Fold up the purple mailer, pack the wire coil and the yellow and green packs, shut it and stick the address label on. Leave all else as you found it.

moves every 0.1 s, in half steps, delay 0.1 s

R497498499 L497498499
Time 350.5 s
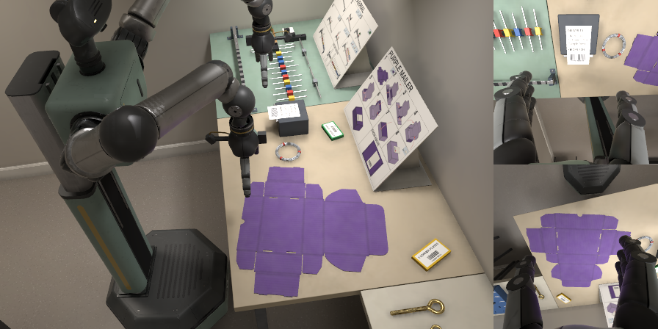C547 R481714447500600499502501600126t500425645i523574647m500574647r477574647e436624389 L495717564499600500499500400126t500576645i523426647m500426647r477426647e436631606

R497494499 L497494499
R497484499e503486503 L497482499e503484497
R497468499e503468503 L498466501e504468498
R497454499e503458503 L497454499e504458498
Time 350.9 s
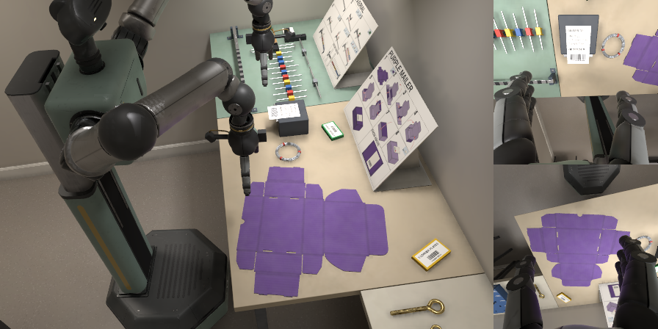C547 R481712447500600499502501600126t500425645i523574647m500574647r477574647e436623390 L495714564499600500499500400126t500576645i523426647m500426647r477426647e436629606

R497446499e501456502 L496448500e502456495
R498452501e501458502 L497450499e502456495
R498456501e503460503 L497456499e505458496
R497456499e503458503 L497456499e505458496
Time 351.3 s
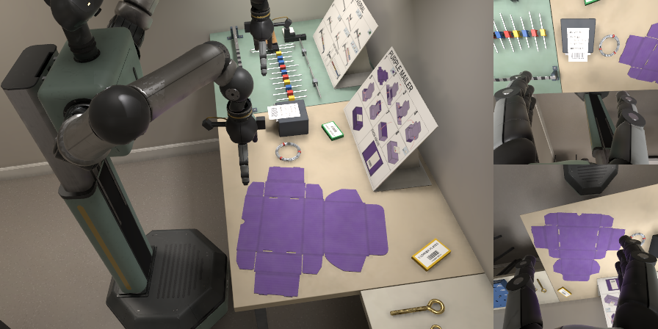C547 R481702447500600499502501600126t500425645i523574647m500574647r477574647e435614390 L495705564499600500499500400126t500576645i523426647m500426647r477426647e435620606

R497458499e503458501 L498458501e503460497
R497460499e503460503 L497458499e506460498
R497460499e503460503 L497460499e506460498
R497462499e505462502 L497464499e506462498
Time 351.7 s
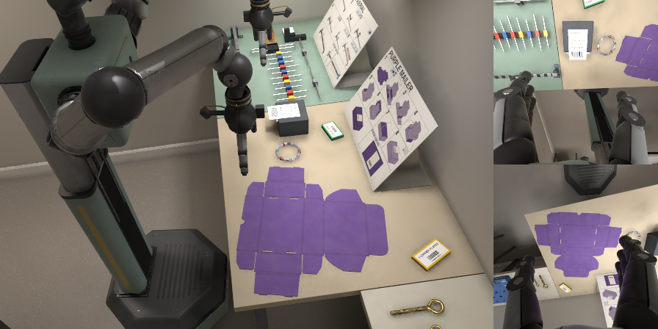C547 R481692447500600499502501600126t500425645i523574647m500574647r477574647e435604390 L495695564499600500499500400126t500576645i523426647m500426647r477426647e435611606

R497472499e507468501 L497472499e506466500
hold
hold
hold
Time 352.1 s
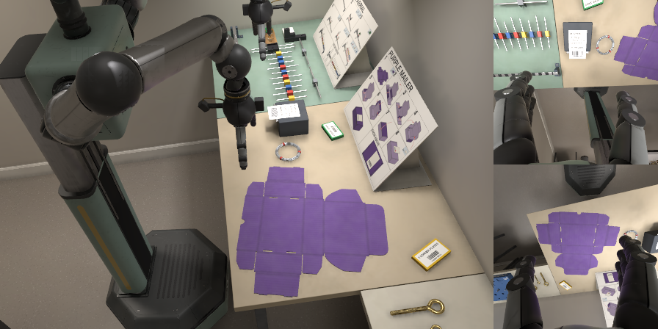C547 R481688447500600499502501600126t500425645i523574647m500574647r477574647e436598389 L495690564499600500499500400126t500576645i523426647m500426647r477426647e436604606

hold
hold
hold
B506495497
B516485492
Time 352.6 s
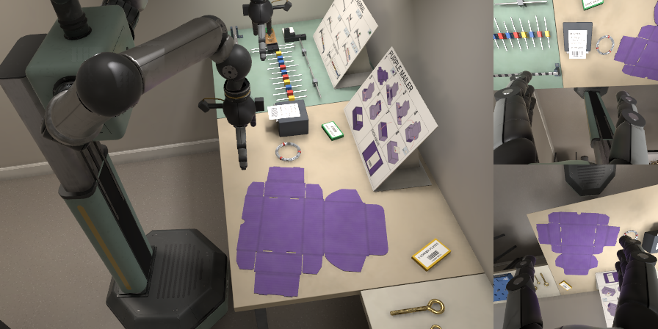C547 R481688447500600499502501600126t500425645i523574647m500574647r477574647e436598389 L495691564499600500499500400126t500576645i523426647m500426647r477426647e436604606

B526475488
B534467484
L507498486 B540462480
B543459479
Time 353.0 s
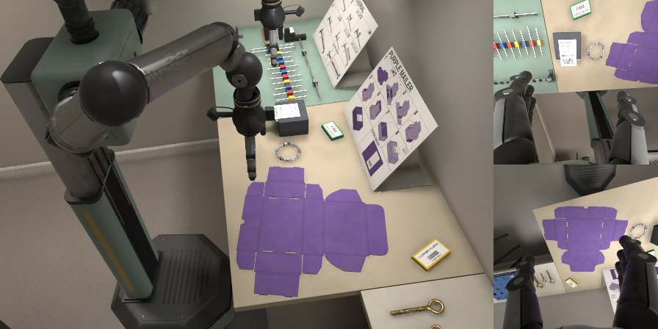C547 R489688434500600499505501600126t500425645i523574647m500574647r477574647e442598377 L507691551499600500496500400126t500576645i523426647m500426647r477426647e450604594

R494496502 B541460480
B537463482
B531470485
B522479489
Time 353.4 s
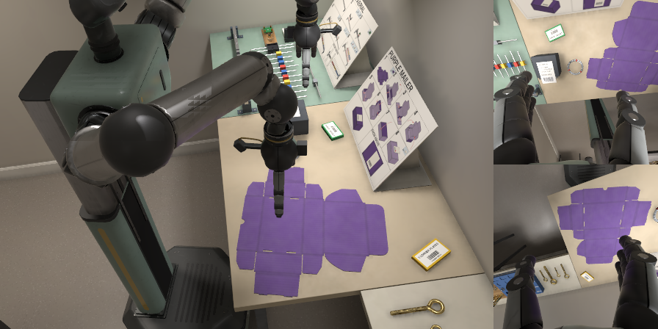C547 R503688408500600499511501599126t500425645i523574647m500574647r477574647e452598356 L528691523499600501490500401126t500576645i523426647m500426647r477426647e472604571

B511489494
hold
hold
hold
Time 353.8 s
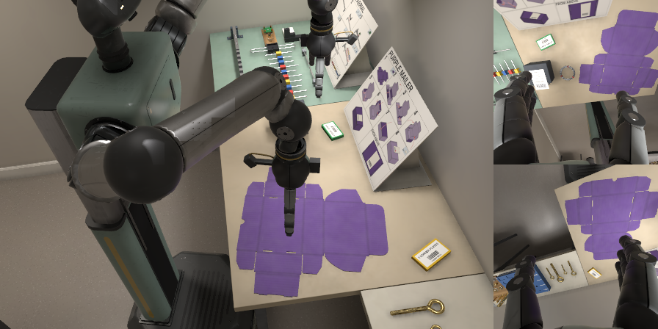C547 R507688398500600500514500599126t500425645i523574647m500574647r477574647e455598348 L535690513499600501488501401126t500576645i523426647m500426647r477426647e480604564

hold
hold
hold
hold
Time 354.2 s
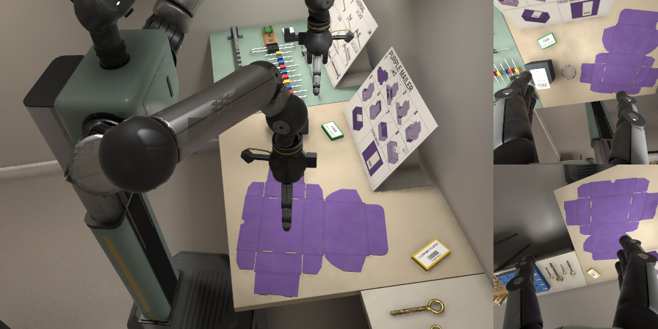C547 R507688400500600499513501599126t500425645i523574647m500574647r477574647e455598348 L534690515499600500488500401126t500576645i523426647m500426647r477426647e480604563

hold
hold
R500504504503504501500 L494502502500496500500
R522536517514518512500 L493518503505474496500t500496500i500504500m500504500r500504500
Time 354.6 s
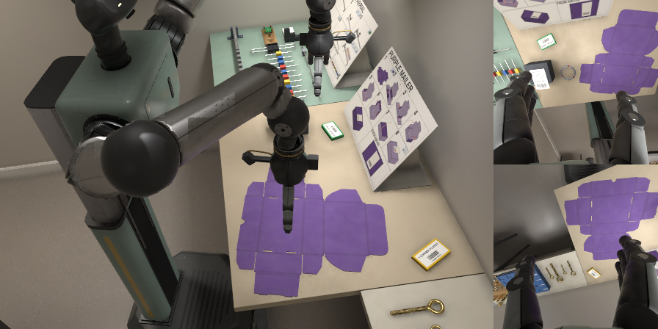C547 R507688400500600499513501599126t500425645i523574647m500574647r477574647e455598348 L534690515499600500488500401126t500576645i523426647m500426647r477426647e480604563

R544568532526534522500 L488536503510450494500t500493500i500507500m500507500r500507500
R553584539532542526500 L486544504512438493500t500490500i500510500m500510500r500510500
R552586541534544525500 L484544504511436491500t500489500i500510500m500510500r500510500
R549586540535544522500e549592488 L479542507511436491500t500490500i500511500m500511500r500511500e520512490
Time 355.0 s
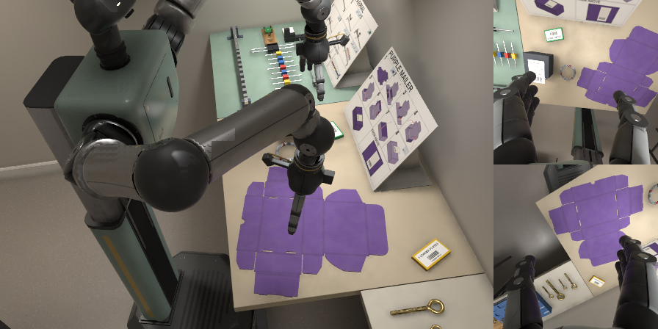C547 R514700406488598516535489593126t500425645i523574647m500574647r477574647e466609348 L532697516502600507519506402118t500569645i523433647m500433647r477433647e482607564

R546582542535544522500e541594489 L476542504511436491500t500492500i500511500m500511500r500511500e523510482
R546582542534544525500 L468544500511436495500t500494500i500511500m500511500r500511500e529514475
R547586541534544525500 L462546496510436498500t500494500i500511500m500511500r500511500e531514470
R552588541536546524500 L452550490512436502500t500494500i500511500m500511500r500511500e529502460
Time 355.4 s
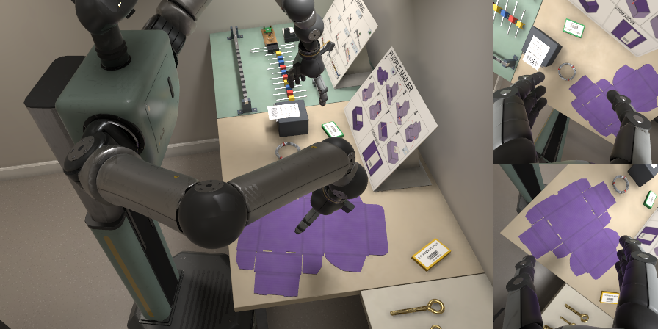C547 R525718416481587545566477572126t500425645i523574647m500574647r477574647e476630346 L527707517502599517563512423095t500559646i523446647m500446647r477446647e486610561

R550586542535546522500 L438552482510436504500t500493499i500511500m500511500r500511500e531506459
R547586541535546522500 L425550477510436509500t500492499i500511500m500511500r500511500e534522466
R546584542535546522500 L418550474509436511500t500490500i500512500m500512500r500512500e534536477
R546584544534546525500 L415552473507436512500t500490500i500512500m500512500r500512500e531544487
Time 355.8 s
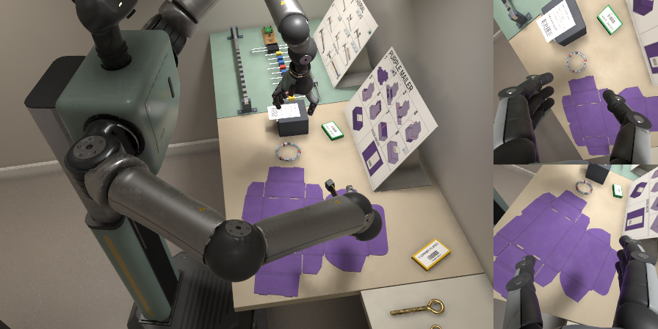C547 R537737426485569571589478540126t500425645i523574647m500574647r477574647e480655346 L515718514489597523590520462075t500552645i523459647m500459647r477459647e493612554

R544580542533542521500 L414554471505436513500t500490500i500512500m500512500r500512500e528550495
R527548528521526513500 L416554466504436514500t500490500i500505500m500505500r500505500
R508516510 L417552457501436513500t500490500i500506500m500506500r500506500
R501494502501504497500 L420550444498436512500t500489500i500504500m500504500r500504500
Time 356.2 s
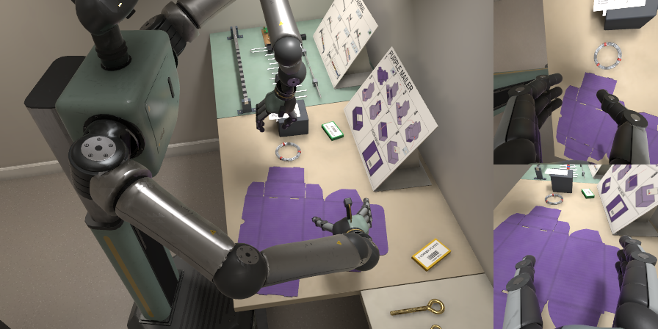C547 R545753434497551586599488511126t500425645i523574647m500574647r477574647e479677351 L496730507470594519595529509052t500542645i523472647m500472647r477472647e498623553

L424550432494434511500t500488500
R498498501 L428548422491436510500t500497499i500502499m500502499r500502499
L432546416489438509500t500487497i500508498m500508498r500508498
L434546415486438508500t500497500i500501500m500501500r500501500
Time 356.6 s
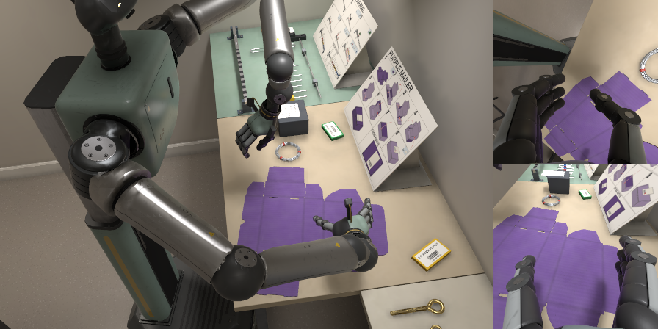C547 R546753434499551586599487509126t500425645i523574647m500574647r477574647e479677350 L482740494459591502581536546039t500532645i523475647m500475647r477475647e501638557

L435546417486438508500t500498500
L440542423485436506500t500490497i500503499m500503499r500503499
L449538430486436502500t500499500i500498500m500498500r500498500
L465532441486434497500e478566526
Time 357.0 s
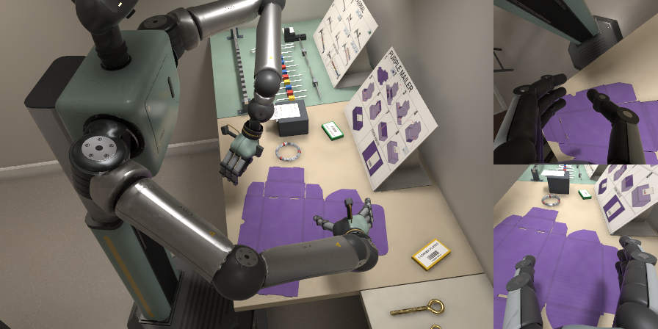C547 R546753434499550586599487509126t500425645i523574647m500574647r477574647e479678350 L466751473460587472546546576030t500526644i523478646m500478646r477478646e501655560

L481524454487434495500
L503518460487434490500t500502501
L522516460488436488500
L531514459490436487500
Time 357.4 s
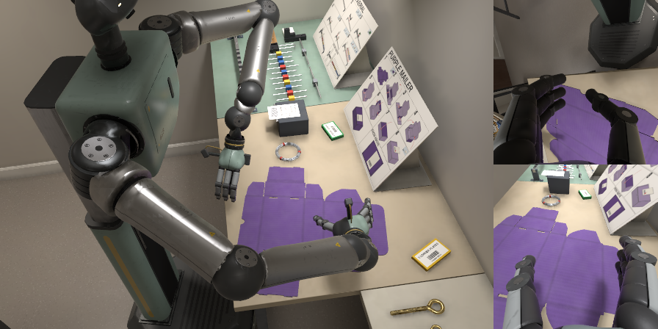C547 R546753434499550586599487509126t500425645i523574647m500574647r477574647e479678350 L462756463478585452512552585031t500525644i523476646m500476646r477477646e496669565

L529512460492438486500e488564488
R497498499 L510508476494452490500e482558494
L492506497494468492500e468552511
L486504508497476493500
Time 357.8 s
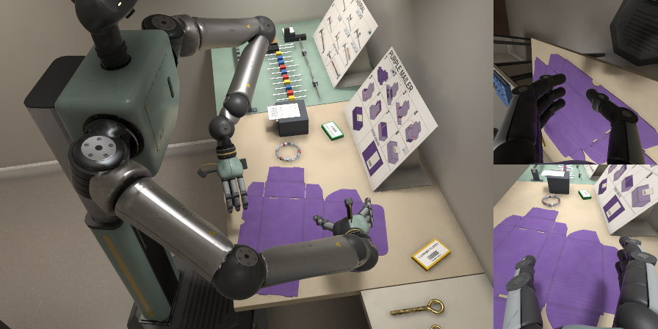C547 R546753435499550586599487509126t500425645i523574647m500574647r477574647e479677350 L468759454510582443479557579032t500526645i523476646m500476646r477476646e492682564

L484502509497478493500e441560529
L483504505495478493500e418578532
L487506510498480494500e421572524
L494504511e455538512
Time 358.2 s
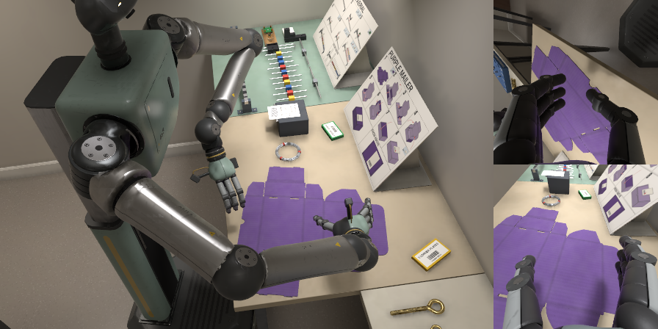C547 R546753434499550586599487509126t500425645i523574647m500574647r477574647e479677350 L464760454525579444466561571032t500526645i523476646m500476646r477476646e480695569

Le486510504
hold
L499500498500500500500
hold
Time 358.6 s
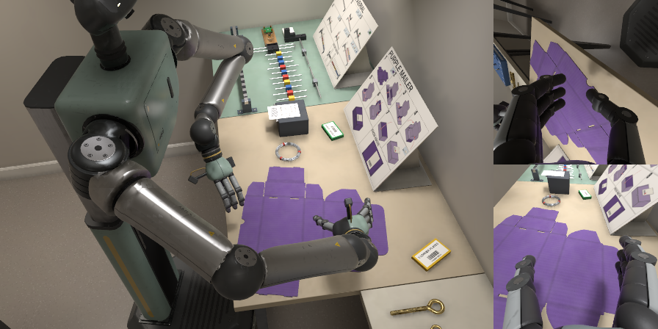C547 R546753434499550586599487509126t500425645i523574647m500574647r477574647e479678350 L464761456529579446463561570032t500526645i523476646m500476646r477476646e474700571

hold
hold
hold
hold
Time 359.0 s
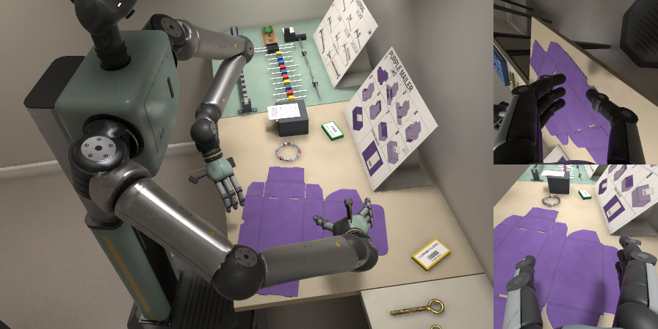C547 R546753434499550586599487509126t500425645i523574647m500574647r477574647e479678350 L464761456528579446463561570032t500526645i523476646m500476646r477476646e474700571

R497496499 L493498499
hold
hold
L494500500
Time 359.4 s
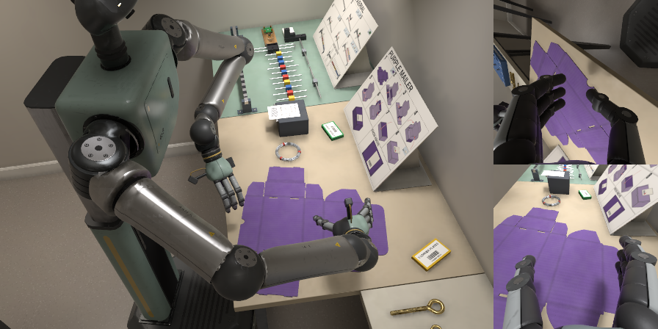C547 R546753434499550586599487509126t500425645i523574647m500574647r477574647e479677350 L464761455528579446463561570032t500526645i523476646m500476646r477476646e474701570

hold
hold
R498506505 L497506499503500503500
R500518511 L499516498509500505500e550472475
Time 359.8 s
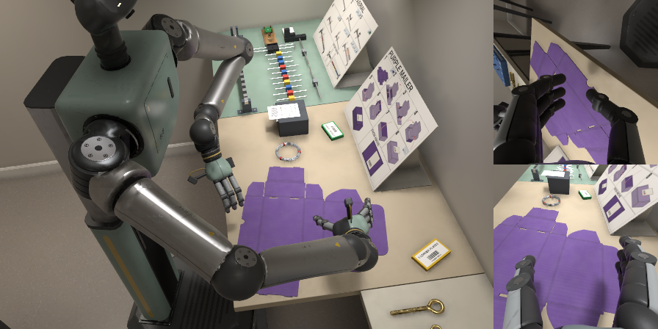C547 R546753434499550586599487509126t500425645i523574647m500574647r477574647e479677350 L463761455528579446463561570032t500526645i523476646m500476646r477476646e474701570

R503528512 L504522498513500505500
R504530509 L504526500514500507500
R504532514 L506530504516500508500e552492444
R506542519502500499500 L509542505519500509500e550502427
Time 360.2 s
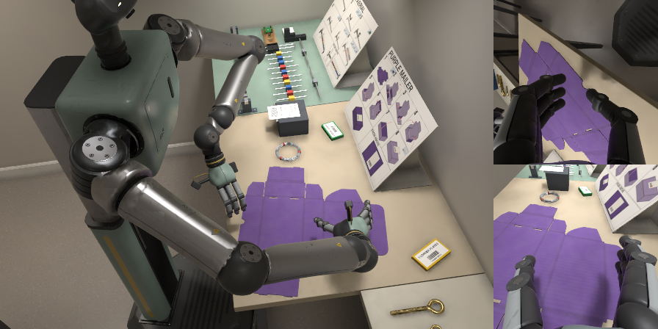C547 R547758437498550586599487509126t500425645i523574647m500574647r477574647e480681354 L465765455525584452461554574032t500526645i523476646m500476646r477476646e484697563

R506556524 L513552505522500510500
R508558525 L510554502519500509500
R507552521 L506544500513500505500
R501544513 L500524500506500504500
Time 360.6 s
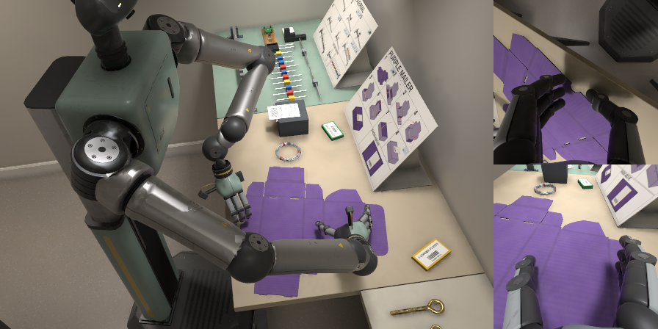C547 R549771442498549587599487509126t500425645i523574647m500574647r477574647e483688364 L467776456519592465457540581029t500523644i523476646m500476646r477476646e492699550

R498536505 L500514500503500501500t500505502
R498532501 Lt500508503
R497538499 Lt500511504
R495538498 Lt500512505
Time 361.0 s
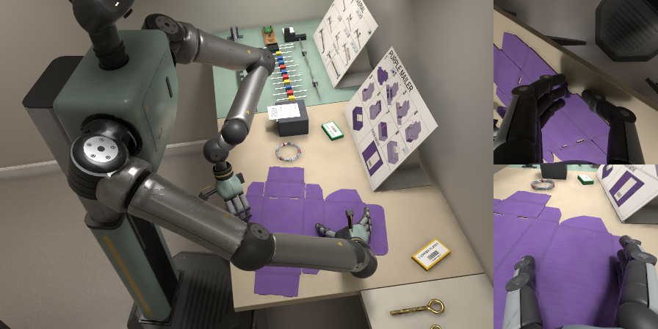C547 R550775443498548588599488509126t500423644i523574647m500574647r477574647e484692373 L467777456518593467457538582024t500518642i523476646m500476646r477476646e492699548

Rt500502501 Lt500514505
Lt500515505
Lt500517505
R495536498t500503501 L505508496t500518506
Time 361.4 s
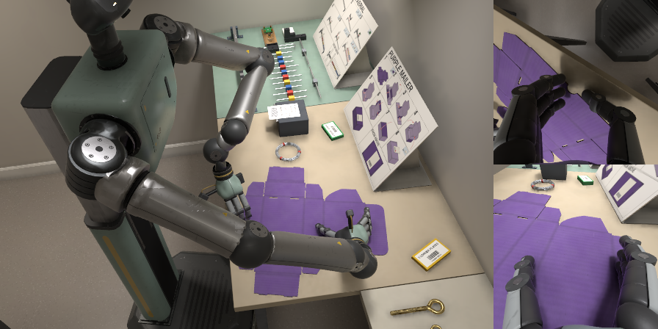C547 R550775443498548588599488509126t500423644i523574647m500574647r477574647e484693374 L467777456518593467457537582025t500519642i523476646m500476646r477476646e492699547

R495530498 L516506496t500520506
R495524498r500501500 L526504496t500520505
L537502495t500520505
Rt500503501 L531500496497500497500t500519504
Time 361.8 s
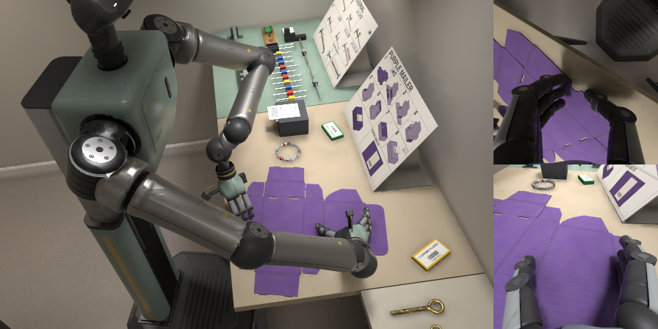C547 R549775443497548587599488510126t500424644i523574647m500574647r477575646e484693374 L470776455517593467457537582030t500524644i523476646m500476646r477476646e493698547

L517498499489500494500t500517503
Rt500503502 L510496504482500488500
Rr500499500 L506494510477500486500t500511502e436500596
L506490510476502484500t500509501e422506598
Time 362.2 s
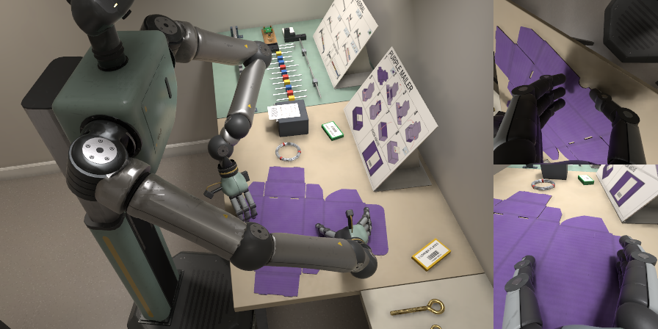C547 R550775443497548588599488510126t500424645i523574647m500574647r477575646e484693373 L472774454521589459458546578038t500532646i523476646m500476646r477476646e490697554

L505486513473502483500t500506501e411512589
L505484513471500482500t500503500e408516575
L505478513468498481500t500498500e419510560
Rt500504501r500500501 L506470510468498481500t500494499e435502547
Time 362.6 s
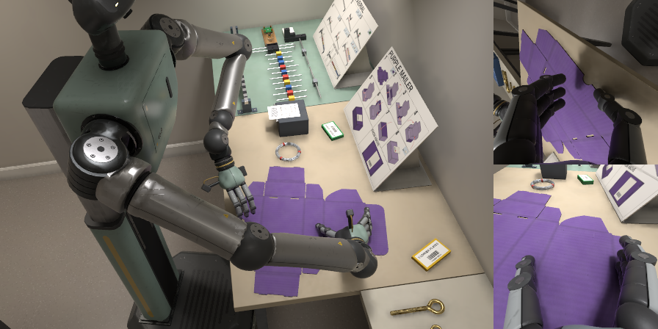C547 R550775443498549587599488509126t500423645i523574647m500574647r477574646e484693373 L472771456529577443464564568045t500539647i523476646m500476646r477476646e474700572

L512458508473500483500t500491499e456490536
Rt500504501 L519448505479500485500t500488498e476482530
L529440501t500486498e495476519
L537436495495498493500t500484497e511470515
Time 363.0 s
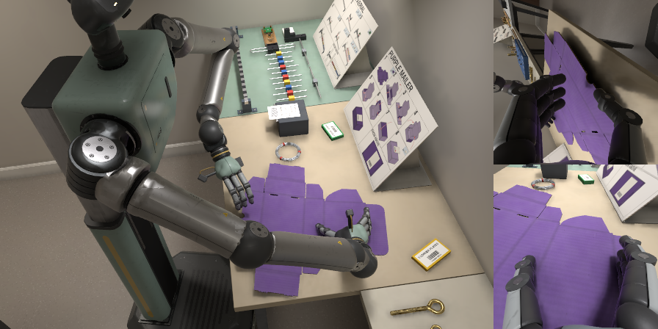C547 R550775443497549587599488510126t500425645i523574647m500574647r477575647e484693374 L472762458535563431470577556044t500537647i523476646m500476646r477476646e464698580

Rr500497501 L546434492t500483497
L550438490t500484497
Rt500502501 L542458491t500486497
Rr500496501 L514482496t500499500
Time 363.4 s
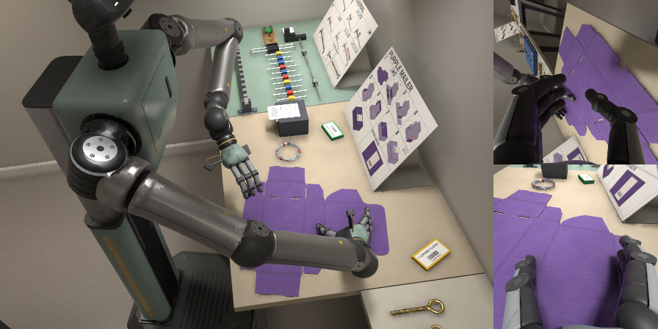C547 R550775443497549587599488510126t500425645i523574647m500574647r477576646e484692374 L479750457537562431470578555030t500524644i523476646m500476646r477476646e467690583

Lt500504501
hold
Lt500504501
Rr500496501
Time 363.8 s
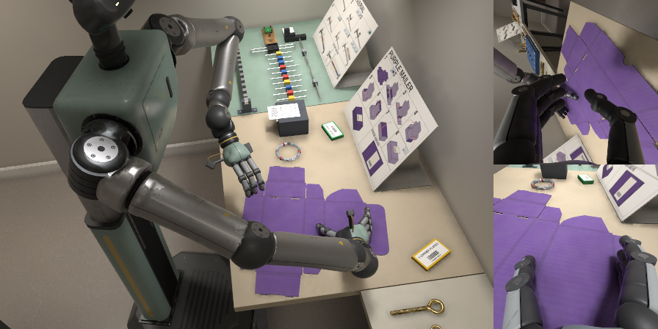C547 R550775443497549587599488510126t500424645i523574647m500574647r477575646e484692373 L480747457537562430471579554030t500524644i523476646m500476646r477476646e468689583

L501500497
L504500498t500501500
L504500498
Rr500495502
hold
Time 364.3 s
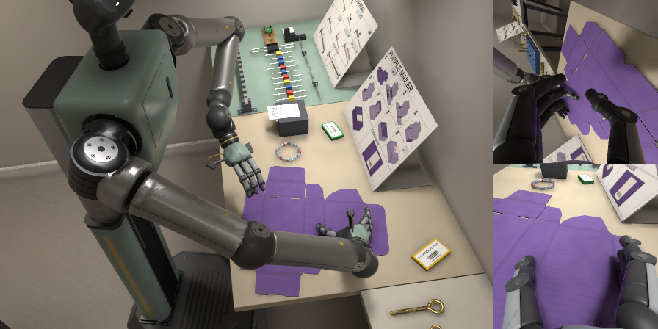C547 R550775443497549587599488510126t500424645i523574647m500574647r477575646e484692374 L481747456537562430471579554031t500525645i523476646m500476646r477476646e468689583

hold
Rr500495503 L498510484
Rr500494503 L490522470505500502500
L470544476517500510500
Rt500503502 L451564492528500516500e536530452
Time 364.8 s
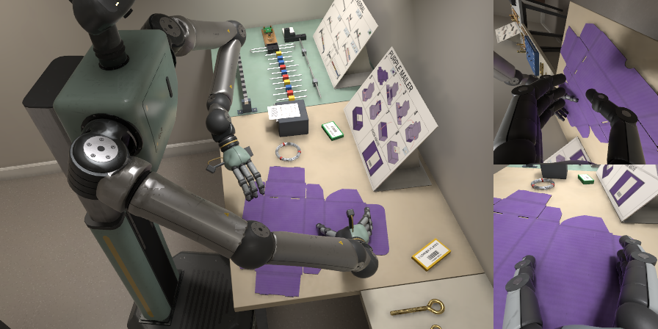C547 R550775443497549587599488510126t500424645i523574647m500574647r477575646e484692373 L481749454537562431471579555031t500525645i523476646m500476646r477476646e470693579

L437572515533500517500e529524460
L434566528533500517500
Rr500494502 L455554517528500514500e542508454
L486544502522502512500e566496436
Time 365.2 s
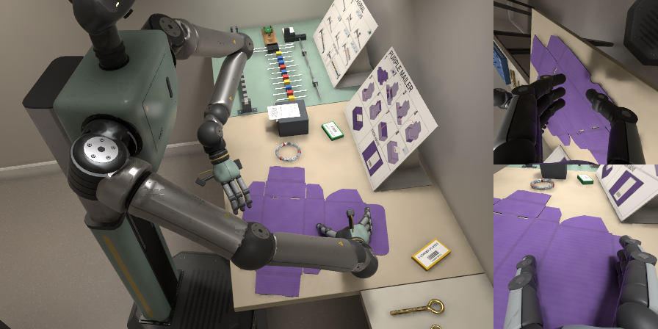C547 R550775443497549587599488510126t500424645i523574647m500574647r477574647e484692373 L469763455529578445464562569031t500525645i523476646m500476646r477476646e475699571

Rt500503501 L505538496520502511500e573494420
L512544497522500512500e566502403
Rr500493503 L514542498522498512500e548508408
L511524500515498509500
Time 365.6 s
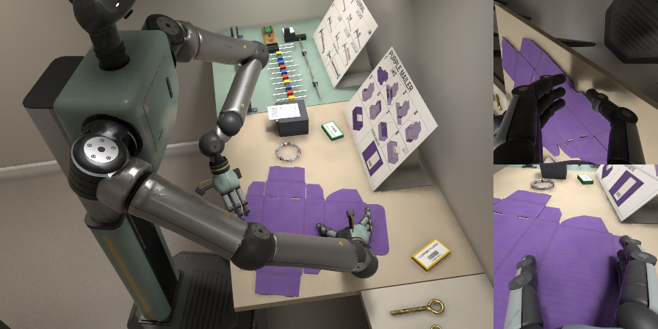C547 R550775443497548587599488510126t500424645i523574647m500574647r477574646e484692373 L467774455521589460459545580032t500525645i523476646m500476646r477476646e489699555

Rt500504501
L501506502503500501500t500502501
L501504502t500504501
Rt500503501 Lt500505502
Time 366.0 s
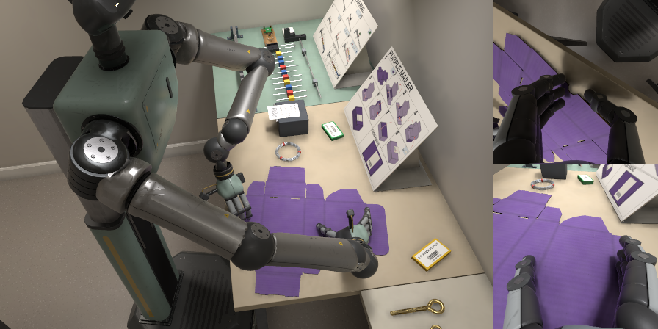C547 R550775443497549587599488510126t500424645i523574647m500574647r477575647e484692373 L468776456518592466457538582028t500522644i523476646m500476646r477476646e492700548

L504502500t500506502
Rr500492502 L513502499t500507502
L523502497t500507502
L526502496t500508502
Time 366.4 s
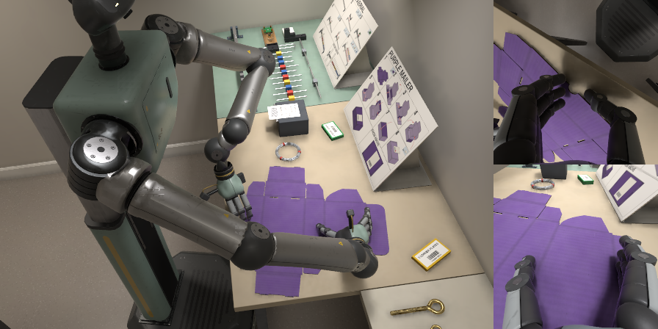C547 R550775443497548587599488510126t500424645i523574647m500574647r477575647e484692373 L468776456518593467457538582029t500522644i523476646m500476646r477476646e492699547

Rt500504501 L526502496
L524504496t500507502
L525502498497500497500
Rt500504502r500491503 L520500502490500491500t500505502
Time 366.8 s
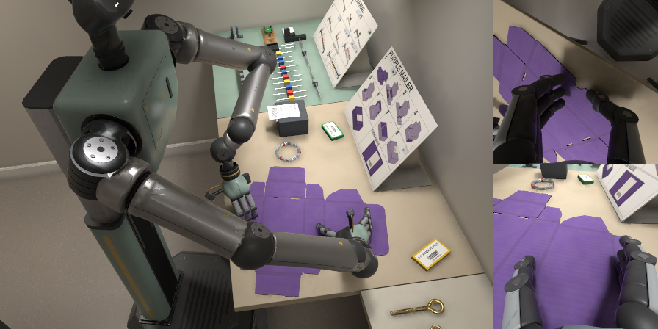C547 R550775443497549587599488510126t500424644i523574647m500574647r477575646e484692374 L472776455516593467457537582032t500526644i523476646m500476646r477476646e493698547

L513496505482500488500t500503502
Rt500502502r500490504 L509492507479500485500e438504591
L508488508476500484500t500500501e420510594
Rt500502501 L508484510473500483500t500499501e411512589
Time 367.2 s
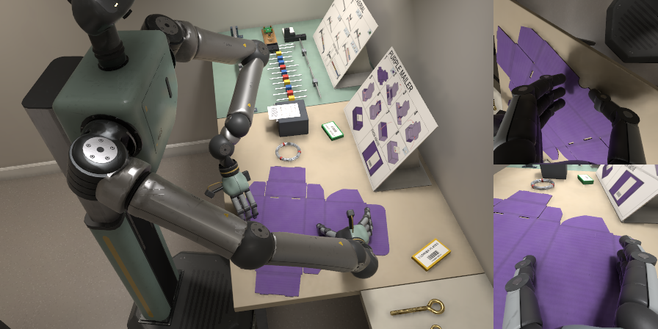C547 R550775443497549587599488510126t500425645i523574647m500574647r477575646e484692374 L472774455521588457458548577036t500530646i523476646m500476646r477476646e486698560

R491524499 L509480511471500482500t500497500e412510576
L511474511467500479500t500495499e421504561
L513468510467500479500t500493499
L519458509474500480500t500492498
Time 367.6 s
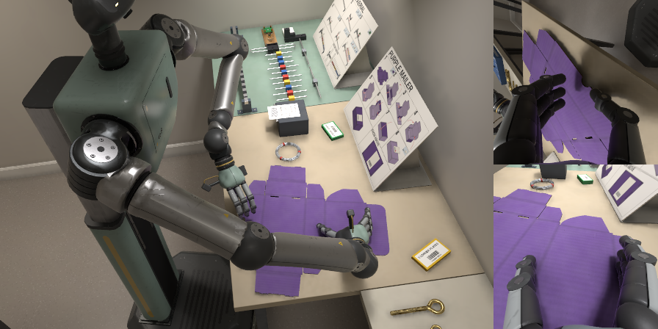C547 R550775443498549587599488509126t500425645i523574647m500574647r477574646e484692373 L472770456529575441464566566038t500532647i523476646m500476646r477476646e469700575

L524448505480498482500t500491498
L533438501486498488500t500491498
Rt500501500r500490504 L540434496t500491498
L549432493t500491498
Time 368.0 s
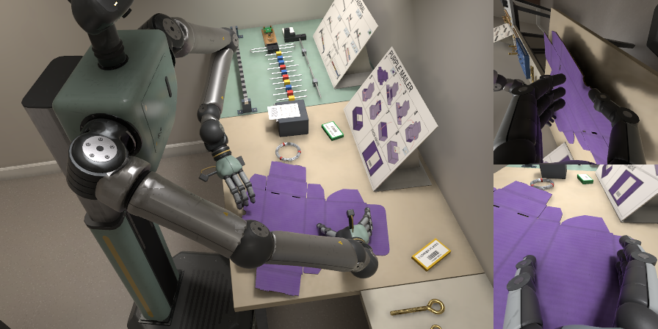C547 R550775443498549587599488509126t500425645i523574647m500574647r477575646e484692374 L473760457535563431469577555036t500529646i523476646m500476646r477476646e463697581

L551438492t500491498
L543458493t500493499
Rt500500501 L526484494498500494500
hold
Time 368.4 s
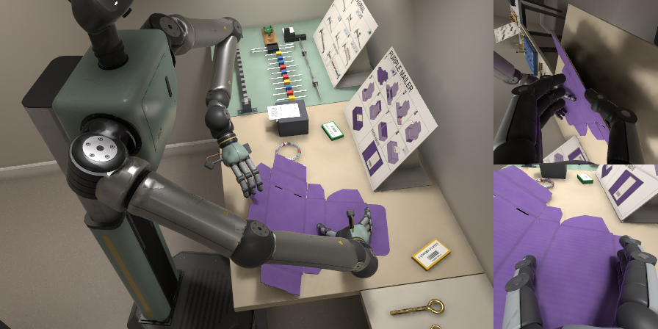C547 R550775443498549587599488509126t500425645i523574647m500574647r477575647e484692374 L479748457536563431470578555029t500523644i523476646m500476646r477476646e467689583

Rr500490503 Lt500500501
Rt500500499
Lt500502502e496508500
Lt500503502e480518504
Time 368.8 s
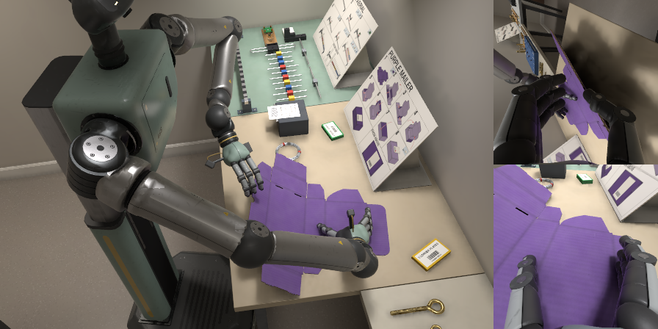C547 R550775443498549587599488509126t500425646i523574647m500574647r477574647e484692374 L480747457536563431470578555027t500521643i523476646m500476646r477476646e466689584

Lt500504502e467524505
L515502494t500504502e463526505
Lt500504502e460526504
Lt500504502e460526504
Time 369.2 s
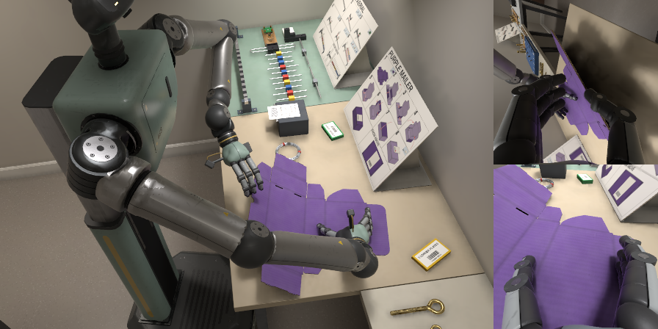C547 R550775443498549587599488509126t500425644i523574647m500574647r477574647e484692374 L480747457536562431470578555029t500523644i523476646m500476646r477476646e461693585

Le461526501
Lt500504501e461528499
Rt500500501 Le460528497
Rr500489503 Lt500504501e457528496
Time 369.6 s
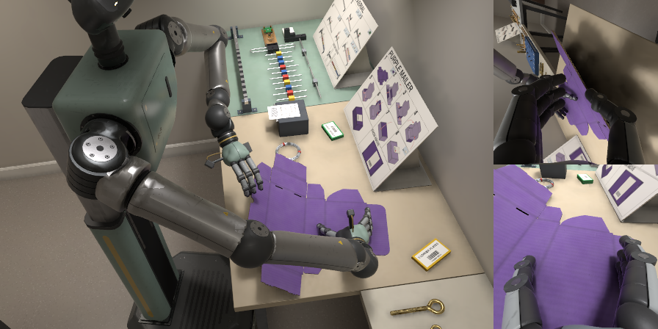C547 R550775443498549587599488509126t500425644i523574647m500574647r477574646e484692374 L480747457536562431470578555030t500524645i523476646m500476646r477476646e452698586

Le456530494
Rt500499500 Lt500504501e453530491
L516504498e452530490
Lt500504502e451532486
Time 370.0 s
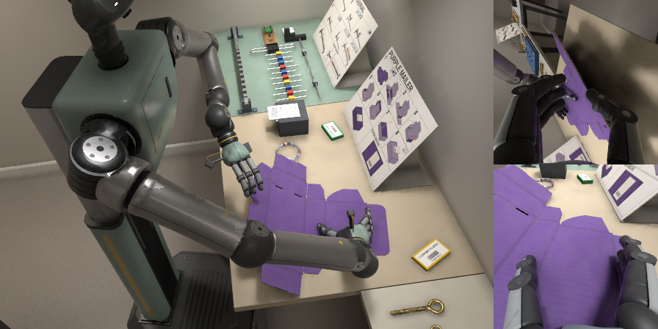C547 R550775443498549587599488509126t500425646i523574647m500574647r477574646e484692374 L480747456536562430470578555032t500525645i523476646m500476646r477476646e443703585

Rr500490504 Le447534483
Rt500499499 Le446532479
Le444534476
Rt500498499 Le442536470
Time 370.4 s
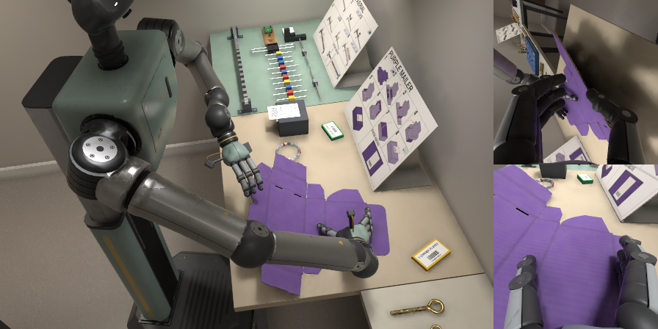C547 R550775443498549587599488509126t500425646i523574647m500574647r477574646e484692374 L479747456536562430470578555032t500526645i523476646m500476646r477476646e432709582

Rt500498499 Le440538464
Le437538459
L517506499t500503501e437538453
Le436536446
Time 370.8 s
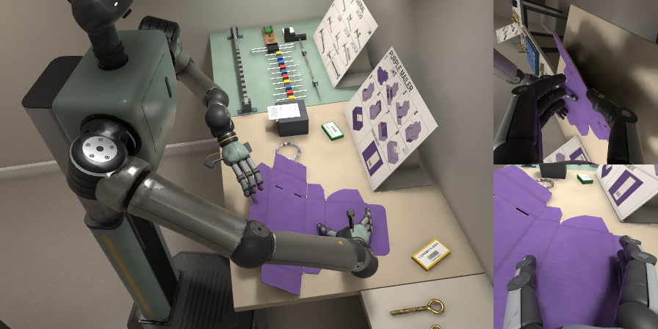C547 R550775443498549587599488509126t500425645i523574647m500574647r477574647e484692374 L479747456536562430471579554032t500526645i523476646m500476646r477476646e420716575

Le438536439
Le440534434
Rt500497499 Le444532428
Le446530423
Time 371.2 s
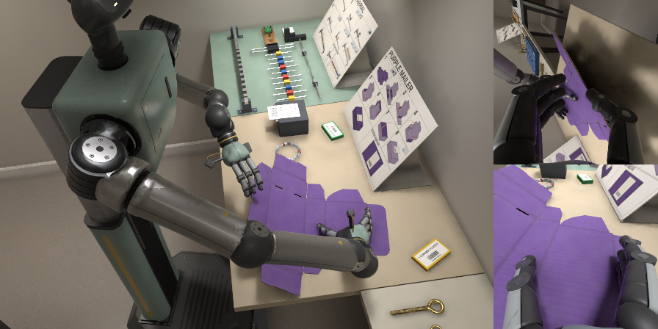C547 R550775443498549587599488509126t500425645i523574647m500574647r477574647e484692374 L480747456536562430471579554031t500525645i523476646m500476646r477476646e407723564

Le453528418
Rt500497498 Le455526413
L515506500t500504502e462522410
Rr500489503 Le467520405
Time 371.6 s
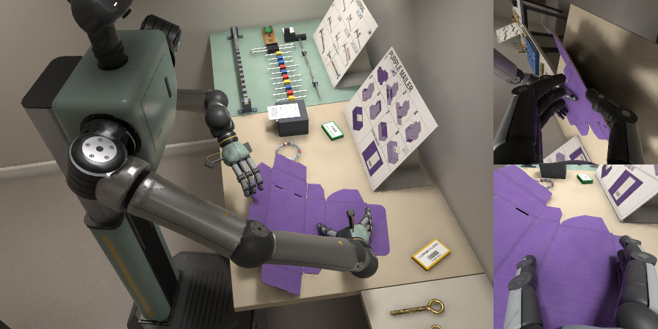C547 R550775443498549587599488509126t500425646i523574647m500574647r477574647e484692374 L480747456536562430471579554031t500525645i523476646m500476646r477476646e397729548

L504508500t500505502e457508414
L480516504e422480418
Rt500497499 L455530506e386452394
L440554508497500497500e377430391
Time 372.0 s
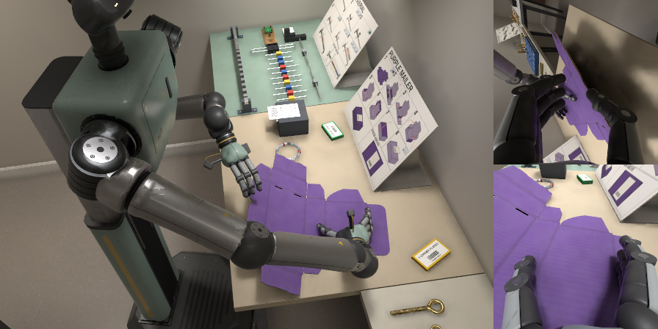C547 R550775443498549587599488509126t500424644i523574647m500574647r477574646e484692373 L479747456536561430471579554032t500526646i523476646m500476646r477476646e386729531

L442578511494500496500t500499499e399428425
Rr500491504 L454590510493500494500t500497498
L473582509494500496500
Rr500491504 L502564506496500500500
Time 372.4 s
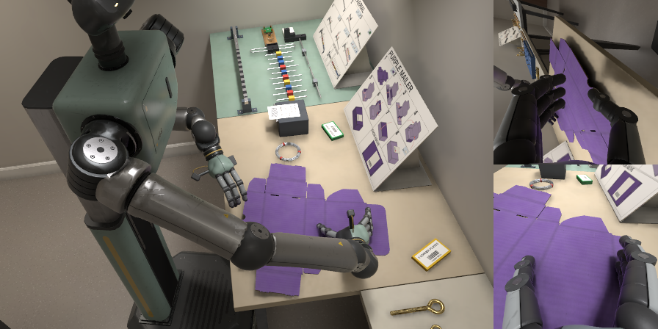C547 R550775443498548587599488509126t500424645i523574647m500574647r477573647e484693374 L466763458538557427473582551034t500528646i523476646m500476646r477476646e365716514

Rt500498499r500491503 L531542502494500502500
L549520499497500508500t500499500
L554496499500500515500
Rt500499500r500492503 L548466502502500525500e580556531
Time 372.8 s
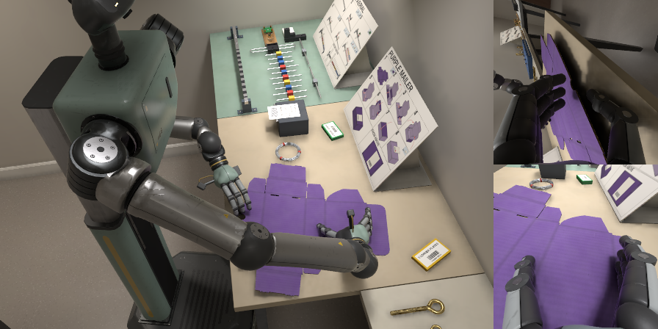C547 R550775443498549587599488509126t500424645i523574647m500574647r477573647e484692373 L471773458537555425472583548032t500526645i523476646m500476646r477476646e371721516

Rr500492502 L541444505502500532500e605558560
L539436505504500535500e638554603
Rr500492502 L540438507504500535500e672538627
L542440506504500535500e699510634
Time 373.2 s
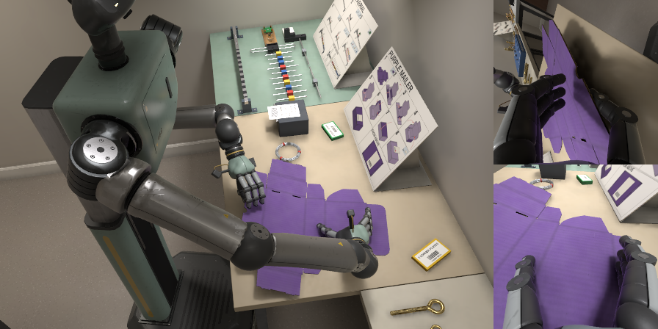C547 R550775443498548587599488509126t500424645i523574647m500574647r477573647e484693373 L480763459524563426454574549032t500526645i523476646m500476646r477476646e394733529

Rr500493503 L545442503505502537500e720476633
L548444502504502540500e718444613
L553448502504502540500e696426576
L558452500504502542500e676418543
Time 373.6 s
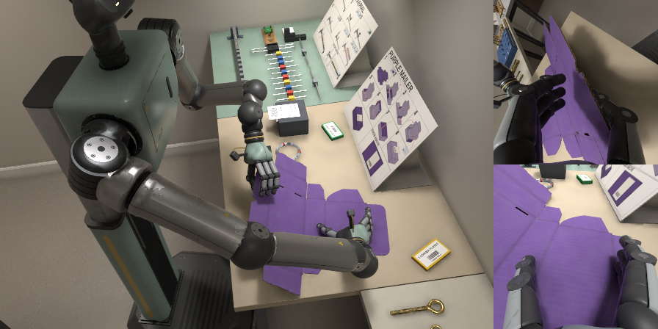C547 R550775443498549587599488509126t500424645i523574647m500574647r477573647e484692373 L489752460506570429436558552032t500526645i523476646m500476646r477476646e437730555

L563454495504500540500e651416519
Rr500494502 L572454492504500535500t500499500e633416501
L578456489503502529500e615420489
L582458488502502521500e600420484
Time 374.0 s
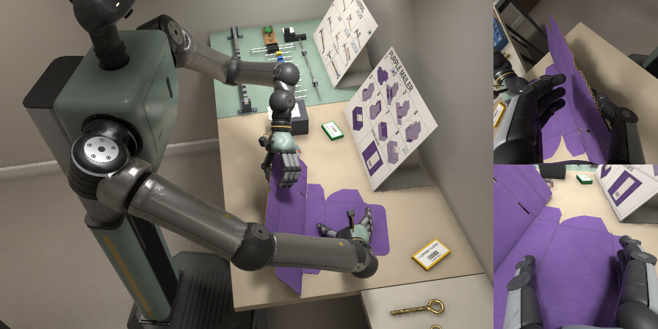C547 R550775443498549587599488509126t500424645i523574647m500574647r477573647e484692373 L502742459486572432423536553033t500526645i523476646m500476646r477476646e470712561

L582466489502502514500e583422485
Rr500495502 L584476489500500511500t500498499e572424481
Rt500500499 L586486488500500506500t500497499e564426476
L588498487500500504500e560426468
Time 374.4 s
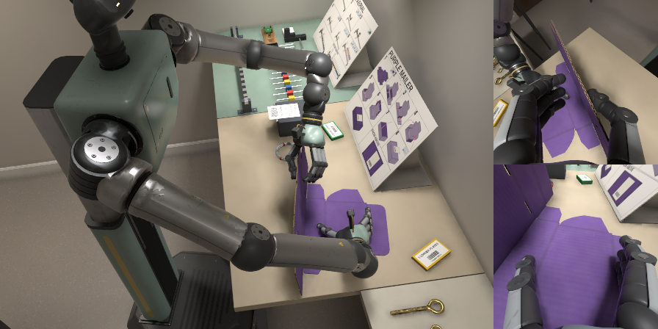C547 R550775443498549587599488509126t500424645i523574647m500574647r477573647e484692372 L518736457477571433420525554033t500527645i523476646m500476646r477476646e489696558

L586510488502500504500e556432457
L578520489502500504500e549442451
Rr500495502 L568524491502500504500e539450449
L560524492e533464445
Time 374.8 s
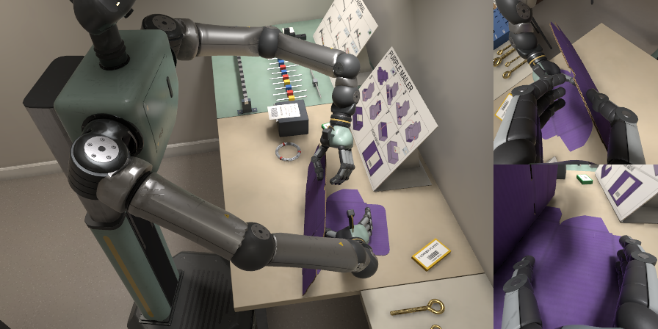C547 R550775443498549587599488509126t500424644i523574647m500574647r477574647e484692373 L538737454473570433419521555032t500526645i523476646m500476646r477476646e501681549

Rt500500501 L539518495501498502500t500498500e520480459
L487496501500498500500
Rr500495501 L441474509500500496500
L419470514500500494500
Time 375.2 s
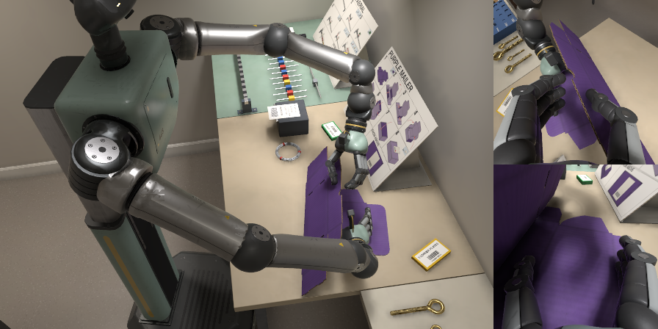C547 R550775443498548588599488509126t500424645i523574647m500574647r477573647e484692372 L545739453472569433418520554031t500525645i523476646m500476646r477476646e505676544

L412476513500500494500
L411484511498500494500
Rr500495502 L421490509498500496500t500501500
L452496505499500498500
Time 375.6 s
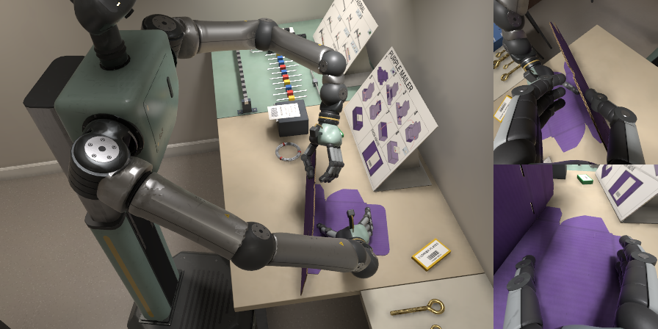C547 R550775443497549587599488510126t500424645i523574647m500574647r477574646e484692373 L527734456476570433419524554030t500524645i523476646m500476646r477476646e496681560

hold
hold
hold
Rt500502500i500498500m500498500 L469512504499500498500
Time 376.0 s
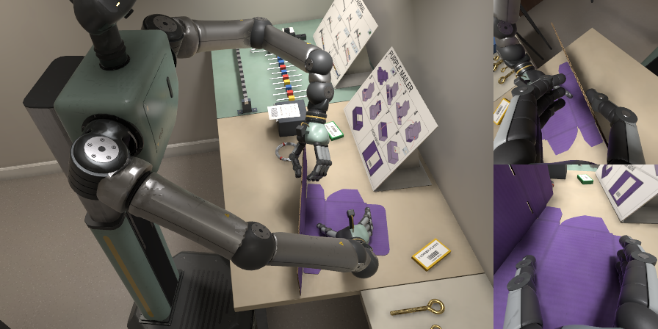C547 R550775443497549587599488510126t500425645i523574647m500574647r477574646e484692373 L521734457477571433419525554031t500525645i523476646m500476646r477476646e493682564

Rt500505500i500495500m500495500r500493501 L438522508500500494500
Rt500509500i500492500m500492500r500490501 L435524510500500494500e467510535
R490518496t500512501i500490500m500490500r500486501 L445522508500500494500
R488494477t500514501i500489500m500489500r500484502 L452524505499500492500
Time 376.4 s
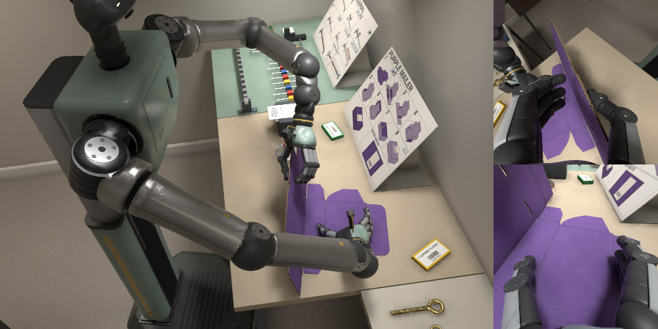C547 R550775443497549587599488510126t500425644i523569647m500569647r477575645e484692373 L511737458480571433420528554032t500525645i523476646m500476646r477476646e487684569

R487464453t500514502i500489500m500489500r500482503 L458522502497500493500
R486436441t500511501i500489500m500489500r500484502 L472512501498500496500
R482422442498498496500t500507500i500489499m500489499r500488500
R473422451493490494500t500506500i500489500m500489500r500489500e489430437
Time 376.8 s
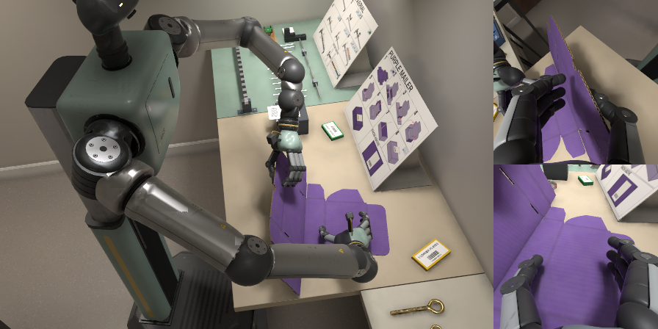C547 R548769435498550587599487509100t500438645i523555647m500555647r477558647e481687360 L503742459483571432422532553032t500525645i523476646m500476646r477476646e482686574

R463426459490484491500t500506500i500496500m500496500r500489500
R456434468484478487500t500508499i500495500m500495500r500495500
R454446478481474486500t500509499i500496500m500496500r500495500 L494502502500500496500
R453450485479472485500t500510500 L474514504498500484500
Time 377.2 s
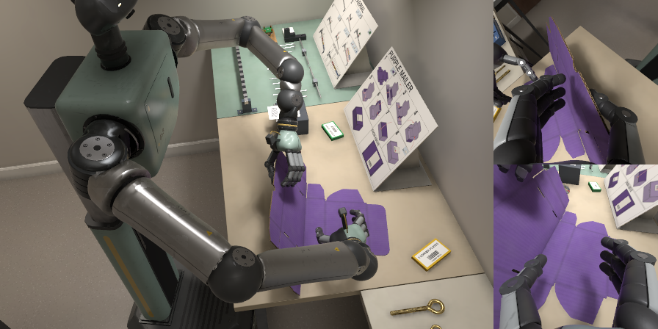C547 R542755426495555583597483518086t500444645i523547647m500547647r477547647e478671346 L503742459483571432422532553032t500525645i523476646m500476646r477476646e482685574

R452454488479470485500t500511500i500493500m500493500r500492500 L453528507497500473500
R452456488479470485500t500499500i500499500m500499500r500499500 L442536507497500467500
R455460491480472484500t500500499 L444538506494500466500
R459468495480472484500t500499500i500501500m500501500r500501500 L447542503494500466500
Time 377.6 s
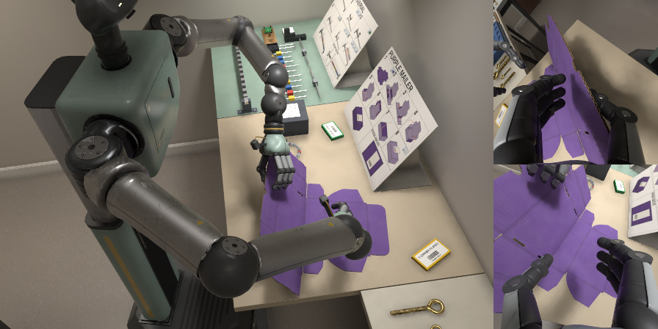C547 R531744422485570570587476543069t500455645i523541647m500541647r477541647e477657342 L495747460495572431429546553032t500525645i523476646m500476646r477476646e474687580

R461476499479472485500t500503500i500501500m500501500r500501500 L450544499496500465500
R465482504479472485500i500501500m500501500 L454550498496500465500
R466488508479472485500t500502500e515452526 L455552497494500466500
R469496513479474485500 L460554497494498466500
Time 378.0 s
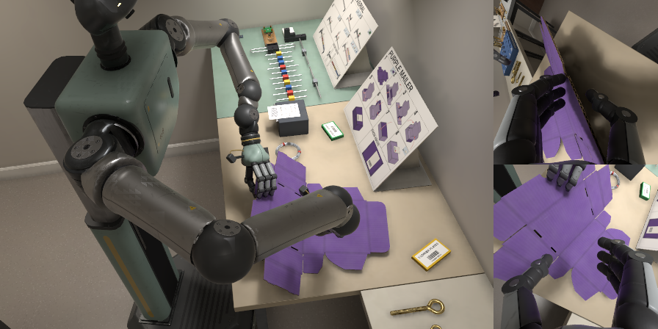C547 R522738421482582554573474563070t500454645i523542647m500542647r477543647e477646343 L485756460513568428443564551032t500525645i523476646m500476646r477476646e461692585

R470502517479474485500 L460558497496498465500e443540498
R473510518479472485500 L464560496496498465500
R476514521480472484500 L469556493495500467500
R476518525480472484500 L479536496498500479500
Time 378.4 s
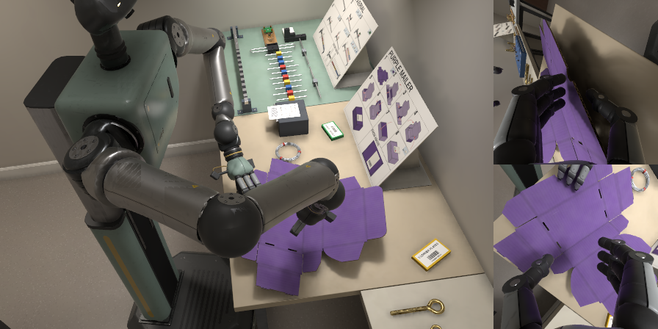C547 R516739424482591537556478580070t500455645i523543647m500543647r477543647e481638349 L477768459530561426461578548032t500525645i523476646m500476646r477476646e449701585

R477520527480474484500
R478522526478474483500 L499502498
R478524524478474483500
R477528527480472484500
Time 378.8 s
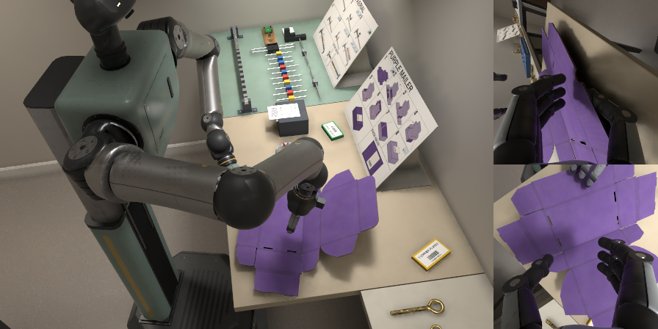C547 R512744429488597519536487592070t500455645i523543647m500543647r477543647e487634360 L475773458535557426468582548032t500525645i523476646m500476646r477476646e444705583

R475536528480474484500
R478550524483478485500e528514573 L497498499
R483562522487484490500e526530567 L497498499
R490572517493490494500e521546550
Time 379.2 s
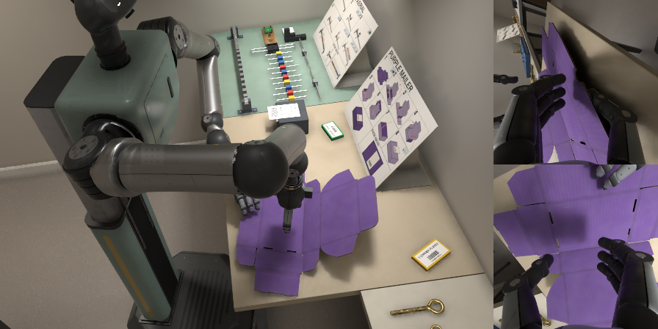C547 R508752434497600503517498599070t500455645i523543647m500543647r477543647e493635375 L475773458535557425468582548032t500525645i523476646m500476646r477476646e444705583

R496568510e514552533
R497542503
hold
hold
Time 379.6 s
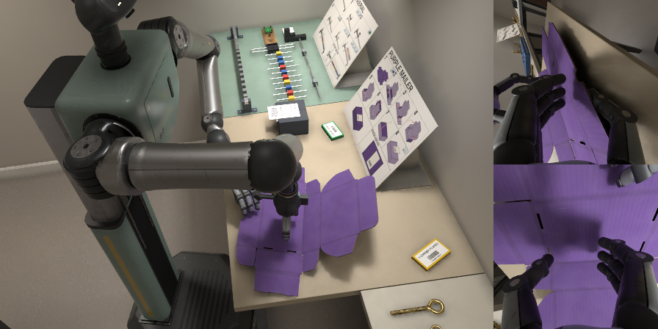C547 R507765437499600499512501599070t500455645i523543647m500543647r477543647e496644383 L475773458535557425468582548032t500525645i523476646m500476646r477476646e444705583

R497498499
hold
hold
hold
R499500498
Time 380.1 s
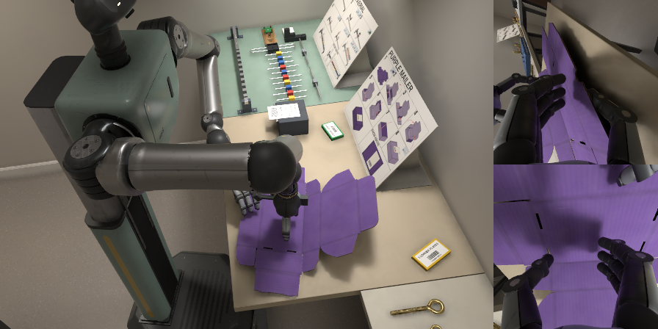C547 R507766437499600500512500599070t500455645i523543647m500543647r477543647e496644383 L475773458535557425468582548032t500525645i523476646m500476646r477476646e444705583

hold
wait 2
R498528496e501540493 L498504510500500496500t500497500i500503500m500503500r500503500
R498554494500502500500e503572486 L498512520500500494500t500495500i500504500m500504500r500504500
R498552494e500570489 L497516525500500494500i500504500m500504500r500504500
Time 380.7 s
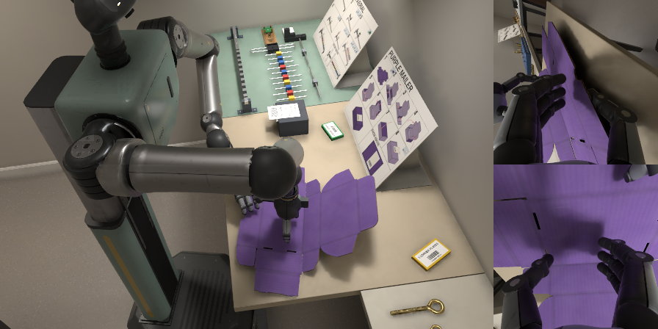C547 R507770437499600500512500599070t500455645i523543647m500543647r477543647e496647382 L475774460536556425470583548030t500524645i523477646m500477646r477477646e444704584

R498534496e498548494 L498512522500500494500t500496499i500501500m500501500r500501500
R497526499 L495508515t500489496i500506498m500506498r500506498
R498526496 L497508508t500501500i500501500m500501500r500501500
R497524497
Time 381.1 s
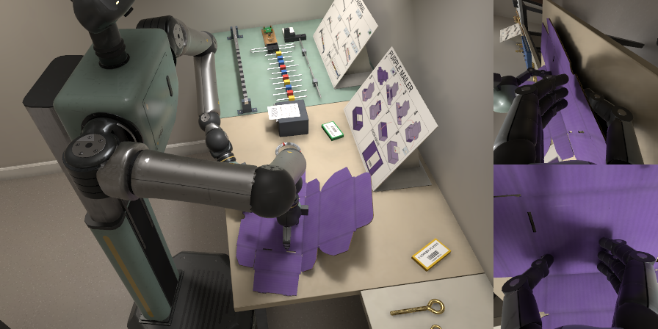C547 R507776437499600500513500599070t500455645i523544646m500543647r477543647e496658380 L475775463538555425472584547021t500519644i523480646m500480646r477480646e442702585

Lt500505501
Lt500504500
Rr500501501 Lt500504500
Rt500502501m500501501 L500502504498500501500
L510484509499500509500t500504500
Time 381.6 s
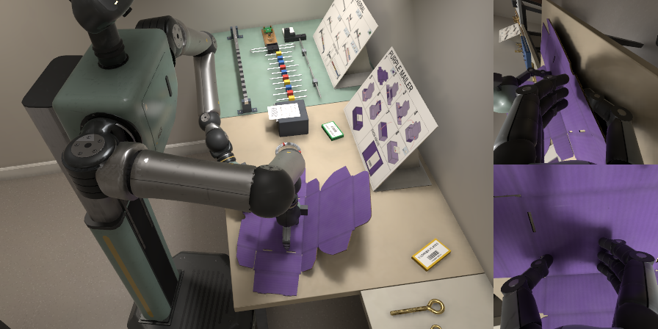C547 R507777437500600500513500599070t500454644i523543646m500542646r477542646e496658380 L475775463537555426472583548021t500519645i523481646m500481646r477481646e443702585

Ri500500501 L527462513500500520500t500504500
Rm500501501r500502501 L545450509499500524500
R496522495 L554452506503500527500t500498499
Rm500501501 L562466498504502526500t500495498
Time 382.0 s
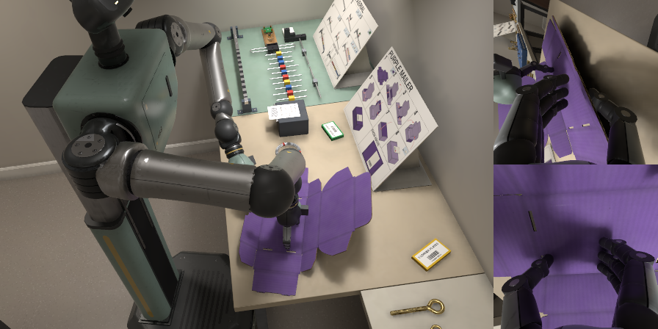C547 R508777437500600500514500599070t500455645i523544647m500543646r477543646e496658380 L480769466529561426460578548029t500528646i523481646m500481646r477481646e447696588

Ri500498501 L569480493504500526500t500493498
Rt500501501 L570498492504500526500t500491498
L564510493505500522500t500492498
Ri500497500 L523502499502500506500t500493499
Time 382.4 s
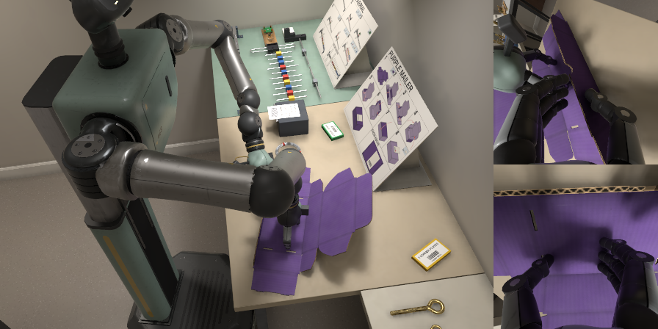C547 R508776437500600500515500599070t500456645i523544647m500543647r477543647e496658380 L491766465517566427447568550025t500524645i523481646m500481646r477481646e458693586

L478488505500500485500
Rr500501501 L451488507499500477500t500494499
Ri500497500 L446498505496500476500
Rt500501501i500496500 L447510503496500476500
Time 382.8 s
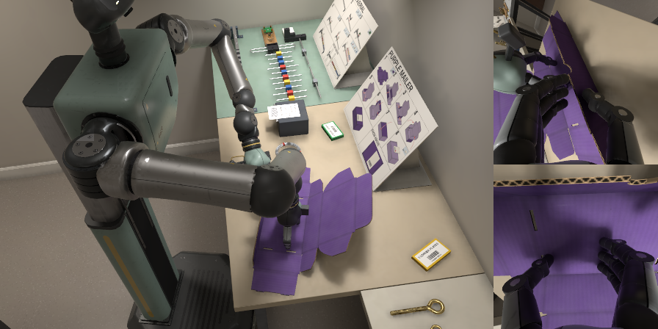C547 R508776437500600500514500599070t500455645i523544647m500543647r477543647e496658380 L488766466521565427452572550020t500519644i523481646m500481646r477481646e456692587

L451518501497498477500t500498500
L470514500498498486500t500502500e480512504
Lt500503501
Lt500504501
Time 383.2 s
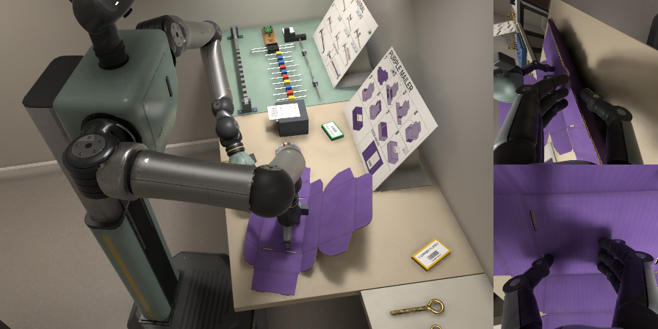C547 R508776437501600500514500599070t500456645i523543647m500543647r477543647e496658380 L480768466530560426461578548018t500517644i523481646m500481646r477481646e448695589

hold
L498500505500502500500
L490500534498508496500
L488500566498516490500
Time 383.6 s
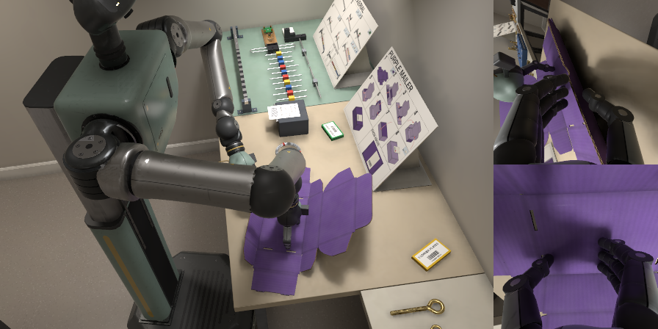C547 R508776437501600500514500599070t500456645i523542647m500543647r477543647e496658380 L479768467529560425462579549022t500520645i523481646m500481646r477481646e448694589

Ri500499500m500500499 L503504585496528484500
Rm500500499 L524508588495538483500
Rm500499500r500501500 L540502576495536483500
L548492554496528486500
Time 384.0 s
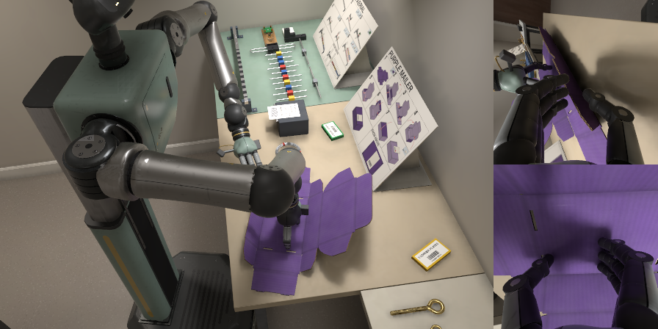C547 R508776437501600500514500599070t500456645i523542646m500543646r477543647e496659380 L482769486519555418483584552022t500520645i523481646m500481646r477481646e446680596

L553480519499516492500
L556470488
L547468461
Rm500500501 L536472446500502500500
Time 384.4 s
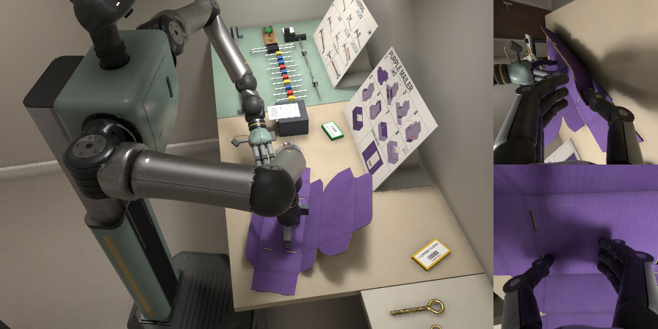C547 R508776437500600500514500599070t500456645i523542646m500543646r477543646e496658381 L493765488513553416492585552023t500522645i523481646m500481646r477481646e448677597

Rt500500501i500500501 L520480438502512499500
Rt500500501 L504488431504524500500
Rt500500501 L486498436509536501500t500498499
Rt500500499r500501501 L470506443513544499500e564532456
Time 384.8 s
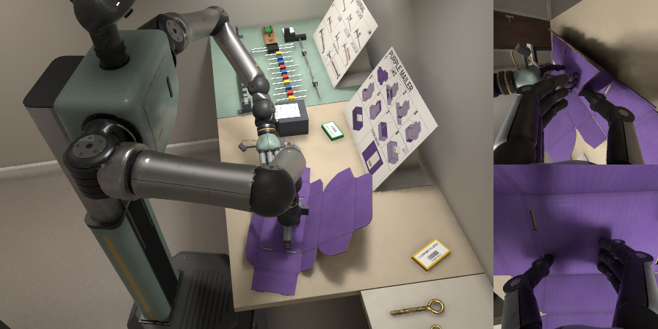C547 R508776437500600500514500599070t500456645i523542647m500543646r477543646e496658380 L496761477506554416497584554023t500522645i523481646m500481646r477481646e455684592

Rt500500499i500501500 L454514456513538499500
Rt500500499 L454516472509524501500t500498500
Rt500500501 L491500504500500500500
Rt500500501r500501501 L537482537492476501500
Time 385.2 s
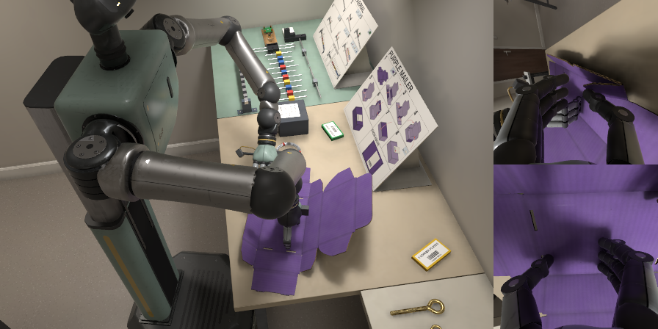C547 R508777437500600501514499599070t500456644i523542646m500543647r477543646e496658380 L487764468484560422512580559021t500520644i523481646m500481646r477481646e465689585

L542486560487462501500
L532496571487458501500t500501500
Rt500500501 L529510575492470501500
L541516567
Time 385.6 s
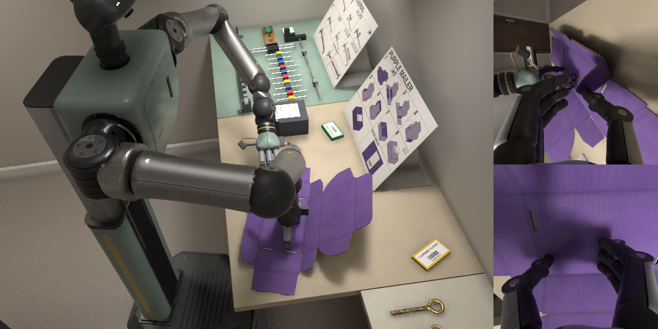C547 R508777437501600500514500599070t500455644i523542646m500543647r477543647e496658380 L496762481506554416496584554021t500519645i523481646m500481646r477481646e455682593

Ri500501500 L573514545499508498500
L602508522499522498500
Rt500500501i500502500 L616502508500526500500
L616502503500526500500e602526432
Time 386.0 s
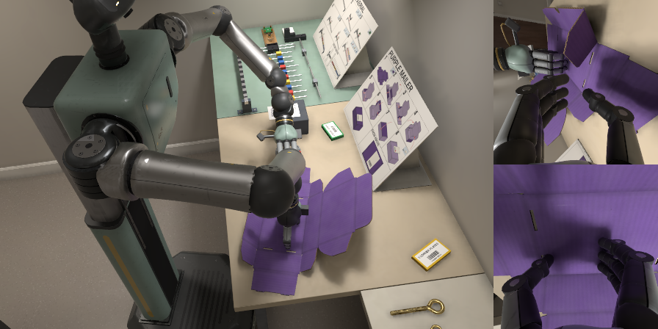C547 R508776437501600500514500599070t500456645i523542646m500543647r477543647e496658380 L509765490502552415500585552021t500520645i523481646m500481646r477481646e458683591

L601518497503520501500
Ri500500501 L586536488503512501500
Rt500500501i500499500 L553538471502506499500
L524526458
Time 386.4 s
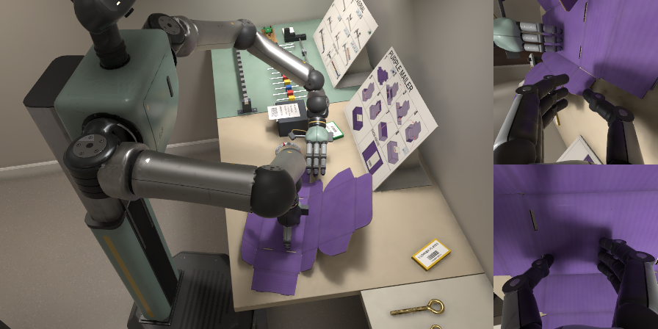C547 R508776437501600500514500599070t500456645i523544647m500543647r477543647e496658380 L533770489488552415507585552022t500520645i523481646m500481646r477481646e478688575

L488500462
L461474469
Rt500500501 L448460478
L444458476
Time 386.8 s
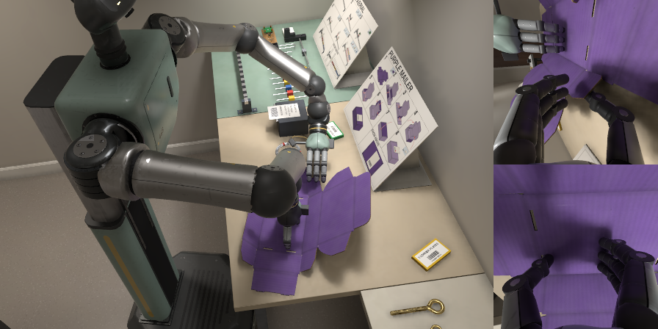C547 R508776437501600500514500599070t500455645i523543646m500543647r477543647e496658380 L531769483488553416508585552022t500521645i523481646m500481646r477481646e480691573

L450466462
L459476448501498502500t500499500
L477488434504490500500
L495500426510484498500
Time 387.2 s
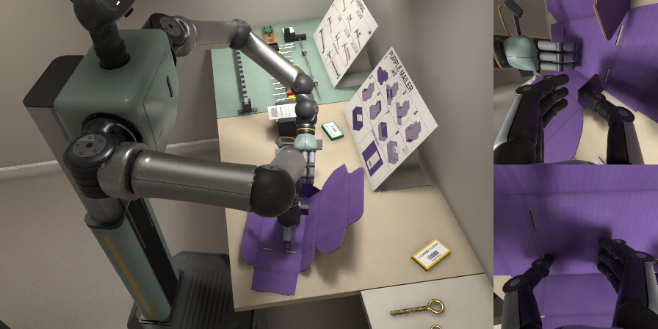C547 R508776437501600500514500599070t500455645i523543646m500543647r477543647e496658380 L520762474490554416507584553023t500521645i523481646m500481646r477481646e474690578

L514514429513484499500
Rt500499501 L527522439513488499500
L520516464509494501500
hold
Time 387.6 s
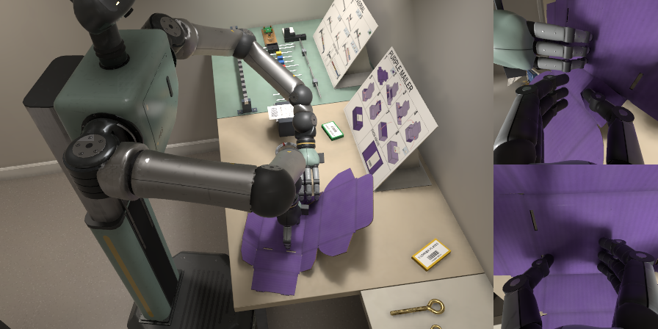C547 R508776437501600500514500599070t500455645i523543646m500543647r477543647e496658380 L524765460498561421502579561022t500521645i523481646m500481646r477481646e478695572

L499500498500498500500
hold
Rm500501500
hold
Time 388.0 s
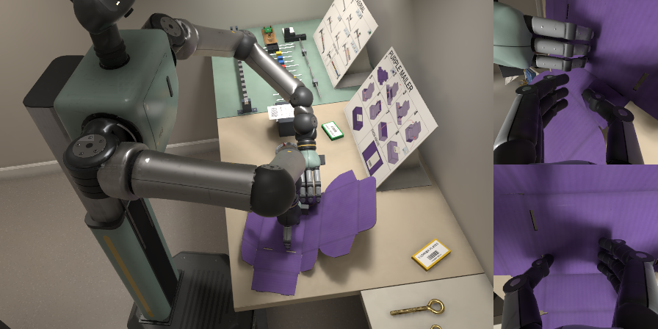C547 R508776437501600500514500599070t500455645i523543646m500543647r477543647e496658381 L524765460499561421501579561022t500520645i523481646m500481646r477481646e478696570

L500498504500502500500i500501500m500501500r500501500e504492505
L492486534494508500500t500498499e491478525
Rr500502501 L486476566487512501500t500494498i500503499m500503499r500503499
L486478586487512501500t500489497i500505499m500505499r500505499
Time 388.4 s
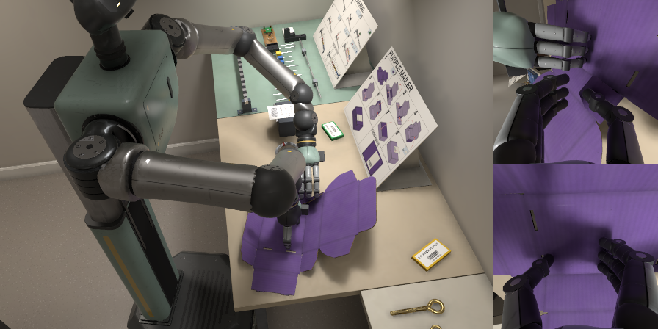C547 R508776437500600499514500599070t500456645i523543646m500543646r477543646e496658381 L523763465496559419503581559020t500519644i523482646m500482646r477482646e478693573

L491486593491512499500t500489497
Rt500499500 L497496592497512499500t500504502i500499501m500499501r500499501
L501504595508514499500
L504512587524518494500
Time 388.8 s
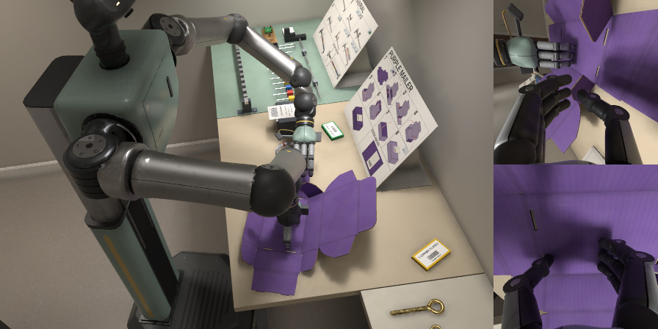C547 R508776437501600500514500599070t500455645i523543646m500543646r477543646e496658381 L521761485489555417508583555011t500513643i523484646m500484646r477484646e472686582

Ri500500501m500501501 L506516582539522490500
L505522574549524488500t500502500
L505526563547524489500
L502534542536518492500
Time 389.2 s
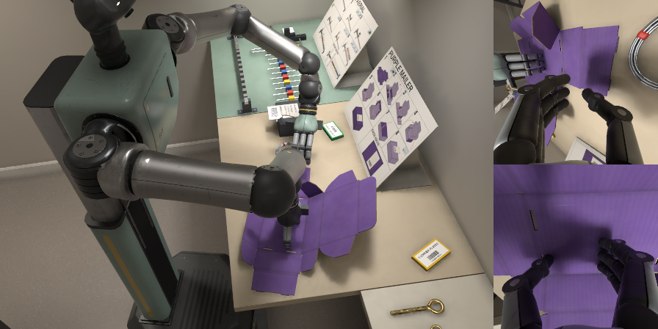C547 R508776437501600500514500599070t500455645i523543647m500543647r477543647e496658380 L522766504482577438524564573019t500519645i523483646m500483646r477483646e475679583

L502542521522510495500
L500546504
L499544498
L499526498
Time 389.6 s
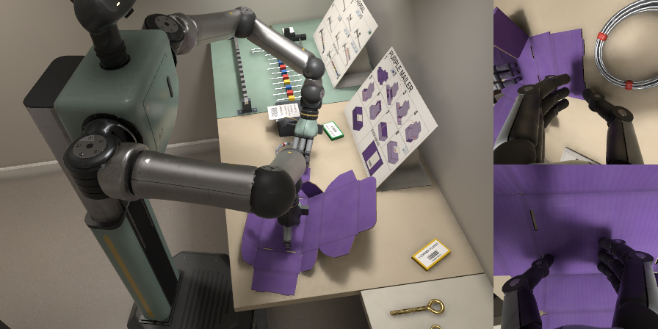C547 R508776437500600500514500599070t500455645i523543647m500543647r477543647e496658380 L522775508481584450530554579019t500520645i523483646m500483646r477483646e479680579

Rt500499501 L498508496
hold
Lt500504502
Rm500501500 L498502494t500505502
L494502485t500506502
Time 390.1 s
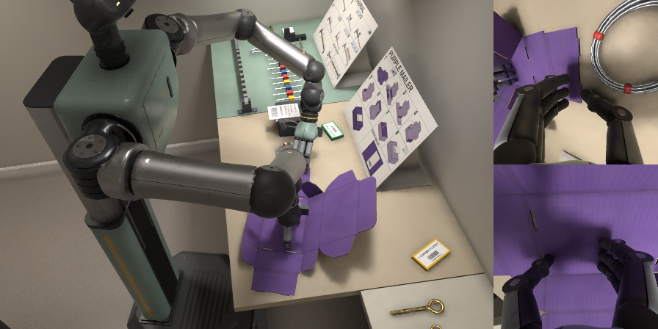C547 R508776437500600500514500599070t500455645i523543647m500543647r477543647e496658380 L522777508481584450530554579016t500516643i523483646m500483646r477483646e480681578

L489502474500498500500e503500497
L489502468500496500500t500507503
L486502467496498502500
Ri500500499 L488496472485500506500
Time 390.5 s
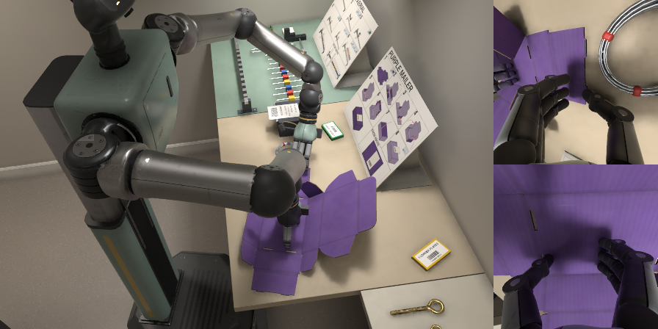C547 R508776437500600500514500599070t500455645i523543647m500543647r477543647e496658380 L521776506482585451529553580020t500520644i523483647m500483646r477483646e480680578

Ri500501500 L491490478470502510500
Ri500501500 L491486484462502514500t500497501
L492484486464500513500t500493500
L490478482470500510500t500488498
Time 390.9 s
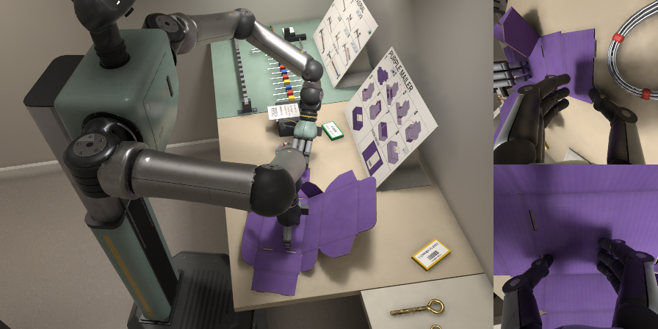C547 R508776437501600500514500599071t500455645i523543646m500543646r477542646e496658380 L521773505478576438525565571031t500531647i523483647m500483646r477483646e478681579

L488472477477500507500t500484497
Rr500504501 L486470471486498504500t500481496
Rt500502501m500503501r500506501 L484474468t500478495
Rt500504500i500503501m500504501 L486484471t500478494
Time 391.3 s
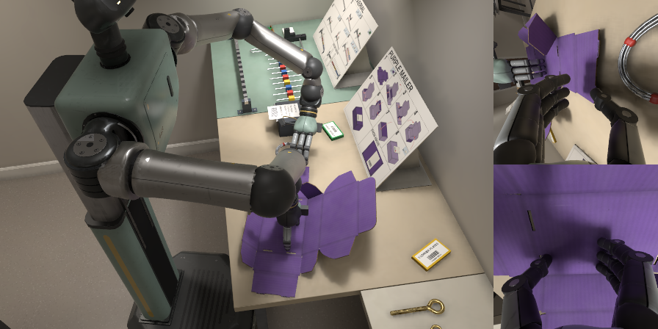C547 R508777436500600500513500599071t500452645i523541646m500541646r477540646e496658380 L520768504477566429521575563031t500532648i523483647m500483646r477483646e476681581

Ri500504501m500505501r500508501 L489496474493502503500t500479494
Rt500506500m500506501r500509501 Lt500484495
Rt500506500i500505501m500507501r500510501
Rt500506500r500510501 Lt500500501
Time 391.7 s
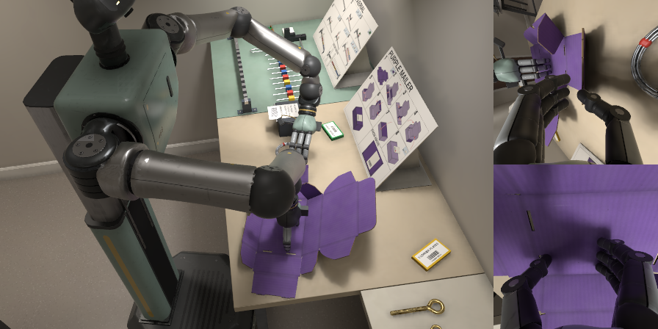C547 R507777436500600500513500599071t500452645i523541646m500541646r477540646e495658379 L519765501477565428521576562008t500508640i523483647m500483646r477483646e475681582

Rt500506501r500510501 L496502495498500501500t500507504
Rt500506501i500504501m500506501r500510501 L502498504t500511504
Rt500506501m500506501 L514490522498506501500t500511504
Rt500507501r500510501 L525488539498510501500
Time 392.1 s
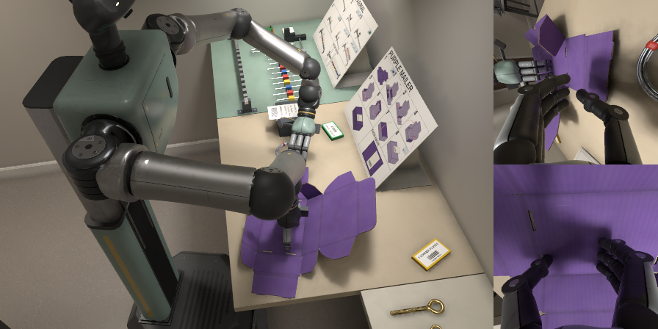C547 R507776435500600500513500599071t500454645i523543647m500542647r477541646e495658379 L518766500476564427520577561011t500511643i523483647m500483646r477483646e475682581

Rt500507500i500504500 L523514540496508502500t500505501
Rm500506501r500510501 L511548532494502502500
L503556512491500504500
Rr500511500 L496542491491500504500
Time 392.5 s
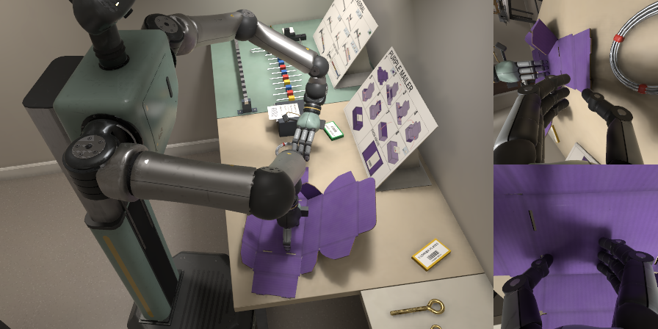C547 R507776435500600500513500599071t500454645i523543647m500543647r477542647e495658379 L522767508472562427522578558018t500519645i523483647m500483646r477483646e480682577

L487512469494496502500
Rt500508499i500501500 L478482457500492500500
Rt500508500m500507501 L478454462506492498500
Ri500500501 L481434469509492496500
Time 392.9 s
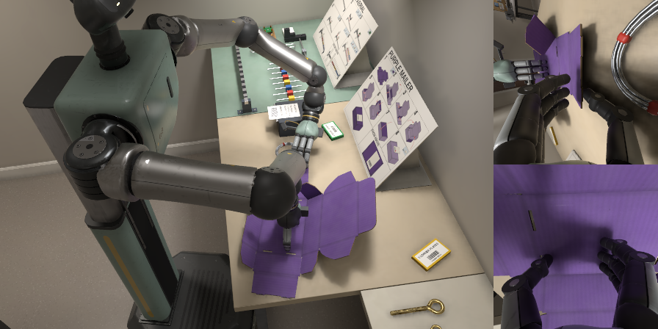C547 R507777436500600500513500599071t500454645i523545647m500542646r477547646e496658380 L520772503473558423519582554020t500520645i523483647m500483646r477483646e479686576

Rr500503501 L477430466516490496500
Rt500508500r500501501 L472438458521490493500t500499500
Ri500499500r500499501 L468444448526488494500e489470520
Rm500509500 L468452440528488495500
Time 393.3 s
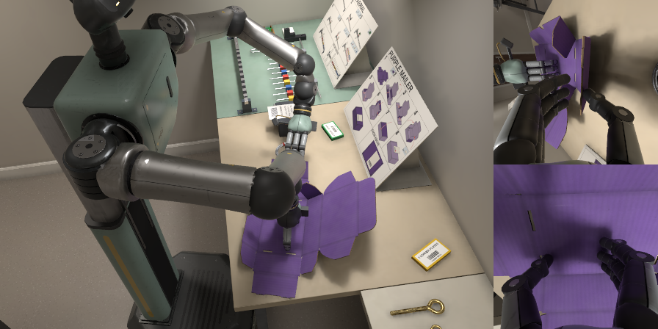C547 R507777436500600500513500599070t500454645i523544647m500542647r477549647e495658379 L515759496481568429518574565020t500521645i523483647m500483646r477483646e471680585

Rr500497500 L470462432530490494500t500498500
Rt500509500r500496500 L472472427532494493500
Rr500495500 L477480423534496492500
Ri500499501m500506501r500494501 L482484425532498493500
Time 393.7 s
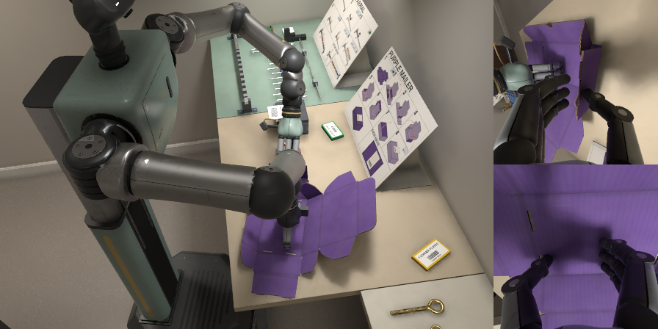C547 R507777436500600500513500599073t500454645i523544646m500545646r477549646e496658380 L509751483489583445516556581020t500520645i523483647m500483647r477483647e476678582

Rr500493501 L490472456524500496500
Rt500510500r500492501 L498454490516500498500e543462469
Rm500505501r500491501 L502444510512500497500e531442487
Rr500490501 L501448513511502500500e525444492
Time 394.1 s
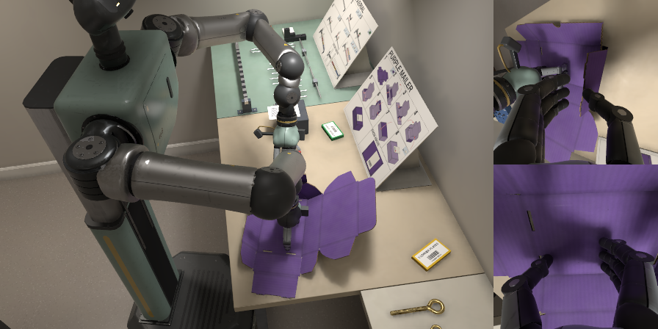C547 R508777436500600500513500599073t500454645i523544647m500545646r477548646e496658380 L507746473493592460517540590020t500520645i523483647m500483647r477483647e489677570

Rt500511501r500489501 L499470507
Rr500489500 L501490502503500501500t500501500
Rr500488500
Rr500488500
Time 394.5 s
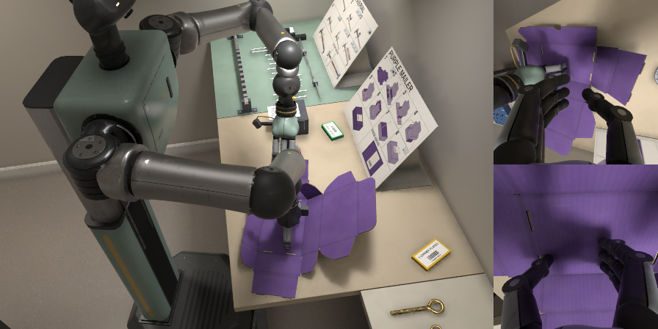C547 R508776436500600500513500599072t500455645i523543647m500544647r477547647e496658380 L507738475494594466518535592019t500519645i523483647m500483647r477483647e492669569

R494516500t500507500i500498500m500502500r500495500 Lt500501500i500498500m500498500r500498500
R488478498501502502500i500495500m500496500 Lt500504500i500495500m500495500r500495500
R483434496501504502500t500508500i500491500m500492500r500494500e498454484 Lt500508500i500492500m500492500r500492500e500502500
R482400494502506499500t500508500i500489500m500488500r500493500e493430477 Lt500511500i500489500m500489500r500489500
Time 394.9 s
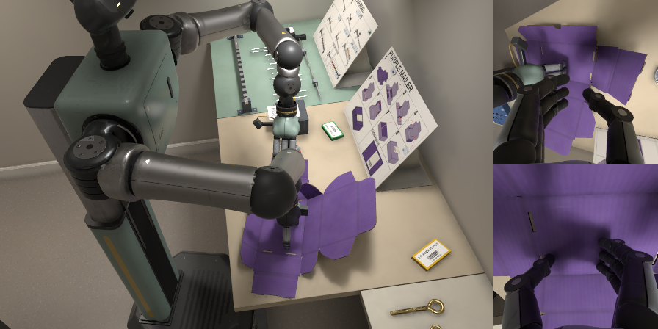C547 R507775436499600500513500599068t500459645i523541647m500545647r477541647e495657379 L507738475493594466518535592022t500521645i523481647m500481647r477481647e493669569

R475398491506506498500t500510500i500488500m500488500r500491500 L491498493504500498500t500512500i500488500m500488500r500488500
R459422480519510494500t500512500i500488500m500488500r500489500 L485506465520500496500e554474428
R449450471534514488500t500513500i500488500m500488500r500488500 L481514434539498495500i500495500m500495500r500495500e593446359
R443472461541516485500t500508500i500494500m500488500r500488500 L483524423544498490500e590442330
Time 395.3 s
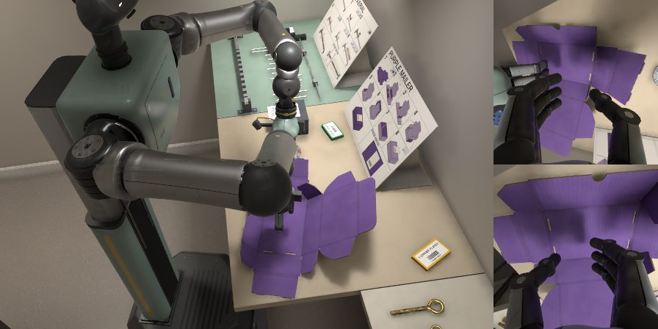C547 R501755435502600506518493598045t500468645i523529647m500531647r477532647e491644367 L506738474494596471518529594046t500532645i523469647m500469647r477469647e497667564

R438484461546516485500t500506500i500494500m500494500r500495500e402528353 L487536432536498492500e560456343
R435490469548516484500t500504500m500495500r500495500e374544353 L487546447526498494500e533470371
R438490476545516483500t500510497i500494499m500496499r500496499e348560364 L492552466512500497500e517480411
R439492478543516484500t500502500i500499500m500499500r500499500 L494560476e509484438
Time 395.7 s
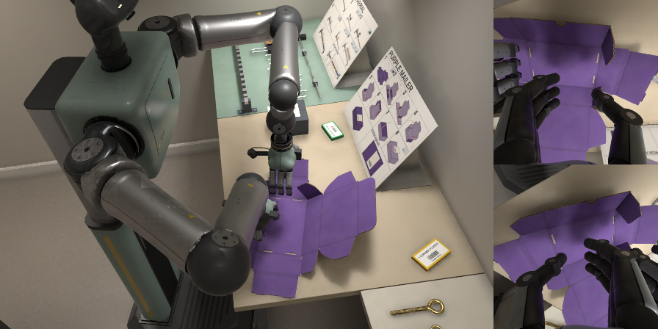C547 R489751427516591538527459587027t500477645i523521647m500521647r477522647e470649335 L504746459500600498517502598050t500535645i523467647m500467647r477467647e512657531

R441494473545516483500m500499500r500498500e395538440 L497566482500500500500e504494453
R447498466547516483500t500498501i500501500e298548432 L500568485e500516463
R449508461550518479500e289560447 L502572488
R432540452546518481500t500499500 L499576492e495562489
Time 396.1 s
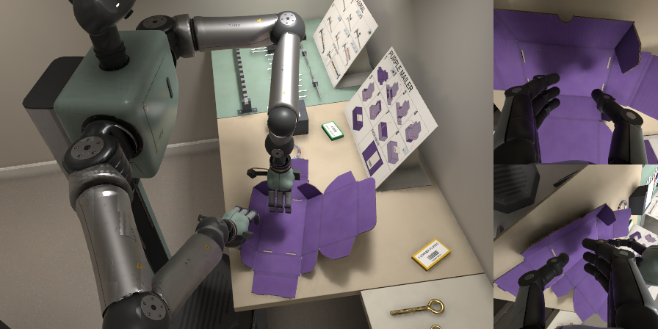C547 R477750425529573562529432567022t500480645i523519647m500519647r477520647e438659316 L504760455500600500517500598050t500535645i523467647m500467647r477467647e513656519

R434566467531512485500 L496572495
R460584486512504493500e508550510 L498558501
R492582490e516554513 L502546504
R524560490e518542512 L501536502
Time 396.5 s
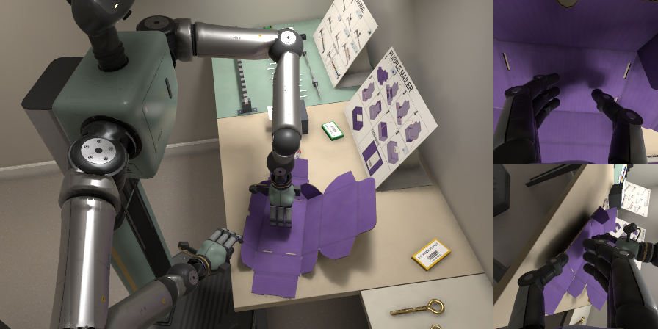C547 R465762417542554573527416547022t500479645i523519647m500519647r477519647e419669314 L503775453500600500517500598050t500535645i523467647m500467647r477467647e512668517

R535532490e514524507 L498524501
R521514493500500500500
R508502499
hold
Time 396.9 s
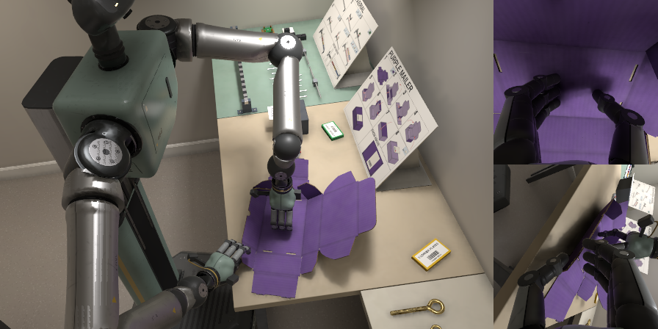C547 R470770415542553574526415546022t500479645i523519647m500519647r477519647e421675315 L504778453500600500518500598050t500536645i523468646m500468646r477468646e511669516

Lt500498500i500498501m500498501r500498501
hold
hold
R502498504 Lt500498501i500497502m500497501r500497501
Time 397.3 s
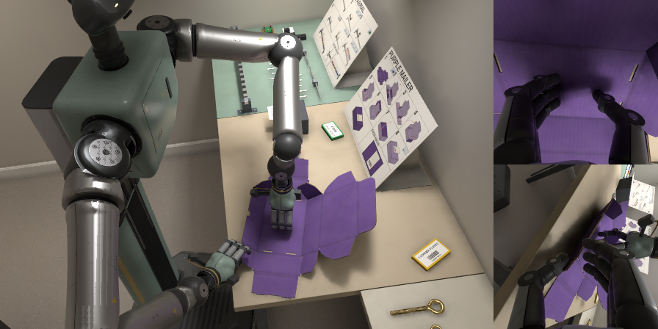C547 R470770415542553574526415546022t500479645i523519647m500519647r477519647e421675315 L504778453500600500518500598050t500536644i523468646m500468646r477468646e511669516

Lt500497501
hold
Lm500497501r500497501
hold
R503498503 Lt500497501i500497501r500497501
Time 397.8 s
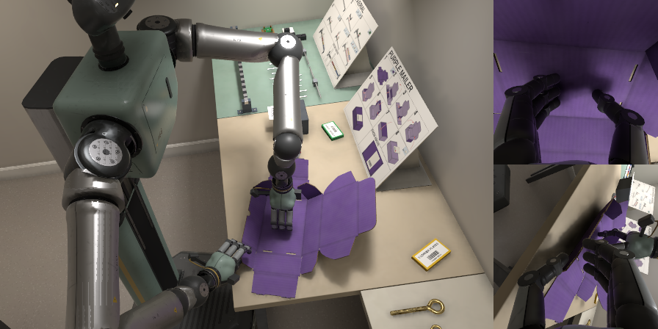C547 R471770416542553574526415546022t500479645i523519647m500519647r477519647e422675315 L504777453500600500518500598050t500535645i523468646m500468646r477468646e511669516

R522480502 Lm500497501
R544460501
R554454514 Li500496502r500497501
R554458532 Lm500496502
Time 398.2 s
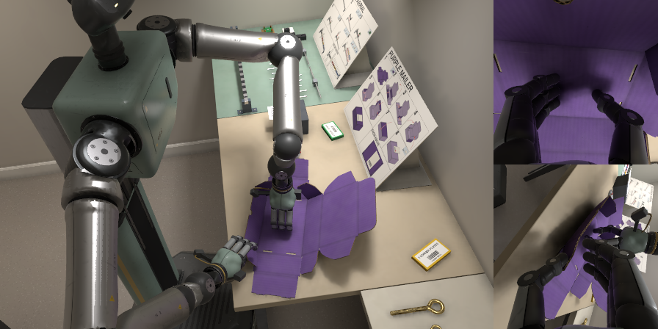C547 R476765416542553574526415546023t500478645i523519647m500519647r477519647e422673315 L504777453500600500518500598050t500535645i523468646m500467646r477467646e511669516

R545468551500490500500
R532480562496478502500t500502499 Lr500496501
R516496569493464503500 Lm500496501
R501506565491456504500t500503499e588504528
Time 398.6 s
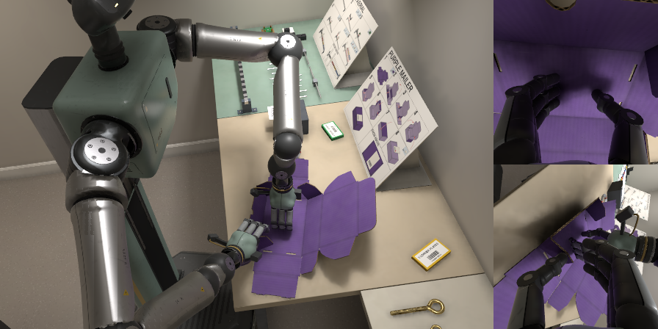C547 R484759427533555577522417551024t500478645i523519647m500519647r477519647e431674317 L504777453500600500518500598050t500535645i523467647m500467647r477467647e511669516

R496502512496488502500e525494507
R494494450506528500500 Li500496501
R473508416510538498500
R464528409506528498500
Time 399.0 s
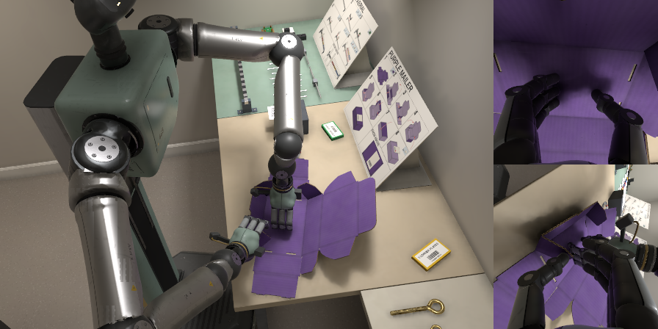C547 R483760425532555577522417551021t500480644i523519647m500519647r477519647e434673318 L504777453500600500518500598050t500534645i523467647m500467647r477466647e511669516

R509526423503506497500t500499500 Lr500498501
R571512442501488497500 Lr500498500
R607502451500478500500
R612500457501474502500e576494516
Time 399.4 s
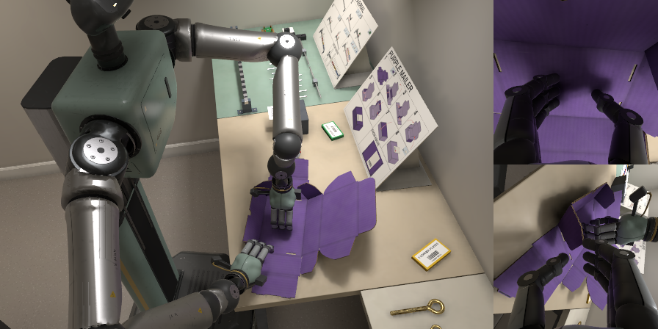C547 R490764409534553578521415549022t500480645i523519647m500519647r477519647e425671315 L504777453500600500518500598050t500534645i523467647m500467647r477466647e511669516

R609502459500476500500
R605506461498478501500
R592528472498484501500 Li500496501r500499501
R574548491
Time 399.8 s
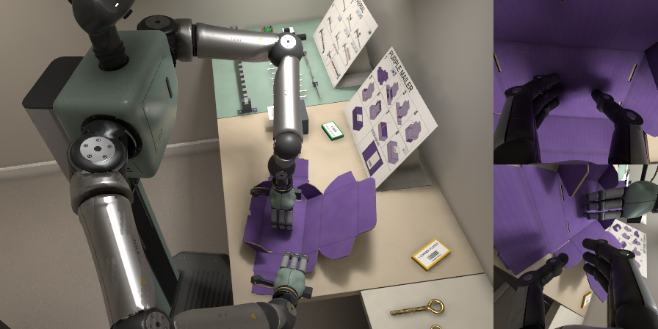C547 R513765400520553582513415551022t500479645i523519647m500519647r477519647e442671320 L504777453500600500518500598050t500534645i523467647m500467647r477466647e511669516

R547544519500498500500
R523516545
R493482546 Lt500498500
R467458535 Lr500500501
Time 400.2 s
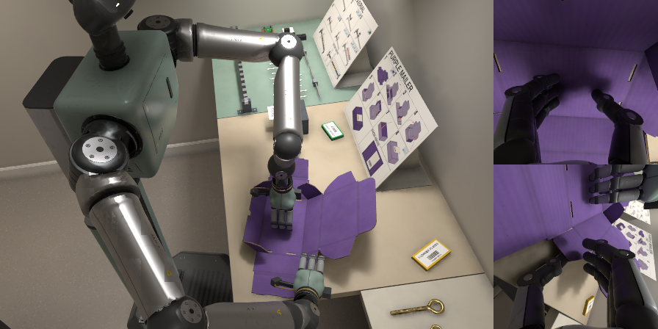C547 R521771406518553583512415551022t500479645i523519647m500519647r477519647e453678327 L504777453500600500518500598050t500534645i523467647m500467647r477466647e511669516

R458450535e476470478 Lr500501500
R461454547t500501500e485474485
R477466559498502501500
R492480568496506502500
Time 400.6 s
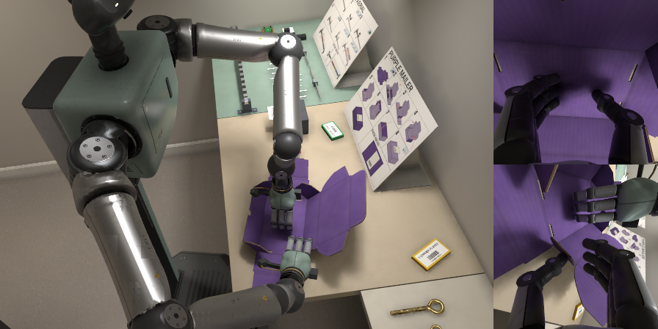C547 R513762414519553583512415552024t500478645i523519647m500519647r477519647e449673323 L504777453500600500518500598050t500535645i523467646m500467647r477466647e511669516

R514494570493512503500t500502500 Lt500498501i500495501
R527506560489514505500
R513502505498504501500t500502500 Lm500495501
R490492444509490496500
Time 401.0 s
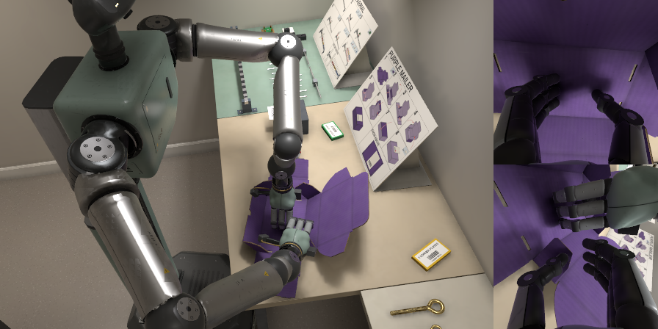C547 R516761427523558578518419555022t500479645i523519647m500519647r477519647e454674326 L504777453500600500518500598050t500535645i523467646m500467647r477466647e511669516

R478502405509488496500e459484474
R475516400507492501500e463486479
R470512413507504517500t500499500e464488480 Lr500502500
R463500431508514536500
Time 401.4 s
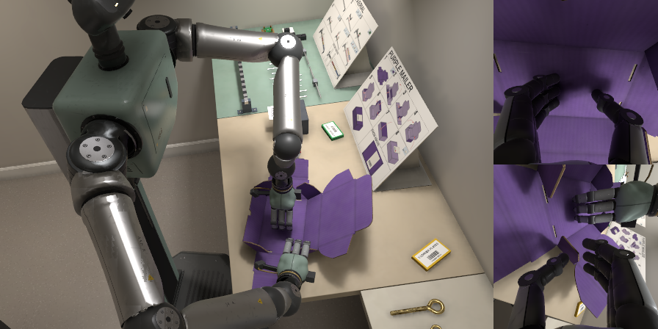C547 R511762407519553583515415551021t500480645i523519647m500519647r477519647e446672322 L504777453500600500518500598050t500535645i523467646m500467646r477466647e511669516

R458486450510518546500
R456478468512522549500
R460476478513522551500
R466480482512522554500 Lr500502500
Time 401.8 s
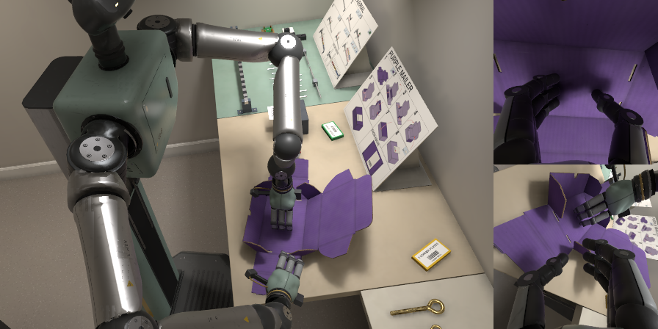C547 R502759397514552585550423539022t500479645i523519647m500519647r477519647e437669317 L504777453500600500518500598050t500535645i523467646m500467646r477466647e511669516

R479486485511522552500 Li500495502
R490492487513522551500
R501500491513522551500 Lt500499500r500503500
R508506494513524551500
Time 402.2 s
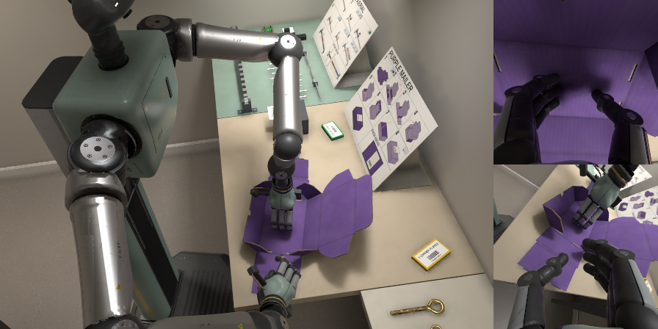C547 R498756394508548587581446522022t500479645i523519647m500519647r477519647e433668316 L504777453500600500518500598050t500535645i523467647m500467647r477466647e511669516

R514510496513524551500e523510508
R514510498513522551500e524512510
R516508498513522551500e517520510
R514508496512522549500 Li500494502
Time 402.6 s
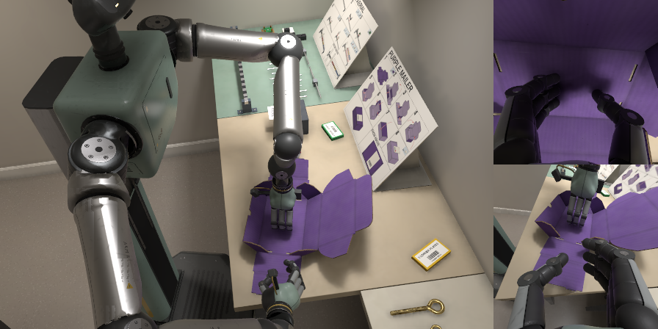C547 R500758393506544590597476505022t500479645i523519647m500519647r477519647e436670317 L504777453500600500518500598050t500535645i523468647m500467647r477467647e511669516

R510504498507516532500
R503502501503506512500 Lt500498501
hold
hold
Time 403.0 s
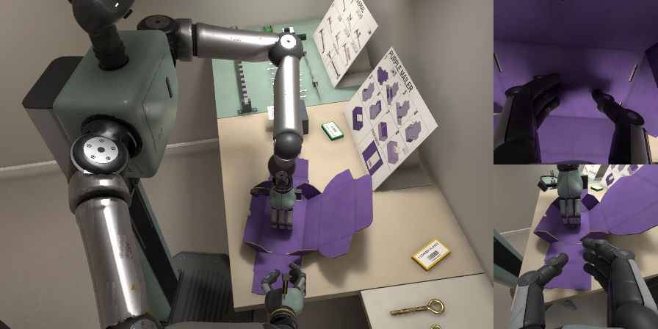C547 R502759392506540592600500493022t500479645i523519647m500519647r477519647e438674319 L504777453500600500518500598050t500535645i523467647m500467647r477467647e511669516

Lm500495501
Rt500489503i500511503m500511503r500511503 Li500493502
Rt500462503i500534503m500534503r500534503 Li500493501
Rt500437493i500560495m500560495r500561495
Rt500433482i500562487m500567483r500568483
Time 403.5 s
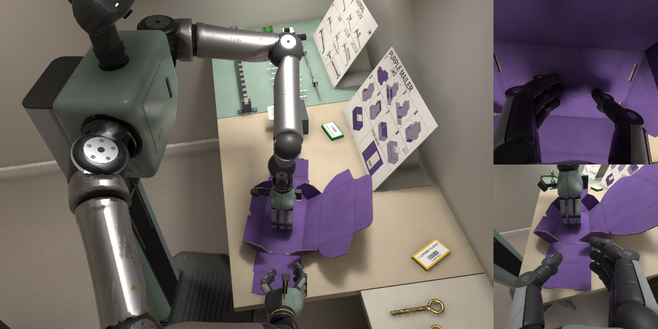C547 R502759392506540592600500493059t500461649i523538650m500538651r477538651e438674319 L504777453500600500518500598050t500535645i523467647m500467647r477468647e511669516

Rt500447476i500551480m500552479r500551479 Lm500495501
Rt500468480i500531482m500531482r500530482
hold
Lr500501501
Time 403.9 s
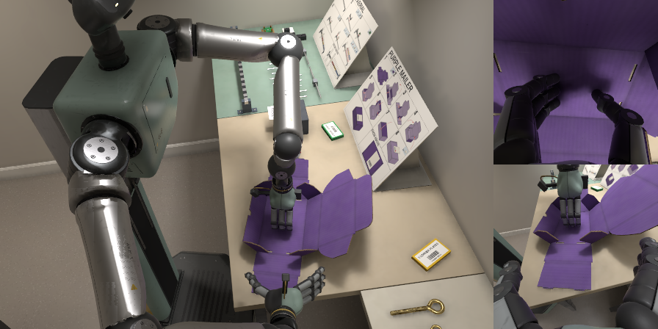C547 R502759392506540592600500493126t500406632i523598632m500599631r477599631e438674319 L504777453500600500518500598050t500535645i523467646m500467647r477468647e511669516

hold
hold
R519532514515494500500
R538562528528490499500 Lr500501500
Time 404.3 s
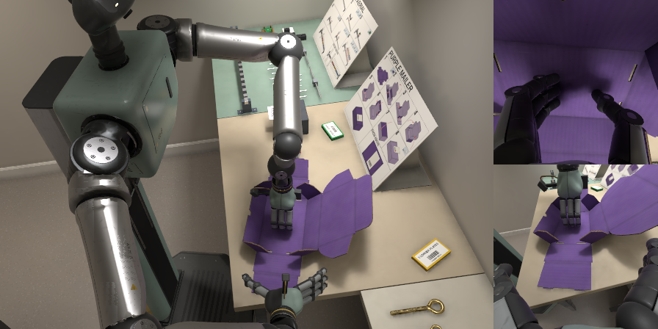C547 R502759392506539592600500494126t500398625i523601630m500602629r477602629e438674319 L504777453500600500518500598050t500535645i523467646m500467647r477468647e511669516

R537562547528490499500 Lr500501500
R528542558519492499500 Lr500500499
R519522566508492499500 Lr500501500
R515512567502494499500 Lr500500501
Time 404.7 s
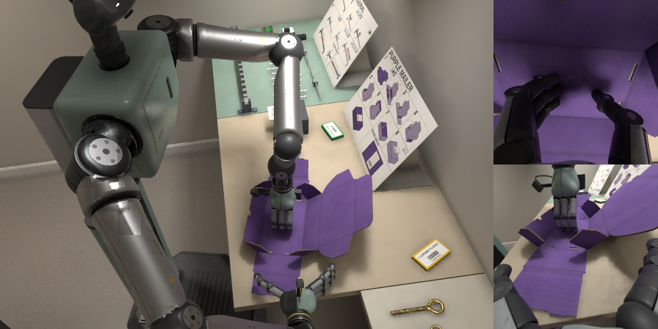C547 R510770403499522598600500502126t500398625i523601630m500603628r477602629e451690331 L504777453500600500518500598050t500534645i523467646m500467647r477468646e511669516

R511508569500494500500 Lr500499501
R505508565498494501500 Li500493502r500499500
R484504550i500502499
R460500530
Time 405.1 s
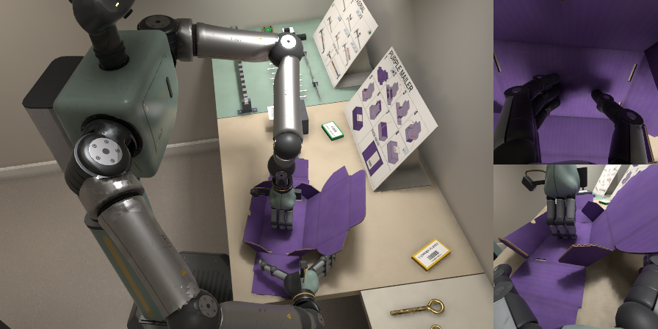C547 R511772417494522597600500506126t500398625i523601629m500603628r477602629e457694338 L504777453500600500518500598050t500534645i523467646m500466647r477468647e511669516

R446500516i500502499 Lr500499500
R445500514e474492478 Lm500496501
R449502517500504500500i500499501e472496479 Li500494502
R455502523500510500500i500498501
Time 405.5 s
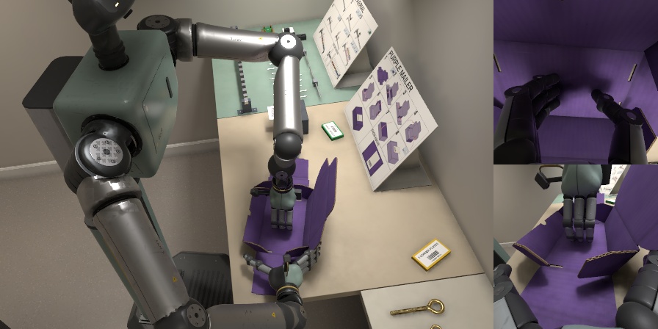C547 R500772420494522597600500506126t500398625i523605627m500603628r477602629e452693333 L504777453500600500518500598050t500534645i523467647m500466647r477467646e511669516

R471502534500526500500i500497502 Lt500500501m500497501
R491498541500538500500i500497502 Lr500499501
R499498529500528500500
Ri500498501
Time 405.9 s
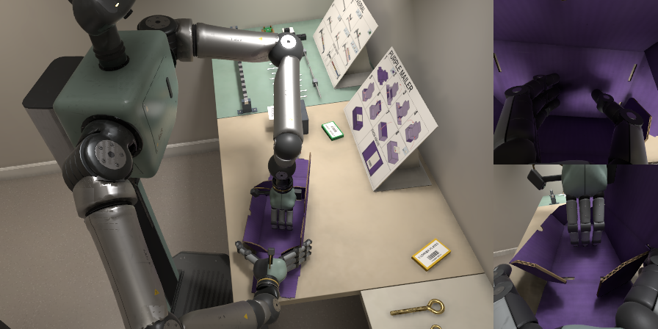C547 R495773427514522597599500486126t500398625i523603628m500603628r477602629e440696329 L504777453500600500518500598050t500535645i523467647m500467647r477468647e511669516

Lt500499500r500498500
hold
hold
R500498504t500502501i500499500m500498501r500498501 Li500493501r500498500
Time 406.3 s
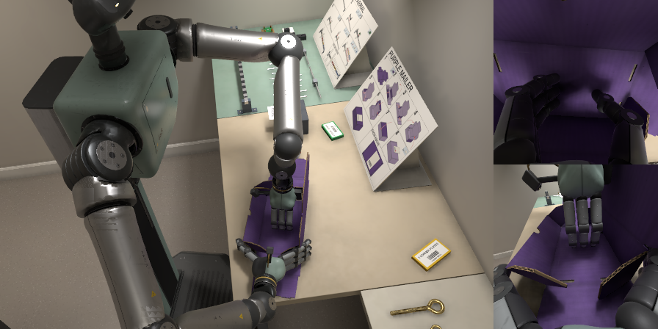C547 R496773427516522596599500483126t500398625i523600630m500603628r477602629e438697329 L504777453500600500518500598050t500535645i523467647m500467647r477467647e511669516

R501498502500500500500t500505505i500499500m500494504r500494504
R503498501t500508508i500501500m500490506r500490506
R504498500t500511510i500502499m500489507r500489507
R506498498498498501500t500499499m500488508r500488508
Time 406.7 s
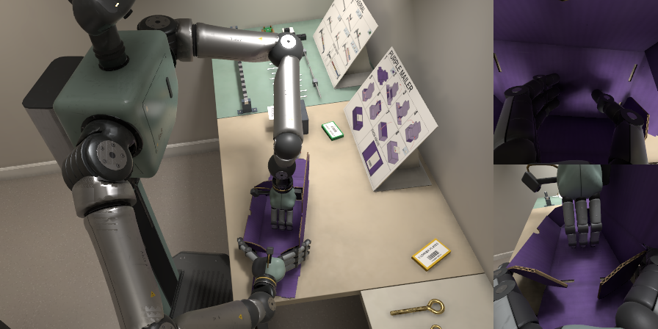C547 R496772427517521596598501483126t500402629i523600630m500596633r477595633e438697328 L504777453500600500518500598050t500535645i523467646m500467647r477467646e511669516

R504498498t500501501m500501500r500499500
R504498498500500500500t500504502i500497502m500500499
R502498499t500511507i500496503m500498501r500499500 Lm500497501
R503498497500500500500t500514508i500494504m500494503r500496502 Lt500500501
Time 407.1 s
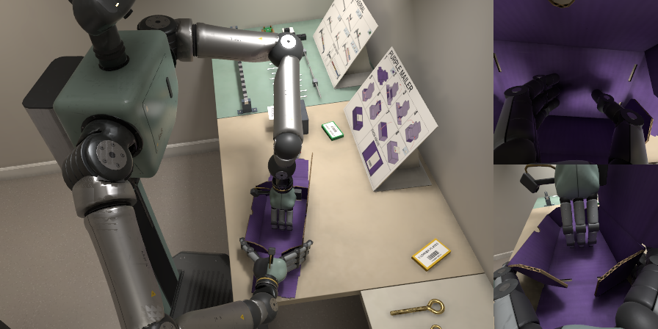C547 R497772426516522596599501483126t500405631i523599631m500593634r477591635e438696328 L504777453500600500518500598050t500534645i523467646m500466646r477466646e511669516

R505498496t500511507 Lr500499501
R505498496499502503500t500509506i500494504m500493504r500495503 Li500493502
R505500496i500495503m500493503r500495503 Lm500498501
R505500496t500506503i500495503m500493503r500495503
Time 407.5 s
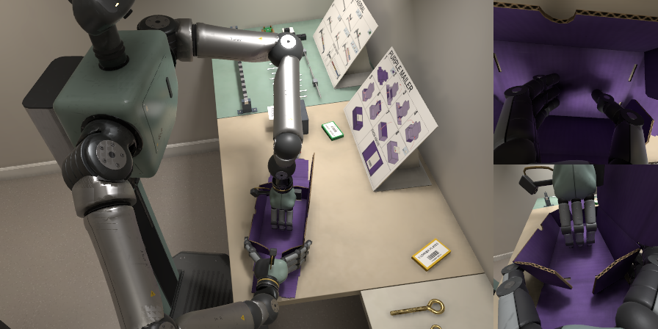C547 R497772425517522596598503482126t500415638i523594635m500588637r477587638e438696328 L504777453500600500518500598050t500535645i523467646m500467647r477467647e511669516

R505500496t500506503i500495503m500493504r500495503
R503500497500502500500t500506504i500495503m500494504r500494504
R503500497t500505503i500496502r500495503 Lr500499500
Rt500506503i500496502m500494503r500495503
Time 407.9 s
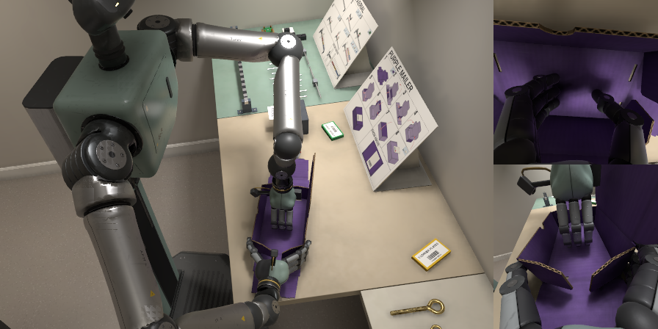C547 R498772424517522596598503482126t500418640i523589637m500584640r477582641e438696328 L504777453500600500518500598050t500535645i523467647m500467647r477467647e511669516

R502500499t500507503i500495502m500493503r500494503
Rm500494503r500494503
Rr500494503
Ri500498501r500494503
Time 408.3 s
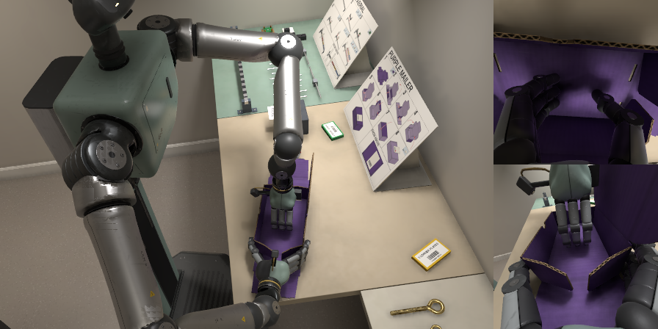C547 R499772424517522596598503482126t500422642i523583640m500580642r477579643e438696328 L504777453500600500518500598050t500535645i523467647m500467647r477467647e511669516

Rt500504502m500495502r500494503
Ri500498501m500495503r500493503 Lr500500501
Rt500504502r500492503
Rt500505503i500498502m500495503r500491504
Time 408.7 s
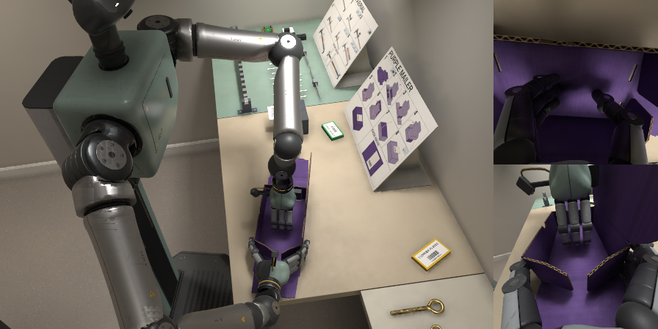C547 R499772424517522596598503482126t500422642i523582641m500579643r477578644e438696328 L504777453500600500518500598050t500535645i523467647m500467647r477467647e511669516

Ri500498502m500494503 L497518503t500498501i500498501m500501500r500502500
Rt500506503i500497502r500490504 L496484502t500495500i500504500m500505500r500505500
Rt500508503i500496502m500493503r500489504 L494444502t500491500i500509500m500509500r500509500
Rr500489505 L496410502t500489500i500513500m500511500r500511500
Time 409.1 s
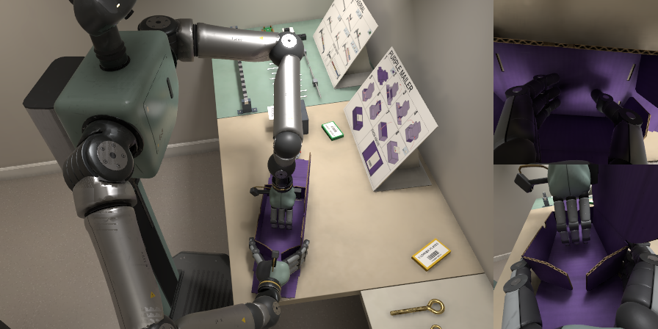C547 R499772423517522596598503482126t500422643i523580642m500578644r477577645e438696328 L504775453500600500518500598046t500533645i523468647m500469647r477469647e512669516

Rt500510504i500496502m500493503r500488505 L494400507497500499500t500488500i500512500m500511500r500511500
Rt500511505i500495503m500492504r500486506 L498404520490500502500t500487496i500506498m500506498r500507498e501442554
Rt500512505i500494503m500491504r500483506 L505412539480500504500t500499500i500502500m500501500r500501500e493444598
Rt500509505m500495503r500487505 L510434561470500506500t500499500i500502500m500502500r500502500e471464644
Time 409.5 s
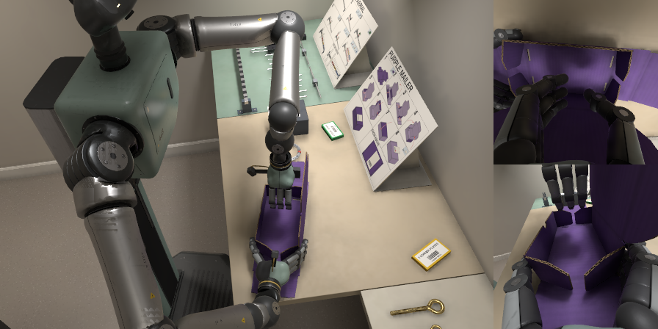C547 R499772423518522596598503481126t500423644i523576645m500575645r477575646e438695328 L504754455499600495518505598022t500520644i523480646m500480646r477481646e512657524

Rt500506503i500499501m500498501r500492503 L513450577460500508500t500494499i500504500m500503500r500503500e444488682
Rt500505502i500501500m500501500r500495502 L513460583454500508500t500501501i500501500m500499500r500500501e415504691
Rt500504502i500503499r500496501 L514462585452500509500t500500501i500501500m500501500r500501500e393514679
Rt500503501i500504498r500496501 L517472588454504508500t500502501
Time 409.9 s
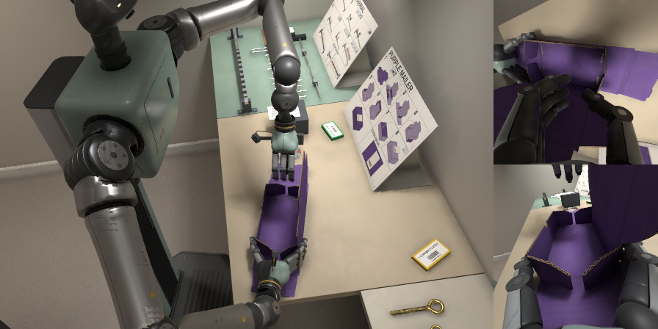C547 R499771424517522596598503481126t500423644i523574646m500575646r477575646e437695328 L506743470494593465516536592020t500518644i523482646m500481646r477482647e501652560

Ri500503499r500497501 L527484595453506511500
Rt500503501i500503498 L538502601454510510500
Ri500502499 L548522604459514511500
Rt500502501r500497501 L548540595463518509500
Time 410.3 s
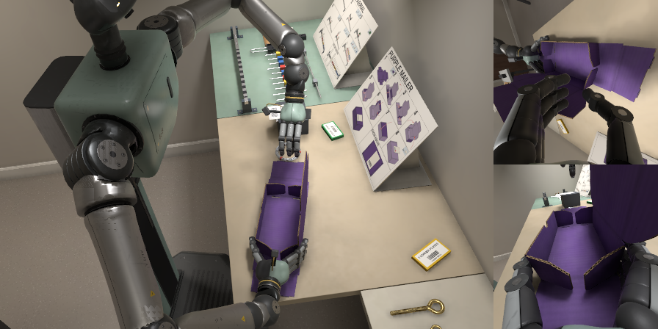C547 R499772424517522596598503482126t500423644i523577644m500576645r477576646e438696328 L511740488486578439516563576021t500520645i523482647m500481646r477482647e476657587

L548554588465518510500
Ri500501500 L533570564473514507500
L516588534483508505500e543542458
Rm500498501 L505602513489504505500e545550451
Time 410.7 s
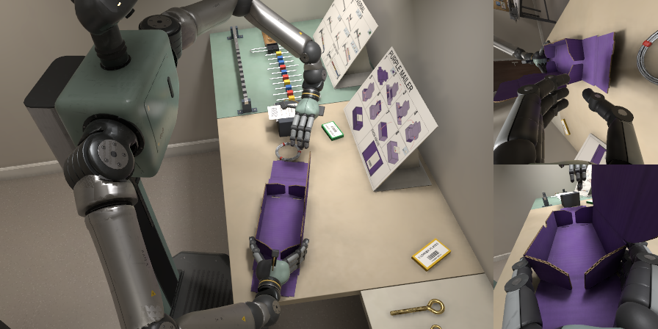C547 R499772424518522596598503481126t500421643i523579644m500577645r477576646e438696328 L521753507473557423519582554021t500520645i523482647m500481646r477482647e478663585

L500604500493500503500
Rr500498501 L497582497
L497538497499498498500
hold
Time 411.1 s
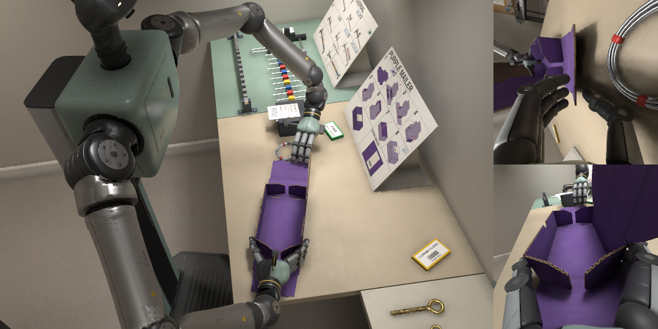C547 R499772424517522596598503481126t500421643i523580644m500578645r477576646e438696328 L522772507470552420518585549021t500520645i523482647m500481646r477482647e485674576

hold
L498496501500500500500
hold
hold
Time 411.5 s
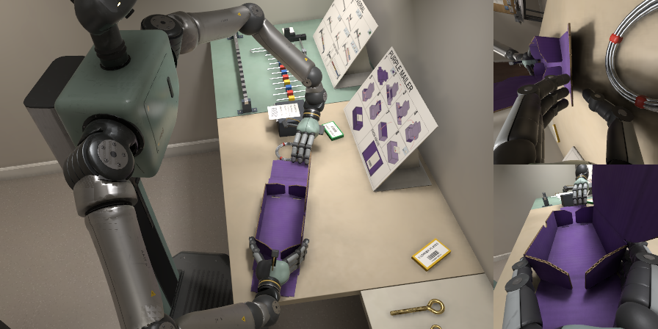C547 R499772424517522596598503481126t500421643i523580643m500578645r477577645e438696328 L522772507471552420518585549021t500520645i523482647m500481646r477482647e485675576

L499494509
L501488519
L504484524
L504486524
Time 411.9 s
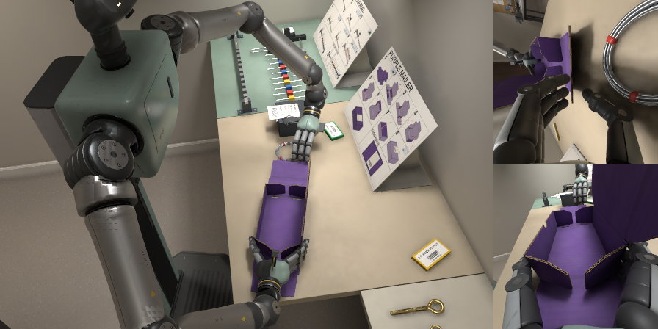C547 R499772424517522596598503481126t500421643i523580643m500578645r477577645e438696328 L522771510471553420518585549021t500520645i523482647m500481646r477482647e485674576

L502490514
hold
hold
L497500499
hold
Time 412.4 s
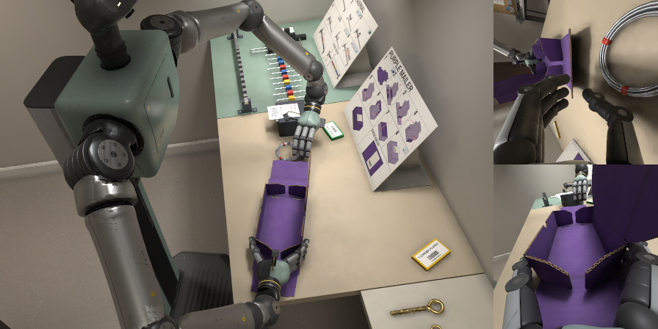C547 R499772424517522596598503481126t500421643i523580643m500578645r477577645e438696328 L523769513471552420518585549021t500520645i523482647m500481646r477482647e485673577

hold
hold
L496498502
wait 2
L497498499
hold
L493504483502500499500
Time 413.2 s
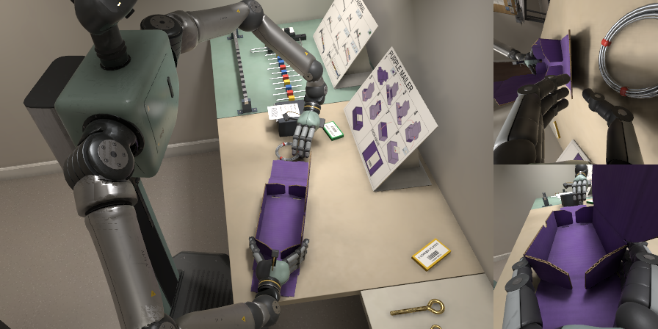C547 R499772424517522596598503481126t500421643i523580643m500578645r477577645e438696328 L522769513471552420518585549021t500520645i523482647m500481646r477482647e484673577

L483512459507496497500
L475506445509494496500
L476486447509494496500
L477464455509494496500
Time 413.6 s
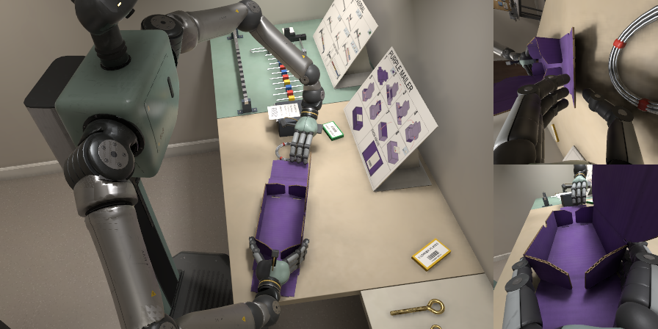C547 R499772424517522596598503481126t500421643i523580643m500578645r477576645e438696328 L520771506474556422518583553021t500520645i523482647m500481646r477482647e482673579

L479446465511492495500
L478440468516492496500
L473438461520490496500
L469446452524490494500e492468512
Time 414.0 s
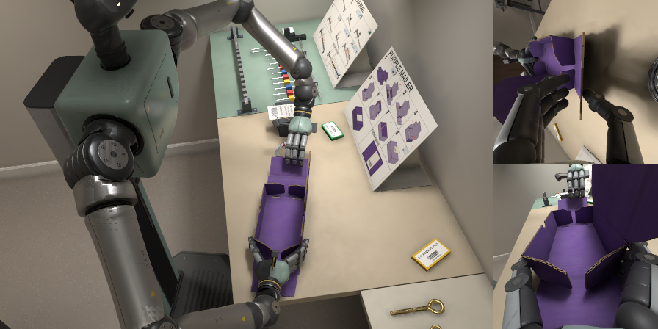C547 R499772424517522596598503482126t500420643i523580643m500578645r477577645e438696328 L516763498479563425518578560021t500520645i523482647m500481646r477482647e477668585

L469454446527490493500
L471464441528490495500
L472470434530492494500
L476480432530496494500t500499500
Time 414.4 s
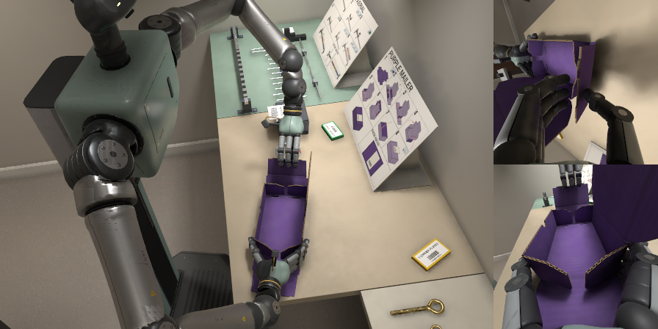C547 R499772424517522596598503482126t500420643i523580643m500578645r477576646e438696328 L510752486488578439515562577021t500520645i523482647m500481646r477482647e477663585

L481484428530498494500
L489476457e553478450
L502454516494502500500e480474524
L513448568476504506500
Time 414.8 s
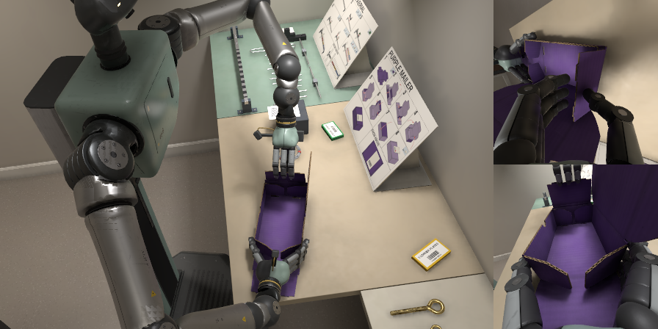C547 R499772424517522596598503482126t500420643i523580643m500578645r477576646e438696328 L506748474493589455515545588021t500520645i523482647m500481646r477482647e490660574

L521462591468506507500
L532486593466508508500
L540510590469512509500
L545528587469516509500
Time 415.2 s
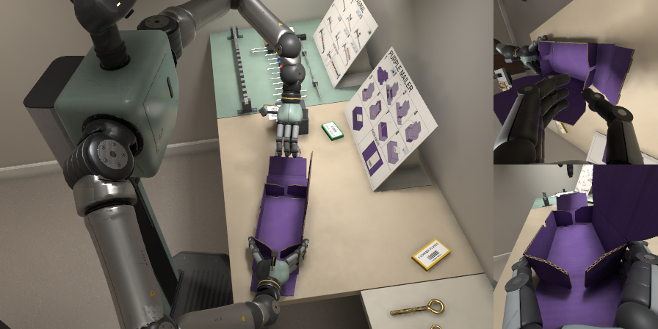C547 R498772424517522596598503482126t500421643i523580643m500578645r477576646e438696328 L511740490487578439516563576020t500520645i523482647m500481646r477482647e474658588

L544536586471516508500
L536548576473514507500
L524568557479510507500e546530464
L515584535484506504500e550538458
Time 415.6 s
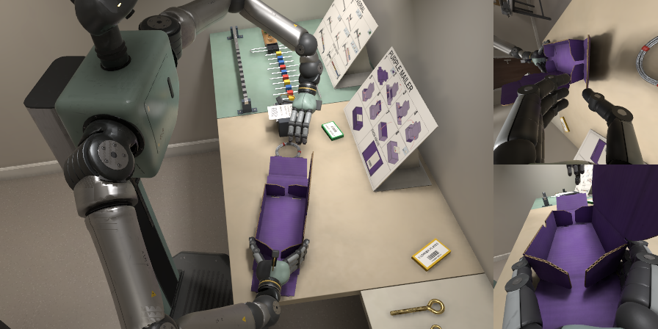C547 R499772424517522596598503482126t500421643i523580643m500578645r477576646e438696328 L519746506476563426519578560020t500519645i523482647m500482646r477482647e475662587

L506592515488502503500
L498586496
L493570483498500501500
L494546481
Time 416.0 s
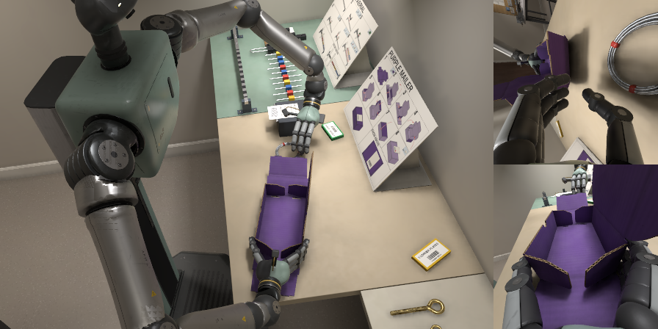C547 R499772424517522596598503481126t500421643i523580643m500578645r477576646e438696328 L522766512471553420518585549020t500519645i523482647m500482646r477482647e483672579

hold
hold
L498498501
hold
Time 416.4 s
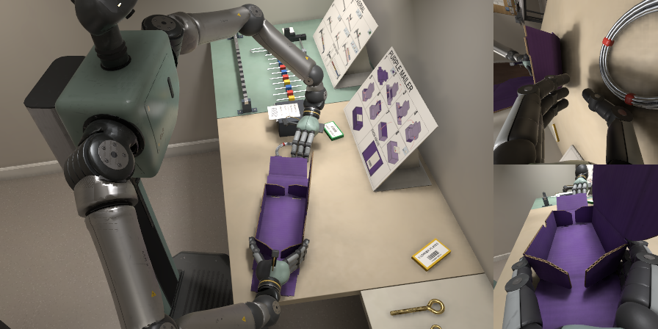C547 R499772424517522596598503481126t500421643i523580643m500578645r477576646e438696328 L522772510471552420518585549020t500519645i523482647m500481646r477482647e484676576

L491498489500498500500t500504500i500496500m500497500r500497500
L481498469500494500500t500507500i500493500m500493500r500493500
L471496456500490500500t500510500i500490500m500490500r500490500
R498498501500500500500 L467494451500488500500t500512500i500488500m500489500r500488500
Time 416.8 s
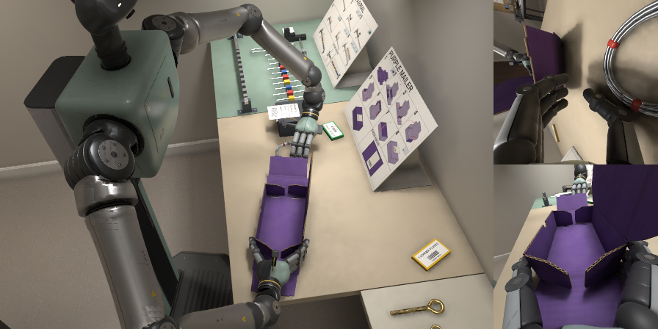C547 R499772424517522596598503482126t500421643i523580643m500578645r477576646e438696328 L520773507472553420517585550025t500522645i523479647m500479646r477480647e483677577

L469492452499488498500t500510500i500490500m500490500r500490500
R498498501 L472494453499490498500t500507500m500494500
L473492455500490500500r500495500
L476488458500490500500
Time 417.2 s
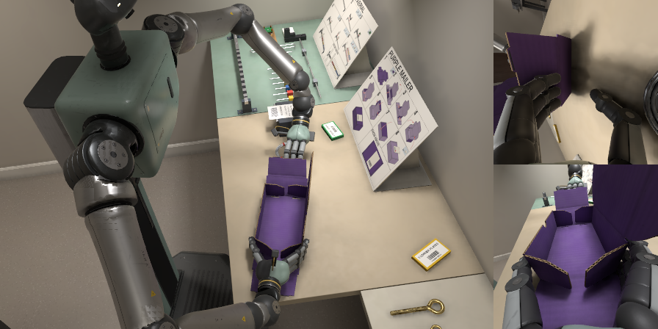C547 R499772424517522596598503482126t500421643i523580643m500578645r477576646e438696328 L514772498478553418514585551046t500532645i523469647m500469646r477469647e476678582

L478484462500492500500r500497500
L478482464500494500500
L479482465500494500500
L484482466e504498498
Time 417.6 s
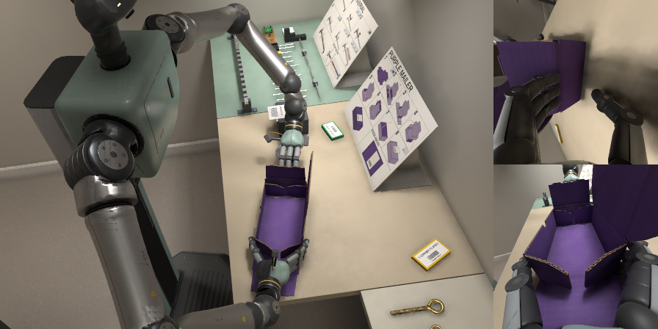C547 R499772424517522596598503482126t500421643i523580643m500578645r477576646e438696328 L509769488484553417510585552050t500534645i523467647m500467646r477467646e473679584

L488482466e506494498
L492480464
R498498501 L492484464502500499500
L491488467510500498500i500497501r500500501
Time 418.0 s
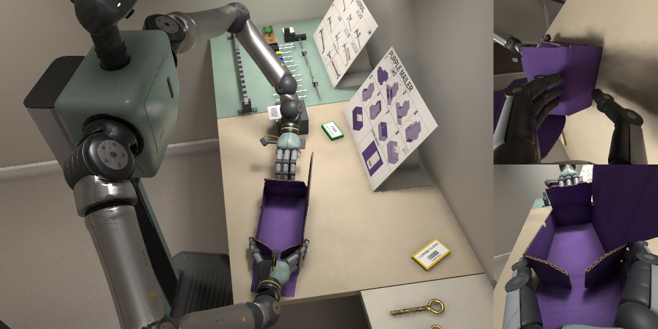C547 R499772424517522596598503482126t500421643i523580643m500578645r477576646e438696328 L507766482486553416509585552049t500534645i523468646m500467646r477466646e473678584

L493492473520500496500r500501500
L494498481528500495500i500497501r500502500
L496502486534498494500
L497504488538498493500
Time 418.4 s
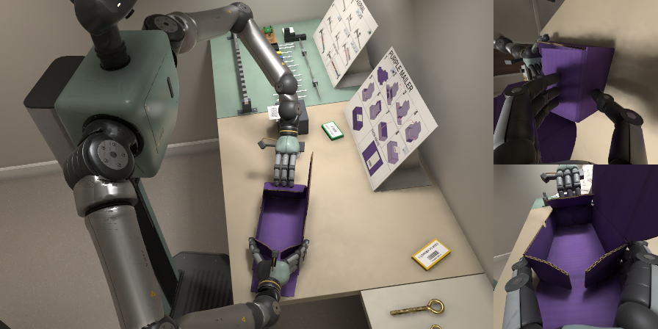C547 R499772424517522596598503482126t500421643i523580643m500578645r477576646e438696328 L506764475487563424511577562050t500535645i523466647m500467646r477466647e476677583

L497506488538500493500i500499500
L495508489537500495500
L496508491539500495500e555490449
L496508491538500493500i500501500e558488441
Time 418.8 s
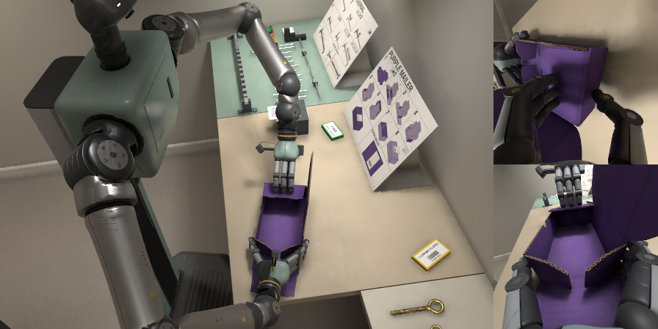C547 R499772424517522596598503482126t500421643i523580643m500578645r477576646e438696328 L506765473490582443513558581050t500535645i523465647m500467646r477466647e484675577

L496508491538500493500
L494508490538500493500
L497506493530500494500
L499504498516500498500m500499501
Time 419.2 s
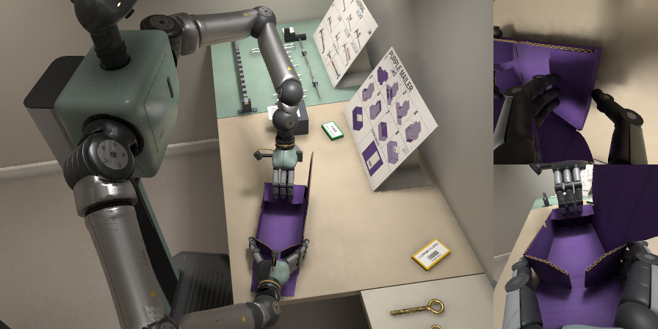C547 R499772424517522596598503482126t500421643i523580643m500578645r477576646e438696328 L505767472495594467516533593050t500535645i523466647m500467646r477467647e496673563

Li500501500
L497500503m500500501
hold
hold
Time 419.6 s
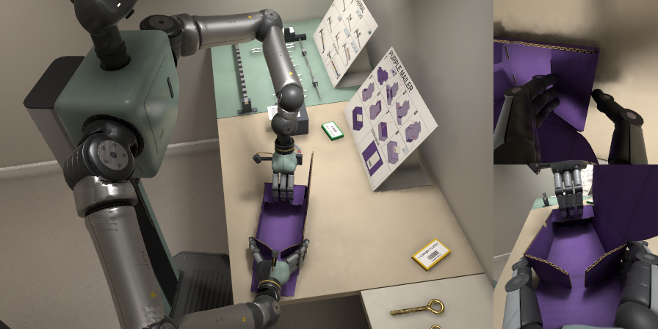C547 R499772424517522596598503482126t500421643i523580643m500578645r477576646e438696328 L505768471496596474516526595052t500535645i523466647m500466647r477466647e499673559

Lm500501500
L496504502504500494500t500496500r500504500
L493508503513500484500t500495500m500501499r500505500
L491512504518498480500t500495500r500505500
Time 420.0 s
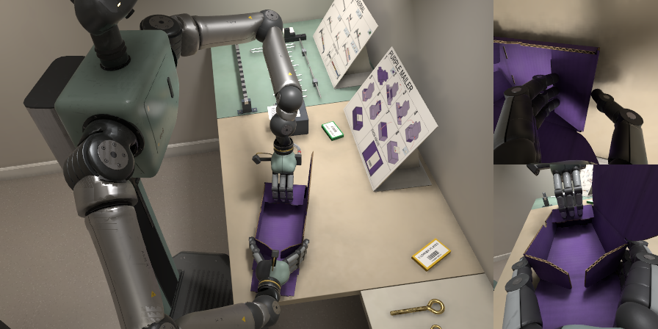C547 R499772424517522596598503482126t500421643i523580643m500578645r477576646e438696328 L505768472499597476517524596050t500534645i523466647m500466647r477468647e499673559

L491512504517498478500t500498500r500505500
L492512506513498479500t500501500r500505500
L493510505508500482500t500501500r500505500
L496508506503500486500r500505500
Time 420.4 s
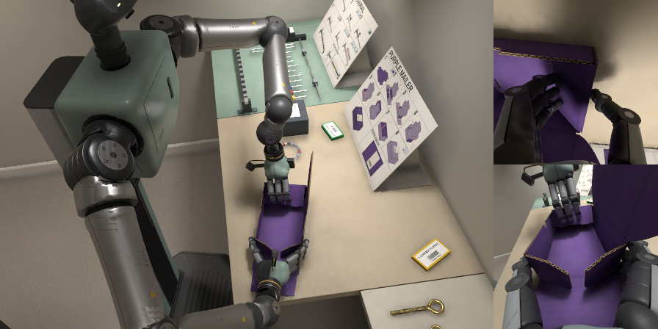C547 R499772424517522596598503482126t500421643i523580643m500578645r477576646e438696328 L504771473514598487518510598047t500531645i523466647m500467646r477473647e502675552

L496506506501498487500r500505500
L494506507503498486500t500494499i500503500m500502500r500503499
L494508507503500486500t500493499m500503500
L496508506501500487500i500504500r500503499e501504493
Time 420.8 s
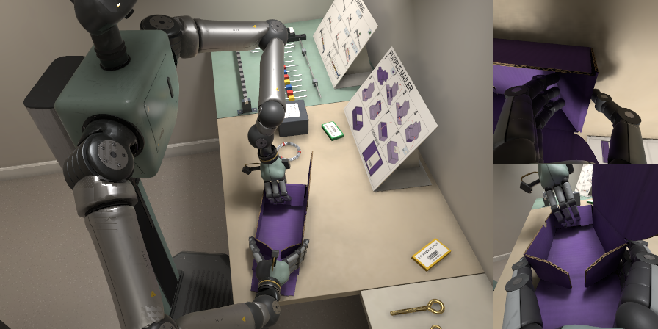C547 R499772424517522596598503482126t500421643i523580643m500578645r477576646e438696328 L504772474524596488519507598045t500530645i523467647m500468646r477477647e502677550

L496508506502498488500t500495499i500504500m500503500r500503500e503506492
L494508507502498488500t500496499i500504500m500503500r500503500e501510491
L494508507501500487500t500496499i500504499m500503499r500504499
L496506506502500488500i500504499m500503499r500504499
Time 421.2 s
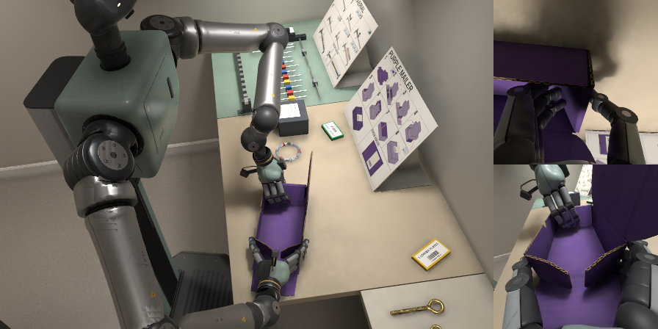C547 R499772424517522596598503482126t500421643i523580643m500578645r477576646e438696328 L503774475533594489518505598035t500524644i523470647m500471646r477478646e502679549

L497502503t500497500m500503500
Li500503500r500503500
Li500503500r500503500
Lt500498500i500504500m500502500r500504500
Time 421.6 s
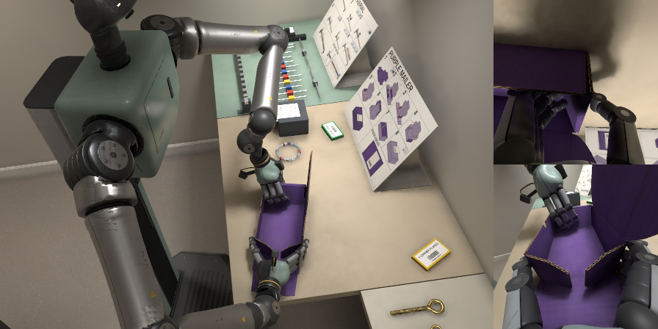C547 R499772424517522596598503482126t500421643i523580643m500578645r477576646e438696328 L503775475536593490518503598030t500521644i523472646m500474646r477480646e502680548

Lt500496499i500504500m500503500r500505499
Lt500495499i500505500
Lt500494499m500503500r500505499
Lt500494498i500505499m500503499r500506498
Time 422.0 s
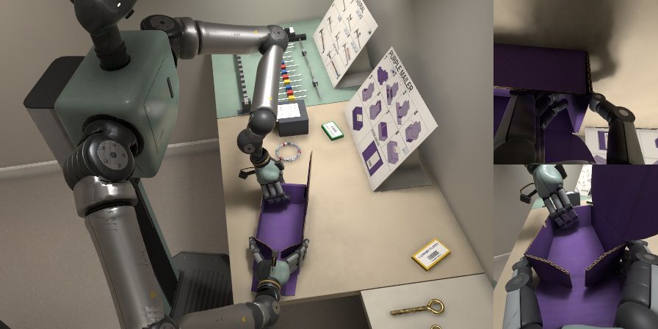C547 R499772424517522596598503482126t500421643i523580643m500578645r477576646e438696328 L503775475536593490518503598025t500520644i523474646m500476646r477482646e502680548

Lt500493498i500506499m500504499r500507498
Lt500492498i500506499m500504499r500508498
Lt500492497
Lt500491497i500505499m500503500r500508498
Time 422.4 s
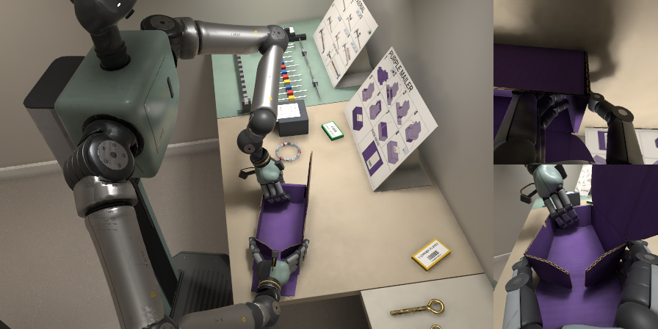C547 R499772424517522596598503482126t500421643i523580643m500578645r477576646e438696328 L503775475536593490519503598020t500518643i523477646m500480646r477484646e502680548

Lt500490497i500506499m500504500r500509498
Lt500489496i500507498m500504499
Lt500488496i500507498m500505499r500510497
Lt500486495i500508498
Lm500505498r500511496
Lt500485494i500509498m500506498
hold
Rt500501501m500499501r500499501 Lt500483493m500506498r500512496
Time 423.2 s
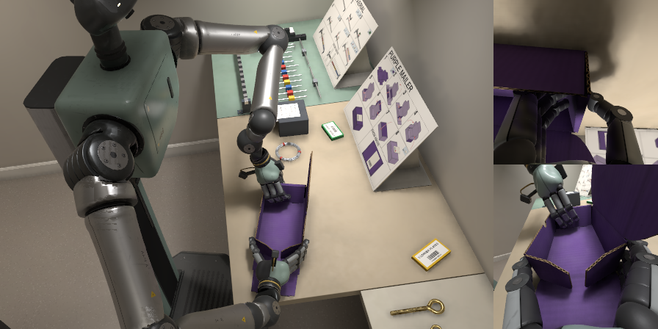C547 R499772424517522596598503482126t500421643i523580643m500578645r477576646e438696328 L503775475536593490519503598019t500517644i523478646m500481646r477484647e502680548

Rt500501500m500500501r500500501
Rt500499500i500501500m500501500r500501500 Lt500481492i500510497m500508498r500513495
Rt500499499i500501499m500500499r500501499
Ri500502499m500500499 Lt500480491i500511497r500514495
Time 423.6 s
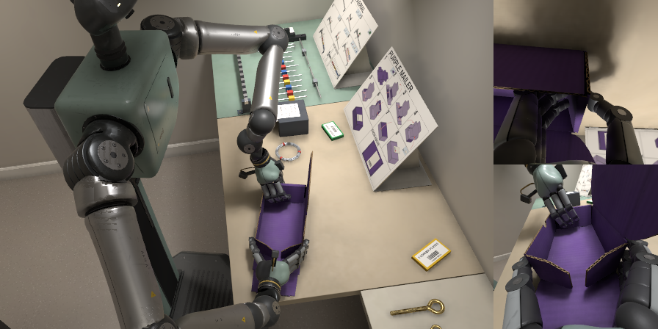C547 R499772424517522596598503481126t500421643i523581643m500579645r477577646e438696328 L503775475536593490519503598018t500517644i523478646m500481646r477485647e502680548

Rt500499499i500502499m500501499r500501499
Rt500495496i500505496m500505496r500505496 Lt500479490i500511496m500509497r500515494
Rt500491493i500508493m500509493r500509494 Lt500479490i500511496m500509497r500516494
Rt500489492i500511490m500512490r500511492 Lt500479490m500509497r500516494
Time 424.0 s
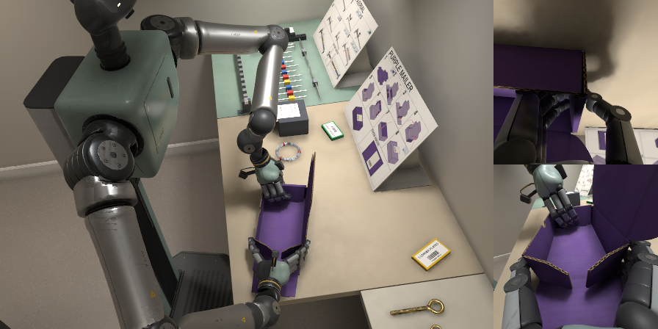C547 R499772424517522596598503481126t500419642i523584641m500581643r477578644e438696328 L503775475536593490519503598013t500514643i523481646m500484645r477486646e502680548

Rt500492495i500510491m500507495 Lt500480490i500509497m500509497r500517494
Rt500496498i500506496 Lt500482491i500509498m500508498r500516494
Rm500499501r500502499 Lt500482490i500509497r500517493
Ri500505497 Lt500481490i500510497m500509497r500518493
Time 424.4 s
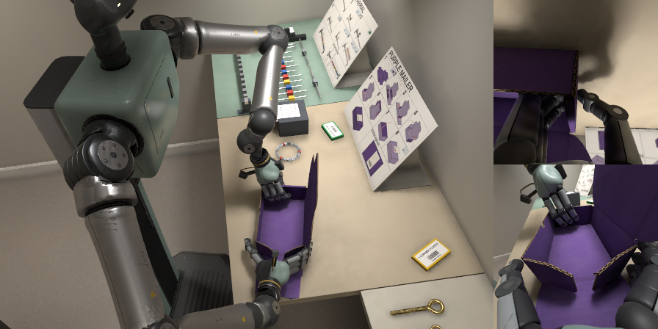C547 R499772424517522596598503482126t500409635i523591635m500590636r477589637e438696328 L503775475536593490519503598004t500509642i523486644m500487644r477489646e502680548

Ri500500499 Lt500479489i500511496m500510497
Ri500499501 Lt500479488m500510496r500518492
Ri500499501 Lt500478487i500512495r500519491
Lt500477486m500511495
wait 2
R496498502
hold
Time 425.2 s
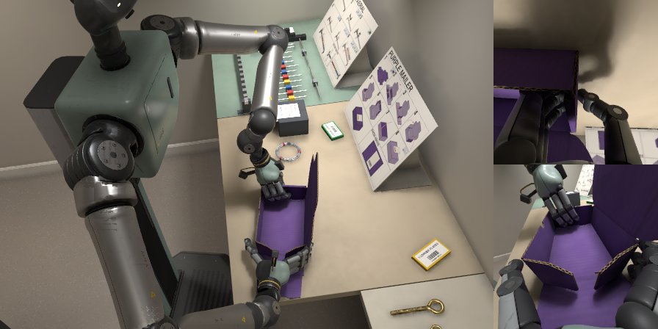C547 R499772424517522596598503481126t500409635i523592635m500589637r477589637e438696328 L503775475536593490519503598004t500509642i523487645m500488645r477490646e502680548

Ri500499501
Ri500498501
hold
R496498495t500503502i500501499m500498501r500497502
R490492465498498496500t500507505m500495504r500494504
R482484432497496493500t500510506m500492506r500491506
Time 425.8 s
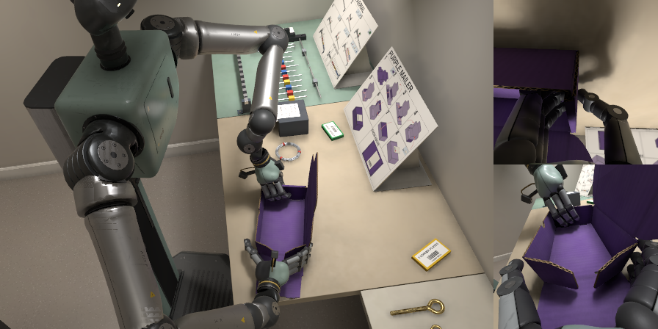C547 R498772423517522596598503482126t500410636i523592635m500589637r477588638e437695328 L503775475536593490519503598004t500509642i523487645m500488645r477490646e502680548

R475468415489496494500t500512507m500489507r500489507 Lt500477487i500513494m500510496r500519491
R471452419478494494500t500513506m500488507r500488506e468418455 Lt500482491i500510496m500507497r500517493
R477442449476488478500m500488505r500488504 Lt500486494i500508497m500505498r500515494
R485438485478480457500t500508502m500488503r500488502
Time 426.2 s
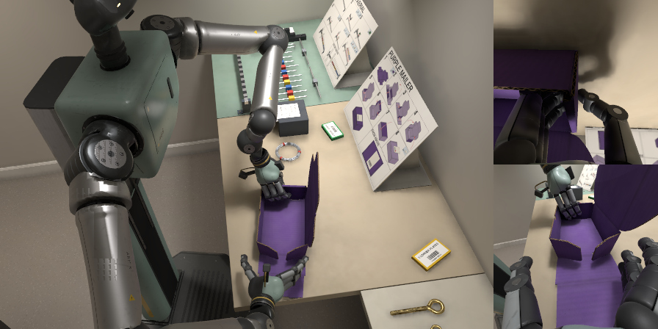C547 R494766407516530594599497484126t500421642i523593634m500579644r477578644e431683320 L503775475537593490518503598004t500510642i523487645m500488645r477490646e502680548

R491442510482474447500t500504501m500490501r500490501 Lt500485493r500514494
R494446518486474445500m500490500r500491500 Lt500483492i500510496m500506498r500515493
R497450523486474445500m500491500r500491500 Lt500484492i500509496
R502452532485474443500t500501500m500490500r500490500 Lt500485493m500505498r500514494
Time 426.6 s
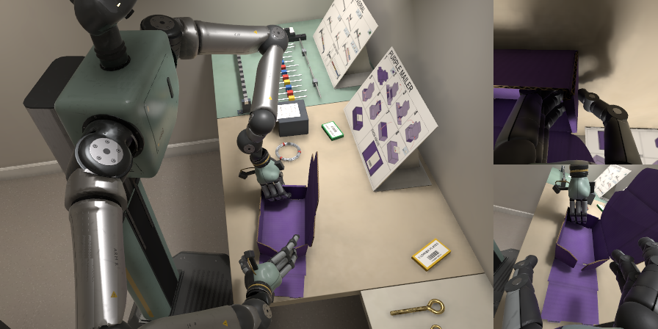C547 R491752407513538592590456506118t500428645i523593634m500563647r477563647e427673316 L503775475537593490518503598004t500510643i523487645m500488645r477491646e502680548

R511460547485476443500t500504500m500489500r500489500
R521470565483476444500t500507500m500489500r500490500
R533478584483478444500t500510500m500495500r500495500e556510516
R540484596483480444500t500510500m500496500r500496500e570516523
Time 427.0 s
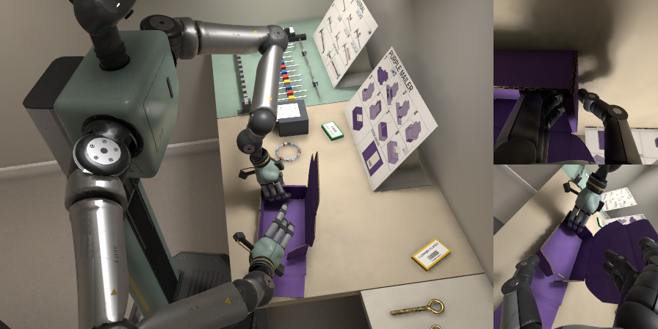C547 R495745418514543589561425527101t500433645i523593634m500551647r477551647e429671316 L503775475537593490518503598004t500510643i523487645m500488645r477491646e502680548

R543486603483480444500t500508500
R541490602485480448500t500507500
R539492603489486457500t500506500
R536494602492492471500t500506500m500499500e581528553
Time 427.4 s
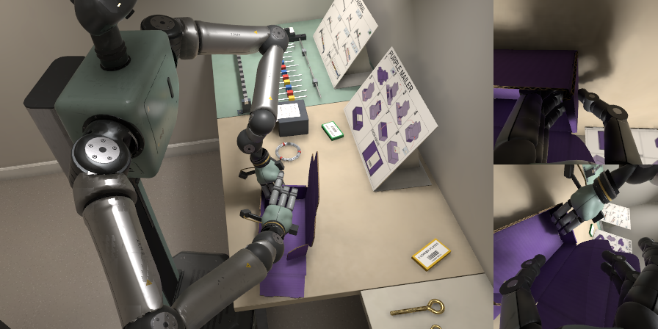C547 R504743440518547587521412543089t500442645i523593634m500549647r477548647e445676322 L503775475537593490518503598004t500510643i523487645m500488645r477491646e502680547

R532500602496496484500t500505500
R530502602t500505500
R523508597t500504500
R519510587t500496500i500497501m500498500r500498500
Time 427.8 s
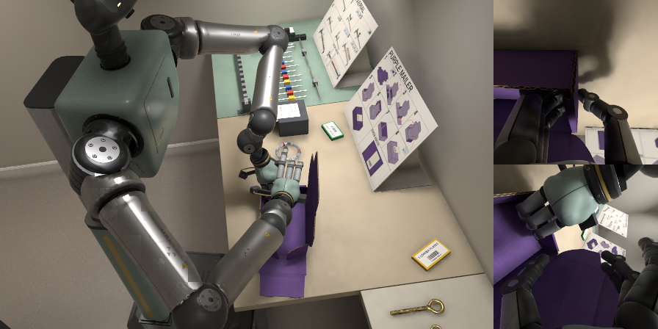C547 R512743462520547586511412546083t500448645i523593634m500548647r477548647e462683335 L503775475537593490518503598004t500510643i523487645m500488645r477491646e502680547

R515514578t500506501i500492504m500492500r500492500e550524564
R511514569t500494500i500497503m500499500r500501500
R504508542t500499499i500496504m500502500r500502500
R499502513t500501499i500494505m500504500
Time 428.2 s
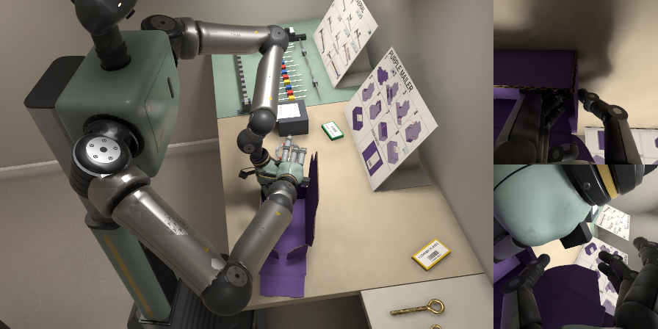C547 R515746477520547586511412546078t500449646i523588637m500544647r477544647e472688348 L503775475537593490518503598004t500510643i523487645m500488645r477491646e502680547

Rt500504499i500490507
Rt500499500i500489507 Li500510495
Rt500499500i500488506
Ri500488504
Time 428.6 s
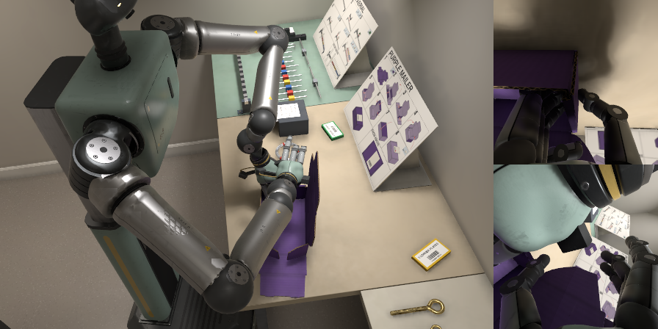C547 R515746479521547586511412546082t500448645i523579644m500548647r477548647e473689350 L503775475537593490518503598004t500510643i523487645m500488645r477491646e502680547

R499500498t500499500i500488502
Ri500490500
Rt500501500i500491500
Ri500491500
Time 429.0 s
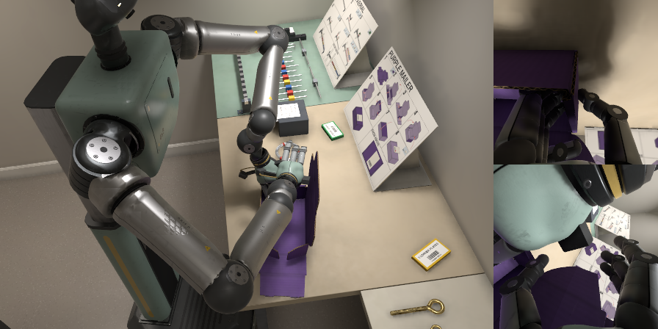C547 R515747479521547586511412546083t500447645i523564647m500548647r477548647e473689349 L503775475537593490518503598004t500510643i523487645m500488645r477491646e502680547

Rt500502500i500490500
Rt500502500i500489500
Ri500495500
Rt500513500i500495501m500493500r500493500
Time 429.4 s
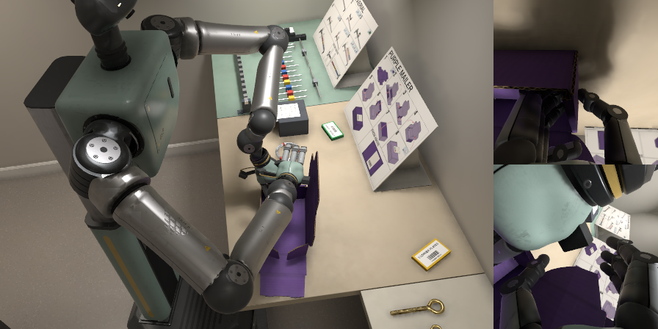C547 R515747478521547586511412546082t500448645i523553647m500548647r477548647e473689349 L503775475537593490518503598004t500510643i523487645m500488645r477491646e502680547

Rt500499500i500499500m500501500r500501500
Rt500500499i500496500m500501500r500501500
Rt500497500
Rt500499500
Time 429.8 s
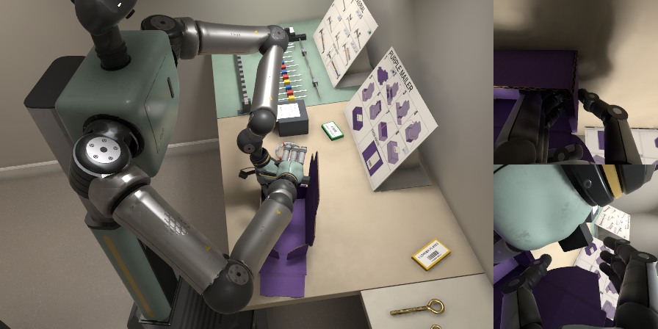C547 R515747478521547586511412546079t500451645i523549647m500547647r477547647e473689349 L503775475537593490518503598004t500510643i523487645m500488645r477491646e502680547

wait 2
R495510498500494500500 Lt500486493i500511495r500515493
R494520496500488500500
R494522496500488500500
R494518496500492500500
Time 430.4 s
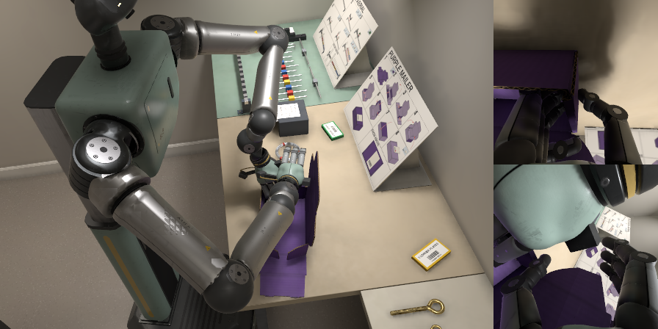C547 R515749478517547587509412546080t500450645i523548647m500547647r477547647e473689350 L503775475537593490518503598005t500510643i523487645m500488645r477491646e502680547

R495514498500496500500
R497512497
R498514496t500497500
R498516494
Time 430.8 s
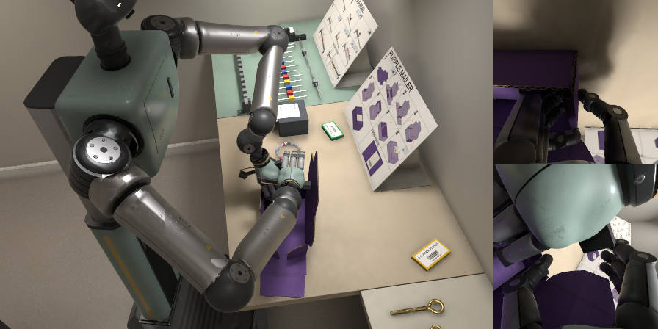C547 R514752477513547587507412546076t500454645i523548647m500547647r477547647e473690350 L503775475537593490518503598005t500510643i523487645m500488645r477491646e502680547

R498518494t500492500
R498518494t500489500
Rt500486499
Rt500483499
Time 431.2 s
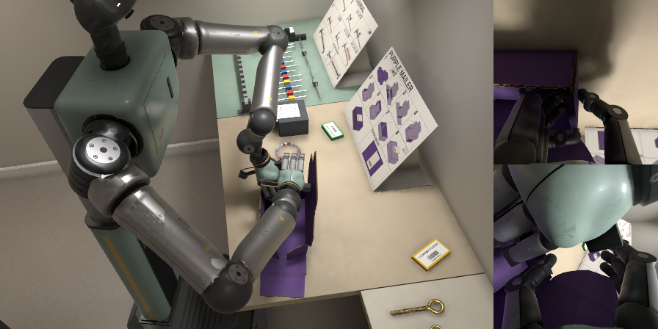C547 R514753477513547587507412546070t500460645i523548647m500547647r477547647e472691350 L503775475537592490519503598005t500510643i523487645m500488645r477491646e502680547

Rt500481499
Rt500479499
Rt500477499
R498514496t500475498
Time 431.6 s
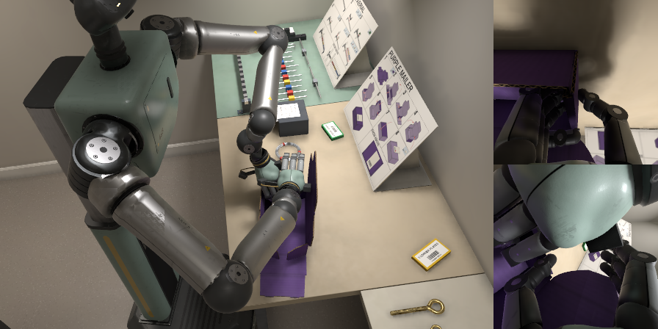C547 R514753477513547587507412546070t500460645i523548647m500547647r477547647e472691350 L503775475537593490518503598005t500510643i523487645m500488645r477491646e502680547

Rt500474498
Rt500473497 Lt500486494i500512495m500504499
Rt500472497
Rt500471496
R500518494498500501500t500470496
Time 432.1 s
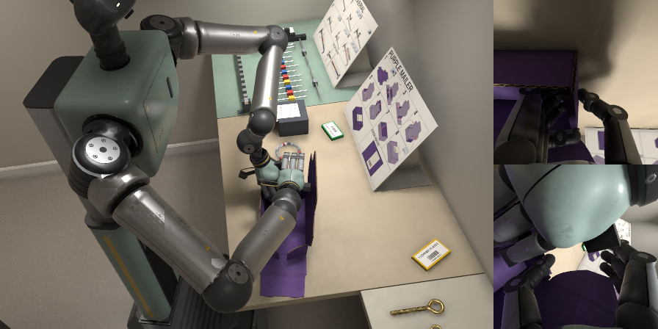C547 R514753477513547588507411546073t500457645i523548647m500547647r477547647e473691350 L503775475537592490518503598005t500510643i523487645m500488645r477491646e502680547

R500520494t500469495 Lt500489495i500510495m500503499r500514494
R499526492t500468495 Lt500492497i500509496m500501499r500512495
R499530492t500467495 Lt500494498i500508497r500511496
R499534492t500466494 Lt500495498i500506497m500499500r500510496
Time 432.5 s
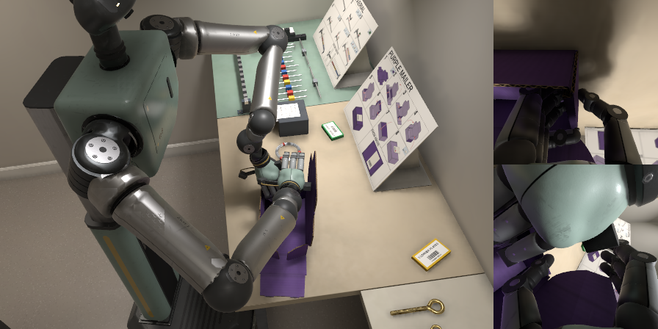C547 R514752477513546588507411546074t500456645i523548647m500547647r477547647e473691351 L503775475537593490518503598005t500510643i523487645m500488645r477491646e502680547

R499538492t500465494 Li500505498r500509496
R498542490t500463493 Lt500495498i500504498m500498501
R498544490t500462493 Lt500495498m500501499r500508496
Rt500460493 Lt500496498i500503498
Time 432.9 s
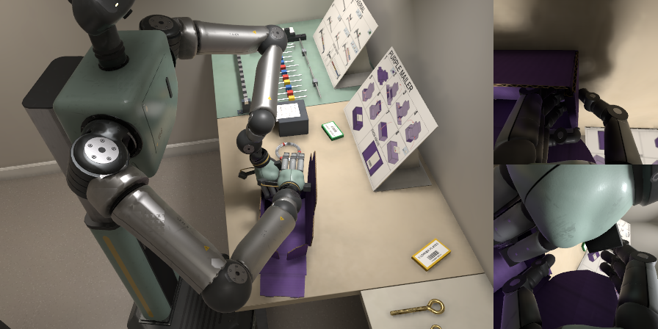C547 R514753477513546588507411546072t500458644i523548647m500547647r477547647e473691351 L503775475537593490518503598007t500512644i523487645m500487645r477491647e502680547

Rt500458492 Lt500495498i500504498m500502499r500509496
Rt500456492 Li500504499
hold
Rt500455491 Lt500494498
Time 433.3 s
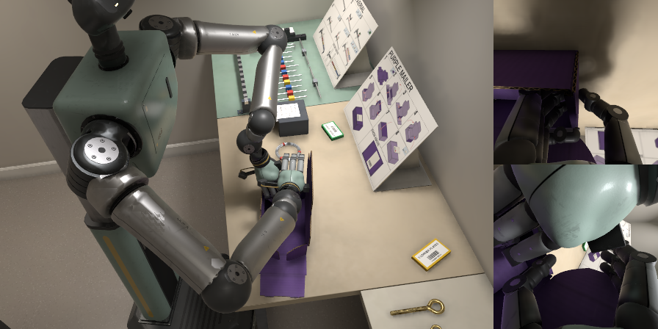C547 R514753477513546588507411546071t500459644i523548647m500547647r477547647e473691351 L503775475536593490518503598007t500512644i523487645m500487645r477491647e502680548

hold
Lt500495499r500508497
hold
L502498504
L503498503m500501500r500509496
Lt500494498
Lt500493497i500505498m500502500r500510496
Lt500492497i500506498m500503500
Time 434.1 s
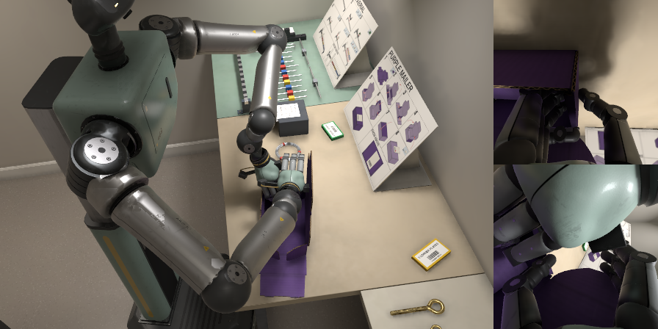C547 R514753477513546588507411546071t500459644i523548647m500547647r477547647e472691351 L503775475536593490519503598006t500511644i523486645m500488645r477491647e502680548

Lt500491496m500503499r500511495
R500530494
R500518494 Li500507497m500503499r500512495
R500506494
R500496494e502490495
R497488493t500463491e504484494
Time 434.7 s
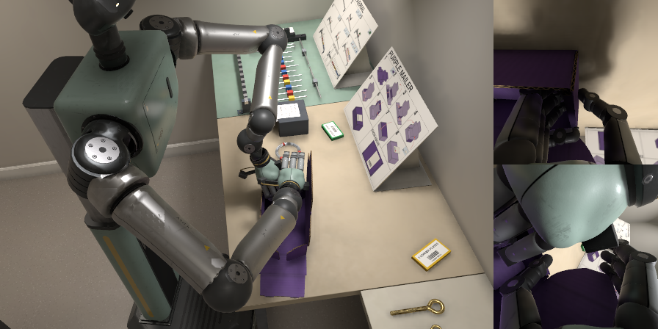C547 R514752477513546588507411546079t500451644i523548647m500547647r477547647e473691350 L503775475536593490519504598006t500511644i523486645m500488645r477490647e502680548

R497482497t500469492
R497488497t500477493
Rt500493498
Rt500521506 Lt500492497i500506498
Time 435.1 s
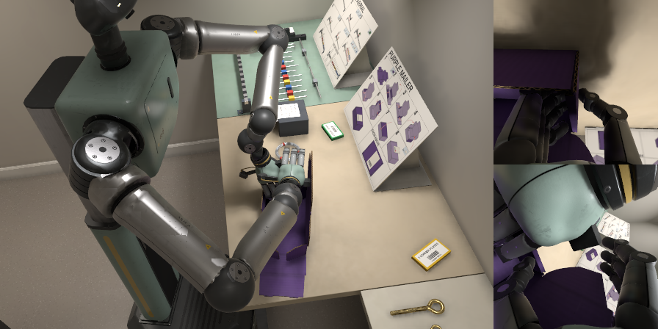C547 R514748477513547587508412547104t500426640i523548647m500547647r477547647e474688349 L504775475536593490519503598006t500511644i523487645m500488645r477491647e502680548

Rt500528507 Lt500495498i500504499m500501500r500509496
Rt500525505
hold
Lt500494498
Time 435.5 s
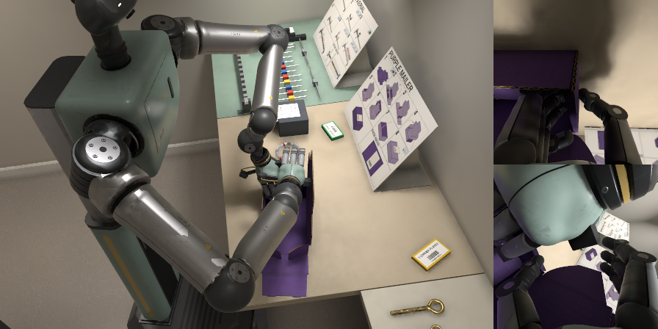C547 R514748477513547587508412547087t500443644i523548647m500547647r477547647e473688349 L504775475536593490519503598006t500512644i523487645m500488646r477491647e502680548

Rt500499500m500499500r500499500
R494488476486498502500t500501500i500496500m500496500r500496500
R487476443466498506500t500504500i500493500m500495500r500495500
R480476422451496507500t500508500i500490500m500495500r500495500 L496498506
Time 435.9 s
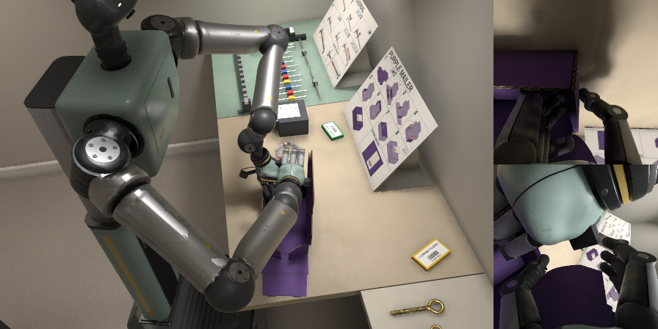C547 R514747475512551585508414550082t500448645i523548647m500547647r477547647e474685348 L504775475536593490518503598006t500512644i523487645m500488646r477491647e502680548

R473488414445496508500t500511500i500495500m500495500r500495500e526408494 L497500514
R471498415440496508500t500509500i500496500m500495500r500495500e533408512 L497500519
R470500417438496508500t500499500i500499500m500499500r500499500e538416530 L498500520
R470502424438494508500t500499500m500499500r500499500e543426547 L498502520
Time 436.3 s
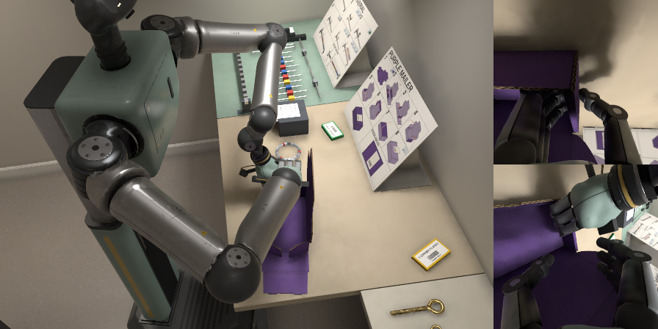C547 R509745456508580560510440579067t500457645i523540647m500541647r477541647e478666346 L503775478536593490518503598006t500512645i523487645m500488646r477492647e501679551

R472504423438494508500t500502500i500499500m500498500r500498500e547430561 L498502520i500505498
R472506423438494508500t500505500i500498500 L497502514t500492497r500509496
R471506425440492508500t500510499i500495499m500495499r500495499e542440580 Lt500491497i500506498m500502499r500510496
R478502448457494505500t500501500i500499500m500499500r500499500e531454569 Lt500490496i500507497m500503499
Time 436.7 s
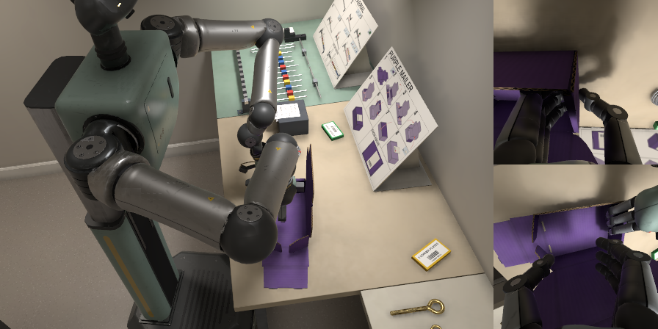C547 R504746438502598519509480598064t500458645i523539647m500539647r477539647e487652356 L503775481536593490518504598006t500512644i523487645m500488646r477492647e499679555

R490500476479498502500t500501500 L498500501r500510495
R495500493
R497500499498500501500t500499500i500501500
R497498499 Lt500492497i500506498m500502499r500509496
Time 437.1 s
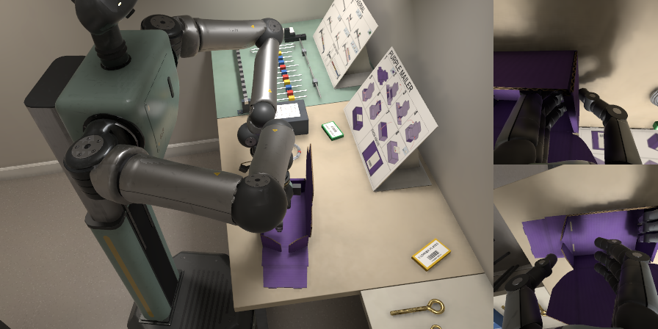C547 R501746431500600500507500600059t500461645i523537647m500538647r477538646e490646364 L503775482536593490518504598006t500511644i523487645m500488645r477492647e499679555

R499498481510514509500 Lt500496498i500503499m500501499r500504498
R498500458524532520500 Lt500501500i500499500m500499500r500500501
R497500441531542528500 Lr500499500
R495500437534544529500 Lt500501500i500499500m500499500
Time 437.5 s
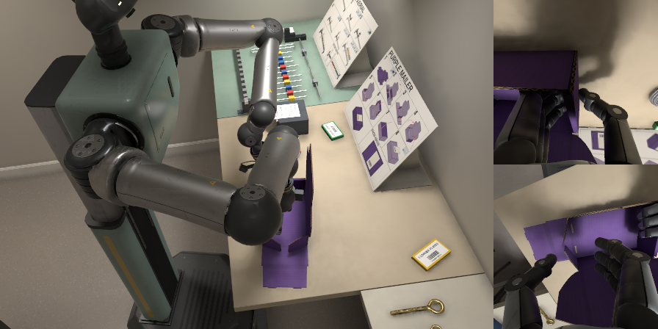C547 R501746428495600505515495599060t500460645i523538647m500538647r477538647e486648355 L503775482536593490518504598006t500512644i523486645m500488645r477491647e499678555

R496500439534546529500 Lt500501500i500499500m500499500r500499499
R495502441533544527500 Lt500502500i500498500m500497500r500498500
R497504445533544527500 Lt500507500i500494500m500494500r500493500
R497510451534546529500e430530447 Lt500512500i500490501m500490501r500488500
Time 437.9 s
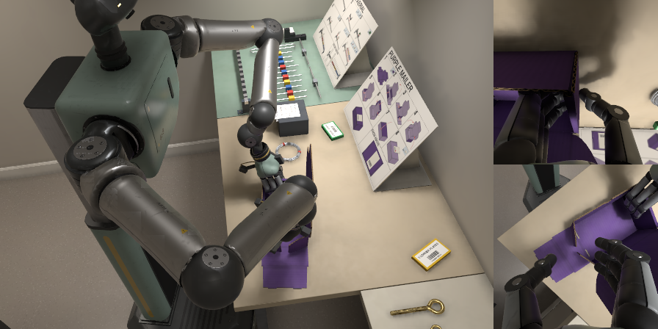C547 R500746414480590538553478582060t500460645i523538647m500538647r477538647e469656334 L503775481536593490518503598010t500514645i523484645m500486645r477489647e499679556

R498518464534544529500 L497480499502498504500t500513500i500487501m500488501r500486500
R498528475533544527500 L496452500502496510500t500511500i500488501m500489501r500487500
R499536483533544527500 L495436498502496516500i500493500e523450482
R502540488533544527500 L495432498505496517500i500497500m500497500e531426470
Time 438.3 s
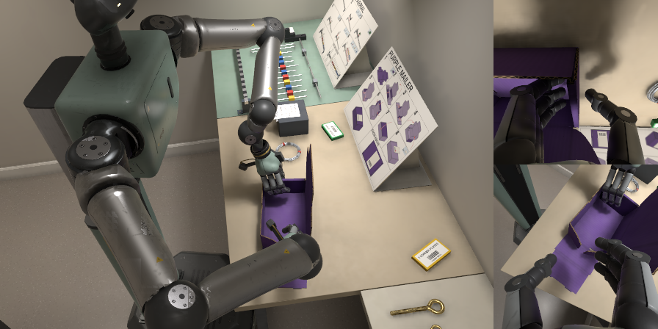C547 R500750407479572566582475552060t500460645i523538647m500538647r477538647e455664324 L503770481533594491517503598033t500526645i523473646m500475646r477476647e500676554

R501544493534546529500 L499440481507494521500i500501500e539412449
R500544496534546529500 L505456459507492527500e538416430
R498544496533544527500 L511472439507492532500i500502500e532434422
R501542497532546526500 L516488430507494532500e524464418
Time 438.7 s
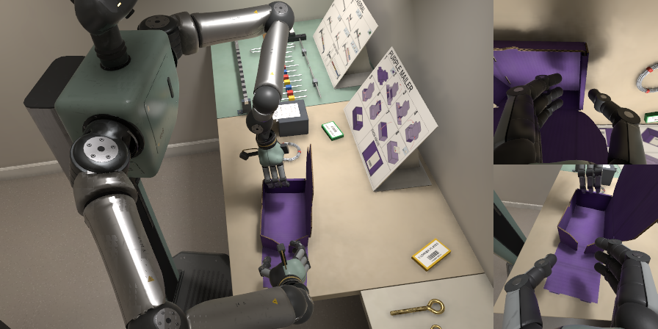C547 R501758405490552585597485521060t500460645i523538647m500538647r477538647e446675322 L503759479521598495513502599039t500529645i523470646m500472646r477472647e508659544

R500530500525534518500 L513512443506494524500
R499510503512514508500 L504538464504496514500
L500538485
hold
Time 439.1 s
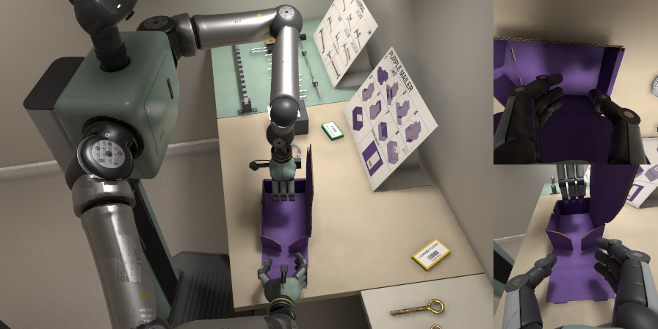C547 R502765404507533594600500493060t500460645i523538647m500538647r477538647e438684322 L505761465501600501507499600039t500529645i523472646m500472646r477472647e512657530

L499502503
hold
hold
hold
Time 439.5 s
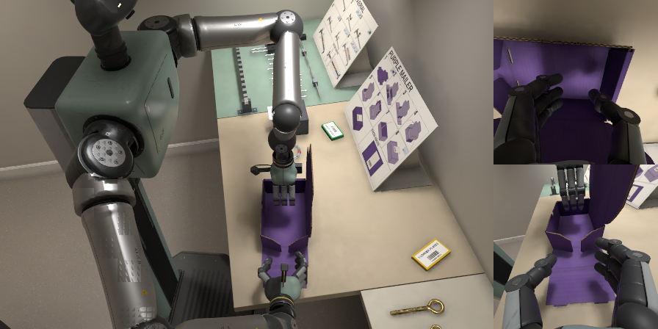C547 R502765405507533594600500493060t500460645i523538647m500538647r477538647e438684322 L505763464500600501507499600040t500529645i523472646m500472646r477472647e512659529

hold
R498498505 L497498503
hold
hold
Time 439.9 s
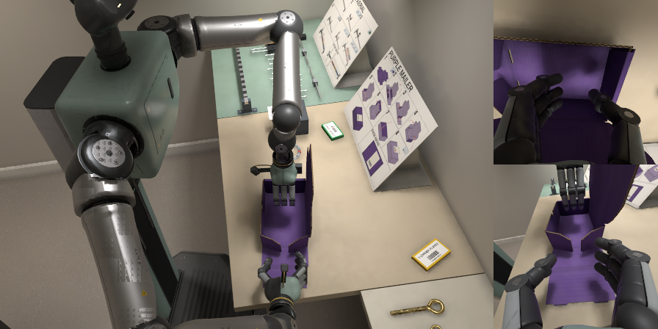C547 R502765405507533594600500493060t500460645i523538647m500538647r477538647e438684322 L505763464500600501507499600040t500529645i523472646m500472646r477472647e512659529

hold
L497534503498498501500
L496568506
L496568506500498500500
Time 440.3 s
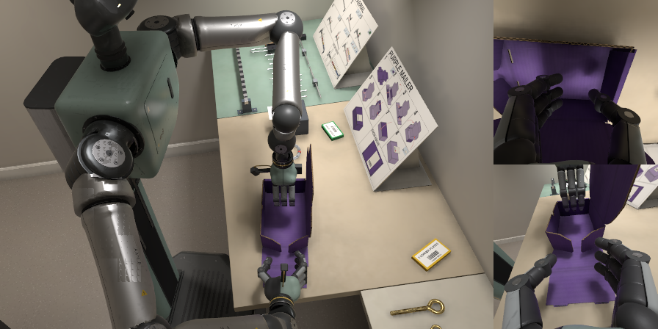C547 R502765405507533594600500493060t500460645i523538647m500538647r477538647e438684322 L505766464500600500507500600040t500529645i523472646m500472646r477472647e512661529

R499500507 L497550503e497528488
R500510526497500499500 L496538502
R501518549 L496530502
R502516562498498501500 L498522505
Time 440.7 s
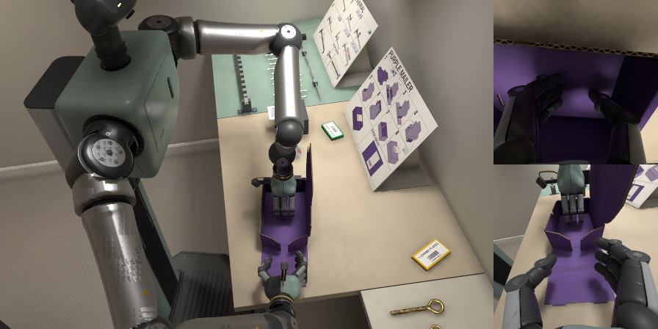C547 R502766407507534594600500493060t500460645i523538647m500538647r477538647e439685323 L505777465500600500506499600039t500530645i523472646m500473646r477472646e511668527

R506510562 Lm500499501
R508506560 Lt500498500m500500501r500501500
R505504559 Lt500493499i500503500m500503500r500503500
R503504559 Lt500489498i500505500m500505499r500506499
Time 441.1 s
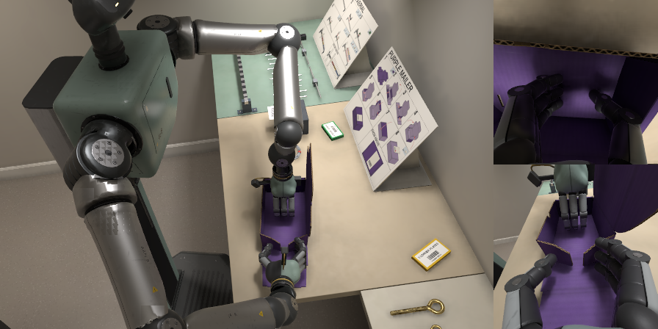C547 R503769420506534594600500494060t500460645i523538647m500538647r477538647e443690327 L505778464500600500506500600040t500530644i523472646m500473646r477473646e511668527

R503504559 Lt500488497
R504506561e522518521 Lt500488498
R503506559e522516521 Lt500491499i500505500r500503500
R501502539 Lt500498501i500502501m500500501r500500501
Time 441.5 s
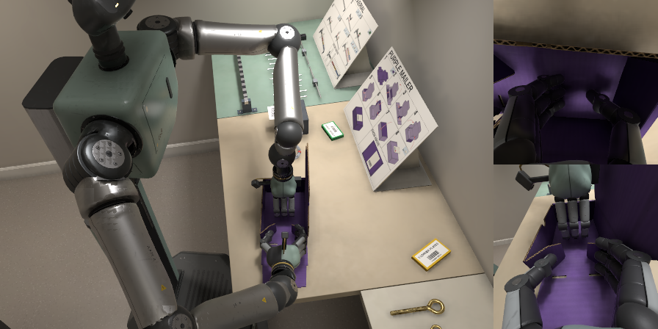C547 R503770431506534594600500494060t500460645i523538647m500538647r477538647e447695331 L505778464500600500506500600031t500525643i523474645m500476645r477476645e511669527

R501498517 Lt500501501i500501501m500498501r500499501
Rm500501500 Lt500503502i500500501r500498501
Lt500505502m500497501
Rt500500501m500502500 Li500499501r500497501
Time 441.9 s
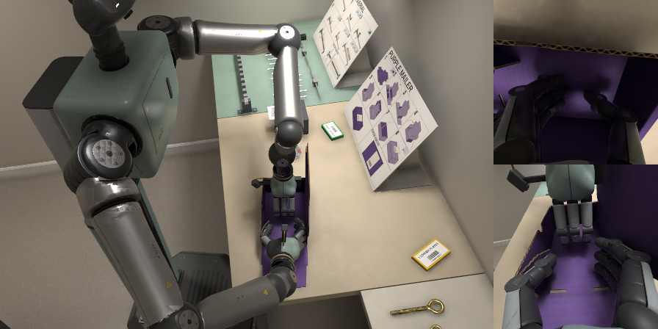C547 R503770437506535594600500494059t500460645i523538647m500537647r477538647e448696333 L505778464500600499506501600027t500521642i523474645m500477645r477476645e511669528

Lt500506502
Lm500496501
R503500503 Lt500507502r500497501
Rt500499500
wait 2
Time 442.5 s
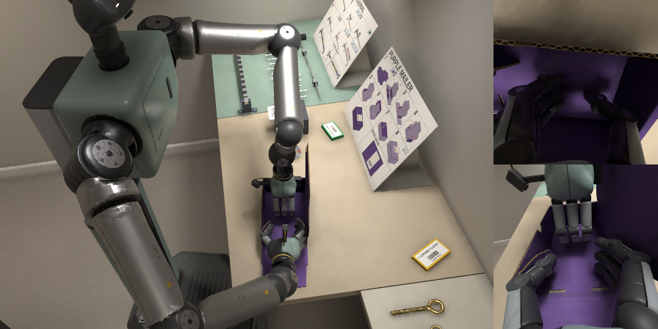C547 R504770437506535594600500494059t500461645i523538647m500537647r477538647e449696333 L505778464500600499506501600027t500521642i523474645m500476645r477476645e511669528

R497494462t500504500i500496500m500497500r500497500 L497520508r500496501
R494490422t500507500i500493500m500493500r500493500 L497522508i500498502
R493490405499500498500t500511500i500490500m500490500r500490500
R492490408498496494500t500512500i500489500m500488500r500488500
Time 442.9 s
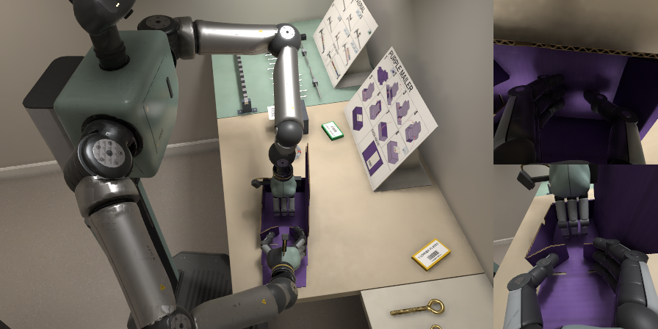C547 R503769426506535594600500494052t500464645i523534647m500534647r477534647e446693330 L505778464500600499506501600027t500521642i523474645m500476645r477476645e511669528

R495486420490484482500t500513499i500488500m500488500r500488500e499452477 Lt500507503
R496484432482472468500t500506499i500496500m500496500r500496500
R498482449479466461500t500514495i500493498m500493498r500494498
R495484463479464459500t500502500i500499500m500498500r500499500
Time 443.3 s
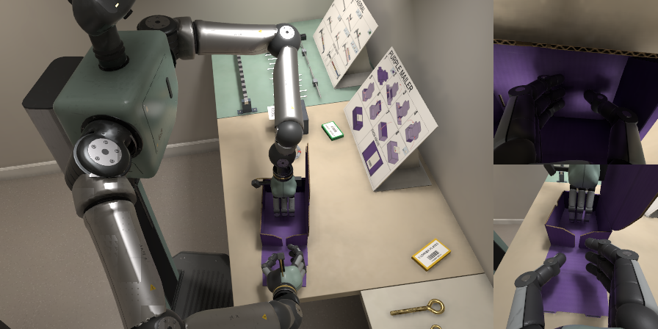C547 R502766409500542591598483508030t500476645i523523647m500523647r477523647e444684324 L505778464500600499506501600027t500522642i523474645m500476645r477476645e511669528

R497484467478462457500t500503500i500496500m500496500r500496500
R497484467478462457500t500500502i500497501r500497501
R496484469478462457500t500504499i500498499m500497499r500498499
R496486469477462455500t500517493i500491497m500491497r500492497
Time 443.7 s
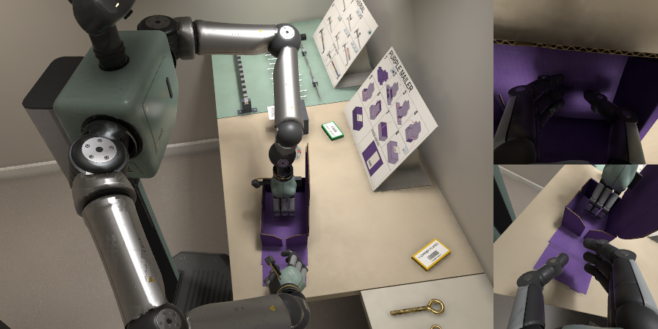C547 R501764401493557582582457538022t500480645i523519647m500519646r477520646e447674322 L505778464500600499506501600028t500522642i523474645m500476645r477476645e511669528

R498492475478464457500t500501500i500499500m500499500r500499500
R499496481478464457500t500507497i500496499m500496499r500496499e505466496
R500502489478462457500t500492504i500503502m500504502r500502502
R502506495478462457500
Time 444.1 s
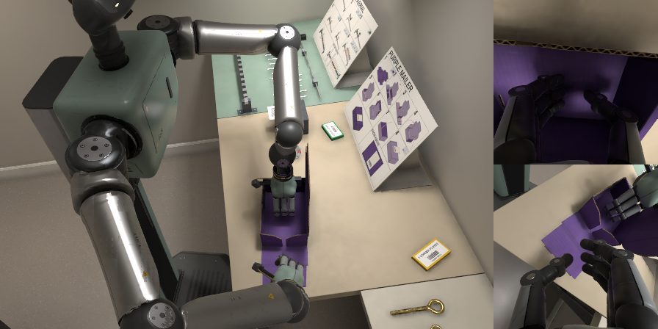C547 R500762395494572569550443565010t500487642i523516645m500515645r477516645e447666321 L505778464500600499506501600028t500522642i523474645m500476645r477476645e511669528

R502510499478464457500t500493503
R502514499479466459500
R502528499482474468500
R501542502489484479500
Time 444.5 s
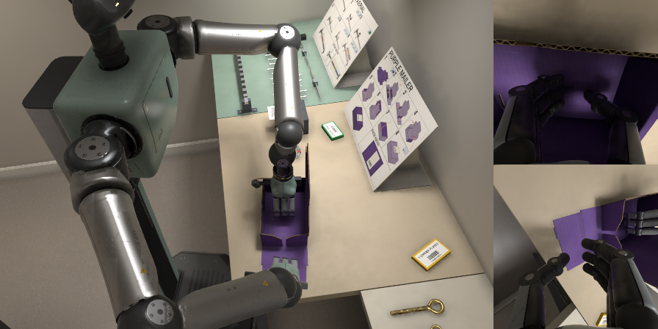C547 R501766394501583556513444582020t500481645i523518647m500518647r477518647e447663320 L505778464500600499506501600028t500521642i523474645m500476645r477476645e511669528

R499548503
R502544504498498496500
R502526504
R499508503
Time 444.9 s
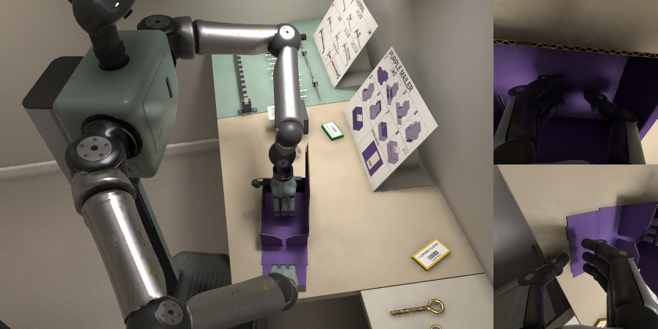C547 R501775394504584554504446584018t500482644i523518647m500518647r477518647e449667322 L505778464500600499506501600028t500522642i523474645m500476645r477476645e511669528

hold
Rt500496501
hold
R498502512t500495502e510498504
R498500522t500494502
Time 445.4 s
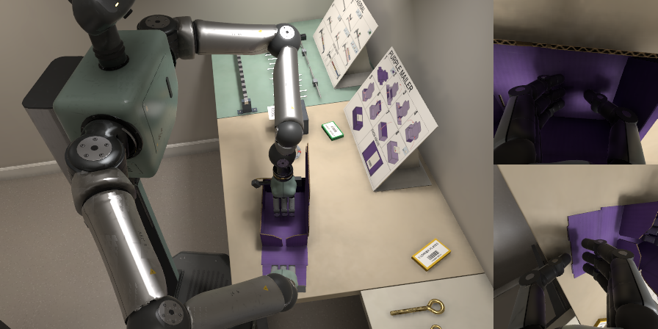C547 R501776394504585553504447584017t500483644i523518647m500518647r477518647e449667322 L505778464500600499506501600028t500521642i523474645m500476645r477476645e511669528

R500500526501502502500
R500502526t500493502
R498502527
R498502531503500501500t500494502
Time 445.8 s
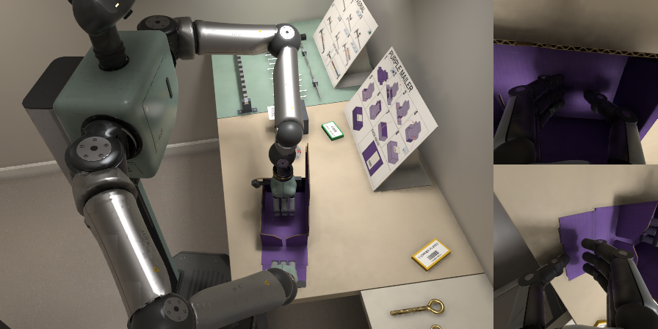C547 R501775397504585553505447585020t500481644i523518647m500518647r477518647e451667323 L505778464500600499506501600028t500522642i523474645m500476645r477476645e511669528

R497496525515500500500
R497488519532500498500t500499502
R498484510538500497500t500503502
R498480510539498499500t500507501
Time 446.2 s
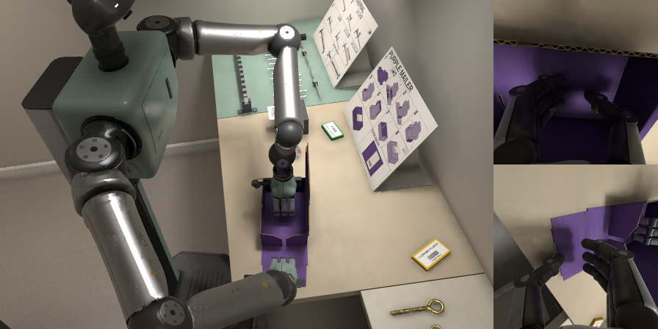C547 R501773399505580560505440580029t500472646i523518647m500518647r477518647e449668322 L505778464500600500506500600028t500522643i523475645m500476645r477476645e511669528

R497476514532498498500t500511499
R500472520523500497500t500515498
R501470528t500519496 L497524508
R500472532509498501500t500521495
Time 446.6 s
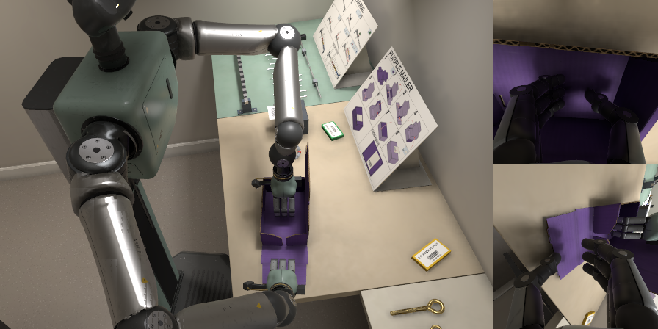C547 R501769399506567574504426567034t500467648i523518647m500518647r477518647e444669320 L505778464500600500506500600029t500523643i523476645m500476645r477476645e511669528

R501480528t500521494
Rt500520494
Rt500515496
Rt500507498
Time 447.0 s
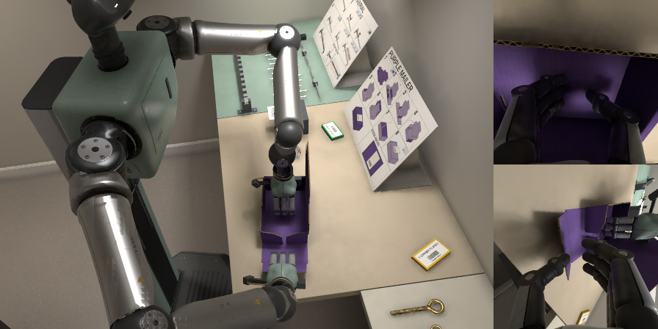C547 R502764401506566575504425566019t500482644i523518647m500518647r477518647e443668320 L505778465500600501506499600031t500525643i523478645m500476645r477476645e511668527

R498502510t500501501
Rt500496502
Rt500493503
R497500503t500491504
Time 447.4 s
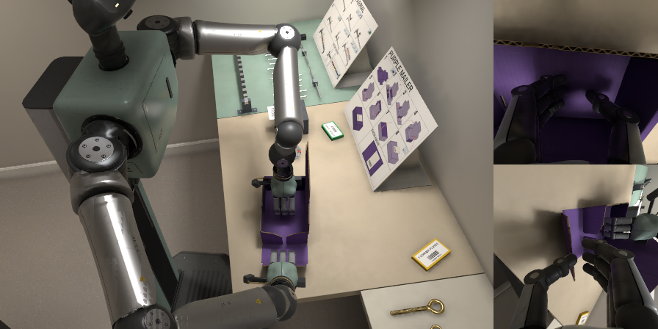C547 R502765402506564576504424564007t500493641i523518647m500518647r477518647e444669320 L505778465500600501506499600031t500525643i523478645m500476645r477476645e511668527

R495492483t500489504
R495490463503500501500t500488504
R497516456504502500500t500492502e492498497
R496548465506500500500t500496501
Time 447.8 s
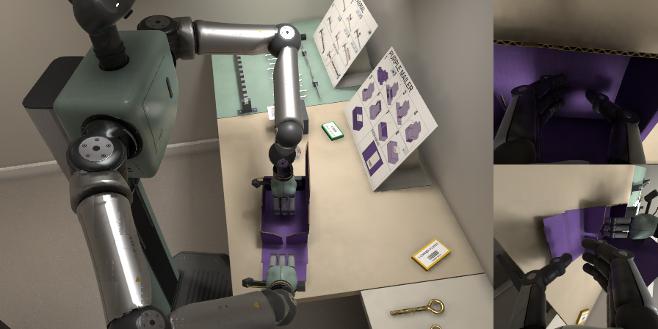C547 R501763398506564577504423564017t500484644i523518647m500518647r477518647e441668319 L505778465500600501506499600031t500525643i523478645m500476645r477476645e511668527

R497554488511500500500t500499500
R501540513513500499500
R504508535
R505480548498500501500
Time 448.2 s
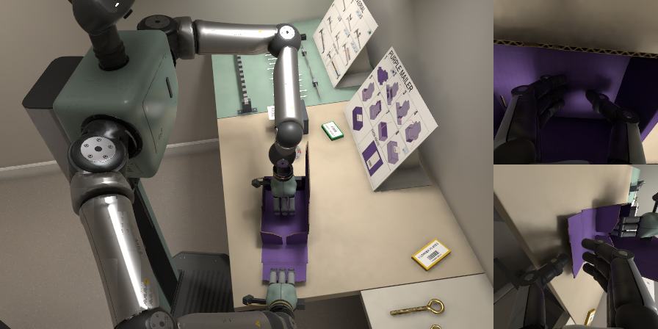C547 R501773395506558581504418558020t500480645i523518647m500518647r477518647e444673321 L505778465500600501506499600031t500525643i523478645m500476645r477476645e511668527

R503452544494500500500
R503434538489500500500
R504432540483500501500
R506436550477500503500
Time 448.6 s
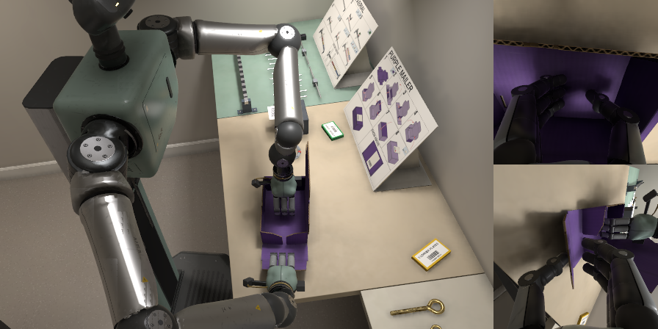C547 R501765404506561579504421561021t500480645i523518647m500518647r477518647e443670320 L505778465500600501506499600031t500525643i523478645m500476645r477476645e511668527

R507444558473500503500e537466511
R506454567468500502500e557466522
R507462573467500503500e573472535
R506470576467500503500t500502500e588474550
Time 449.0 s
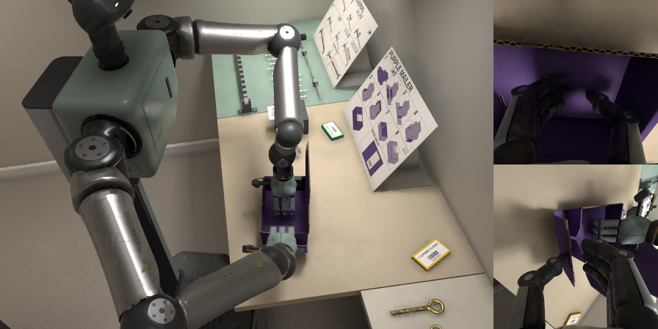C547 R502753415505575565505434575021t500479645i523518647m500518647r477518647e450663322 L505778465500600501506499600031t500525643i523478645m500476645r477476645e511668527

R505480578467500503500e603474570
R504484572471500503500t500502499
R502464516494498500500t500502499
R497446451519500499500
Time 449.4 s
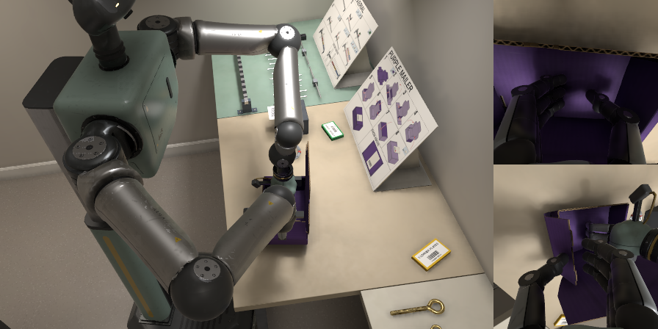C547 R503748430504589546506454589021t500480645i523518647m500518647r477518647e470657335 L505778465500600501506499600031t500525643i523478645m500476645r477476645e511668527

R491456406533500497500
R489482392538500497500
R494510388540500496500t500499500e381516443
R495532389538500497500e409516464
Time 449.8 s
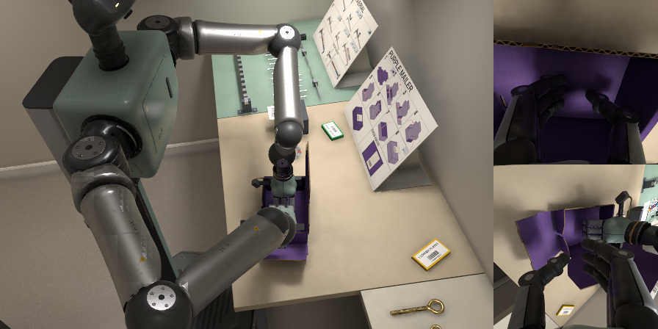C547 R502740415505578562505438578020t500481644i523518647m500518647r477518647e448657320 L505778465500600501506499600031t500525643i523478645m500476645r477475645e511669527

R495552400536500498500
R493570416532500498500
R494590448523500497500
R497598482513500499500
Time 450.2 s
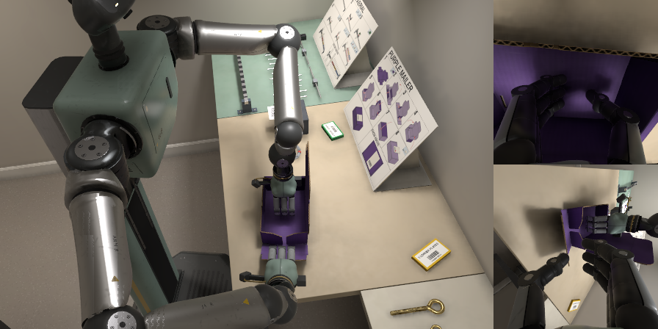C547 R501750394506559581504419559020t500480645i523518647m500518647r477518647e435662316 L505778465500600501506499600031t500525643i523478645m500476645r477475645e511668527

R499598507507500501500
R502584516
R499550513
R500514506499502498500
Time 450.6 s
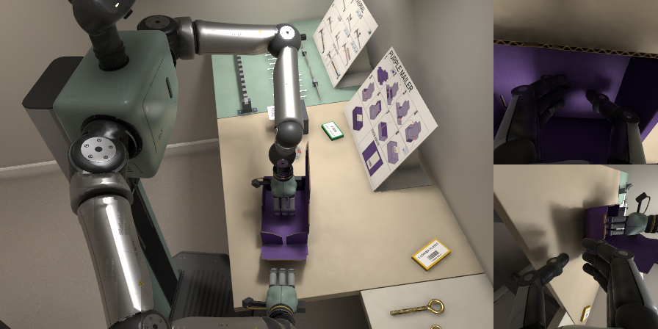C547 R501770393505553585504415553020t500480645i523518647m500518647r477518647e442673320 L505778465500600501506499600031t500525643i523478645m500476645r477475645e511668527

hold
hold
R502498525t500498500i500502500m500502500r500502500
R505496548t500495500i500506500m500505500r500506500
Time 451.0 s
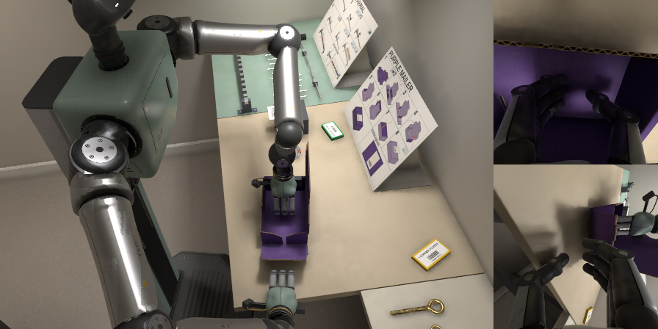C547 R501772393507553585503415553021t500480645i523518647m500518647r477518647e442674320 L505778465500600501506499600031t500525643i523478645m500476645r477475645e511668527

R505496559t500491500i500509500m500509500r500509500e519506509
R507496558t500489500i500511500m500511500r500511500e522504510
R505496559t500488500i500511500m500511500r500511500
R503496555i500509500
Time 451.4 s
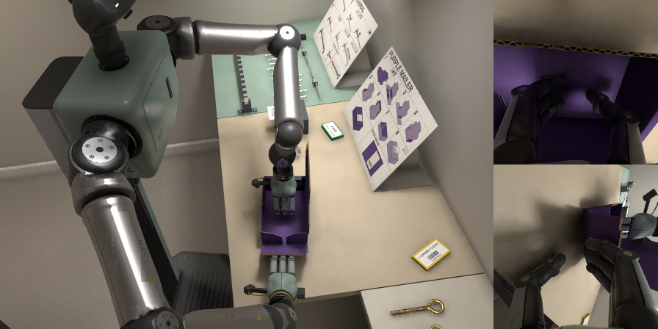C547 R502771404506553585503415553035t500473645i523525647m500526647r477526647e445676322 L505778465500600501506499600031t500525643i523478645m500476645r477475645e511669527

R502492551
R504486546i500504500
R503482544
R505482543i500503500
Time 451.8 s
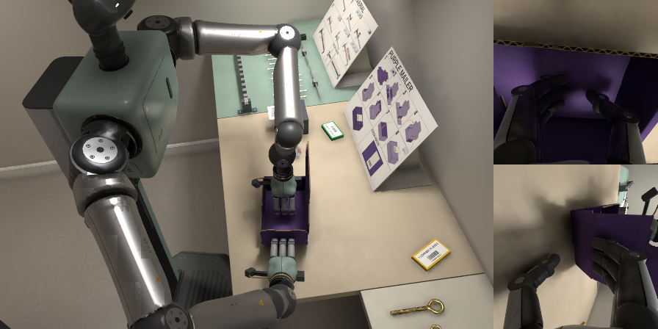C547 R502769415506553585503415553050t500465645i523533647m500533647r477533647e448677324 L505778465500600501506499600031t500525643i523478645m500476645r477476645e511669527

R504482542
R503482538
R503482538
R503484538m500501500
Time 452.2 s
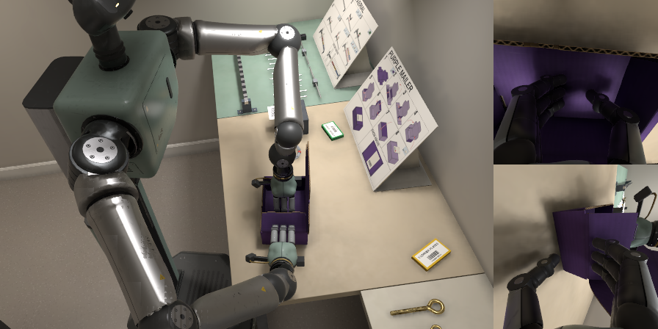C547 R503766423506553585503415553050t500465645i523534646m500532647r477533647e450678325 L505778465500600501506499600031t500525643i523478645m500476645r477475645e511669527

R503486538494500500500
R503490533486500502500i500499500m500503500
R502498525476500504500i500498500e534478514
R501504517467500503500m500502501
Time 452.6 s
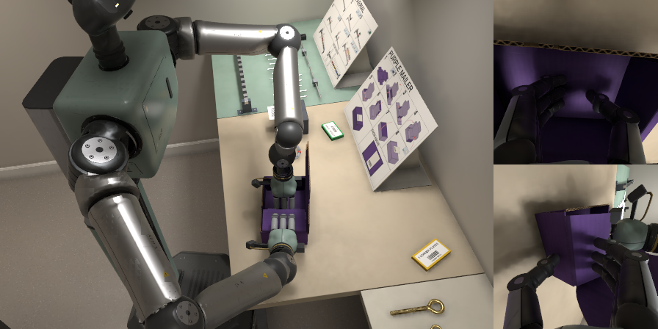C547 R503763429506555583503417555050t500465645i523535647m500532646r477533647e454677327 L505778465500600501506499600031t500525643i523478645m500476645r477476645e511669527

R499506513462500503500
R499506513462500503500m500499500
R499508513462500503500m500499500
R499508513460498504500
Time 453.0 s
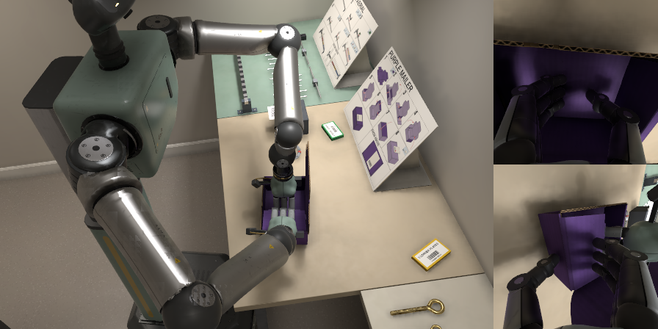C547 R503764433505575565505434575052t500465645i523534646m500534647r477533647e462672331 L505778465500600501506499600031t500525643i523478645m500476645r477475645e511668527

R499508513461498505500
R501510513463500505500
R501512513462500503500e571474577
R501510513464500502500t500501501e565476579
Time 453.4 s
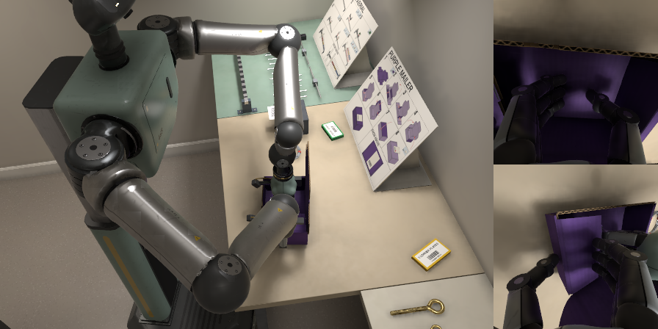C547 R504765434503591542506457590052t500464645i523534646m500534647r477534647e475668342 L505778465500600501506499600031t500525643i523478645m500476645r477475645e511668527

R501506508477500501500
hold
Rt500502500m500499500
R500504500498500501500t500506499i500498500m500497500r500497500
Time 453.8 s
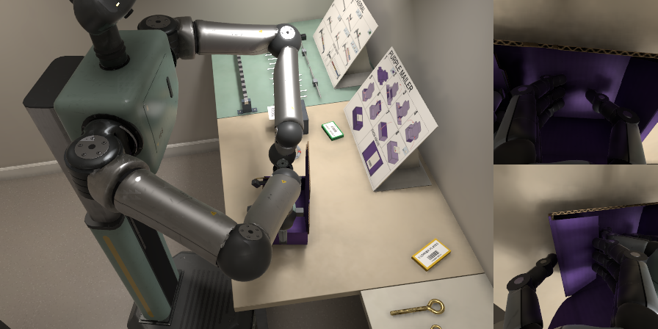C547 R504766436503596527506473596054t500462645i523534646m500534647r477534647e483665352 L505778465500600501506499600031t500525643i523478645m500476645r477475645e511668527

Rt500507499i500497500
hold
Rt500506499
hold
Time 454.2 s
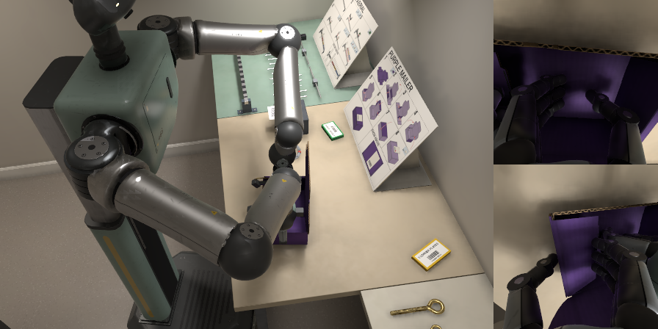C547 R504767435503597526506474596052t500464645i523533647m500533647r477532647e484665353 L505778465500600501506499600031t500525643i523478645m500476645r477475645e511668527

R501502502499500498500m500498499
R496508502491502493500
R494514500481502486500
R492516501478502483500t500506500i500496500m500497500r500497500
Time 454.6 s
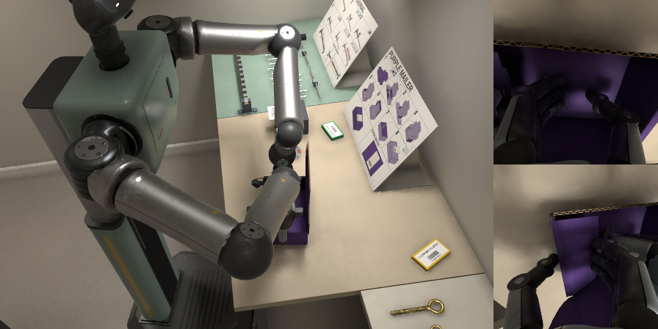C547 R504767435504597525506475597050t500465645i523532647m500532646r477531647e485665354 L505778465500600501506499600031t500525643i523478645m500476645r477475645e511668527

R491514499480502482500
R493512499485500485500i500496499r500497499
R492512497490500487500t500505499i500495499m500497500r500497499
R493512494493502488500t500506499m500497500r500497500
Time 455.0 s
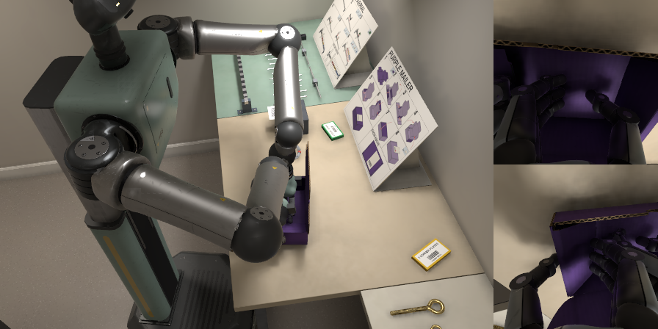C547 R503769435517598510505489599043t500468645i523530646m500529646r477529647e489665362 L505778465500600501506499600031t500525643i523478645m500476645r477475645e511668527

R494512496495502489500t500506499i500495500m500497500r500497500
R495510498495500489500t500505499i500495500m500497500r500497500
R494510496495500487500t500506499i500495499m500497499r500497499
R494510496495502487500t500506499i500495500m500496500r500496500
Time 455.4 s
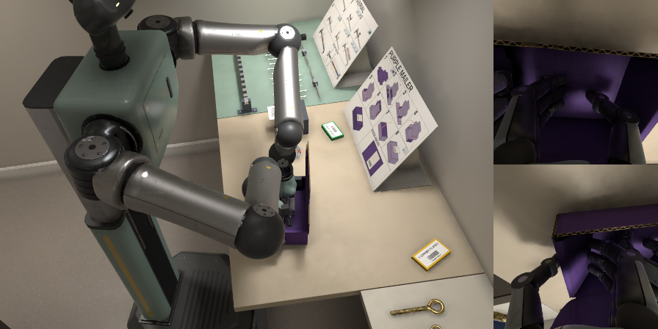C547 R502771434526596506505493600036t500472644i523526646m500525646r477525646e490667365 L505778465500600501506499600031t500525643i523478645m500476645r477475645e511668527

R494510496495502489500t500507499i500494500r500496500
R494510496495500489500t500507499i500494500m500496500r500496500
R494510496495500489500t500508498i500494499m500496499r500496499
R497506497497500493500t500509498i500493499m500495499r500495499
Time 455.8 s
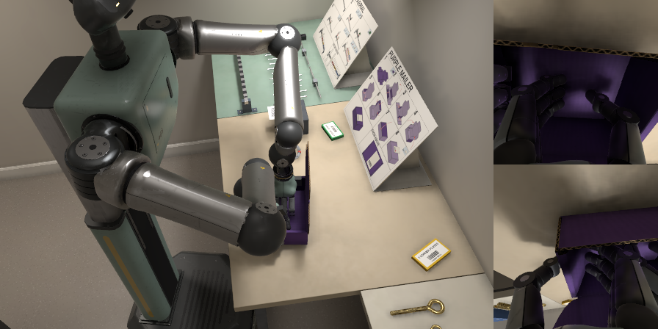C547 R501773433535594502505496600028t500476644i523522646m500522646r477521646e490669368 L505778465500600501506499600031t500525643i523478645m500476645r477475645e511668527

Rt500509498i500493498m500495499r500495499
Ri500493498m500495499r500496499
Rt500510497i500491498m500495499r500496499
Rt500511497m500494499r500496500
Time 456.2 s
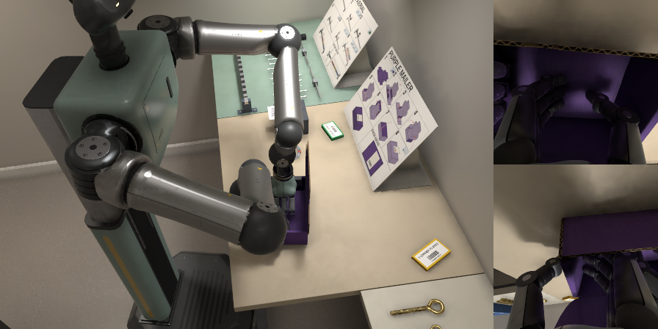C547 R501774432538592501505497600021t500479643i523520646m500518645r477517645e491670369 L505778465500600501506499600031t500525643i523478645m500476645r477475645e511668527

Rt500512497i500490498r500496500
Rt500513496i500490497m500494498r500496499
Rt500515495i500489497m500493498r500496499
Rt500516494i500488496m500492497r500495498
hold
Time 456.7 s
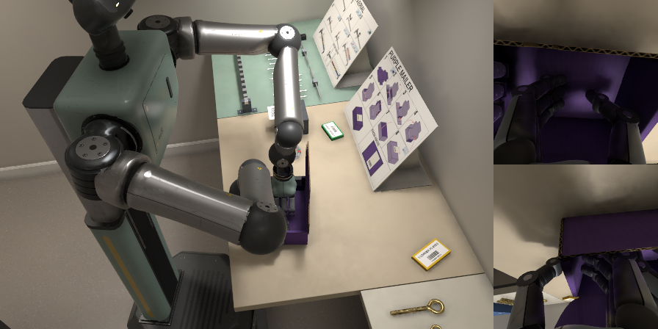C547 R501773432538592501505497600019t500480644i523519646m500517645r477514645e491670369 L505778465500600501506499600031t500525643i523478645m500476645r477475645e511668527

Rt500517493i500488496m500492497r500495498
hold
Rt500519492i500488496m500491497r500494498 L497518503t500505502m500496502
L499492507t500509502i500490502m500491502r500492502
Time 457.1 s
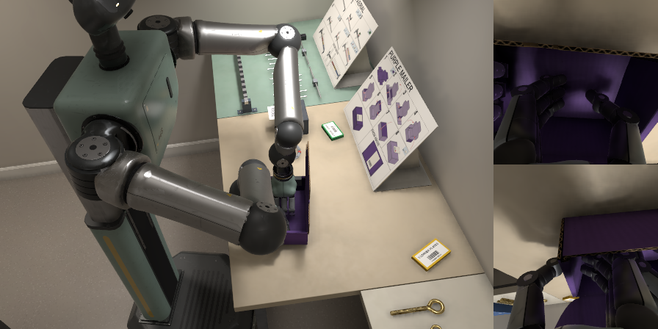C547 R501774432538592501505497600018t500480644i523518646m500516645r477513645e491670369 L505778465500600501506499600031t500525643i523478645m500476645r477475645e511668527

L500462511t500518502i500481502m500483502r500484502
R499502503t500520492i500486496m500490497r500493498 L502434510t500522501i500479501m500479501r500480501
L500422511t500518500i500483500m500484500r500484500e503444518
Rt500522491m500489496r500492497 L501416508498500501500
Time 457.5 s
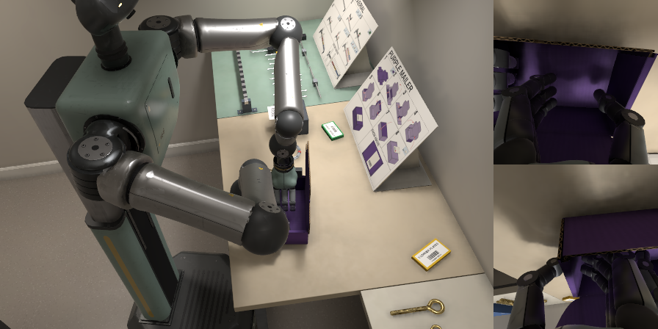C547 R501774432538592501505497600017t500481644i523518646m500515645r477513645e491670369 L506768467500600500506500600065t500541645i523459647m500458647r477459647e511664530

L505416502494500500500
Rt500523490i500485495m500488496r500491496 L509434481472498501500
L511454463451496503500
Rt500524489i500484494m500487495r500489496 L512470456442496502500
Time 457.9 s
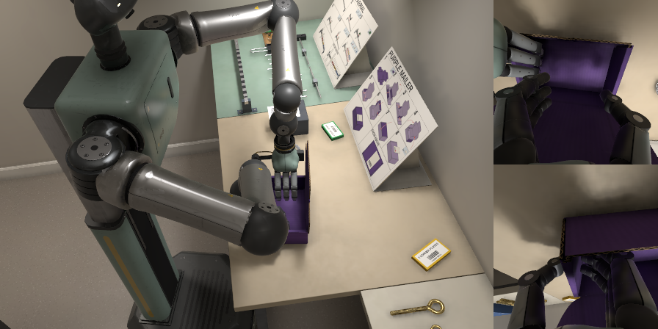C547 R501774432538592501505496600015t500482644i523517646m500515645r477512644e491670369 L507754465500600491506509599078t500549645i523452647m500453647r477453647e510654540

Rt500524489m500487495r500488496 L513478453440496501500
L512482450438496502500e449550586
Rt500520490i500489496m500488496r500487495 L510482446436496503500e448554574
Rt500521489i500488495m500487495r500486494 L507486445438496502500
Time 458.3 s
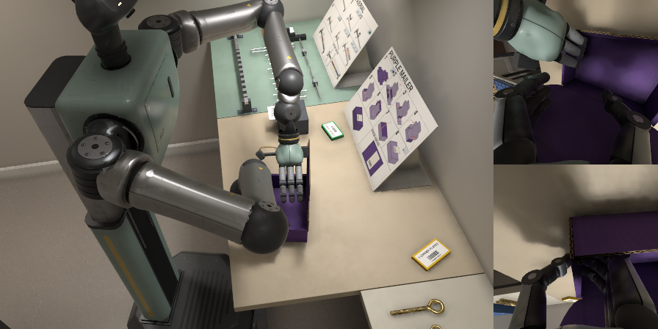C547 R501774433538592501505497600004t500489642i523510644m500510644r477510644e491671369 L510748454499586449502551586079t500549645i523452647m500453647r477453647e500662560

L504492442439496499500
Ri500487495r500486494 L498500434445498499500
L495508426456498499500
L492514423474498500500
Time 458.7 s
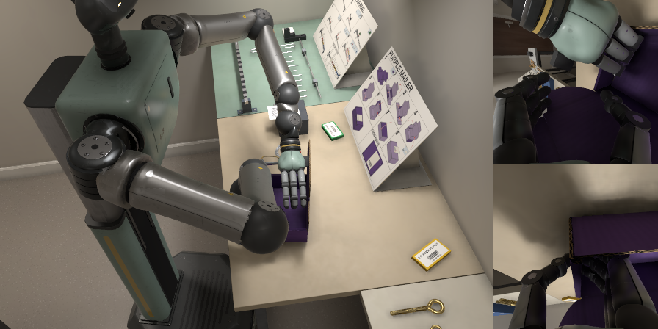C547 R501774433538592501505497600004t500488642i523510644m500510644r477509644e491671369 L511745440500557418500582557079t500549645i523452647m500453647r477453647e492676568

L492518430e522534448
L494512455497500499500
L496504484
hold
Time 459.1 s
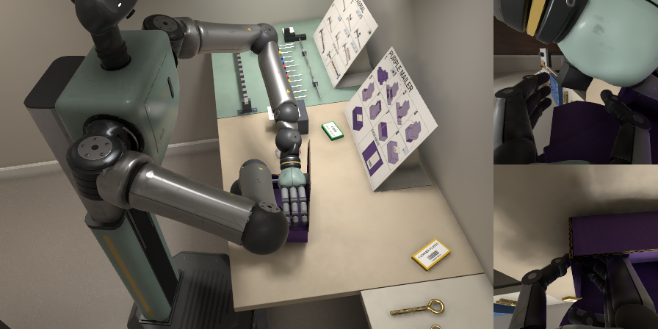C547 R501774432538593501505497600004t500488642i523510645m500509644r477509644e491671369 L510748427500547412500588547079t500549645i523452647m500453647r477453647e495684559

hold
hold
hold
Rt500521490i500486494 L498500496
L498500494
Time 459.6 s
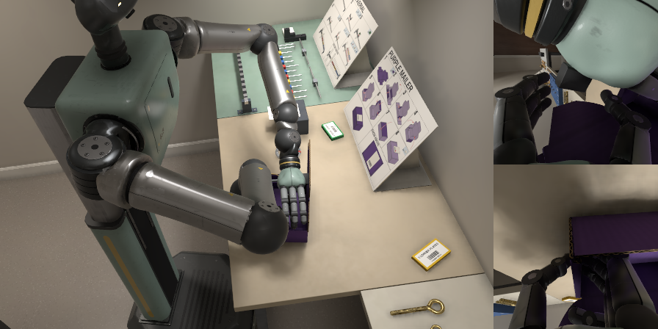C547 R501774433538593501505497600004t500488642i523510645m500509644r477509644e491671369 L510748427500547412500588547079t500549645i523452647m500453647r477453647e494685559

hold
hold
hold
L498508505500502500500
L498518510500504500500
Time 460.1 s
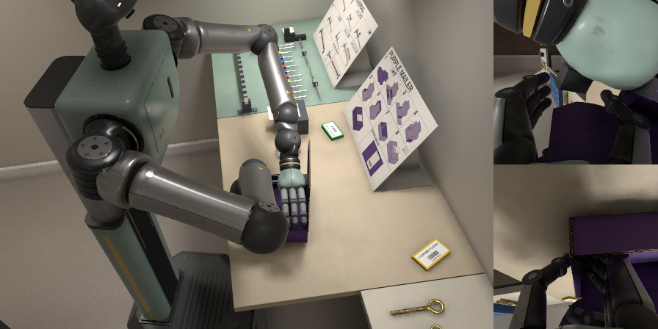C547 R501774433538593501505497600004t500488643i523510645m500509644r477509644e491671369 L510748426500547412500588547079t500549645i523452647m500453647r477453647e495685559

L498520510500504500500
Ri500485493r500486494 L498518505
L499514503500502500500
L499512503
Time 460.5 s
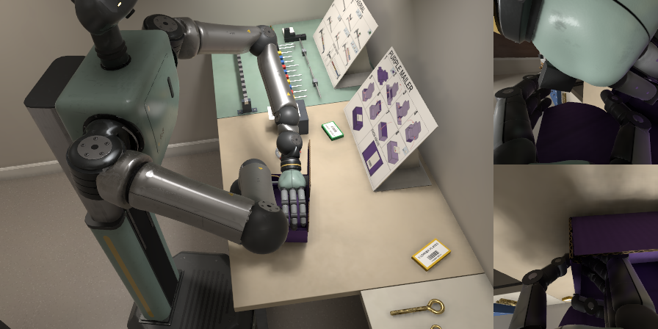C547 R501774433538593501505497600004t500488643i523510645m500509644r477509644e491671369 L510752428498547412501588547079t500549645i523452647m500453647r477453647e494686559

L499514503
L500516504t500504500
L500518504t500507500
L500518504t500510500
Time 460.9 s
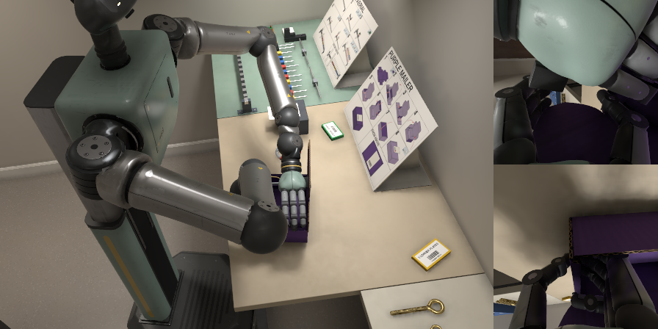C547 R501774433538592501505497600004t500488643i523510645m500509644r477509644e491671369 L510754428498547412501588547073t500543645i523452647m500453647r477453647e494687559

L499516503t500514500
Lt500517500
Lt500519500
Rt500520490i500485492r500486493 Lt500521500
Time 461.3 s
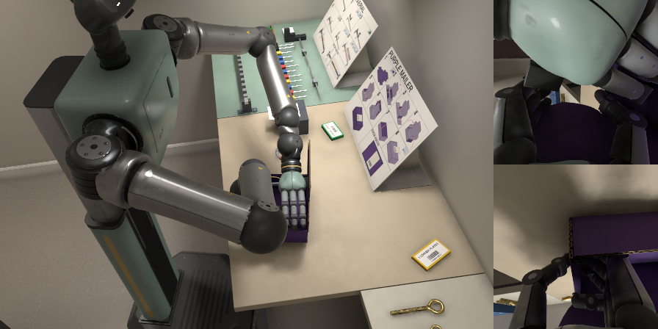C547 R501774433538592501505497600004t500488643i523510645m500509644r477509644e491671369 L510754429497547412501588547069t500539645i523452647m500453647r477453647e493687559

Lt500523499
Lt500524499
Lt500526498
Lt500527497
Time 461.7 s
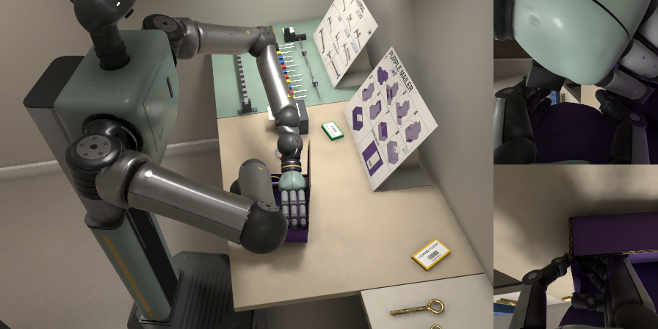C547 R501774433538592501505497600004t500488643i523510645m500509644r477509644e491671369 L510754429497547412501588547071t500541645i523452647m500453647r477453647e493687559

Lt500528497
Rt500517492m500489495r500487494 L499520503t500529496
Rt500513495i500488493m500491496r500489495 L500524504t500530496
Rt500510496i500489494m500493497r500491496 L500528504t500531495
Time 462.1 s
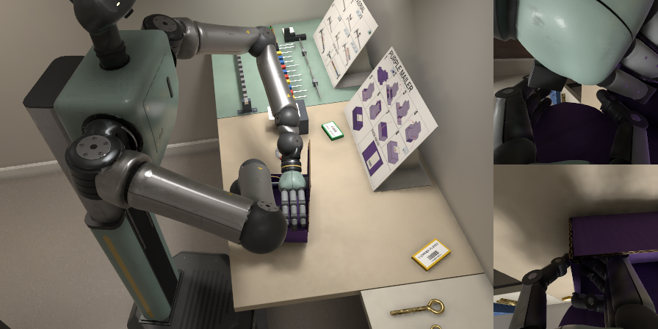C547 R501774433538592501505497600004t500488643i523510645m500509644r477509644e491671369 L510754429497547412501588547072t500543645i523452647m500453647r477453647e493687559

Rt500508497i500490495m500494498r500492496 L500532504t500533495
Rt500507497i500491495m500495498r500493497 L500536504t500534494
Rt500507498i500492496m500496499 L500540506t500536494
Rt500507498r500494498 L499542507t500538493
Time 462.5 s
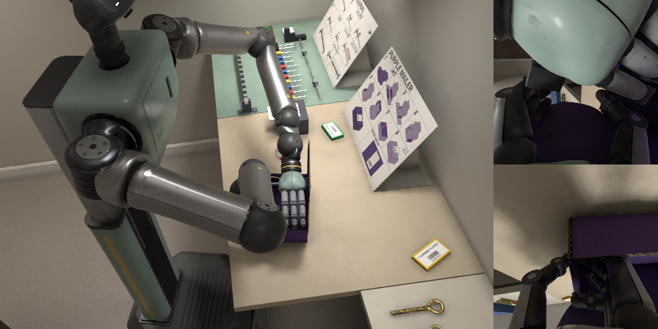C547 R501774433538592501505497600005t500487643i523510644m500509645r477509644e491671369 L510754429497546411502589546071t500541644i523452647m500453647r477453647e493687559

Rt500506498r500495498 Lt500541493
Rt500507498r500494498 Lt500544492
Lt500545492
Lt500546491
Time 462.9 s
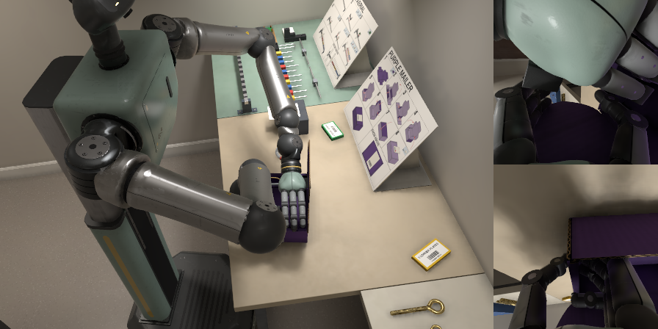C547 R501774433538592501505497600006t500486644i523510644m500510645r477509645e491671369 L510755429498546411502589546069t500539644i523452647m500453647r477453647e493688559

hold
hold
Ri500492497 L500524506
L500512506
L500502504
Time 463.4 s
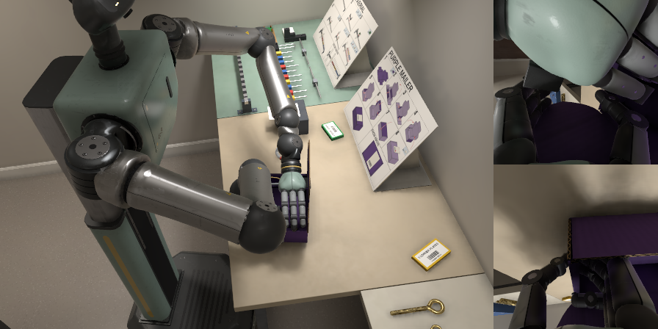C547 R501774433538592501505497600006t500487644i523510644m500510645r477509645e491671369 L510754429497547412502588547071t500542644i523452647m500453647r477453647e493687559

Rr500493497 L498494505e502490504
L498486505
L497484503t500529492
L497490503t500522494
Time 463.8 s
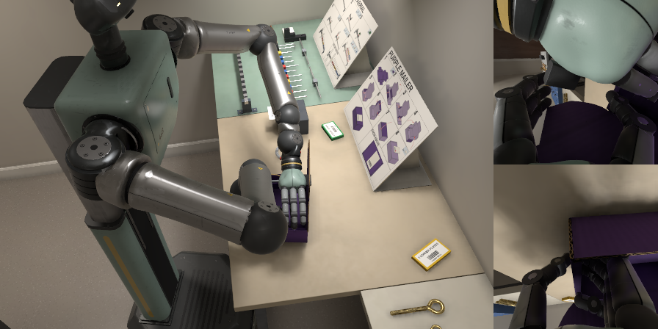C547 R501774433538593501505497600006t500487644i523510645m500510645r477509645e491671369 L510750428497546411501589546090t500561643i523452647m500453647r477453647e494685559

Lt500505499
Lt500478506
Lt500472507
Lt500476505
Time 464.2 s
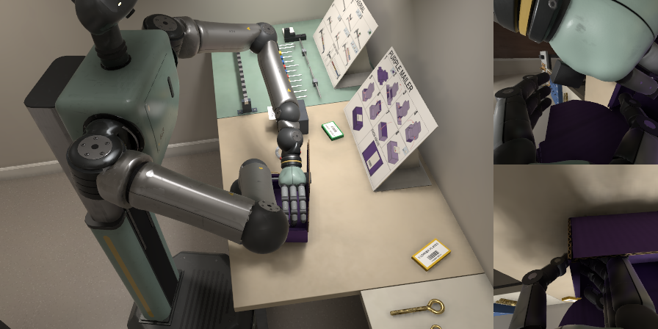C547 R501774433538593501505497600006t500487644i523510645m500510645r477509645e491670369 L510749429498547412501588547108t500578639i523452647m500453647r477453647e494684560

hold
hold
Lt500496500
Rt500504499i500495498m500497499r500495498 L498496510506500500500t500503500i500495500m500494500r500494500
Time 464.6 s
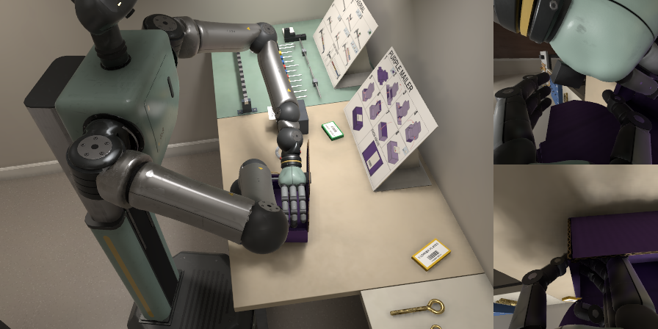C547 R501774432538593501505497600006t500487644i523509645m500510645r477509645e491670369 L510749429498547412501588547081t500552645i523452647m500453647r477453647e494684560

Rt500501500i500499500m500499500r500499500 L495484541523498499500t500507500i500491500m500491500r500491500
Rt500499500i500501500m500501500r500501500 L494474570539498499500t500511500i500488500m500488500r500488500
L492482584549500499500t500513500i500488500m500488500r500488500e514420518
Rt500499500i500501500m500501500r500501500 L487494583554502499500t500512500i500488500m500488500r500488500e522422500
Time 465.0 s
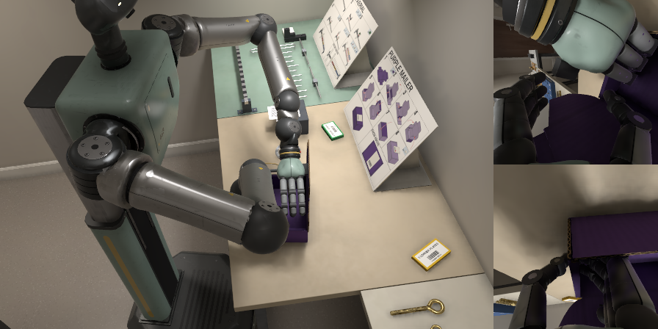C547 R501774433538593501505497600007t500486644i523510645m500510646r477510645e491670369 L509746437499560420501580560094t500556645i523444647m500445647r477445647e494676564

Rt500499500i500501500m500502500r500501500 L487500579556502498500t500510499m500491499e527428482
Rt500496500i500504500m500504500r500504500 L486502575556504498500t500507499r500495499e532432467
Rt500491500i500509501m500509501r500509501 L487502573556506498500t500503500
R497490499501500502500t500488500i500512501m500512501r500513501 L487504573555506497500m500499500
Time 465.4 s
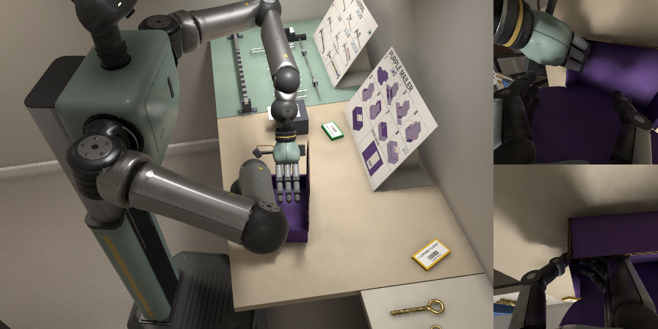C547 R501774433538593501505497600011t500484644i523512645m500512646r477511645e491671369 L507746455499586449503551586118t500568645i523433647m500433647r477433647e499661562

R496464500501500508500t500487500i500514501m500514501r500515501e504466498 L486504575555506497500
R494440500501502513500t500490500i500512500m500512500r500512500 L487504583553510497500
R491430499500502515500i500508500m500508500r500508500 L496504599544518497500
R487434490499500518500 L503506611531524496500
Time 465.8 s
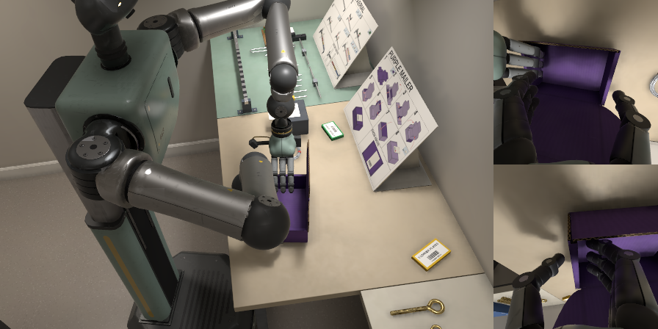C547 R500767432533594501506496600037t500472645i523526646m500526647r477526646e492664368 L505747473499599486509514599120t500570645i523432647m500432646r477432646e505651552

R479444465501500519500 L509506620516530498500e465486562
R468460440505502517500 L513504620506534500500e446488590
R459472417506504515500 L515504619504536498500e434494597
R456482406507504512500 L514506618502536499500
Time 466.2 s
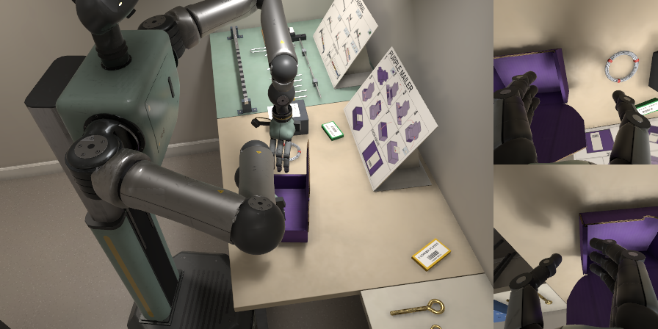C547 R497756427522598502507496600044t500469645i523530646m500530646r477530646e487655357 L507749495500600499527501596120t500570645i523432647m500432647r477432646e498647565

R455488404507502512500 L514510611502534499500
R457488401507502512500 L514524600502530499500
R456488406507502512500e385490405 L510552570502520499500
R457488403507502512500e378488416 L505564539502512499500
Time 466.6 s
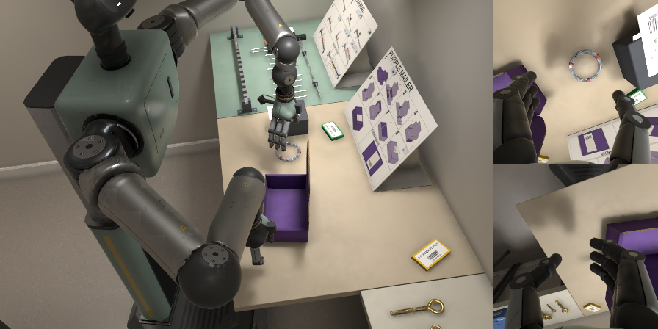C547 R486752405511599508510491599044t500468645i523530646m500530646r477530646e467653333 L510752522500600499553501585120t500570645i523432647m500432647r477432646e482649583

R458488405507502512500 L502540514
R462488418506502510500
R476492454503502507500
R492498486
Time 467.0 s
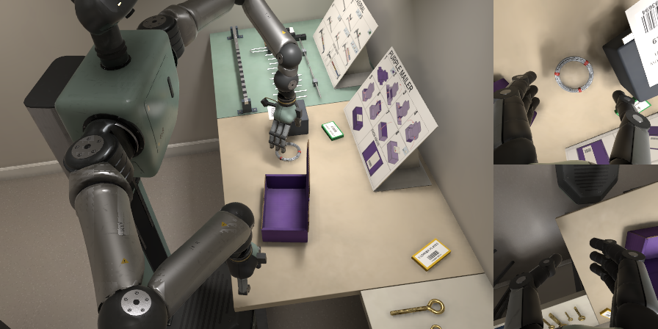C547 R477750386503599514512486598044t500468645i523530646m500530646r477530646e440652317 L511761528500600500557500582120t500570645i523432647m500432647r477432646e480653584

hold
hold
hold
hold
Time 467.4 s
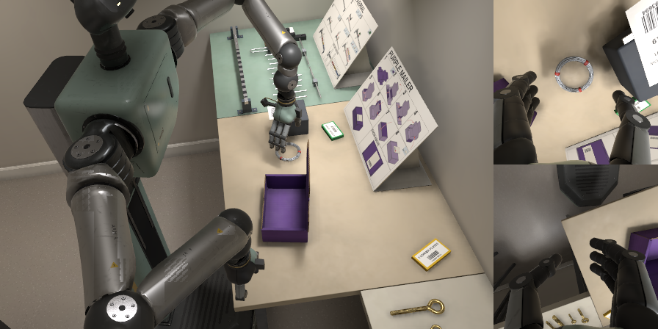C547 R477749384502599514513486598044t500468645i523530646m500530646r477530646e439652316 L511761528500600500557500582120t500570645i523432647m500432647r477432646e480653584

R495498498
R497498497 L497496499
R497498499
hold
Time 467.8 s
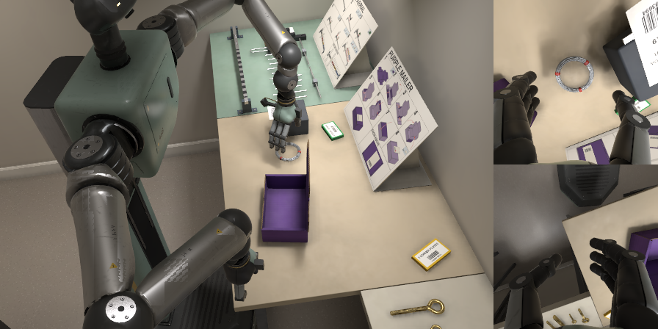C547 R476749384502599514513486598044t500468645i523530646m500530646r477530646e438652316 L511760528500600500557500582120t500570645i523432647m500432647r477432646e480653584

L498500501
Lt500499499m500501500r500502500
L496516500t500496499i500503499m500504500r500505500
L493540499t500495500i500504500m500505500r500506500
L493554499t500496500i500504500m500505500r500506500e516518487
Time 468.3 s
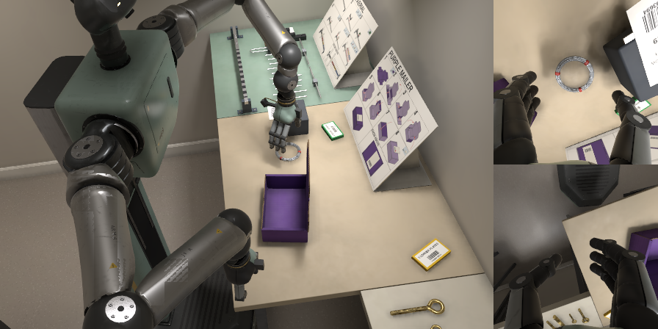C547 R476749384502599514513486598044t500468645i523530646m500530646r477530646e438652316 L511762527500600500557500582117t500568645i523433647m500433647r477434646e481653584

L496554500t500497500i500505500m500505500
L497548499t500497500
L496540500m500502500
L497528499t500498501m500502501r500502501
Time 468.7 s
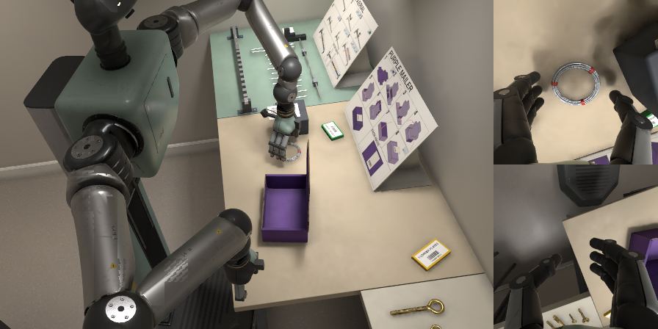C547 R476749384502599514513486598044t500468645i523530646m500530646r477530646e438652316 L510773527500600500557500582107t500564645i523439647m500439647r477440646e484658581

L497520499t500501500m500501500r500500501
L498512501t500499500
Lt500494501i500503500m500503500r500503500
Lt500499500i500499500m500499500r500500499
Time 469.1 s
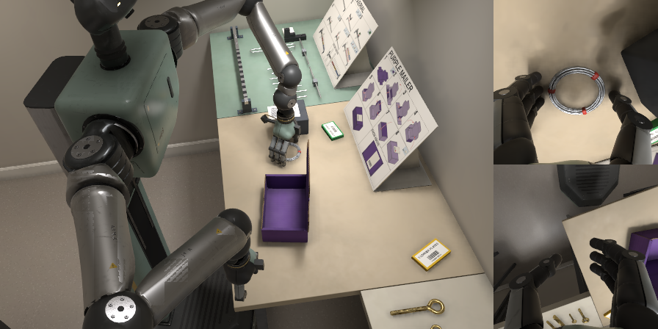C547 R476749384502599514513486598044t500468645i523530646m500530646r477530646e438652316 L510778527500600500557500582105t500563645i523440647m500441647r477440647e485660580

Li500499500
Lt500501499i500501500m500501500r500500499
Lt500497499i500505500m500504500r500504500
Lt500495500r500506501
Lt500495500i500505500m500505500r500507500
Li500506500m500505500r500506500
Lt500497500i500506500m500505500r500505500
Li500506500m500506500r500506500
Lt500497500i500506500m500506500r500506500
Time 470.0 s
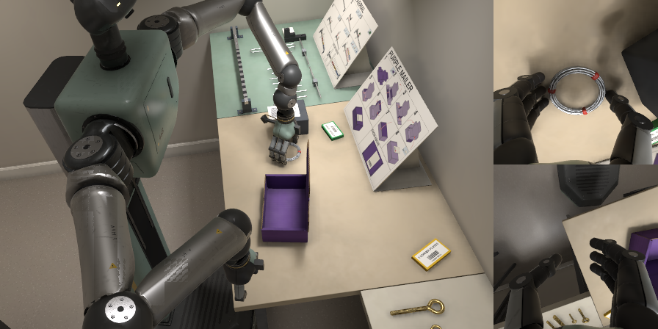C547 R476749384502599514513486598044t500468645i523530646m500530646r477530646e438652316 L510778527500600500557500582093t500557645i523447646m500446646r477449646e484661580

Lt500496500i500506500m500506500r500506500
Lt500501500i500506501m500501501r500506501
Li500507501r500501501
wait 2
Li500505500m500499500
hold
Li500505500
Li500505500r500499500
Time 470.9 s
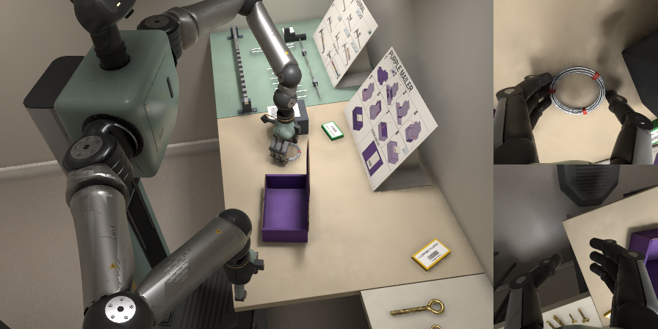C547 R476749384502599514513486598044t500468645i523530646m500530646r477530646e438652316 L510778527499600500557501582091t500558645i523455646m500448647r477453647e484660580

Li500505500
Li500505500
Lt500490500i500503500m500502500r500502500
Lt500482500i500506500m500506500r500506500
Lt500474499i500511499m500511500r500511499
Li500512499m500511500r500512499
Lt500476499i500514499m500513500r500514499
Lt500477499
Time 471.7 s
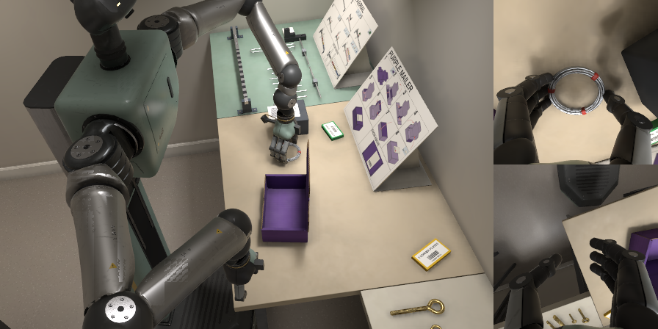C547 R476749384502599514513486598044t500468645i523530646m500530646r477530646e438652316 L510778527499600500557501582086t500553645i523457646m500449647r477453647e484660580

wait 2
L499464503
L499428503
L498412501e484460518
Re501500502 L497412497e488460512
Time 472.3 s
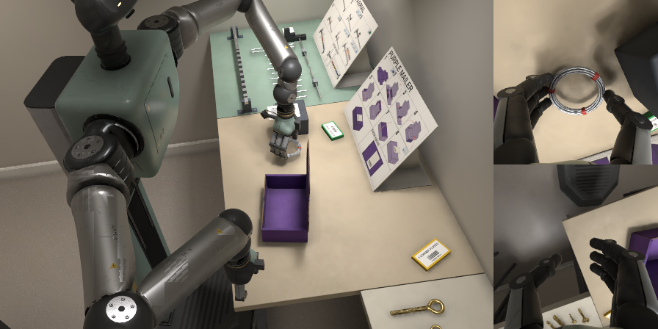C547 R476749384502599514513486598044t500468645i523530646m500530646r477530646e438652316 L510771527500600500557500582086t500554645i523457646m500450647r477453647e482657582

L496412484500498500500e496462502
L493420468500494500500
L489444437501486502500
L486468408501480502500
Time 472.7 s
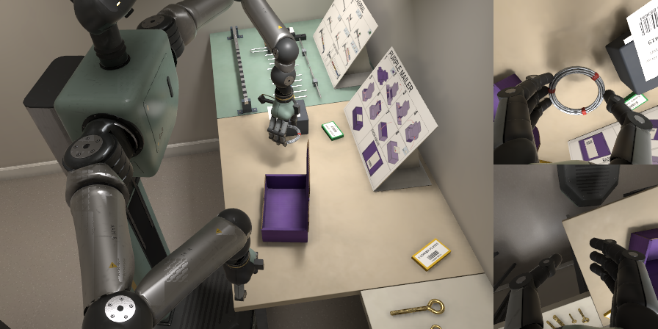C547 R476749384502599514513486598044t500468645i523530646m500530646r477530646e438652316 L510755525500600500556500583086t500554645i523457646m500450647r477453647e480649583

L484488394500476500500e575492421
L482498390500476500500e575498410
L482500390498476501500e568504404
L481500391498476501500e562506398
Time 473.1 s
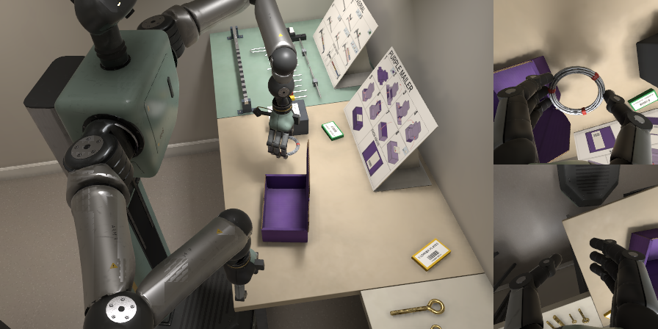C547 R476749384502599514513486598044t500468645i523530646m500530646r477530646e438652316 L507749502500600500541499591086t500554645i523457646m500450647r477453647e496647568

L481500391498476501500e555508393
L481500391498476501500e547504394
L481500391498474501500e538488384
L484506394500476500500e531490381
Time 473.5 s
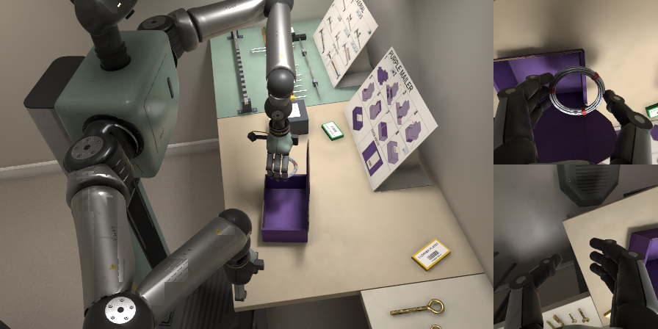C547 R476749384502599514513486598044t500468645i523530646m500530646r477530646e438652316 L504749479500600500524500597086t500554645i523458646m500450647r477453647e508648545

L496524417500482500500e519514412
L505540444498488501500e510530440
L508530477497494499500e505524476
L503508497
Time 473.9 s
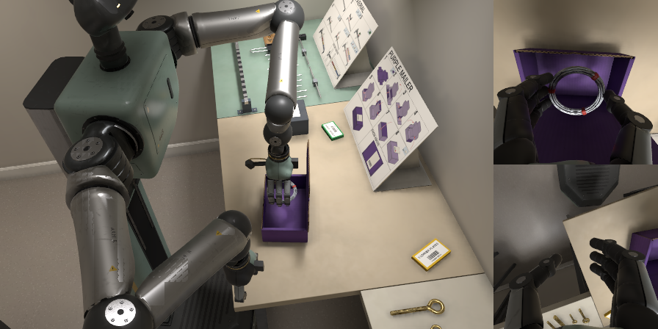C547 R476750383502599514513486598044t500468645i523530646m500530646r477530646e438652316 L502753461500600501510499599086t500554645i523458646m500450647r477453647e512650525

hold
hold
hold
hold
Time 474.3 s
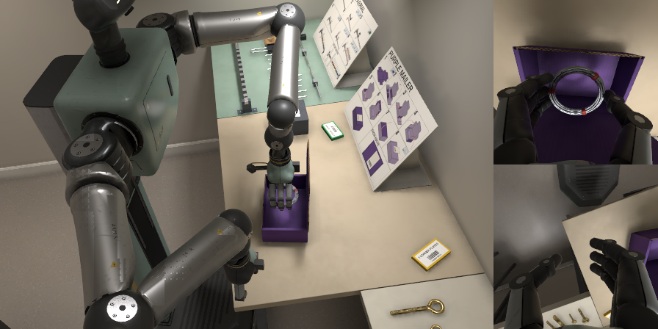C547 R476749384502599514513486598044t500468645i523530646m500530646r477530646e438651316 L503756459500600500509500600086t500554645i523458646m500450647r477453647e512651524

L501498502
L500498504
L500498504
hold
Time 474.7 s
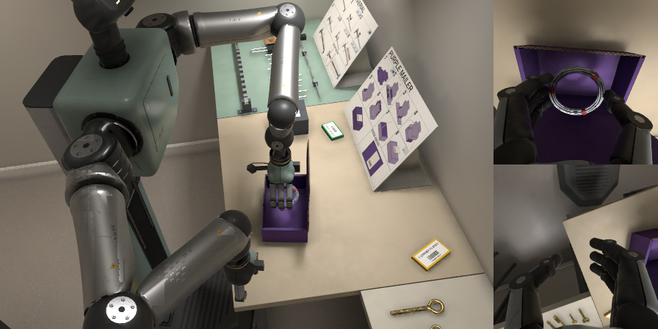C547 R476749383502599514513486598044t500468645i523530646m500530646r477530646e438651316 L504756459500600500509500600086t500554645i523458646m500450647r477453647e512651524

hold
hold
L502528504
L506556504
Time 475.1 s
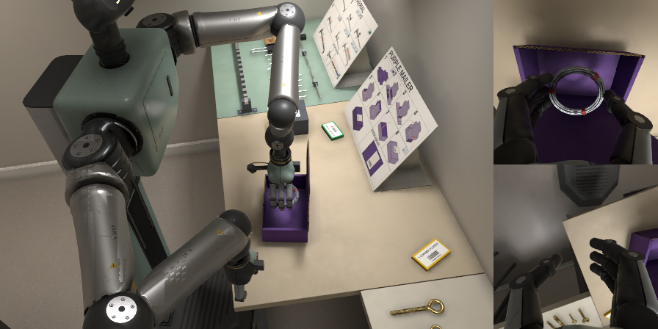C547 R476749383502599514513486598044t500468645i523530646m500530646r477530646e438651316 L504756459500600500509500600086t500554645i523458646m500450647r477453647e512651524

L507568506500498500500
L509562505
L506554504
L502542504
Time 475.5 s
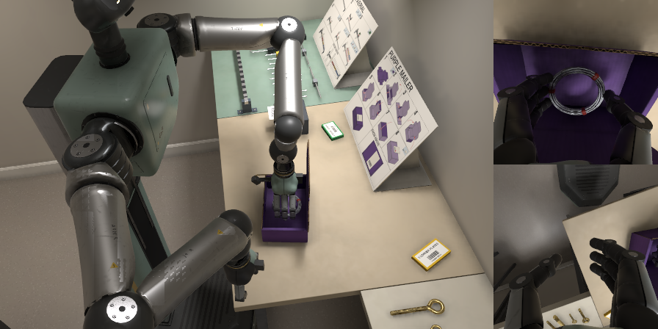C547 R476749383502599514513486598044t500468645i523530646m500530646r477530646e438651316 L506771460500600500508500600086t500554645i523458646m500450647r477453647e512660523

L499528503e499514492
L499520503
L499510503
hold
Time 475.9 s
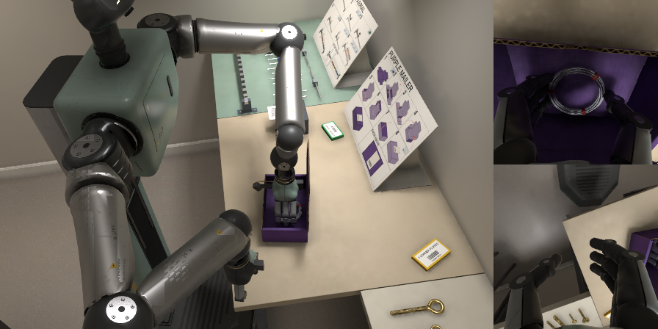C547 R476749383502599514513486598044t500468645i523530646m500530646r477530646e438651316 L506777460500600500508500600086t500554645i523458646m500450647r477453647e512664522

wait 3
L498498501t500482500i500510499m500509500r500509500
Lt500494500i500503500m500503500r500503500
Lt500501500i500499500m500499500r500499500
hold
Li500499500m500499500r500499500
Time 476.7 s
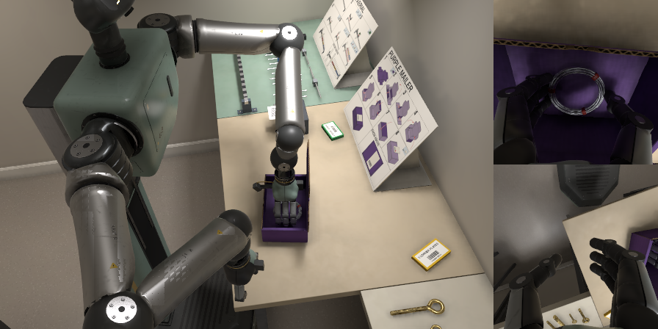C547 R476749383502599514513486598044t500468645i523530646m500530646r477530646e438651316 L506777460500600500508500600088t500555645i523457646m500449647r477453647e512665522

Lt500501500i500499500m500499500r500499500
Lt500502500i500497500m500497500r500497500
Lt500505500i500492500m500494500r500493500
Lt500503500i500490500r500494500
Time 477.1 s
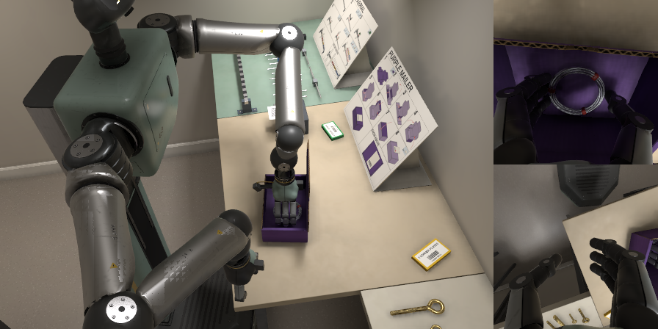C547 R476749383502599514513486598044t500468645i523530646m500530646r477530646e438651316 L506777460500600500508500600091t500556645i523455646m500447647r477451647e512665522

Lt500501500m500497500
Lt500498500m500501500
Lm500502500
hold
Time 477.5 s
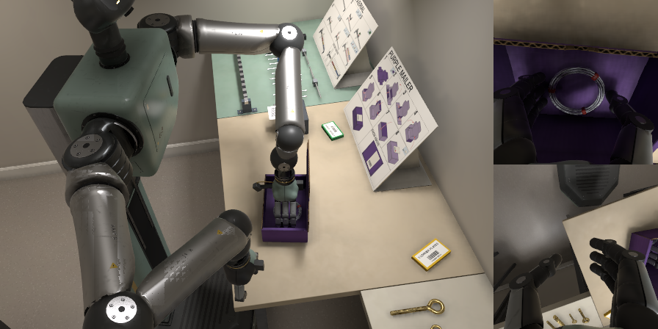C547 R476749383502599514513486598044t500468645i523530646m500530646r477530646e438651316 L506777460500600500508500600098t500558645i523446646m500443647r477446647e512665522

Lm500502500
hold
Lm500501500
hold
L499492503
L499458503
L498420501
L498402501
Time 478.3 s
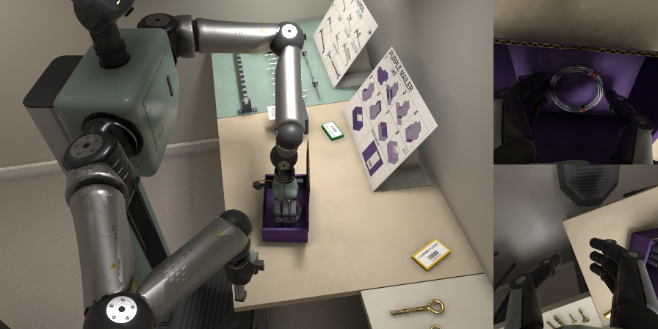C547 R476749383502599514513486598044t500468645i523530646m500530646r477530646e438651316 L506774460500600500508500600094t500557645i523445646m500445647r477445647e512663523

L496406506e504436514
L492414523
L489428546498502501500
L480460578494502502500
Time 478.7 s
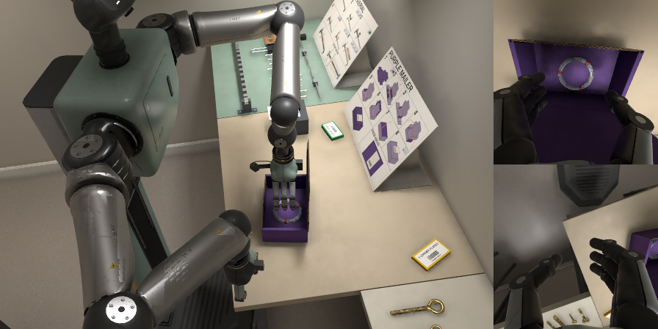C547 R476749383502599514513486598044t500468645i523530646m500530646r477530646e438651316 L506756461501600499508501600094t500557645i523445646m500445647r477445647e512650527

L474490604492502501500
L470502614492504501500
L470504614492504501500e439500625
L471504612494502500500
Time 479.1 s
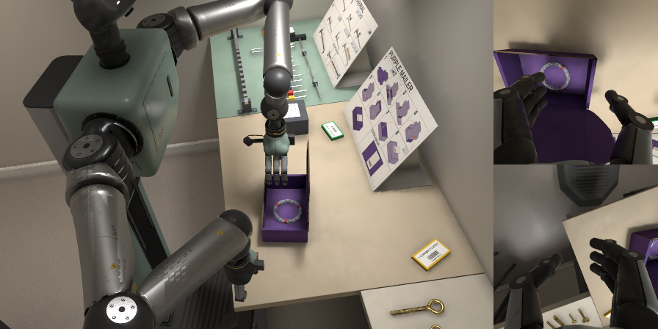C547 R476749384502599514513486598044t500468645i523530646m500530646r477530646e438651316 L500749481500600494510506599094t500557645i523445646m500445647r477445647e505647552

L471502612492502501500
L471502612492504501500
L471502607494502500500
L480502567
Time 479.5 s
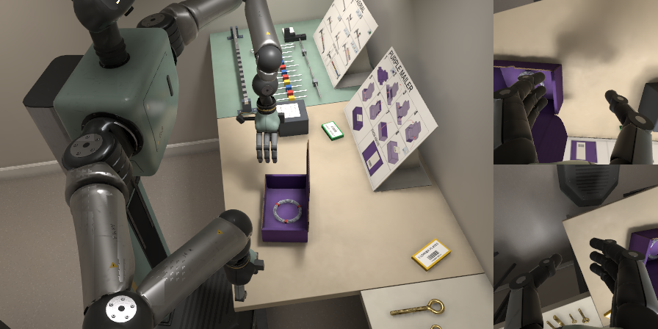C547 R476749384502599514513486598044t500468645i523530646m500530646r477530646e438651316 L494750505499599488513512598094t500557645i523445646m500445647r477445647e484649581

hold
hold
hold
L500498500500500500500
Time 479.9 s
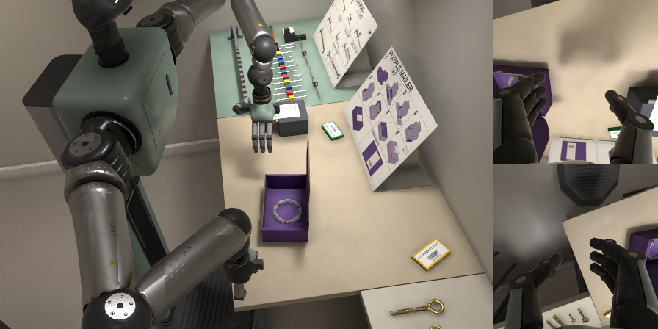C547 R476749384502599514513486598044t500468645i523530646m500530646r477530646e438651316 L492750514498599486513514598094t500557645i523445646m500445647r477445647e474650588

hold
R516498487499498498500t500496500i500504500m500504500r500504500
R554500458497494499500t500492500i500508500m500507500r500507500
R580504436496492500500t500489500i500511500m500510500r500510500
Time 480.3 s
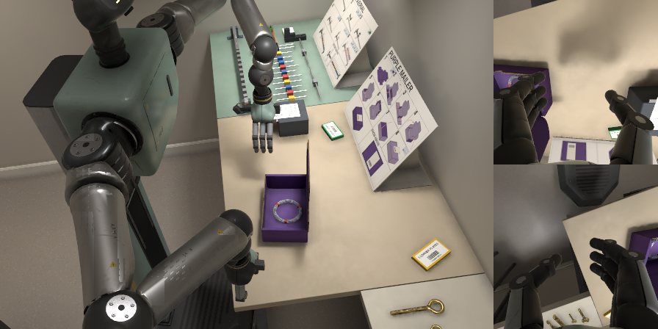C547 R478749383502599514512486598045t500468645i523531646m500531646r477531646e438651316 L492750514498599486513514598094t500557645i523445646m500445647r477445647e474650588

R586504431494492500500t500488500i500512500m500512500r500512500
R586504431494492500500t500487500i500512500m500512500r500512500e535490511
R584502432493492499500t500487500i500512500m500512500r500512500e538486514
R584502432493490499500
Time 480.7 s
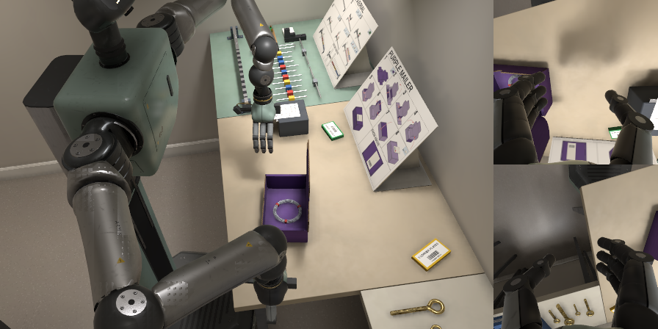C547 R496750368500599510506490599069t500456645i523543646m500543647r477543646e443650318 L492750513498599486513514598094t500557645i523445646m500445647r477445647e474650588

R583502435495490498500r500505500
R583504435495492498500
R586504431493492499500
R586502431493492499500
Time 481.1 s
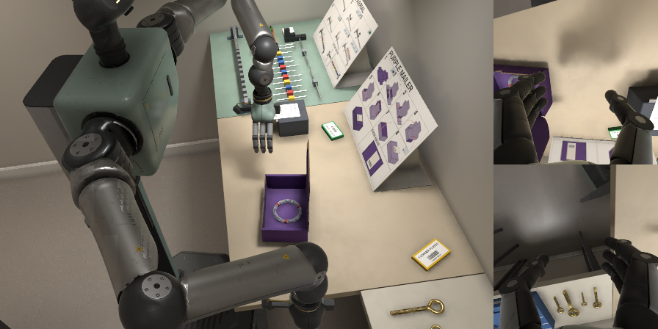C547 R515751354500600507500493600086t500447645i523551646m500551647r477551647e453649322 L492750514498599486513514598094t500557645i523445646m500445647r477445647e474650588

R584502432493492499500e566496544
R583504433493490499500
R584504432493490499500
R563504448496494500500
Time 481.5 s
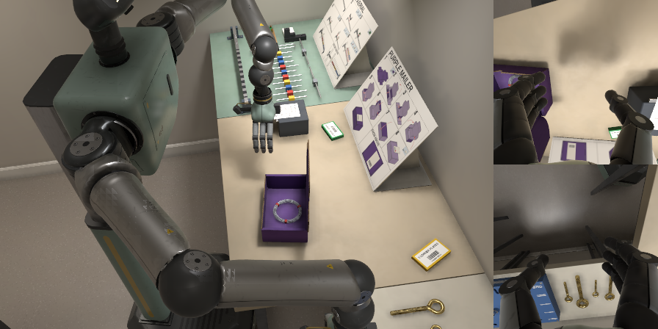C547 R534752339500600503493498600087t500447645i523551646m500551647r477551647e466649332 L492750513498599486513514598094t500557645i523445646m500445647r477445647e474650588

R529498477
R502498495497500499500
hold
L496498500
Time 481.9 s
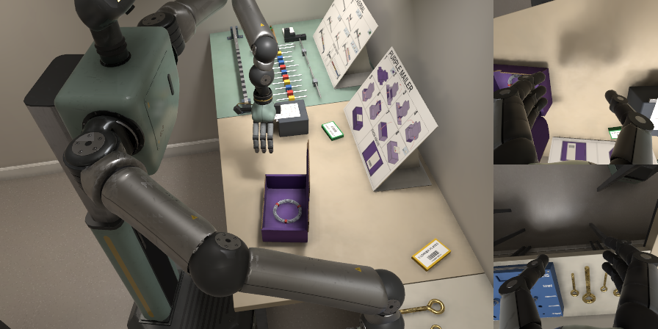C547 R543752332500600501490499599087t500447645i523551646m500551647r477551647e474651339 L492750514498599486513514598094t500557645i523445646m500445647r477445647e474650588

hold
hold
R499498503
hold
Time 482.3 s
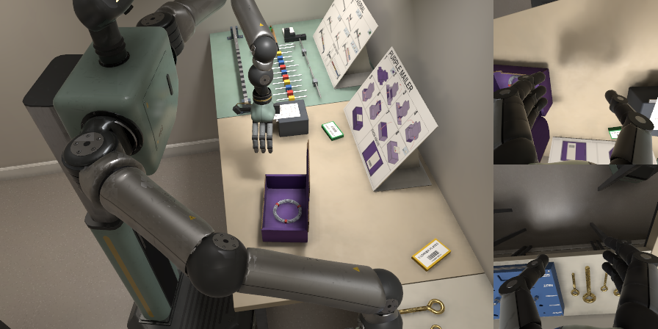C547 R543752332500600500490500599087t500447645i523551646m500551647r477551647e474651339 L492750514498599486513514598094t500557645i523445646m500445647r477445647e474650588

hold
hold
hold
hold
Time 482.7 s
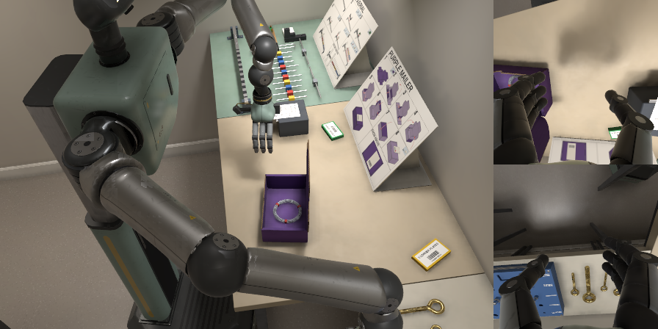C547 R543752332500600500490500599087t500447645i523551646m500551647r477551647e474651339 L492750514498599486513514598094t500557645i523445646m500445647r477445647e474650588

B502499507
B505499521
B508498536
B510497549
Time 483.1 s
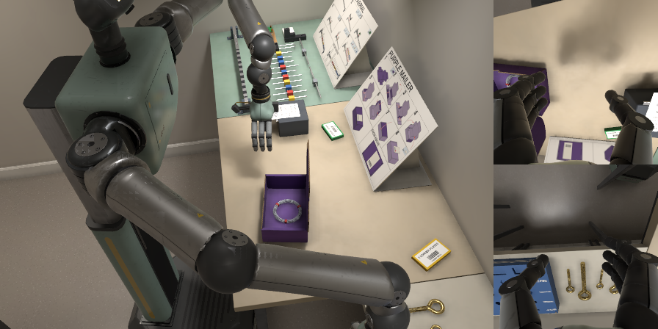C547 R549752337501600501486500599087t500447645i523551646m500551647r477551647e478651341 L490750516499599486508514599094t500557645i523445646m500445647r477445647e471650590

B513496558
B515497566
B516497571
B515496572
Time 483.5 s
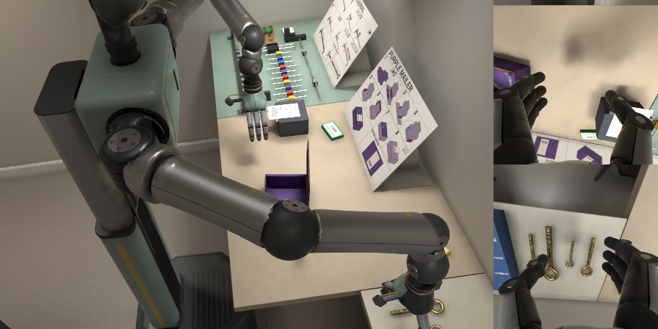C547 R575752365500600501468500595087t500447645i523551646m500551647r477551647e503651354 L485750530501599486490514599094t500557645i523445646m500445647r477445647e453650598

B515496571
R496498500 B514497565
B512497556
B510497546
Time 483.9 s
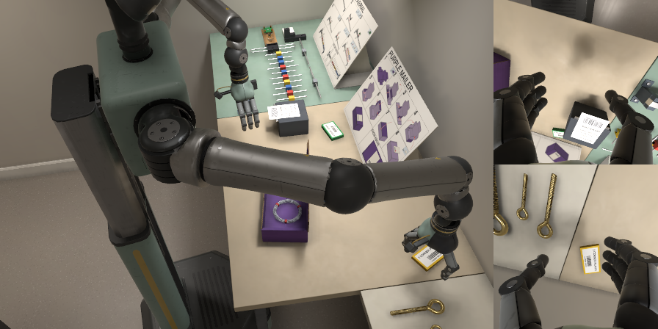C547 R597752400500600500449500586087t500447645i523551646m500551647r477551647e529651375 L475750544504599487470514595094t500557645i523445646m500445647r477445647e429650604

B507498533
B504499518
hold
hold
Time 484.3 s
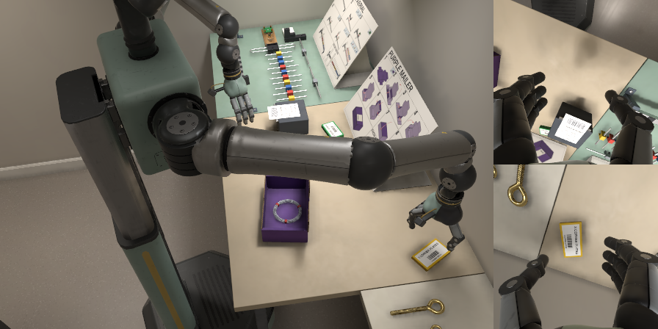C547 R604752416500600500442500582087t500447645i523551646m500551647r477551647e540651388 L470750549505599487463514592094t500557645i523445646m500445647r477445647e417650605

hold
hold
hold
R506530500t500505500i500497500m500498500r500498500 Le500510500
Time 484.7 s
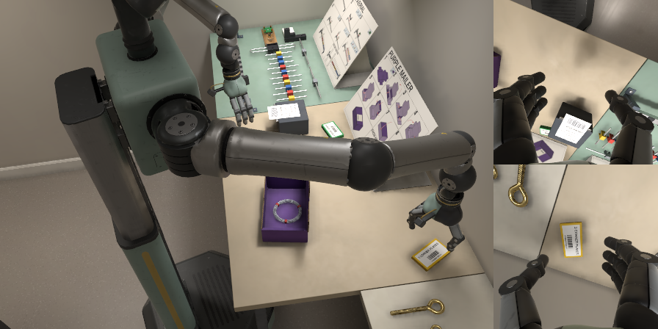C547 R603752415500600500442500582087t500447645i523551646m500551647r477551647e540651388 L470750548505599487463514592094t500557645i523445646m500445647r477445647e417650605

R512562497t500508500i500494500m500495500r500495500
R516576496
R516568496t500503500i500494500m500495500r500495500
R507568497m500496500r500496500
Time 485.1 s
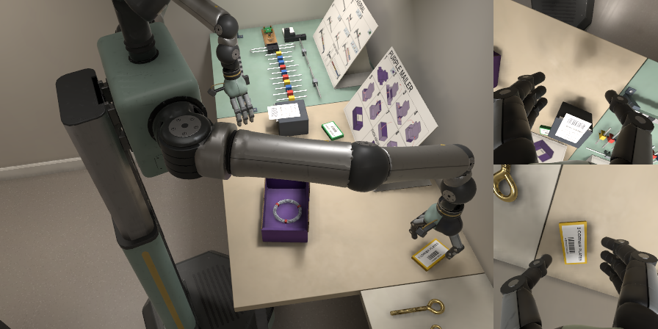C547 R607765415500600500442499582076t500453645i523546646m500547647r477547646e541659394 L470750548505599487463514592094t500557645i523445646m500445647r477445647e417651605

R503560497
R499544498t500502500
R497528499t500504500i500496500m500497500r500496500
R496512500t500499500i500500501m500499500r500499500
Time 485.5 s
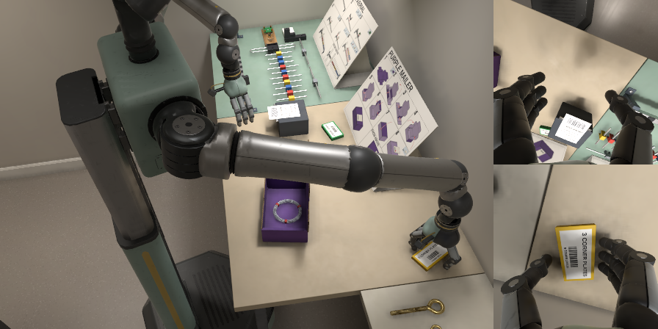C547 R608776415500600501442499582073t500453645i523544646m500544646r477544646e540670402 L470750548505599487463514592094t500557645i523445646m500445647r477445647e417651605

Rt500502500i500499500r500498500
R497510497t500508500i500497500m500497500r500497500
Rt500510500i500496500m500496500r500496500
Rt500507500i500497500m500497500r500497500
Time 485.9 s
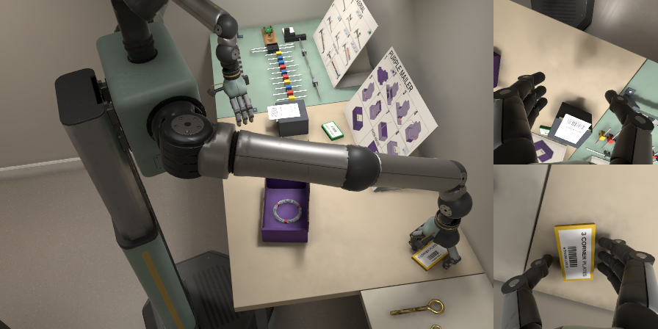C547 R608776415500600501442499582071t500455645i523542646m500543646r477543646e540671404 L470750549505599487463514592094t500557645i523445646m500445647r477445647e417651605

Rt500507500i500495500m500495500r500495500
R495508498t500513499i500491500m500491500r500492500
R494506496t500520497i500488499m500487499r500488499
R494504496t500520496i500488499m500487499r500488499
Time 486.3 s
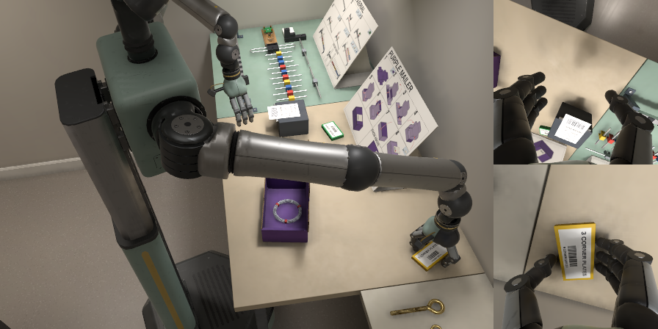C547 R608776415500600501442500582058t500462644i523538646m500538646r477538646e540671404 L470750549505599487463514592094t500557645i523445646m500445647r477445647e417651605

R496500495t500518496i500487499m500487499r500488499
Rt500517496i500486499r500488499
Rm500488499
Rt500518496
hold
R496496495
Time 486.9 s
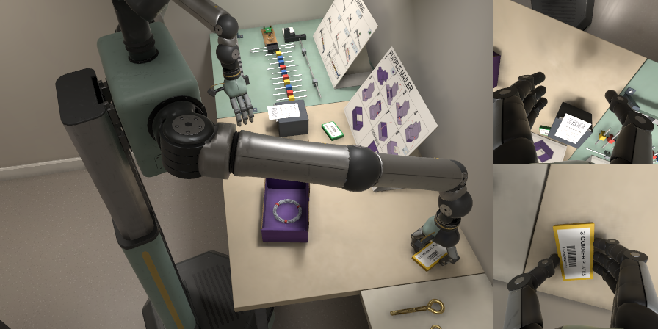C547 R608776415500600501442499582050t500466644i523534646m500534646r477533646e540671403 L470750548505599487463514592094t500557645i523445646m500445647r477445647e417651605

R497468497
R497436499
R496416500
R488418503
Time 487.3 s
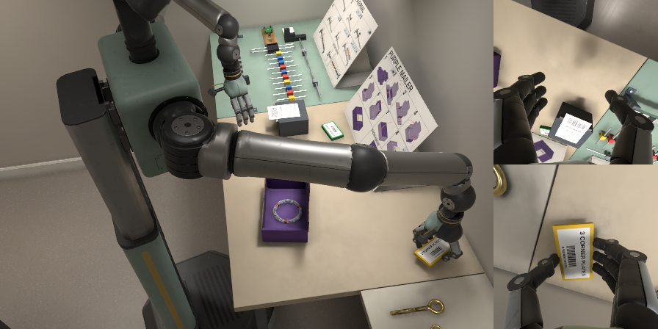C547 R608768415500600501442500582050t500466644i523533647m500533647r477533646e541666399 L470750548505599487463514592094t500557645i523445646m500445647r477445647e417651605

R471424514500504500500
R451434523498508501500
R433454532501510502500e490462450
R417472541501512502500
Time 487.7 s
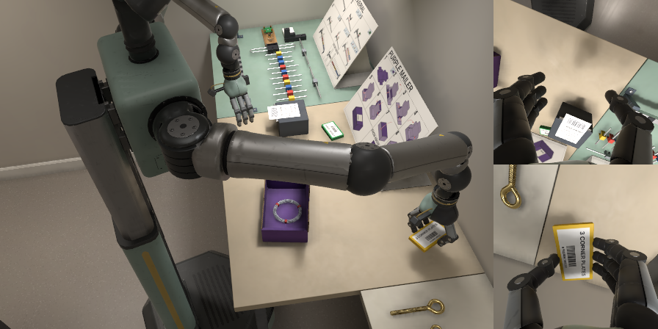C547 R602755417501600500445501583050t500466644i523533647m500533647r477533646e540654387 L470750548505599487463514592094t500557645i523445646m500445647r477445647e417651605

R409484542500514500500
R414486543500514500500
R447492524501508502500
R480496508
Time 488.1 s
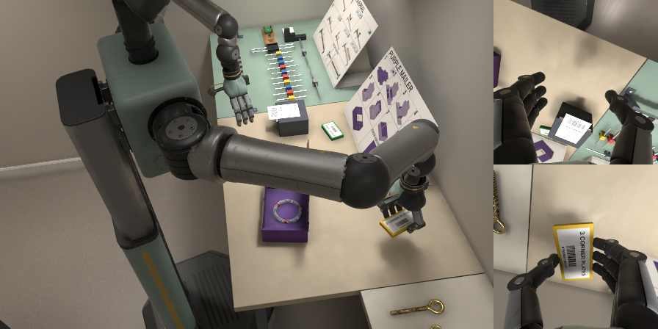C547 R583750427501600500454501589050t500466644i523533647m500533647r477533646e536650377 L470750548505599487463514592094t500557645i523445646m500445647r477445647e417651605

hold
hold
hold
B498502492
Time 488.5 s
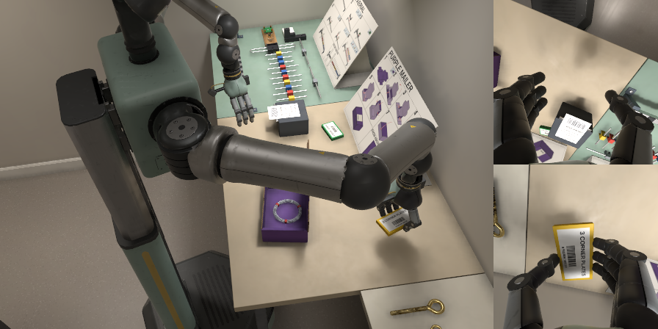C547 R582750427500600500454500589050t500466644i523533647m500533647r477533646e536650376 L470750548505599487463514592094t500557645i523445646m500445647r477445647e417651605

B495505478
B492508463
B490510450
B488512440
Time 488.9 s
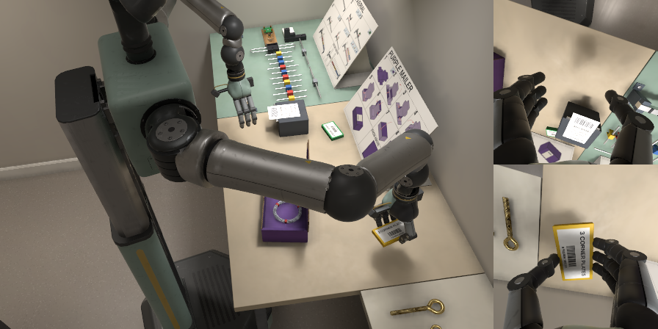C547 R576750416500600500461500592050t500466644i523533647m500533647r477533646e529650370 L474750545504599487470514594094t500557645i523445646m500445647r477445647e423651606

B486514432
B485515429
B485515431
B487514435
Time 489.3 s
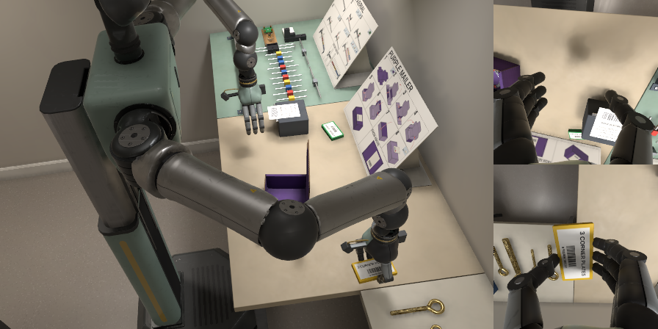C547 R557750388500600500481500598050t500466644i523533647m500533647r477533646e502650354 L483750535502599486490514599094t500557645i523445646m500445647r477445647e445651605

B488513441
B490510453
B493507466
B497503481
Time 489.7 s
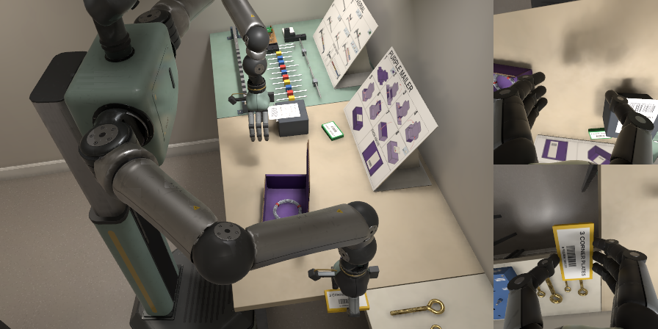C547 R537750369500600500497500600050t500466644i523533647m500533647r477533646e476650344 L488750527499599486506514599094t500557645i523445646m500445647r477445647e464651601

hold
hold
hold
hold
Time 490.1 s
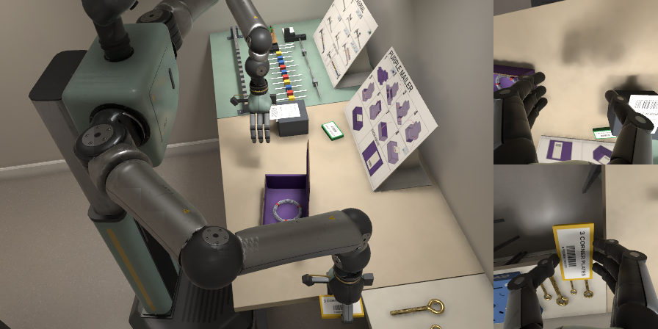C547 R535750367500600500499500600050t500466644i523533647m500533647r477533646e471650342 L490750525499599486508514599094t500557645i523445646m500445647r477445647e468651600

hold
R458494535500502500500
R422492567500506500500
R405492579500506500500
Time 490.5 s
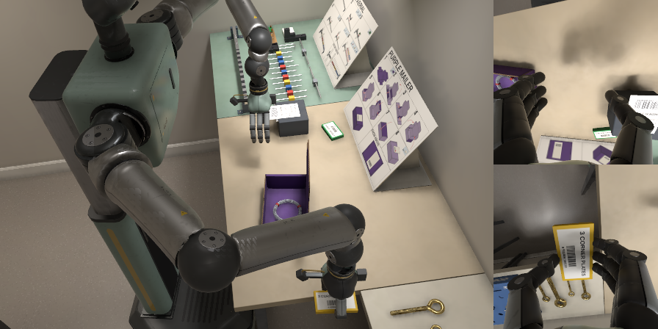C547 R529750372500600500500500600050t500466644i523533647m500533647r477533646e470650341 L489750525499599486508514599094t500557645i523445646m500445647r477445647e467651600

R405490579500506500500
R407492578500506500500e491500493
R410492581501506502500e503500501
R419492590501506502500e525490518
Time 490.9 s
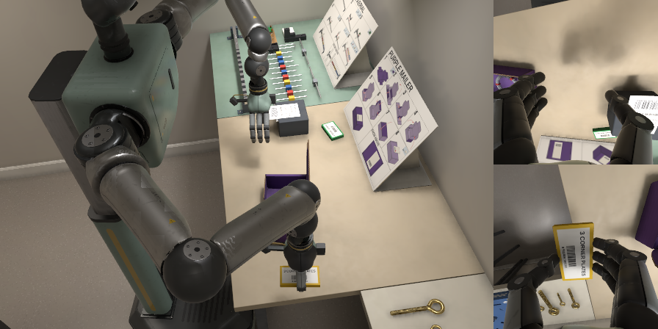C547 R509749389501600499505501600050t500466644i523533647m500533647r477533646e465651337 L489750526499599486508514599094t500557645i523445646m500445647r477445647e467652600

R432494598501506502500e548478538
R454496608e568484558
R476500614e578504578
R497500616e579508591
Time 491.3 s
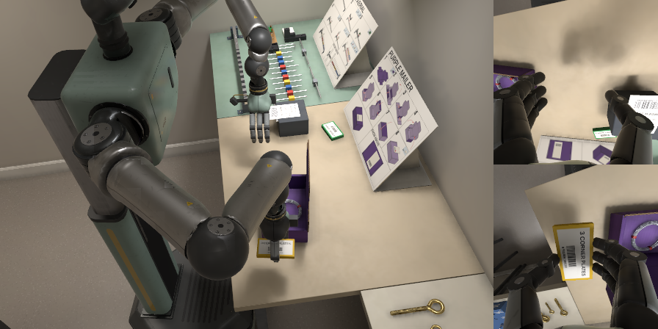C547 R497748410500600499508501600050t500466644i523533647m500533647r477533646e474648345 L489750526499599486508514599094t500557645i523445646m500445647r477445647e468651600

R507498616503500501500e575482601
R510500617e569478612
R509498615
R509500615
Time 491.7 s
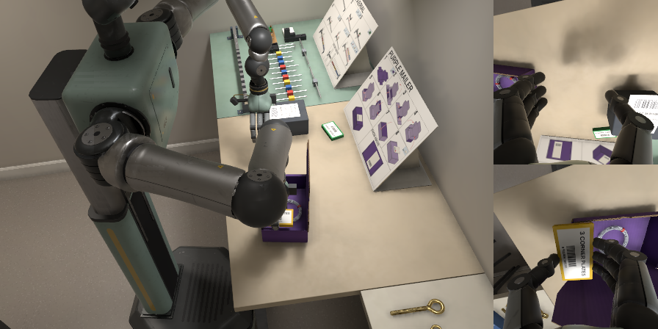C547 R499749432500600500508500600050t500466644i523533647m500533647r477533646e491646367 L490750526499599486508514599094t500557645i523445646m500445647r477445647e468651600

R511502608
R516524584
R521540556
R514528524
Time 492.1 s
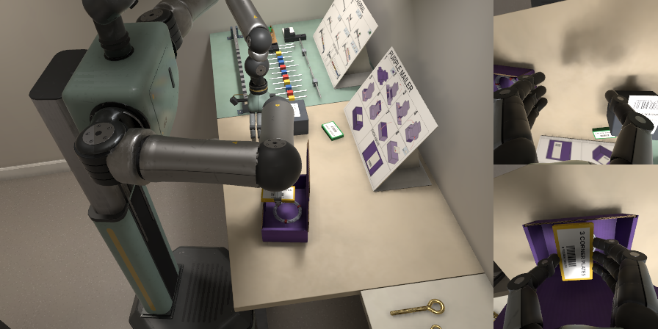C547 R502752457500600499508501600050t500466644i523533647m500533647r477533646e499650389 L489750526499599486508514599094t500557645i523445646m500445647r477445647e468651600

R504508505
hold
hold
hold
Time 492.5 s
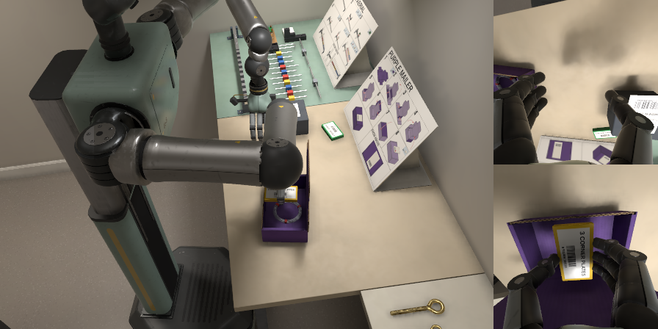C547 R504755459500600500508500600050t500466644i523533647m500533647r477533646e499653393 L489750526499599486508514599094t500557645i523445646m500445647r477445647e468651600

hold
R498498496
Re502492499
hold
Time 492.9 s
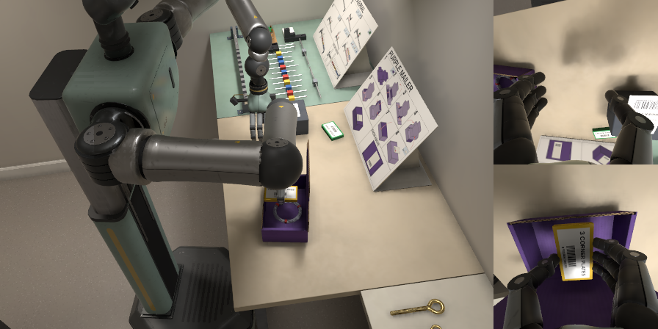C547 R504755459500600500508500600050t500466644i523533647m500533647r477533646e499653393 L489750526499599486508514599094t500557645i523445646m500445647r477445647e468651600

hold
hold
R505524496
R510548494
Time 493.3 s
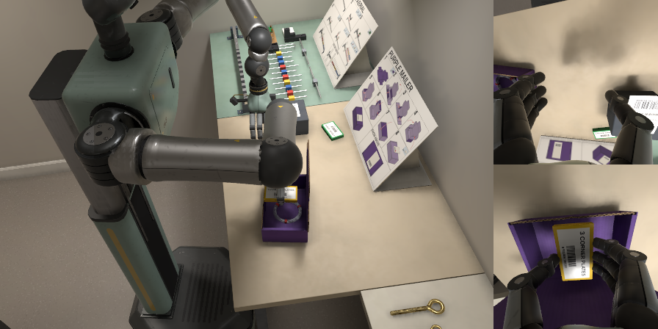C547 R504755459500600500508500600050t500466644i523533647m500533647r477533646e499652393 L489750526499599486508514599094t500557645i523445646m500445647r477445647e468651600

R512560493
R513556495
R507546495
R501530497
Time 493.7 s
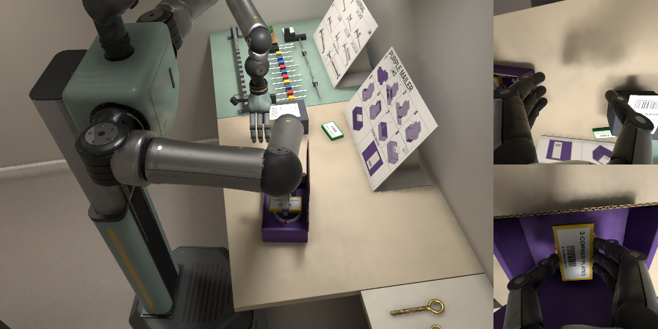C547 R507768458500600500508500600050t500466644i523533647m500533647r477533646e499660394 L489750526499599486508514599094t500557645i523445646m500445647r477445647e468651600

R499522498
R497518497
R498510496
hold
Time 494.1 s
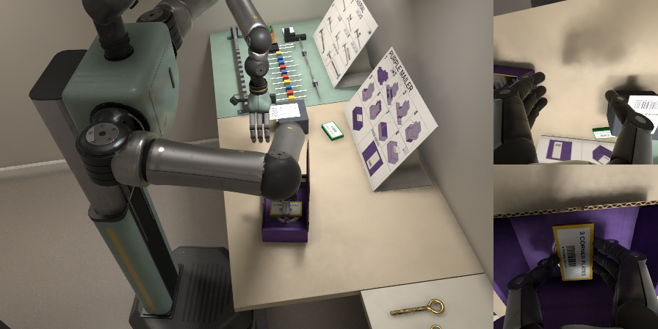C547 R507773458500600500508500600050t500466644i523533647m500533647r477533646e499664395 L489750526499599486508514599094t500557645i523445646m500445647r477445647e468651600

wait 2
Rt500510498i500494499m500495499r500495499
R497498499t500501500i500499500m500499500r500499500
Rt500499500i500501500m500501500r500501500
hold
Rt500499500i500501500m500501500r500501500
Ri500501500m500502500r500502500
Rt500496500i500505500m500505500r500505500
Rt500493500i500506500m500506500r500506500
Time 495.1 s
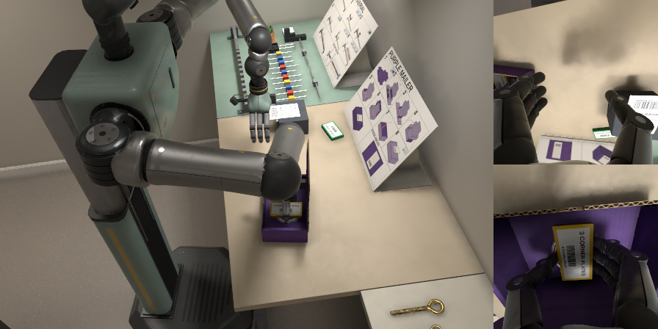C547 R508773458500600500508500600055t500463645i523535647m500535647r477535647e499664395 L489750526499599486508514599094t500557645i523445646m500445647r477445647e468651600

Rt500494500
Rt500497500
hold
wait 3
R495460498t500497500i500503500m500503500r500504500e503470497 L537498515504522498500t500496500i500504500m500503500r500504500
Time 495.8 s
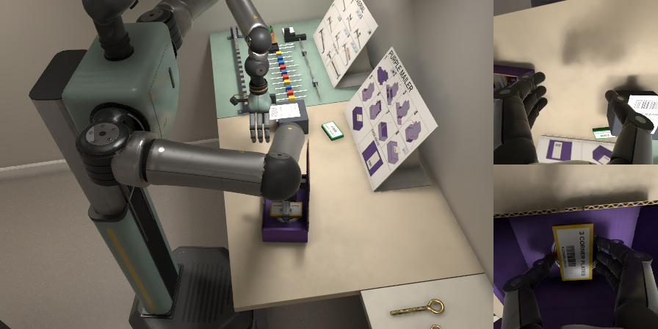C547 R508773458500600500508500600065t500458645i523541647m500540647r477540647e499664395 L489750526499599486508514599094t500557645i523445646m500445647r477445647e468651600

R490422498t500493500i500507500m500507500r500507500 L577498533505542496500t500495500i500505500m500505500r500505500
R480406489t500490500i500510500m500510500r500510500 L594498539505548496500t500495500i500505500r500505500
R467410477t500488500i500511500m500511500r500511500 L592498539505550496500m500504500
R460430445t500487500i500512500m500512500r500512500 L592496539507550495500t500497500
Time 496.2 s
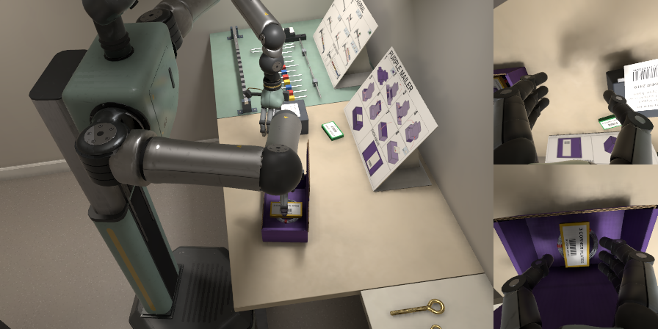C547 R506763457500600500508500600073t500455645i523545647m500544647r477545647e499655392 L500750531498599488528512595088t500554645i523449646m500448647r477449647e470650598

R458456416t500487500i500512500m500512500r500512500e477464419 L592496539507552495500t500495500i500504500m500504500r500504500e538484471
R461480395t500487500i500512500m500512500r500512500e466476404 L592498538507552495500t500501500i500501500m500501500r500501500e542484465
R466494386t500488500i500511499m500511499r500511499e455488397 L592496538506550493500t500500501i500501500m500501500r500501500e540486466
R469498383r500508500 L590498540506550493500t500501500i500499500m500499500r500499500
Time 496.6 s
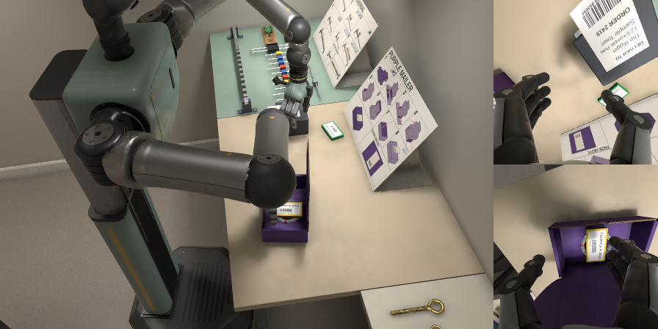C547 R497750441501600500508500600104t500439645i523561647m500560647r477560647e494648375 L523750541497600493565507575081t500550645i523452646m500452647r477452647e478647592

R469498385m500504500r500504500 L589498541507550495500t500499500
R467500384i500502500m500502500 L589506541507550495500
R471500393 L584514536506546493500
R481500434 L561540527505534496500
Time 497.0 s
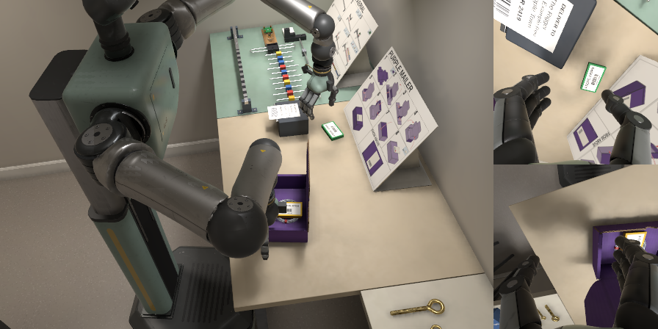C547 R491749416500600501508499600119t500431645i523568646m500568647r477568647e479647350 L544751550498600498589503546082t500551645i523452646m500452647r477452647e487646584

Re486496486 L533562517503520497500
R498498501497500499500 L512546508501508497500
hold
L498498501
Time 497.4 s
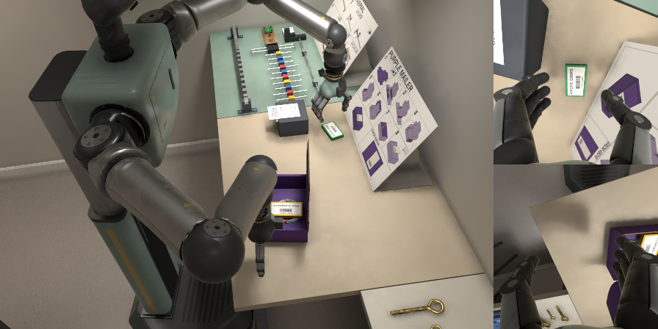C547 R488750407500600500508500600120t500430645i523568647m500568647r477568647e472647343 L553760554499600500595501530081t500551645i523451646m500451647r477452647e493650577

hold
hold
R499500498
L497500499
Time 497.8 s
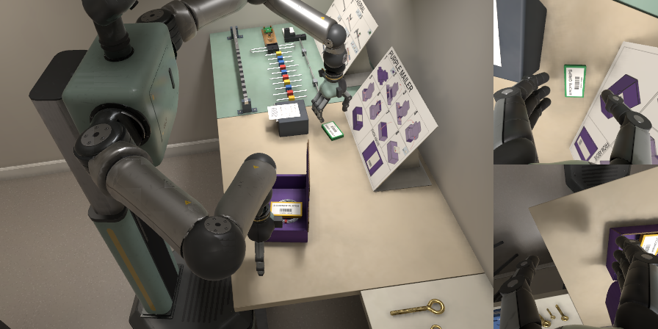C547 R488749408500600500508500600120t500430645i523568647m500568647r477568647e473647344 L553760554500600500595500530081t500551645i523451646m500451647r477452647e493650577

R499500498 L497500497
R499500498
hold
hold
L498520490500498500500t500496500i500504500m500503500r500504500
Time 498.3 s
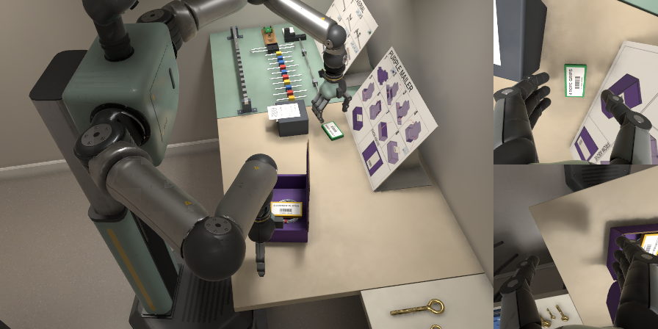C547 R489750407500600500508500600120t500430645i523568647m500568647r477568647e472647344 L553761554500600500595500530081t500551645i523451646m500451647r477452647e493651577

L500544480500494500500t500495500i500505500m500505500r500505500
L500554480500494500500t500495500i500505500r500505500e520528470
L502552484502496499500i500505500m500505500r500505500
L499544492502496499500t500498500m500504500
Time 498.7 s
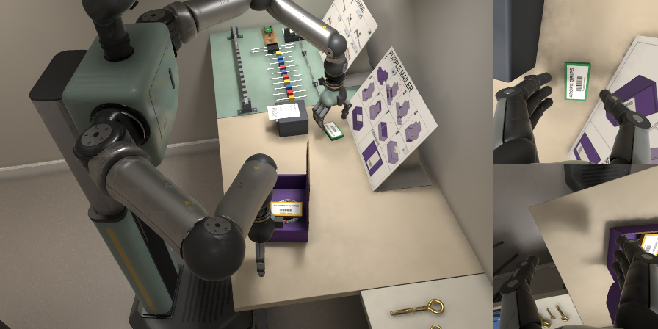C547 R488750407500600500508500600120t500430645i523568647m500568647r477568647e473647344 L553767551500600500595500533076t500548645i523455646m500454647r477455647e495655574

L497538497t500498500
L497526499499500498500t500497500
L497516499i500502500r500502500
L498508501t500492500i500505500m500505500r500505500
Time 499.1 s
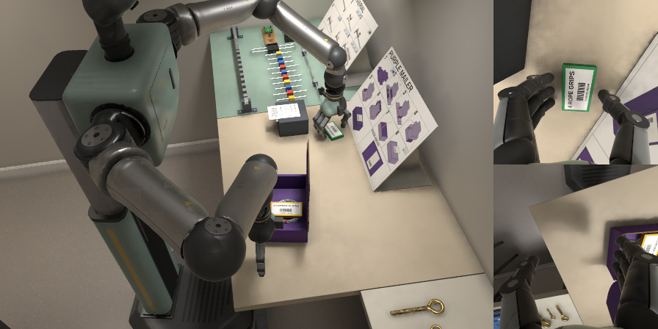C547 R489750407500600500508500600120t500430645i523568647m500568647r477568647e473647344 L553777550500600501594500534069t500545645i523458646m500459647r477459647e497660571

Lt500499500i500501500m500501500r500501500
Li500499500r500499500
Lt500502500m500499500
Lt500498500i500502500m500502500r500502500
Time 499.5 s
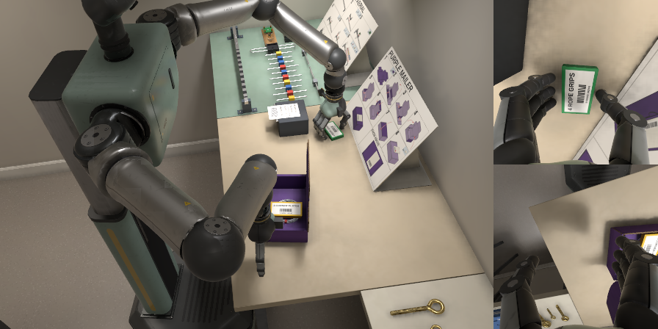C547 R488750407500600500508500600120t500430645i523568647m500568647r477568647e473647344 L553778550500600500594500534064t500542645i523461646m500459646r477461646e497660570

L497500499t500495500i500505500m500505500r500505500
hold
Lt500495500i500505500m500505500r500505500
Lt500495500i500505500m500505500r500505500
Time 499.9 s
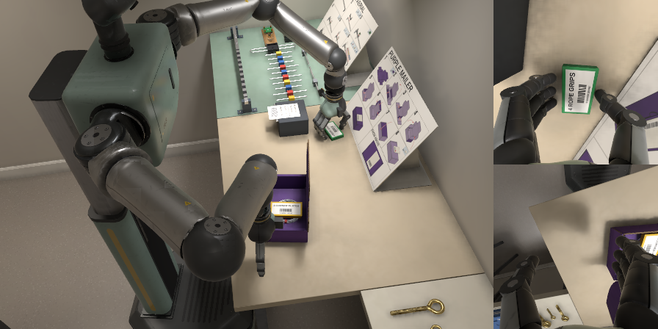C547 R489750407500600500508500600120t500430645i523568647m500568647r477568647e473647344 L553778550500600500594500534061t500540645i523462646m500461646r477462646e497660570

Lt500495500i500505500m500505500r500505500
Lt500495500i500505500m500505500r500505500
Lt500495500i500505500m500505500r500505500
Lt500495500i500505500m500505500r500505500
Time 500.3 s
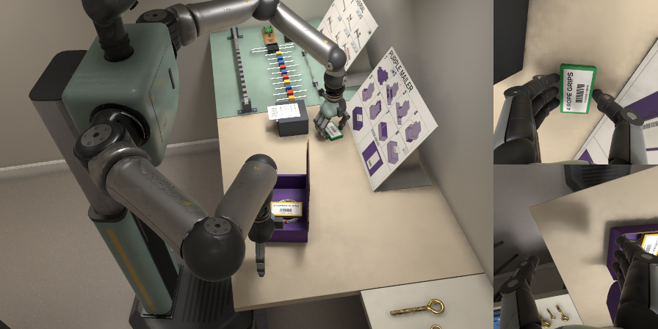C547 R489750407500600500508500600120t500430645i523568647m500568647r477568647e473647344 L553778550500600500594500534051t500534645i523467646m500466646r477467646e497660570

Lt500500499i500500501m500505500r500500501
Lt500499500m500500501
Lt500491498i500503499m500503499r500504499
Lt500483496i500508498m500506498r500508498
Lt500478494i500511498m500510498r500511498
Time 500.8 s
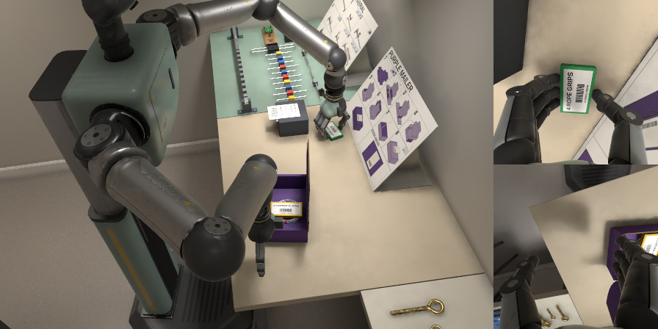C547 R489750407500600500508500600120t500430645i523568647m500568647r477568647e473647344 L553778550500600500594500534048t500534645i523468647m500468647r477468647e497660570

Lt500480494r500511498
Li500511498m500511498
Lr500512498
hold
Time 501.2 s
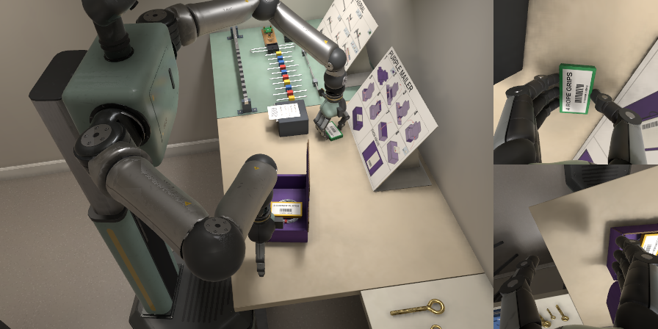C547 R489750407500600500508500600120t500430645i523568647m500568647r477568647e473647344 L553778550500600500594500534045t500531645i523469646m500469646r477469646e497660570

hold
L498462501
L498424501
L498406501
L493406499
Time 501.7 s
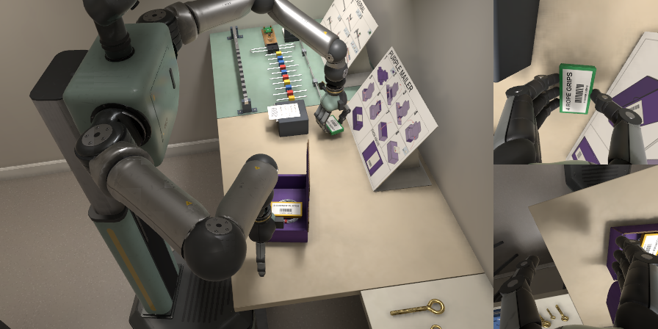C547 R489750407500600500508500600120t500430645i523568647m500568647r477568647e473647344 L554771550500600500594500534045t500531645i523469646m500469646r477469647e496656573

L482408488500496500500
L465416473500490500500
L439444452501480502500e484472518
L417474435499474503500e486486514
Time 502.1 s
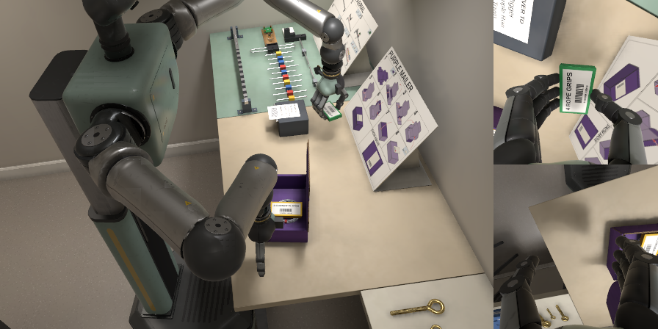C547 R489750407500600500508500600120t500430645i523568647m500568647r477568647e472647344 L548750546501600500592499539045t500531645i523469646m500469646r477469647e491646579

L406492426498470501500e489496511
L404498425500470500500
L404498425499470503500
L402498422499468503500
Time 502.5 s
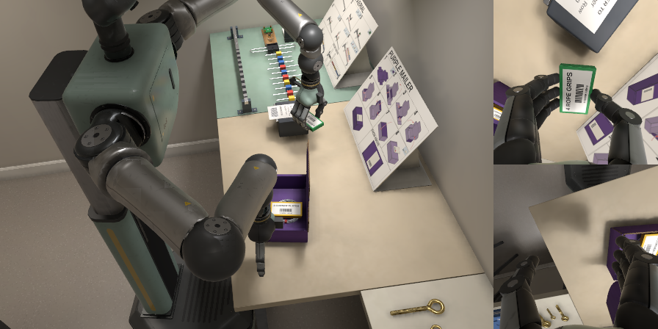C547 R489750407500600500508500600120t500430645i523568647m500568647r477568647e472647343 L529748530501600501581499558045t500531645i523469646m500469646r477469647e488644582

L405500423498468501500
L407500417498468501500
L424498410499466503500e543504443
L437500401499464503500e555502419
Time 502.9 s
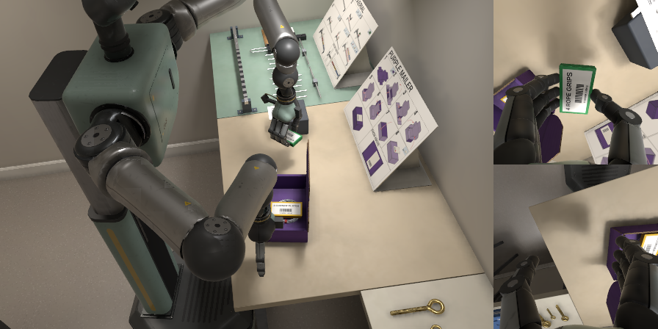C547 R489750407500600500508500600120t500430645i523568647m500568647r477568647e472647344 L509748513501600500565499576045t500531645i523469646m500469646r477469647e491647579

L459502391498462501500
L476502386498462501500e553510389
L486500384499462503500e548490380
L490500383498462501500e538490378
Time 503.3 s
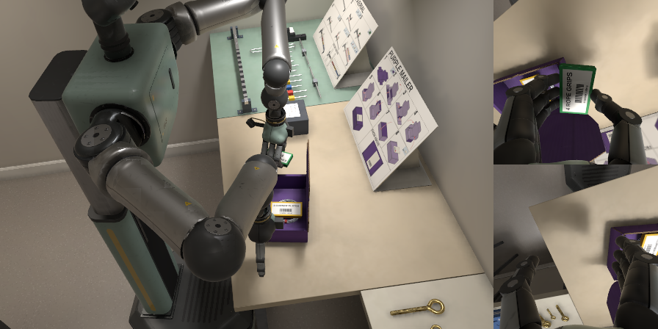C547 R489750407500600500508500600120t500430645i523568647m500568647r477568647e473647344 L502749489500600500541500591045t500531645i523469646m500469646r477469647e503648559

L493500386500462500500e528506384
L493504390500464500500e518518388
L503524414498470501500e508528414
L513542443498480501500
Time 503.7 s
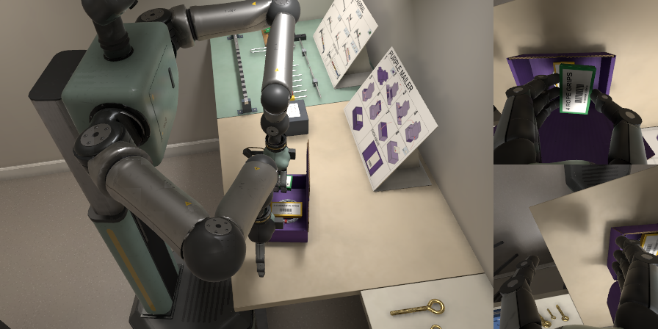C547 R489750407500600500508500600120t500430645i523568647m500568647r477568647e473646344 L501750465500600501515499599045t500531645i523469646m500469646r477469647e510648532

L511530474498490501500
L503506492
L497500503499500498500
L497498503
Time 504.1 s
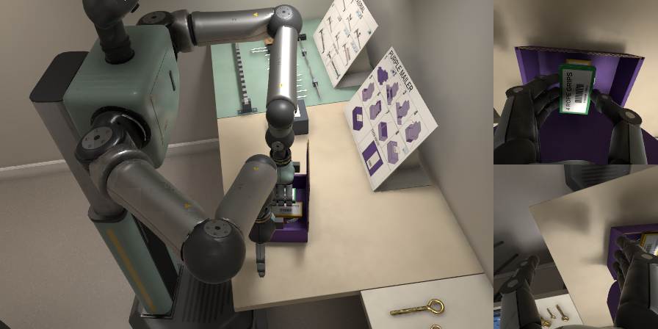C547 R489750407500600500508500600120t500430645i523568647m500568647r477568647e472647343 L503756459499600500508500600045t500531645i523469646m500469646r477469647e510653525

L499502503
L505520502499500498500
L510542504
L510550504
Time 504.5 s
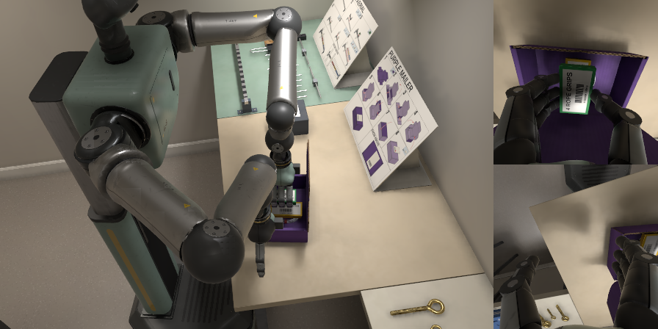C547 R488750407500600500508500600120t500430645i523568647m500568647r477568647e472647343 L504759459500600500508500600045t500531645i523469646m500469646r477469647e510654524

L511548506e498524496
L506536504
L501524502
L496518502499498498500
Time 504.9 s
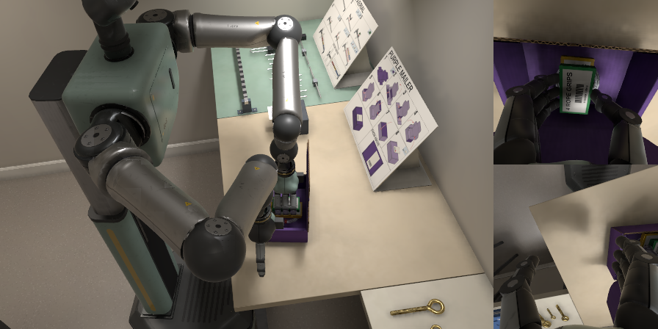C547 R489750407500600500508500600120t500430645i523568647m500568647r477568647e473647344 L506769460500600500508500600045t500531645i523469646m500469646r477469647e510659523

L499514503
hold
hold
hold
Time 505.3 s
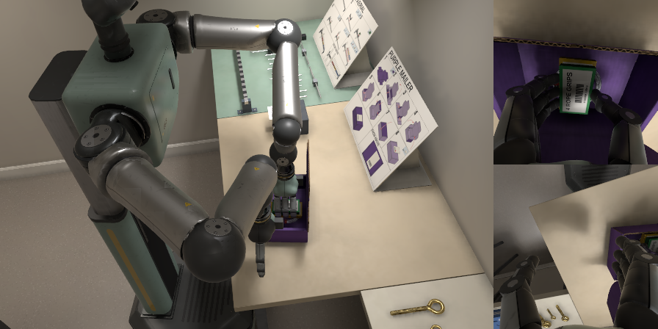C547 R489750407500600500508500600120t500430645i523568647m500568647r477568647e473647344 L506771460501600500508500600045t500531645i523469646m500469646r477469647e510662523

hold
hold
L498498505
hold
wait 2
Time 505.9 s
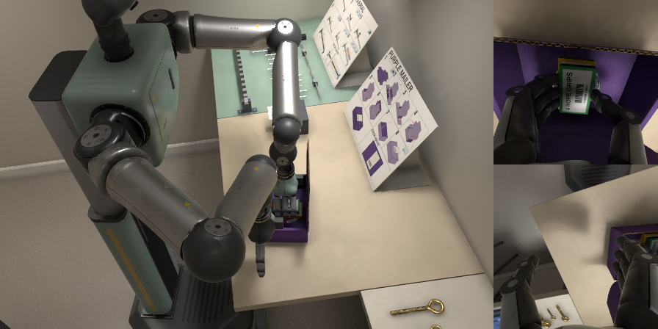C547 R489750407500600500508500600120t500430645i523568647m500568647r477568647e473647344 L506771460501600500508500600045t500531645i523469646m500469646r477469647e510662523

Lt500491498i500506499m500506499r500506499
Lt500499500i500501500m500501500r500501500
Lt500501500i500499500m500499500r500499500
hold
Lt500500499i500499500m500499500r500499500
Li500498500m500498500r500499500
Lt500505500i500495500m500495500r500495500
Lt500507500i500494500m500494500r500494500
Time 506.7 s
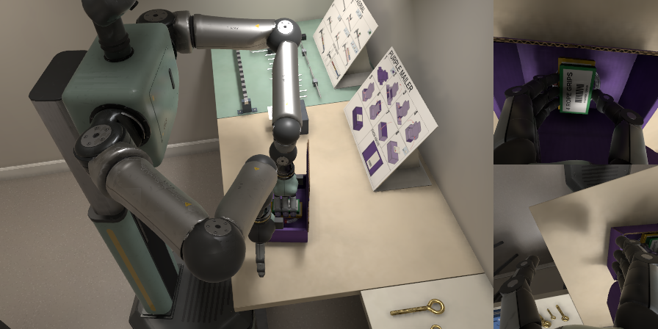C547 R489750407500600500508500600120t500430645i523568647m500568647r477568647e473647344 L506771460501600500508500600049t500534644i523467647m500467647r477467647e510662523

Li500496500m500496500r500495500
Lt500504500r500498500
Lt500501500
hold
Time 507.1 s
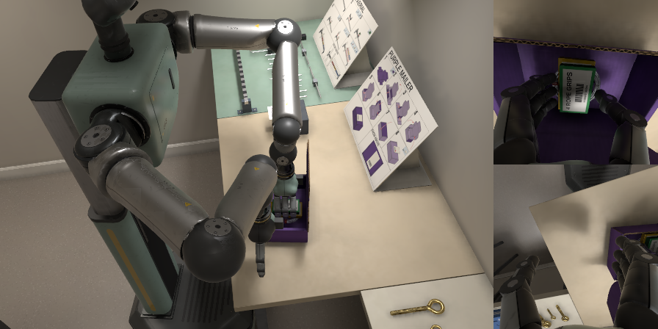C547 R489750407500600500508500600120t500430645i523568647m500568647r477568647e473647344 L506771460501600500508500600060t500539644i523462646m500462647r477462647e510662523

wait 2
L490468502498500501500t500503500i500496500m500496500r500496500
L481434501499502503500t500507500i500493500m500493500r500493500
L469418509t500510500i500490500m500490500r500490500
L462422522e502448525
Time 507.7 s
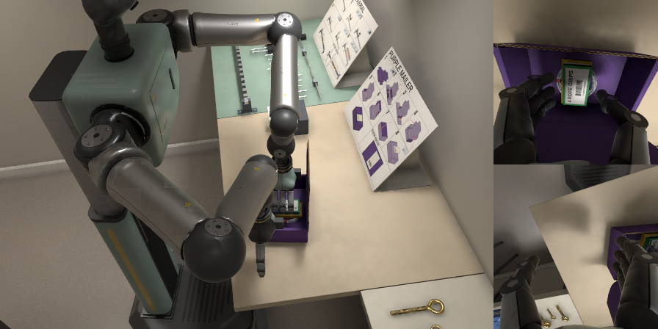C547 R489750407500600500508500600120t500430645i523568647m500568647r477568647e473647344 L504762460500600499508501600067t500543645i523458647m500458647r477458647e510658525

L468446559
L479472595
L487488618499498503500
L493492618496494506500
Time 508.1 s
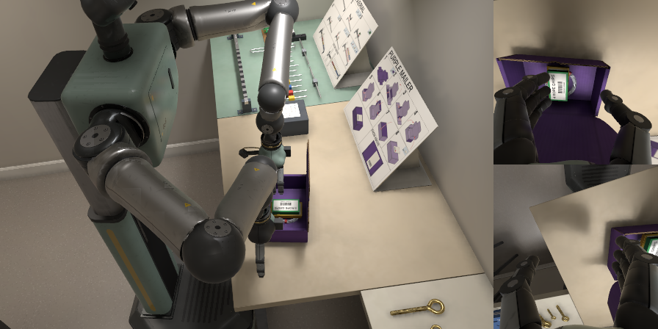C547 R488750407500600500508500600120t500430645i523568647m500568647r477568647e473647344 L498752475500600499508501600079t500549645i523452647m500452647r477452647e509650537

L497494607487482516500e449502647
R498498510 L503494594477470527500e425508659
R502500547 L509494579471462534500e415516644
R508504588 L512496566470460536500e420520614
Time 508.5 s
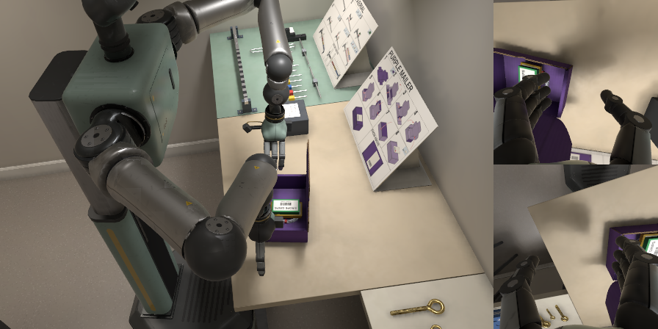C547 R489750409500600500508500600120t500430645i523568647m500568647r477568647e473647344 L497751496487598486490513599080t500549644i523452647m500452647r477452647e498650569

R512506608501500502500 L514498559470460536500
R514506611501500502500 L513498557470460536500
R511506608 L512496554468460537500
R512504606e551510607 L514496548468460537500
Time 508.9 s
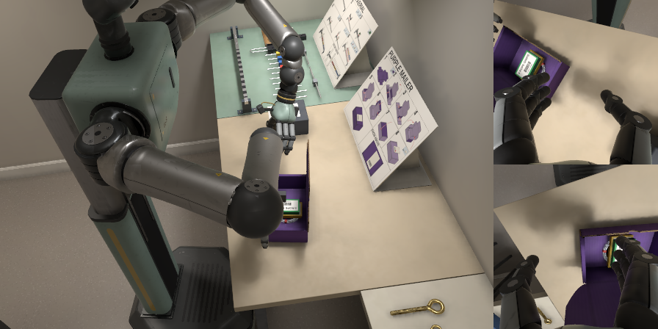C547 R492751429500600500508500600120t500430645i523568647m500568647r477568647e488649363 L500750507471587461460526588080t500549644i523452647m500452647r477452647e481655590

R521504602e541506602 L524498538470460536500
R529508594 L540500524470460536500
R538522575 L562502509467460535500
R546536552 L578502494469462535500
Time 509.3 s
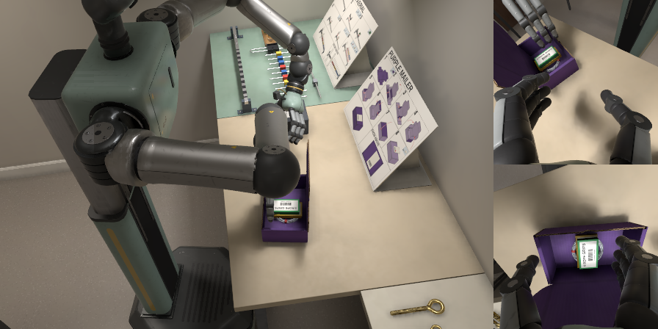C547 R496753452500600499508501600120t500430645i523568647m500568647r477568647e498651386 L506749515466565432429529564080t500549644i523452646m500452647r477452647e472660596

R543552525 L586502483469460535500
R536566504 L590500477467458535500
R522574495 L590502477467458535500
R509570496e498542516 L586502477471462534500
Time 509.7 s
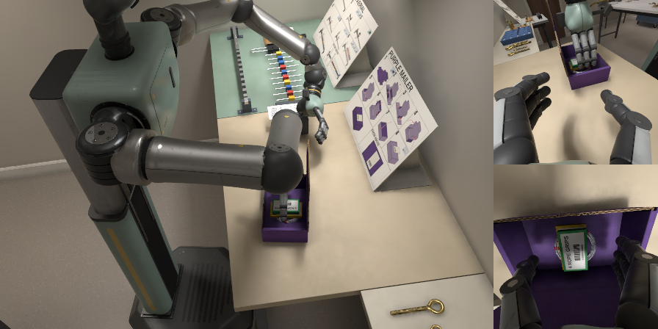C547 R507766459499600500508501600120t500430645i523568647m500568647r477568647e499659395 L527750512478535409406516529080t500549644i523452646m500452647r477452647e476672591

R503554497e498528512 L565502464477470527500
R499536498 L543500452484478518500
R497528497 L519498462492488508500
R497526497
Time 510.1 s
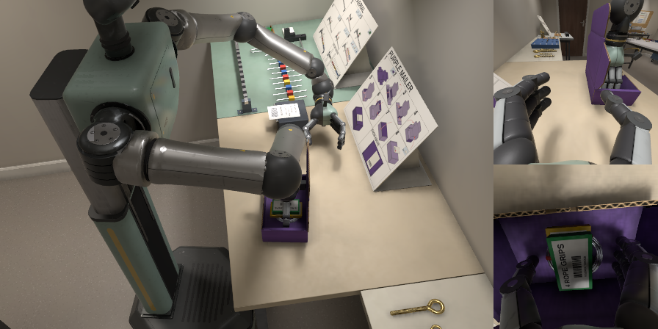C547 R508777459500600500508500600121t500430645i523568647m500568647r477568647e499666397 L541750505492517402400501509080t500549644i523452646m500452647r477452647e478686584

R498522496 L498496496500498500500
R498522494
Rt500502501
Rr500501500
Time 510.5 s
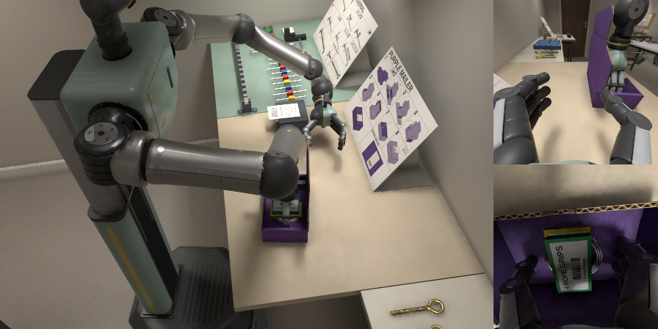C547 R508777459501600500508500600122t500429644i523568647m500568647r477567647e499667398 L541750504493517402400501507080t500549644i523452646m500452647r477452647e477688583

Rt500503501
hold
L500498496
Rt500504502 L501498493
hold
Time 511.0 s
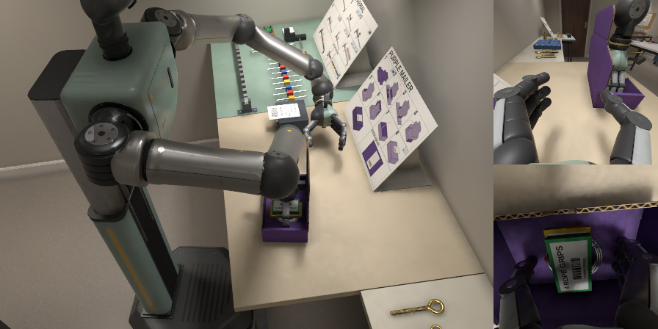C547 R508777459501600500508500600122t500429644i523568647m500568646r477568647e499667398 L541750503493517402400501507080t500549644i523452646m500452647r477452647e477688583

Ri500499500
Rt500505502r500502500
hold
L499500487
L497500462
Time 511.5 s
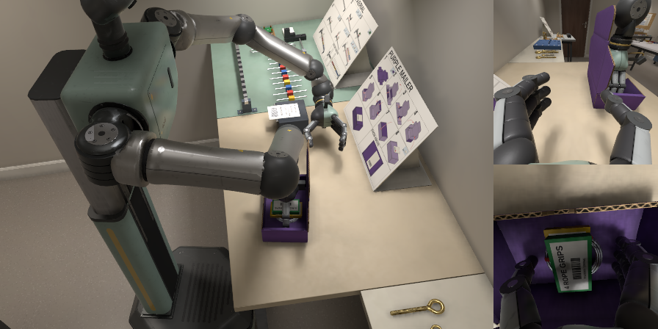C547 R508777459501600500508500600122t500429644i523568646m500568646r477568647e499667398 L541750503493517402400501507080t500549644i523452646m500452647r477452647e478688583

Rt500506502 L496500450501500502500
L497500467
hold
Ri500499501 L500498500
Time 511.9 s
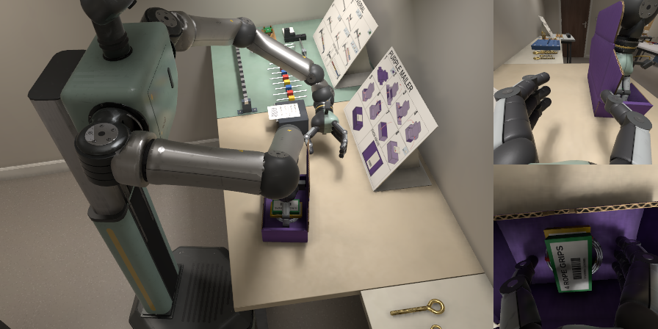C547 R508777459501600500508500600122t500429645i523568646m500568646r477568647e499667398 L540750496493517402400501508080t500549644i523452646m500452647r477452647e478690581

Rt500506503m500500501
Rt500507503 L492498497499500498500t500495500i500503500m500503500r500502500
L473496492498500490500t500493500i500505500m500505500r500505500
Rt500507502 L457496490499500487500i500505500m500505500e469496530
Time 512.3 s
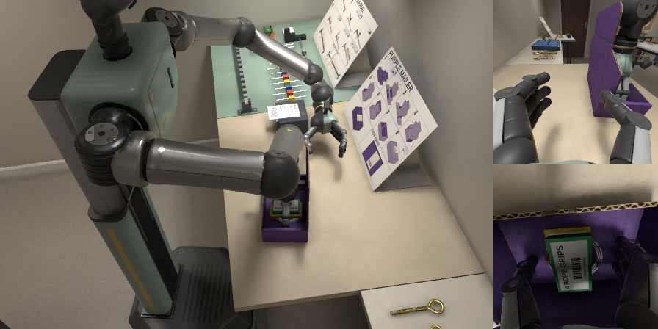C547 R508777459500600499508501600121t500430645i523568647m500568647r477568647e499666398 L539750495493517402400502508077t500548644i523453646m500453647r477453647e477690582

L448498489499500492500i500505500m500505500r500505500
L447500487t500496501i500505500m500505500r500505500
L448504480501500502500t500496501i500505500m500505500r500505500
Rm500499500 L456502468500500506500t500496501i500505500m500505500r500505500
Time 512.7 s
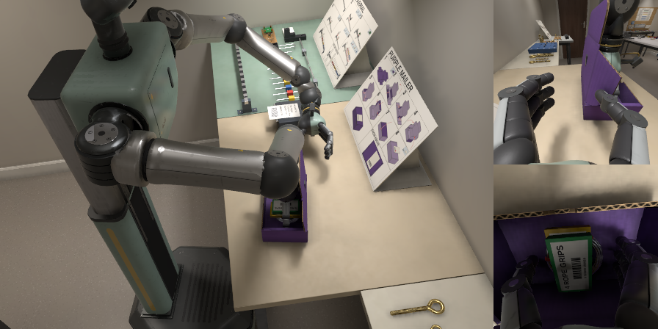C547 R508777459500600499508501600121t500430645i523568647m500568647r477569647e499666398 L528750493494517402401507507062t500539645i523459646m500459646r477459647e470690588

Rt500507502 L463500457500502511500t500496500i500505500m500505500r500505500
L475498450499500509500t500495500i500505500m500505500r500505500
Rt500508502r500499500 L488498444500500506500t500495500i500505500m500505500r500505500
L499500446500500504500t500496500i500505500m500505500r500505500
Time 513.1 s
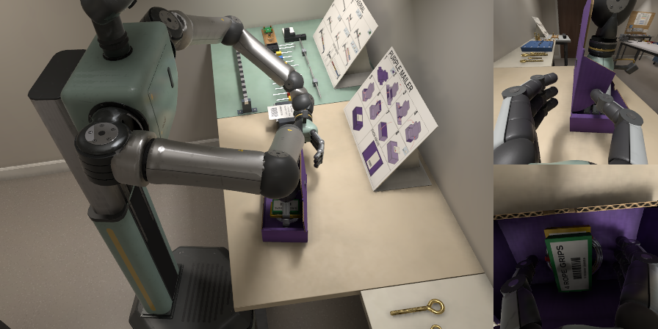C547 R508777459500600499508501600122t500430645i523568647m500568647r477569647e499666398 L522750485493517402400501508050t500532645i523464647m500464647r477464647e467692589

Ri500498500 L509500455t500496500i500505500m500505500r500505500
L512500467t500501500i500505500m500505500r500505500
L511498480i500505500m500505500r500505500
Rt500509502 L507498486i500505500m500505500r500506500
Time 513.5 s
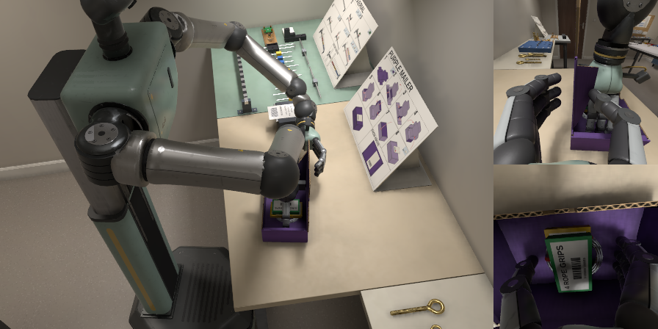C547 R508777459500600499508501600122t500429645i523568646m500569646r477569646e499666398 L523750477492517402400500508042t500530645i523470647m500470647r477470647e470695585

L505500491i500505500m500505500r500506500
Rm500498501r500498501 L504500494i500505500m500505500r500506500
Li500505500m500505500r500506500
Li500505500m500505500r500506500
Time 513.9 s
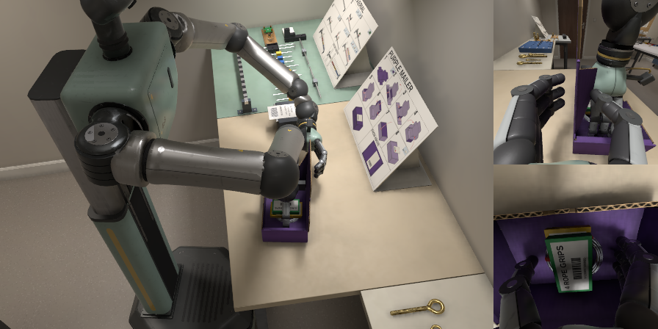C547 R508777459500600499508501600122t500429644i523569646m500569646r477569646e499667398 L524750476492517402400500508039t500532645i523475647m500475647r477475647e471696584

Rt500510503 Li500505500m500505500r500506500
Ri500497501r500497501 Li500505500m500505500r500506500
Li500505500m500505500r500506500
Rm500497501 Li500505500m500505500r500506500
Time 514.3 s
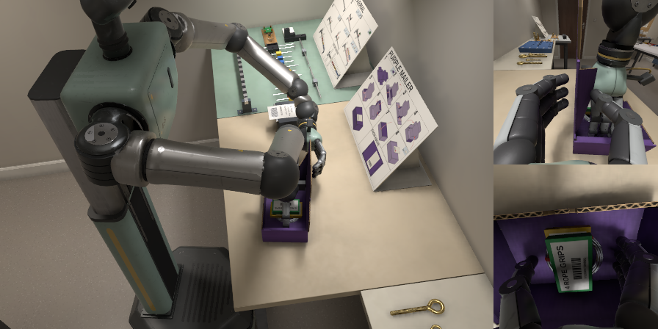C547 R508777459500600499508500600122t500429644i523568646m500569646r477569646e499667398 L524750476492517402400500508034t500532645i523480647m500481647r477482647e471696584

Li500505500m500505500r500506500
Rt500511503r500496501 Li500505500m500505500r500506500
Ri500497502 Li500505500m500505500r500506499
Rt500511504 Li500505500m500505500r500506499
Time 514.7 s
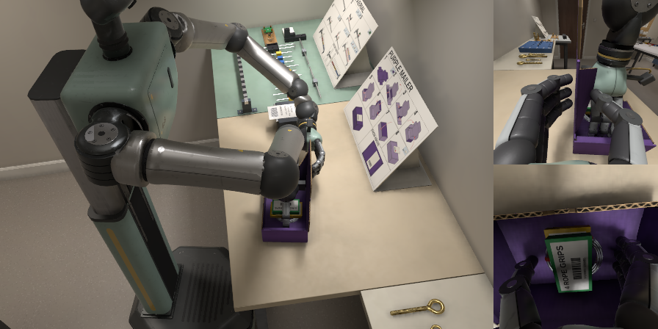C547 R508777459500600500508500600122t500429644i523568646m500568646r477569646e499667398 L524750476492517402400500508028t500532645i523486647m500486647r477489647e471696584

Rm500497501 Lt500501500i500515493m500515493r500512494
Lt500488500i500516492m500516492r500512493
Rt500512503i500497501 Lt500483501i500515492r500512493
Rt500512503 Li500516490m500514491r500515491
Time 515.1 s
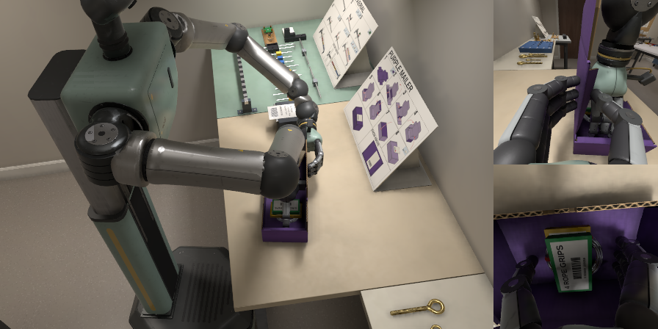C547 R508777459500600499508501600121t500430645i523568647m500568646r477568646e499666398 L524750475492517402400500508013t500530645i523500641m500499642r477499643e471696583

Rr500496501 Li500515490m500515490r500515490
Rm500497501 Li500515489m500515489r500515489
Lm500514489r500515489
Rr500496502 Lm500513490
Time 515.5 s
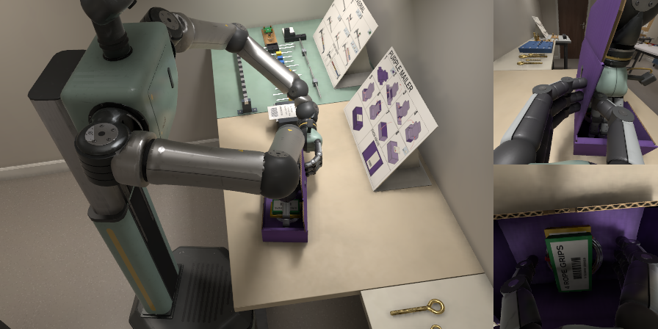C547 R508777459500600499508501600121t500430645i523568647m500568646r477569646e499666398 L524750475492517402400500508003t500527648i523508637m500506638r477504640e471696583

Rt500512503
Ri500496501r500495502
hold
hold
Rt500513503 Lt500522498i500484508m500484508r500484507
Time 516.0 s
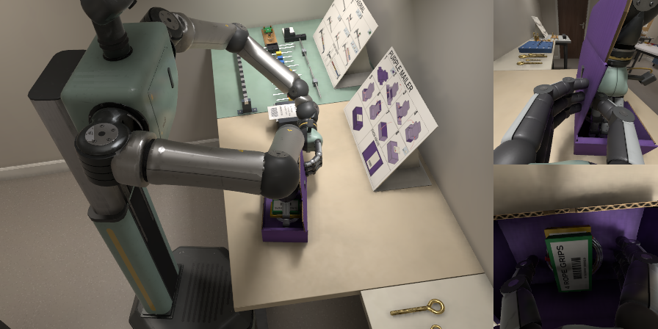C547 R508777459500600499508501600121t500430645i523568647m500568647r477569647e499666398 L524750475492517402400500508003t500528648i523510636m500507637r477505639e471696583

Lt500530499i500484509
Lt500526500i500484509m500483509r500483508
Lt500527496i500483507m500482507r500482506
Lt500526494i500482506m500482506r500482505
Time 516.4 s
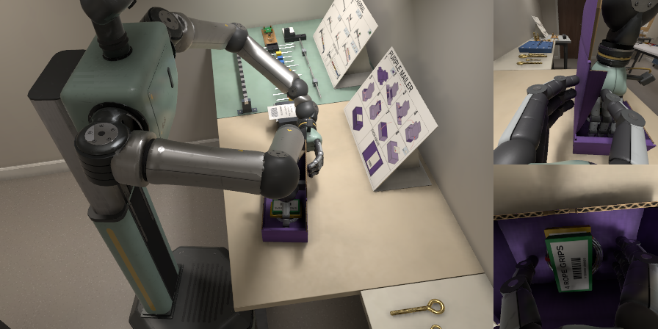C547 R508777459501600499508500600121t500430645i523568647m500568647r477568647e499666398 L524750476492517402400500508042t500552648i523495644m500492645r477490646e471696584

Rm500496501 Lt500525493i500482505m500481505r500481504
L501500497t500510499i500481504m500481503r500481503
Rr500494501 Lt500501502i500481503m500481502r500481502
Rt500514503 Lt500498503i500481502m500480501r500480501
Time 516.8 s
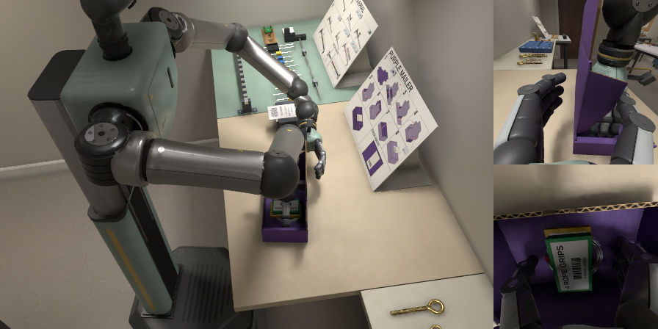C547 R508777459500600500508500600121t500430645i523568647m500568646r477568647e499666398 L524750476492517402400500508087t500575643i523473651m500470651r477468652e471696583

Lt500494504i500480500m500480500r500480499
Lt500493504i500480498m500480498r500480497
Ri500496500 Lt500493504i500480498m500480497r500480496
Lt500497502i500483497m500483496r500484496
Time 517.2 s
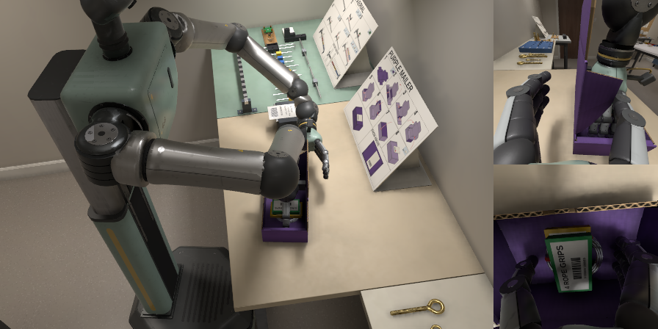C547 R508777459500600500508500600121t500430645i523568647m500568646r477568646e499666398 L524750475492517402400500508106t500570647i523450651m500446651r477444651e471696583

Ri500495501 Lt500504499i500487498m500487497r500489498
Rt500515503i500496501m500496502 Lt500513494i500490498m500491498r500492498
Rr500494502 L502502499t500518491i500492499m500494499r500494499
Lt500513494i500493499m500494499r500494499
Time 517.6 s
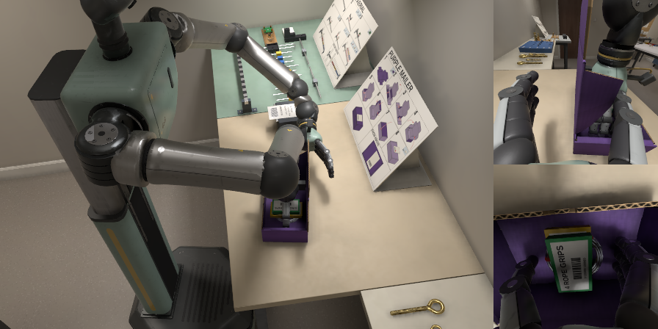C547 R508777459500600499508501600121t500430645i523567646m500568646r477568646e499666398 L524750476492517402400500508123t500572647i523435649m500432648r477430648e471696583

Li500492497m500494498r500495498
Rt500515504i500497502 L499500498t500501499i500493497m500494498r500496498
Rr500494502
R496506495t500509502i500494501m500495501r500494501 L491500510t500488504i500504500m500505500r500505500
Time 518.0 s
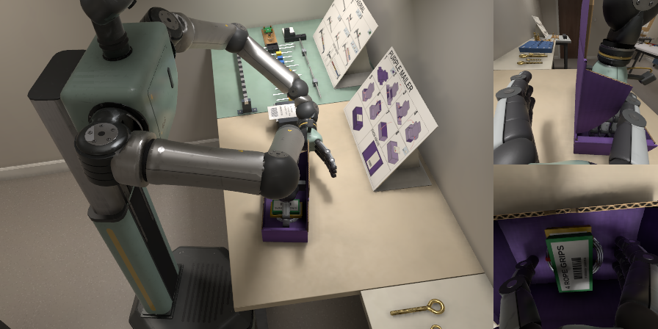C547 R508777459500600500508500600121t500430645i523567646m500569647r477568646e499666398 L524750476492517402400500508126t500584641i523424646m500423646r477424646e471696583

R492476497t500509501i500492500m500493500r500492500 L477500529502500499500t500488504i500507501m500508501r500508501
R488444498t500510500i500489500m500491500r500490500 L479498554e479474533
R487420499t500508499i500490499m500490499r500490499 L489496578i500501500m500501500r500501500e484468530
R477416497i500490499m500490499r500490499 L502496592502502499500t500490503i500503501m500504501r500504501
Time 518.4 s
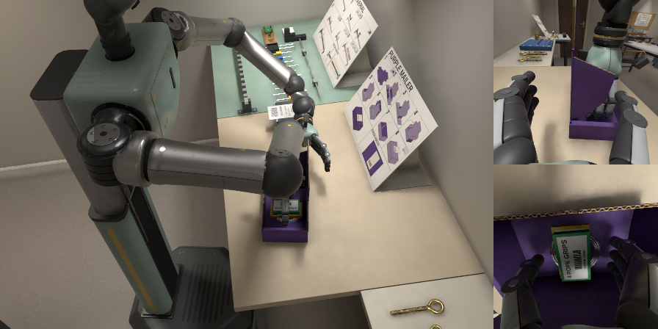C547 R507769459500600500508500600103t500440646i523558647m500560647r477559647e499663396 L522750484493518402400500508124t500573645i523431647m500431647r477431647e468693588

R466416492t500505500i500496500m500490500r500495500 L512498601504504498500t500500499i500500499m500501500r500501500
R461430469t500506499i500495500m500496500r500495500e495454461 L502500588511514489500t500499500i500501500
R463454431t500507499m500496500r500496500e485464428 L475498565522528474500t500491502i500506501m500506501r500506501
R465478400t500508501i500491500m500493500r500491500e473476405 L452494542529538466500t500501500i500501500m500500499r500499500
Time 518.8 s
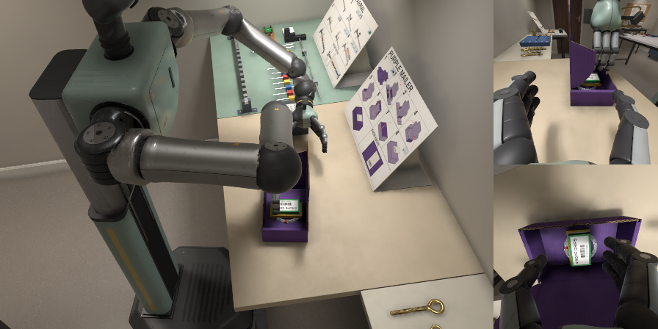C547 R500754456500600500508500600089t500445645i523551646m500551647r477552646e499652389 L523750503489522403401503512120t500569646i523432647m500432647r477432647e467685593

R467490386501502502500t500497500i500499500m500499500r500498500 L441494529532542463500t500495501i500503500m500502500r500502500
R475494387508510510500t500499500m500499500 L436494524534544462500t500504498i500498499m500497499r500497499
R482494395521524519500t500500499i500501500m500499500r500501500 L436496524534544462500i500498499
R491494411530534526500t500503499i500501500m500501500r500501500 L444496517534544462500
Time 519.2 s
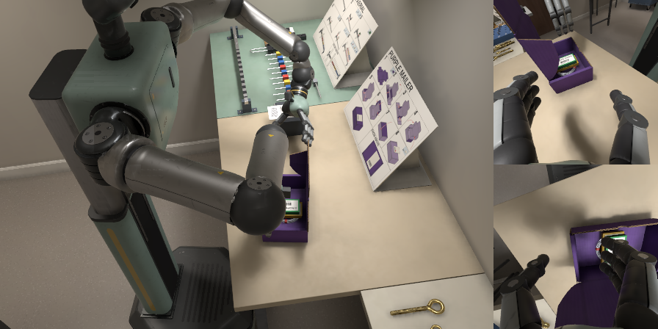C547 R494751431495600505514495599083t500447645i523547646m500548647r477547646e490649365 L510750512471551419415525546116t500567646i523434647m500434647r477434647e469670596

R497496425534538529500 L451496503534544462500
R503496434535540531500m500501500 L460498488536544461500
R503498440536540530500 L474500474534542462500
R504498442537542532500 L481500465534542462500
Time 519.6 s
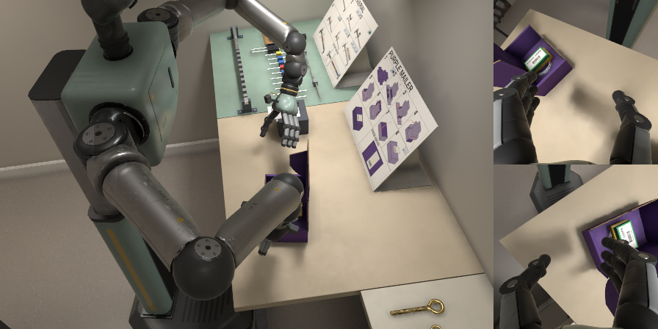C547 R493749416480592534544478587080t500450644i523548646m500548647r477547646e468654339 L500750513467577445443530576119t500569645i523432646m500432647r477432647e470663597

R504498442537540532500 L482500458535542464500e562478452
R512500450536540530500e457516475 L482500456532542463500
R526502459536542530500e473520487 L482502458532542463500
R547500472536540530500 L483504455532542463500
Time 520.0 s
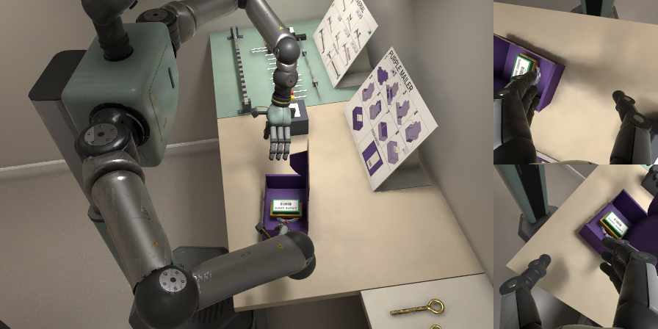C547 R495749405476572565574471561080t500451644i523548646m500548647r477547646e453658330 L497751505479595476478520596119t500570645i523432646m500432647r477432647e483659588

R567502485537540532500 L482504447532542463500e592478377
R585504495537542532500 L483504427524532470500
R594506502537542532500 L490506402513516484500e573458344
R595506504536542530500 L494508388506506493500e557468351
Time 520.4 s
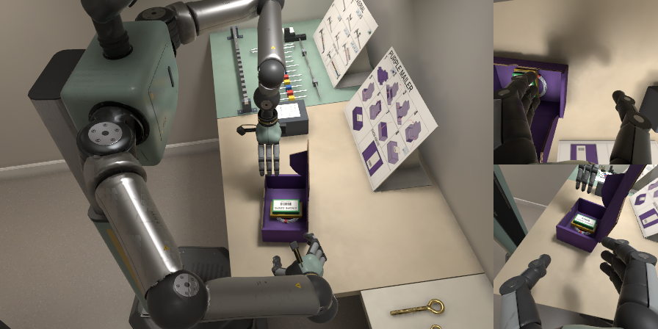C547 R512749403485546588594479527080t500451644i523548646m500548647r477547646e455666332 L495752491499600498507502600120t500570645i523432646m500432647r477432647e501655564

R596502506536542530500 L500504385e536494368
R583502517532538526500 L506508389e523512389
R560502540523528519500 L520514403e510518405
R537500541514516512500 L532530426498500501500e503526429
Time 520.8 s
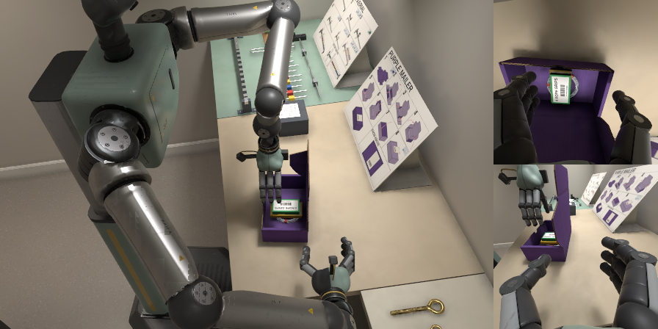C547 R531749405503521598600497497080t500451644i523548646m500548647r477548646e459682339 L497754467501600501508499600120t500570645i523432646m500432647r477432647e510652534

R515498526506508504500 L542554461e500534459
L540574488
L525582498e495562493
L512572502e493560499
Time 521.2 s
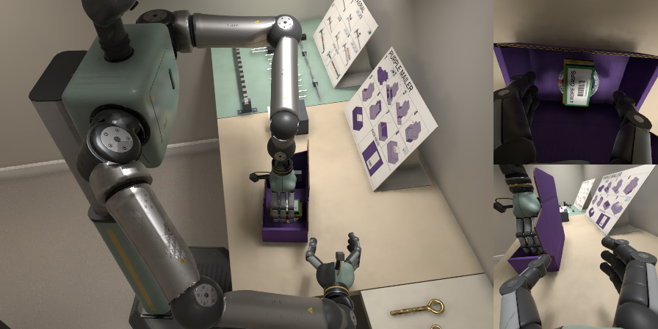C547 R535750409508517598600501492080t500451644i523548646m500548647r477548646e459688342 L505765459500600501508499600120t500570645i523432646m500432647r477432647e510659523

R497498503 L504556505e494542496
L502540504
L499532503
L498524501
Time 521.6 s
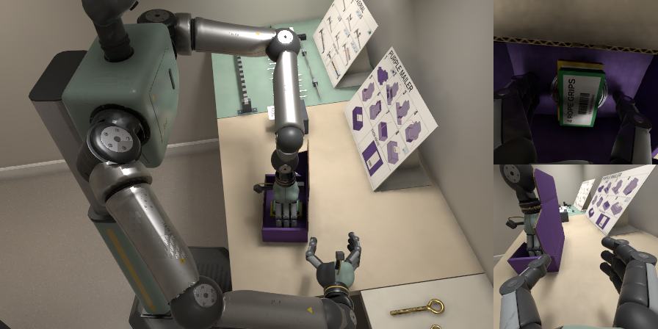C547 R535749409508517598600500492080t500451644i523548646m500548647r477548646e459688342 L506778459500600500508500600120t500570645i523432646m500432647r477432647e509669522

hold
hold
L498522505t500498501
Lt500497501i500498500m500498500
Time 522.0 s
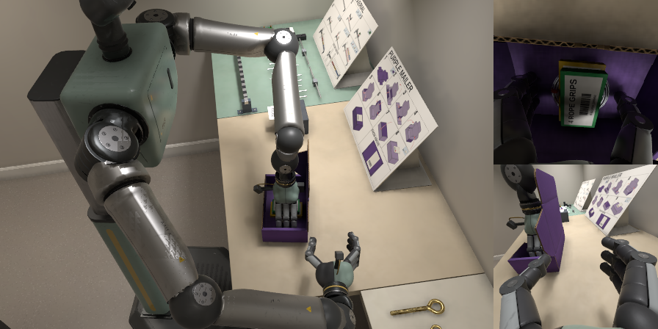C547 R535749409508517598600500492080t500451644i523548646m500548647r477548646e459688342 L506778458500600500508500600121t500572644i523433646m500433646r477432647e509669522

hold
Lt500496502i500498501
R500496504
R500496506 Lt500496502
Li500498500
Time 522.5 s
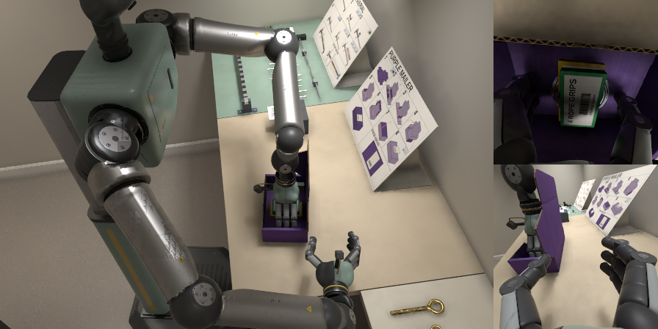C547 R535749410508517598600500492080t500451644i523548646m500548647r477548646e459688342 L507778459500600500508500600122t500571644i523433647m500431646r477432646e509669522

Lt500495502
Lm500501500
Li500497500
R504500524 Lt500495502
R506502550 Lt500494502
R504500546
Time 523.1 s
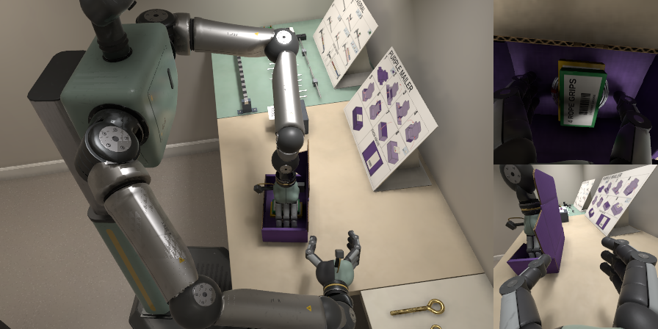C547 R535749412508517598600500492080t500451644i523548646m500548647r477548646e459689342 L507778459500600500508500600121t500571645i523433647m500432646r477432646e509669522

R502498521 Li500497499
hold
Lt500494502
hold
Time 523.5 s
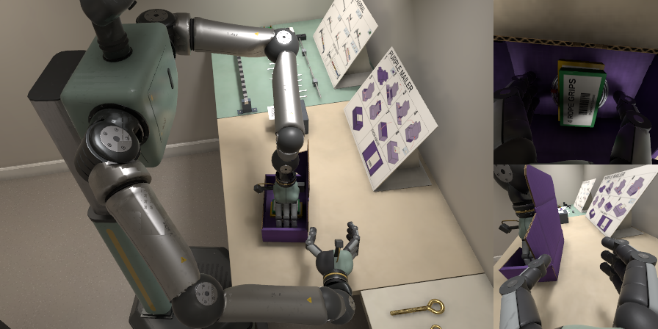C547 R535749417508517598600500492080t500451644i523548646m500548647r477548646e459690343 L507778459500600500508500600121t500570645i523432647m500432646r477432646e509669522

hold
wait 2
R500502500
hold
Lt500493503
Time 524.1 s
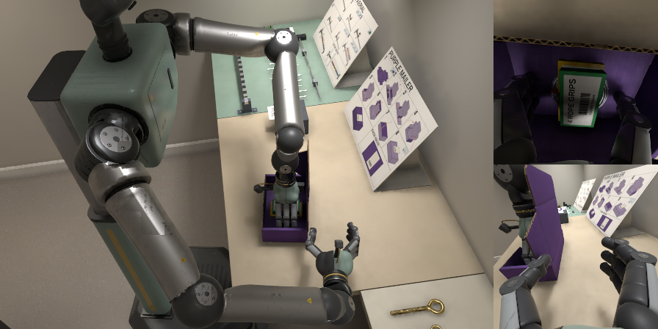C547 R535749417508517598600500492080t500451644i523548646m500548647r477548646e459690343 L507778459500600500508500600121t500570645i523432646m500432646r477432646e509669522

hold
R494498507498498496500t500503500i500497500m500497500r500497500 Lm500501501
R476496514498498490500t500505500i500495500m500495500r500494500 Lt500493502
R460494519499500487500i500495500 Lr500501501
R451496518498502490500i500495500m500495500r500495500
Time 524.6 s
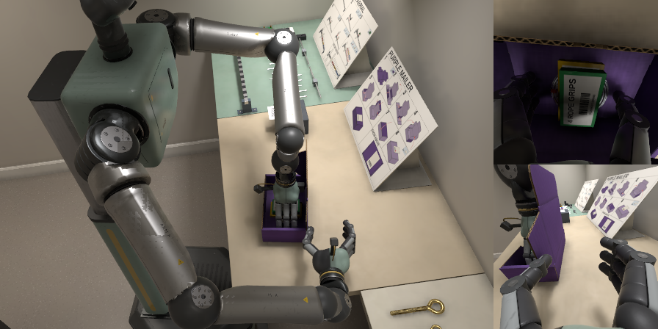C547 R532749419508518598600495493074t500454644i523545646m500545647r477544646e458690342 L507778459500600501508499600121t500570645i523431646m500432647r477432646e509669522

R450500521500500496500t500503500i500495500m500495500r500495500 Li500499500
R453502528502500504500t500504500i500495500m500495500r500495500
R460502538501500508500t500505501i500495500m500495500r500495500
R468502548501500508500t500504501i500495500m500495500r500495500 Li500501500
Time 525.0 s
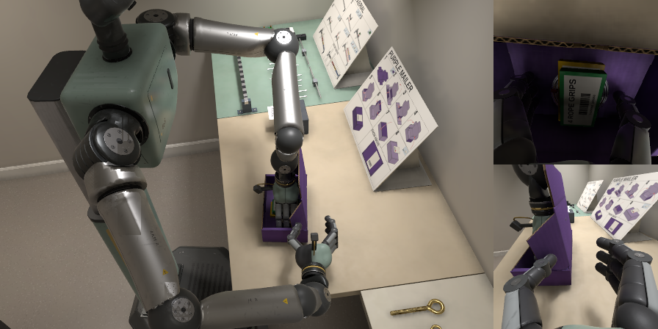C547 R522749423509518598600494492061t500461644i523539646m500540647r477539646e449691337 L507778459501600500508500600121t500570645i523430646m500432647r477432647e509669522

R481500553501500508500t500504501i500495500m500495500r500495500 Lt500492502
R495498556501500508500t500504500i500495500m500495500r500495500 Li500501500
R507498553t500504500i500495500m500495500r500495500
R516500543t500504500i500495500m500495500r500495500 Lt500491502i500502501
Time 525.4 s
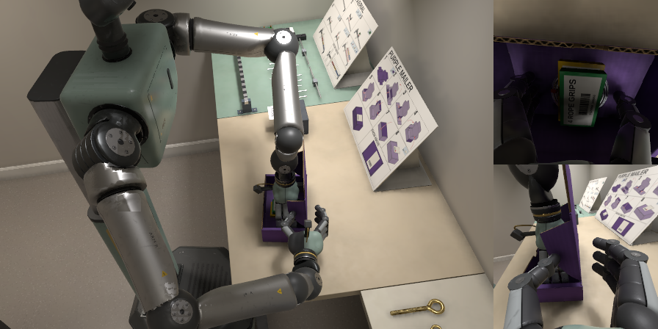C547 R519749434507517598600499493050t500467645i523534647m500534647r477533646e447694338 L507778459501600500508500600121t500571645i523431646m500432647r477432647e509669522

R518500532t500499500i500495500m500495500r500495500 Lr500501500
R513500521i500495500m500495500r500495500
R509500511i500495500m500495500r500495500
R508500508i500495500m500495500r500495500e510496504 Li500503500
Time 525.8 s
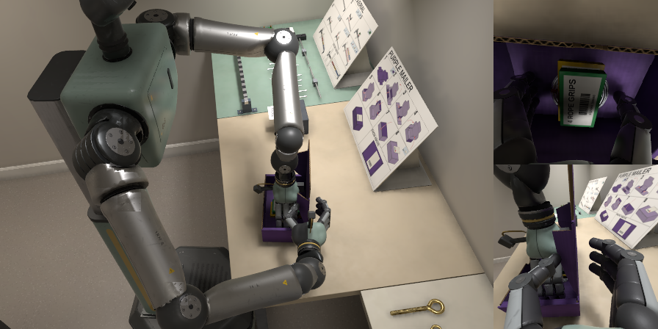C547 R522749439507517598600499493044t500467644i523528647m500529647r477528646e451697342 L507778459501600500508500600121t500570644i523430646m500432647r477432647e509669522

Ri500495500m500495500r500495500 Lr500501500
Ri500495500m500495500r500495500 Lt500490503
R502500504i500495500m500495500r500495500 Li500503501
Ri500495500m500495500r500496500
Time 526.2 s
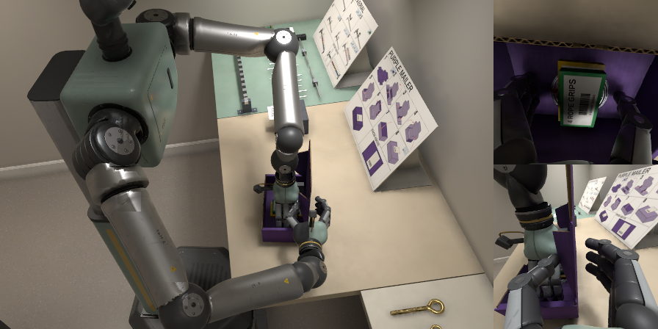C547 R522749440507517598600499493039t500466644i523523647m500523647r477522646e452696342 L507778459501600500508500600121t500570644i523432646m500432647r477432646e509669522

Ri500495500m500495500r500496500
Ri500495500m500495500r500496500
Ri500495500m500495500r500496500
Ri500495500m500495500r500496500 Lt500489503
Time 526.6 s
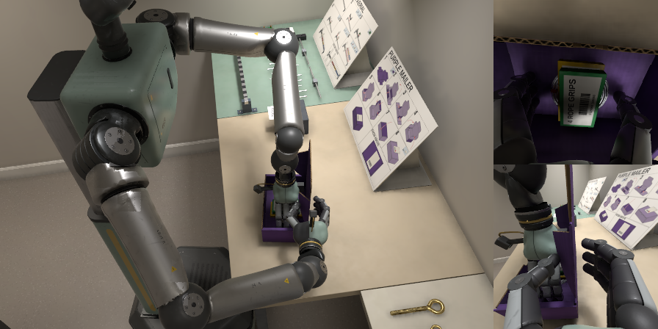C547 R523749440507517598600499493034t500466644i523517647m500518647r477517646e452696342 L507778459500600500508500600121t500570644i523432646m500432647r477432646e509669522

Rt500500501i500495500m500495500r500496500
Ri500495500m500495500r500495500
Ri500495500m500494500r500495500 Lm500502500
Ri500486493m500485493r500484493
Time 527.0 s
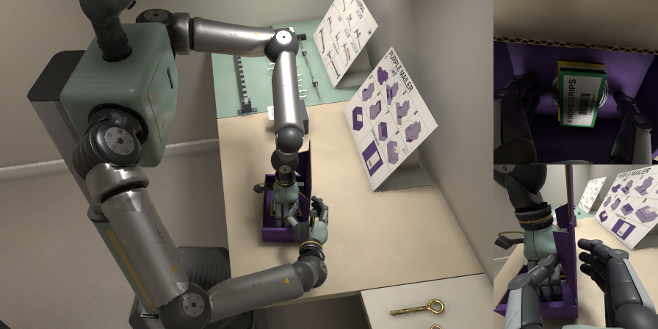C547 R523749440507517598600499493029t500466645i523511647m500512647r477513646e452696342 L507778459500600500508500600121t500570644i523432646m500432647r477432646e509669522

Rt500510500i500485493m500484493r500483492
Rt500519500i500487493m500488493 Li500503502
Ri500484491m500487492r500488492 Lt500488503m500502501
Ri500485490m500486491r500486491
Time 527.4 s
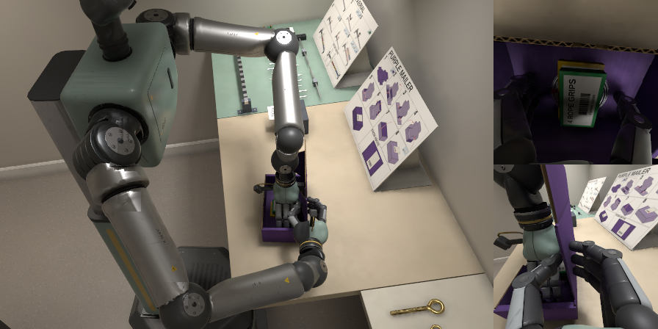C547 R523749441508517598600499493008t500473646i523498641m500499641r477499641e452696342 L507778459500600500508500600121t500570645i523431646m500432646r477432646e509669522

Ri500485489m500485489r500485489 Lt500488504
Rm500485489 Li500504502
Ri500490492m500487490r500485489
Ri500493494
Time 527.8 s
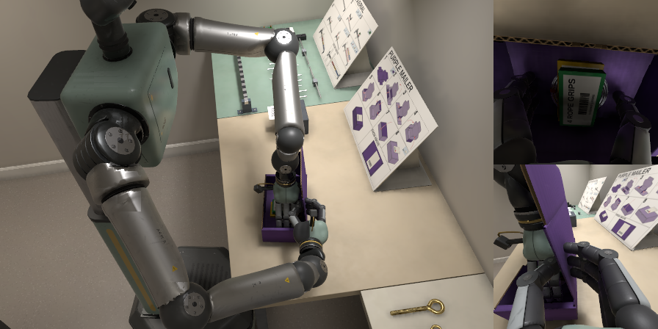C547 R523749441507517598600499493003t500472648i523491636m500493638r477495638e452696342 L507778459500600501508499600120t500570645i523431647m500432646r477432646e509669522

Lm500502501r500501501
Lt500489503i500505501
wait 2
Rt500482499i500514508m500515508r500517508
Rt500470499i500516509m500517509r500516508 Lm500502501
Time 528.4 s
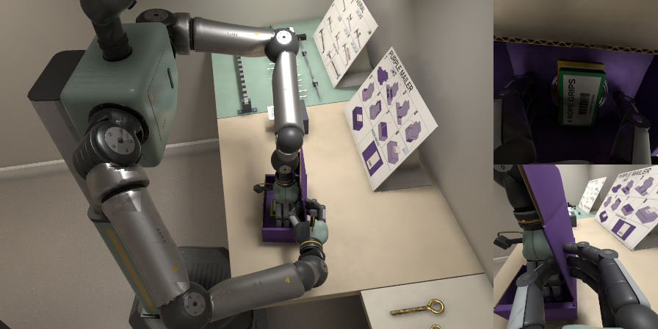C547 R523749441507517598600499493003t500472648i523491636m500493637r477495638e452696342 L507778459500600501508499600120t500570645i523431647m500432647r477432647e509669522

Rt500475500i500516509r500517508 Lt500489502
Rt500471496i500517507m500518507r500518506
Rt500472493i500518506m500518505r500518505
Rt500473492i500518505m500519505r500519504 Li500505502
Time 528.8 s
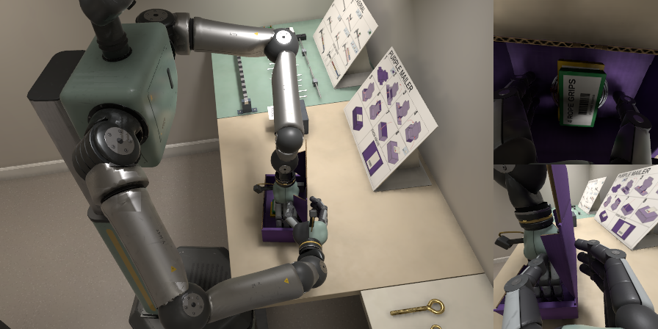C547 R522749440507517598600499493053t500442647i523511647m500513648r477515648e452696342 L507778459501600500508500600120t500570645i523432646m500432647r477432647e509669522

Rt500488498i500519504m500519503r500519503
Rt500499502i500519503m500519502r500519502
Rt500503503i500519501m500520500r500520500 Lt500488503r500501500
Rt500506505i500520500m500520500r500520499 Li500506501
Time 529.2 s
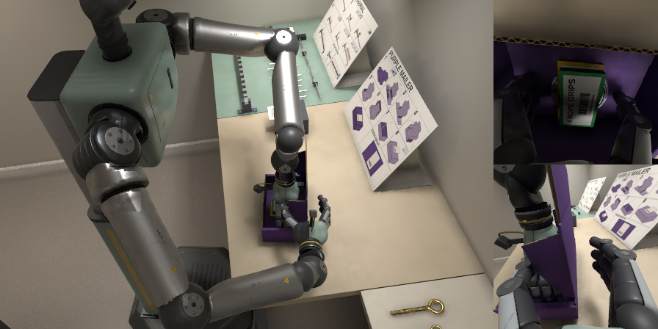C547 R523749440508517598600499492093t500425643i523533652m500536652r477538652e452696342 L507778459500600500508500600120t500570645i523431647m500432647r477432647e509669522

Rt500510506i500520499m500520498r500520498
Rt500512506i500520498m500520497r500519497 Lm500502500
Rt500506503i500518497m500517496r500515497
Rt500494498i500514497m500513497r500512497
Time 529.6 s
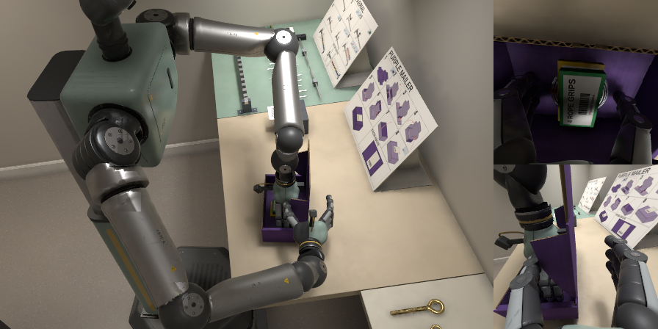C547 R522749440508517598600499492109t500433649i523556651m500559650r477561650e452696342 L507778459500600500508500600120t500570645i523432646m500432646r477432647e509669522

Rt500482492i500511498m500509498r500509498
R496500500t500491496i500506497m500503498r500503498 Lt500491502m500504501r500502500
R477500492i500499498m500497499r500496499 Lt500492501i500507501m500506501r500505500
R461500479i500494498m500493499r500491499 L497516503t500490500i500510500m500510500r500509500
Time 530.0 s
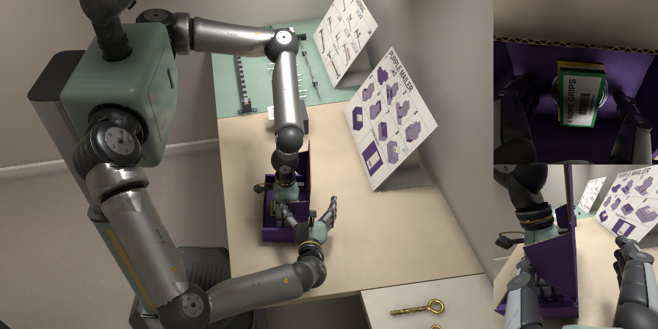C547 R522749440508517598600499492126t500423645i523568648m500569648r477570647e452696342 L507778459500600500508500600120t500571644i523432646m500432646r477432646e509669522

R464500454i500491499m500491499r500490499 L493484505t500486501i500513500m500512500r500512500
R477498429i500490499m500490499r500490500 L490446508t500485502i500515501m500514501r500514501
R492498414i500490500m500489500r500490500 L490414506t500490501i500512501m500512501r500512501
R497498410497496499500i500489500m500489500r500489500 L486402512500498500500t500494500i500511500m500511500r500512500e507438521
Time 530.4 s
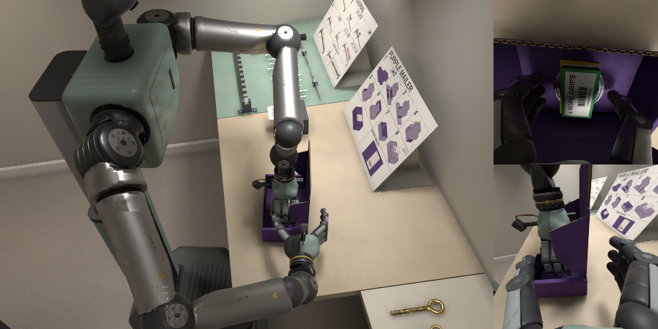C547 R516750428508517598600499492116t500424645i523558647m500557647r477558647e445693336 L506771459500600500508500600097t500559645i523445646m500445646r477445646e509666523

R489498416491488493500i500489500m500489500r500488500 L484398518t500495500i500511500m500512500r500512500e505430522
R478496427480478484500i500488500m500489500r500488500 L486396523499494503500t500494500i500512500m500511500r500511500e501414528
R464496450473470477500i500488500m500488500r500488500 L490396528494478507500t500492500i500512500m500511500r500511500e494404542
R452494472467462473500i500488500m500488500r500488500 L497398529490462513500t500490500i500512500m500512500r500511500e487414562
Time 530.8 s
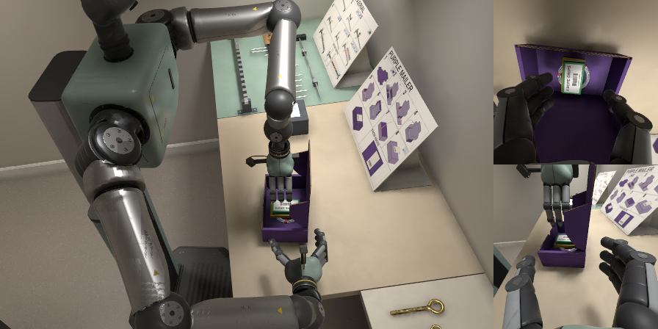C547 R514750412501524597600494500105t500424645i523546647m500546647r477546647e445684332 L503752462500600499506501600080t500554645i523457646m500456647r477457647e510651529

R444494484464458472500i500488500m500488500r500488500 L501408528486450519500t500489500i500512500m500512500r500512500e481446575
R443494489464458470500i500489500m500489500r500489500 L503418527484444520500t500489500i500505500m500510500r500506500
R448496494464460470500t500511503i500497500m500497500r500497500 L504424524484442520500t500490500i500505500m500505500r500505500
R451496497461462469500t500502500i500499500m500499500r500499500 L506422524484440520500t500490500i500503500m500504500r500504500
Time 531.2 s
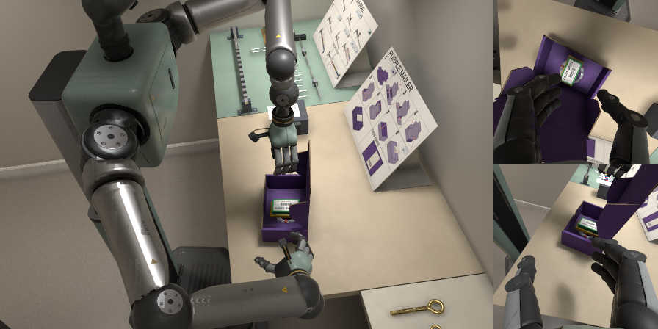C547 R503749406484548586592476531091t500424645i523533647m500533647r477532647e448671330 L503732467491599488471509595057t500544645i523470647m500469647r477469647e506638546

R460496508460462467500t500504500i500498500m500498500r500498500 L507422521484440520500t500489500i500503500m500502500
R472496522462466466500t500504499i500496500m500496500r500497500 L507428521484442520500t500495499i500503499m500504499r500504499
R486494538463468463500t500508499r500497500 L520444518484442520500t500482496i500511498m500510498r500510498e468502563
R494496548462470462500t500510499i500498500m500498500e539480516 L537460511484442518500t500498500i500501500m500499500r500501500e474516552
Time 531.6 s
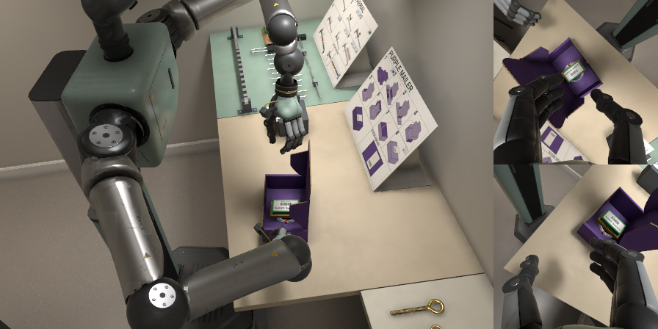C547 R494749407480578560570469564081t500431646i523529647m500529647r477529647e448664328 L505713472487594470427511567041t500533645i523473646m500474646r477473646e499637564

R500496552462472462500t500511499 L549474503484442518500t500499500m500498500e482532540
R501498554464472461500t500511500 L556484498484442518500t500502501i500495501m500495501r500495501e487536531
R499498555464472461500t500512500 L558486498484442518500e487530527
R496498554464472461500t500512500 L553486497485446517500e490522522
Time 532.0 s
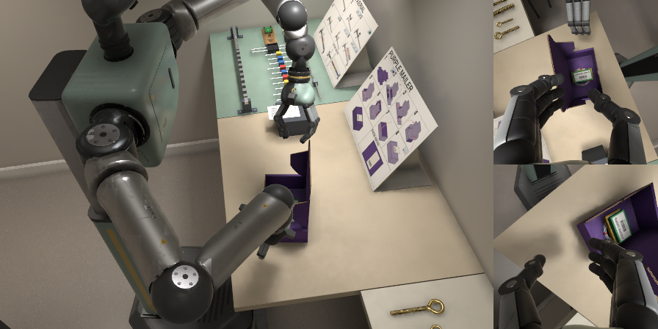C547 R495749418495594533544472585068t500443645i523528647m500528647r477528647e458661333 L516708472491588454404505528037t500529644i523474646m500474646r477474647e495642573

R494500554464472461500t500513500 L532492500489464511500e492512512
R496502554464474461500t500513500e609486604 L509496501e496504506
R498506553467474462500t500513500e616464633 Le501502502
R502512547468476466500t500512500e607458653
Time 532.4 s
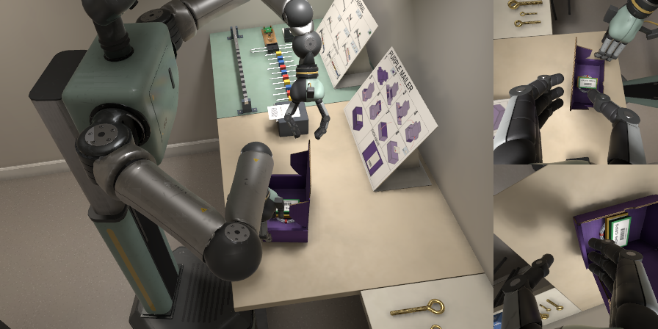C547 R495750428520598508519488597054t500457645i523528647m500528647r477528647e479659350 L523707471496585447400500507037t500528645i523473646m500473647r477473647e493644576

R509528531477484475500t500512500e573474628
R516544513488492488500t500509498i500495499m500495499r500495499e532498567
R513538499t500501500i500500499m500500499r500499500e508510518
Rt500502500i500501500m500501500
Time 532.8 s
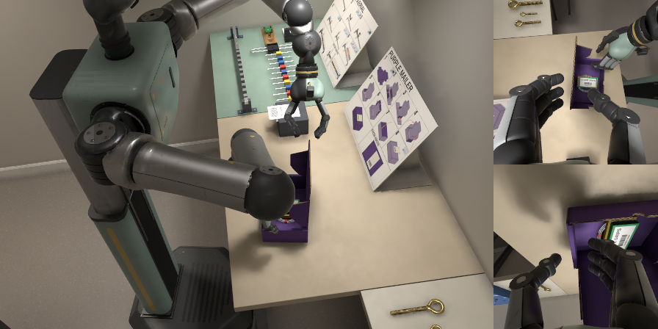C547 R498755434534594497508500600042t500468645i523527647m500527647r477528647e494653375 L523707472496585447400500507037t500528645i523473646m500473647r477473647e493644576

Rr500502500
Rt500502500
Rr500501500
hold
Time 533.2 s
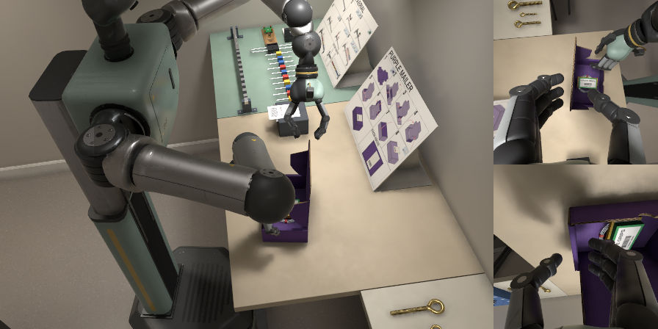C547 R499758433534594497507500600041t500469645i523528647m500528647r477528646e494654375 L523707471496585447400500507037t500528645i523473646m500473647r477473647e493644576

hold
R496500500 L496498500
L494498500
hold
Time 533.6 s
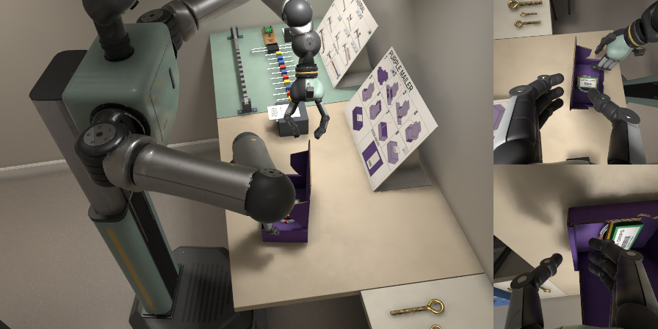C547 R499758433534594497507500600041t500470645i523528647m500528647r477528646e494654375 L523707471496585447400500507037t500528645i523473646m500473647r477473647e493644577

hold
hold
R498520496t500503500i500497500m500497500r500498500 L500520485
R498542494500502500500t500505500i500495500m500495500r500495500 L500542470
R500552494 L502550462
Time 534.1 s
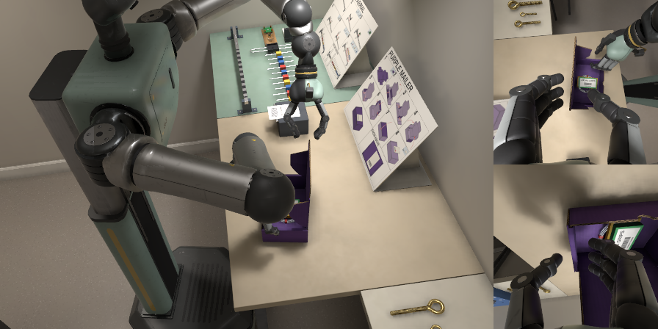C547 R498759433534594497507500600040t500470645i523528647m500528647r477528646e494656375 L522708471496585447400500507037t500528645i523473646m500473647r477473647e493645576

R500550494t500505500i500495500m500495500r500495500 L502550462
R497530497t500505500i500495500m500495500r500495500 L501548465500502500500
Rt500505500i500495500m500495500r500495500 L498544468
Rt500505500i500495500m500495500r500495500 L497528482500500500500
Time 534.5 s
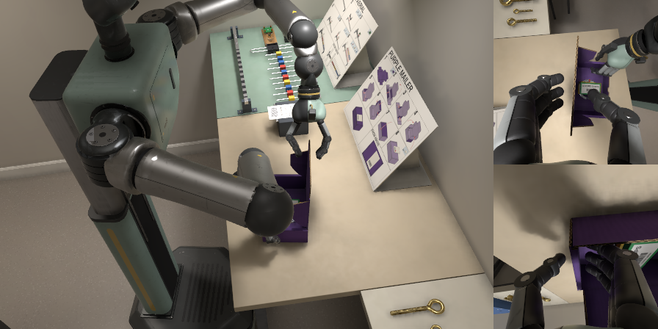C547 R499769432534594497508500600029t500475645i523522647m500522647r477522646e493664374 L523719463495585447400500508037t500528645i523473646m500473647r477473647e498651569

Rt500505500i500495500m500495500r500495500 L497508493
Rt500505500i500495500m500495500r500495500
Rt500505500i500495500m500495500r500495500 L498498501
R499498498t500505500i500495500m500495500r500495500
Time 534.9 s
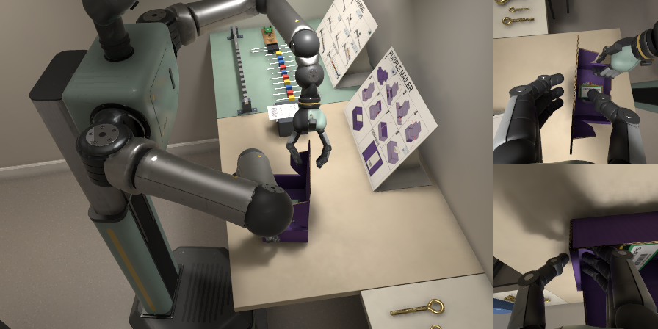C547 R498769432534594497508500600018t500481645i523516647m500516647r477516646e493664374 L523723460495585447400500508037t500528645i523473646m500473647r477473647e499653567

Rt500505500i500495500m500495500r500495500
Rt500505500i500495500m500495500r500495500
Rt500505500i500495500m500494500r500501500
Rt500501499i500499499m500499499r500499499
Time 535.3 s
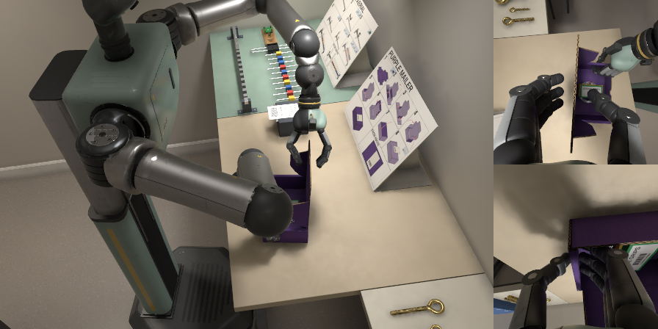C547 R498769432534594497508500600008t500486645i523511647m500511647r477511647e493663374 L523723460495585447400500508037t500528645i523473646m500473647r477473647e499653567

Rt500513494i500493497m500493497r500493497 Lt500484501i500508502m500508502r500508502
Rt500524486i500487493m500487493r500486494 Lt500474493i500517495m500517495r500517495
Rt500530482i500483492m500483492r500483493 Lt500474492i500518495m500518495r500518495
Rt500528483 Lt500474489i500517494m500517494r500517494
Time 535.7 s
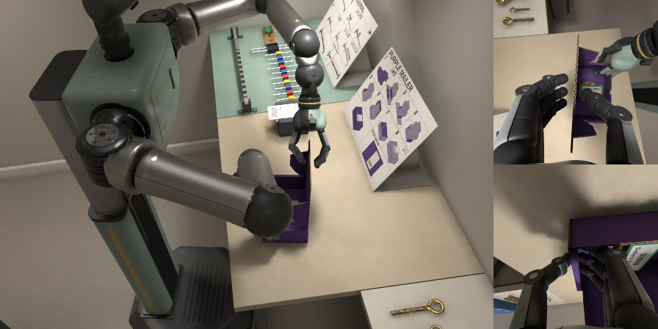C547 R498769432534594497508500600004t500488644i523510646m500510646r477510646e493664374 L523723460495585447400500508012t500513643i523483645m500483645r477483645e499653567

Lt500480490i500516492m500516492r500516492
Lt500478489i500516492m500516492r500516492
Lt500479488
Lt500478487
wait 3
L519504499498500475500e497494508
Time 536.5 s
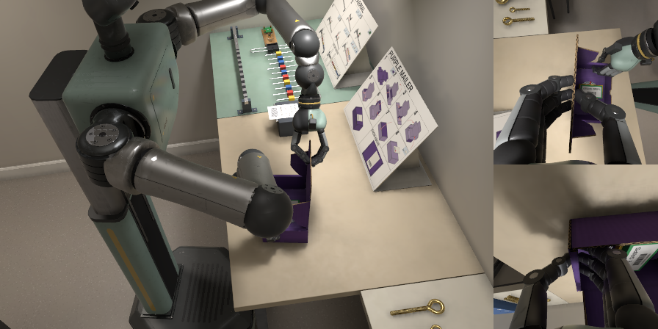C547 R498769432534594497508500600004t500488644i523509646m500510646r477510646e493664373 L523723460495585447400500508000t500505641i523490643m500490643r477491642e499653567

L540510496496500450500
L540516496495500441500
L532522498494500440500
L515524500496500439500
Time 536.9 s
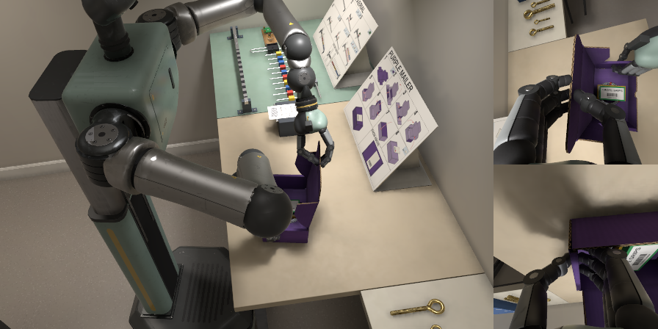C547 R498769432534594497508500600004t500489644i523510646m500510646r477510646e493663373 L530725459520581445404528508000t500504640i523486644m500490643r477493642e497654570

L501524502496500439500t500480488i500522489r500511494
L494522502497500445500e471558529
L494522502497500451500t500481489i500523489e469562524
L493522503498500453500e464576522
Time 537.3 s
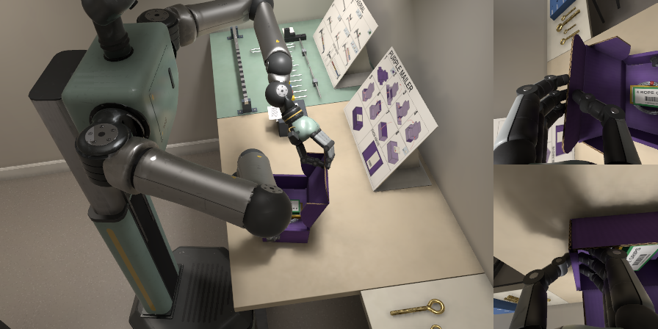C547 R498769432534594497508500600004t500489644i523510646m500510646r477510646e493663373 L533727459551563442425566506000t500503640i523483645m500489643r477494642e492665576

L491520504499500455500e455596517
L491520504499500457500e450608506
L491520504499498455500e447614492
L490524506497498451500e442616481
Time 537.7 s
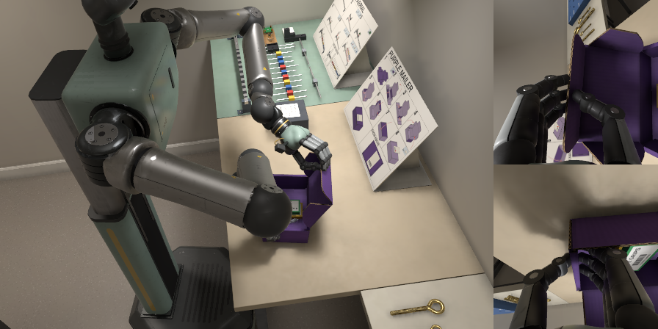C547 R498769432534594497508500600004t500489644i523510646m500510646r477510646e493663373 L532730459568543440449586504000t500503640i523484645m500489643r477493642e484683580

L488526507497498445500
L490526508497496441500
L492526508498496438500
L494528507497498436500
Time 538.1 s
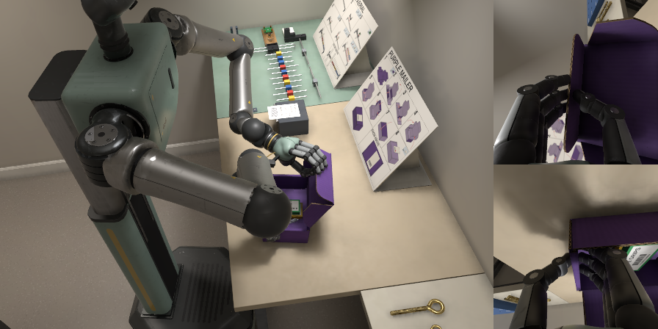C547 R499769432534594498508500600004t500489644i523510646m500510646r477510646e493663373 L530734459579513440484599500000t500503640i523485644m500489643r477493642e473704574

L494526507497498441500e483552449
L494514507498498464500
hold
hold
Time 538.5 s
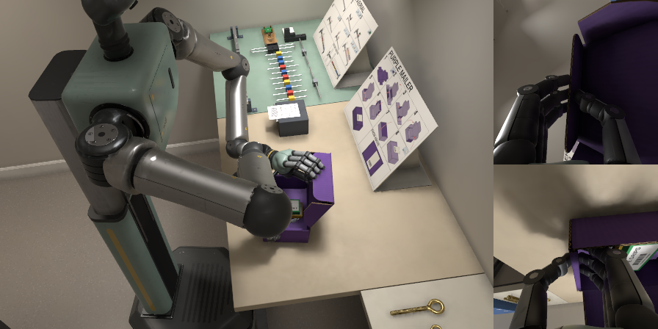C547 R499769432534594498508500600004t500489644i523510646m500510646r477510646e493663373 L529738459578483440520598498000t500503640i523485644m500489643r477493642e469714566

Rt500527484m500483492r500483492 Lt500484491i500517492m500512494r500507497
Lt500514501i500490500m500491499r500491500
Lt500515500i500492498m500492498r500492498
Lt500513498i500492498m500492498r500492498
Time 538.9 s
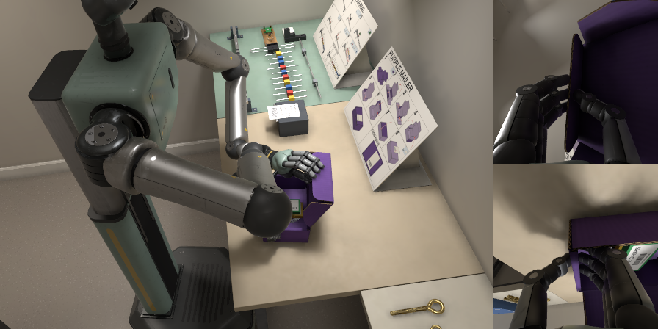C547 R499769432534594498508500600004t500489644i523510646m500510646r477510646e493663373 L529738460578481440522598498003t500506640i523482644m500486643r477490642e469715566

Lt500517500i500492497m500492497r500492498
L497502499t500518501i500491498m500492498r500489500
Lt500519503i500488499m500490499r500486502
Lt500526504i500484501m500485502r500485503
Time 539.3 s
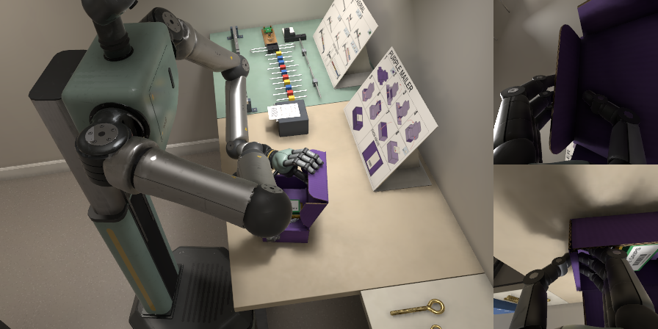C547 R498769432534594497508500600004t500489644i523510646m500510646r477510646e493663373 L529737460578481441522598498029t500522639i523468642m500475640r477479640e469714566

hold
Lt500502502i500504502m500495502
Lt500494501m500500502
Lt500486500m500505502r500498500
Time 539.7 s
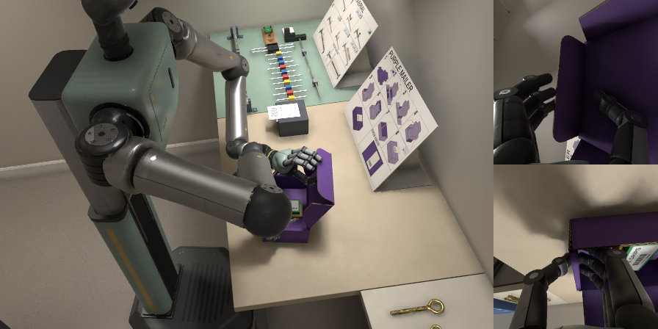C547 R499769432534594497508500600004t500489644i523510646m500510646r477510646e493663373 L529738460578481441522598498057t500536642i523457643m500462643r477467643e469714566

Lt500491499m500510501
Lt500498499m500514499r500500499
Lt500503500m500516497r500501499
hold
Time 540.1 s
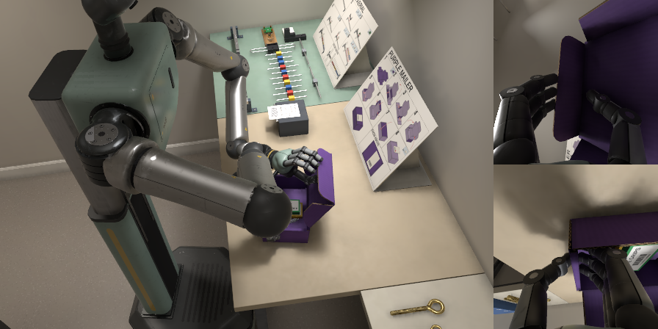C547 R499769432534594497508500600004t500489644i523510646m500510646r477510646e493663373 L529738460578481441522598498044t500526642i523466644m500465645r477465643e469714566

Lt500504500m500499498r500501500
Lm500494498
Rt500521489i500488495m500487494r500487494 L497500499500500504500t500508503i500499502m500496504r500499504
Rt500507497i500496498m500496498r500496498 L500490500502500525500t500508503i500498502m500499505r500498504
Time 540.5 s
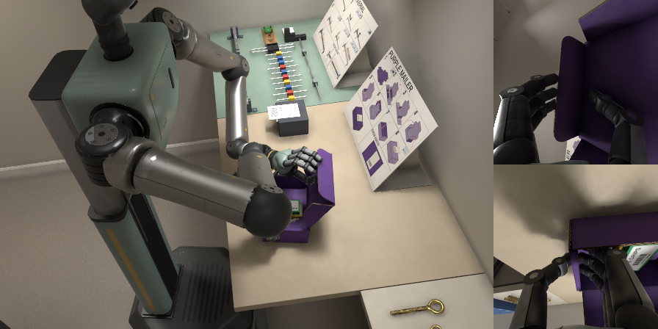C547 R498769432534594497508500600004t500489644i523510646m500510646r477510646e493663373 L529738460578481441522598498049t500530642i523466644m500463642r477465643e469714566

Rt500499500i500501500m500501500r500501500 L500478500504500550500i500499502m500501505r500499504
L500474500506500562500m500503503r500501502e523438551
Rt500499500r500501500 L497474499506502562500m500504501r500502501e531428548
Ri500501500m500501500 L492470501505502559500r500503500e529424544
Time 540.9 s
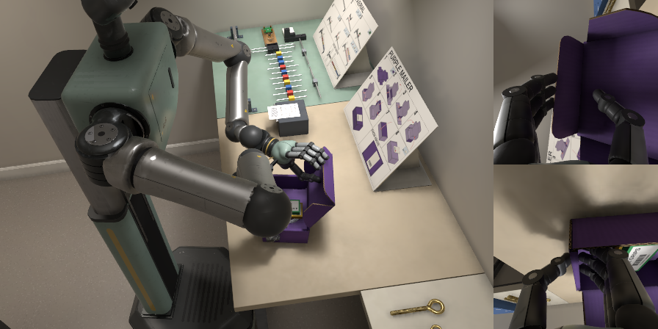C547 R498769432534594497508500600008t500486644i523512646m500512647r477511646e493663373 L529734460579512441485599501059t500537645i523464647m500461648r477462648e472707573

Rt500498500i500503500m500503500r500503500 L483468505504502552500m500505500r500503500e527418543
Rt500493500i500508500m500508500r500508500 L477468507504500546500r500503500
Rt500487500i500511500m500511500r500511500 L479472507504500540500m500504499r500501499e529412527
Rt500486500i500512500m500512500r500512500 L479474507504502535500m500502499e533410517
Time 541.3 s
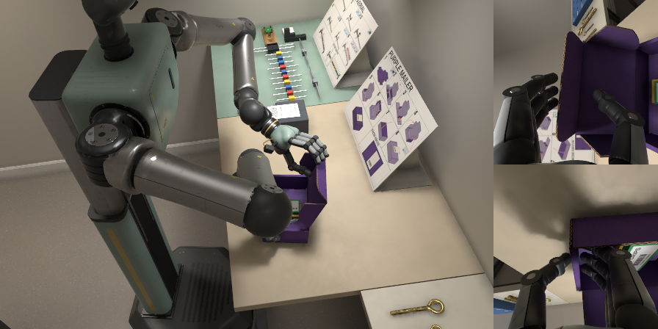C547 R498769432534594497508500600016t500483644i523516646m500516647r477516646e493664373 L525729461569542441451587504055t500538645i523464647m500465648r477465648e477690582

R498496501t500486500i500512500m500512500r500512500 L479474507503502533500m500499499r500499499e534416508
R498468501t500489500i500510500m500510500r500511500 L471472514503500529500e526428504
R497434499t500493500i500507500m500507500r500507500 L463466520503500523500m500498499e517436504
R497418493506504504500 L469466513501502528500e524434494
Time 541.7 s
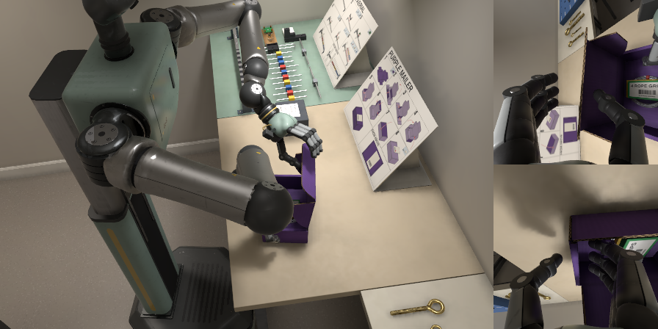C547 R499764432534594497508500600043t500468644i523529646m500529647r477530646e493661374 L520723464559557442433574505055t500538645i523464647m500465647r477464647e483674585

R497422482512510514500 L487470499497504540500e532428482
R496448465522518526500 L516476480498504553500e541436468
R497476451532526534500 L542484465498506562500e542454456
R497490445538528538500 L552488459497506566500
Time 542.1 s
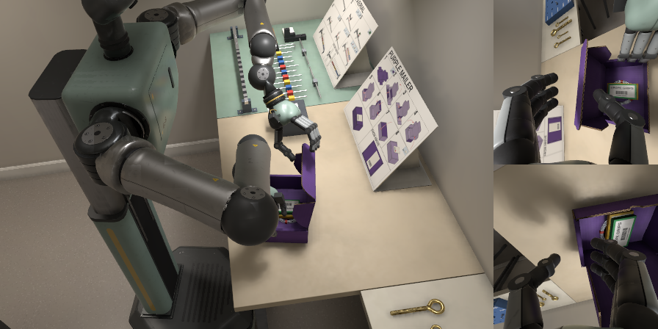C547 R497751428521598506519490598048t500466644i523532646m500532647r477532646e487650360 L520718464538571440414551505055t500538645i523464647m500464646r477464647e488660583

R494494444540528540500 L552486459495506567500
R493494447538528540500 L544490456494504563500
R494496448538528540500 L533502449496504558500
R492496449538530540500e431514455 L517516441499502550500
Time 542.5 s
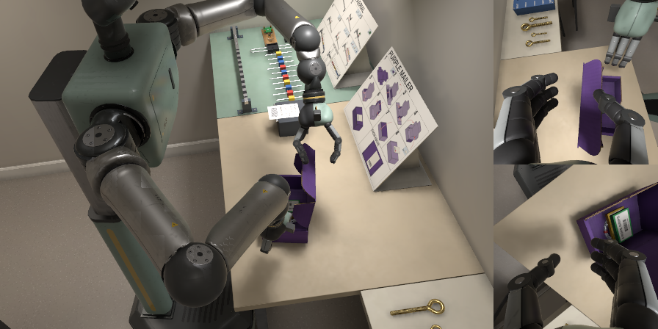C547 R496750416496595532545473585048t500466644i523532646m500532647r477532646e465653337 L530716454499578437400505507056t500538645i523464647m500464646r477464647e498656570

R491498447538530540500e444510469 L504526436502502540500
R493500451538528540500e462516481 L496520454502500525500
R494504459538530538500
R499510477537532537500
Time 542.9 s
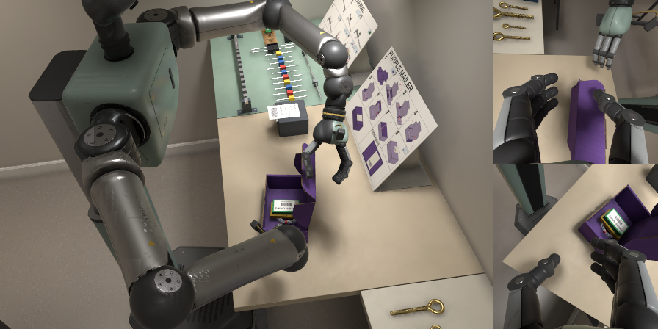C547 R494749406480577561571468563048t500466644i523532646m500532647r477532646e451656329 L531721443478575438403479508056t500538645i523464647m500464646r477464647e506659552

R504516494536534535500
R512526508537536532500 L500498504
R516536517537540532500
R518538523536540530500
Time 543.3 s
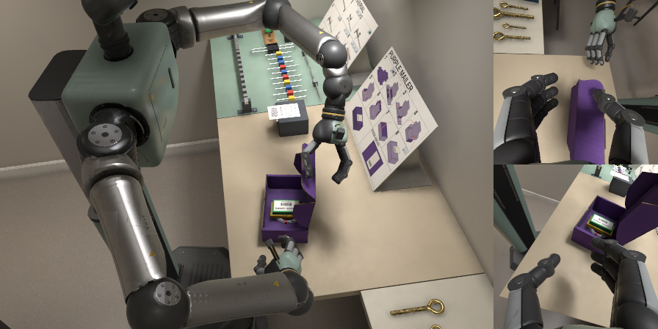C547 R496752405481555581589475538048t500466644i523532646m500532647r477532646e448664328 L531720444479575437402479508056t500538645i523464647m500464646r477464647e506659552

R517538525536542530500
R518536527536542530500
R516534528536540528500
R510524520523528519500
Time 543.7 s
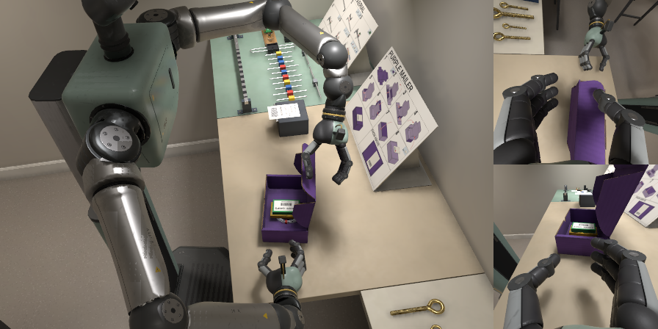C547 R501761411500524597600494501048t500466644i523532646m500532647r477532646e444680330 L531720443479575438402479508056t500538645i523464647m500464646r477464647e506659552

R504508509509514507500
hold
hold
hold
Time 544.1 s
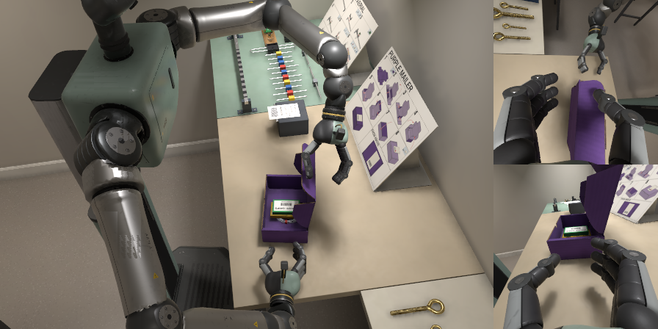C547 R502763412508517598600500492048t500466644i523532646m500532647r477532646e440687332 L531720443479575438402479508056t500538645i523464647m500464646r477464647e506659552

hold
hold
L497498503
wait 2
Rt500499500i500501500m500501500r500501500
Rt500496500i500505500m500505500r500505500
Rt500492500i500508500m500508500r500508500
Rt500489500i500511500m500511500r500511500
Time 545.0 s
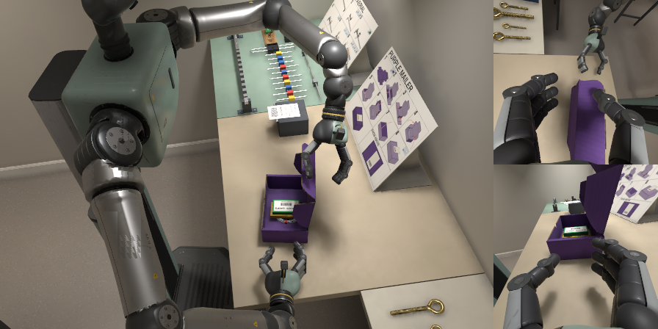C547 R503763412508517598600500491052t500465644i523534646m500534647r477534646e440687332 L531720443479575438402479508056t500538645i523464647m500464646r477464647e506659552

Rt500488500i500512500m500512500r500512500
Rt500487500i500512500m500512500r500512500
Rt500487500i500512500m500512500r500512500
Rt500487500i500512500m500512500r500512500
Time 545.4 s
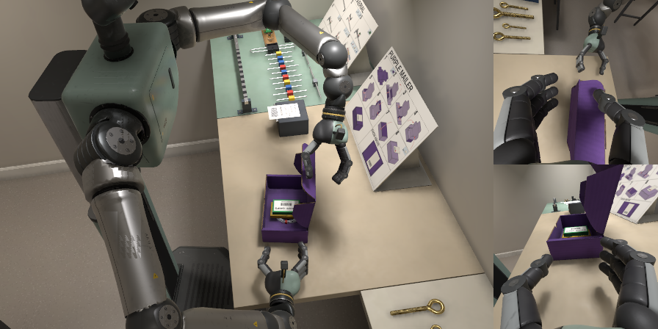C547 R503763412508517598600500492075t500454645i523546647m500546647r477546647e440687332 L531720443479575438402479508056t500538645i523464647m500464646r477464647e506659552

Rt500487500i500512500m500512500r500512500
Rt500487500i500512500m500512500r500512500
Rt500488501i500511500m500512500r500512500
Rt500490501i500511500m500511500r500511500
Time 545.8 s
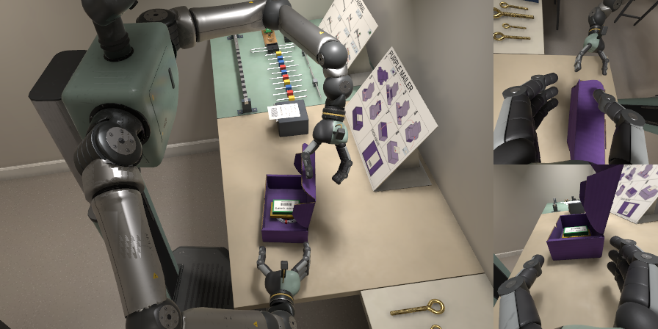C547 R503763412508517598600500492107t500437645i523562647m500562647r477562647e440687332 L531720443479575438402479508056t500538645i523464647m500464646r477464647e506659552

Rt500489499i500510499m500510499r500510499
Rt500486496i500511497m500511497r500511497
Ri500511495m500511495r500511495
Rt500487494i500512494m500512494r500512494
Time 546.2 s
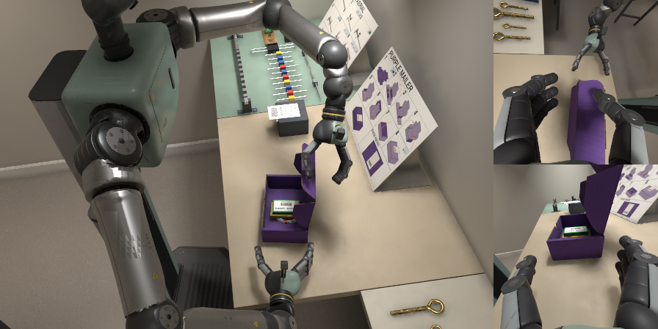C547 R503763412508517598600500492126t500424644i523575645m500575645r477575645e440687332 L531720443479575438402479508056t500538645i523464647m500464646r477464647e506659552

Rt500487492i500512492m500512492r500512492
Rt500486491i500512492m500512492r500512492
Rt500486489i500513491m500512491r500513491
Rt500486488i500514491m500513491r500513491
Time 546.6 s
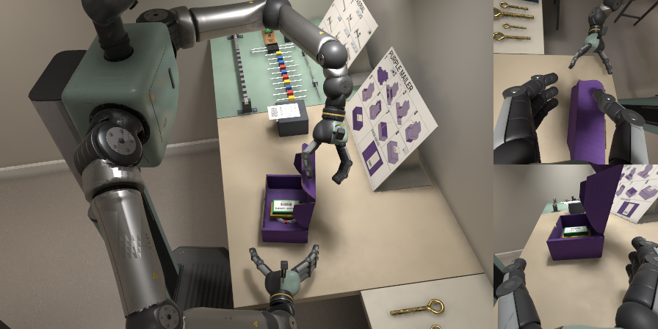C547 R503763412508517598600500492126t500412638i523587638m500587638r477587638e440687332 L531720443479575438402479508056t500538645i523464647m500464646r477464647e506659552

Rt500489490i500511493m500511493r500511493
hold
Rm500504497
Rt500508508i500494506m500493506r500493506
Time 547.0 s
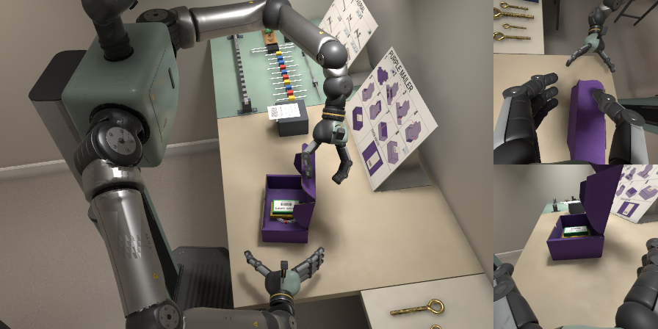C547 R503763412508517598600500492126t500399626i523601629m500602629r477601629e440687332 L531720443479575438402479508056t500538645i523464647m500464646r477464647e506659552

Rt500513512i500489509m500489509r500489509
Ri500488509
Rm500492506r500492506
Ri500496503r500496503
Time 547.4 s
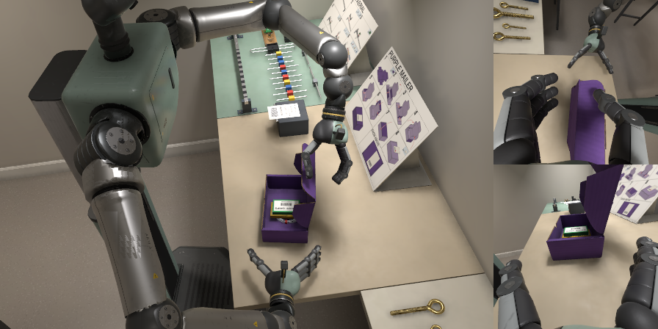C547 R503763412508517598600500492126t500409636i523591638m500592637r477592637e440687332 L531720443479575438402479508056t500538645i523464647m500464646r477464647e506659552

hold
hold
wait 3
R497520525500502500500
R498538546502506499500
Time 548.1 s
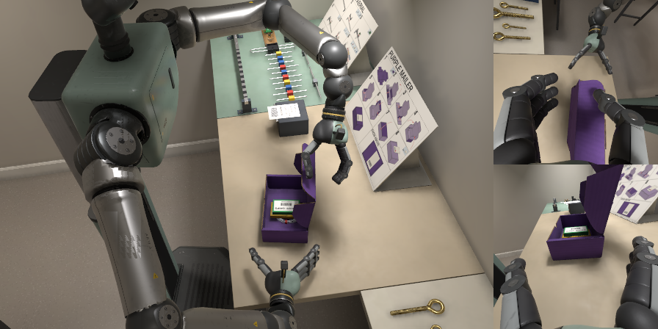C547 R503763412508517598600500492126t500412638i523589640m500589639r477589639e440687332 L531720443479575438402479508056t500538645i523464647m500464646r477464647e506659552

R499540555502506499500
R502532551502506499500
R503518549
R500508548
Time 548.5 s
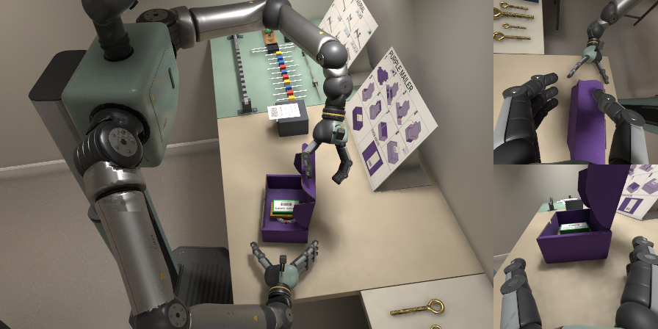C547 R503771423512515598599500488126t500412638i523589640m500589639r477589639e442695337 L531720443479575438402479508056t500538645i523464647m500464646r477464647e506659552

R503502549
R503502544e516510513
R501500528
hold
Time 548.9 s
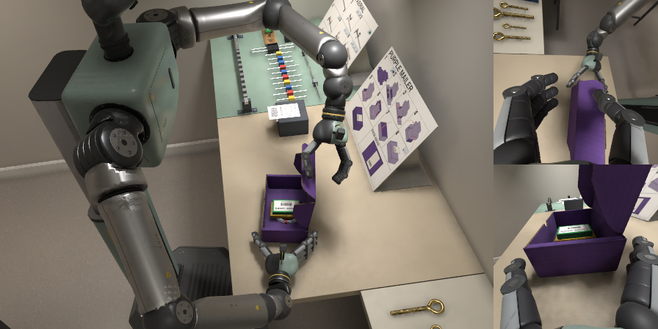C547 R504773433512515598599500487126t500412638i523589640m500589639r477589639e444699340 L531720443479575438402479508056t500538645i523464647m500464646r477464647e506659552

hold
hold
hold
Rt500509505i500485507m500488506r500487506
Rt500513507i500481507m500484507r500483507
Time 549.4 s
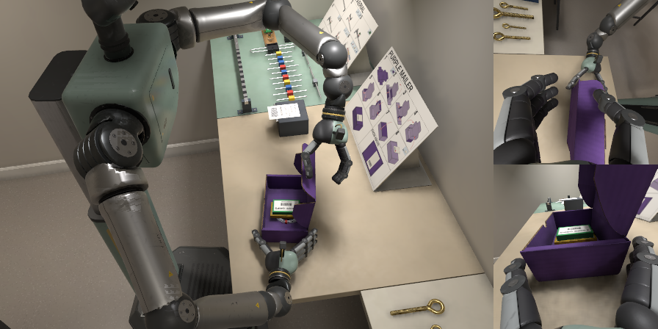C547 R504773434513515598599500487126t500412638i523589640m500589639r477589639e444699340 L531720443479575438402479508056t500538645i523464647m500464646r477464647e506659552

Rt500515506i500480505m500482506r500482506
Rt500513504i500498501m500486503r500487503
Rt500499500i500496502m500501500r500496502
Rt500510505i500489504m500498502r500491503
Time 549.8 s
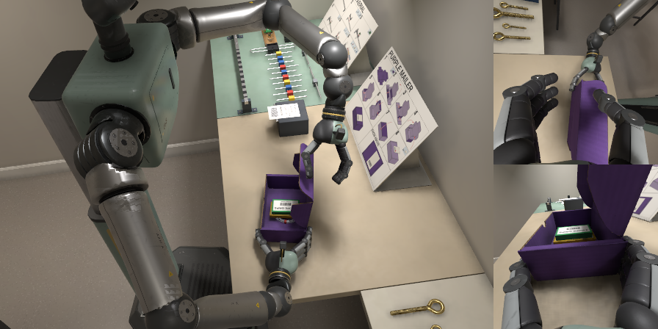C547 R504773434513516598599500487126t500422642i523575645m500573645r477573645e444699340 L531720443479575438402479508056t500538645i523464647m500464646r477464647e506659552

Rt500525508i500479505m500490504r500484505
Rt500539509i500477505m500482505r500479505
R499498503t500538509m500484505
Rr500479505
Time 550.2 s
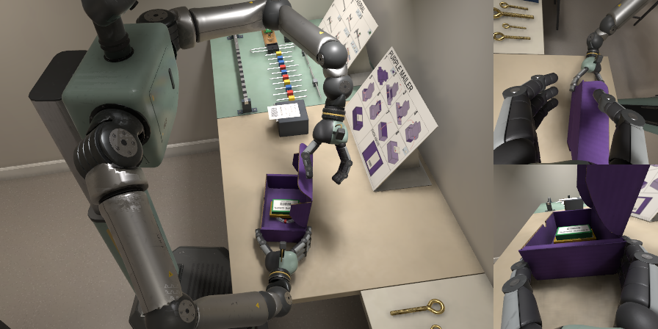C547 R504773433512515598599500488126t500422643i523572646m500572646r477572646e444699340 L531720443479575438402479508056t500538645i523464647m500464646r477464647e506659552

Ri500478505
Rm500484505
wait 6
R501498502
hold
hold
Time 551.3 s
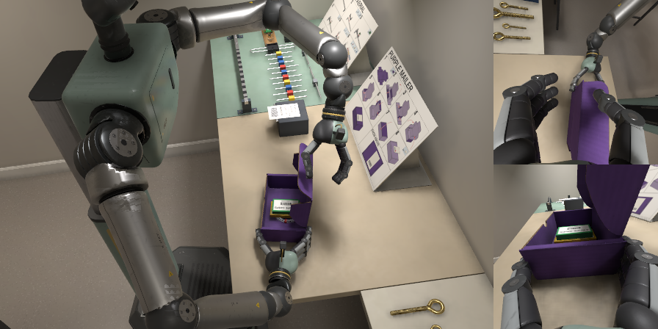C547 R504773433512516598599500488126t500422643i523572646m500573646r477572646e445699340 L531720443479575438402479508056t500538645i523464647m500464646r477464647e506659552

hold
L490514502500504506500
L480526504500506511500
L469526504500504504500
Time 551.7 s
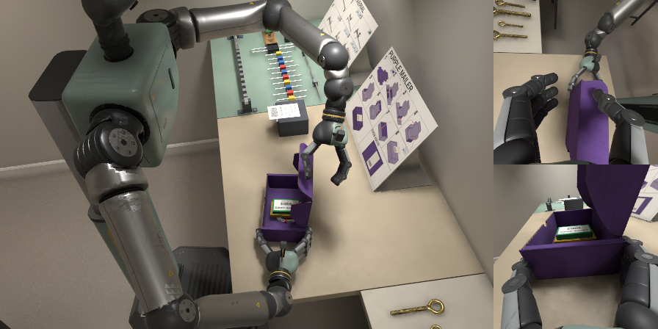C547 R504773434512516598599500488126t500422643i523572646m500573646r477572646e445699340 L530722443476575438403476509056t500538645i523464647m500464646r477464647e506660551

L459520506500502496500e492510518
L447512509500500489500e489506531
L441510509498500486500
L439514510498500484500
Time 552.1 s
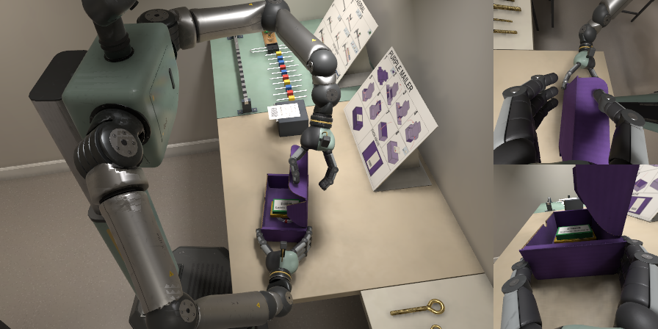C547 R504773433512516598599500488126t500422643i523572646m500573646r477572646e445699340 L522726444477575438403479511055t500537645i523464647m500464646r477464647e504662555

R499498503 L438518508497500482500
L440522508496500480500
L443526509498500479500
L449530508498500475500
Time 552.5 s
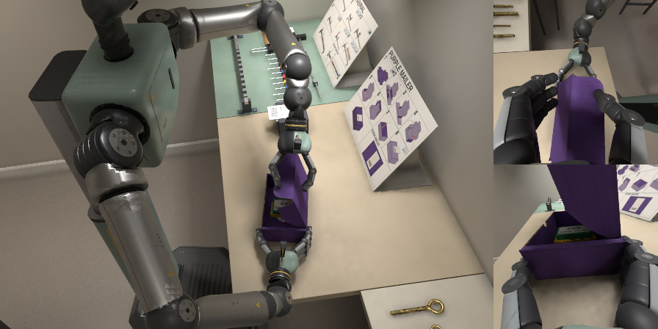C547 R504773434512515598599500488126t500422643i523572646m500573646r477572646e445699340 L508731446489577437401495511055t500537645i523464647m500464646r477464647e500667563

L455532506496500469500e484520520
L461536505496500465500e482528520
L470538506496500465500t500501499
L481544506496500469500
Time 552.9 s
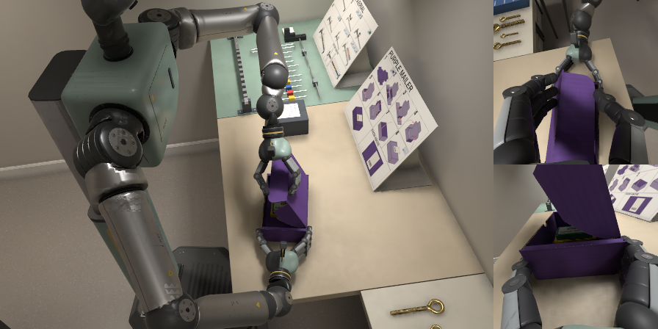C547 R504773434512516598599500488126t500422643i523572646m500573646r477572646e445699340 L500738447507576435402518511056t500538645i523464647m500464646r477463647e497672568

L493544503497500473500r500502500
L503544503498500479500
L510538502498500486500
L510524502t500499501r500502500
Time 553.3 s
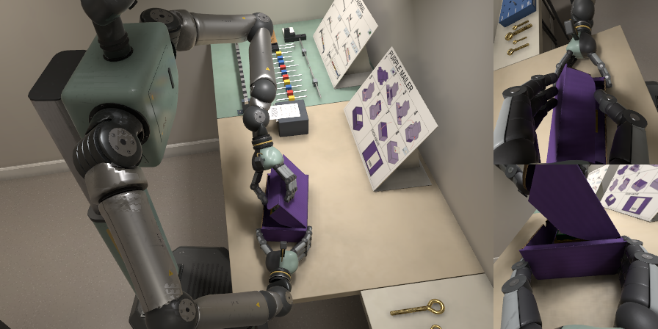C547 R504773434512516598599500487126t500422643i523572646m500573646r477572646e445699340 L499746447518572433407534511057t500539644i523464647m500464646r477463647e492681570

Lt500499501r500502500
Lt500495500i500503500m500503500r500504500
Lt500490499i500505500m500506500r500507500
L496500502i500505499r500507499
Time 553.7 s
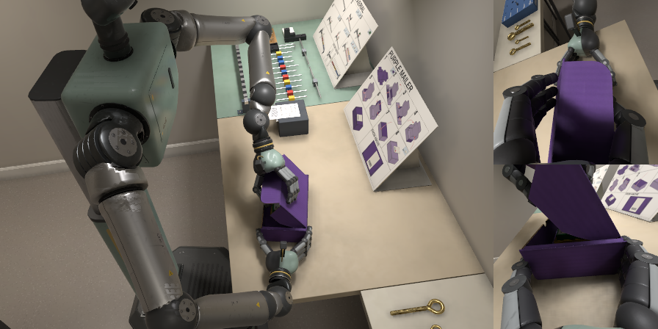C547 R504773434512515598599500488126t500422643i523572646m500573646r477572646e445699340 L500749447521571433408537511055t500537645i523465647m500464646r477461647e490683571

L488486503t500494499i500505499r500507499
L479468502500500506500t500499500i500502499e512478497
L487450501502500521500t500502500i500500501m500503499r500505499e526454489
L504440498503500533500t500505501i500497501m500499500r500503500e533438486
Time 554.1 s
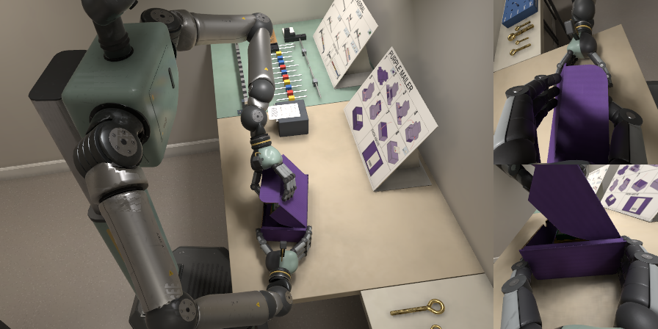C547 R504773434512515598599500488126t500422643i523571646m500573646r477572646e445699340 L498745447520572433407536510046t500530644i523470646m500467647r477464646e491682571

L521438498504500542500t500507501i500495501m500496500r500500501
L521450498504502535500m500496500
L511472500503502518500i500497500
Lr500501500
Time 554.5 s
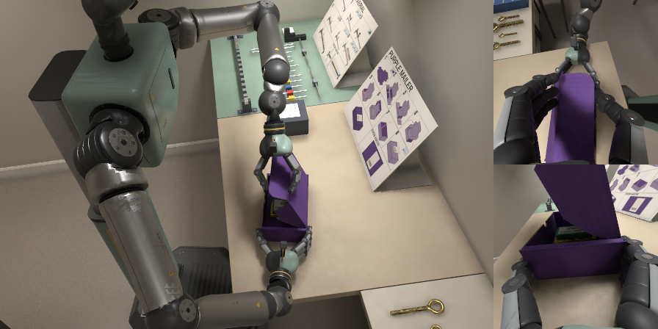C547 R504773434512515598599500488126t500422643i523571646m500573646r477572646e445699340 L501733447500576435401509511054t500536645i523465647m500465646r477463647e497670568

hold
Lr500502499
L501494502499500503500
L504488500499500507500
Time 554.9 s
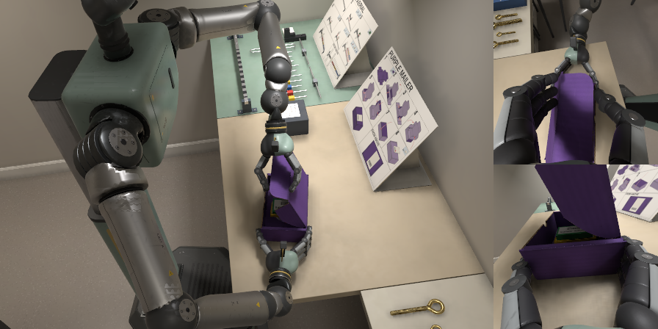C547 R504773434512516598599500488126t500422643i523572646m500573646r477572646e445699340 L501733447499577436401509511056t500537645i523464647m500464646r477463647e498669567

L515470500500500515500
Rt500535508m500485504r500478505 L527452497504500524500
L540446496503500529500
L550454494503500527500r500499500
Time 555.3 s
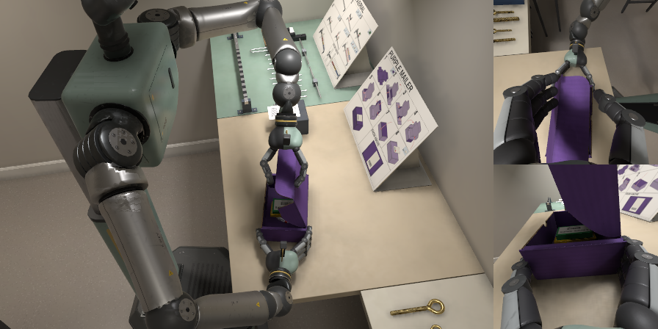C547 R504773434512516598599500487126t500422643i523572646m500573646r477572646e445699340 L505727447491577436401497511056t500538645i523464647m500464646r477465646e499665566

L556468494502500521500
L560480494502500516500
L562488494501500513500e522480458
L560492494500500511500
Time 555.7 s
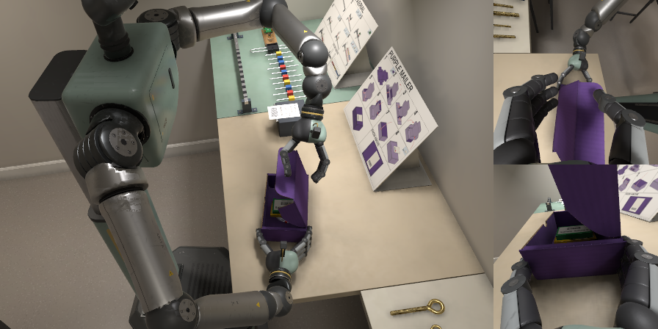C547 R504773434512515598599500487126t500422643i523571646m500573646r477572646e445699340 L519719445477575438403479511056t500538645i523464647m500464646r477464646e503661559

L542494498501500508500
L515498500
hold
hold
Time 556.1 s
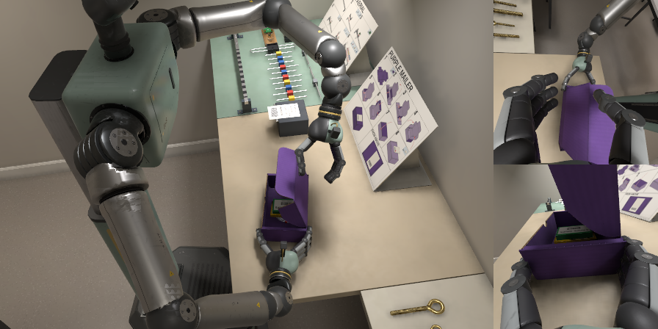C547 R504773434512515598599500487126t500422643i523571646m500573646r477572646e445699340 L526719444473574438404474511056t500538645i523464647m500464646r477464646e505658553

hold
L472516505500500500500
L447534507501500502500
L440540508
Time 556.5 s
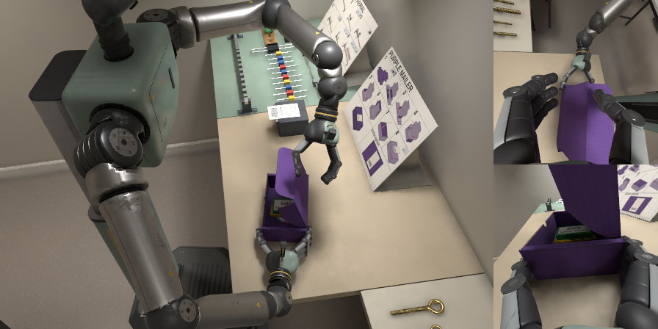C547 R504773434512515598599500487126t500422643i523571646m500573646r477572646e445699340 L522721444473574439404474511056t500538645i523464647m500464646r477464646e505659554

L451536507499500503500
L464534506500502504500
L474530504
L476526504e496508506
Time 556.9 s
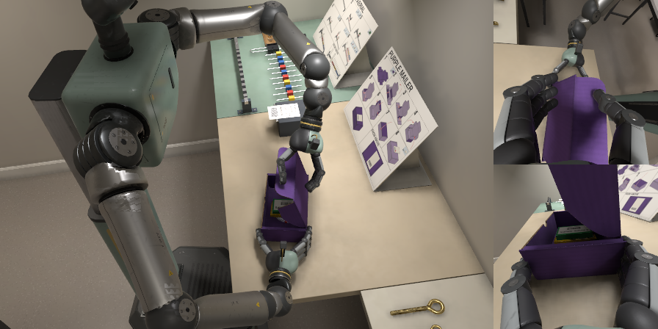C547 R504773434512516598599500487126t500422643i523571646m500573646r477572646e445699340 L513729446470573439405471511056t500538645i523464647m500464646r477464646e503666558

L470526506e495510509
L467524505499500498500
L467524505500500496500
L468526507499500487500
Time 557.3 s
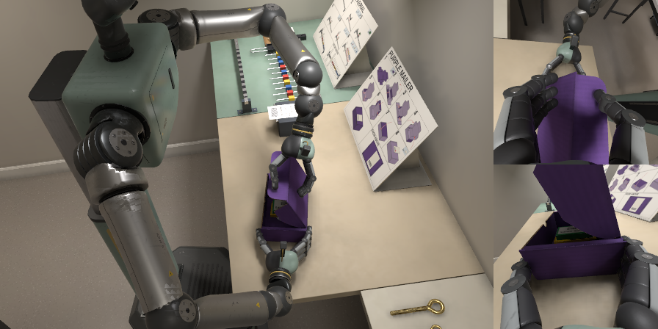C547 R504773434512516598599500487126t500422643i523571646m500573646r477572646e445699340 L507735446471573439405472512056t500538645i523464647m500464646r477464646e501669560

L470530506499500481500
L474532504496500476500
L480532504495500472500
L484532504496498469500
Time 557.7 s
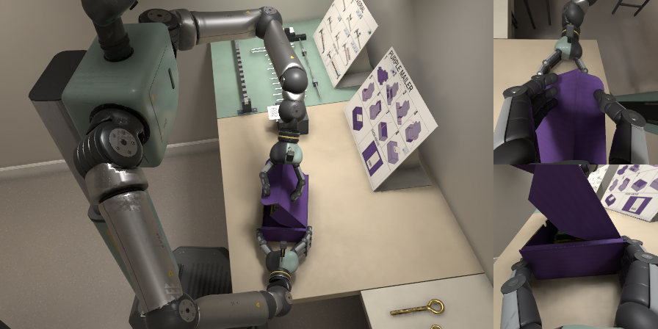C547 R504773434512515598599500487126t500422643i523572646m500573646r477572646e445699340 L502742447482576437402487512057t500538645i523464647m500464646r477464646e499673563

L488534503498498468500t500499500
L494532502497500473500
L501528502498500479500
L501520502499500487500
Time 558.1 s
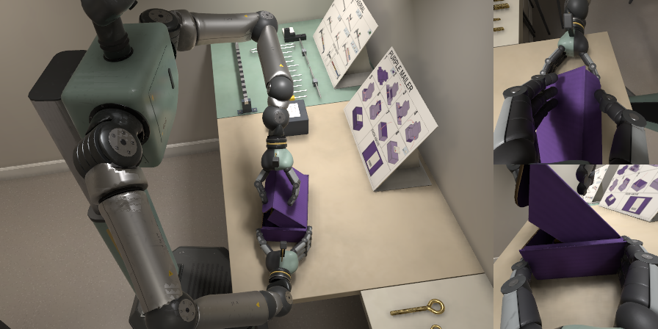C547 R504773434512516598599500487126t500422643i523572646m500573646r477572646e445699340 L500748447497576436401507512058t500539645i523464647m500464646r477464646e495678567

Lt500497500
hold
L503500503499498498500t500496500
hold
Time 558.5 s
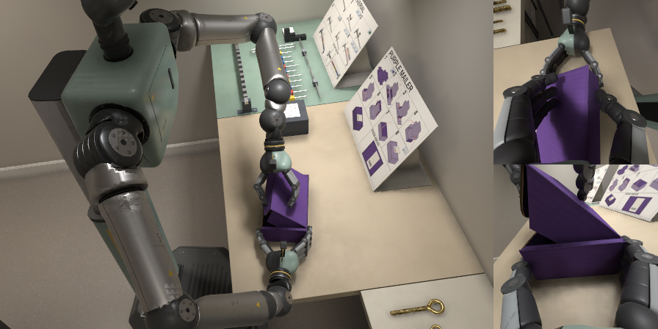C547 R504773434512515598599500487126t500422643i523572646m500573646r477572646e445699340 L500750447500576435401510512058t500540645i523464647m500464646r477464646e494680567

Lt500495500
L504502500
L504512500500500494500e501500497
L504522500500500489500t500495500
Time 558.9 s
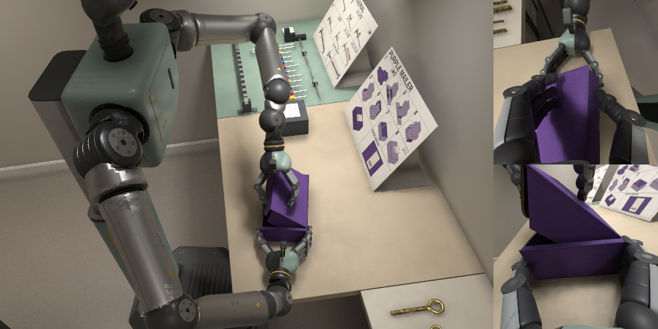C547 R504773434512515598599500487126t500422643i523572646m500573646r477572646e445699340 L500750447501576435401511512057t500539645i523464647m500464646r477464646e494680567

L499526503499500483500
L495526504497498477500
Ri500477505m500486504 L491526504496498476500t500494500
L486524504497498477500r500502501
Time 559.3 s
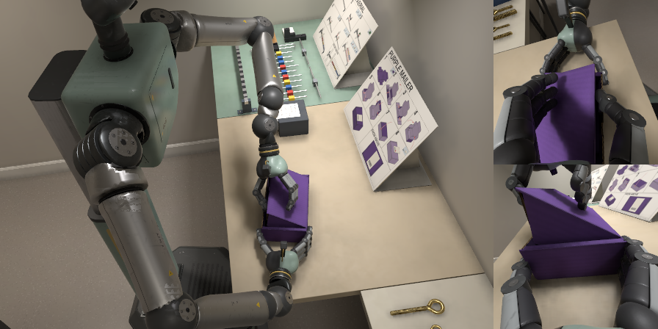C547 R504773434513515598599500487126t500422643i523572646m500573646r477572646e445699340 L499755447511574434404524512058t500539645i523464647m500464646r477462646e492683569

L481518506498500490500
L474508511500500504500t500494500
L470502510501500513500r500508500
L465498510503500518500r500512499
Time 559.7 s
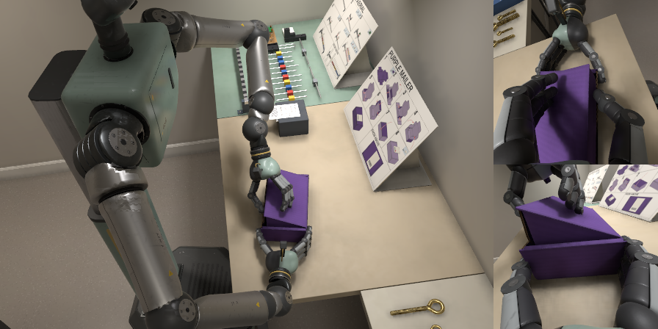C547 R504773434512515598599500487126t500422643i523571646m500573646r477572646e445699340 L495758448515573433405529511055t500536645i523464647m500464646r477454648e488687571

L463498509503500529500t500500499r500515499
L468500507504500535500t500503499r500513498e515484489
L474508504505500533500t500504500r500510499e514488488
L479514502502500525500r500507499e508498488
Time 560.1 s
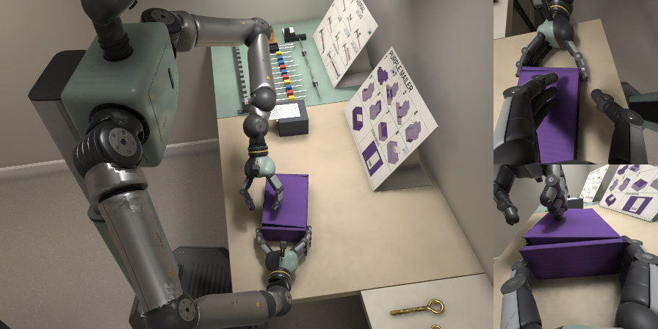C547 R504773434512516598599500487126t500422643i523571646m500573646r477572646e445699340 L488757450502576435401512511053t500534645i523464647m500464646r477465647e490685571

L487510501502500514500
Lr500501500
Lr500499500
Lr500498500
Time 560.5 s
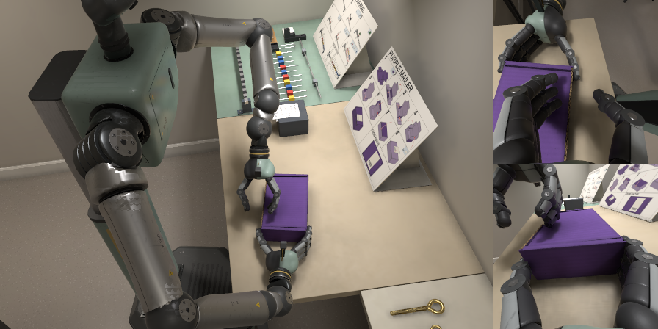C547 R504773434512516598599500488126t500422643i523571646m500572646r477572646e445699340 L485759450493577436401500511055t500537645i523464647m500464646r477470646e491685569

Lr500496501
Lr500496501
Lr500495501
L500500500r500495501
Lr500495500
Lr500494500
hold
Lr500495501
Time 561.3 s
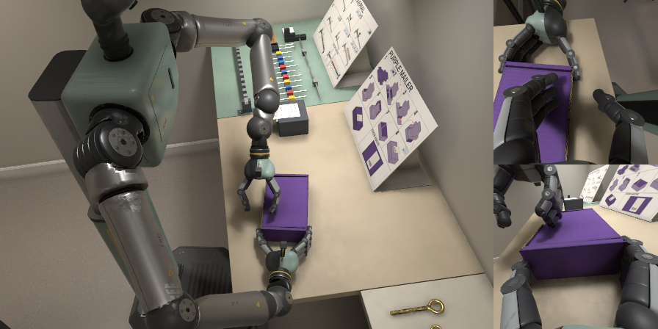C547 R504773434512516598599500488126t500422643i523571646m500572646r477572646e445699340 L485759450493577436401500512055t500537645i523464647m500464646r477465646e491685569

Rt500517506i500489503m500493502r500489503 L503484512499500498500t500496500i500504500m500503500r500503501
Rt500499500i500500501m500500501r500500501 L512456528502500495500t500495500i500505500m500505501r500504501
Ri500501500m500501500r500501500 L522448554505498485500t500495500i500505500m500505500r500505500
L531466585509494475500t500495500i500505500m500505500r500506500
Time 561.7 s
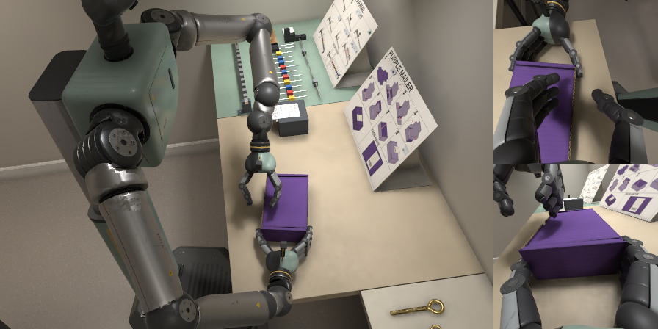C547 R504773434512515598599500487126t500420642i523573646m500574646r477573646e445699340 L488754454495578437401503511050t500534645i523468647m500467647r477466647e491682572

Rt500501501i500500501m500500501r500500501 L533486605511494469500t500496499i500502499m500502499r500503499
Rt500501501m500501501r500501501 L533492610512494467500t500487497i500507499m500507499r500508499e434466580
Rt500498498i500504499m500504498r500504498 L531494611511492465500t500498500i500502500m500502500r500502500e421466581
Rt500496497i500508496m500507495r500508495 L527494612511492465500t500493499i500504500m500504500r500504500
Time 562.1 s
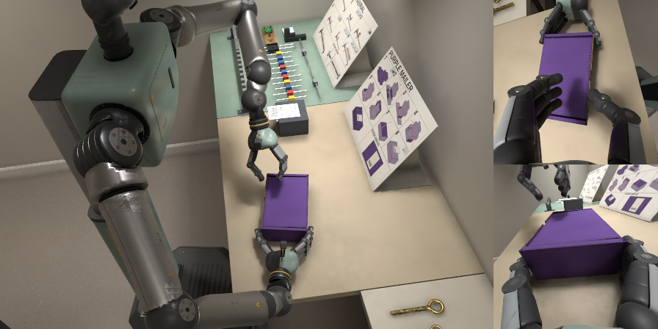C547 R504773434513516598599500487126t500418642i523576646m500577646r477576646e445699340 L496750476517581444404526508037t500527644i523473646m500472646r477472646e479674588

Rt500493495i500512493m500510493r500510494 L523496612512494467500t500504501i500499500m500499500r500499500
Rt500491494i500512492m500511493r500511493 L523494612512494467500
R495494483498498501500t500494496i500507495m500507495 L520496615512492467500i500498500m500499500
R489486448494498500500t500497498m500503498r500504497 L519496622514492466500
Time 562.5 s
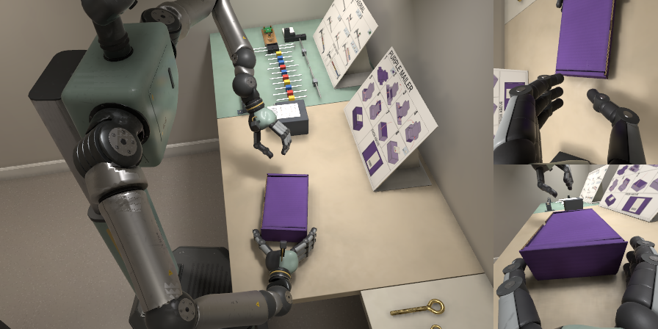C547 R504773434512516598599500488126t500412637i523587639m500586639r477586640e445699340 L502749501540578452413548506038t500528645i523473646m500472646r477473646e457668604

R484470424487498501500 L505496621512494467500
R480452422477496503500i500499500 L485498621512494467500
R486442436466494506500 L466498612510494468500
R493438453452492509500 L447498602510492468500e425458503
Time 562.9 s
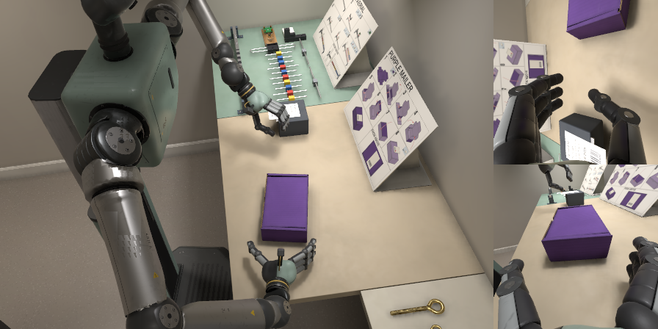C547 R501766418510529595599500489126t500410636i523588638m500588638r477588638e440688332 L502749527560570462426567508039t500529645i523472646m500472646r477472646e432656611

R498444479447488513500 L444500595510492468500
R506452500446484516500 L452500598512494467500
R509462511446480516500 L460502601511494469500e497484499
R511464517444480517500 L463502604511494469500e517498499
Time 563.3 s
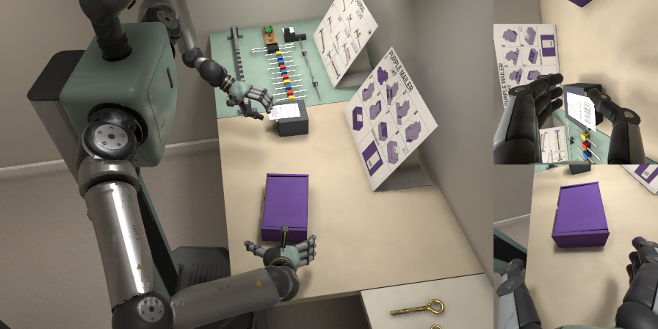C547 R501755414498563578600507496126t500410636i523587638m500588638r477588638e441672327 L491748549577557470443582511040t500529645i523472646m500472646r477472646e419648612

R510464518442482518500e605462543 L472502579509496475500
R510464518442480518500 L485500537
R510464518444480517500 L496498506
R508466520444482517500e630448598
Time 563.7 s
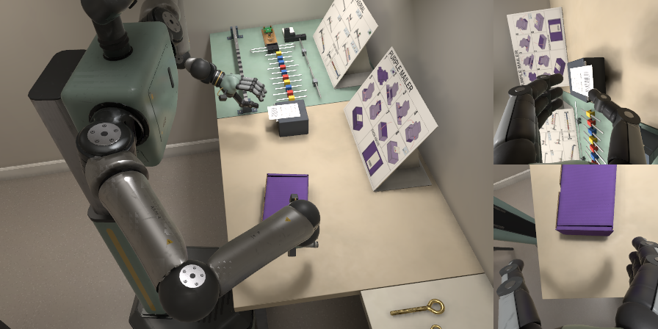C547 R503749416480587545598520505126t500410636i523587638m500588638r477588638e461664335 L487748563584547475455588514040t500529645i523472646m500472646r477472646e421647612

R508466520444482517500e627422616 L498500496
R508466520444480517500e617402640
R506474515455486512500e582422624
R503486507476494506500
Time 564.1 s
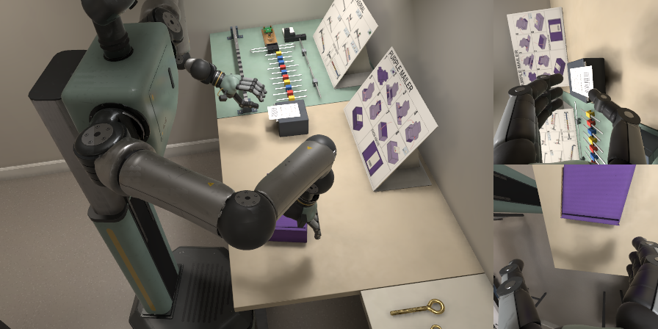C547 R504743419468594509595532506126t500410636i523587638m500588638r477588638e485649358 L487748562584547475455588514040t500529645i523472646m500472646r477472646e421648612

hold
hold
R498498494
hold
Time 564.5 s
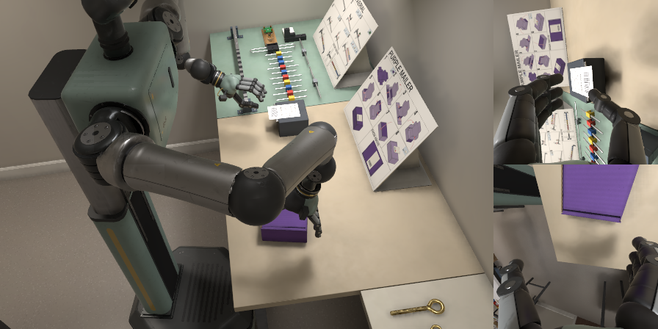C547 R505741419465594498594535505126t500410636i523587638m500588638r477588638e490644366 L487748562584547475455588514040t500529645i523472646m500472646r477472646e421648612

R499498503t500502502m500497502r500498502 L501504502499500498500t500499500i500501500m500501500r500501500
Rt500506504i500497503m500494504r500494504 L506532498497500488500t500495500i500505500m500504500r500505500
Rt500509506i500493505m500491506r500491506 L511558491493500479500
Rt500512507i500490507m500489507r500489507 L519562488493498477500m500504500e567628483
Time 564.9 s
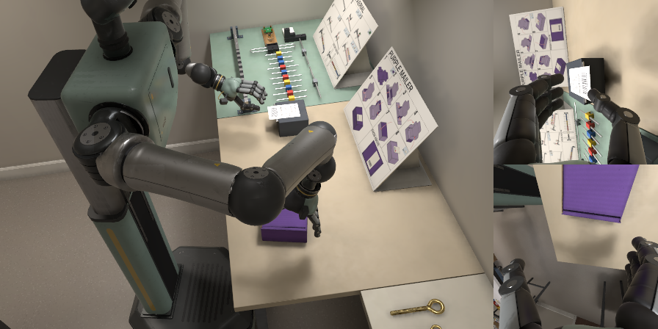C547 R505741419465594498594535505126t500412638i523587639m500585640r477585640e490644367 L488753562587542474460591512036t500527645i523474646m500474646r477474646e425653612

Rt500512507i500488507m500488506r500488506 L522550491494498481500t500493498i500503499m500503499r500503499e539602479
Rt500512505i500488505m500488504r500488504 L524532494498498490500t500499500i500501500m500500501r500501500e516556487
Rt500510502i500488502m500488501r500488501 L527510497t500497499i500501500m500501500r500501500e507518495
Rt500507501i500490501m500489500r500489500 L516500498t500502501i500500501m500500501r500500501
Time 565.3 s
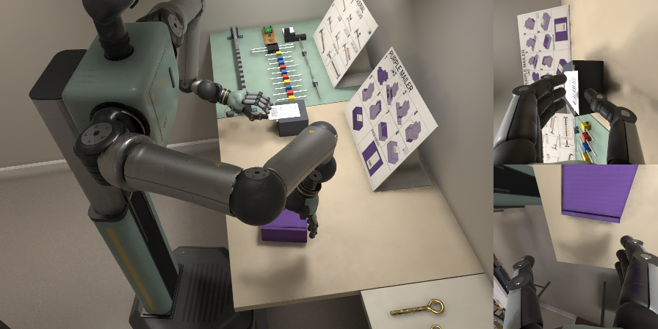C547 R505741419465594498594535505126t500425645i523573646m500571647r477571647e490644367 L494762561591531473470595508029t500523644i523477646m500476646r477477646e434673609

Ri500490500m500490500r500490500
Rt500502500i500490500m500490500r500490500 L500498500
Rt500505500i500489500m500489500r500489500
Rt500508500i500489500m500489500r500489500
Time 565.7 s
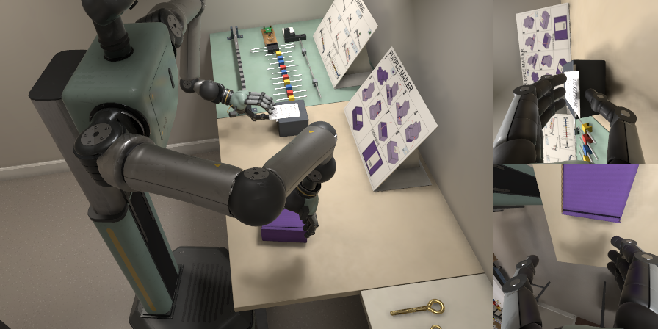C547 R505741419465594498594535505112t500430645i523561647m500559647r477560647e490645367 L495762561591531473470595509030t500524645i523477647m500477647r477477647e435673609

Rt500511500i500489500m500489500r500489500
R496500495t500511499i500489500m500489500r500489500 L497498497
R496502495t500510499i500489500m500489500r500488500 L496498495
Rt500510499i500488500m500489500r500488500
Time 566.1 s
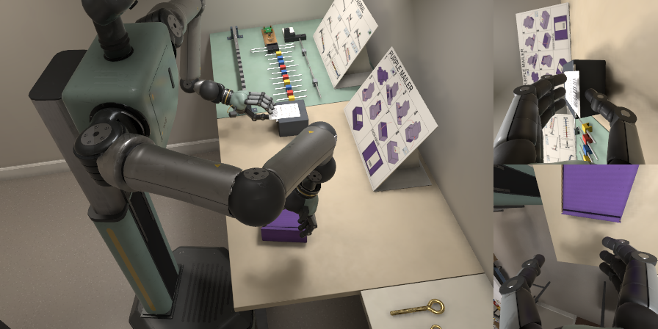C547 R505741419465594498594535505085t500442645i523547647m500544647r477545647e490645366 L495762561591531473470595509030t500524645i523477647m500477647r477477647e435673609

Rt500510500i500488500m500488500r500488500
Rt500511500i500488500m500488500r500488500
Rt500512500i500488500m500488500r500488500
R497498497t500511500i500488500m500488500r500488500
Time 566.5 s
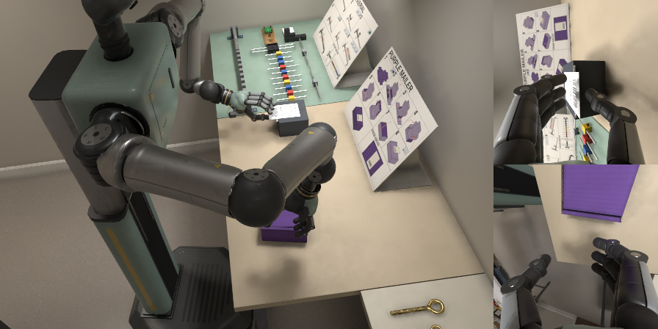C547 R505741419465594498594535505065t500451645i523535647m500533647r477533647e490645366 L495762561591532473470595509030t500524645i523477647m500477647r477477647e435674609

Rt500511500i500488500m500488500r500488500
Rt500511500i500488500m500488500r500488500
Rt500512500i500488500m500488500r500488500
Rt500512500i500489500m500494500r500494500
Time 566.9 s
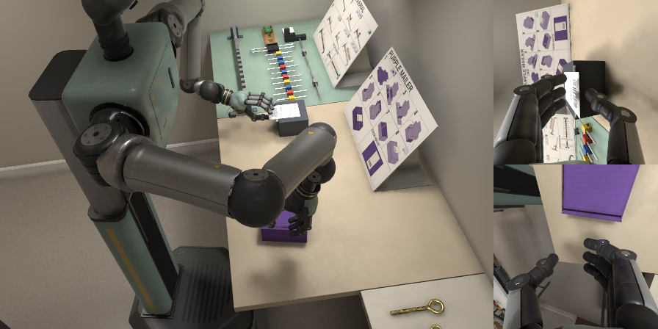C547 R505741419465594498594535505036t500464645i523519647m500517647r477517647e490645366 L495762561591532473470595509030t500524645i523477647m500477647r477477647e435674609

Rt500512500i500494500m500495500r500495500
Rt500513500i500496500
Rt500513500
Rt500508499m500498499
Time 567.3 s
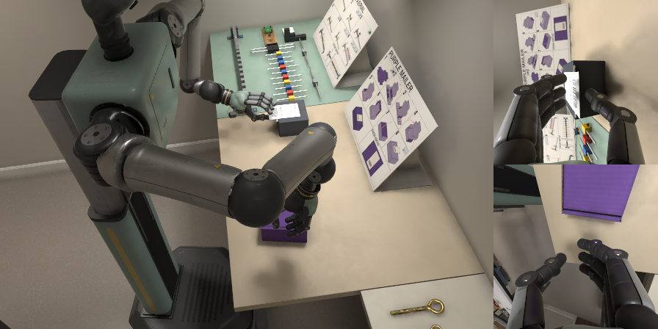C547 R505741419465594498594535505016t500478645i523511647m500511647r477511647e490645366 L495762561591532473470595509030t500524645i523477647m500477647r477477647e435674609

Rt500509497i500494498m500494498r500494498
Rt500502500i500500499m500500499r500499500 Lt500494500i500493500m500507500r500493500
Rt500504500i500501500m500501500 Lt500478495m500517494
Rt500505498i500499499m500499499r500499499 Lt500475492m500517494
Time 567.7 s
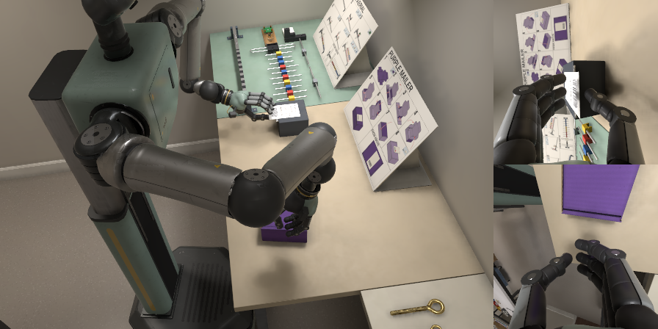C547 R505741419465594498594535505006t500486644i523509646m500509646r477508646e490645366 L495762561591532473470595509025t500522645i523475647m500480647r477475647e435674609

Rt500499500i500501500m500501500r500502500 Lt500476491m500517493
Rt500499500r500501500 Lt500483493m500516492
Rt500505498i500498499m500498499r500498499 Lt500478489m500516492
Rt500513495i500494498m500494498r500493498 Lt500478488
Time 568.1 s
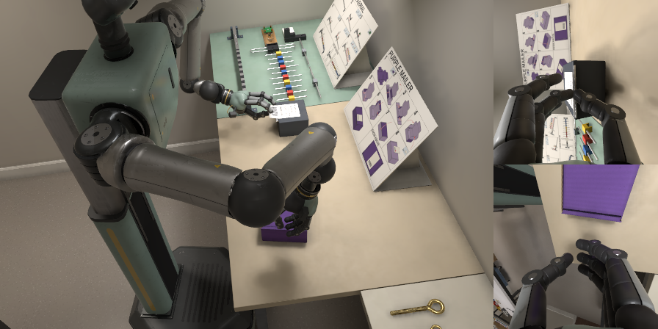C547 R505741419465594498594535505005t500487644i523510646m500510646r477510646e490645366 L495762561591531473470595509000t500504641i523471647m500490643r477471647e435674609

Rt500517493i500491497m500491497r500491497 Lt500480488
Rt500512495i500494498m500494498 Lt500483489m500519491
Rt500494503i500506502m500503501r500506502 Lm500520490
Rt500492504i500508503
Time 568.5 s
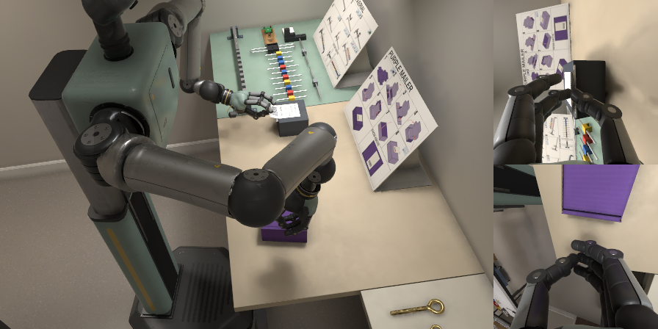C547 R505741419465594498594535505000t500496641i523502643m500508646r477502644e490645366 L495762561591531473470595509000t500500640i523470647m500488643r477470647e435674609

hold
hold
L495480498
L488462496499500498500
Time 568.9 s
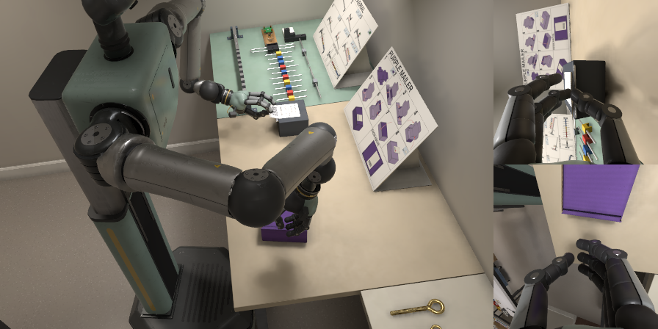C547 R505741419465594498594535505004t500489645i523510646m500510646r477510646e490645366 L495762561591531473470595509000t500500640i523471647m500488643r477470647e435674609

L477446497500500494500
L465438495499500492500
L459432485498500490500
L461436469497502488500
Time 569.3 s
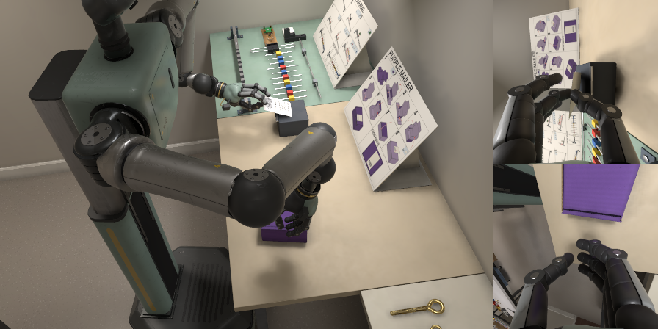C547 R505741419465594498594535505005t500488645i523510646m500510646r477510646e490645366 L490750560592528473473596508000t500500640i523470647m500488643r477470647e431667610

L479456439498504490500
L500480411500506496500
L511494396499506498500e510556487
L515498396499506498500e504564483
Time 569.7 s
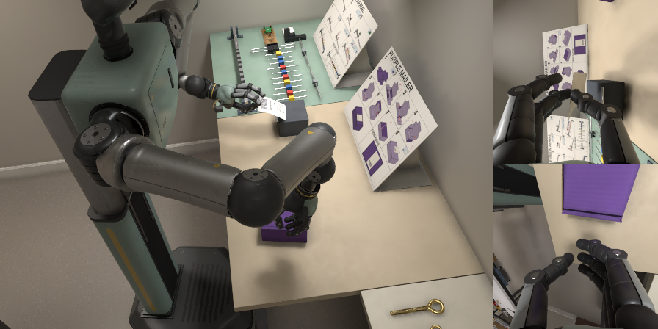C547 R505741419465594498594535505005t500488645i523510646m500510646r477510646e490645366 L487742545593523471478597508000t500500640i523470647m500488643r477470647e431669610

L513500395e499570481
L513498395502506499500e494574474
L513498395502506499500e492576471
L513498397500506500500e490578465
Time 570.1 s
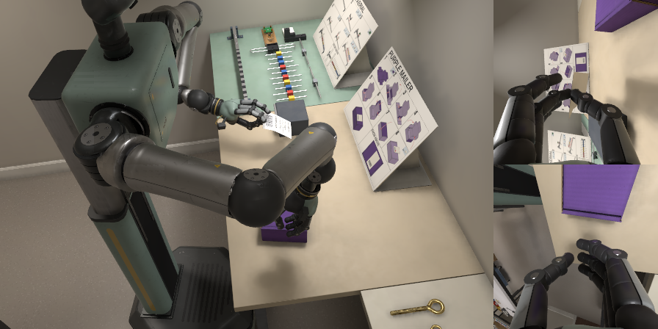C547 R505741419465594498594535505005t500488645i523510646m500510646r477510646e490645366 L491742522592522467480598509000t500500640i523470647m500488643r477470647e431684606

L513498397500506500500e493582457
L514500394502506499500e503586449
L515500396502506499500e512584441
L513498397500506500500e515580433
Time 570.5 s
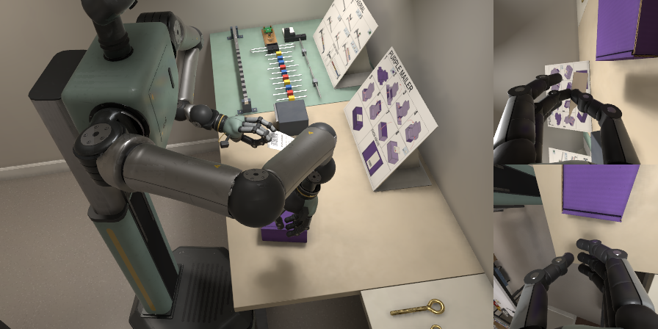C547 R505741419465594498594535505005t500488645i523510646m500510646r477510646e490645366 L494742503591522464481598510000t500500640i523470647m500488643r477470647e430702596

L513498395500506500500
L513500397500506500500
L515498396500506500500
L513498397502506499500e520558414
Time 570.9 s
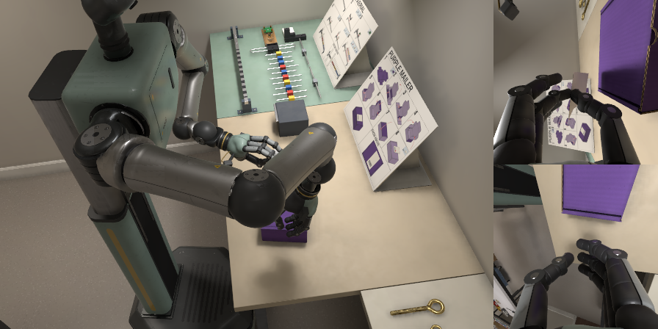C547 R505741419465594498594535505005t500488645i523510646m500510646r477510646e490645366 L498742477589521460482598511000t500500640i523470647m500488643r477470647e432719580

L514498399502506499500e524550412
L513498406500506500500e522540417
L507498443
R498498501 L500498480
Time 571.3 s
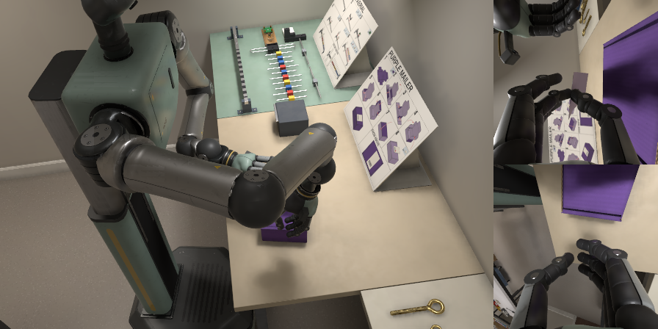C547 R505741419465594498594535505005t500488645i523510646m500510646r477510646e490645366 L501742456588521457483598512000t500500640i523470647m500488643r477470647e436731561

hold
hold
hold
hold
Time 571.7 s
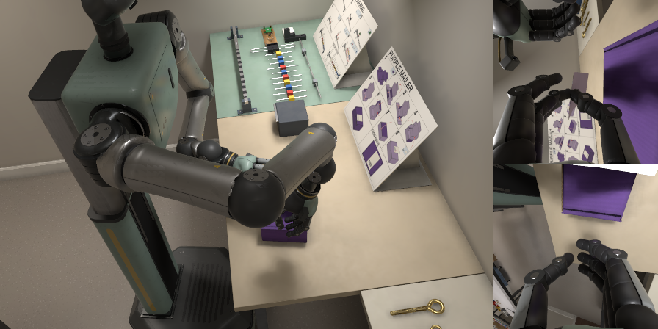C547 R505741419465594498594535505005t500488645i523510646m500510646r477510646e490645366 L501742455588521457482598512000t500500640i523470647m500488643r477470647e436732559

L499500503
hold
L497500503
hold
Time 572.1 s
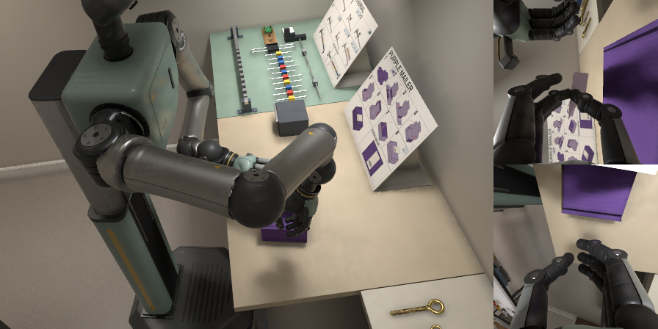C547 R505741419465594498594535505005t500488645i523510646m500510646r477510646e490645366 L502742456588521457482598512000t500500640i523470647m500488643r477470647e437732560

hold
R510506528500502500500e516488532 L487514499501500502500
R523514555500504500500e529480564 L477530497502500506500
R530514568500506500500e531484578 L478534500501498513500
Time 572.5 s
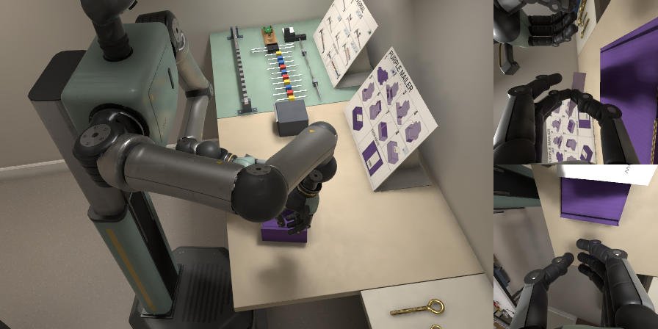C547 R506742423465594499594535504005t500488645i523510646m500510646r477510646e491644369 L500745455587523457481597513000t500500640i523470647m500488643r477470647e436732560

R530514568500506500500e526502567 L482530503501498519500
R530516566500506500500e523514566 L483526501503500523500
R526514558 L487522499502502525500
R515508537502502499500 L487524499503500529500
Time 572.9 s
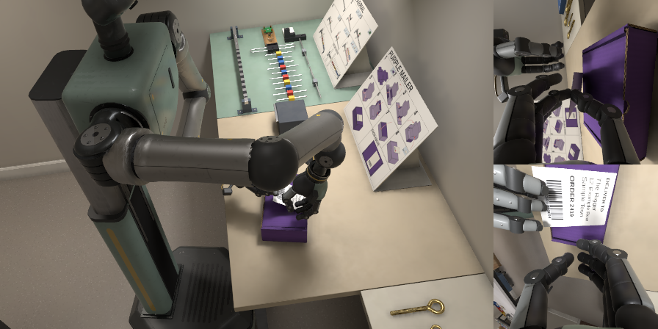C547 R513745435465594500594535501005t500488645i523510646m500510646r477510646e497643384 L496751456584533458470594514000t500500640i523470647m500488643r477470647e433733559

R504502514501502497500 L487522501504500526500
L491512499502500516500
hold
R497498497500500500500
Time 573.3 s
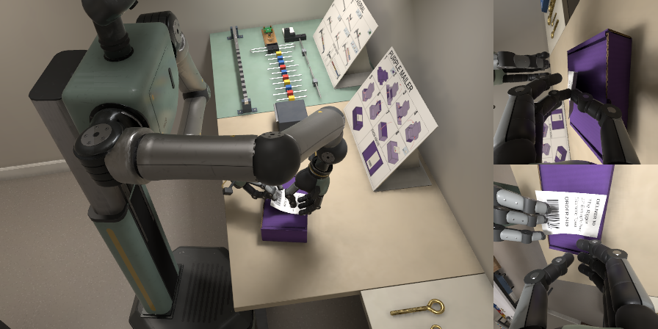C547 R515747440465594500594535500005t500488645i523510646m500510646r477510646e498645389 L494756456577549459453587516000t500500640i523470647m500488643r477470647e433733559

hold
hold
hold
R498498501 L499500498
L498500496
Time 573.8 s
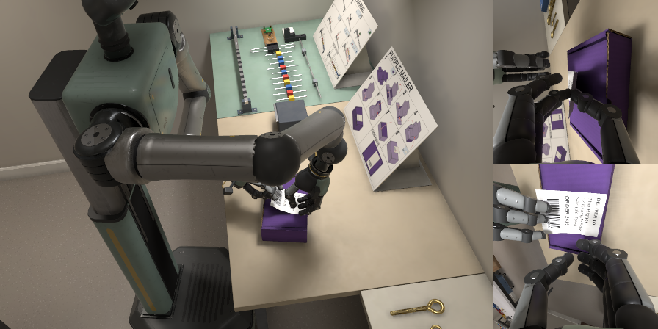C547 R515747440465594500594535500005t500488645i523510646m500510646r477510646e498645389 L494756456577549459453587516000t500500640i523470647m500488643r477470647e433733559

R498498501
hold
L498498501
hold
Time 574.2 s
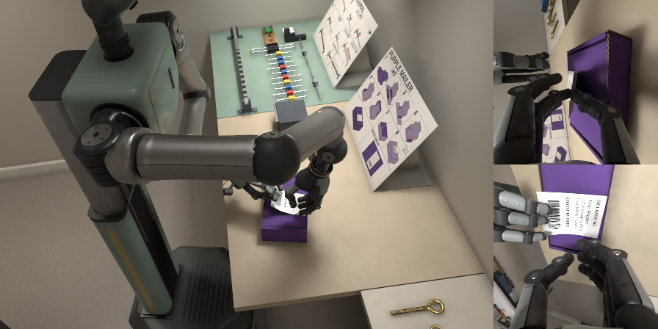C547 R515746440465594500594535500005t500488645i523510646m500510646r477510646e498645389 L494756456577549459453587516000t500500640i523470647m500488643r477470647e433733558

R498504512 L498498496500496500500
R500516532 L498498490500488500500
R500524548 L498500490500488500500e471518456
R500526552 L498500494e482508477
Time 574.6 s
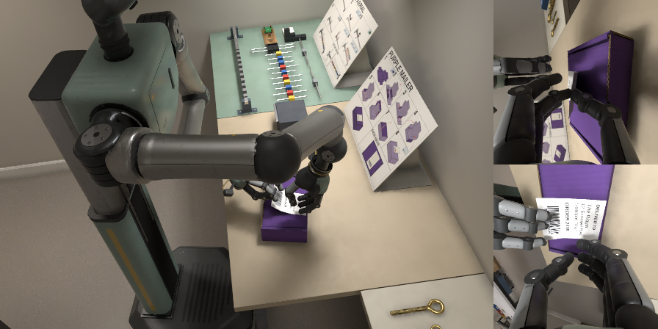C547 R515748443465594500594535500005t500488645i523510646m500510646r477510646e499646392 L495756455578549462453587514000t500500640i523470647m500488643r477470647e432735554

R501530543 L497498499500498500500
R500538530
R498540516
R498534505
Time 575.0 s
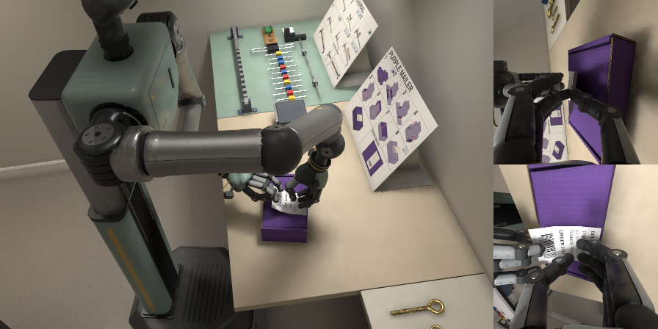C547 R516755452465594500594535500005t500488645i523510646m500510646r477510646e500652401 L495756454579549464452587512000t500500640i523470647m500488643r477470647e429736551

R497528499
R497524497
R497522497r500502501
Ri500504502m500504502r500504502
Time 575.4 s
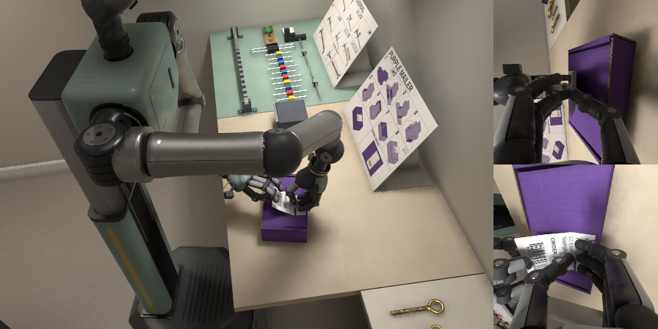C547 R516761453465594500594535500002t500488645i523507645m500507644r477507645e500656403 L495756454579549464452587512000t500500640i523470647m500488643r477470647e429736551

Ri500507503m500507504r500507503
R490516498i500509504m500508505r500508504
Ri500510504m500510505r500510504
Ri500511505m500511506r500511505 Lt500518506m500492499
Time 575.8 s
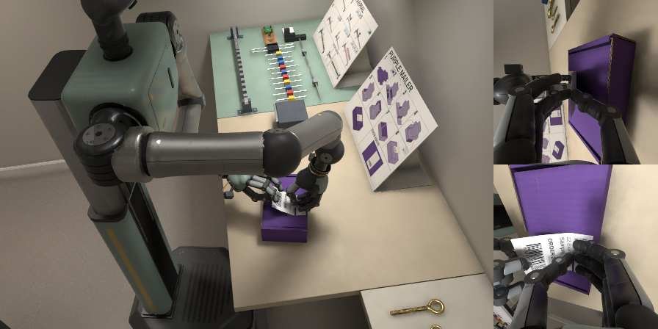C547 R517761453466594500594534500000t500488645i523505644m500505643r477505644e500656403 L495756454579549464452587512000t500500640i523470647m500488643r477470647e429736551

Ri500512505m500512505r500512505 Lt500524507m500493498
Ri500512505m500513506r500513506 Lt500526507m500492498
Ri500513505m500514506r500513506 Lt500527505m500490499
Ri500514505m500514506r500514506 Lt500525502m500488501
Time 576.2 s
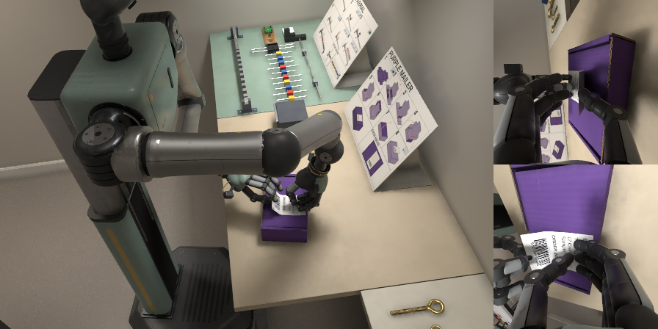C547 R516761453466594500594534500000t500488645i523506645m500506645r477506644e500656403 L494756454579549464452587512015t500515645i523470647m500482641r477470647e429736552

Ri500514505m500515506r500514506 Lt500519501m500489501
Ri500514505m500515505r500515505 Lt500506500
Ri500515505m500516505r500515505 Lt500488499m500496501
Rr500516506 Lt500486499
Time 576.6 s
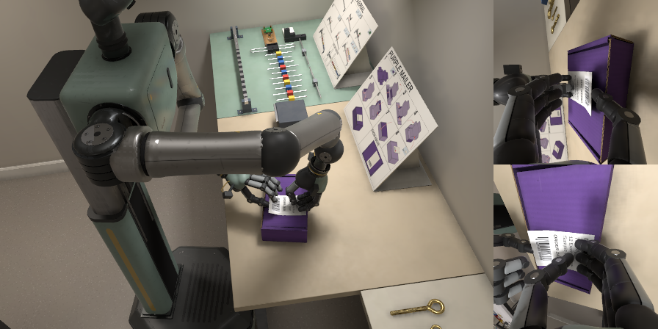C547 R516761453466594500594534499002t500488645i523508646m500507646r477507645e500656404 L494756454579549464452587513046t500535647i523470647m500471642r477470647e429736551

Ri500516505m500517505 Lt500489499
Rm500517505r500517506
Ri500516505m500518505 Lt500496499
Ri500517505r500518506 Lt500495499
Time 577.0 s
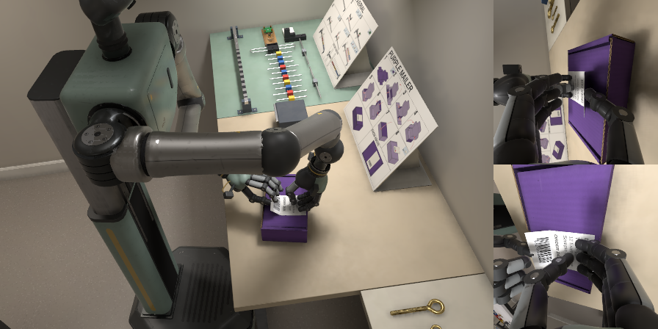C547 R516760453466594500594534499002t500488645i523508646m500508646r477508646e500656404 L494756454579549464452587512036t500522646i523470647m500469643r477470647e429736551

Rm500519505 L496500500500502500500t500494499
Rr500518506 L486498502500508500500t500494499
Ri500517505m500519505r500519506 L479496502500512500500t500494498
Rm500520505 L474496504500514500500t500492498
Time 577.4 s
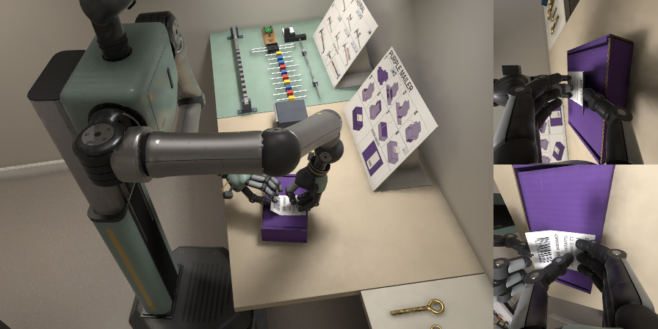C547 R516760453465594500594535500003t500488645i523509646m500508646r477508646e500656404 L494756454579549462452587514034t500521646i523470647m500469643r477470647e430735553

R497510497i500518506m500520506r500520506 L468492507501520502500t500491497
R496490495m500520506r500520506 L459488511500532506500
R496478495i500517505e502482490 L459484521502542510500
R490474498e500478489 L473488535505546513500m500501502
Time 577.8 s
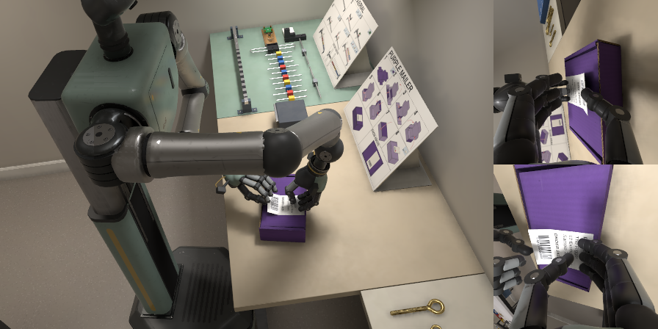C547 R516759453465594500594535500011t500488645i523516649m500516649r477515649e501655402 L488755455571550450454586521029t500516645i523470647m500469643r477470647e433730565

R483482501i500498499m500502500r500503500 L487488553507544512500m500501503
R474494500i500488496m500488496r500488496 L496490573507538512500m500502503
R474508500i500486495m500484495r500484495 L501490584510532513500
R482524499i500489496m500487496 L503490590514532514500m500501501
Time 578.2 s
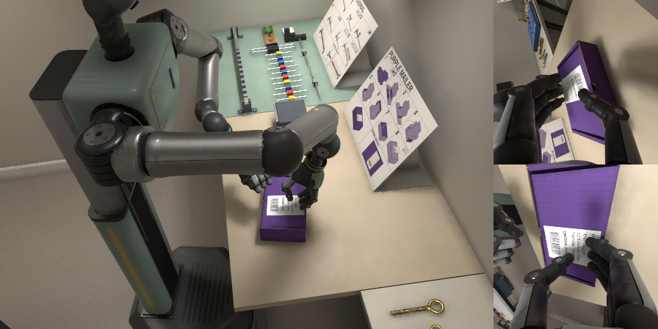C547 R513756454465594500594535500019t500488645i523521650m500524651r477524651e500652400 L485753466549557434457581539026t500513644i523470647m500469645r477470647e447704591

R493534499m500493498r500493498 L505490591521534513500
R497534499 L507492590528536510500
R497526499i500499500m500499500 L509492589535536507500
L509494585539536505500
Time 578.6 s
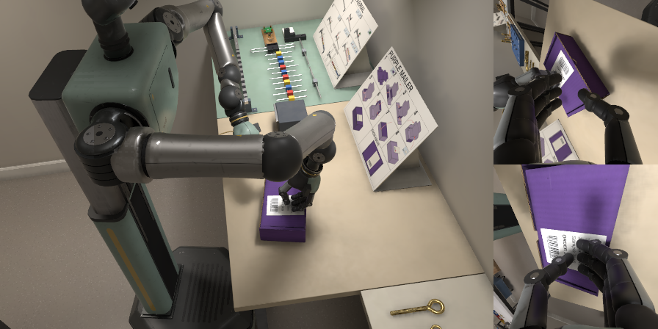C547 R511761454466594500594534499003t500488645i523509645m500508645r477508645e500656400 L485752485528570435462571560025t500512644i523470647m500470646r477470647e449678604

R490518498i500505503m500505503r500506503 L512494582541534505500
Rm500507504r500507504 L512494582543534504500e536474492
R488506498i500507504m500508504r500509504 L512494582543534504500
R488484498i500508505m500509505r500510505 L512494582542534502500
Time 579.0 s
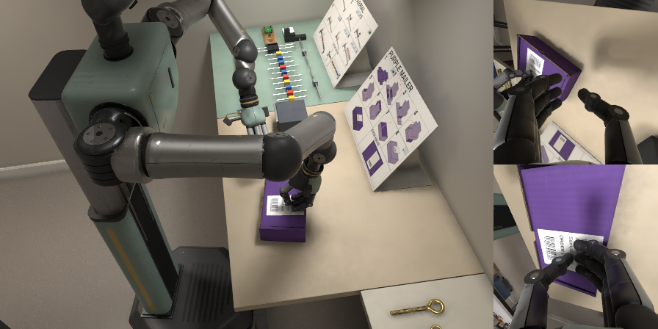C547 R512761454466594500594534499000t500488645i523506644m500505644r477505644e500656400 L487751504511587452480549585025t500512644i523470647m500470646r477470647e453669605

R488470498i500508504m500509504r500509504 L511494578542534502500
R487466499i500503501m500504501r500504502 L509492579542534502500
R478476500i500498499m500498499r500498499 L506492560533526501500e537492485
R470492502i500497498m500496498r500496498e500494494 L501496528
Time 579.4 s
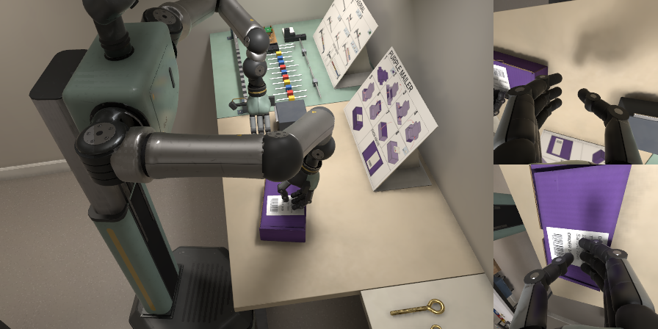C547 R510757454465594500594535499009t500488645i523514649m500514649r477514648e500653398 L489750520501597475499525597025t500512644i523470647m500470646r477470647e460667603

R472510501e499506498 L500498504507504501500
R482526499e502520504
R493536499e502526510
R497536499e501522513
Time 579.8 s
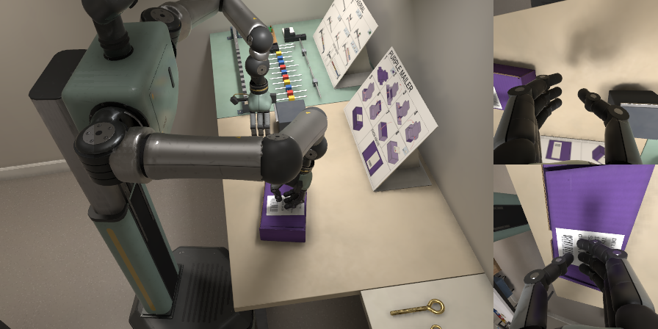C547 R505758454465594500594535500006t500488645i523511647m500511647r477511647e500654397 L490750526499599486508514599025t500512644i523470647m500470646r477470647e463666601

R497524499
R493520499m500504502r500504502
Ri500505503m500506503r500506503
Ri500507504m500508504r500508504
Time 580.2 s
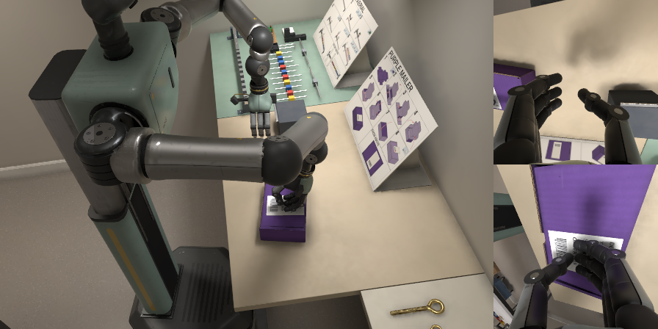C547 R506762454466594500594534499000t500488645i523506644m500505644r477505644e500656398 L490750526499599487508513599025t500512644i523470647m500470646r477470647e463666601

R490504498i500508504m500509504r500509505
R490482498i500509504m500510504r500510505
R488468498i500509504m500509504r500510505
R487464499i500503501m500503501r500504501
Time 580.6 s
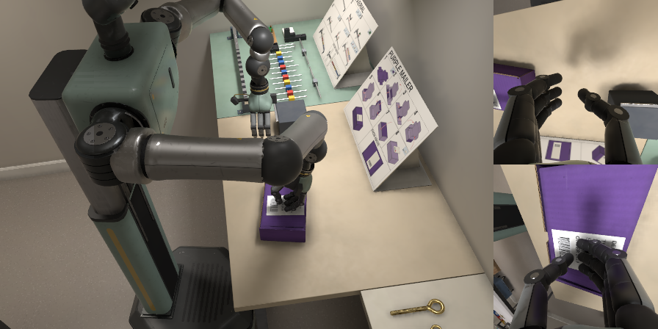C547 R505760454466594500594534500006t500488645i523511647m500511647r477510647e500655397 L490750526498599487508513599025t500512644i523470647m500470646r477470647e463666601

R478474500i500498499m500498499r500498499
R470492502m500496498r500496498 L497498499
R472512501
R483528501i500498499r500498499
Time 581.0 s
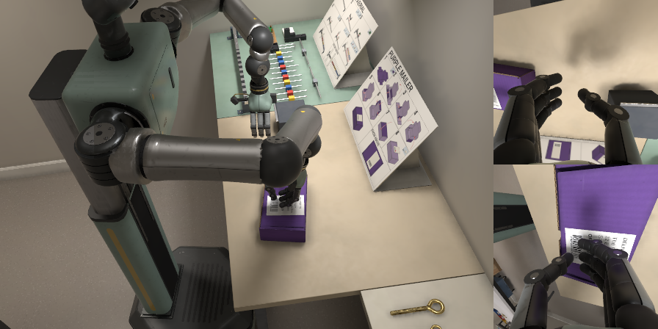C547 R501756455465594500594535500007t500488645i523512647m500512647r477512647e500653395 L490750526499599487508513599025t500512644i523470647m500470646r477470647e463666601

R493536499e500518511
R497534499
R497524499
R493520499m500503502
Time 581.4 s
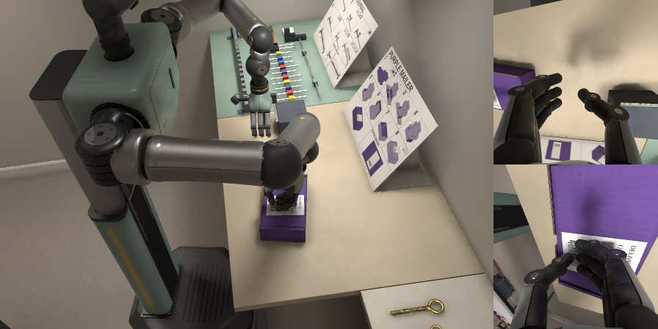C547 R500762455466594500594534499002t500488645i523507645m500507645r477506645e500656396 L490750526499599487508513599025t500512644i523470647m500470646r477470647e463666601

Ri500505503m500505503r500506503
R490516498i500506503m500507504r500508504
R490502498i500508504m500508504r500509504
R490480498i500509504m500509505r500510505
R488466498i500508503m500509504r500510504
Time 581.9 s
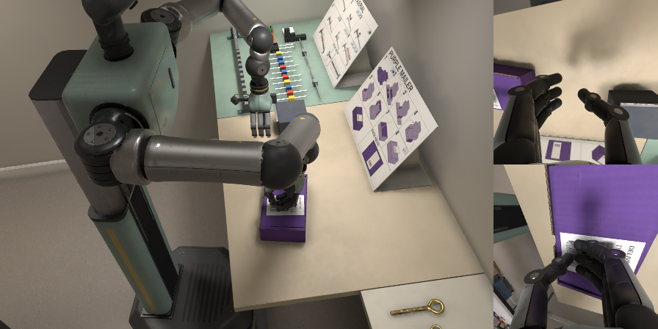C547 R500761455466594500594534500002t500488645i523507645m500507645r477507645e500657396 L490750526499599487508513599025t500512644i523470647m500470646r477470647e463666601

R487464499i500502501m500502501r500503501
R478476500i500498499m500498499r500498499
R470492502i500497499m500496498r500496498
R472510501i500497499
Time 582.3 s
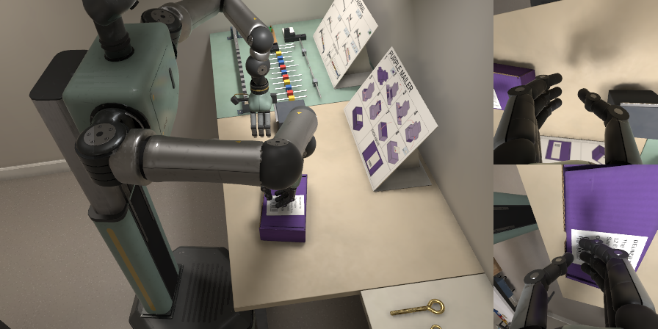C547 R497756455466594500594534500008t500488645i523513648m500513648r477514648e499654393 L490750526499599487508513599025t500512644i523470647m500470646r477470647e463666601

R485528500r500498499
R495536498
R497536499
R497526499
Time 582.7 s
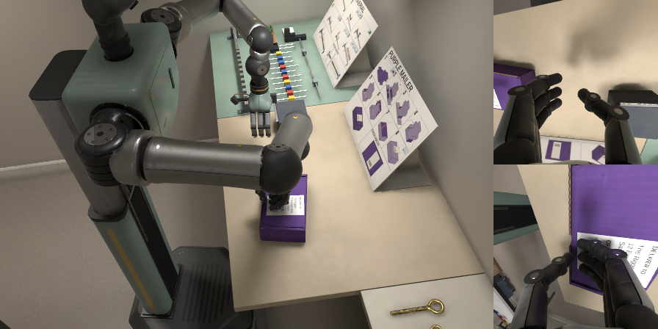C547 R494760455465594500594535500006t500488645i523511647m500511647r477511647e499658393 L490750526499599487508513599025t500512644i523470647m500470646r477470647e463666601

R493520499
Ri500505502m500505502r500505503
Ri500507503m500507503r500507504
Ri500508503m500508504r500508504
R488508498t500496500i500513504m500514504r500514505
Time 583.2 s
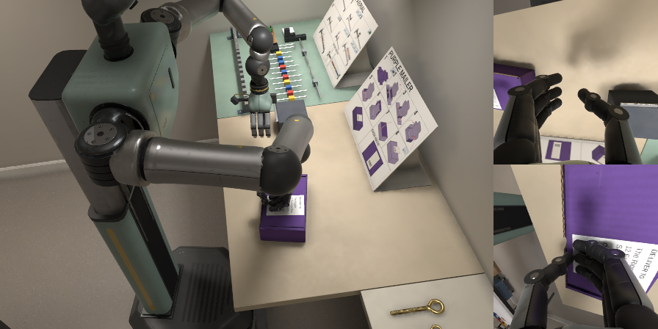C547 R495762456466594500594534499000t500488645i523505644m500505644r477505644e499659394 L490750526499599487508513599025t500512644i523470647m500470646r477470647e463666601

R488496498t500493500i500519504m500519504r500519505
R493486499t500490500i500524503m500524503r500524504
R499480498t500488500i500526501m500526502r500527502
R500464494502498499500i500522500m500522501r500524501
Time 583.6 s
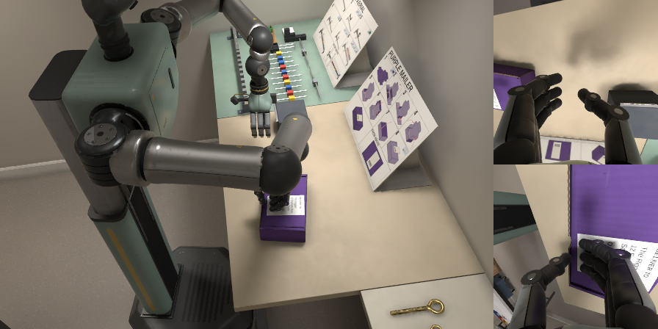C547 R494760456465594500594535500018t500483645i523518647m500517647r477516647e499658393 L490750526499599487508513599025t500512644i523470647m500470646r477470647e463667601

R496440486504492498500i500511500m500513500r500517500
R491440469507480495500i500495500m500496499r500498499e491450469
R484466450509466490500i500489500m500489499r500489499
R481490439510456487500r500487499
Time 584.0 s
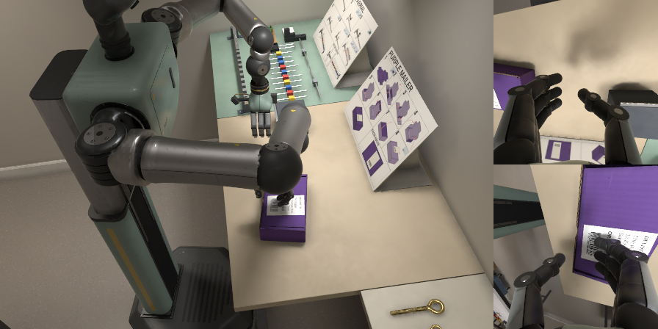C547 R494752454467594500594533505046t500474645i523537647m500537647r477539648e498651388 L490750526498599487508514599025t500512644i523470647m500470646r477470647e463666601

R481500434511454489500m500493500
R486498434512454488500m500497500
R483498433512452486500
R482498436512454486500e470478439
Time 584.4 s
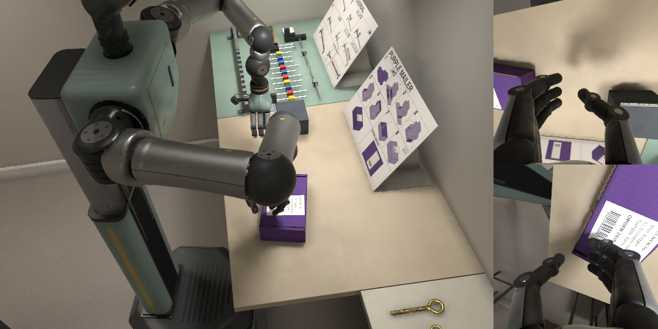C547 R490749439476597498588522541035t500473645i523526647m500526647r477526647e495646376 L490750526499599487508514599025t500512644i523470647m500470646r477470647e463665601

R481498434510454487500e466478440
R483498433510454487500e461486432
R484498435512454486500e454492430
R483502433512454486500e446496427
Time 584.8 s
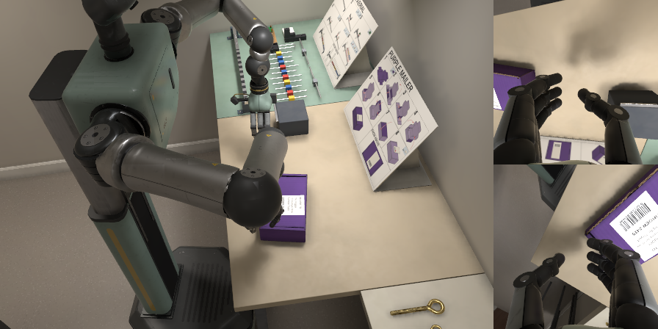C547 R487749425486599500570510571035t500473645i523526647m500525647r477526647e487642362 L490750526499599487508514599025t500512644i523470647m500470646r477470647e463666601

R483500433512454486500e435504421
R483498433512454486500e421522414
R482498432510452487500e413524415
R482500432510452487500e401526420
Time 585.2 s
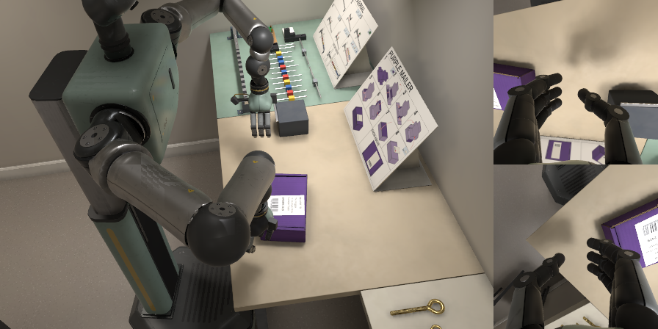C547 R484749413494600505546498589035t500473645i523526647m500525647r477525647e472643344 L490750526499599487508513599025t500512644i523470647m500470646r477470647e463666601

R484500435512454486500e389530427
R487500449509464490500e409524447
R492500475e458512478
R498500494499496498500
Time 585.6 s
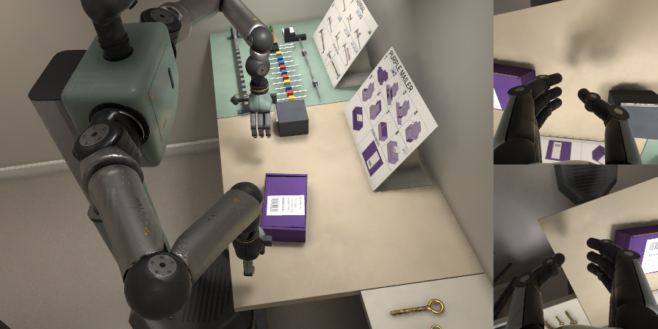C547 R481749398501599513510487599035t500473645i523526647m500525647r477525647e450648328 L490750526499599487508513599025t500512644i523470647m500470646r477470647e463666601

hold
hold
hold
hold
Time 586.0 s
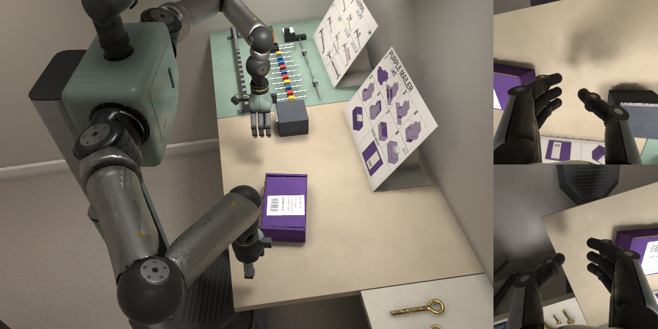C547 R481749397501599513508487599035t500473645i523526647m500525647r477525647e449649328 L490750526498599487508513599025t500512644i523470647m500470646r477470647e463666601

hold
hold
hold
hold
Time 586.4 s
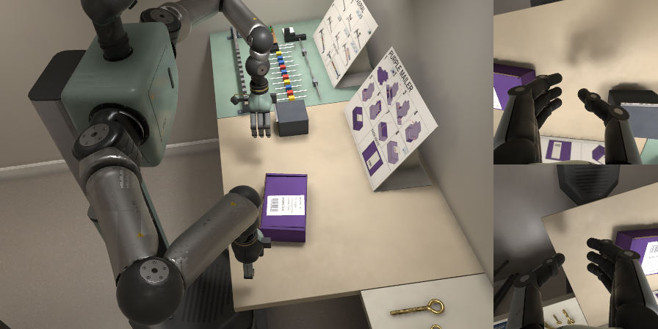C547 R481749397501599513508487599035t500473645i523526647m500525647r477525647e449649328 L490750526499599487508513599025t500512644i523470647m500470646r477470647e463666601

hold
hold
hold
hold
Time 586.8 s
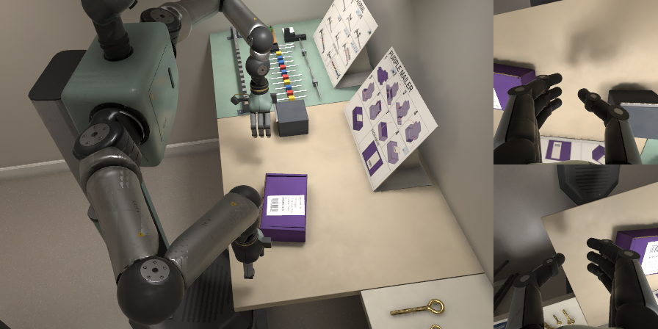C547 R481749397501599513508487599035t500473645i523526647m500525647r477525647e449649328 L490750526499599487508513599025t500512644i523470647m500470646r477470647e463666601

hold
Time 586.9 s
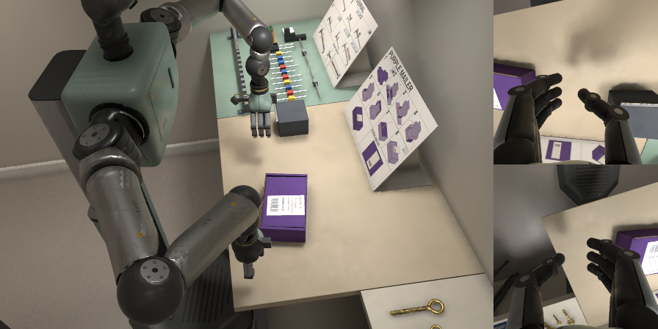C547 R481749397501599513508487599035t500473645i523526647m500525647r477525647e449649328 L490750526499599487508513599025t500512644i523470647m500470646r477470647e463666601

hold
hold
hold
R498498501
done
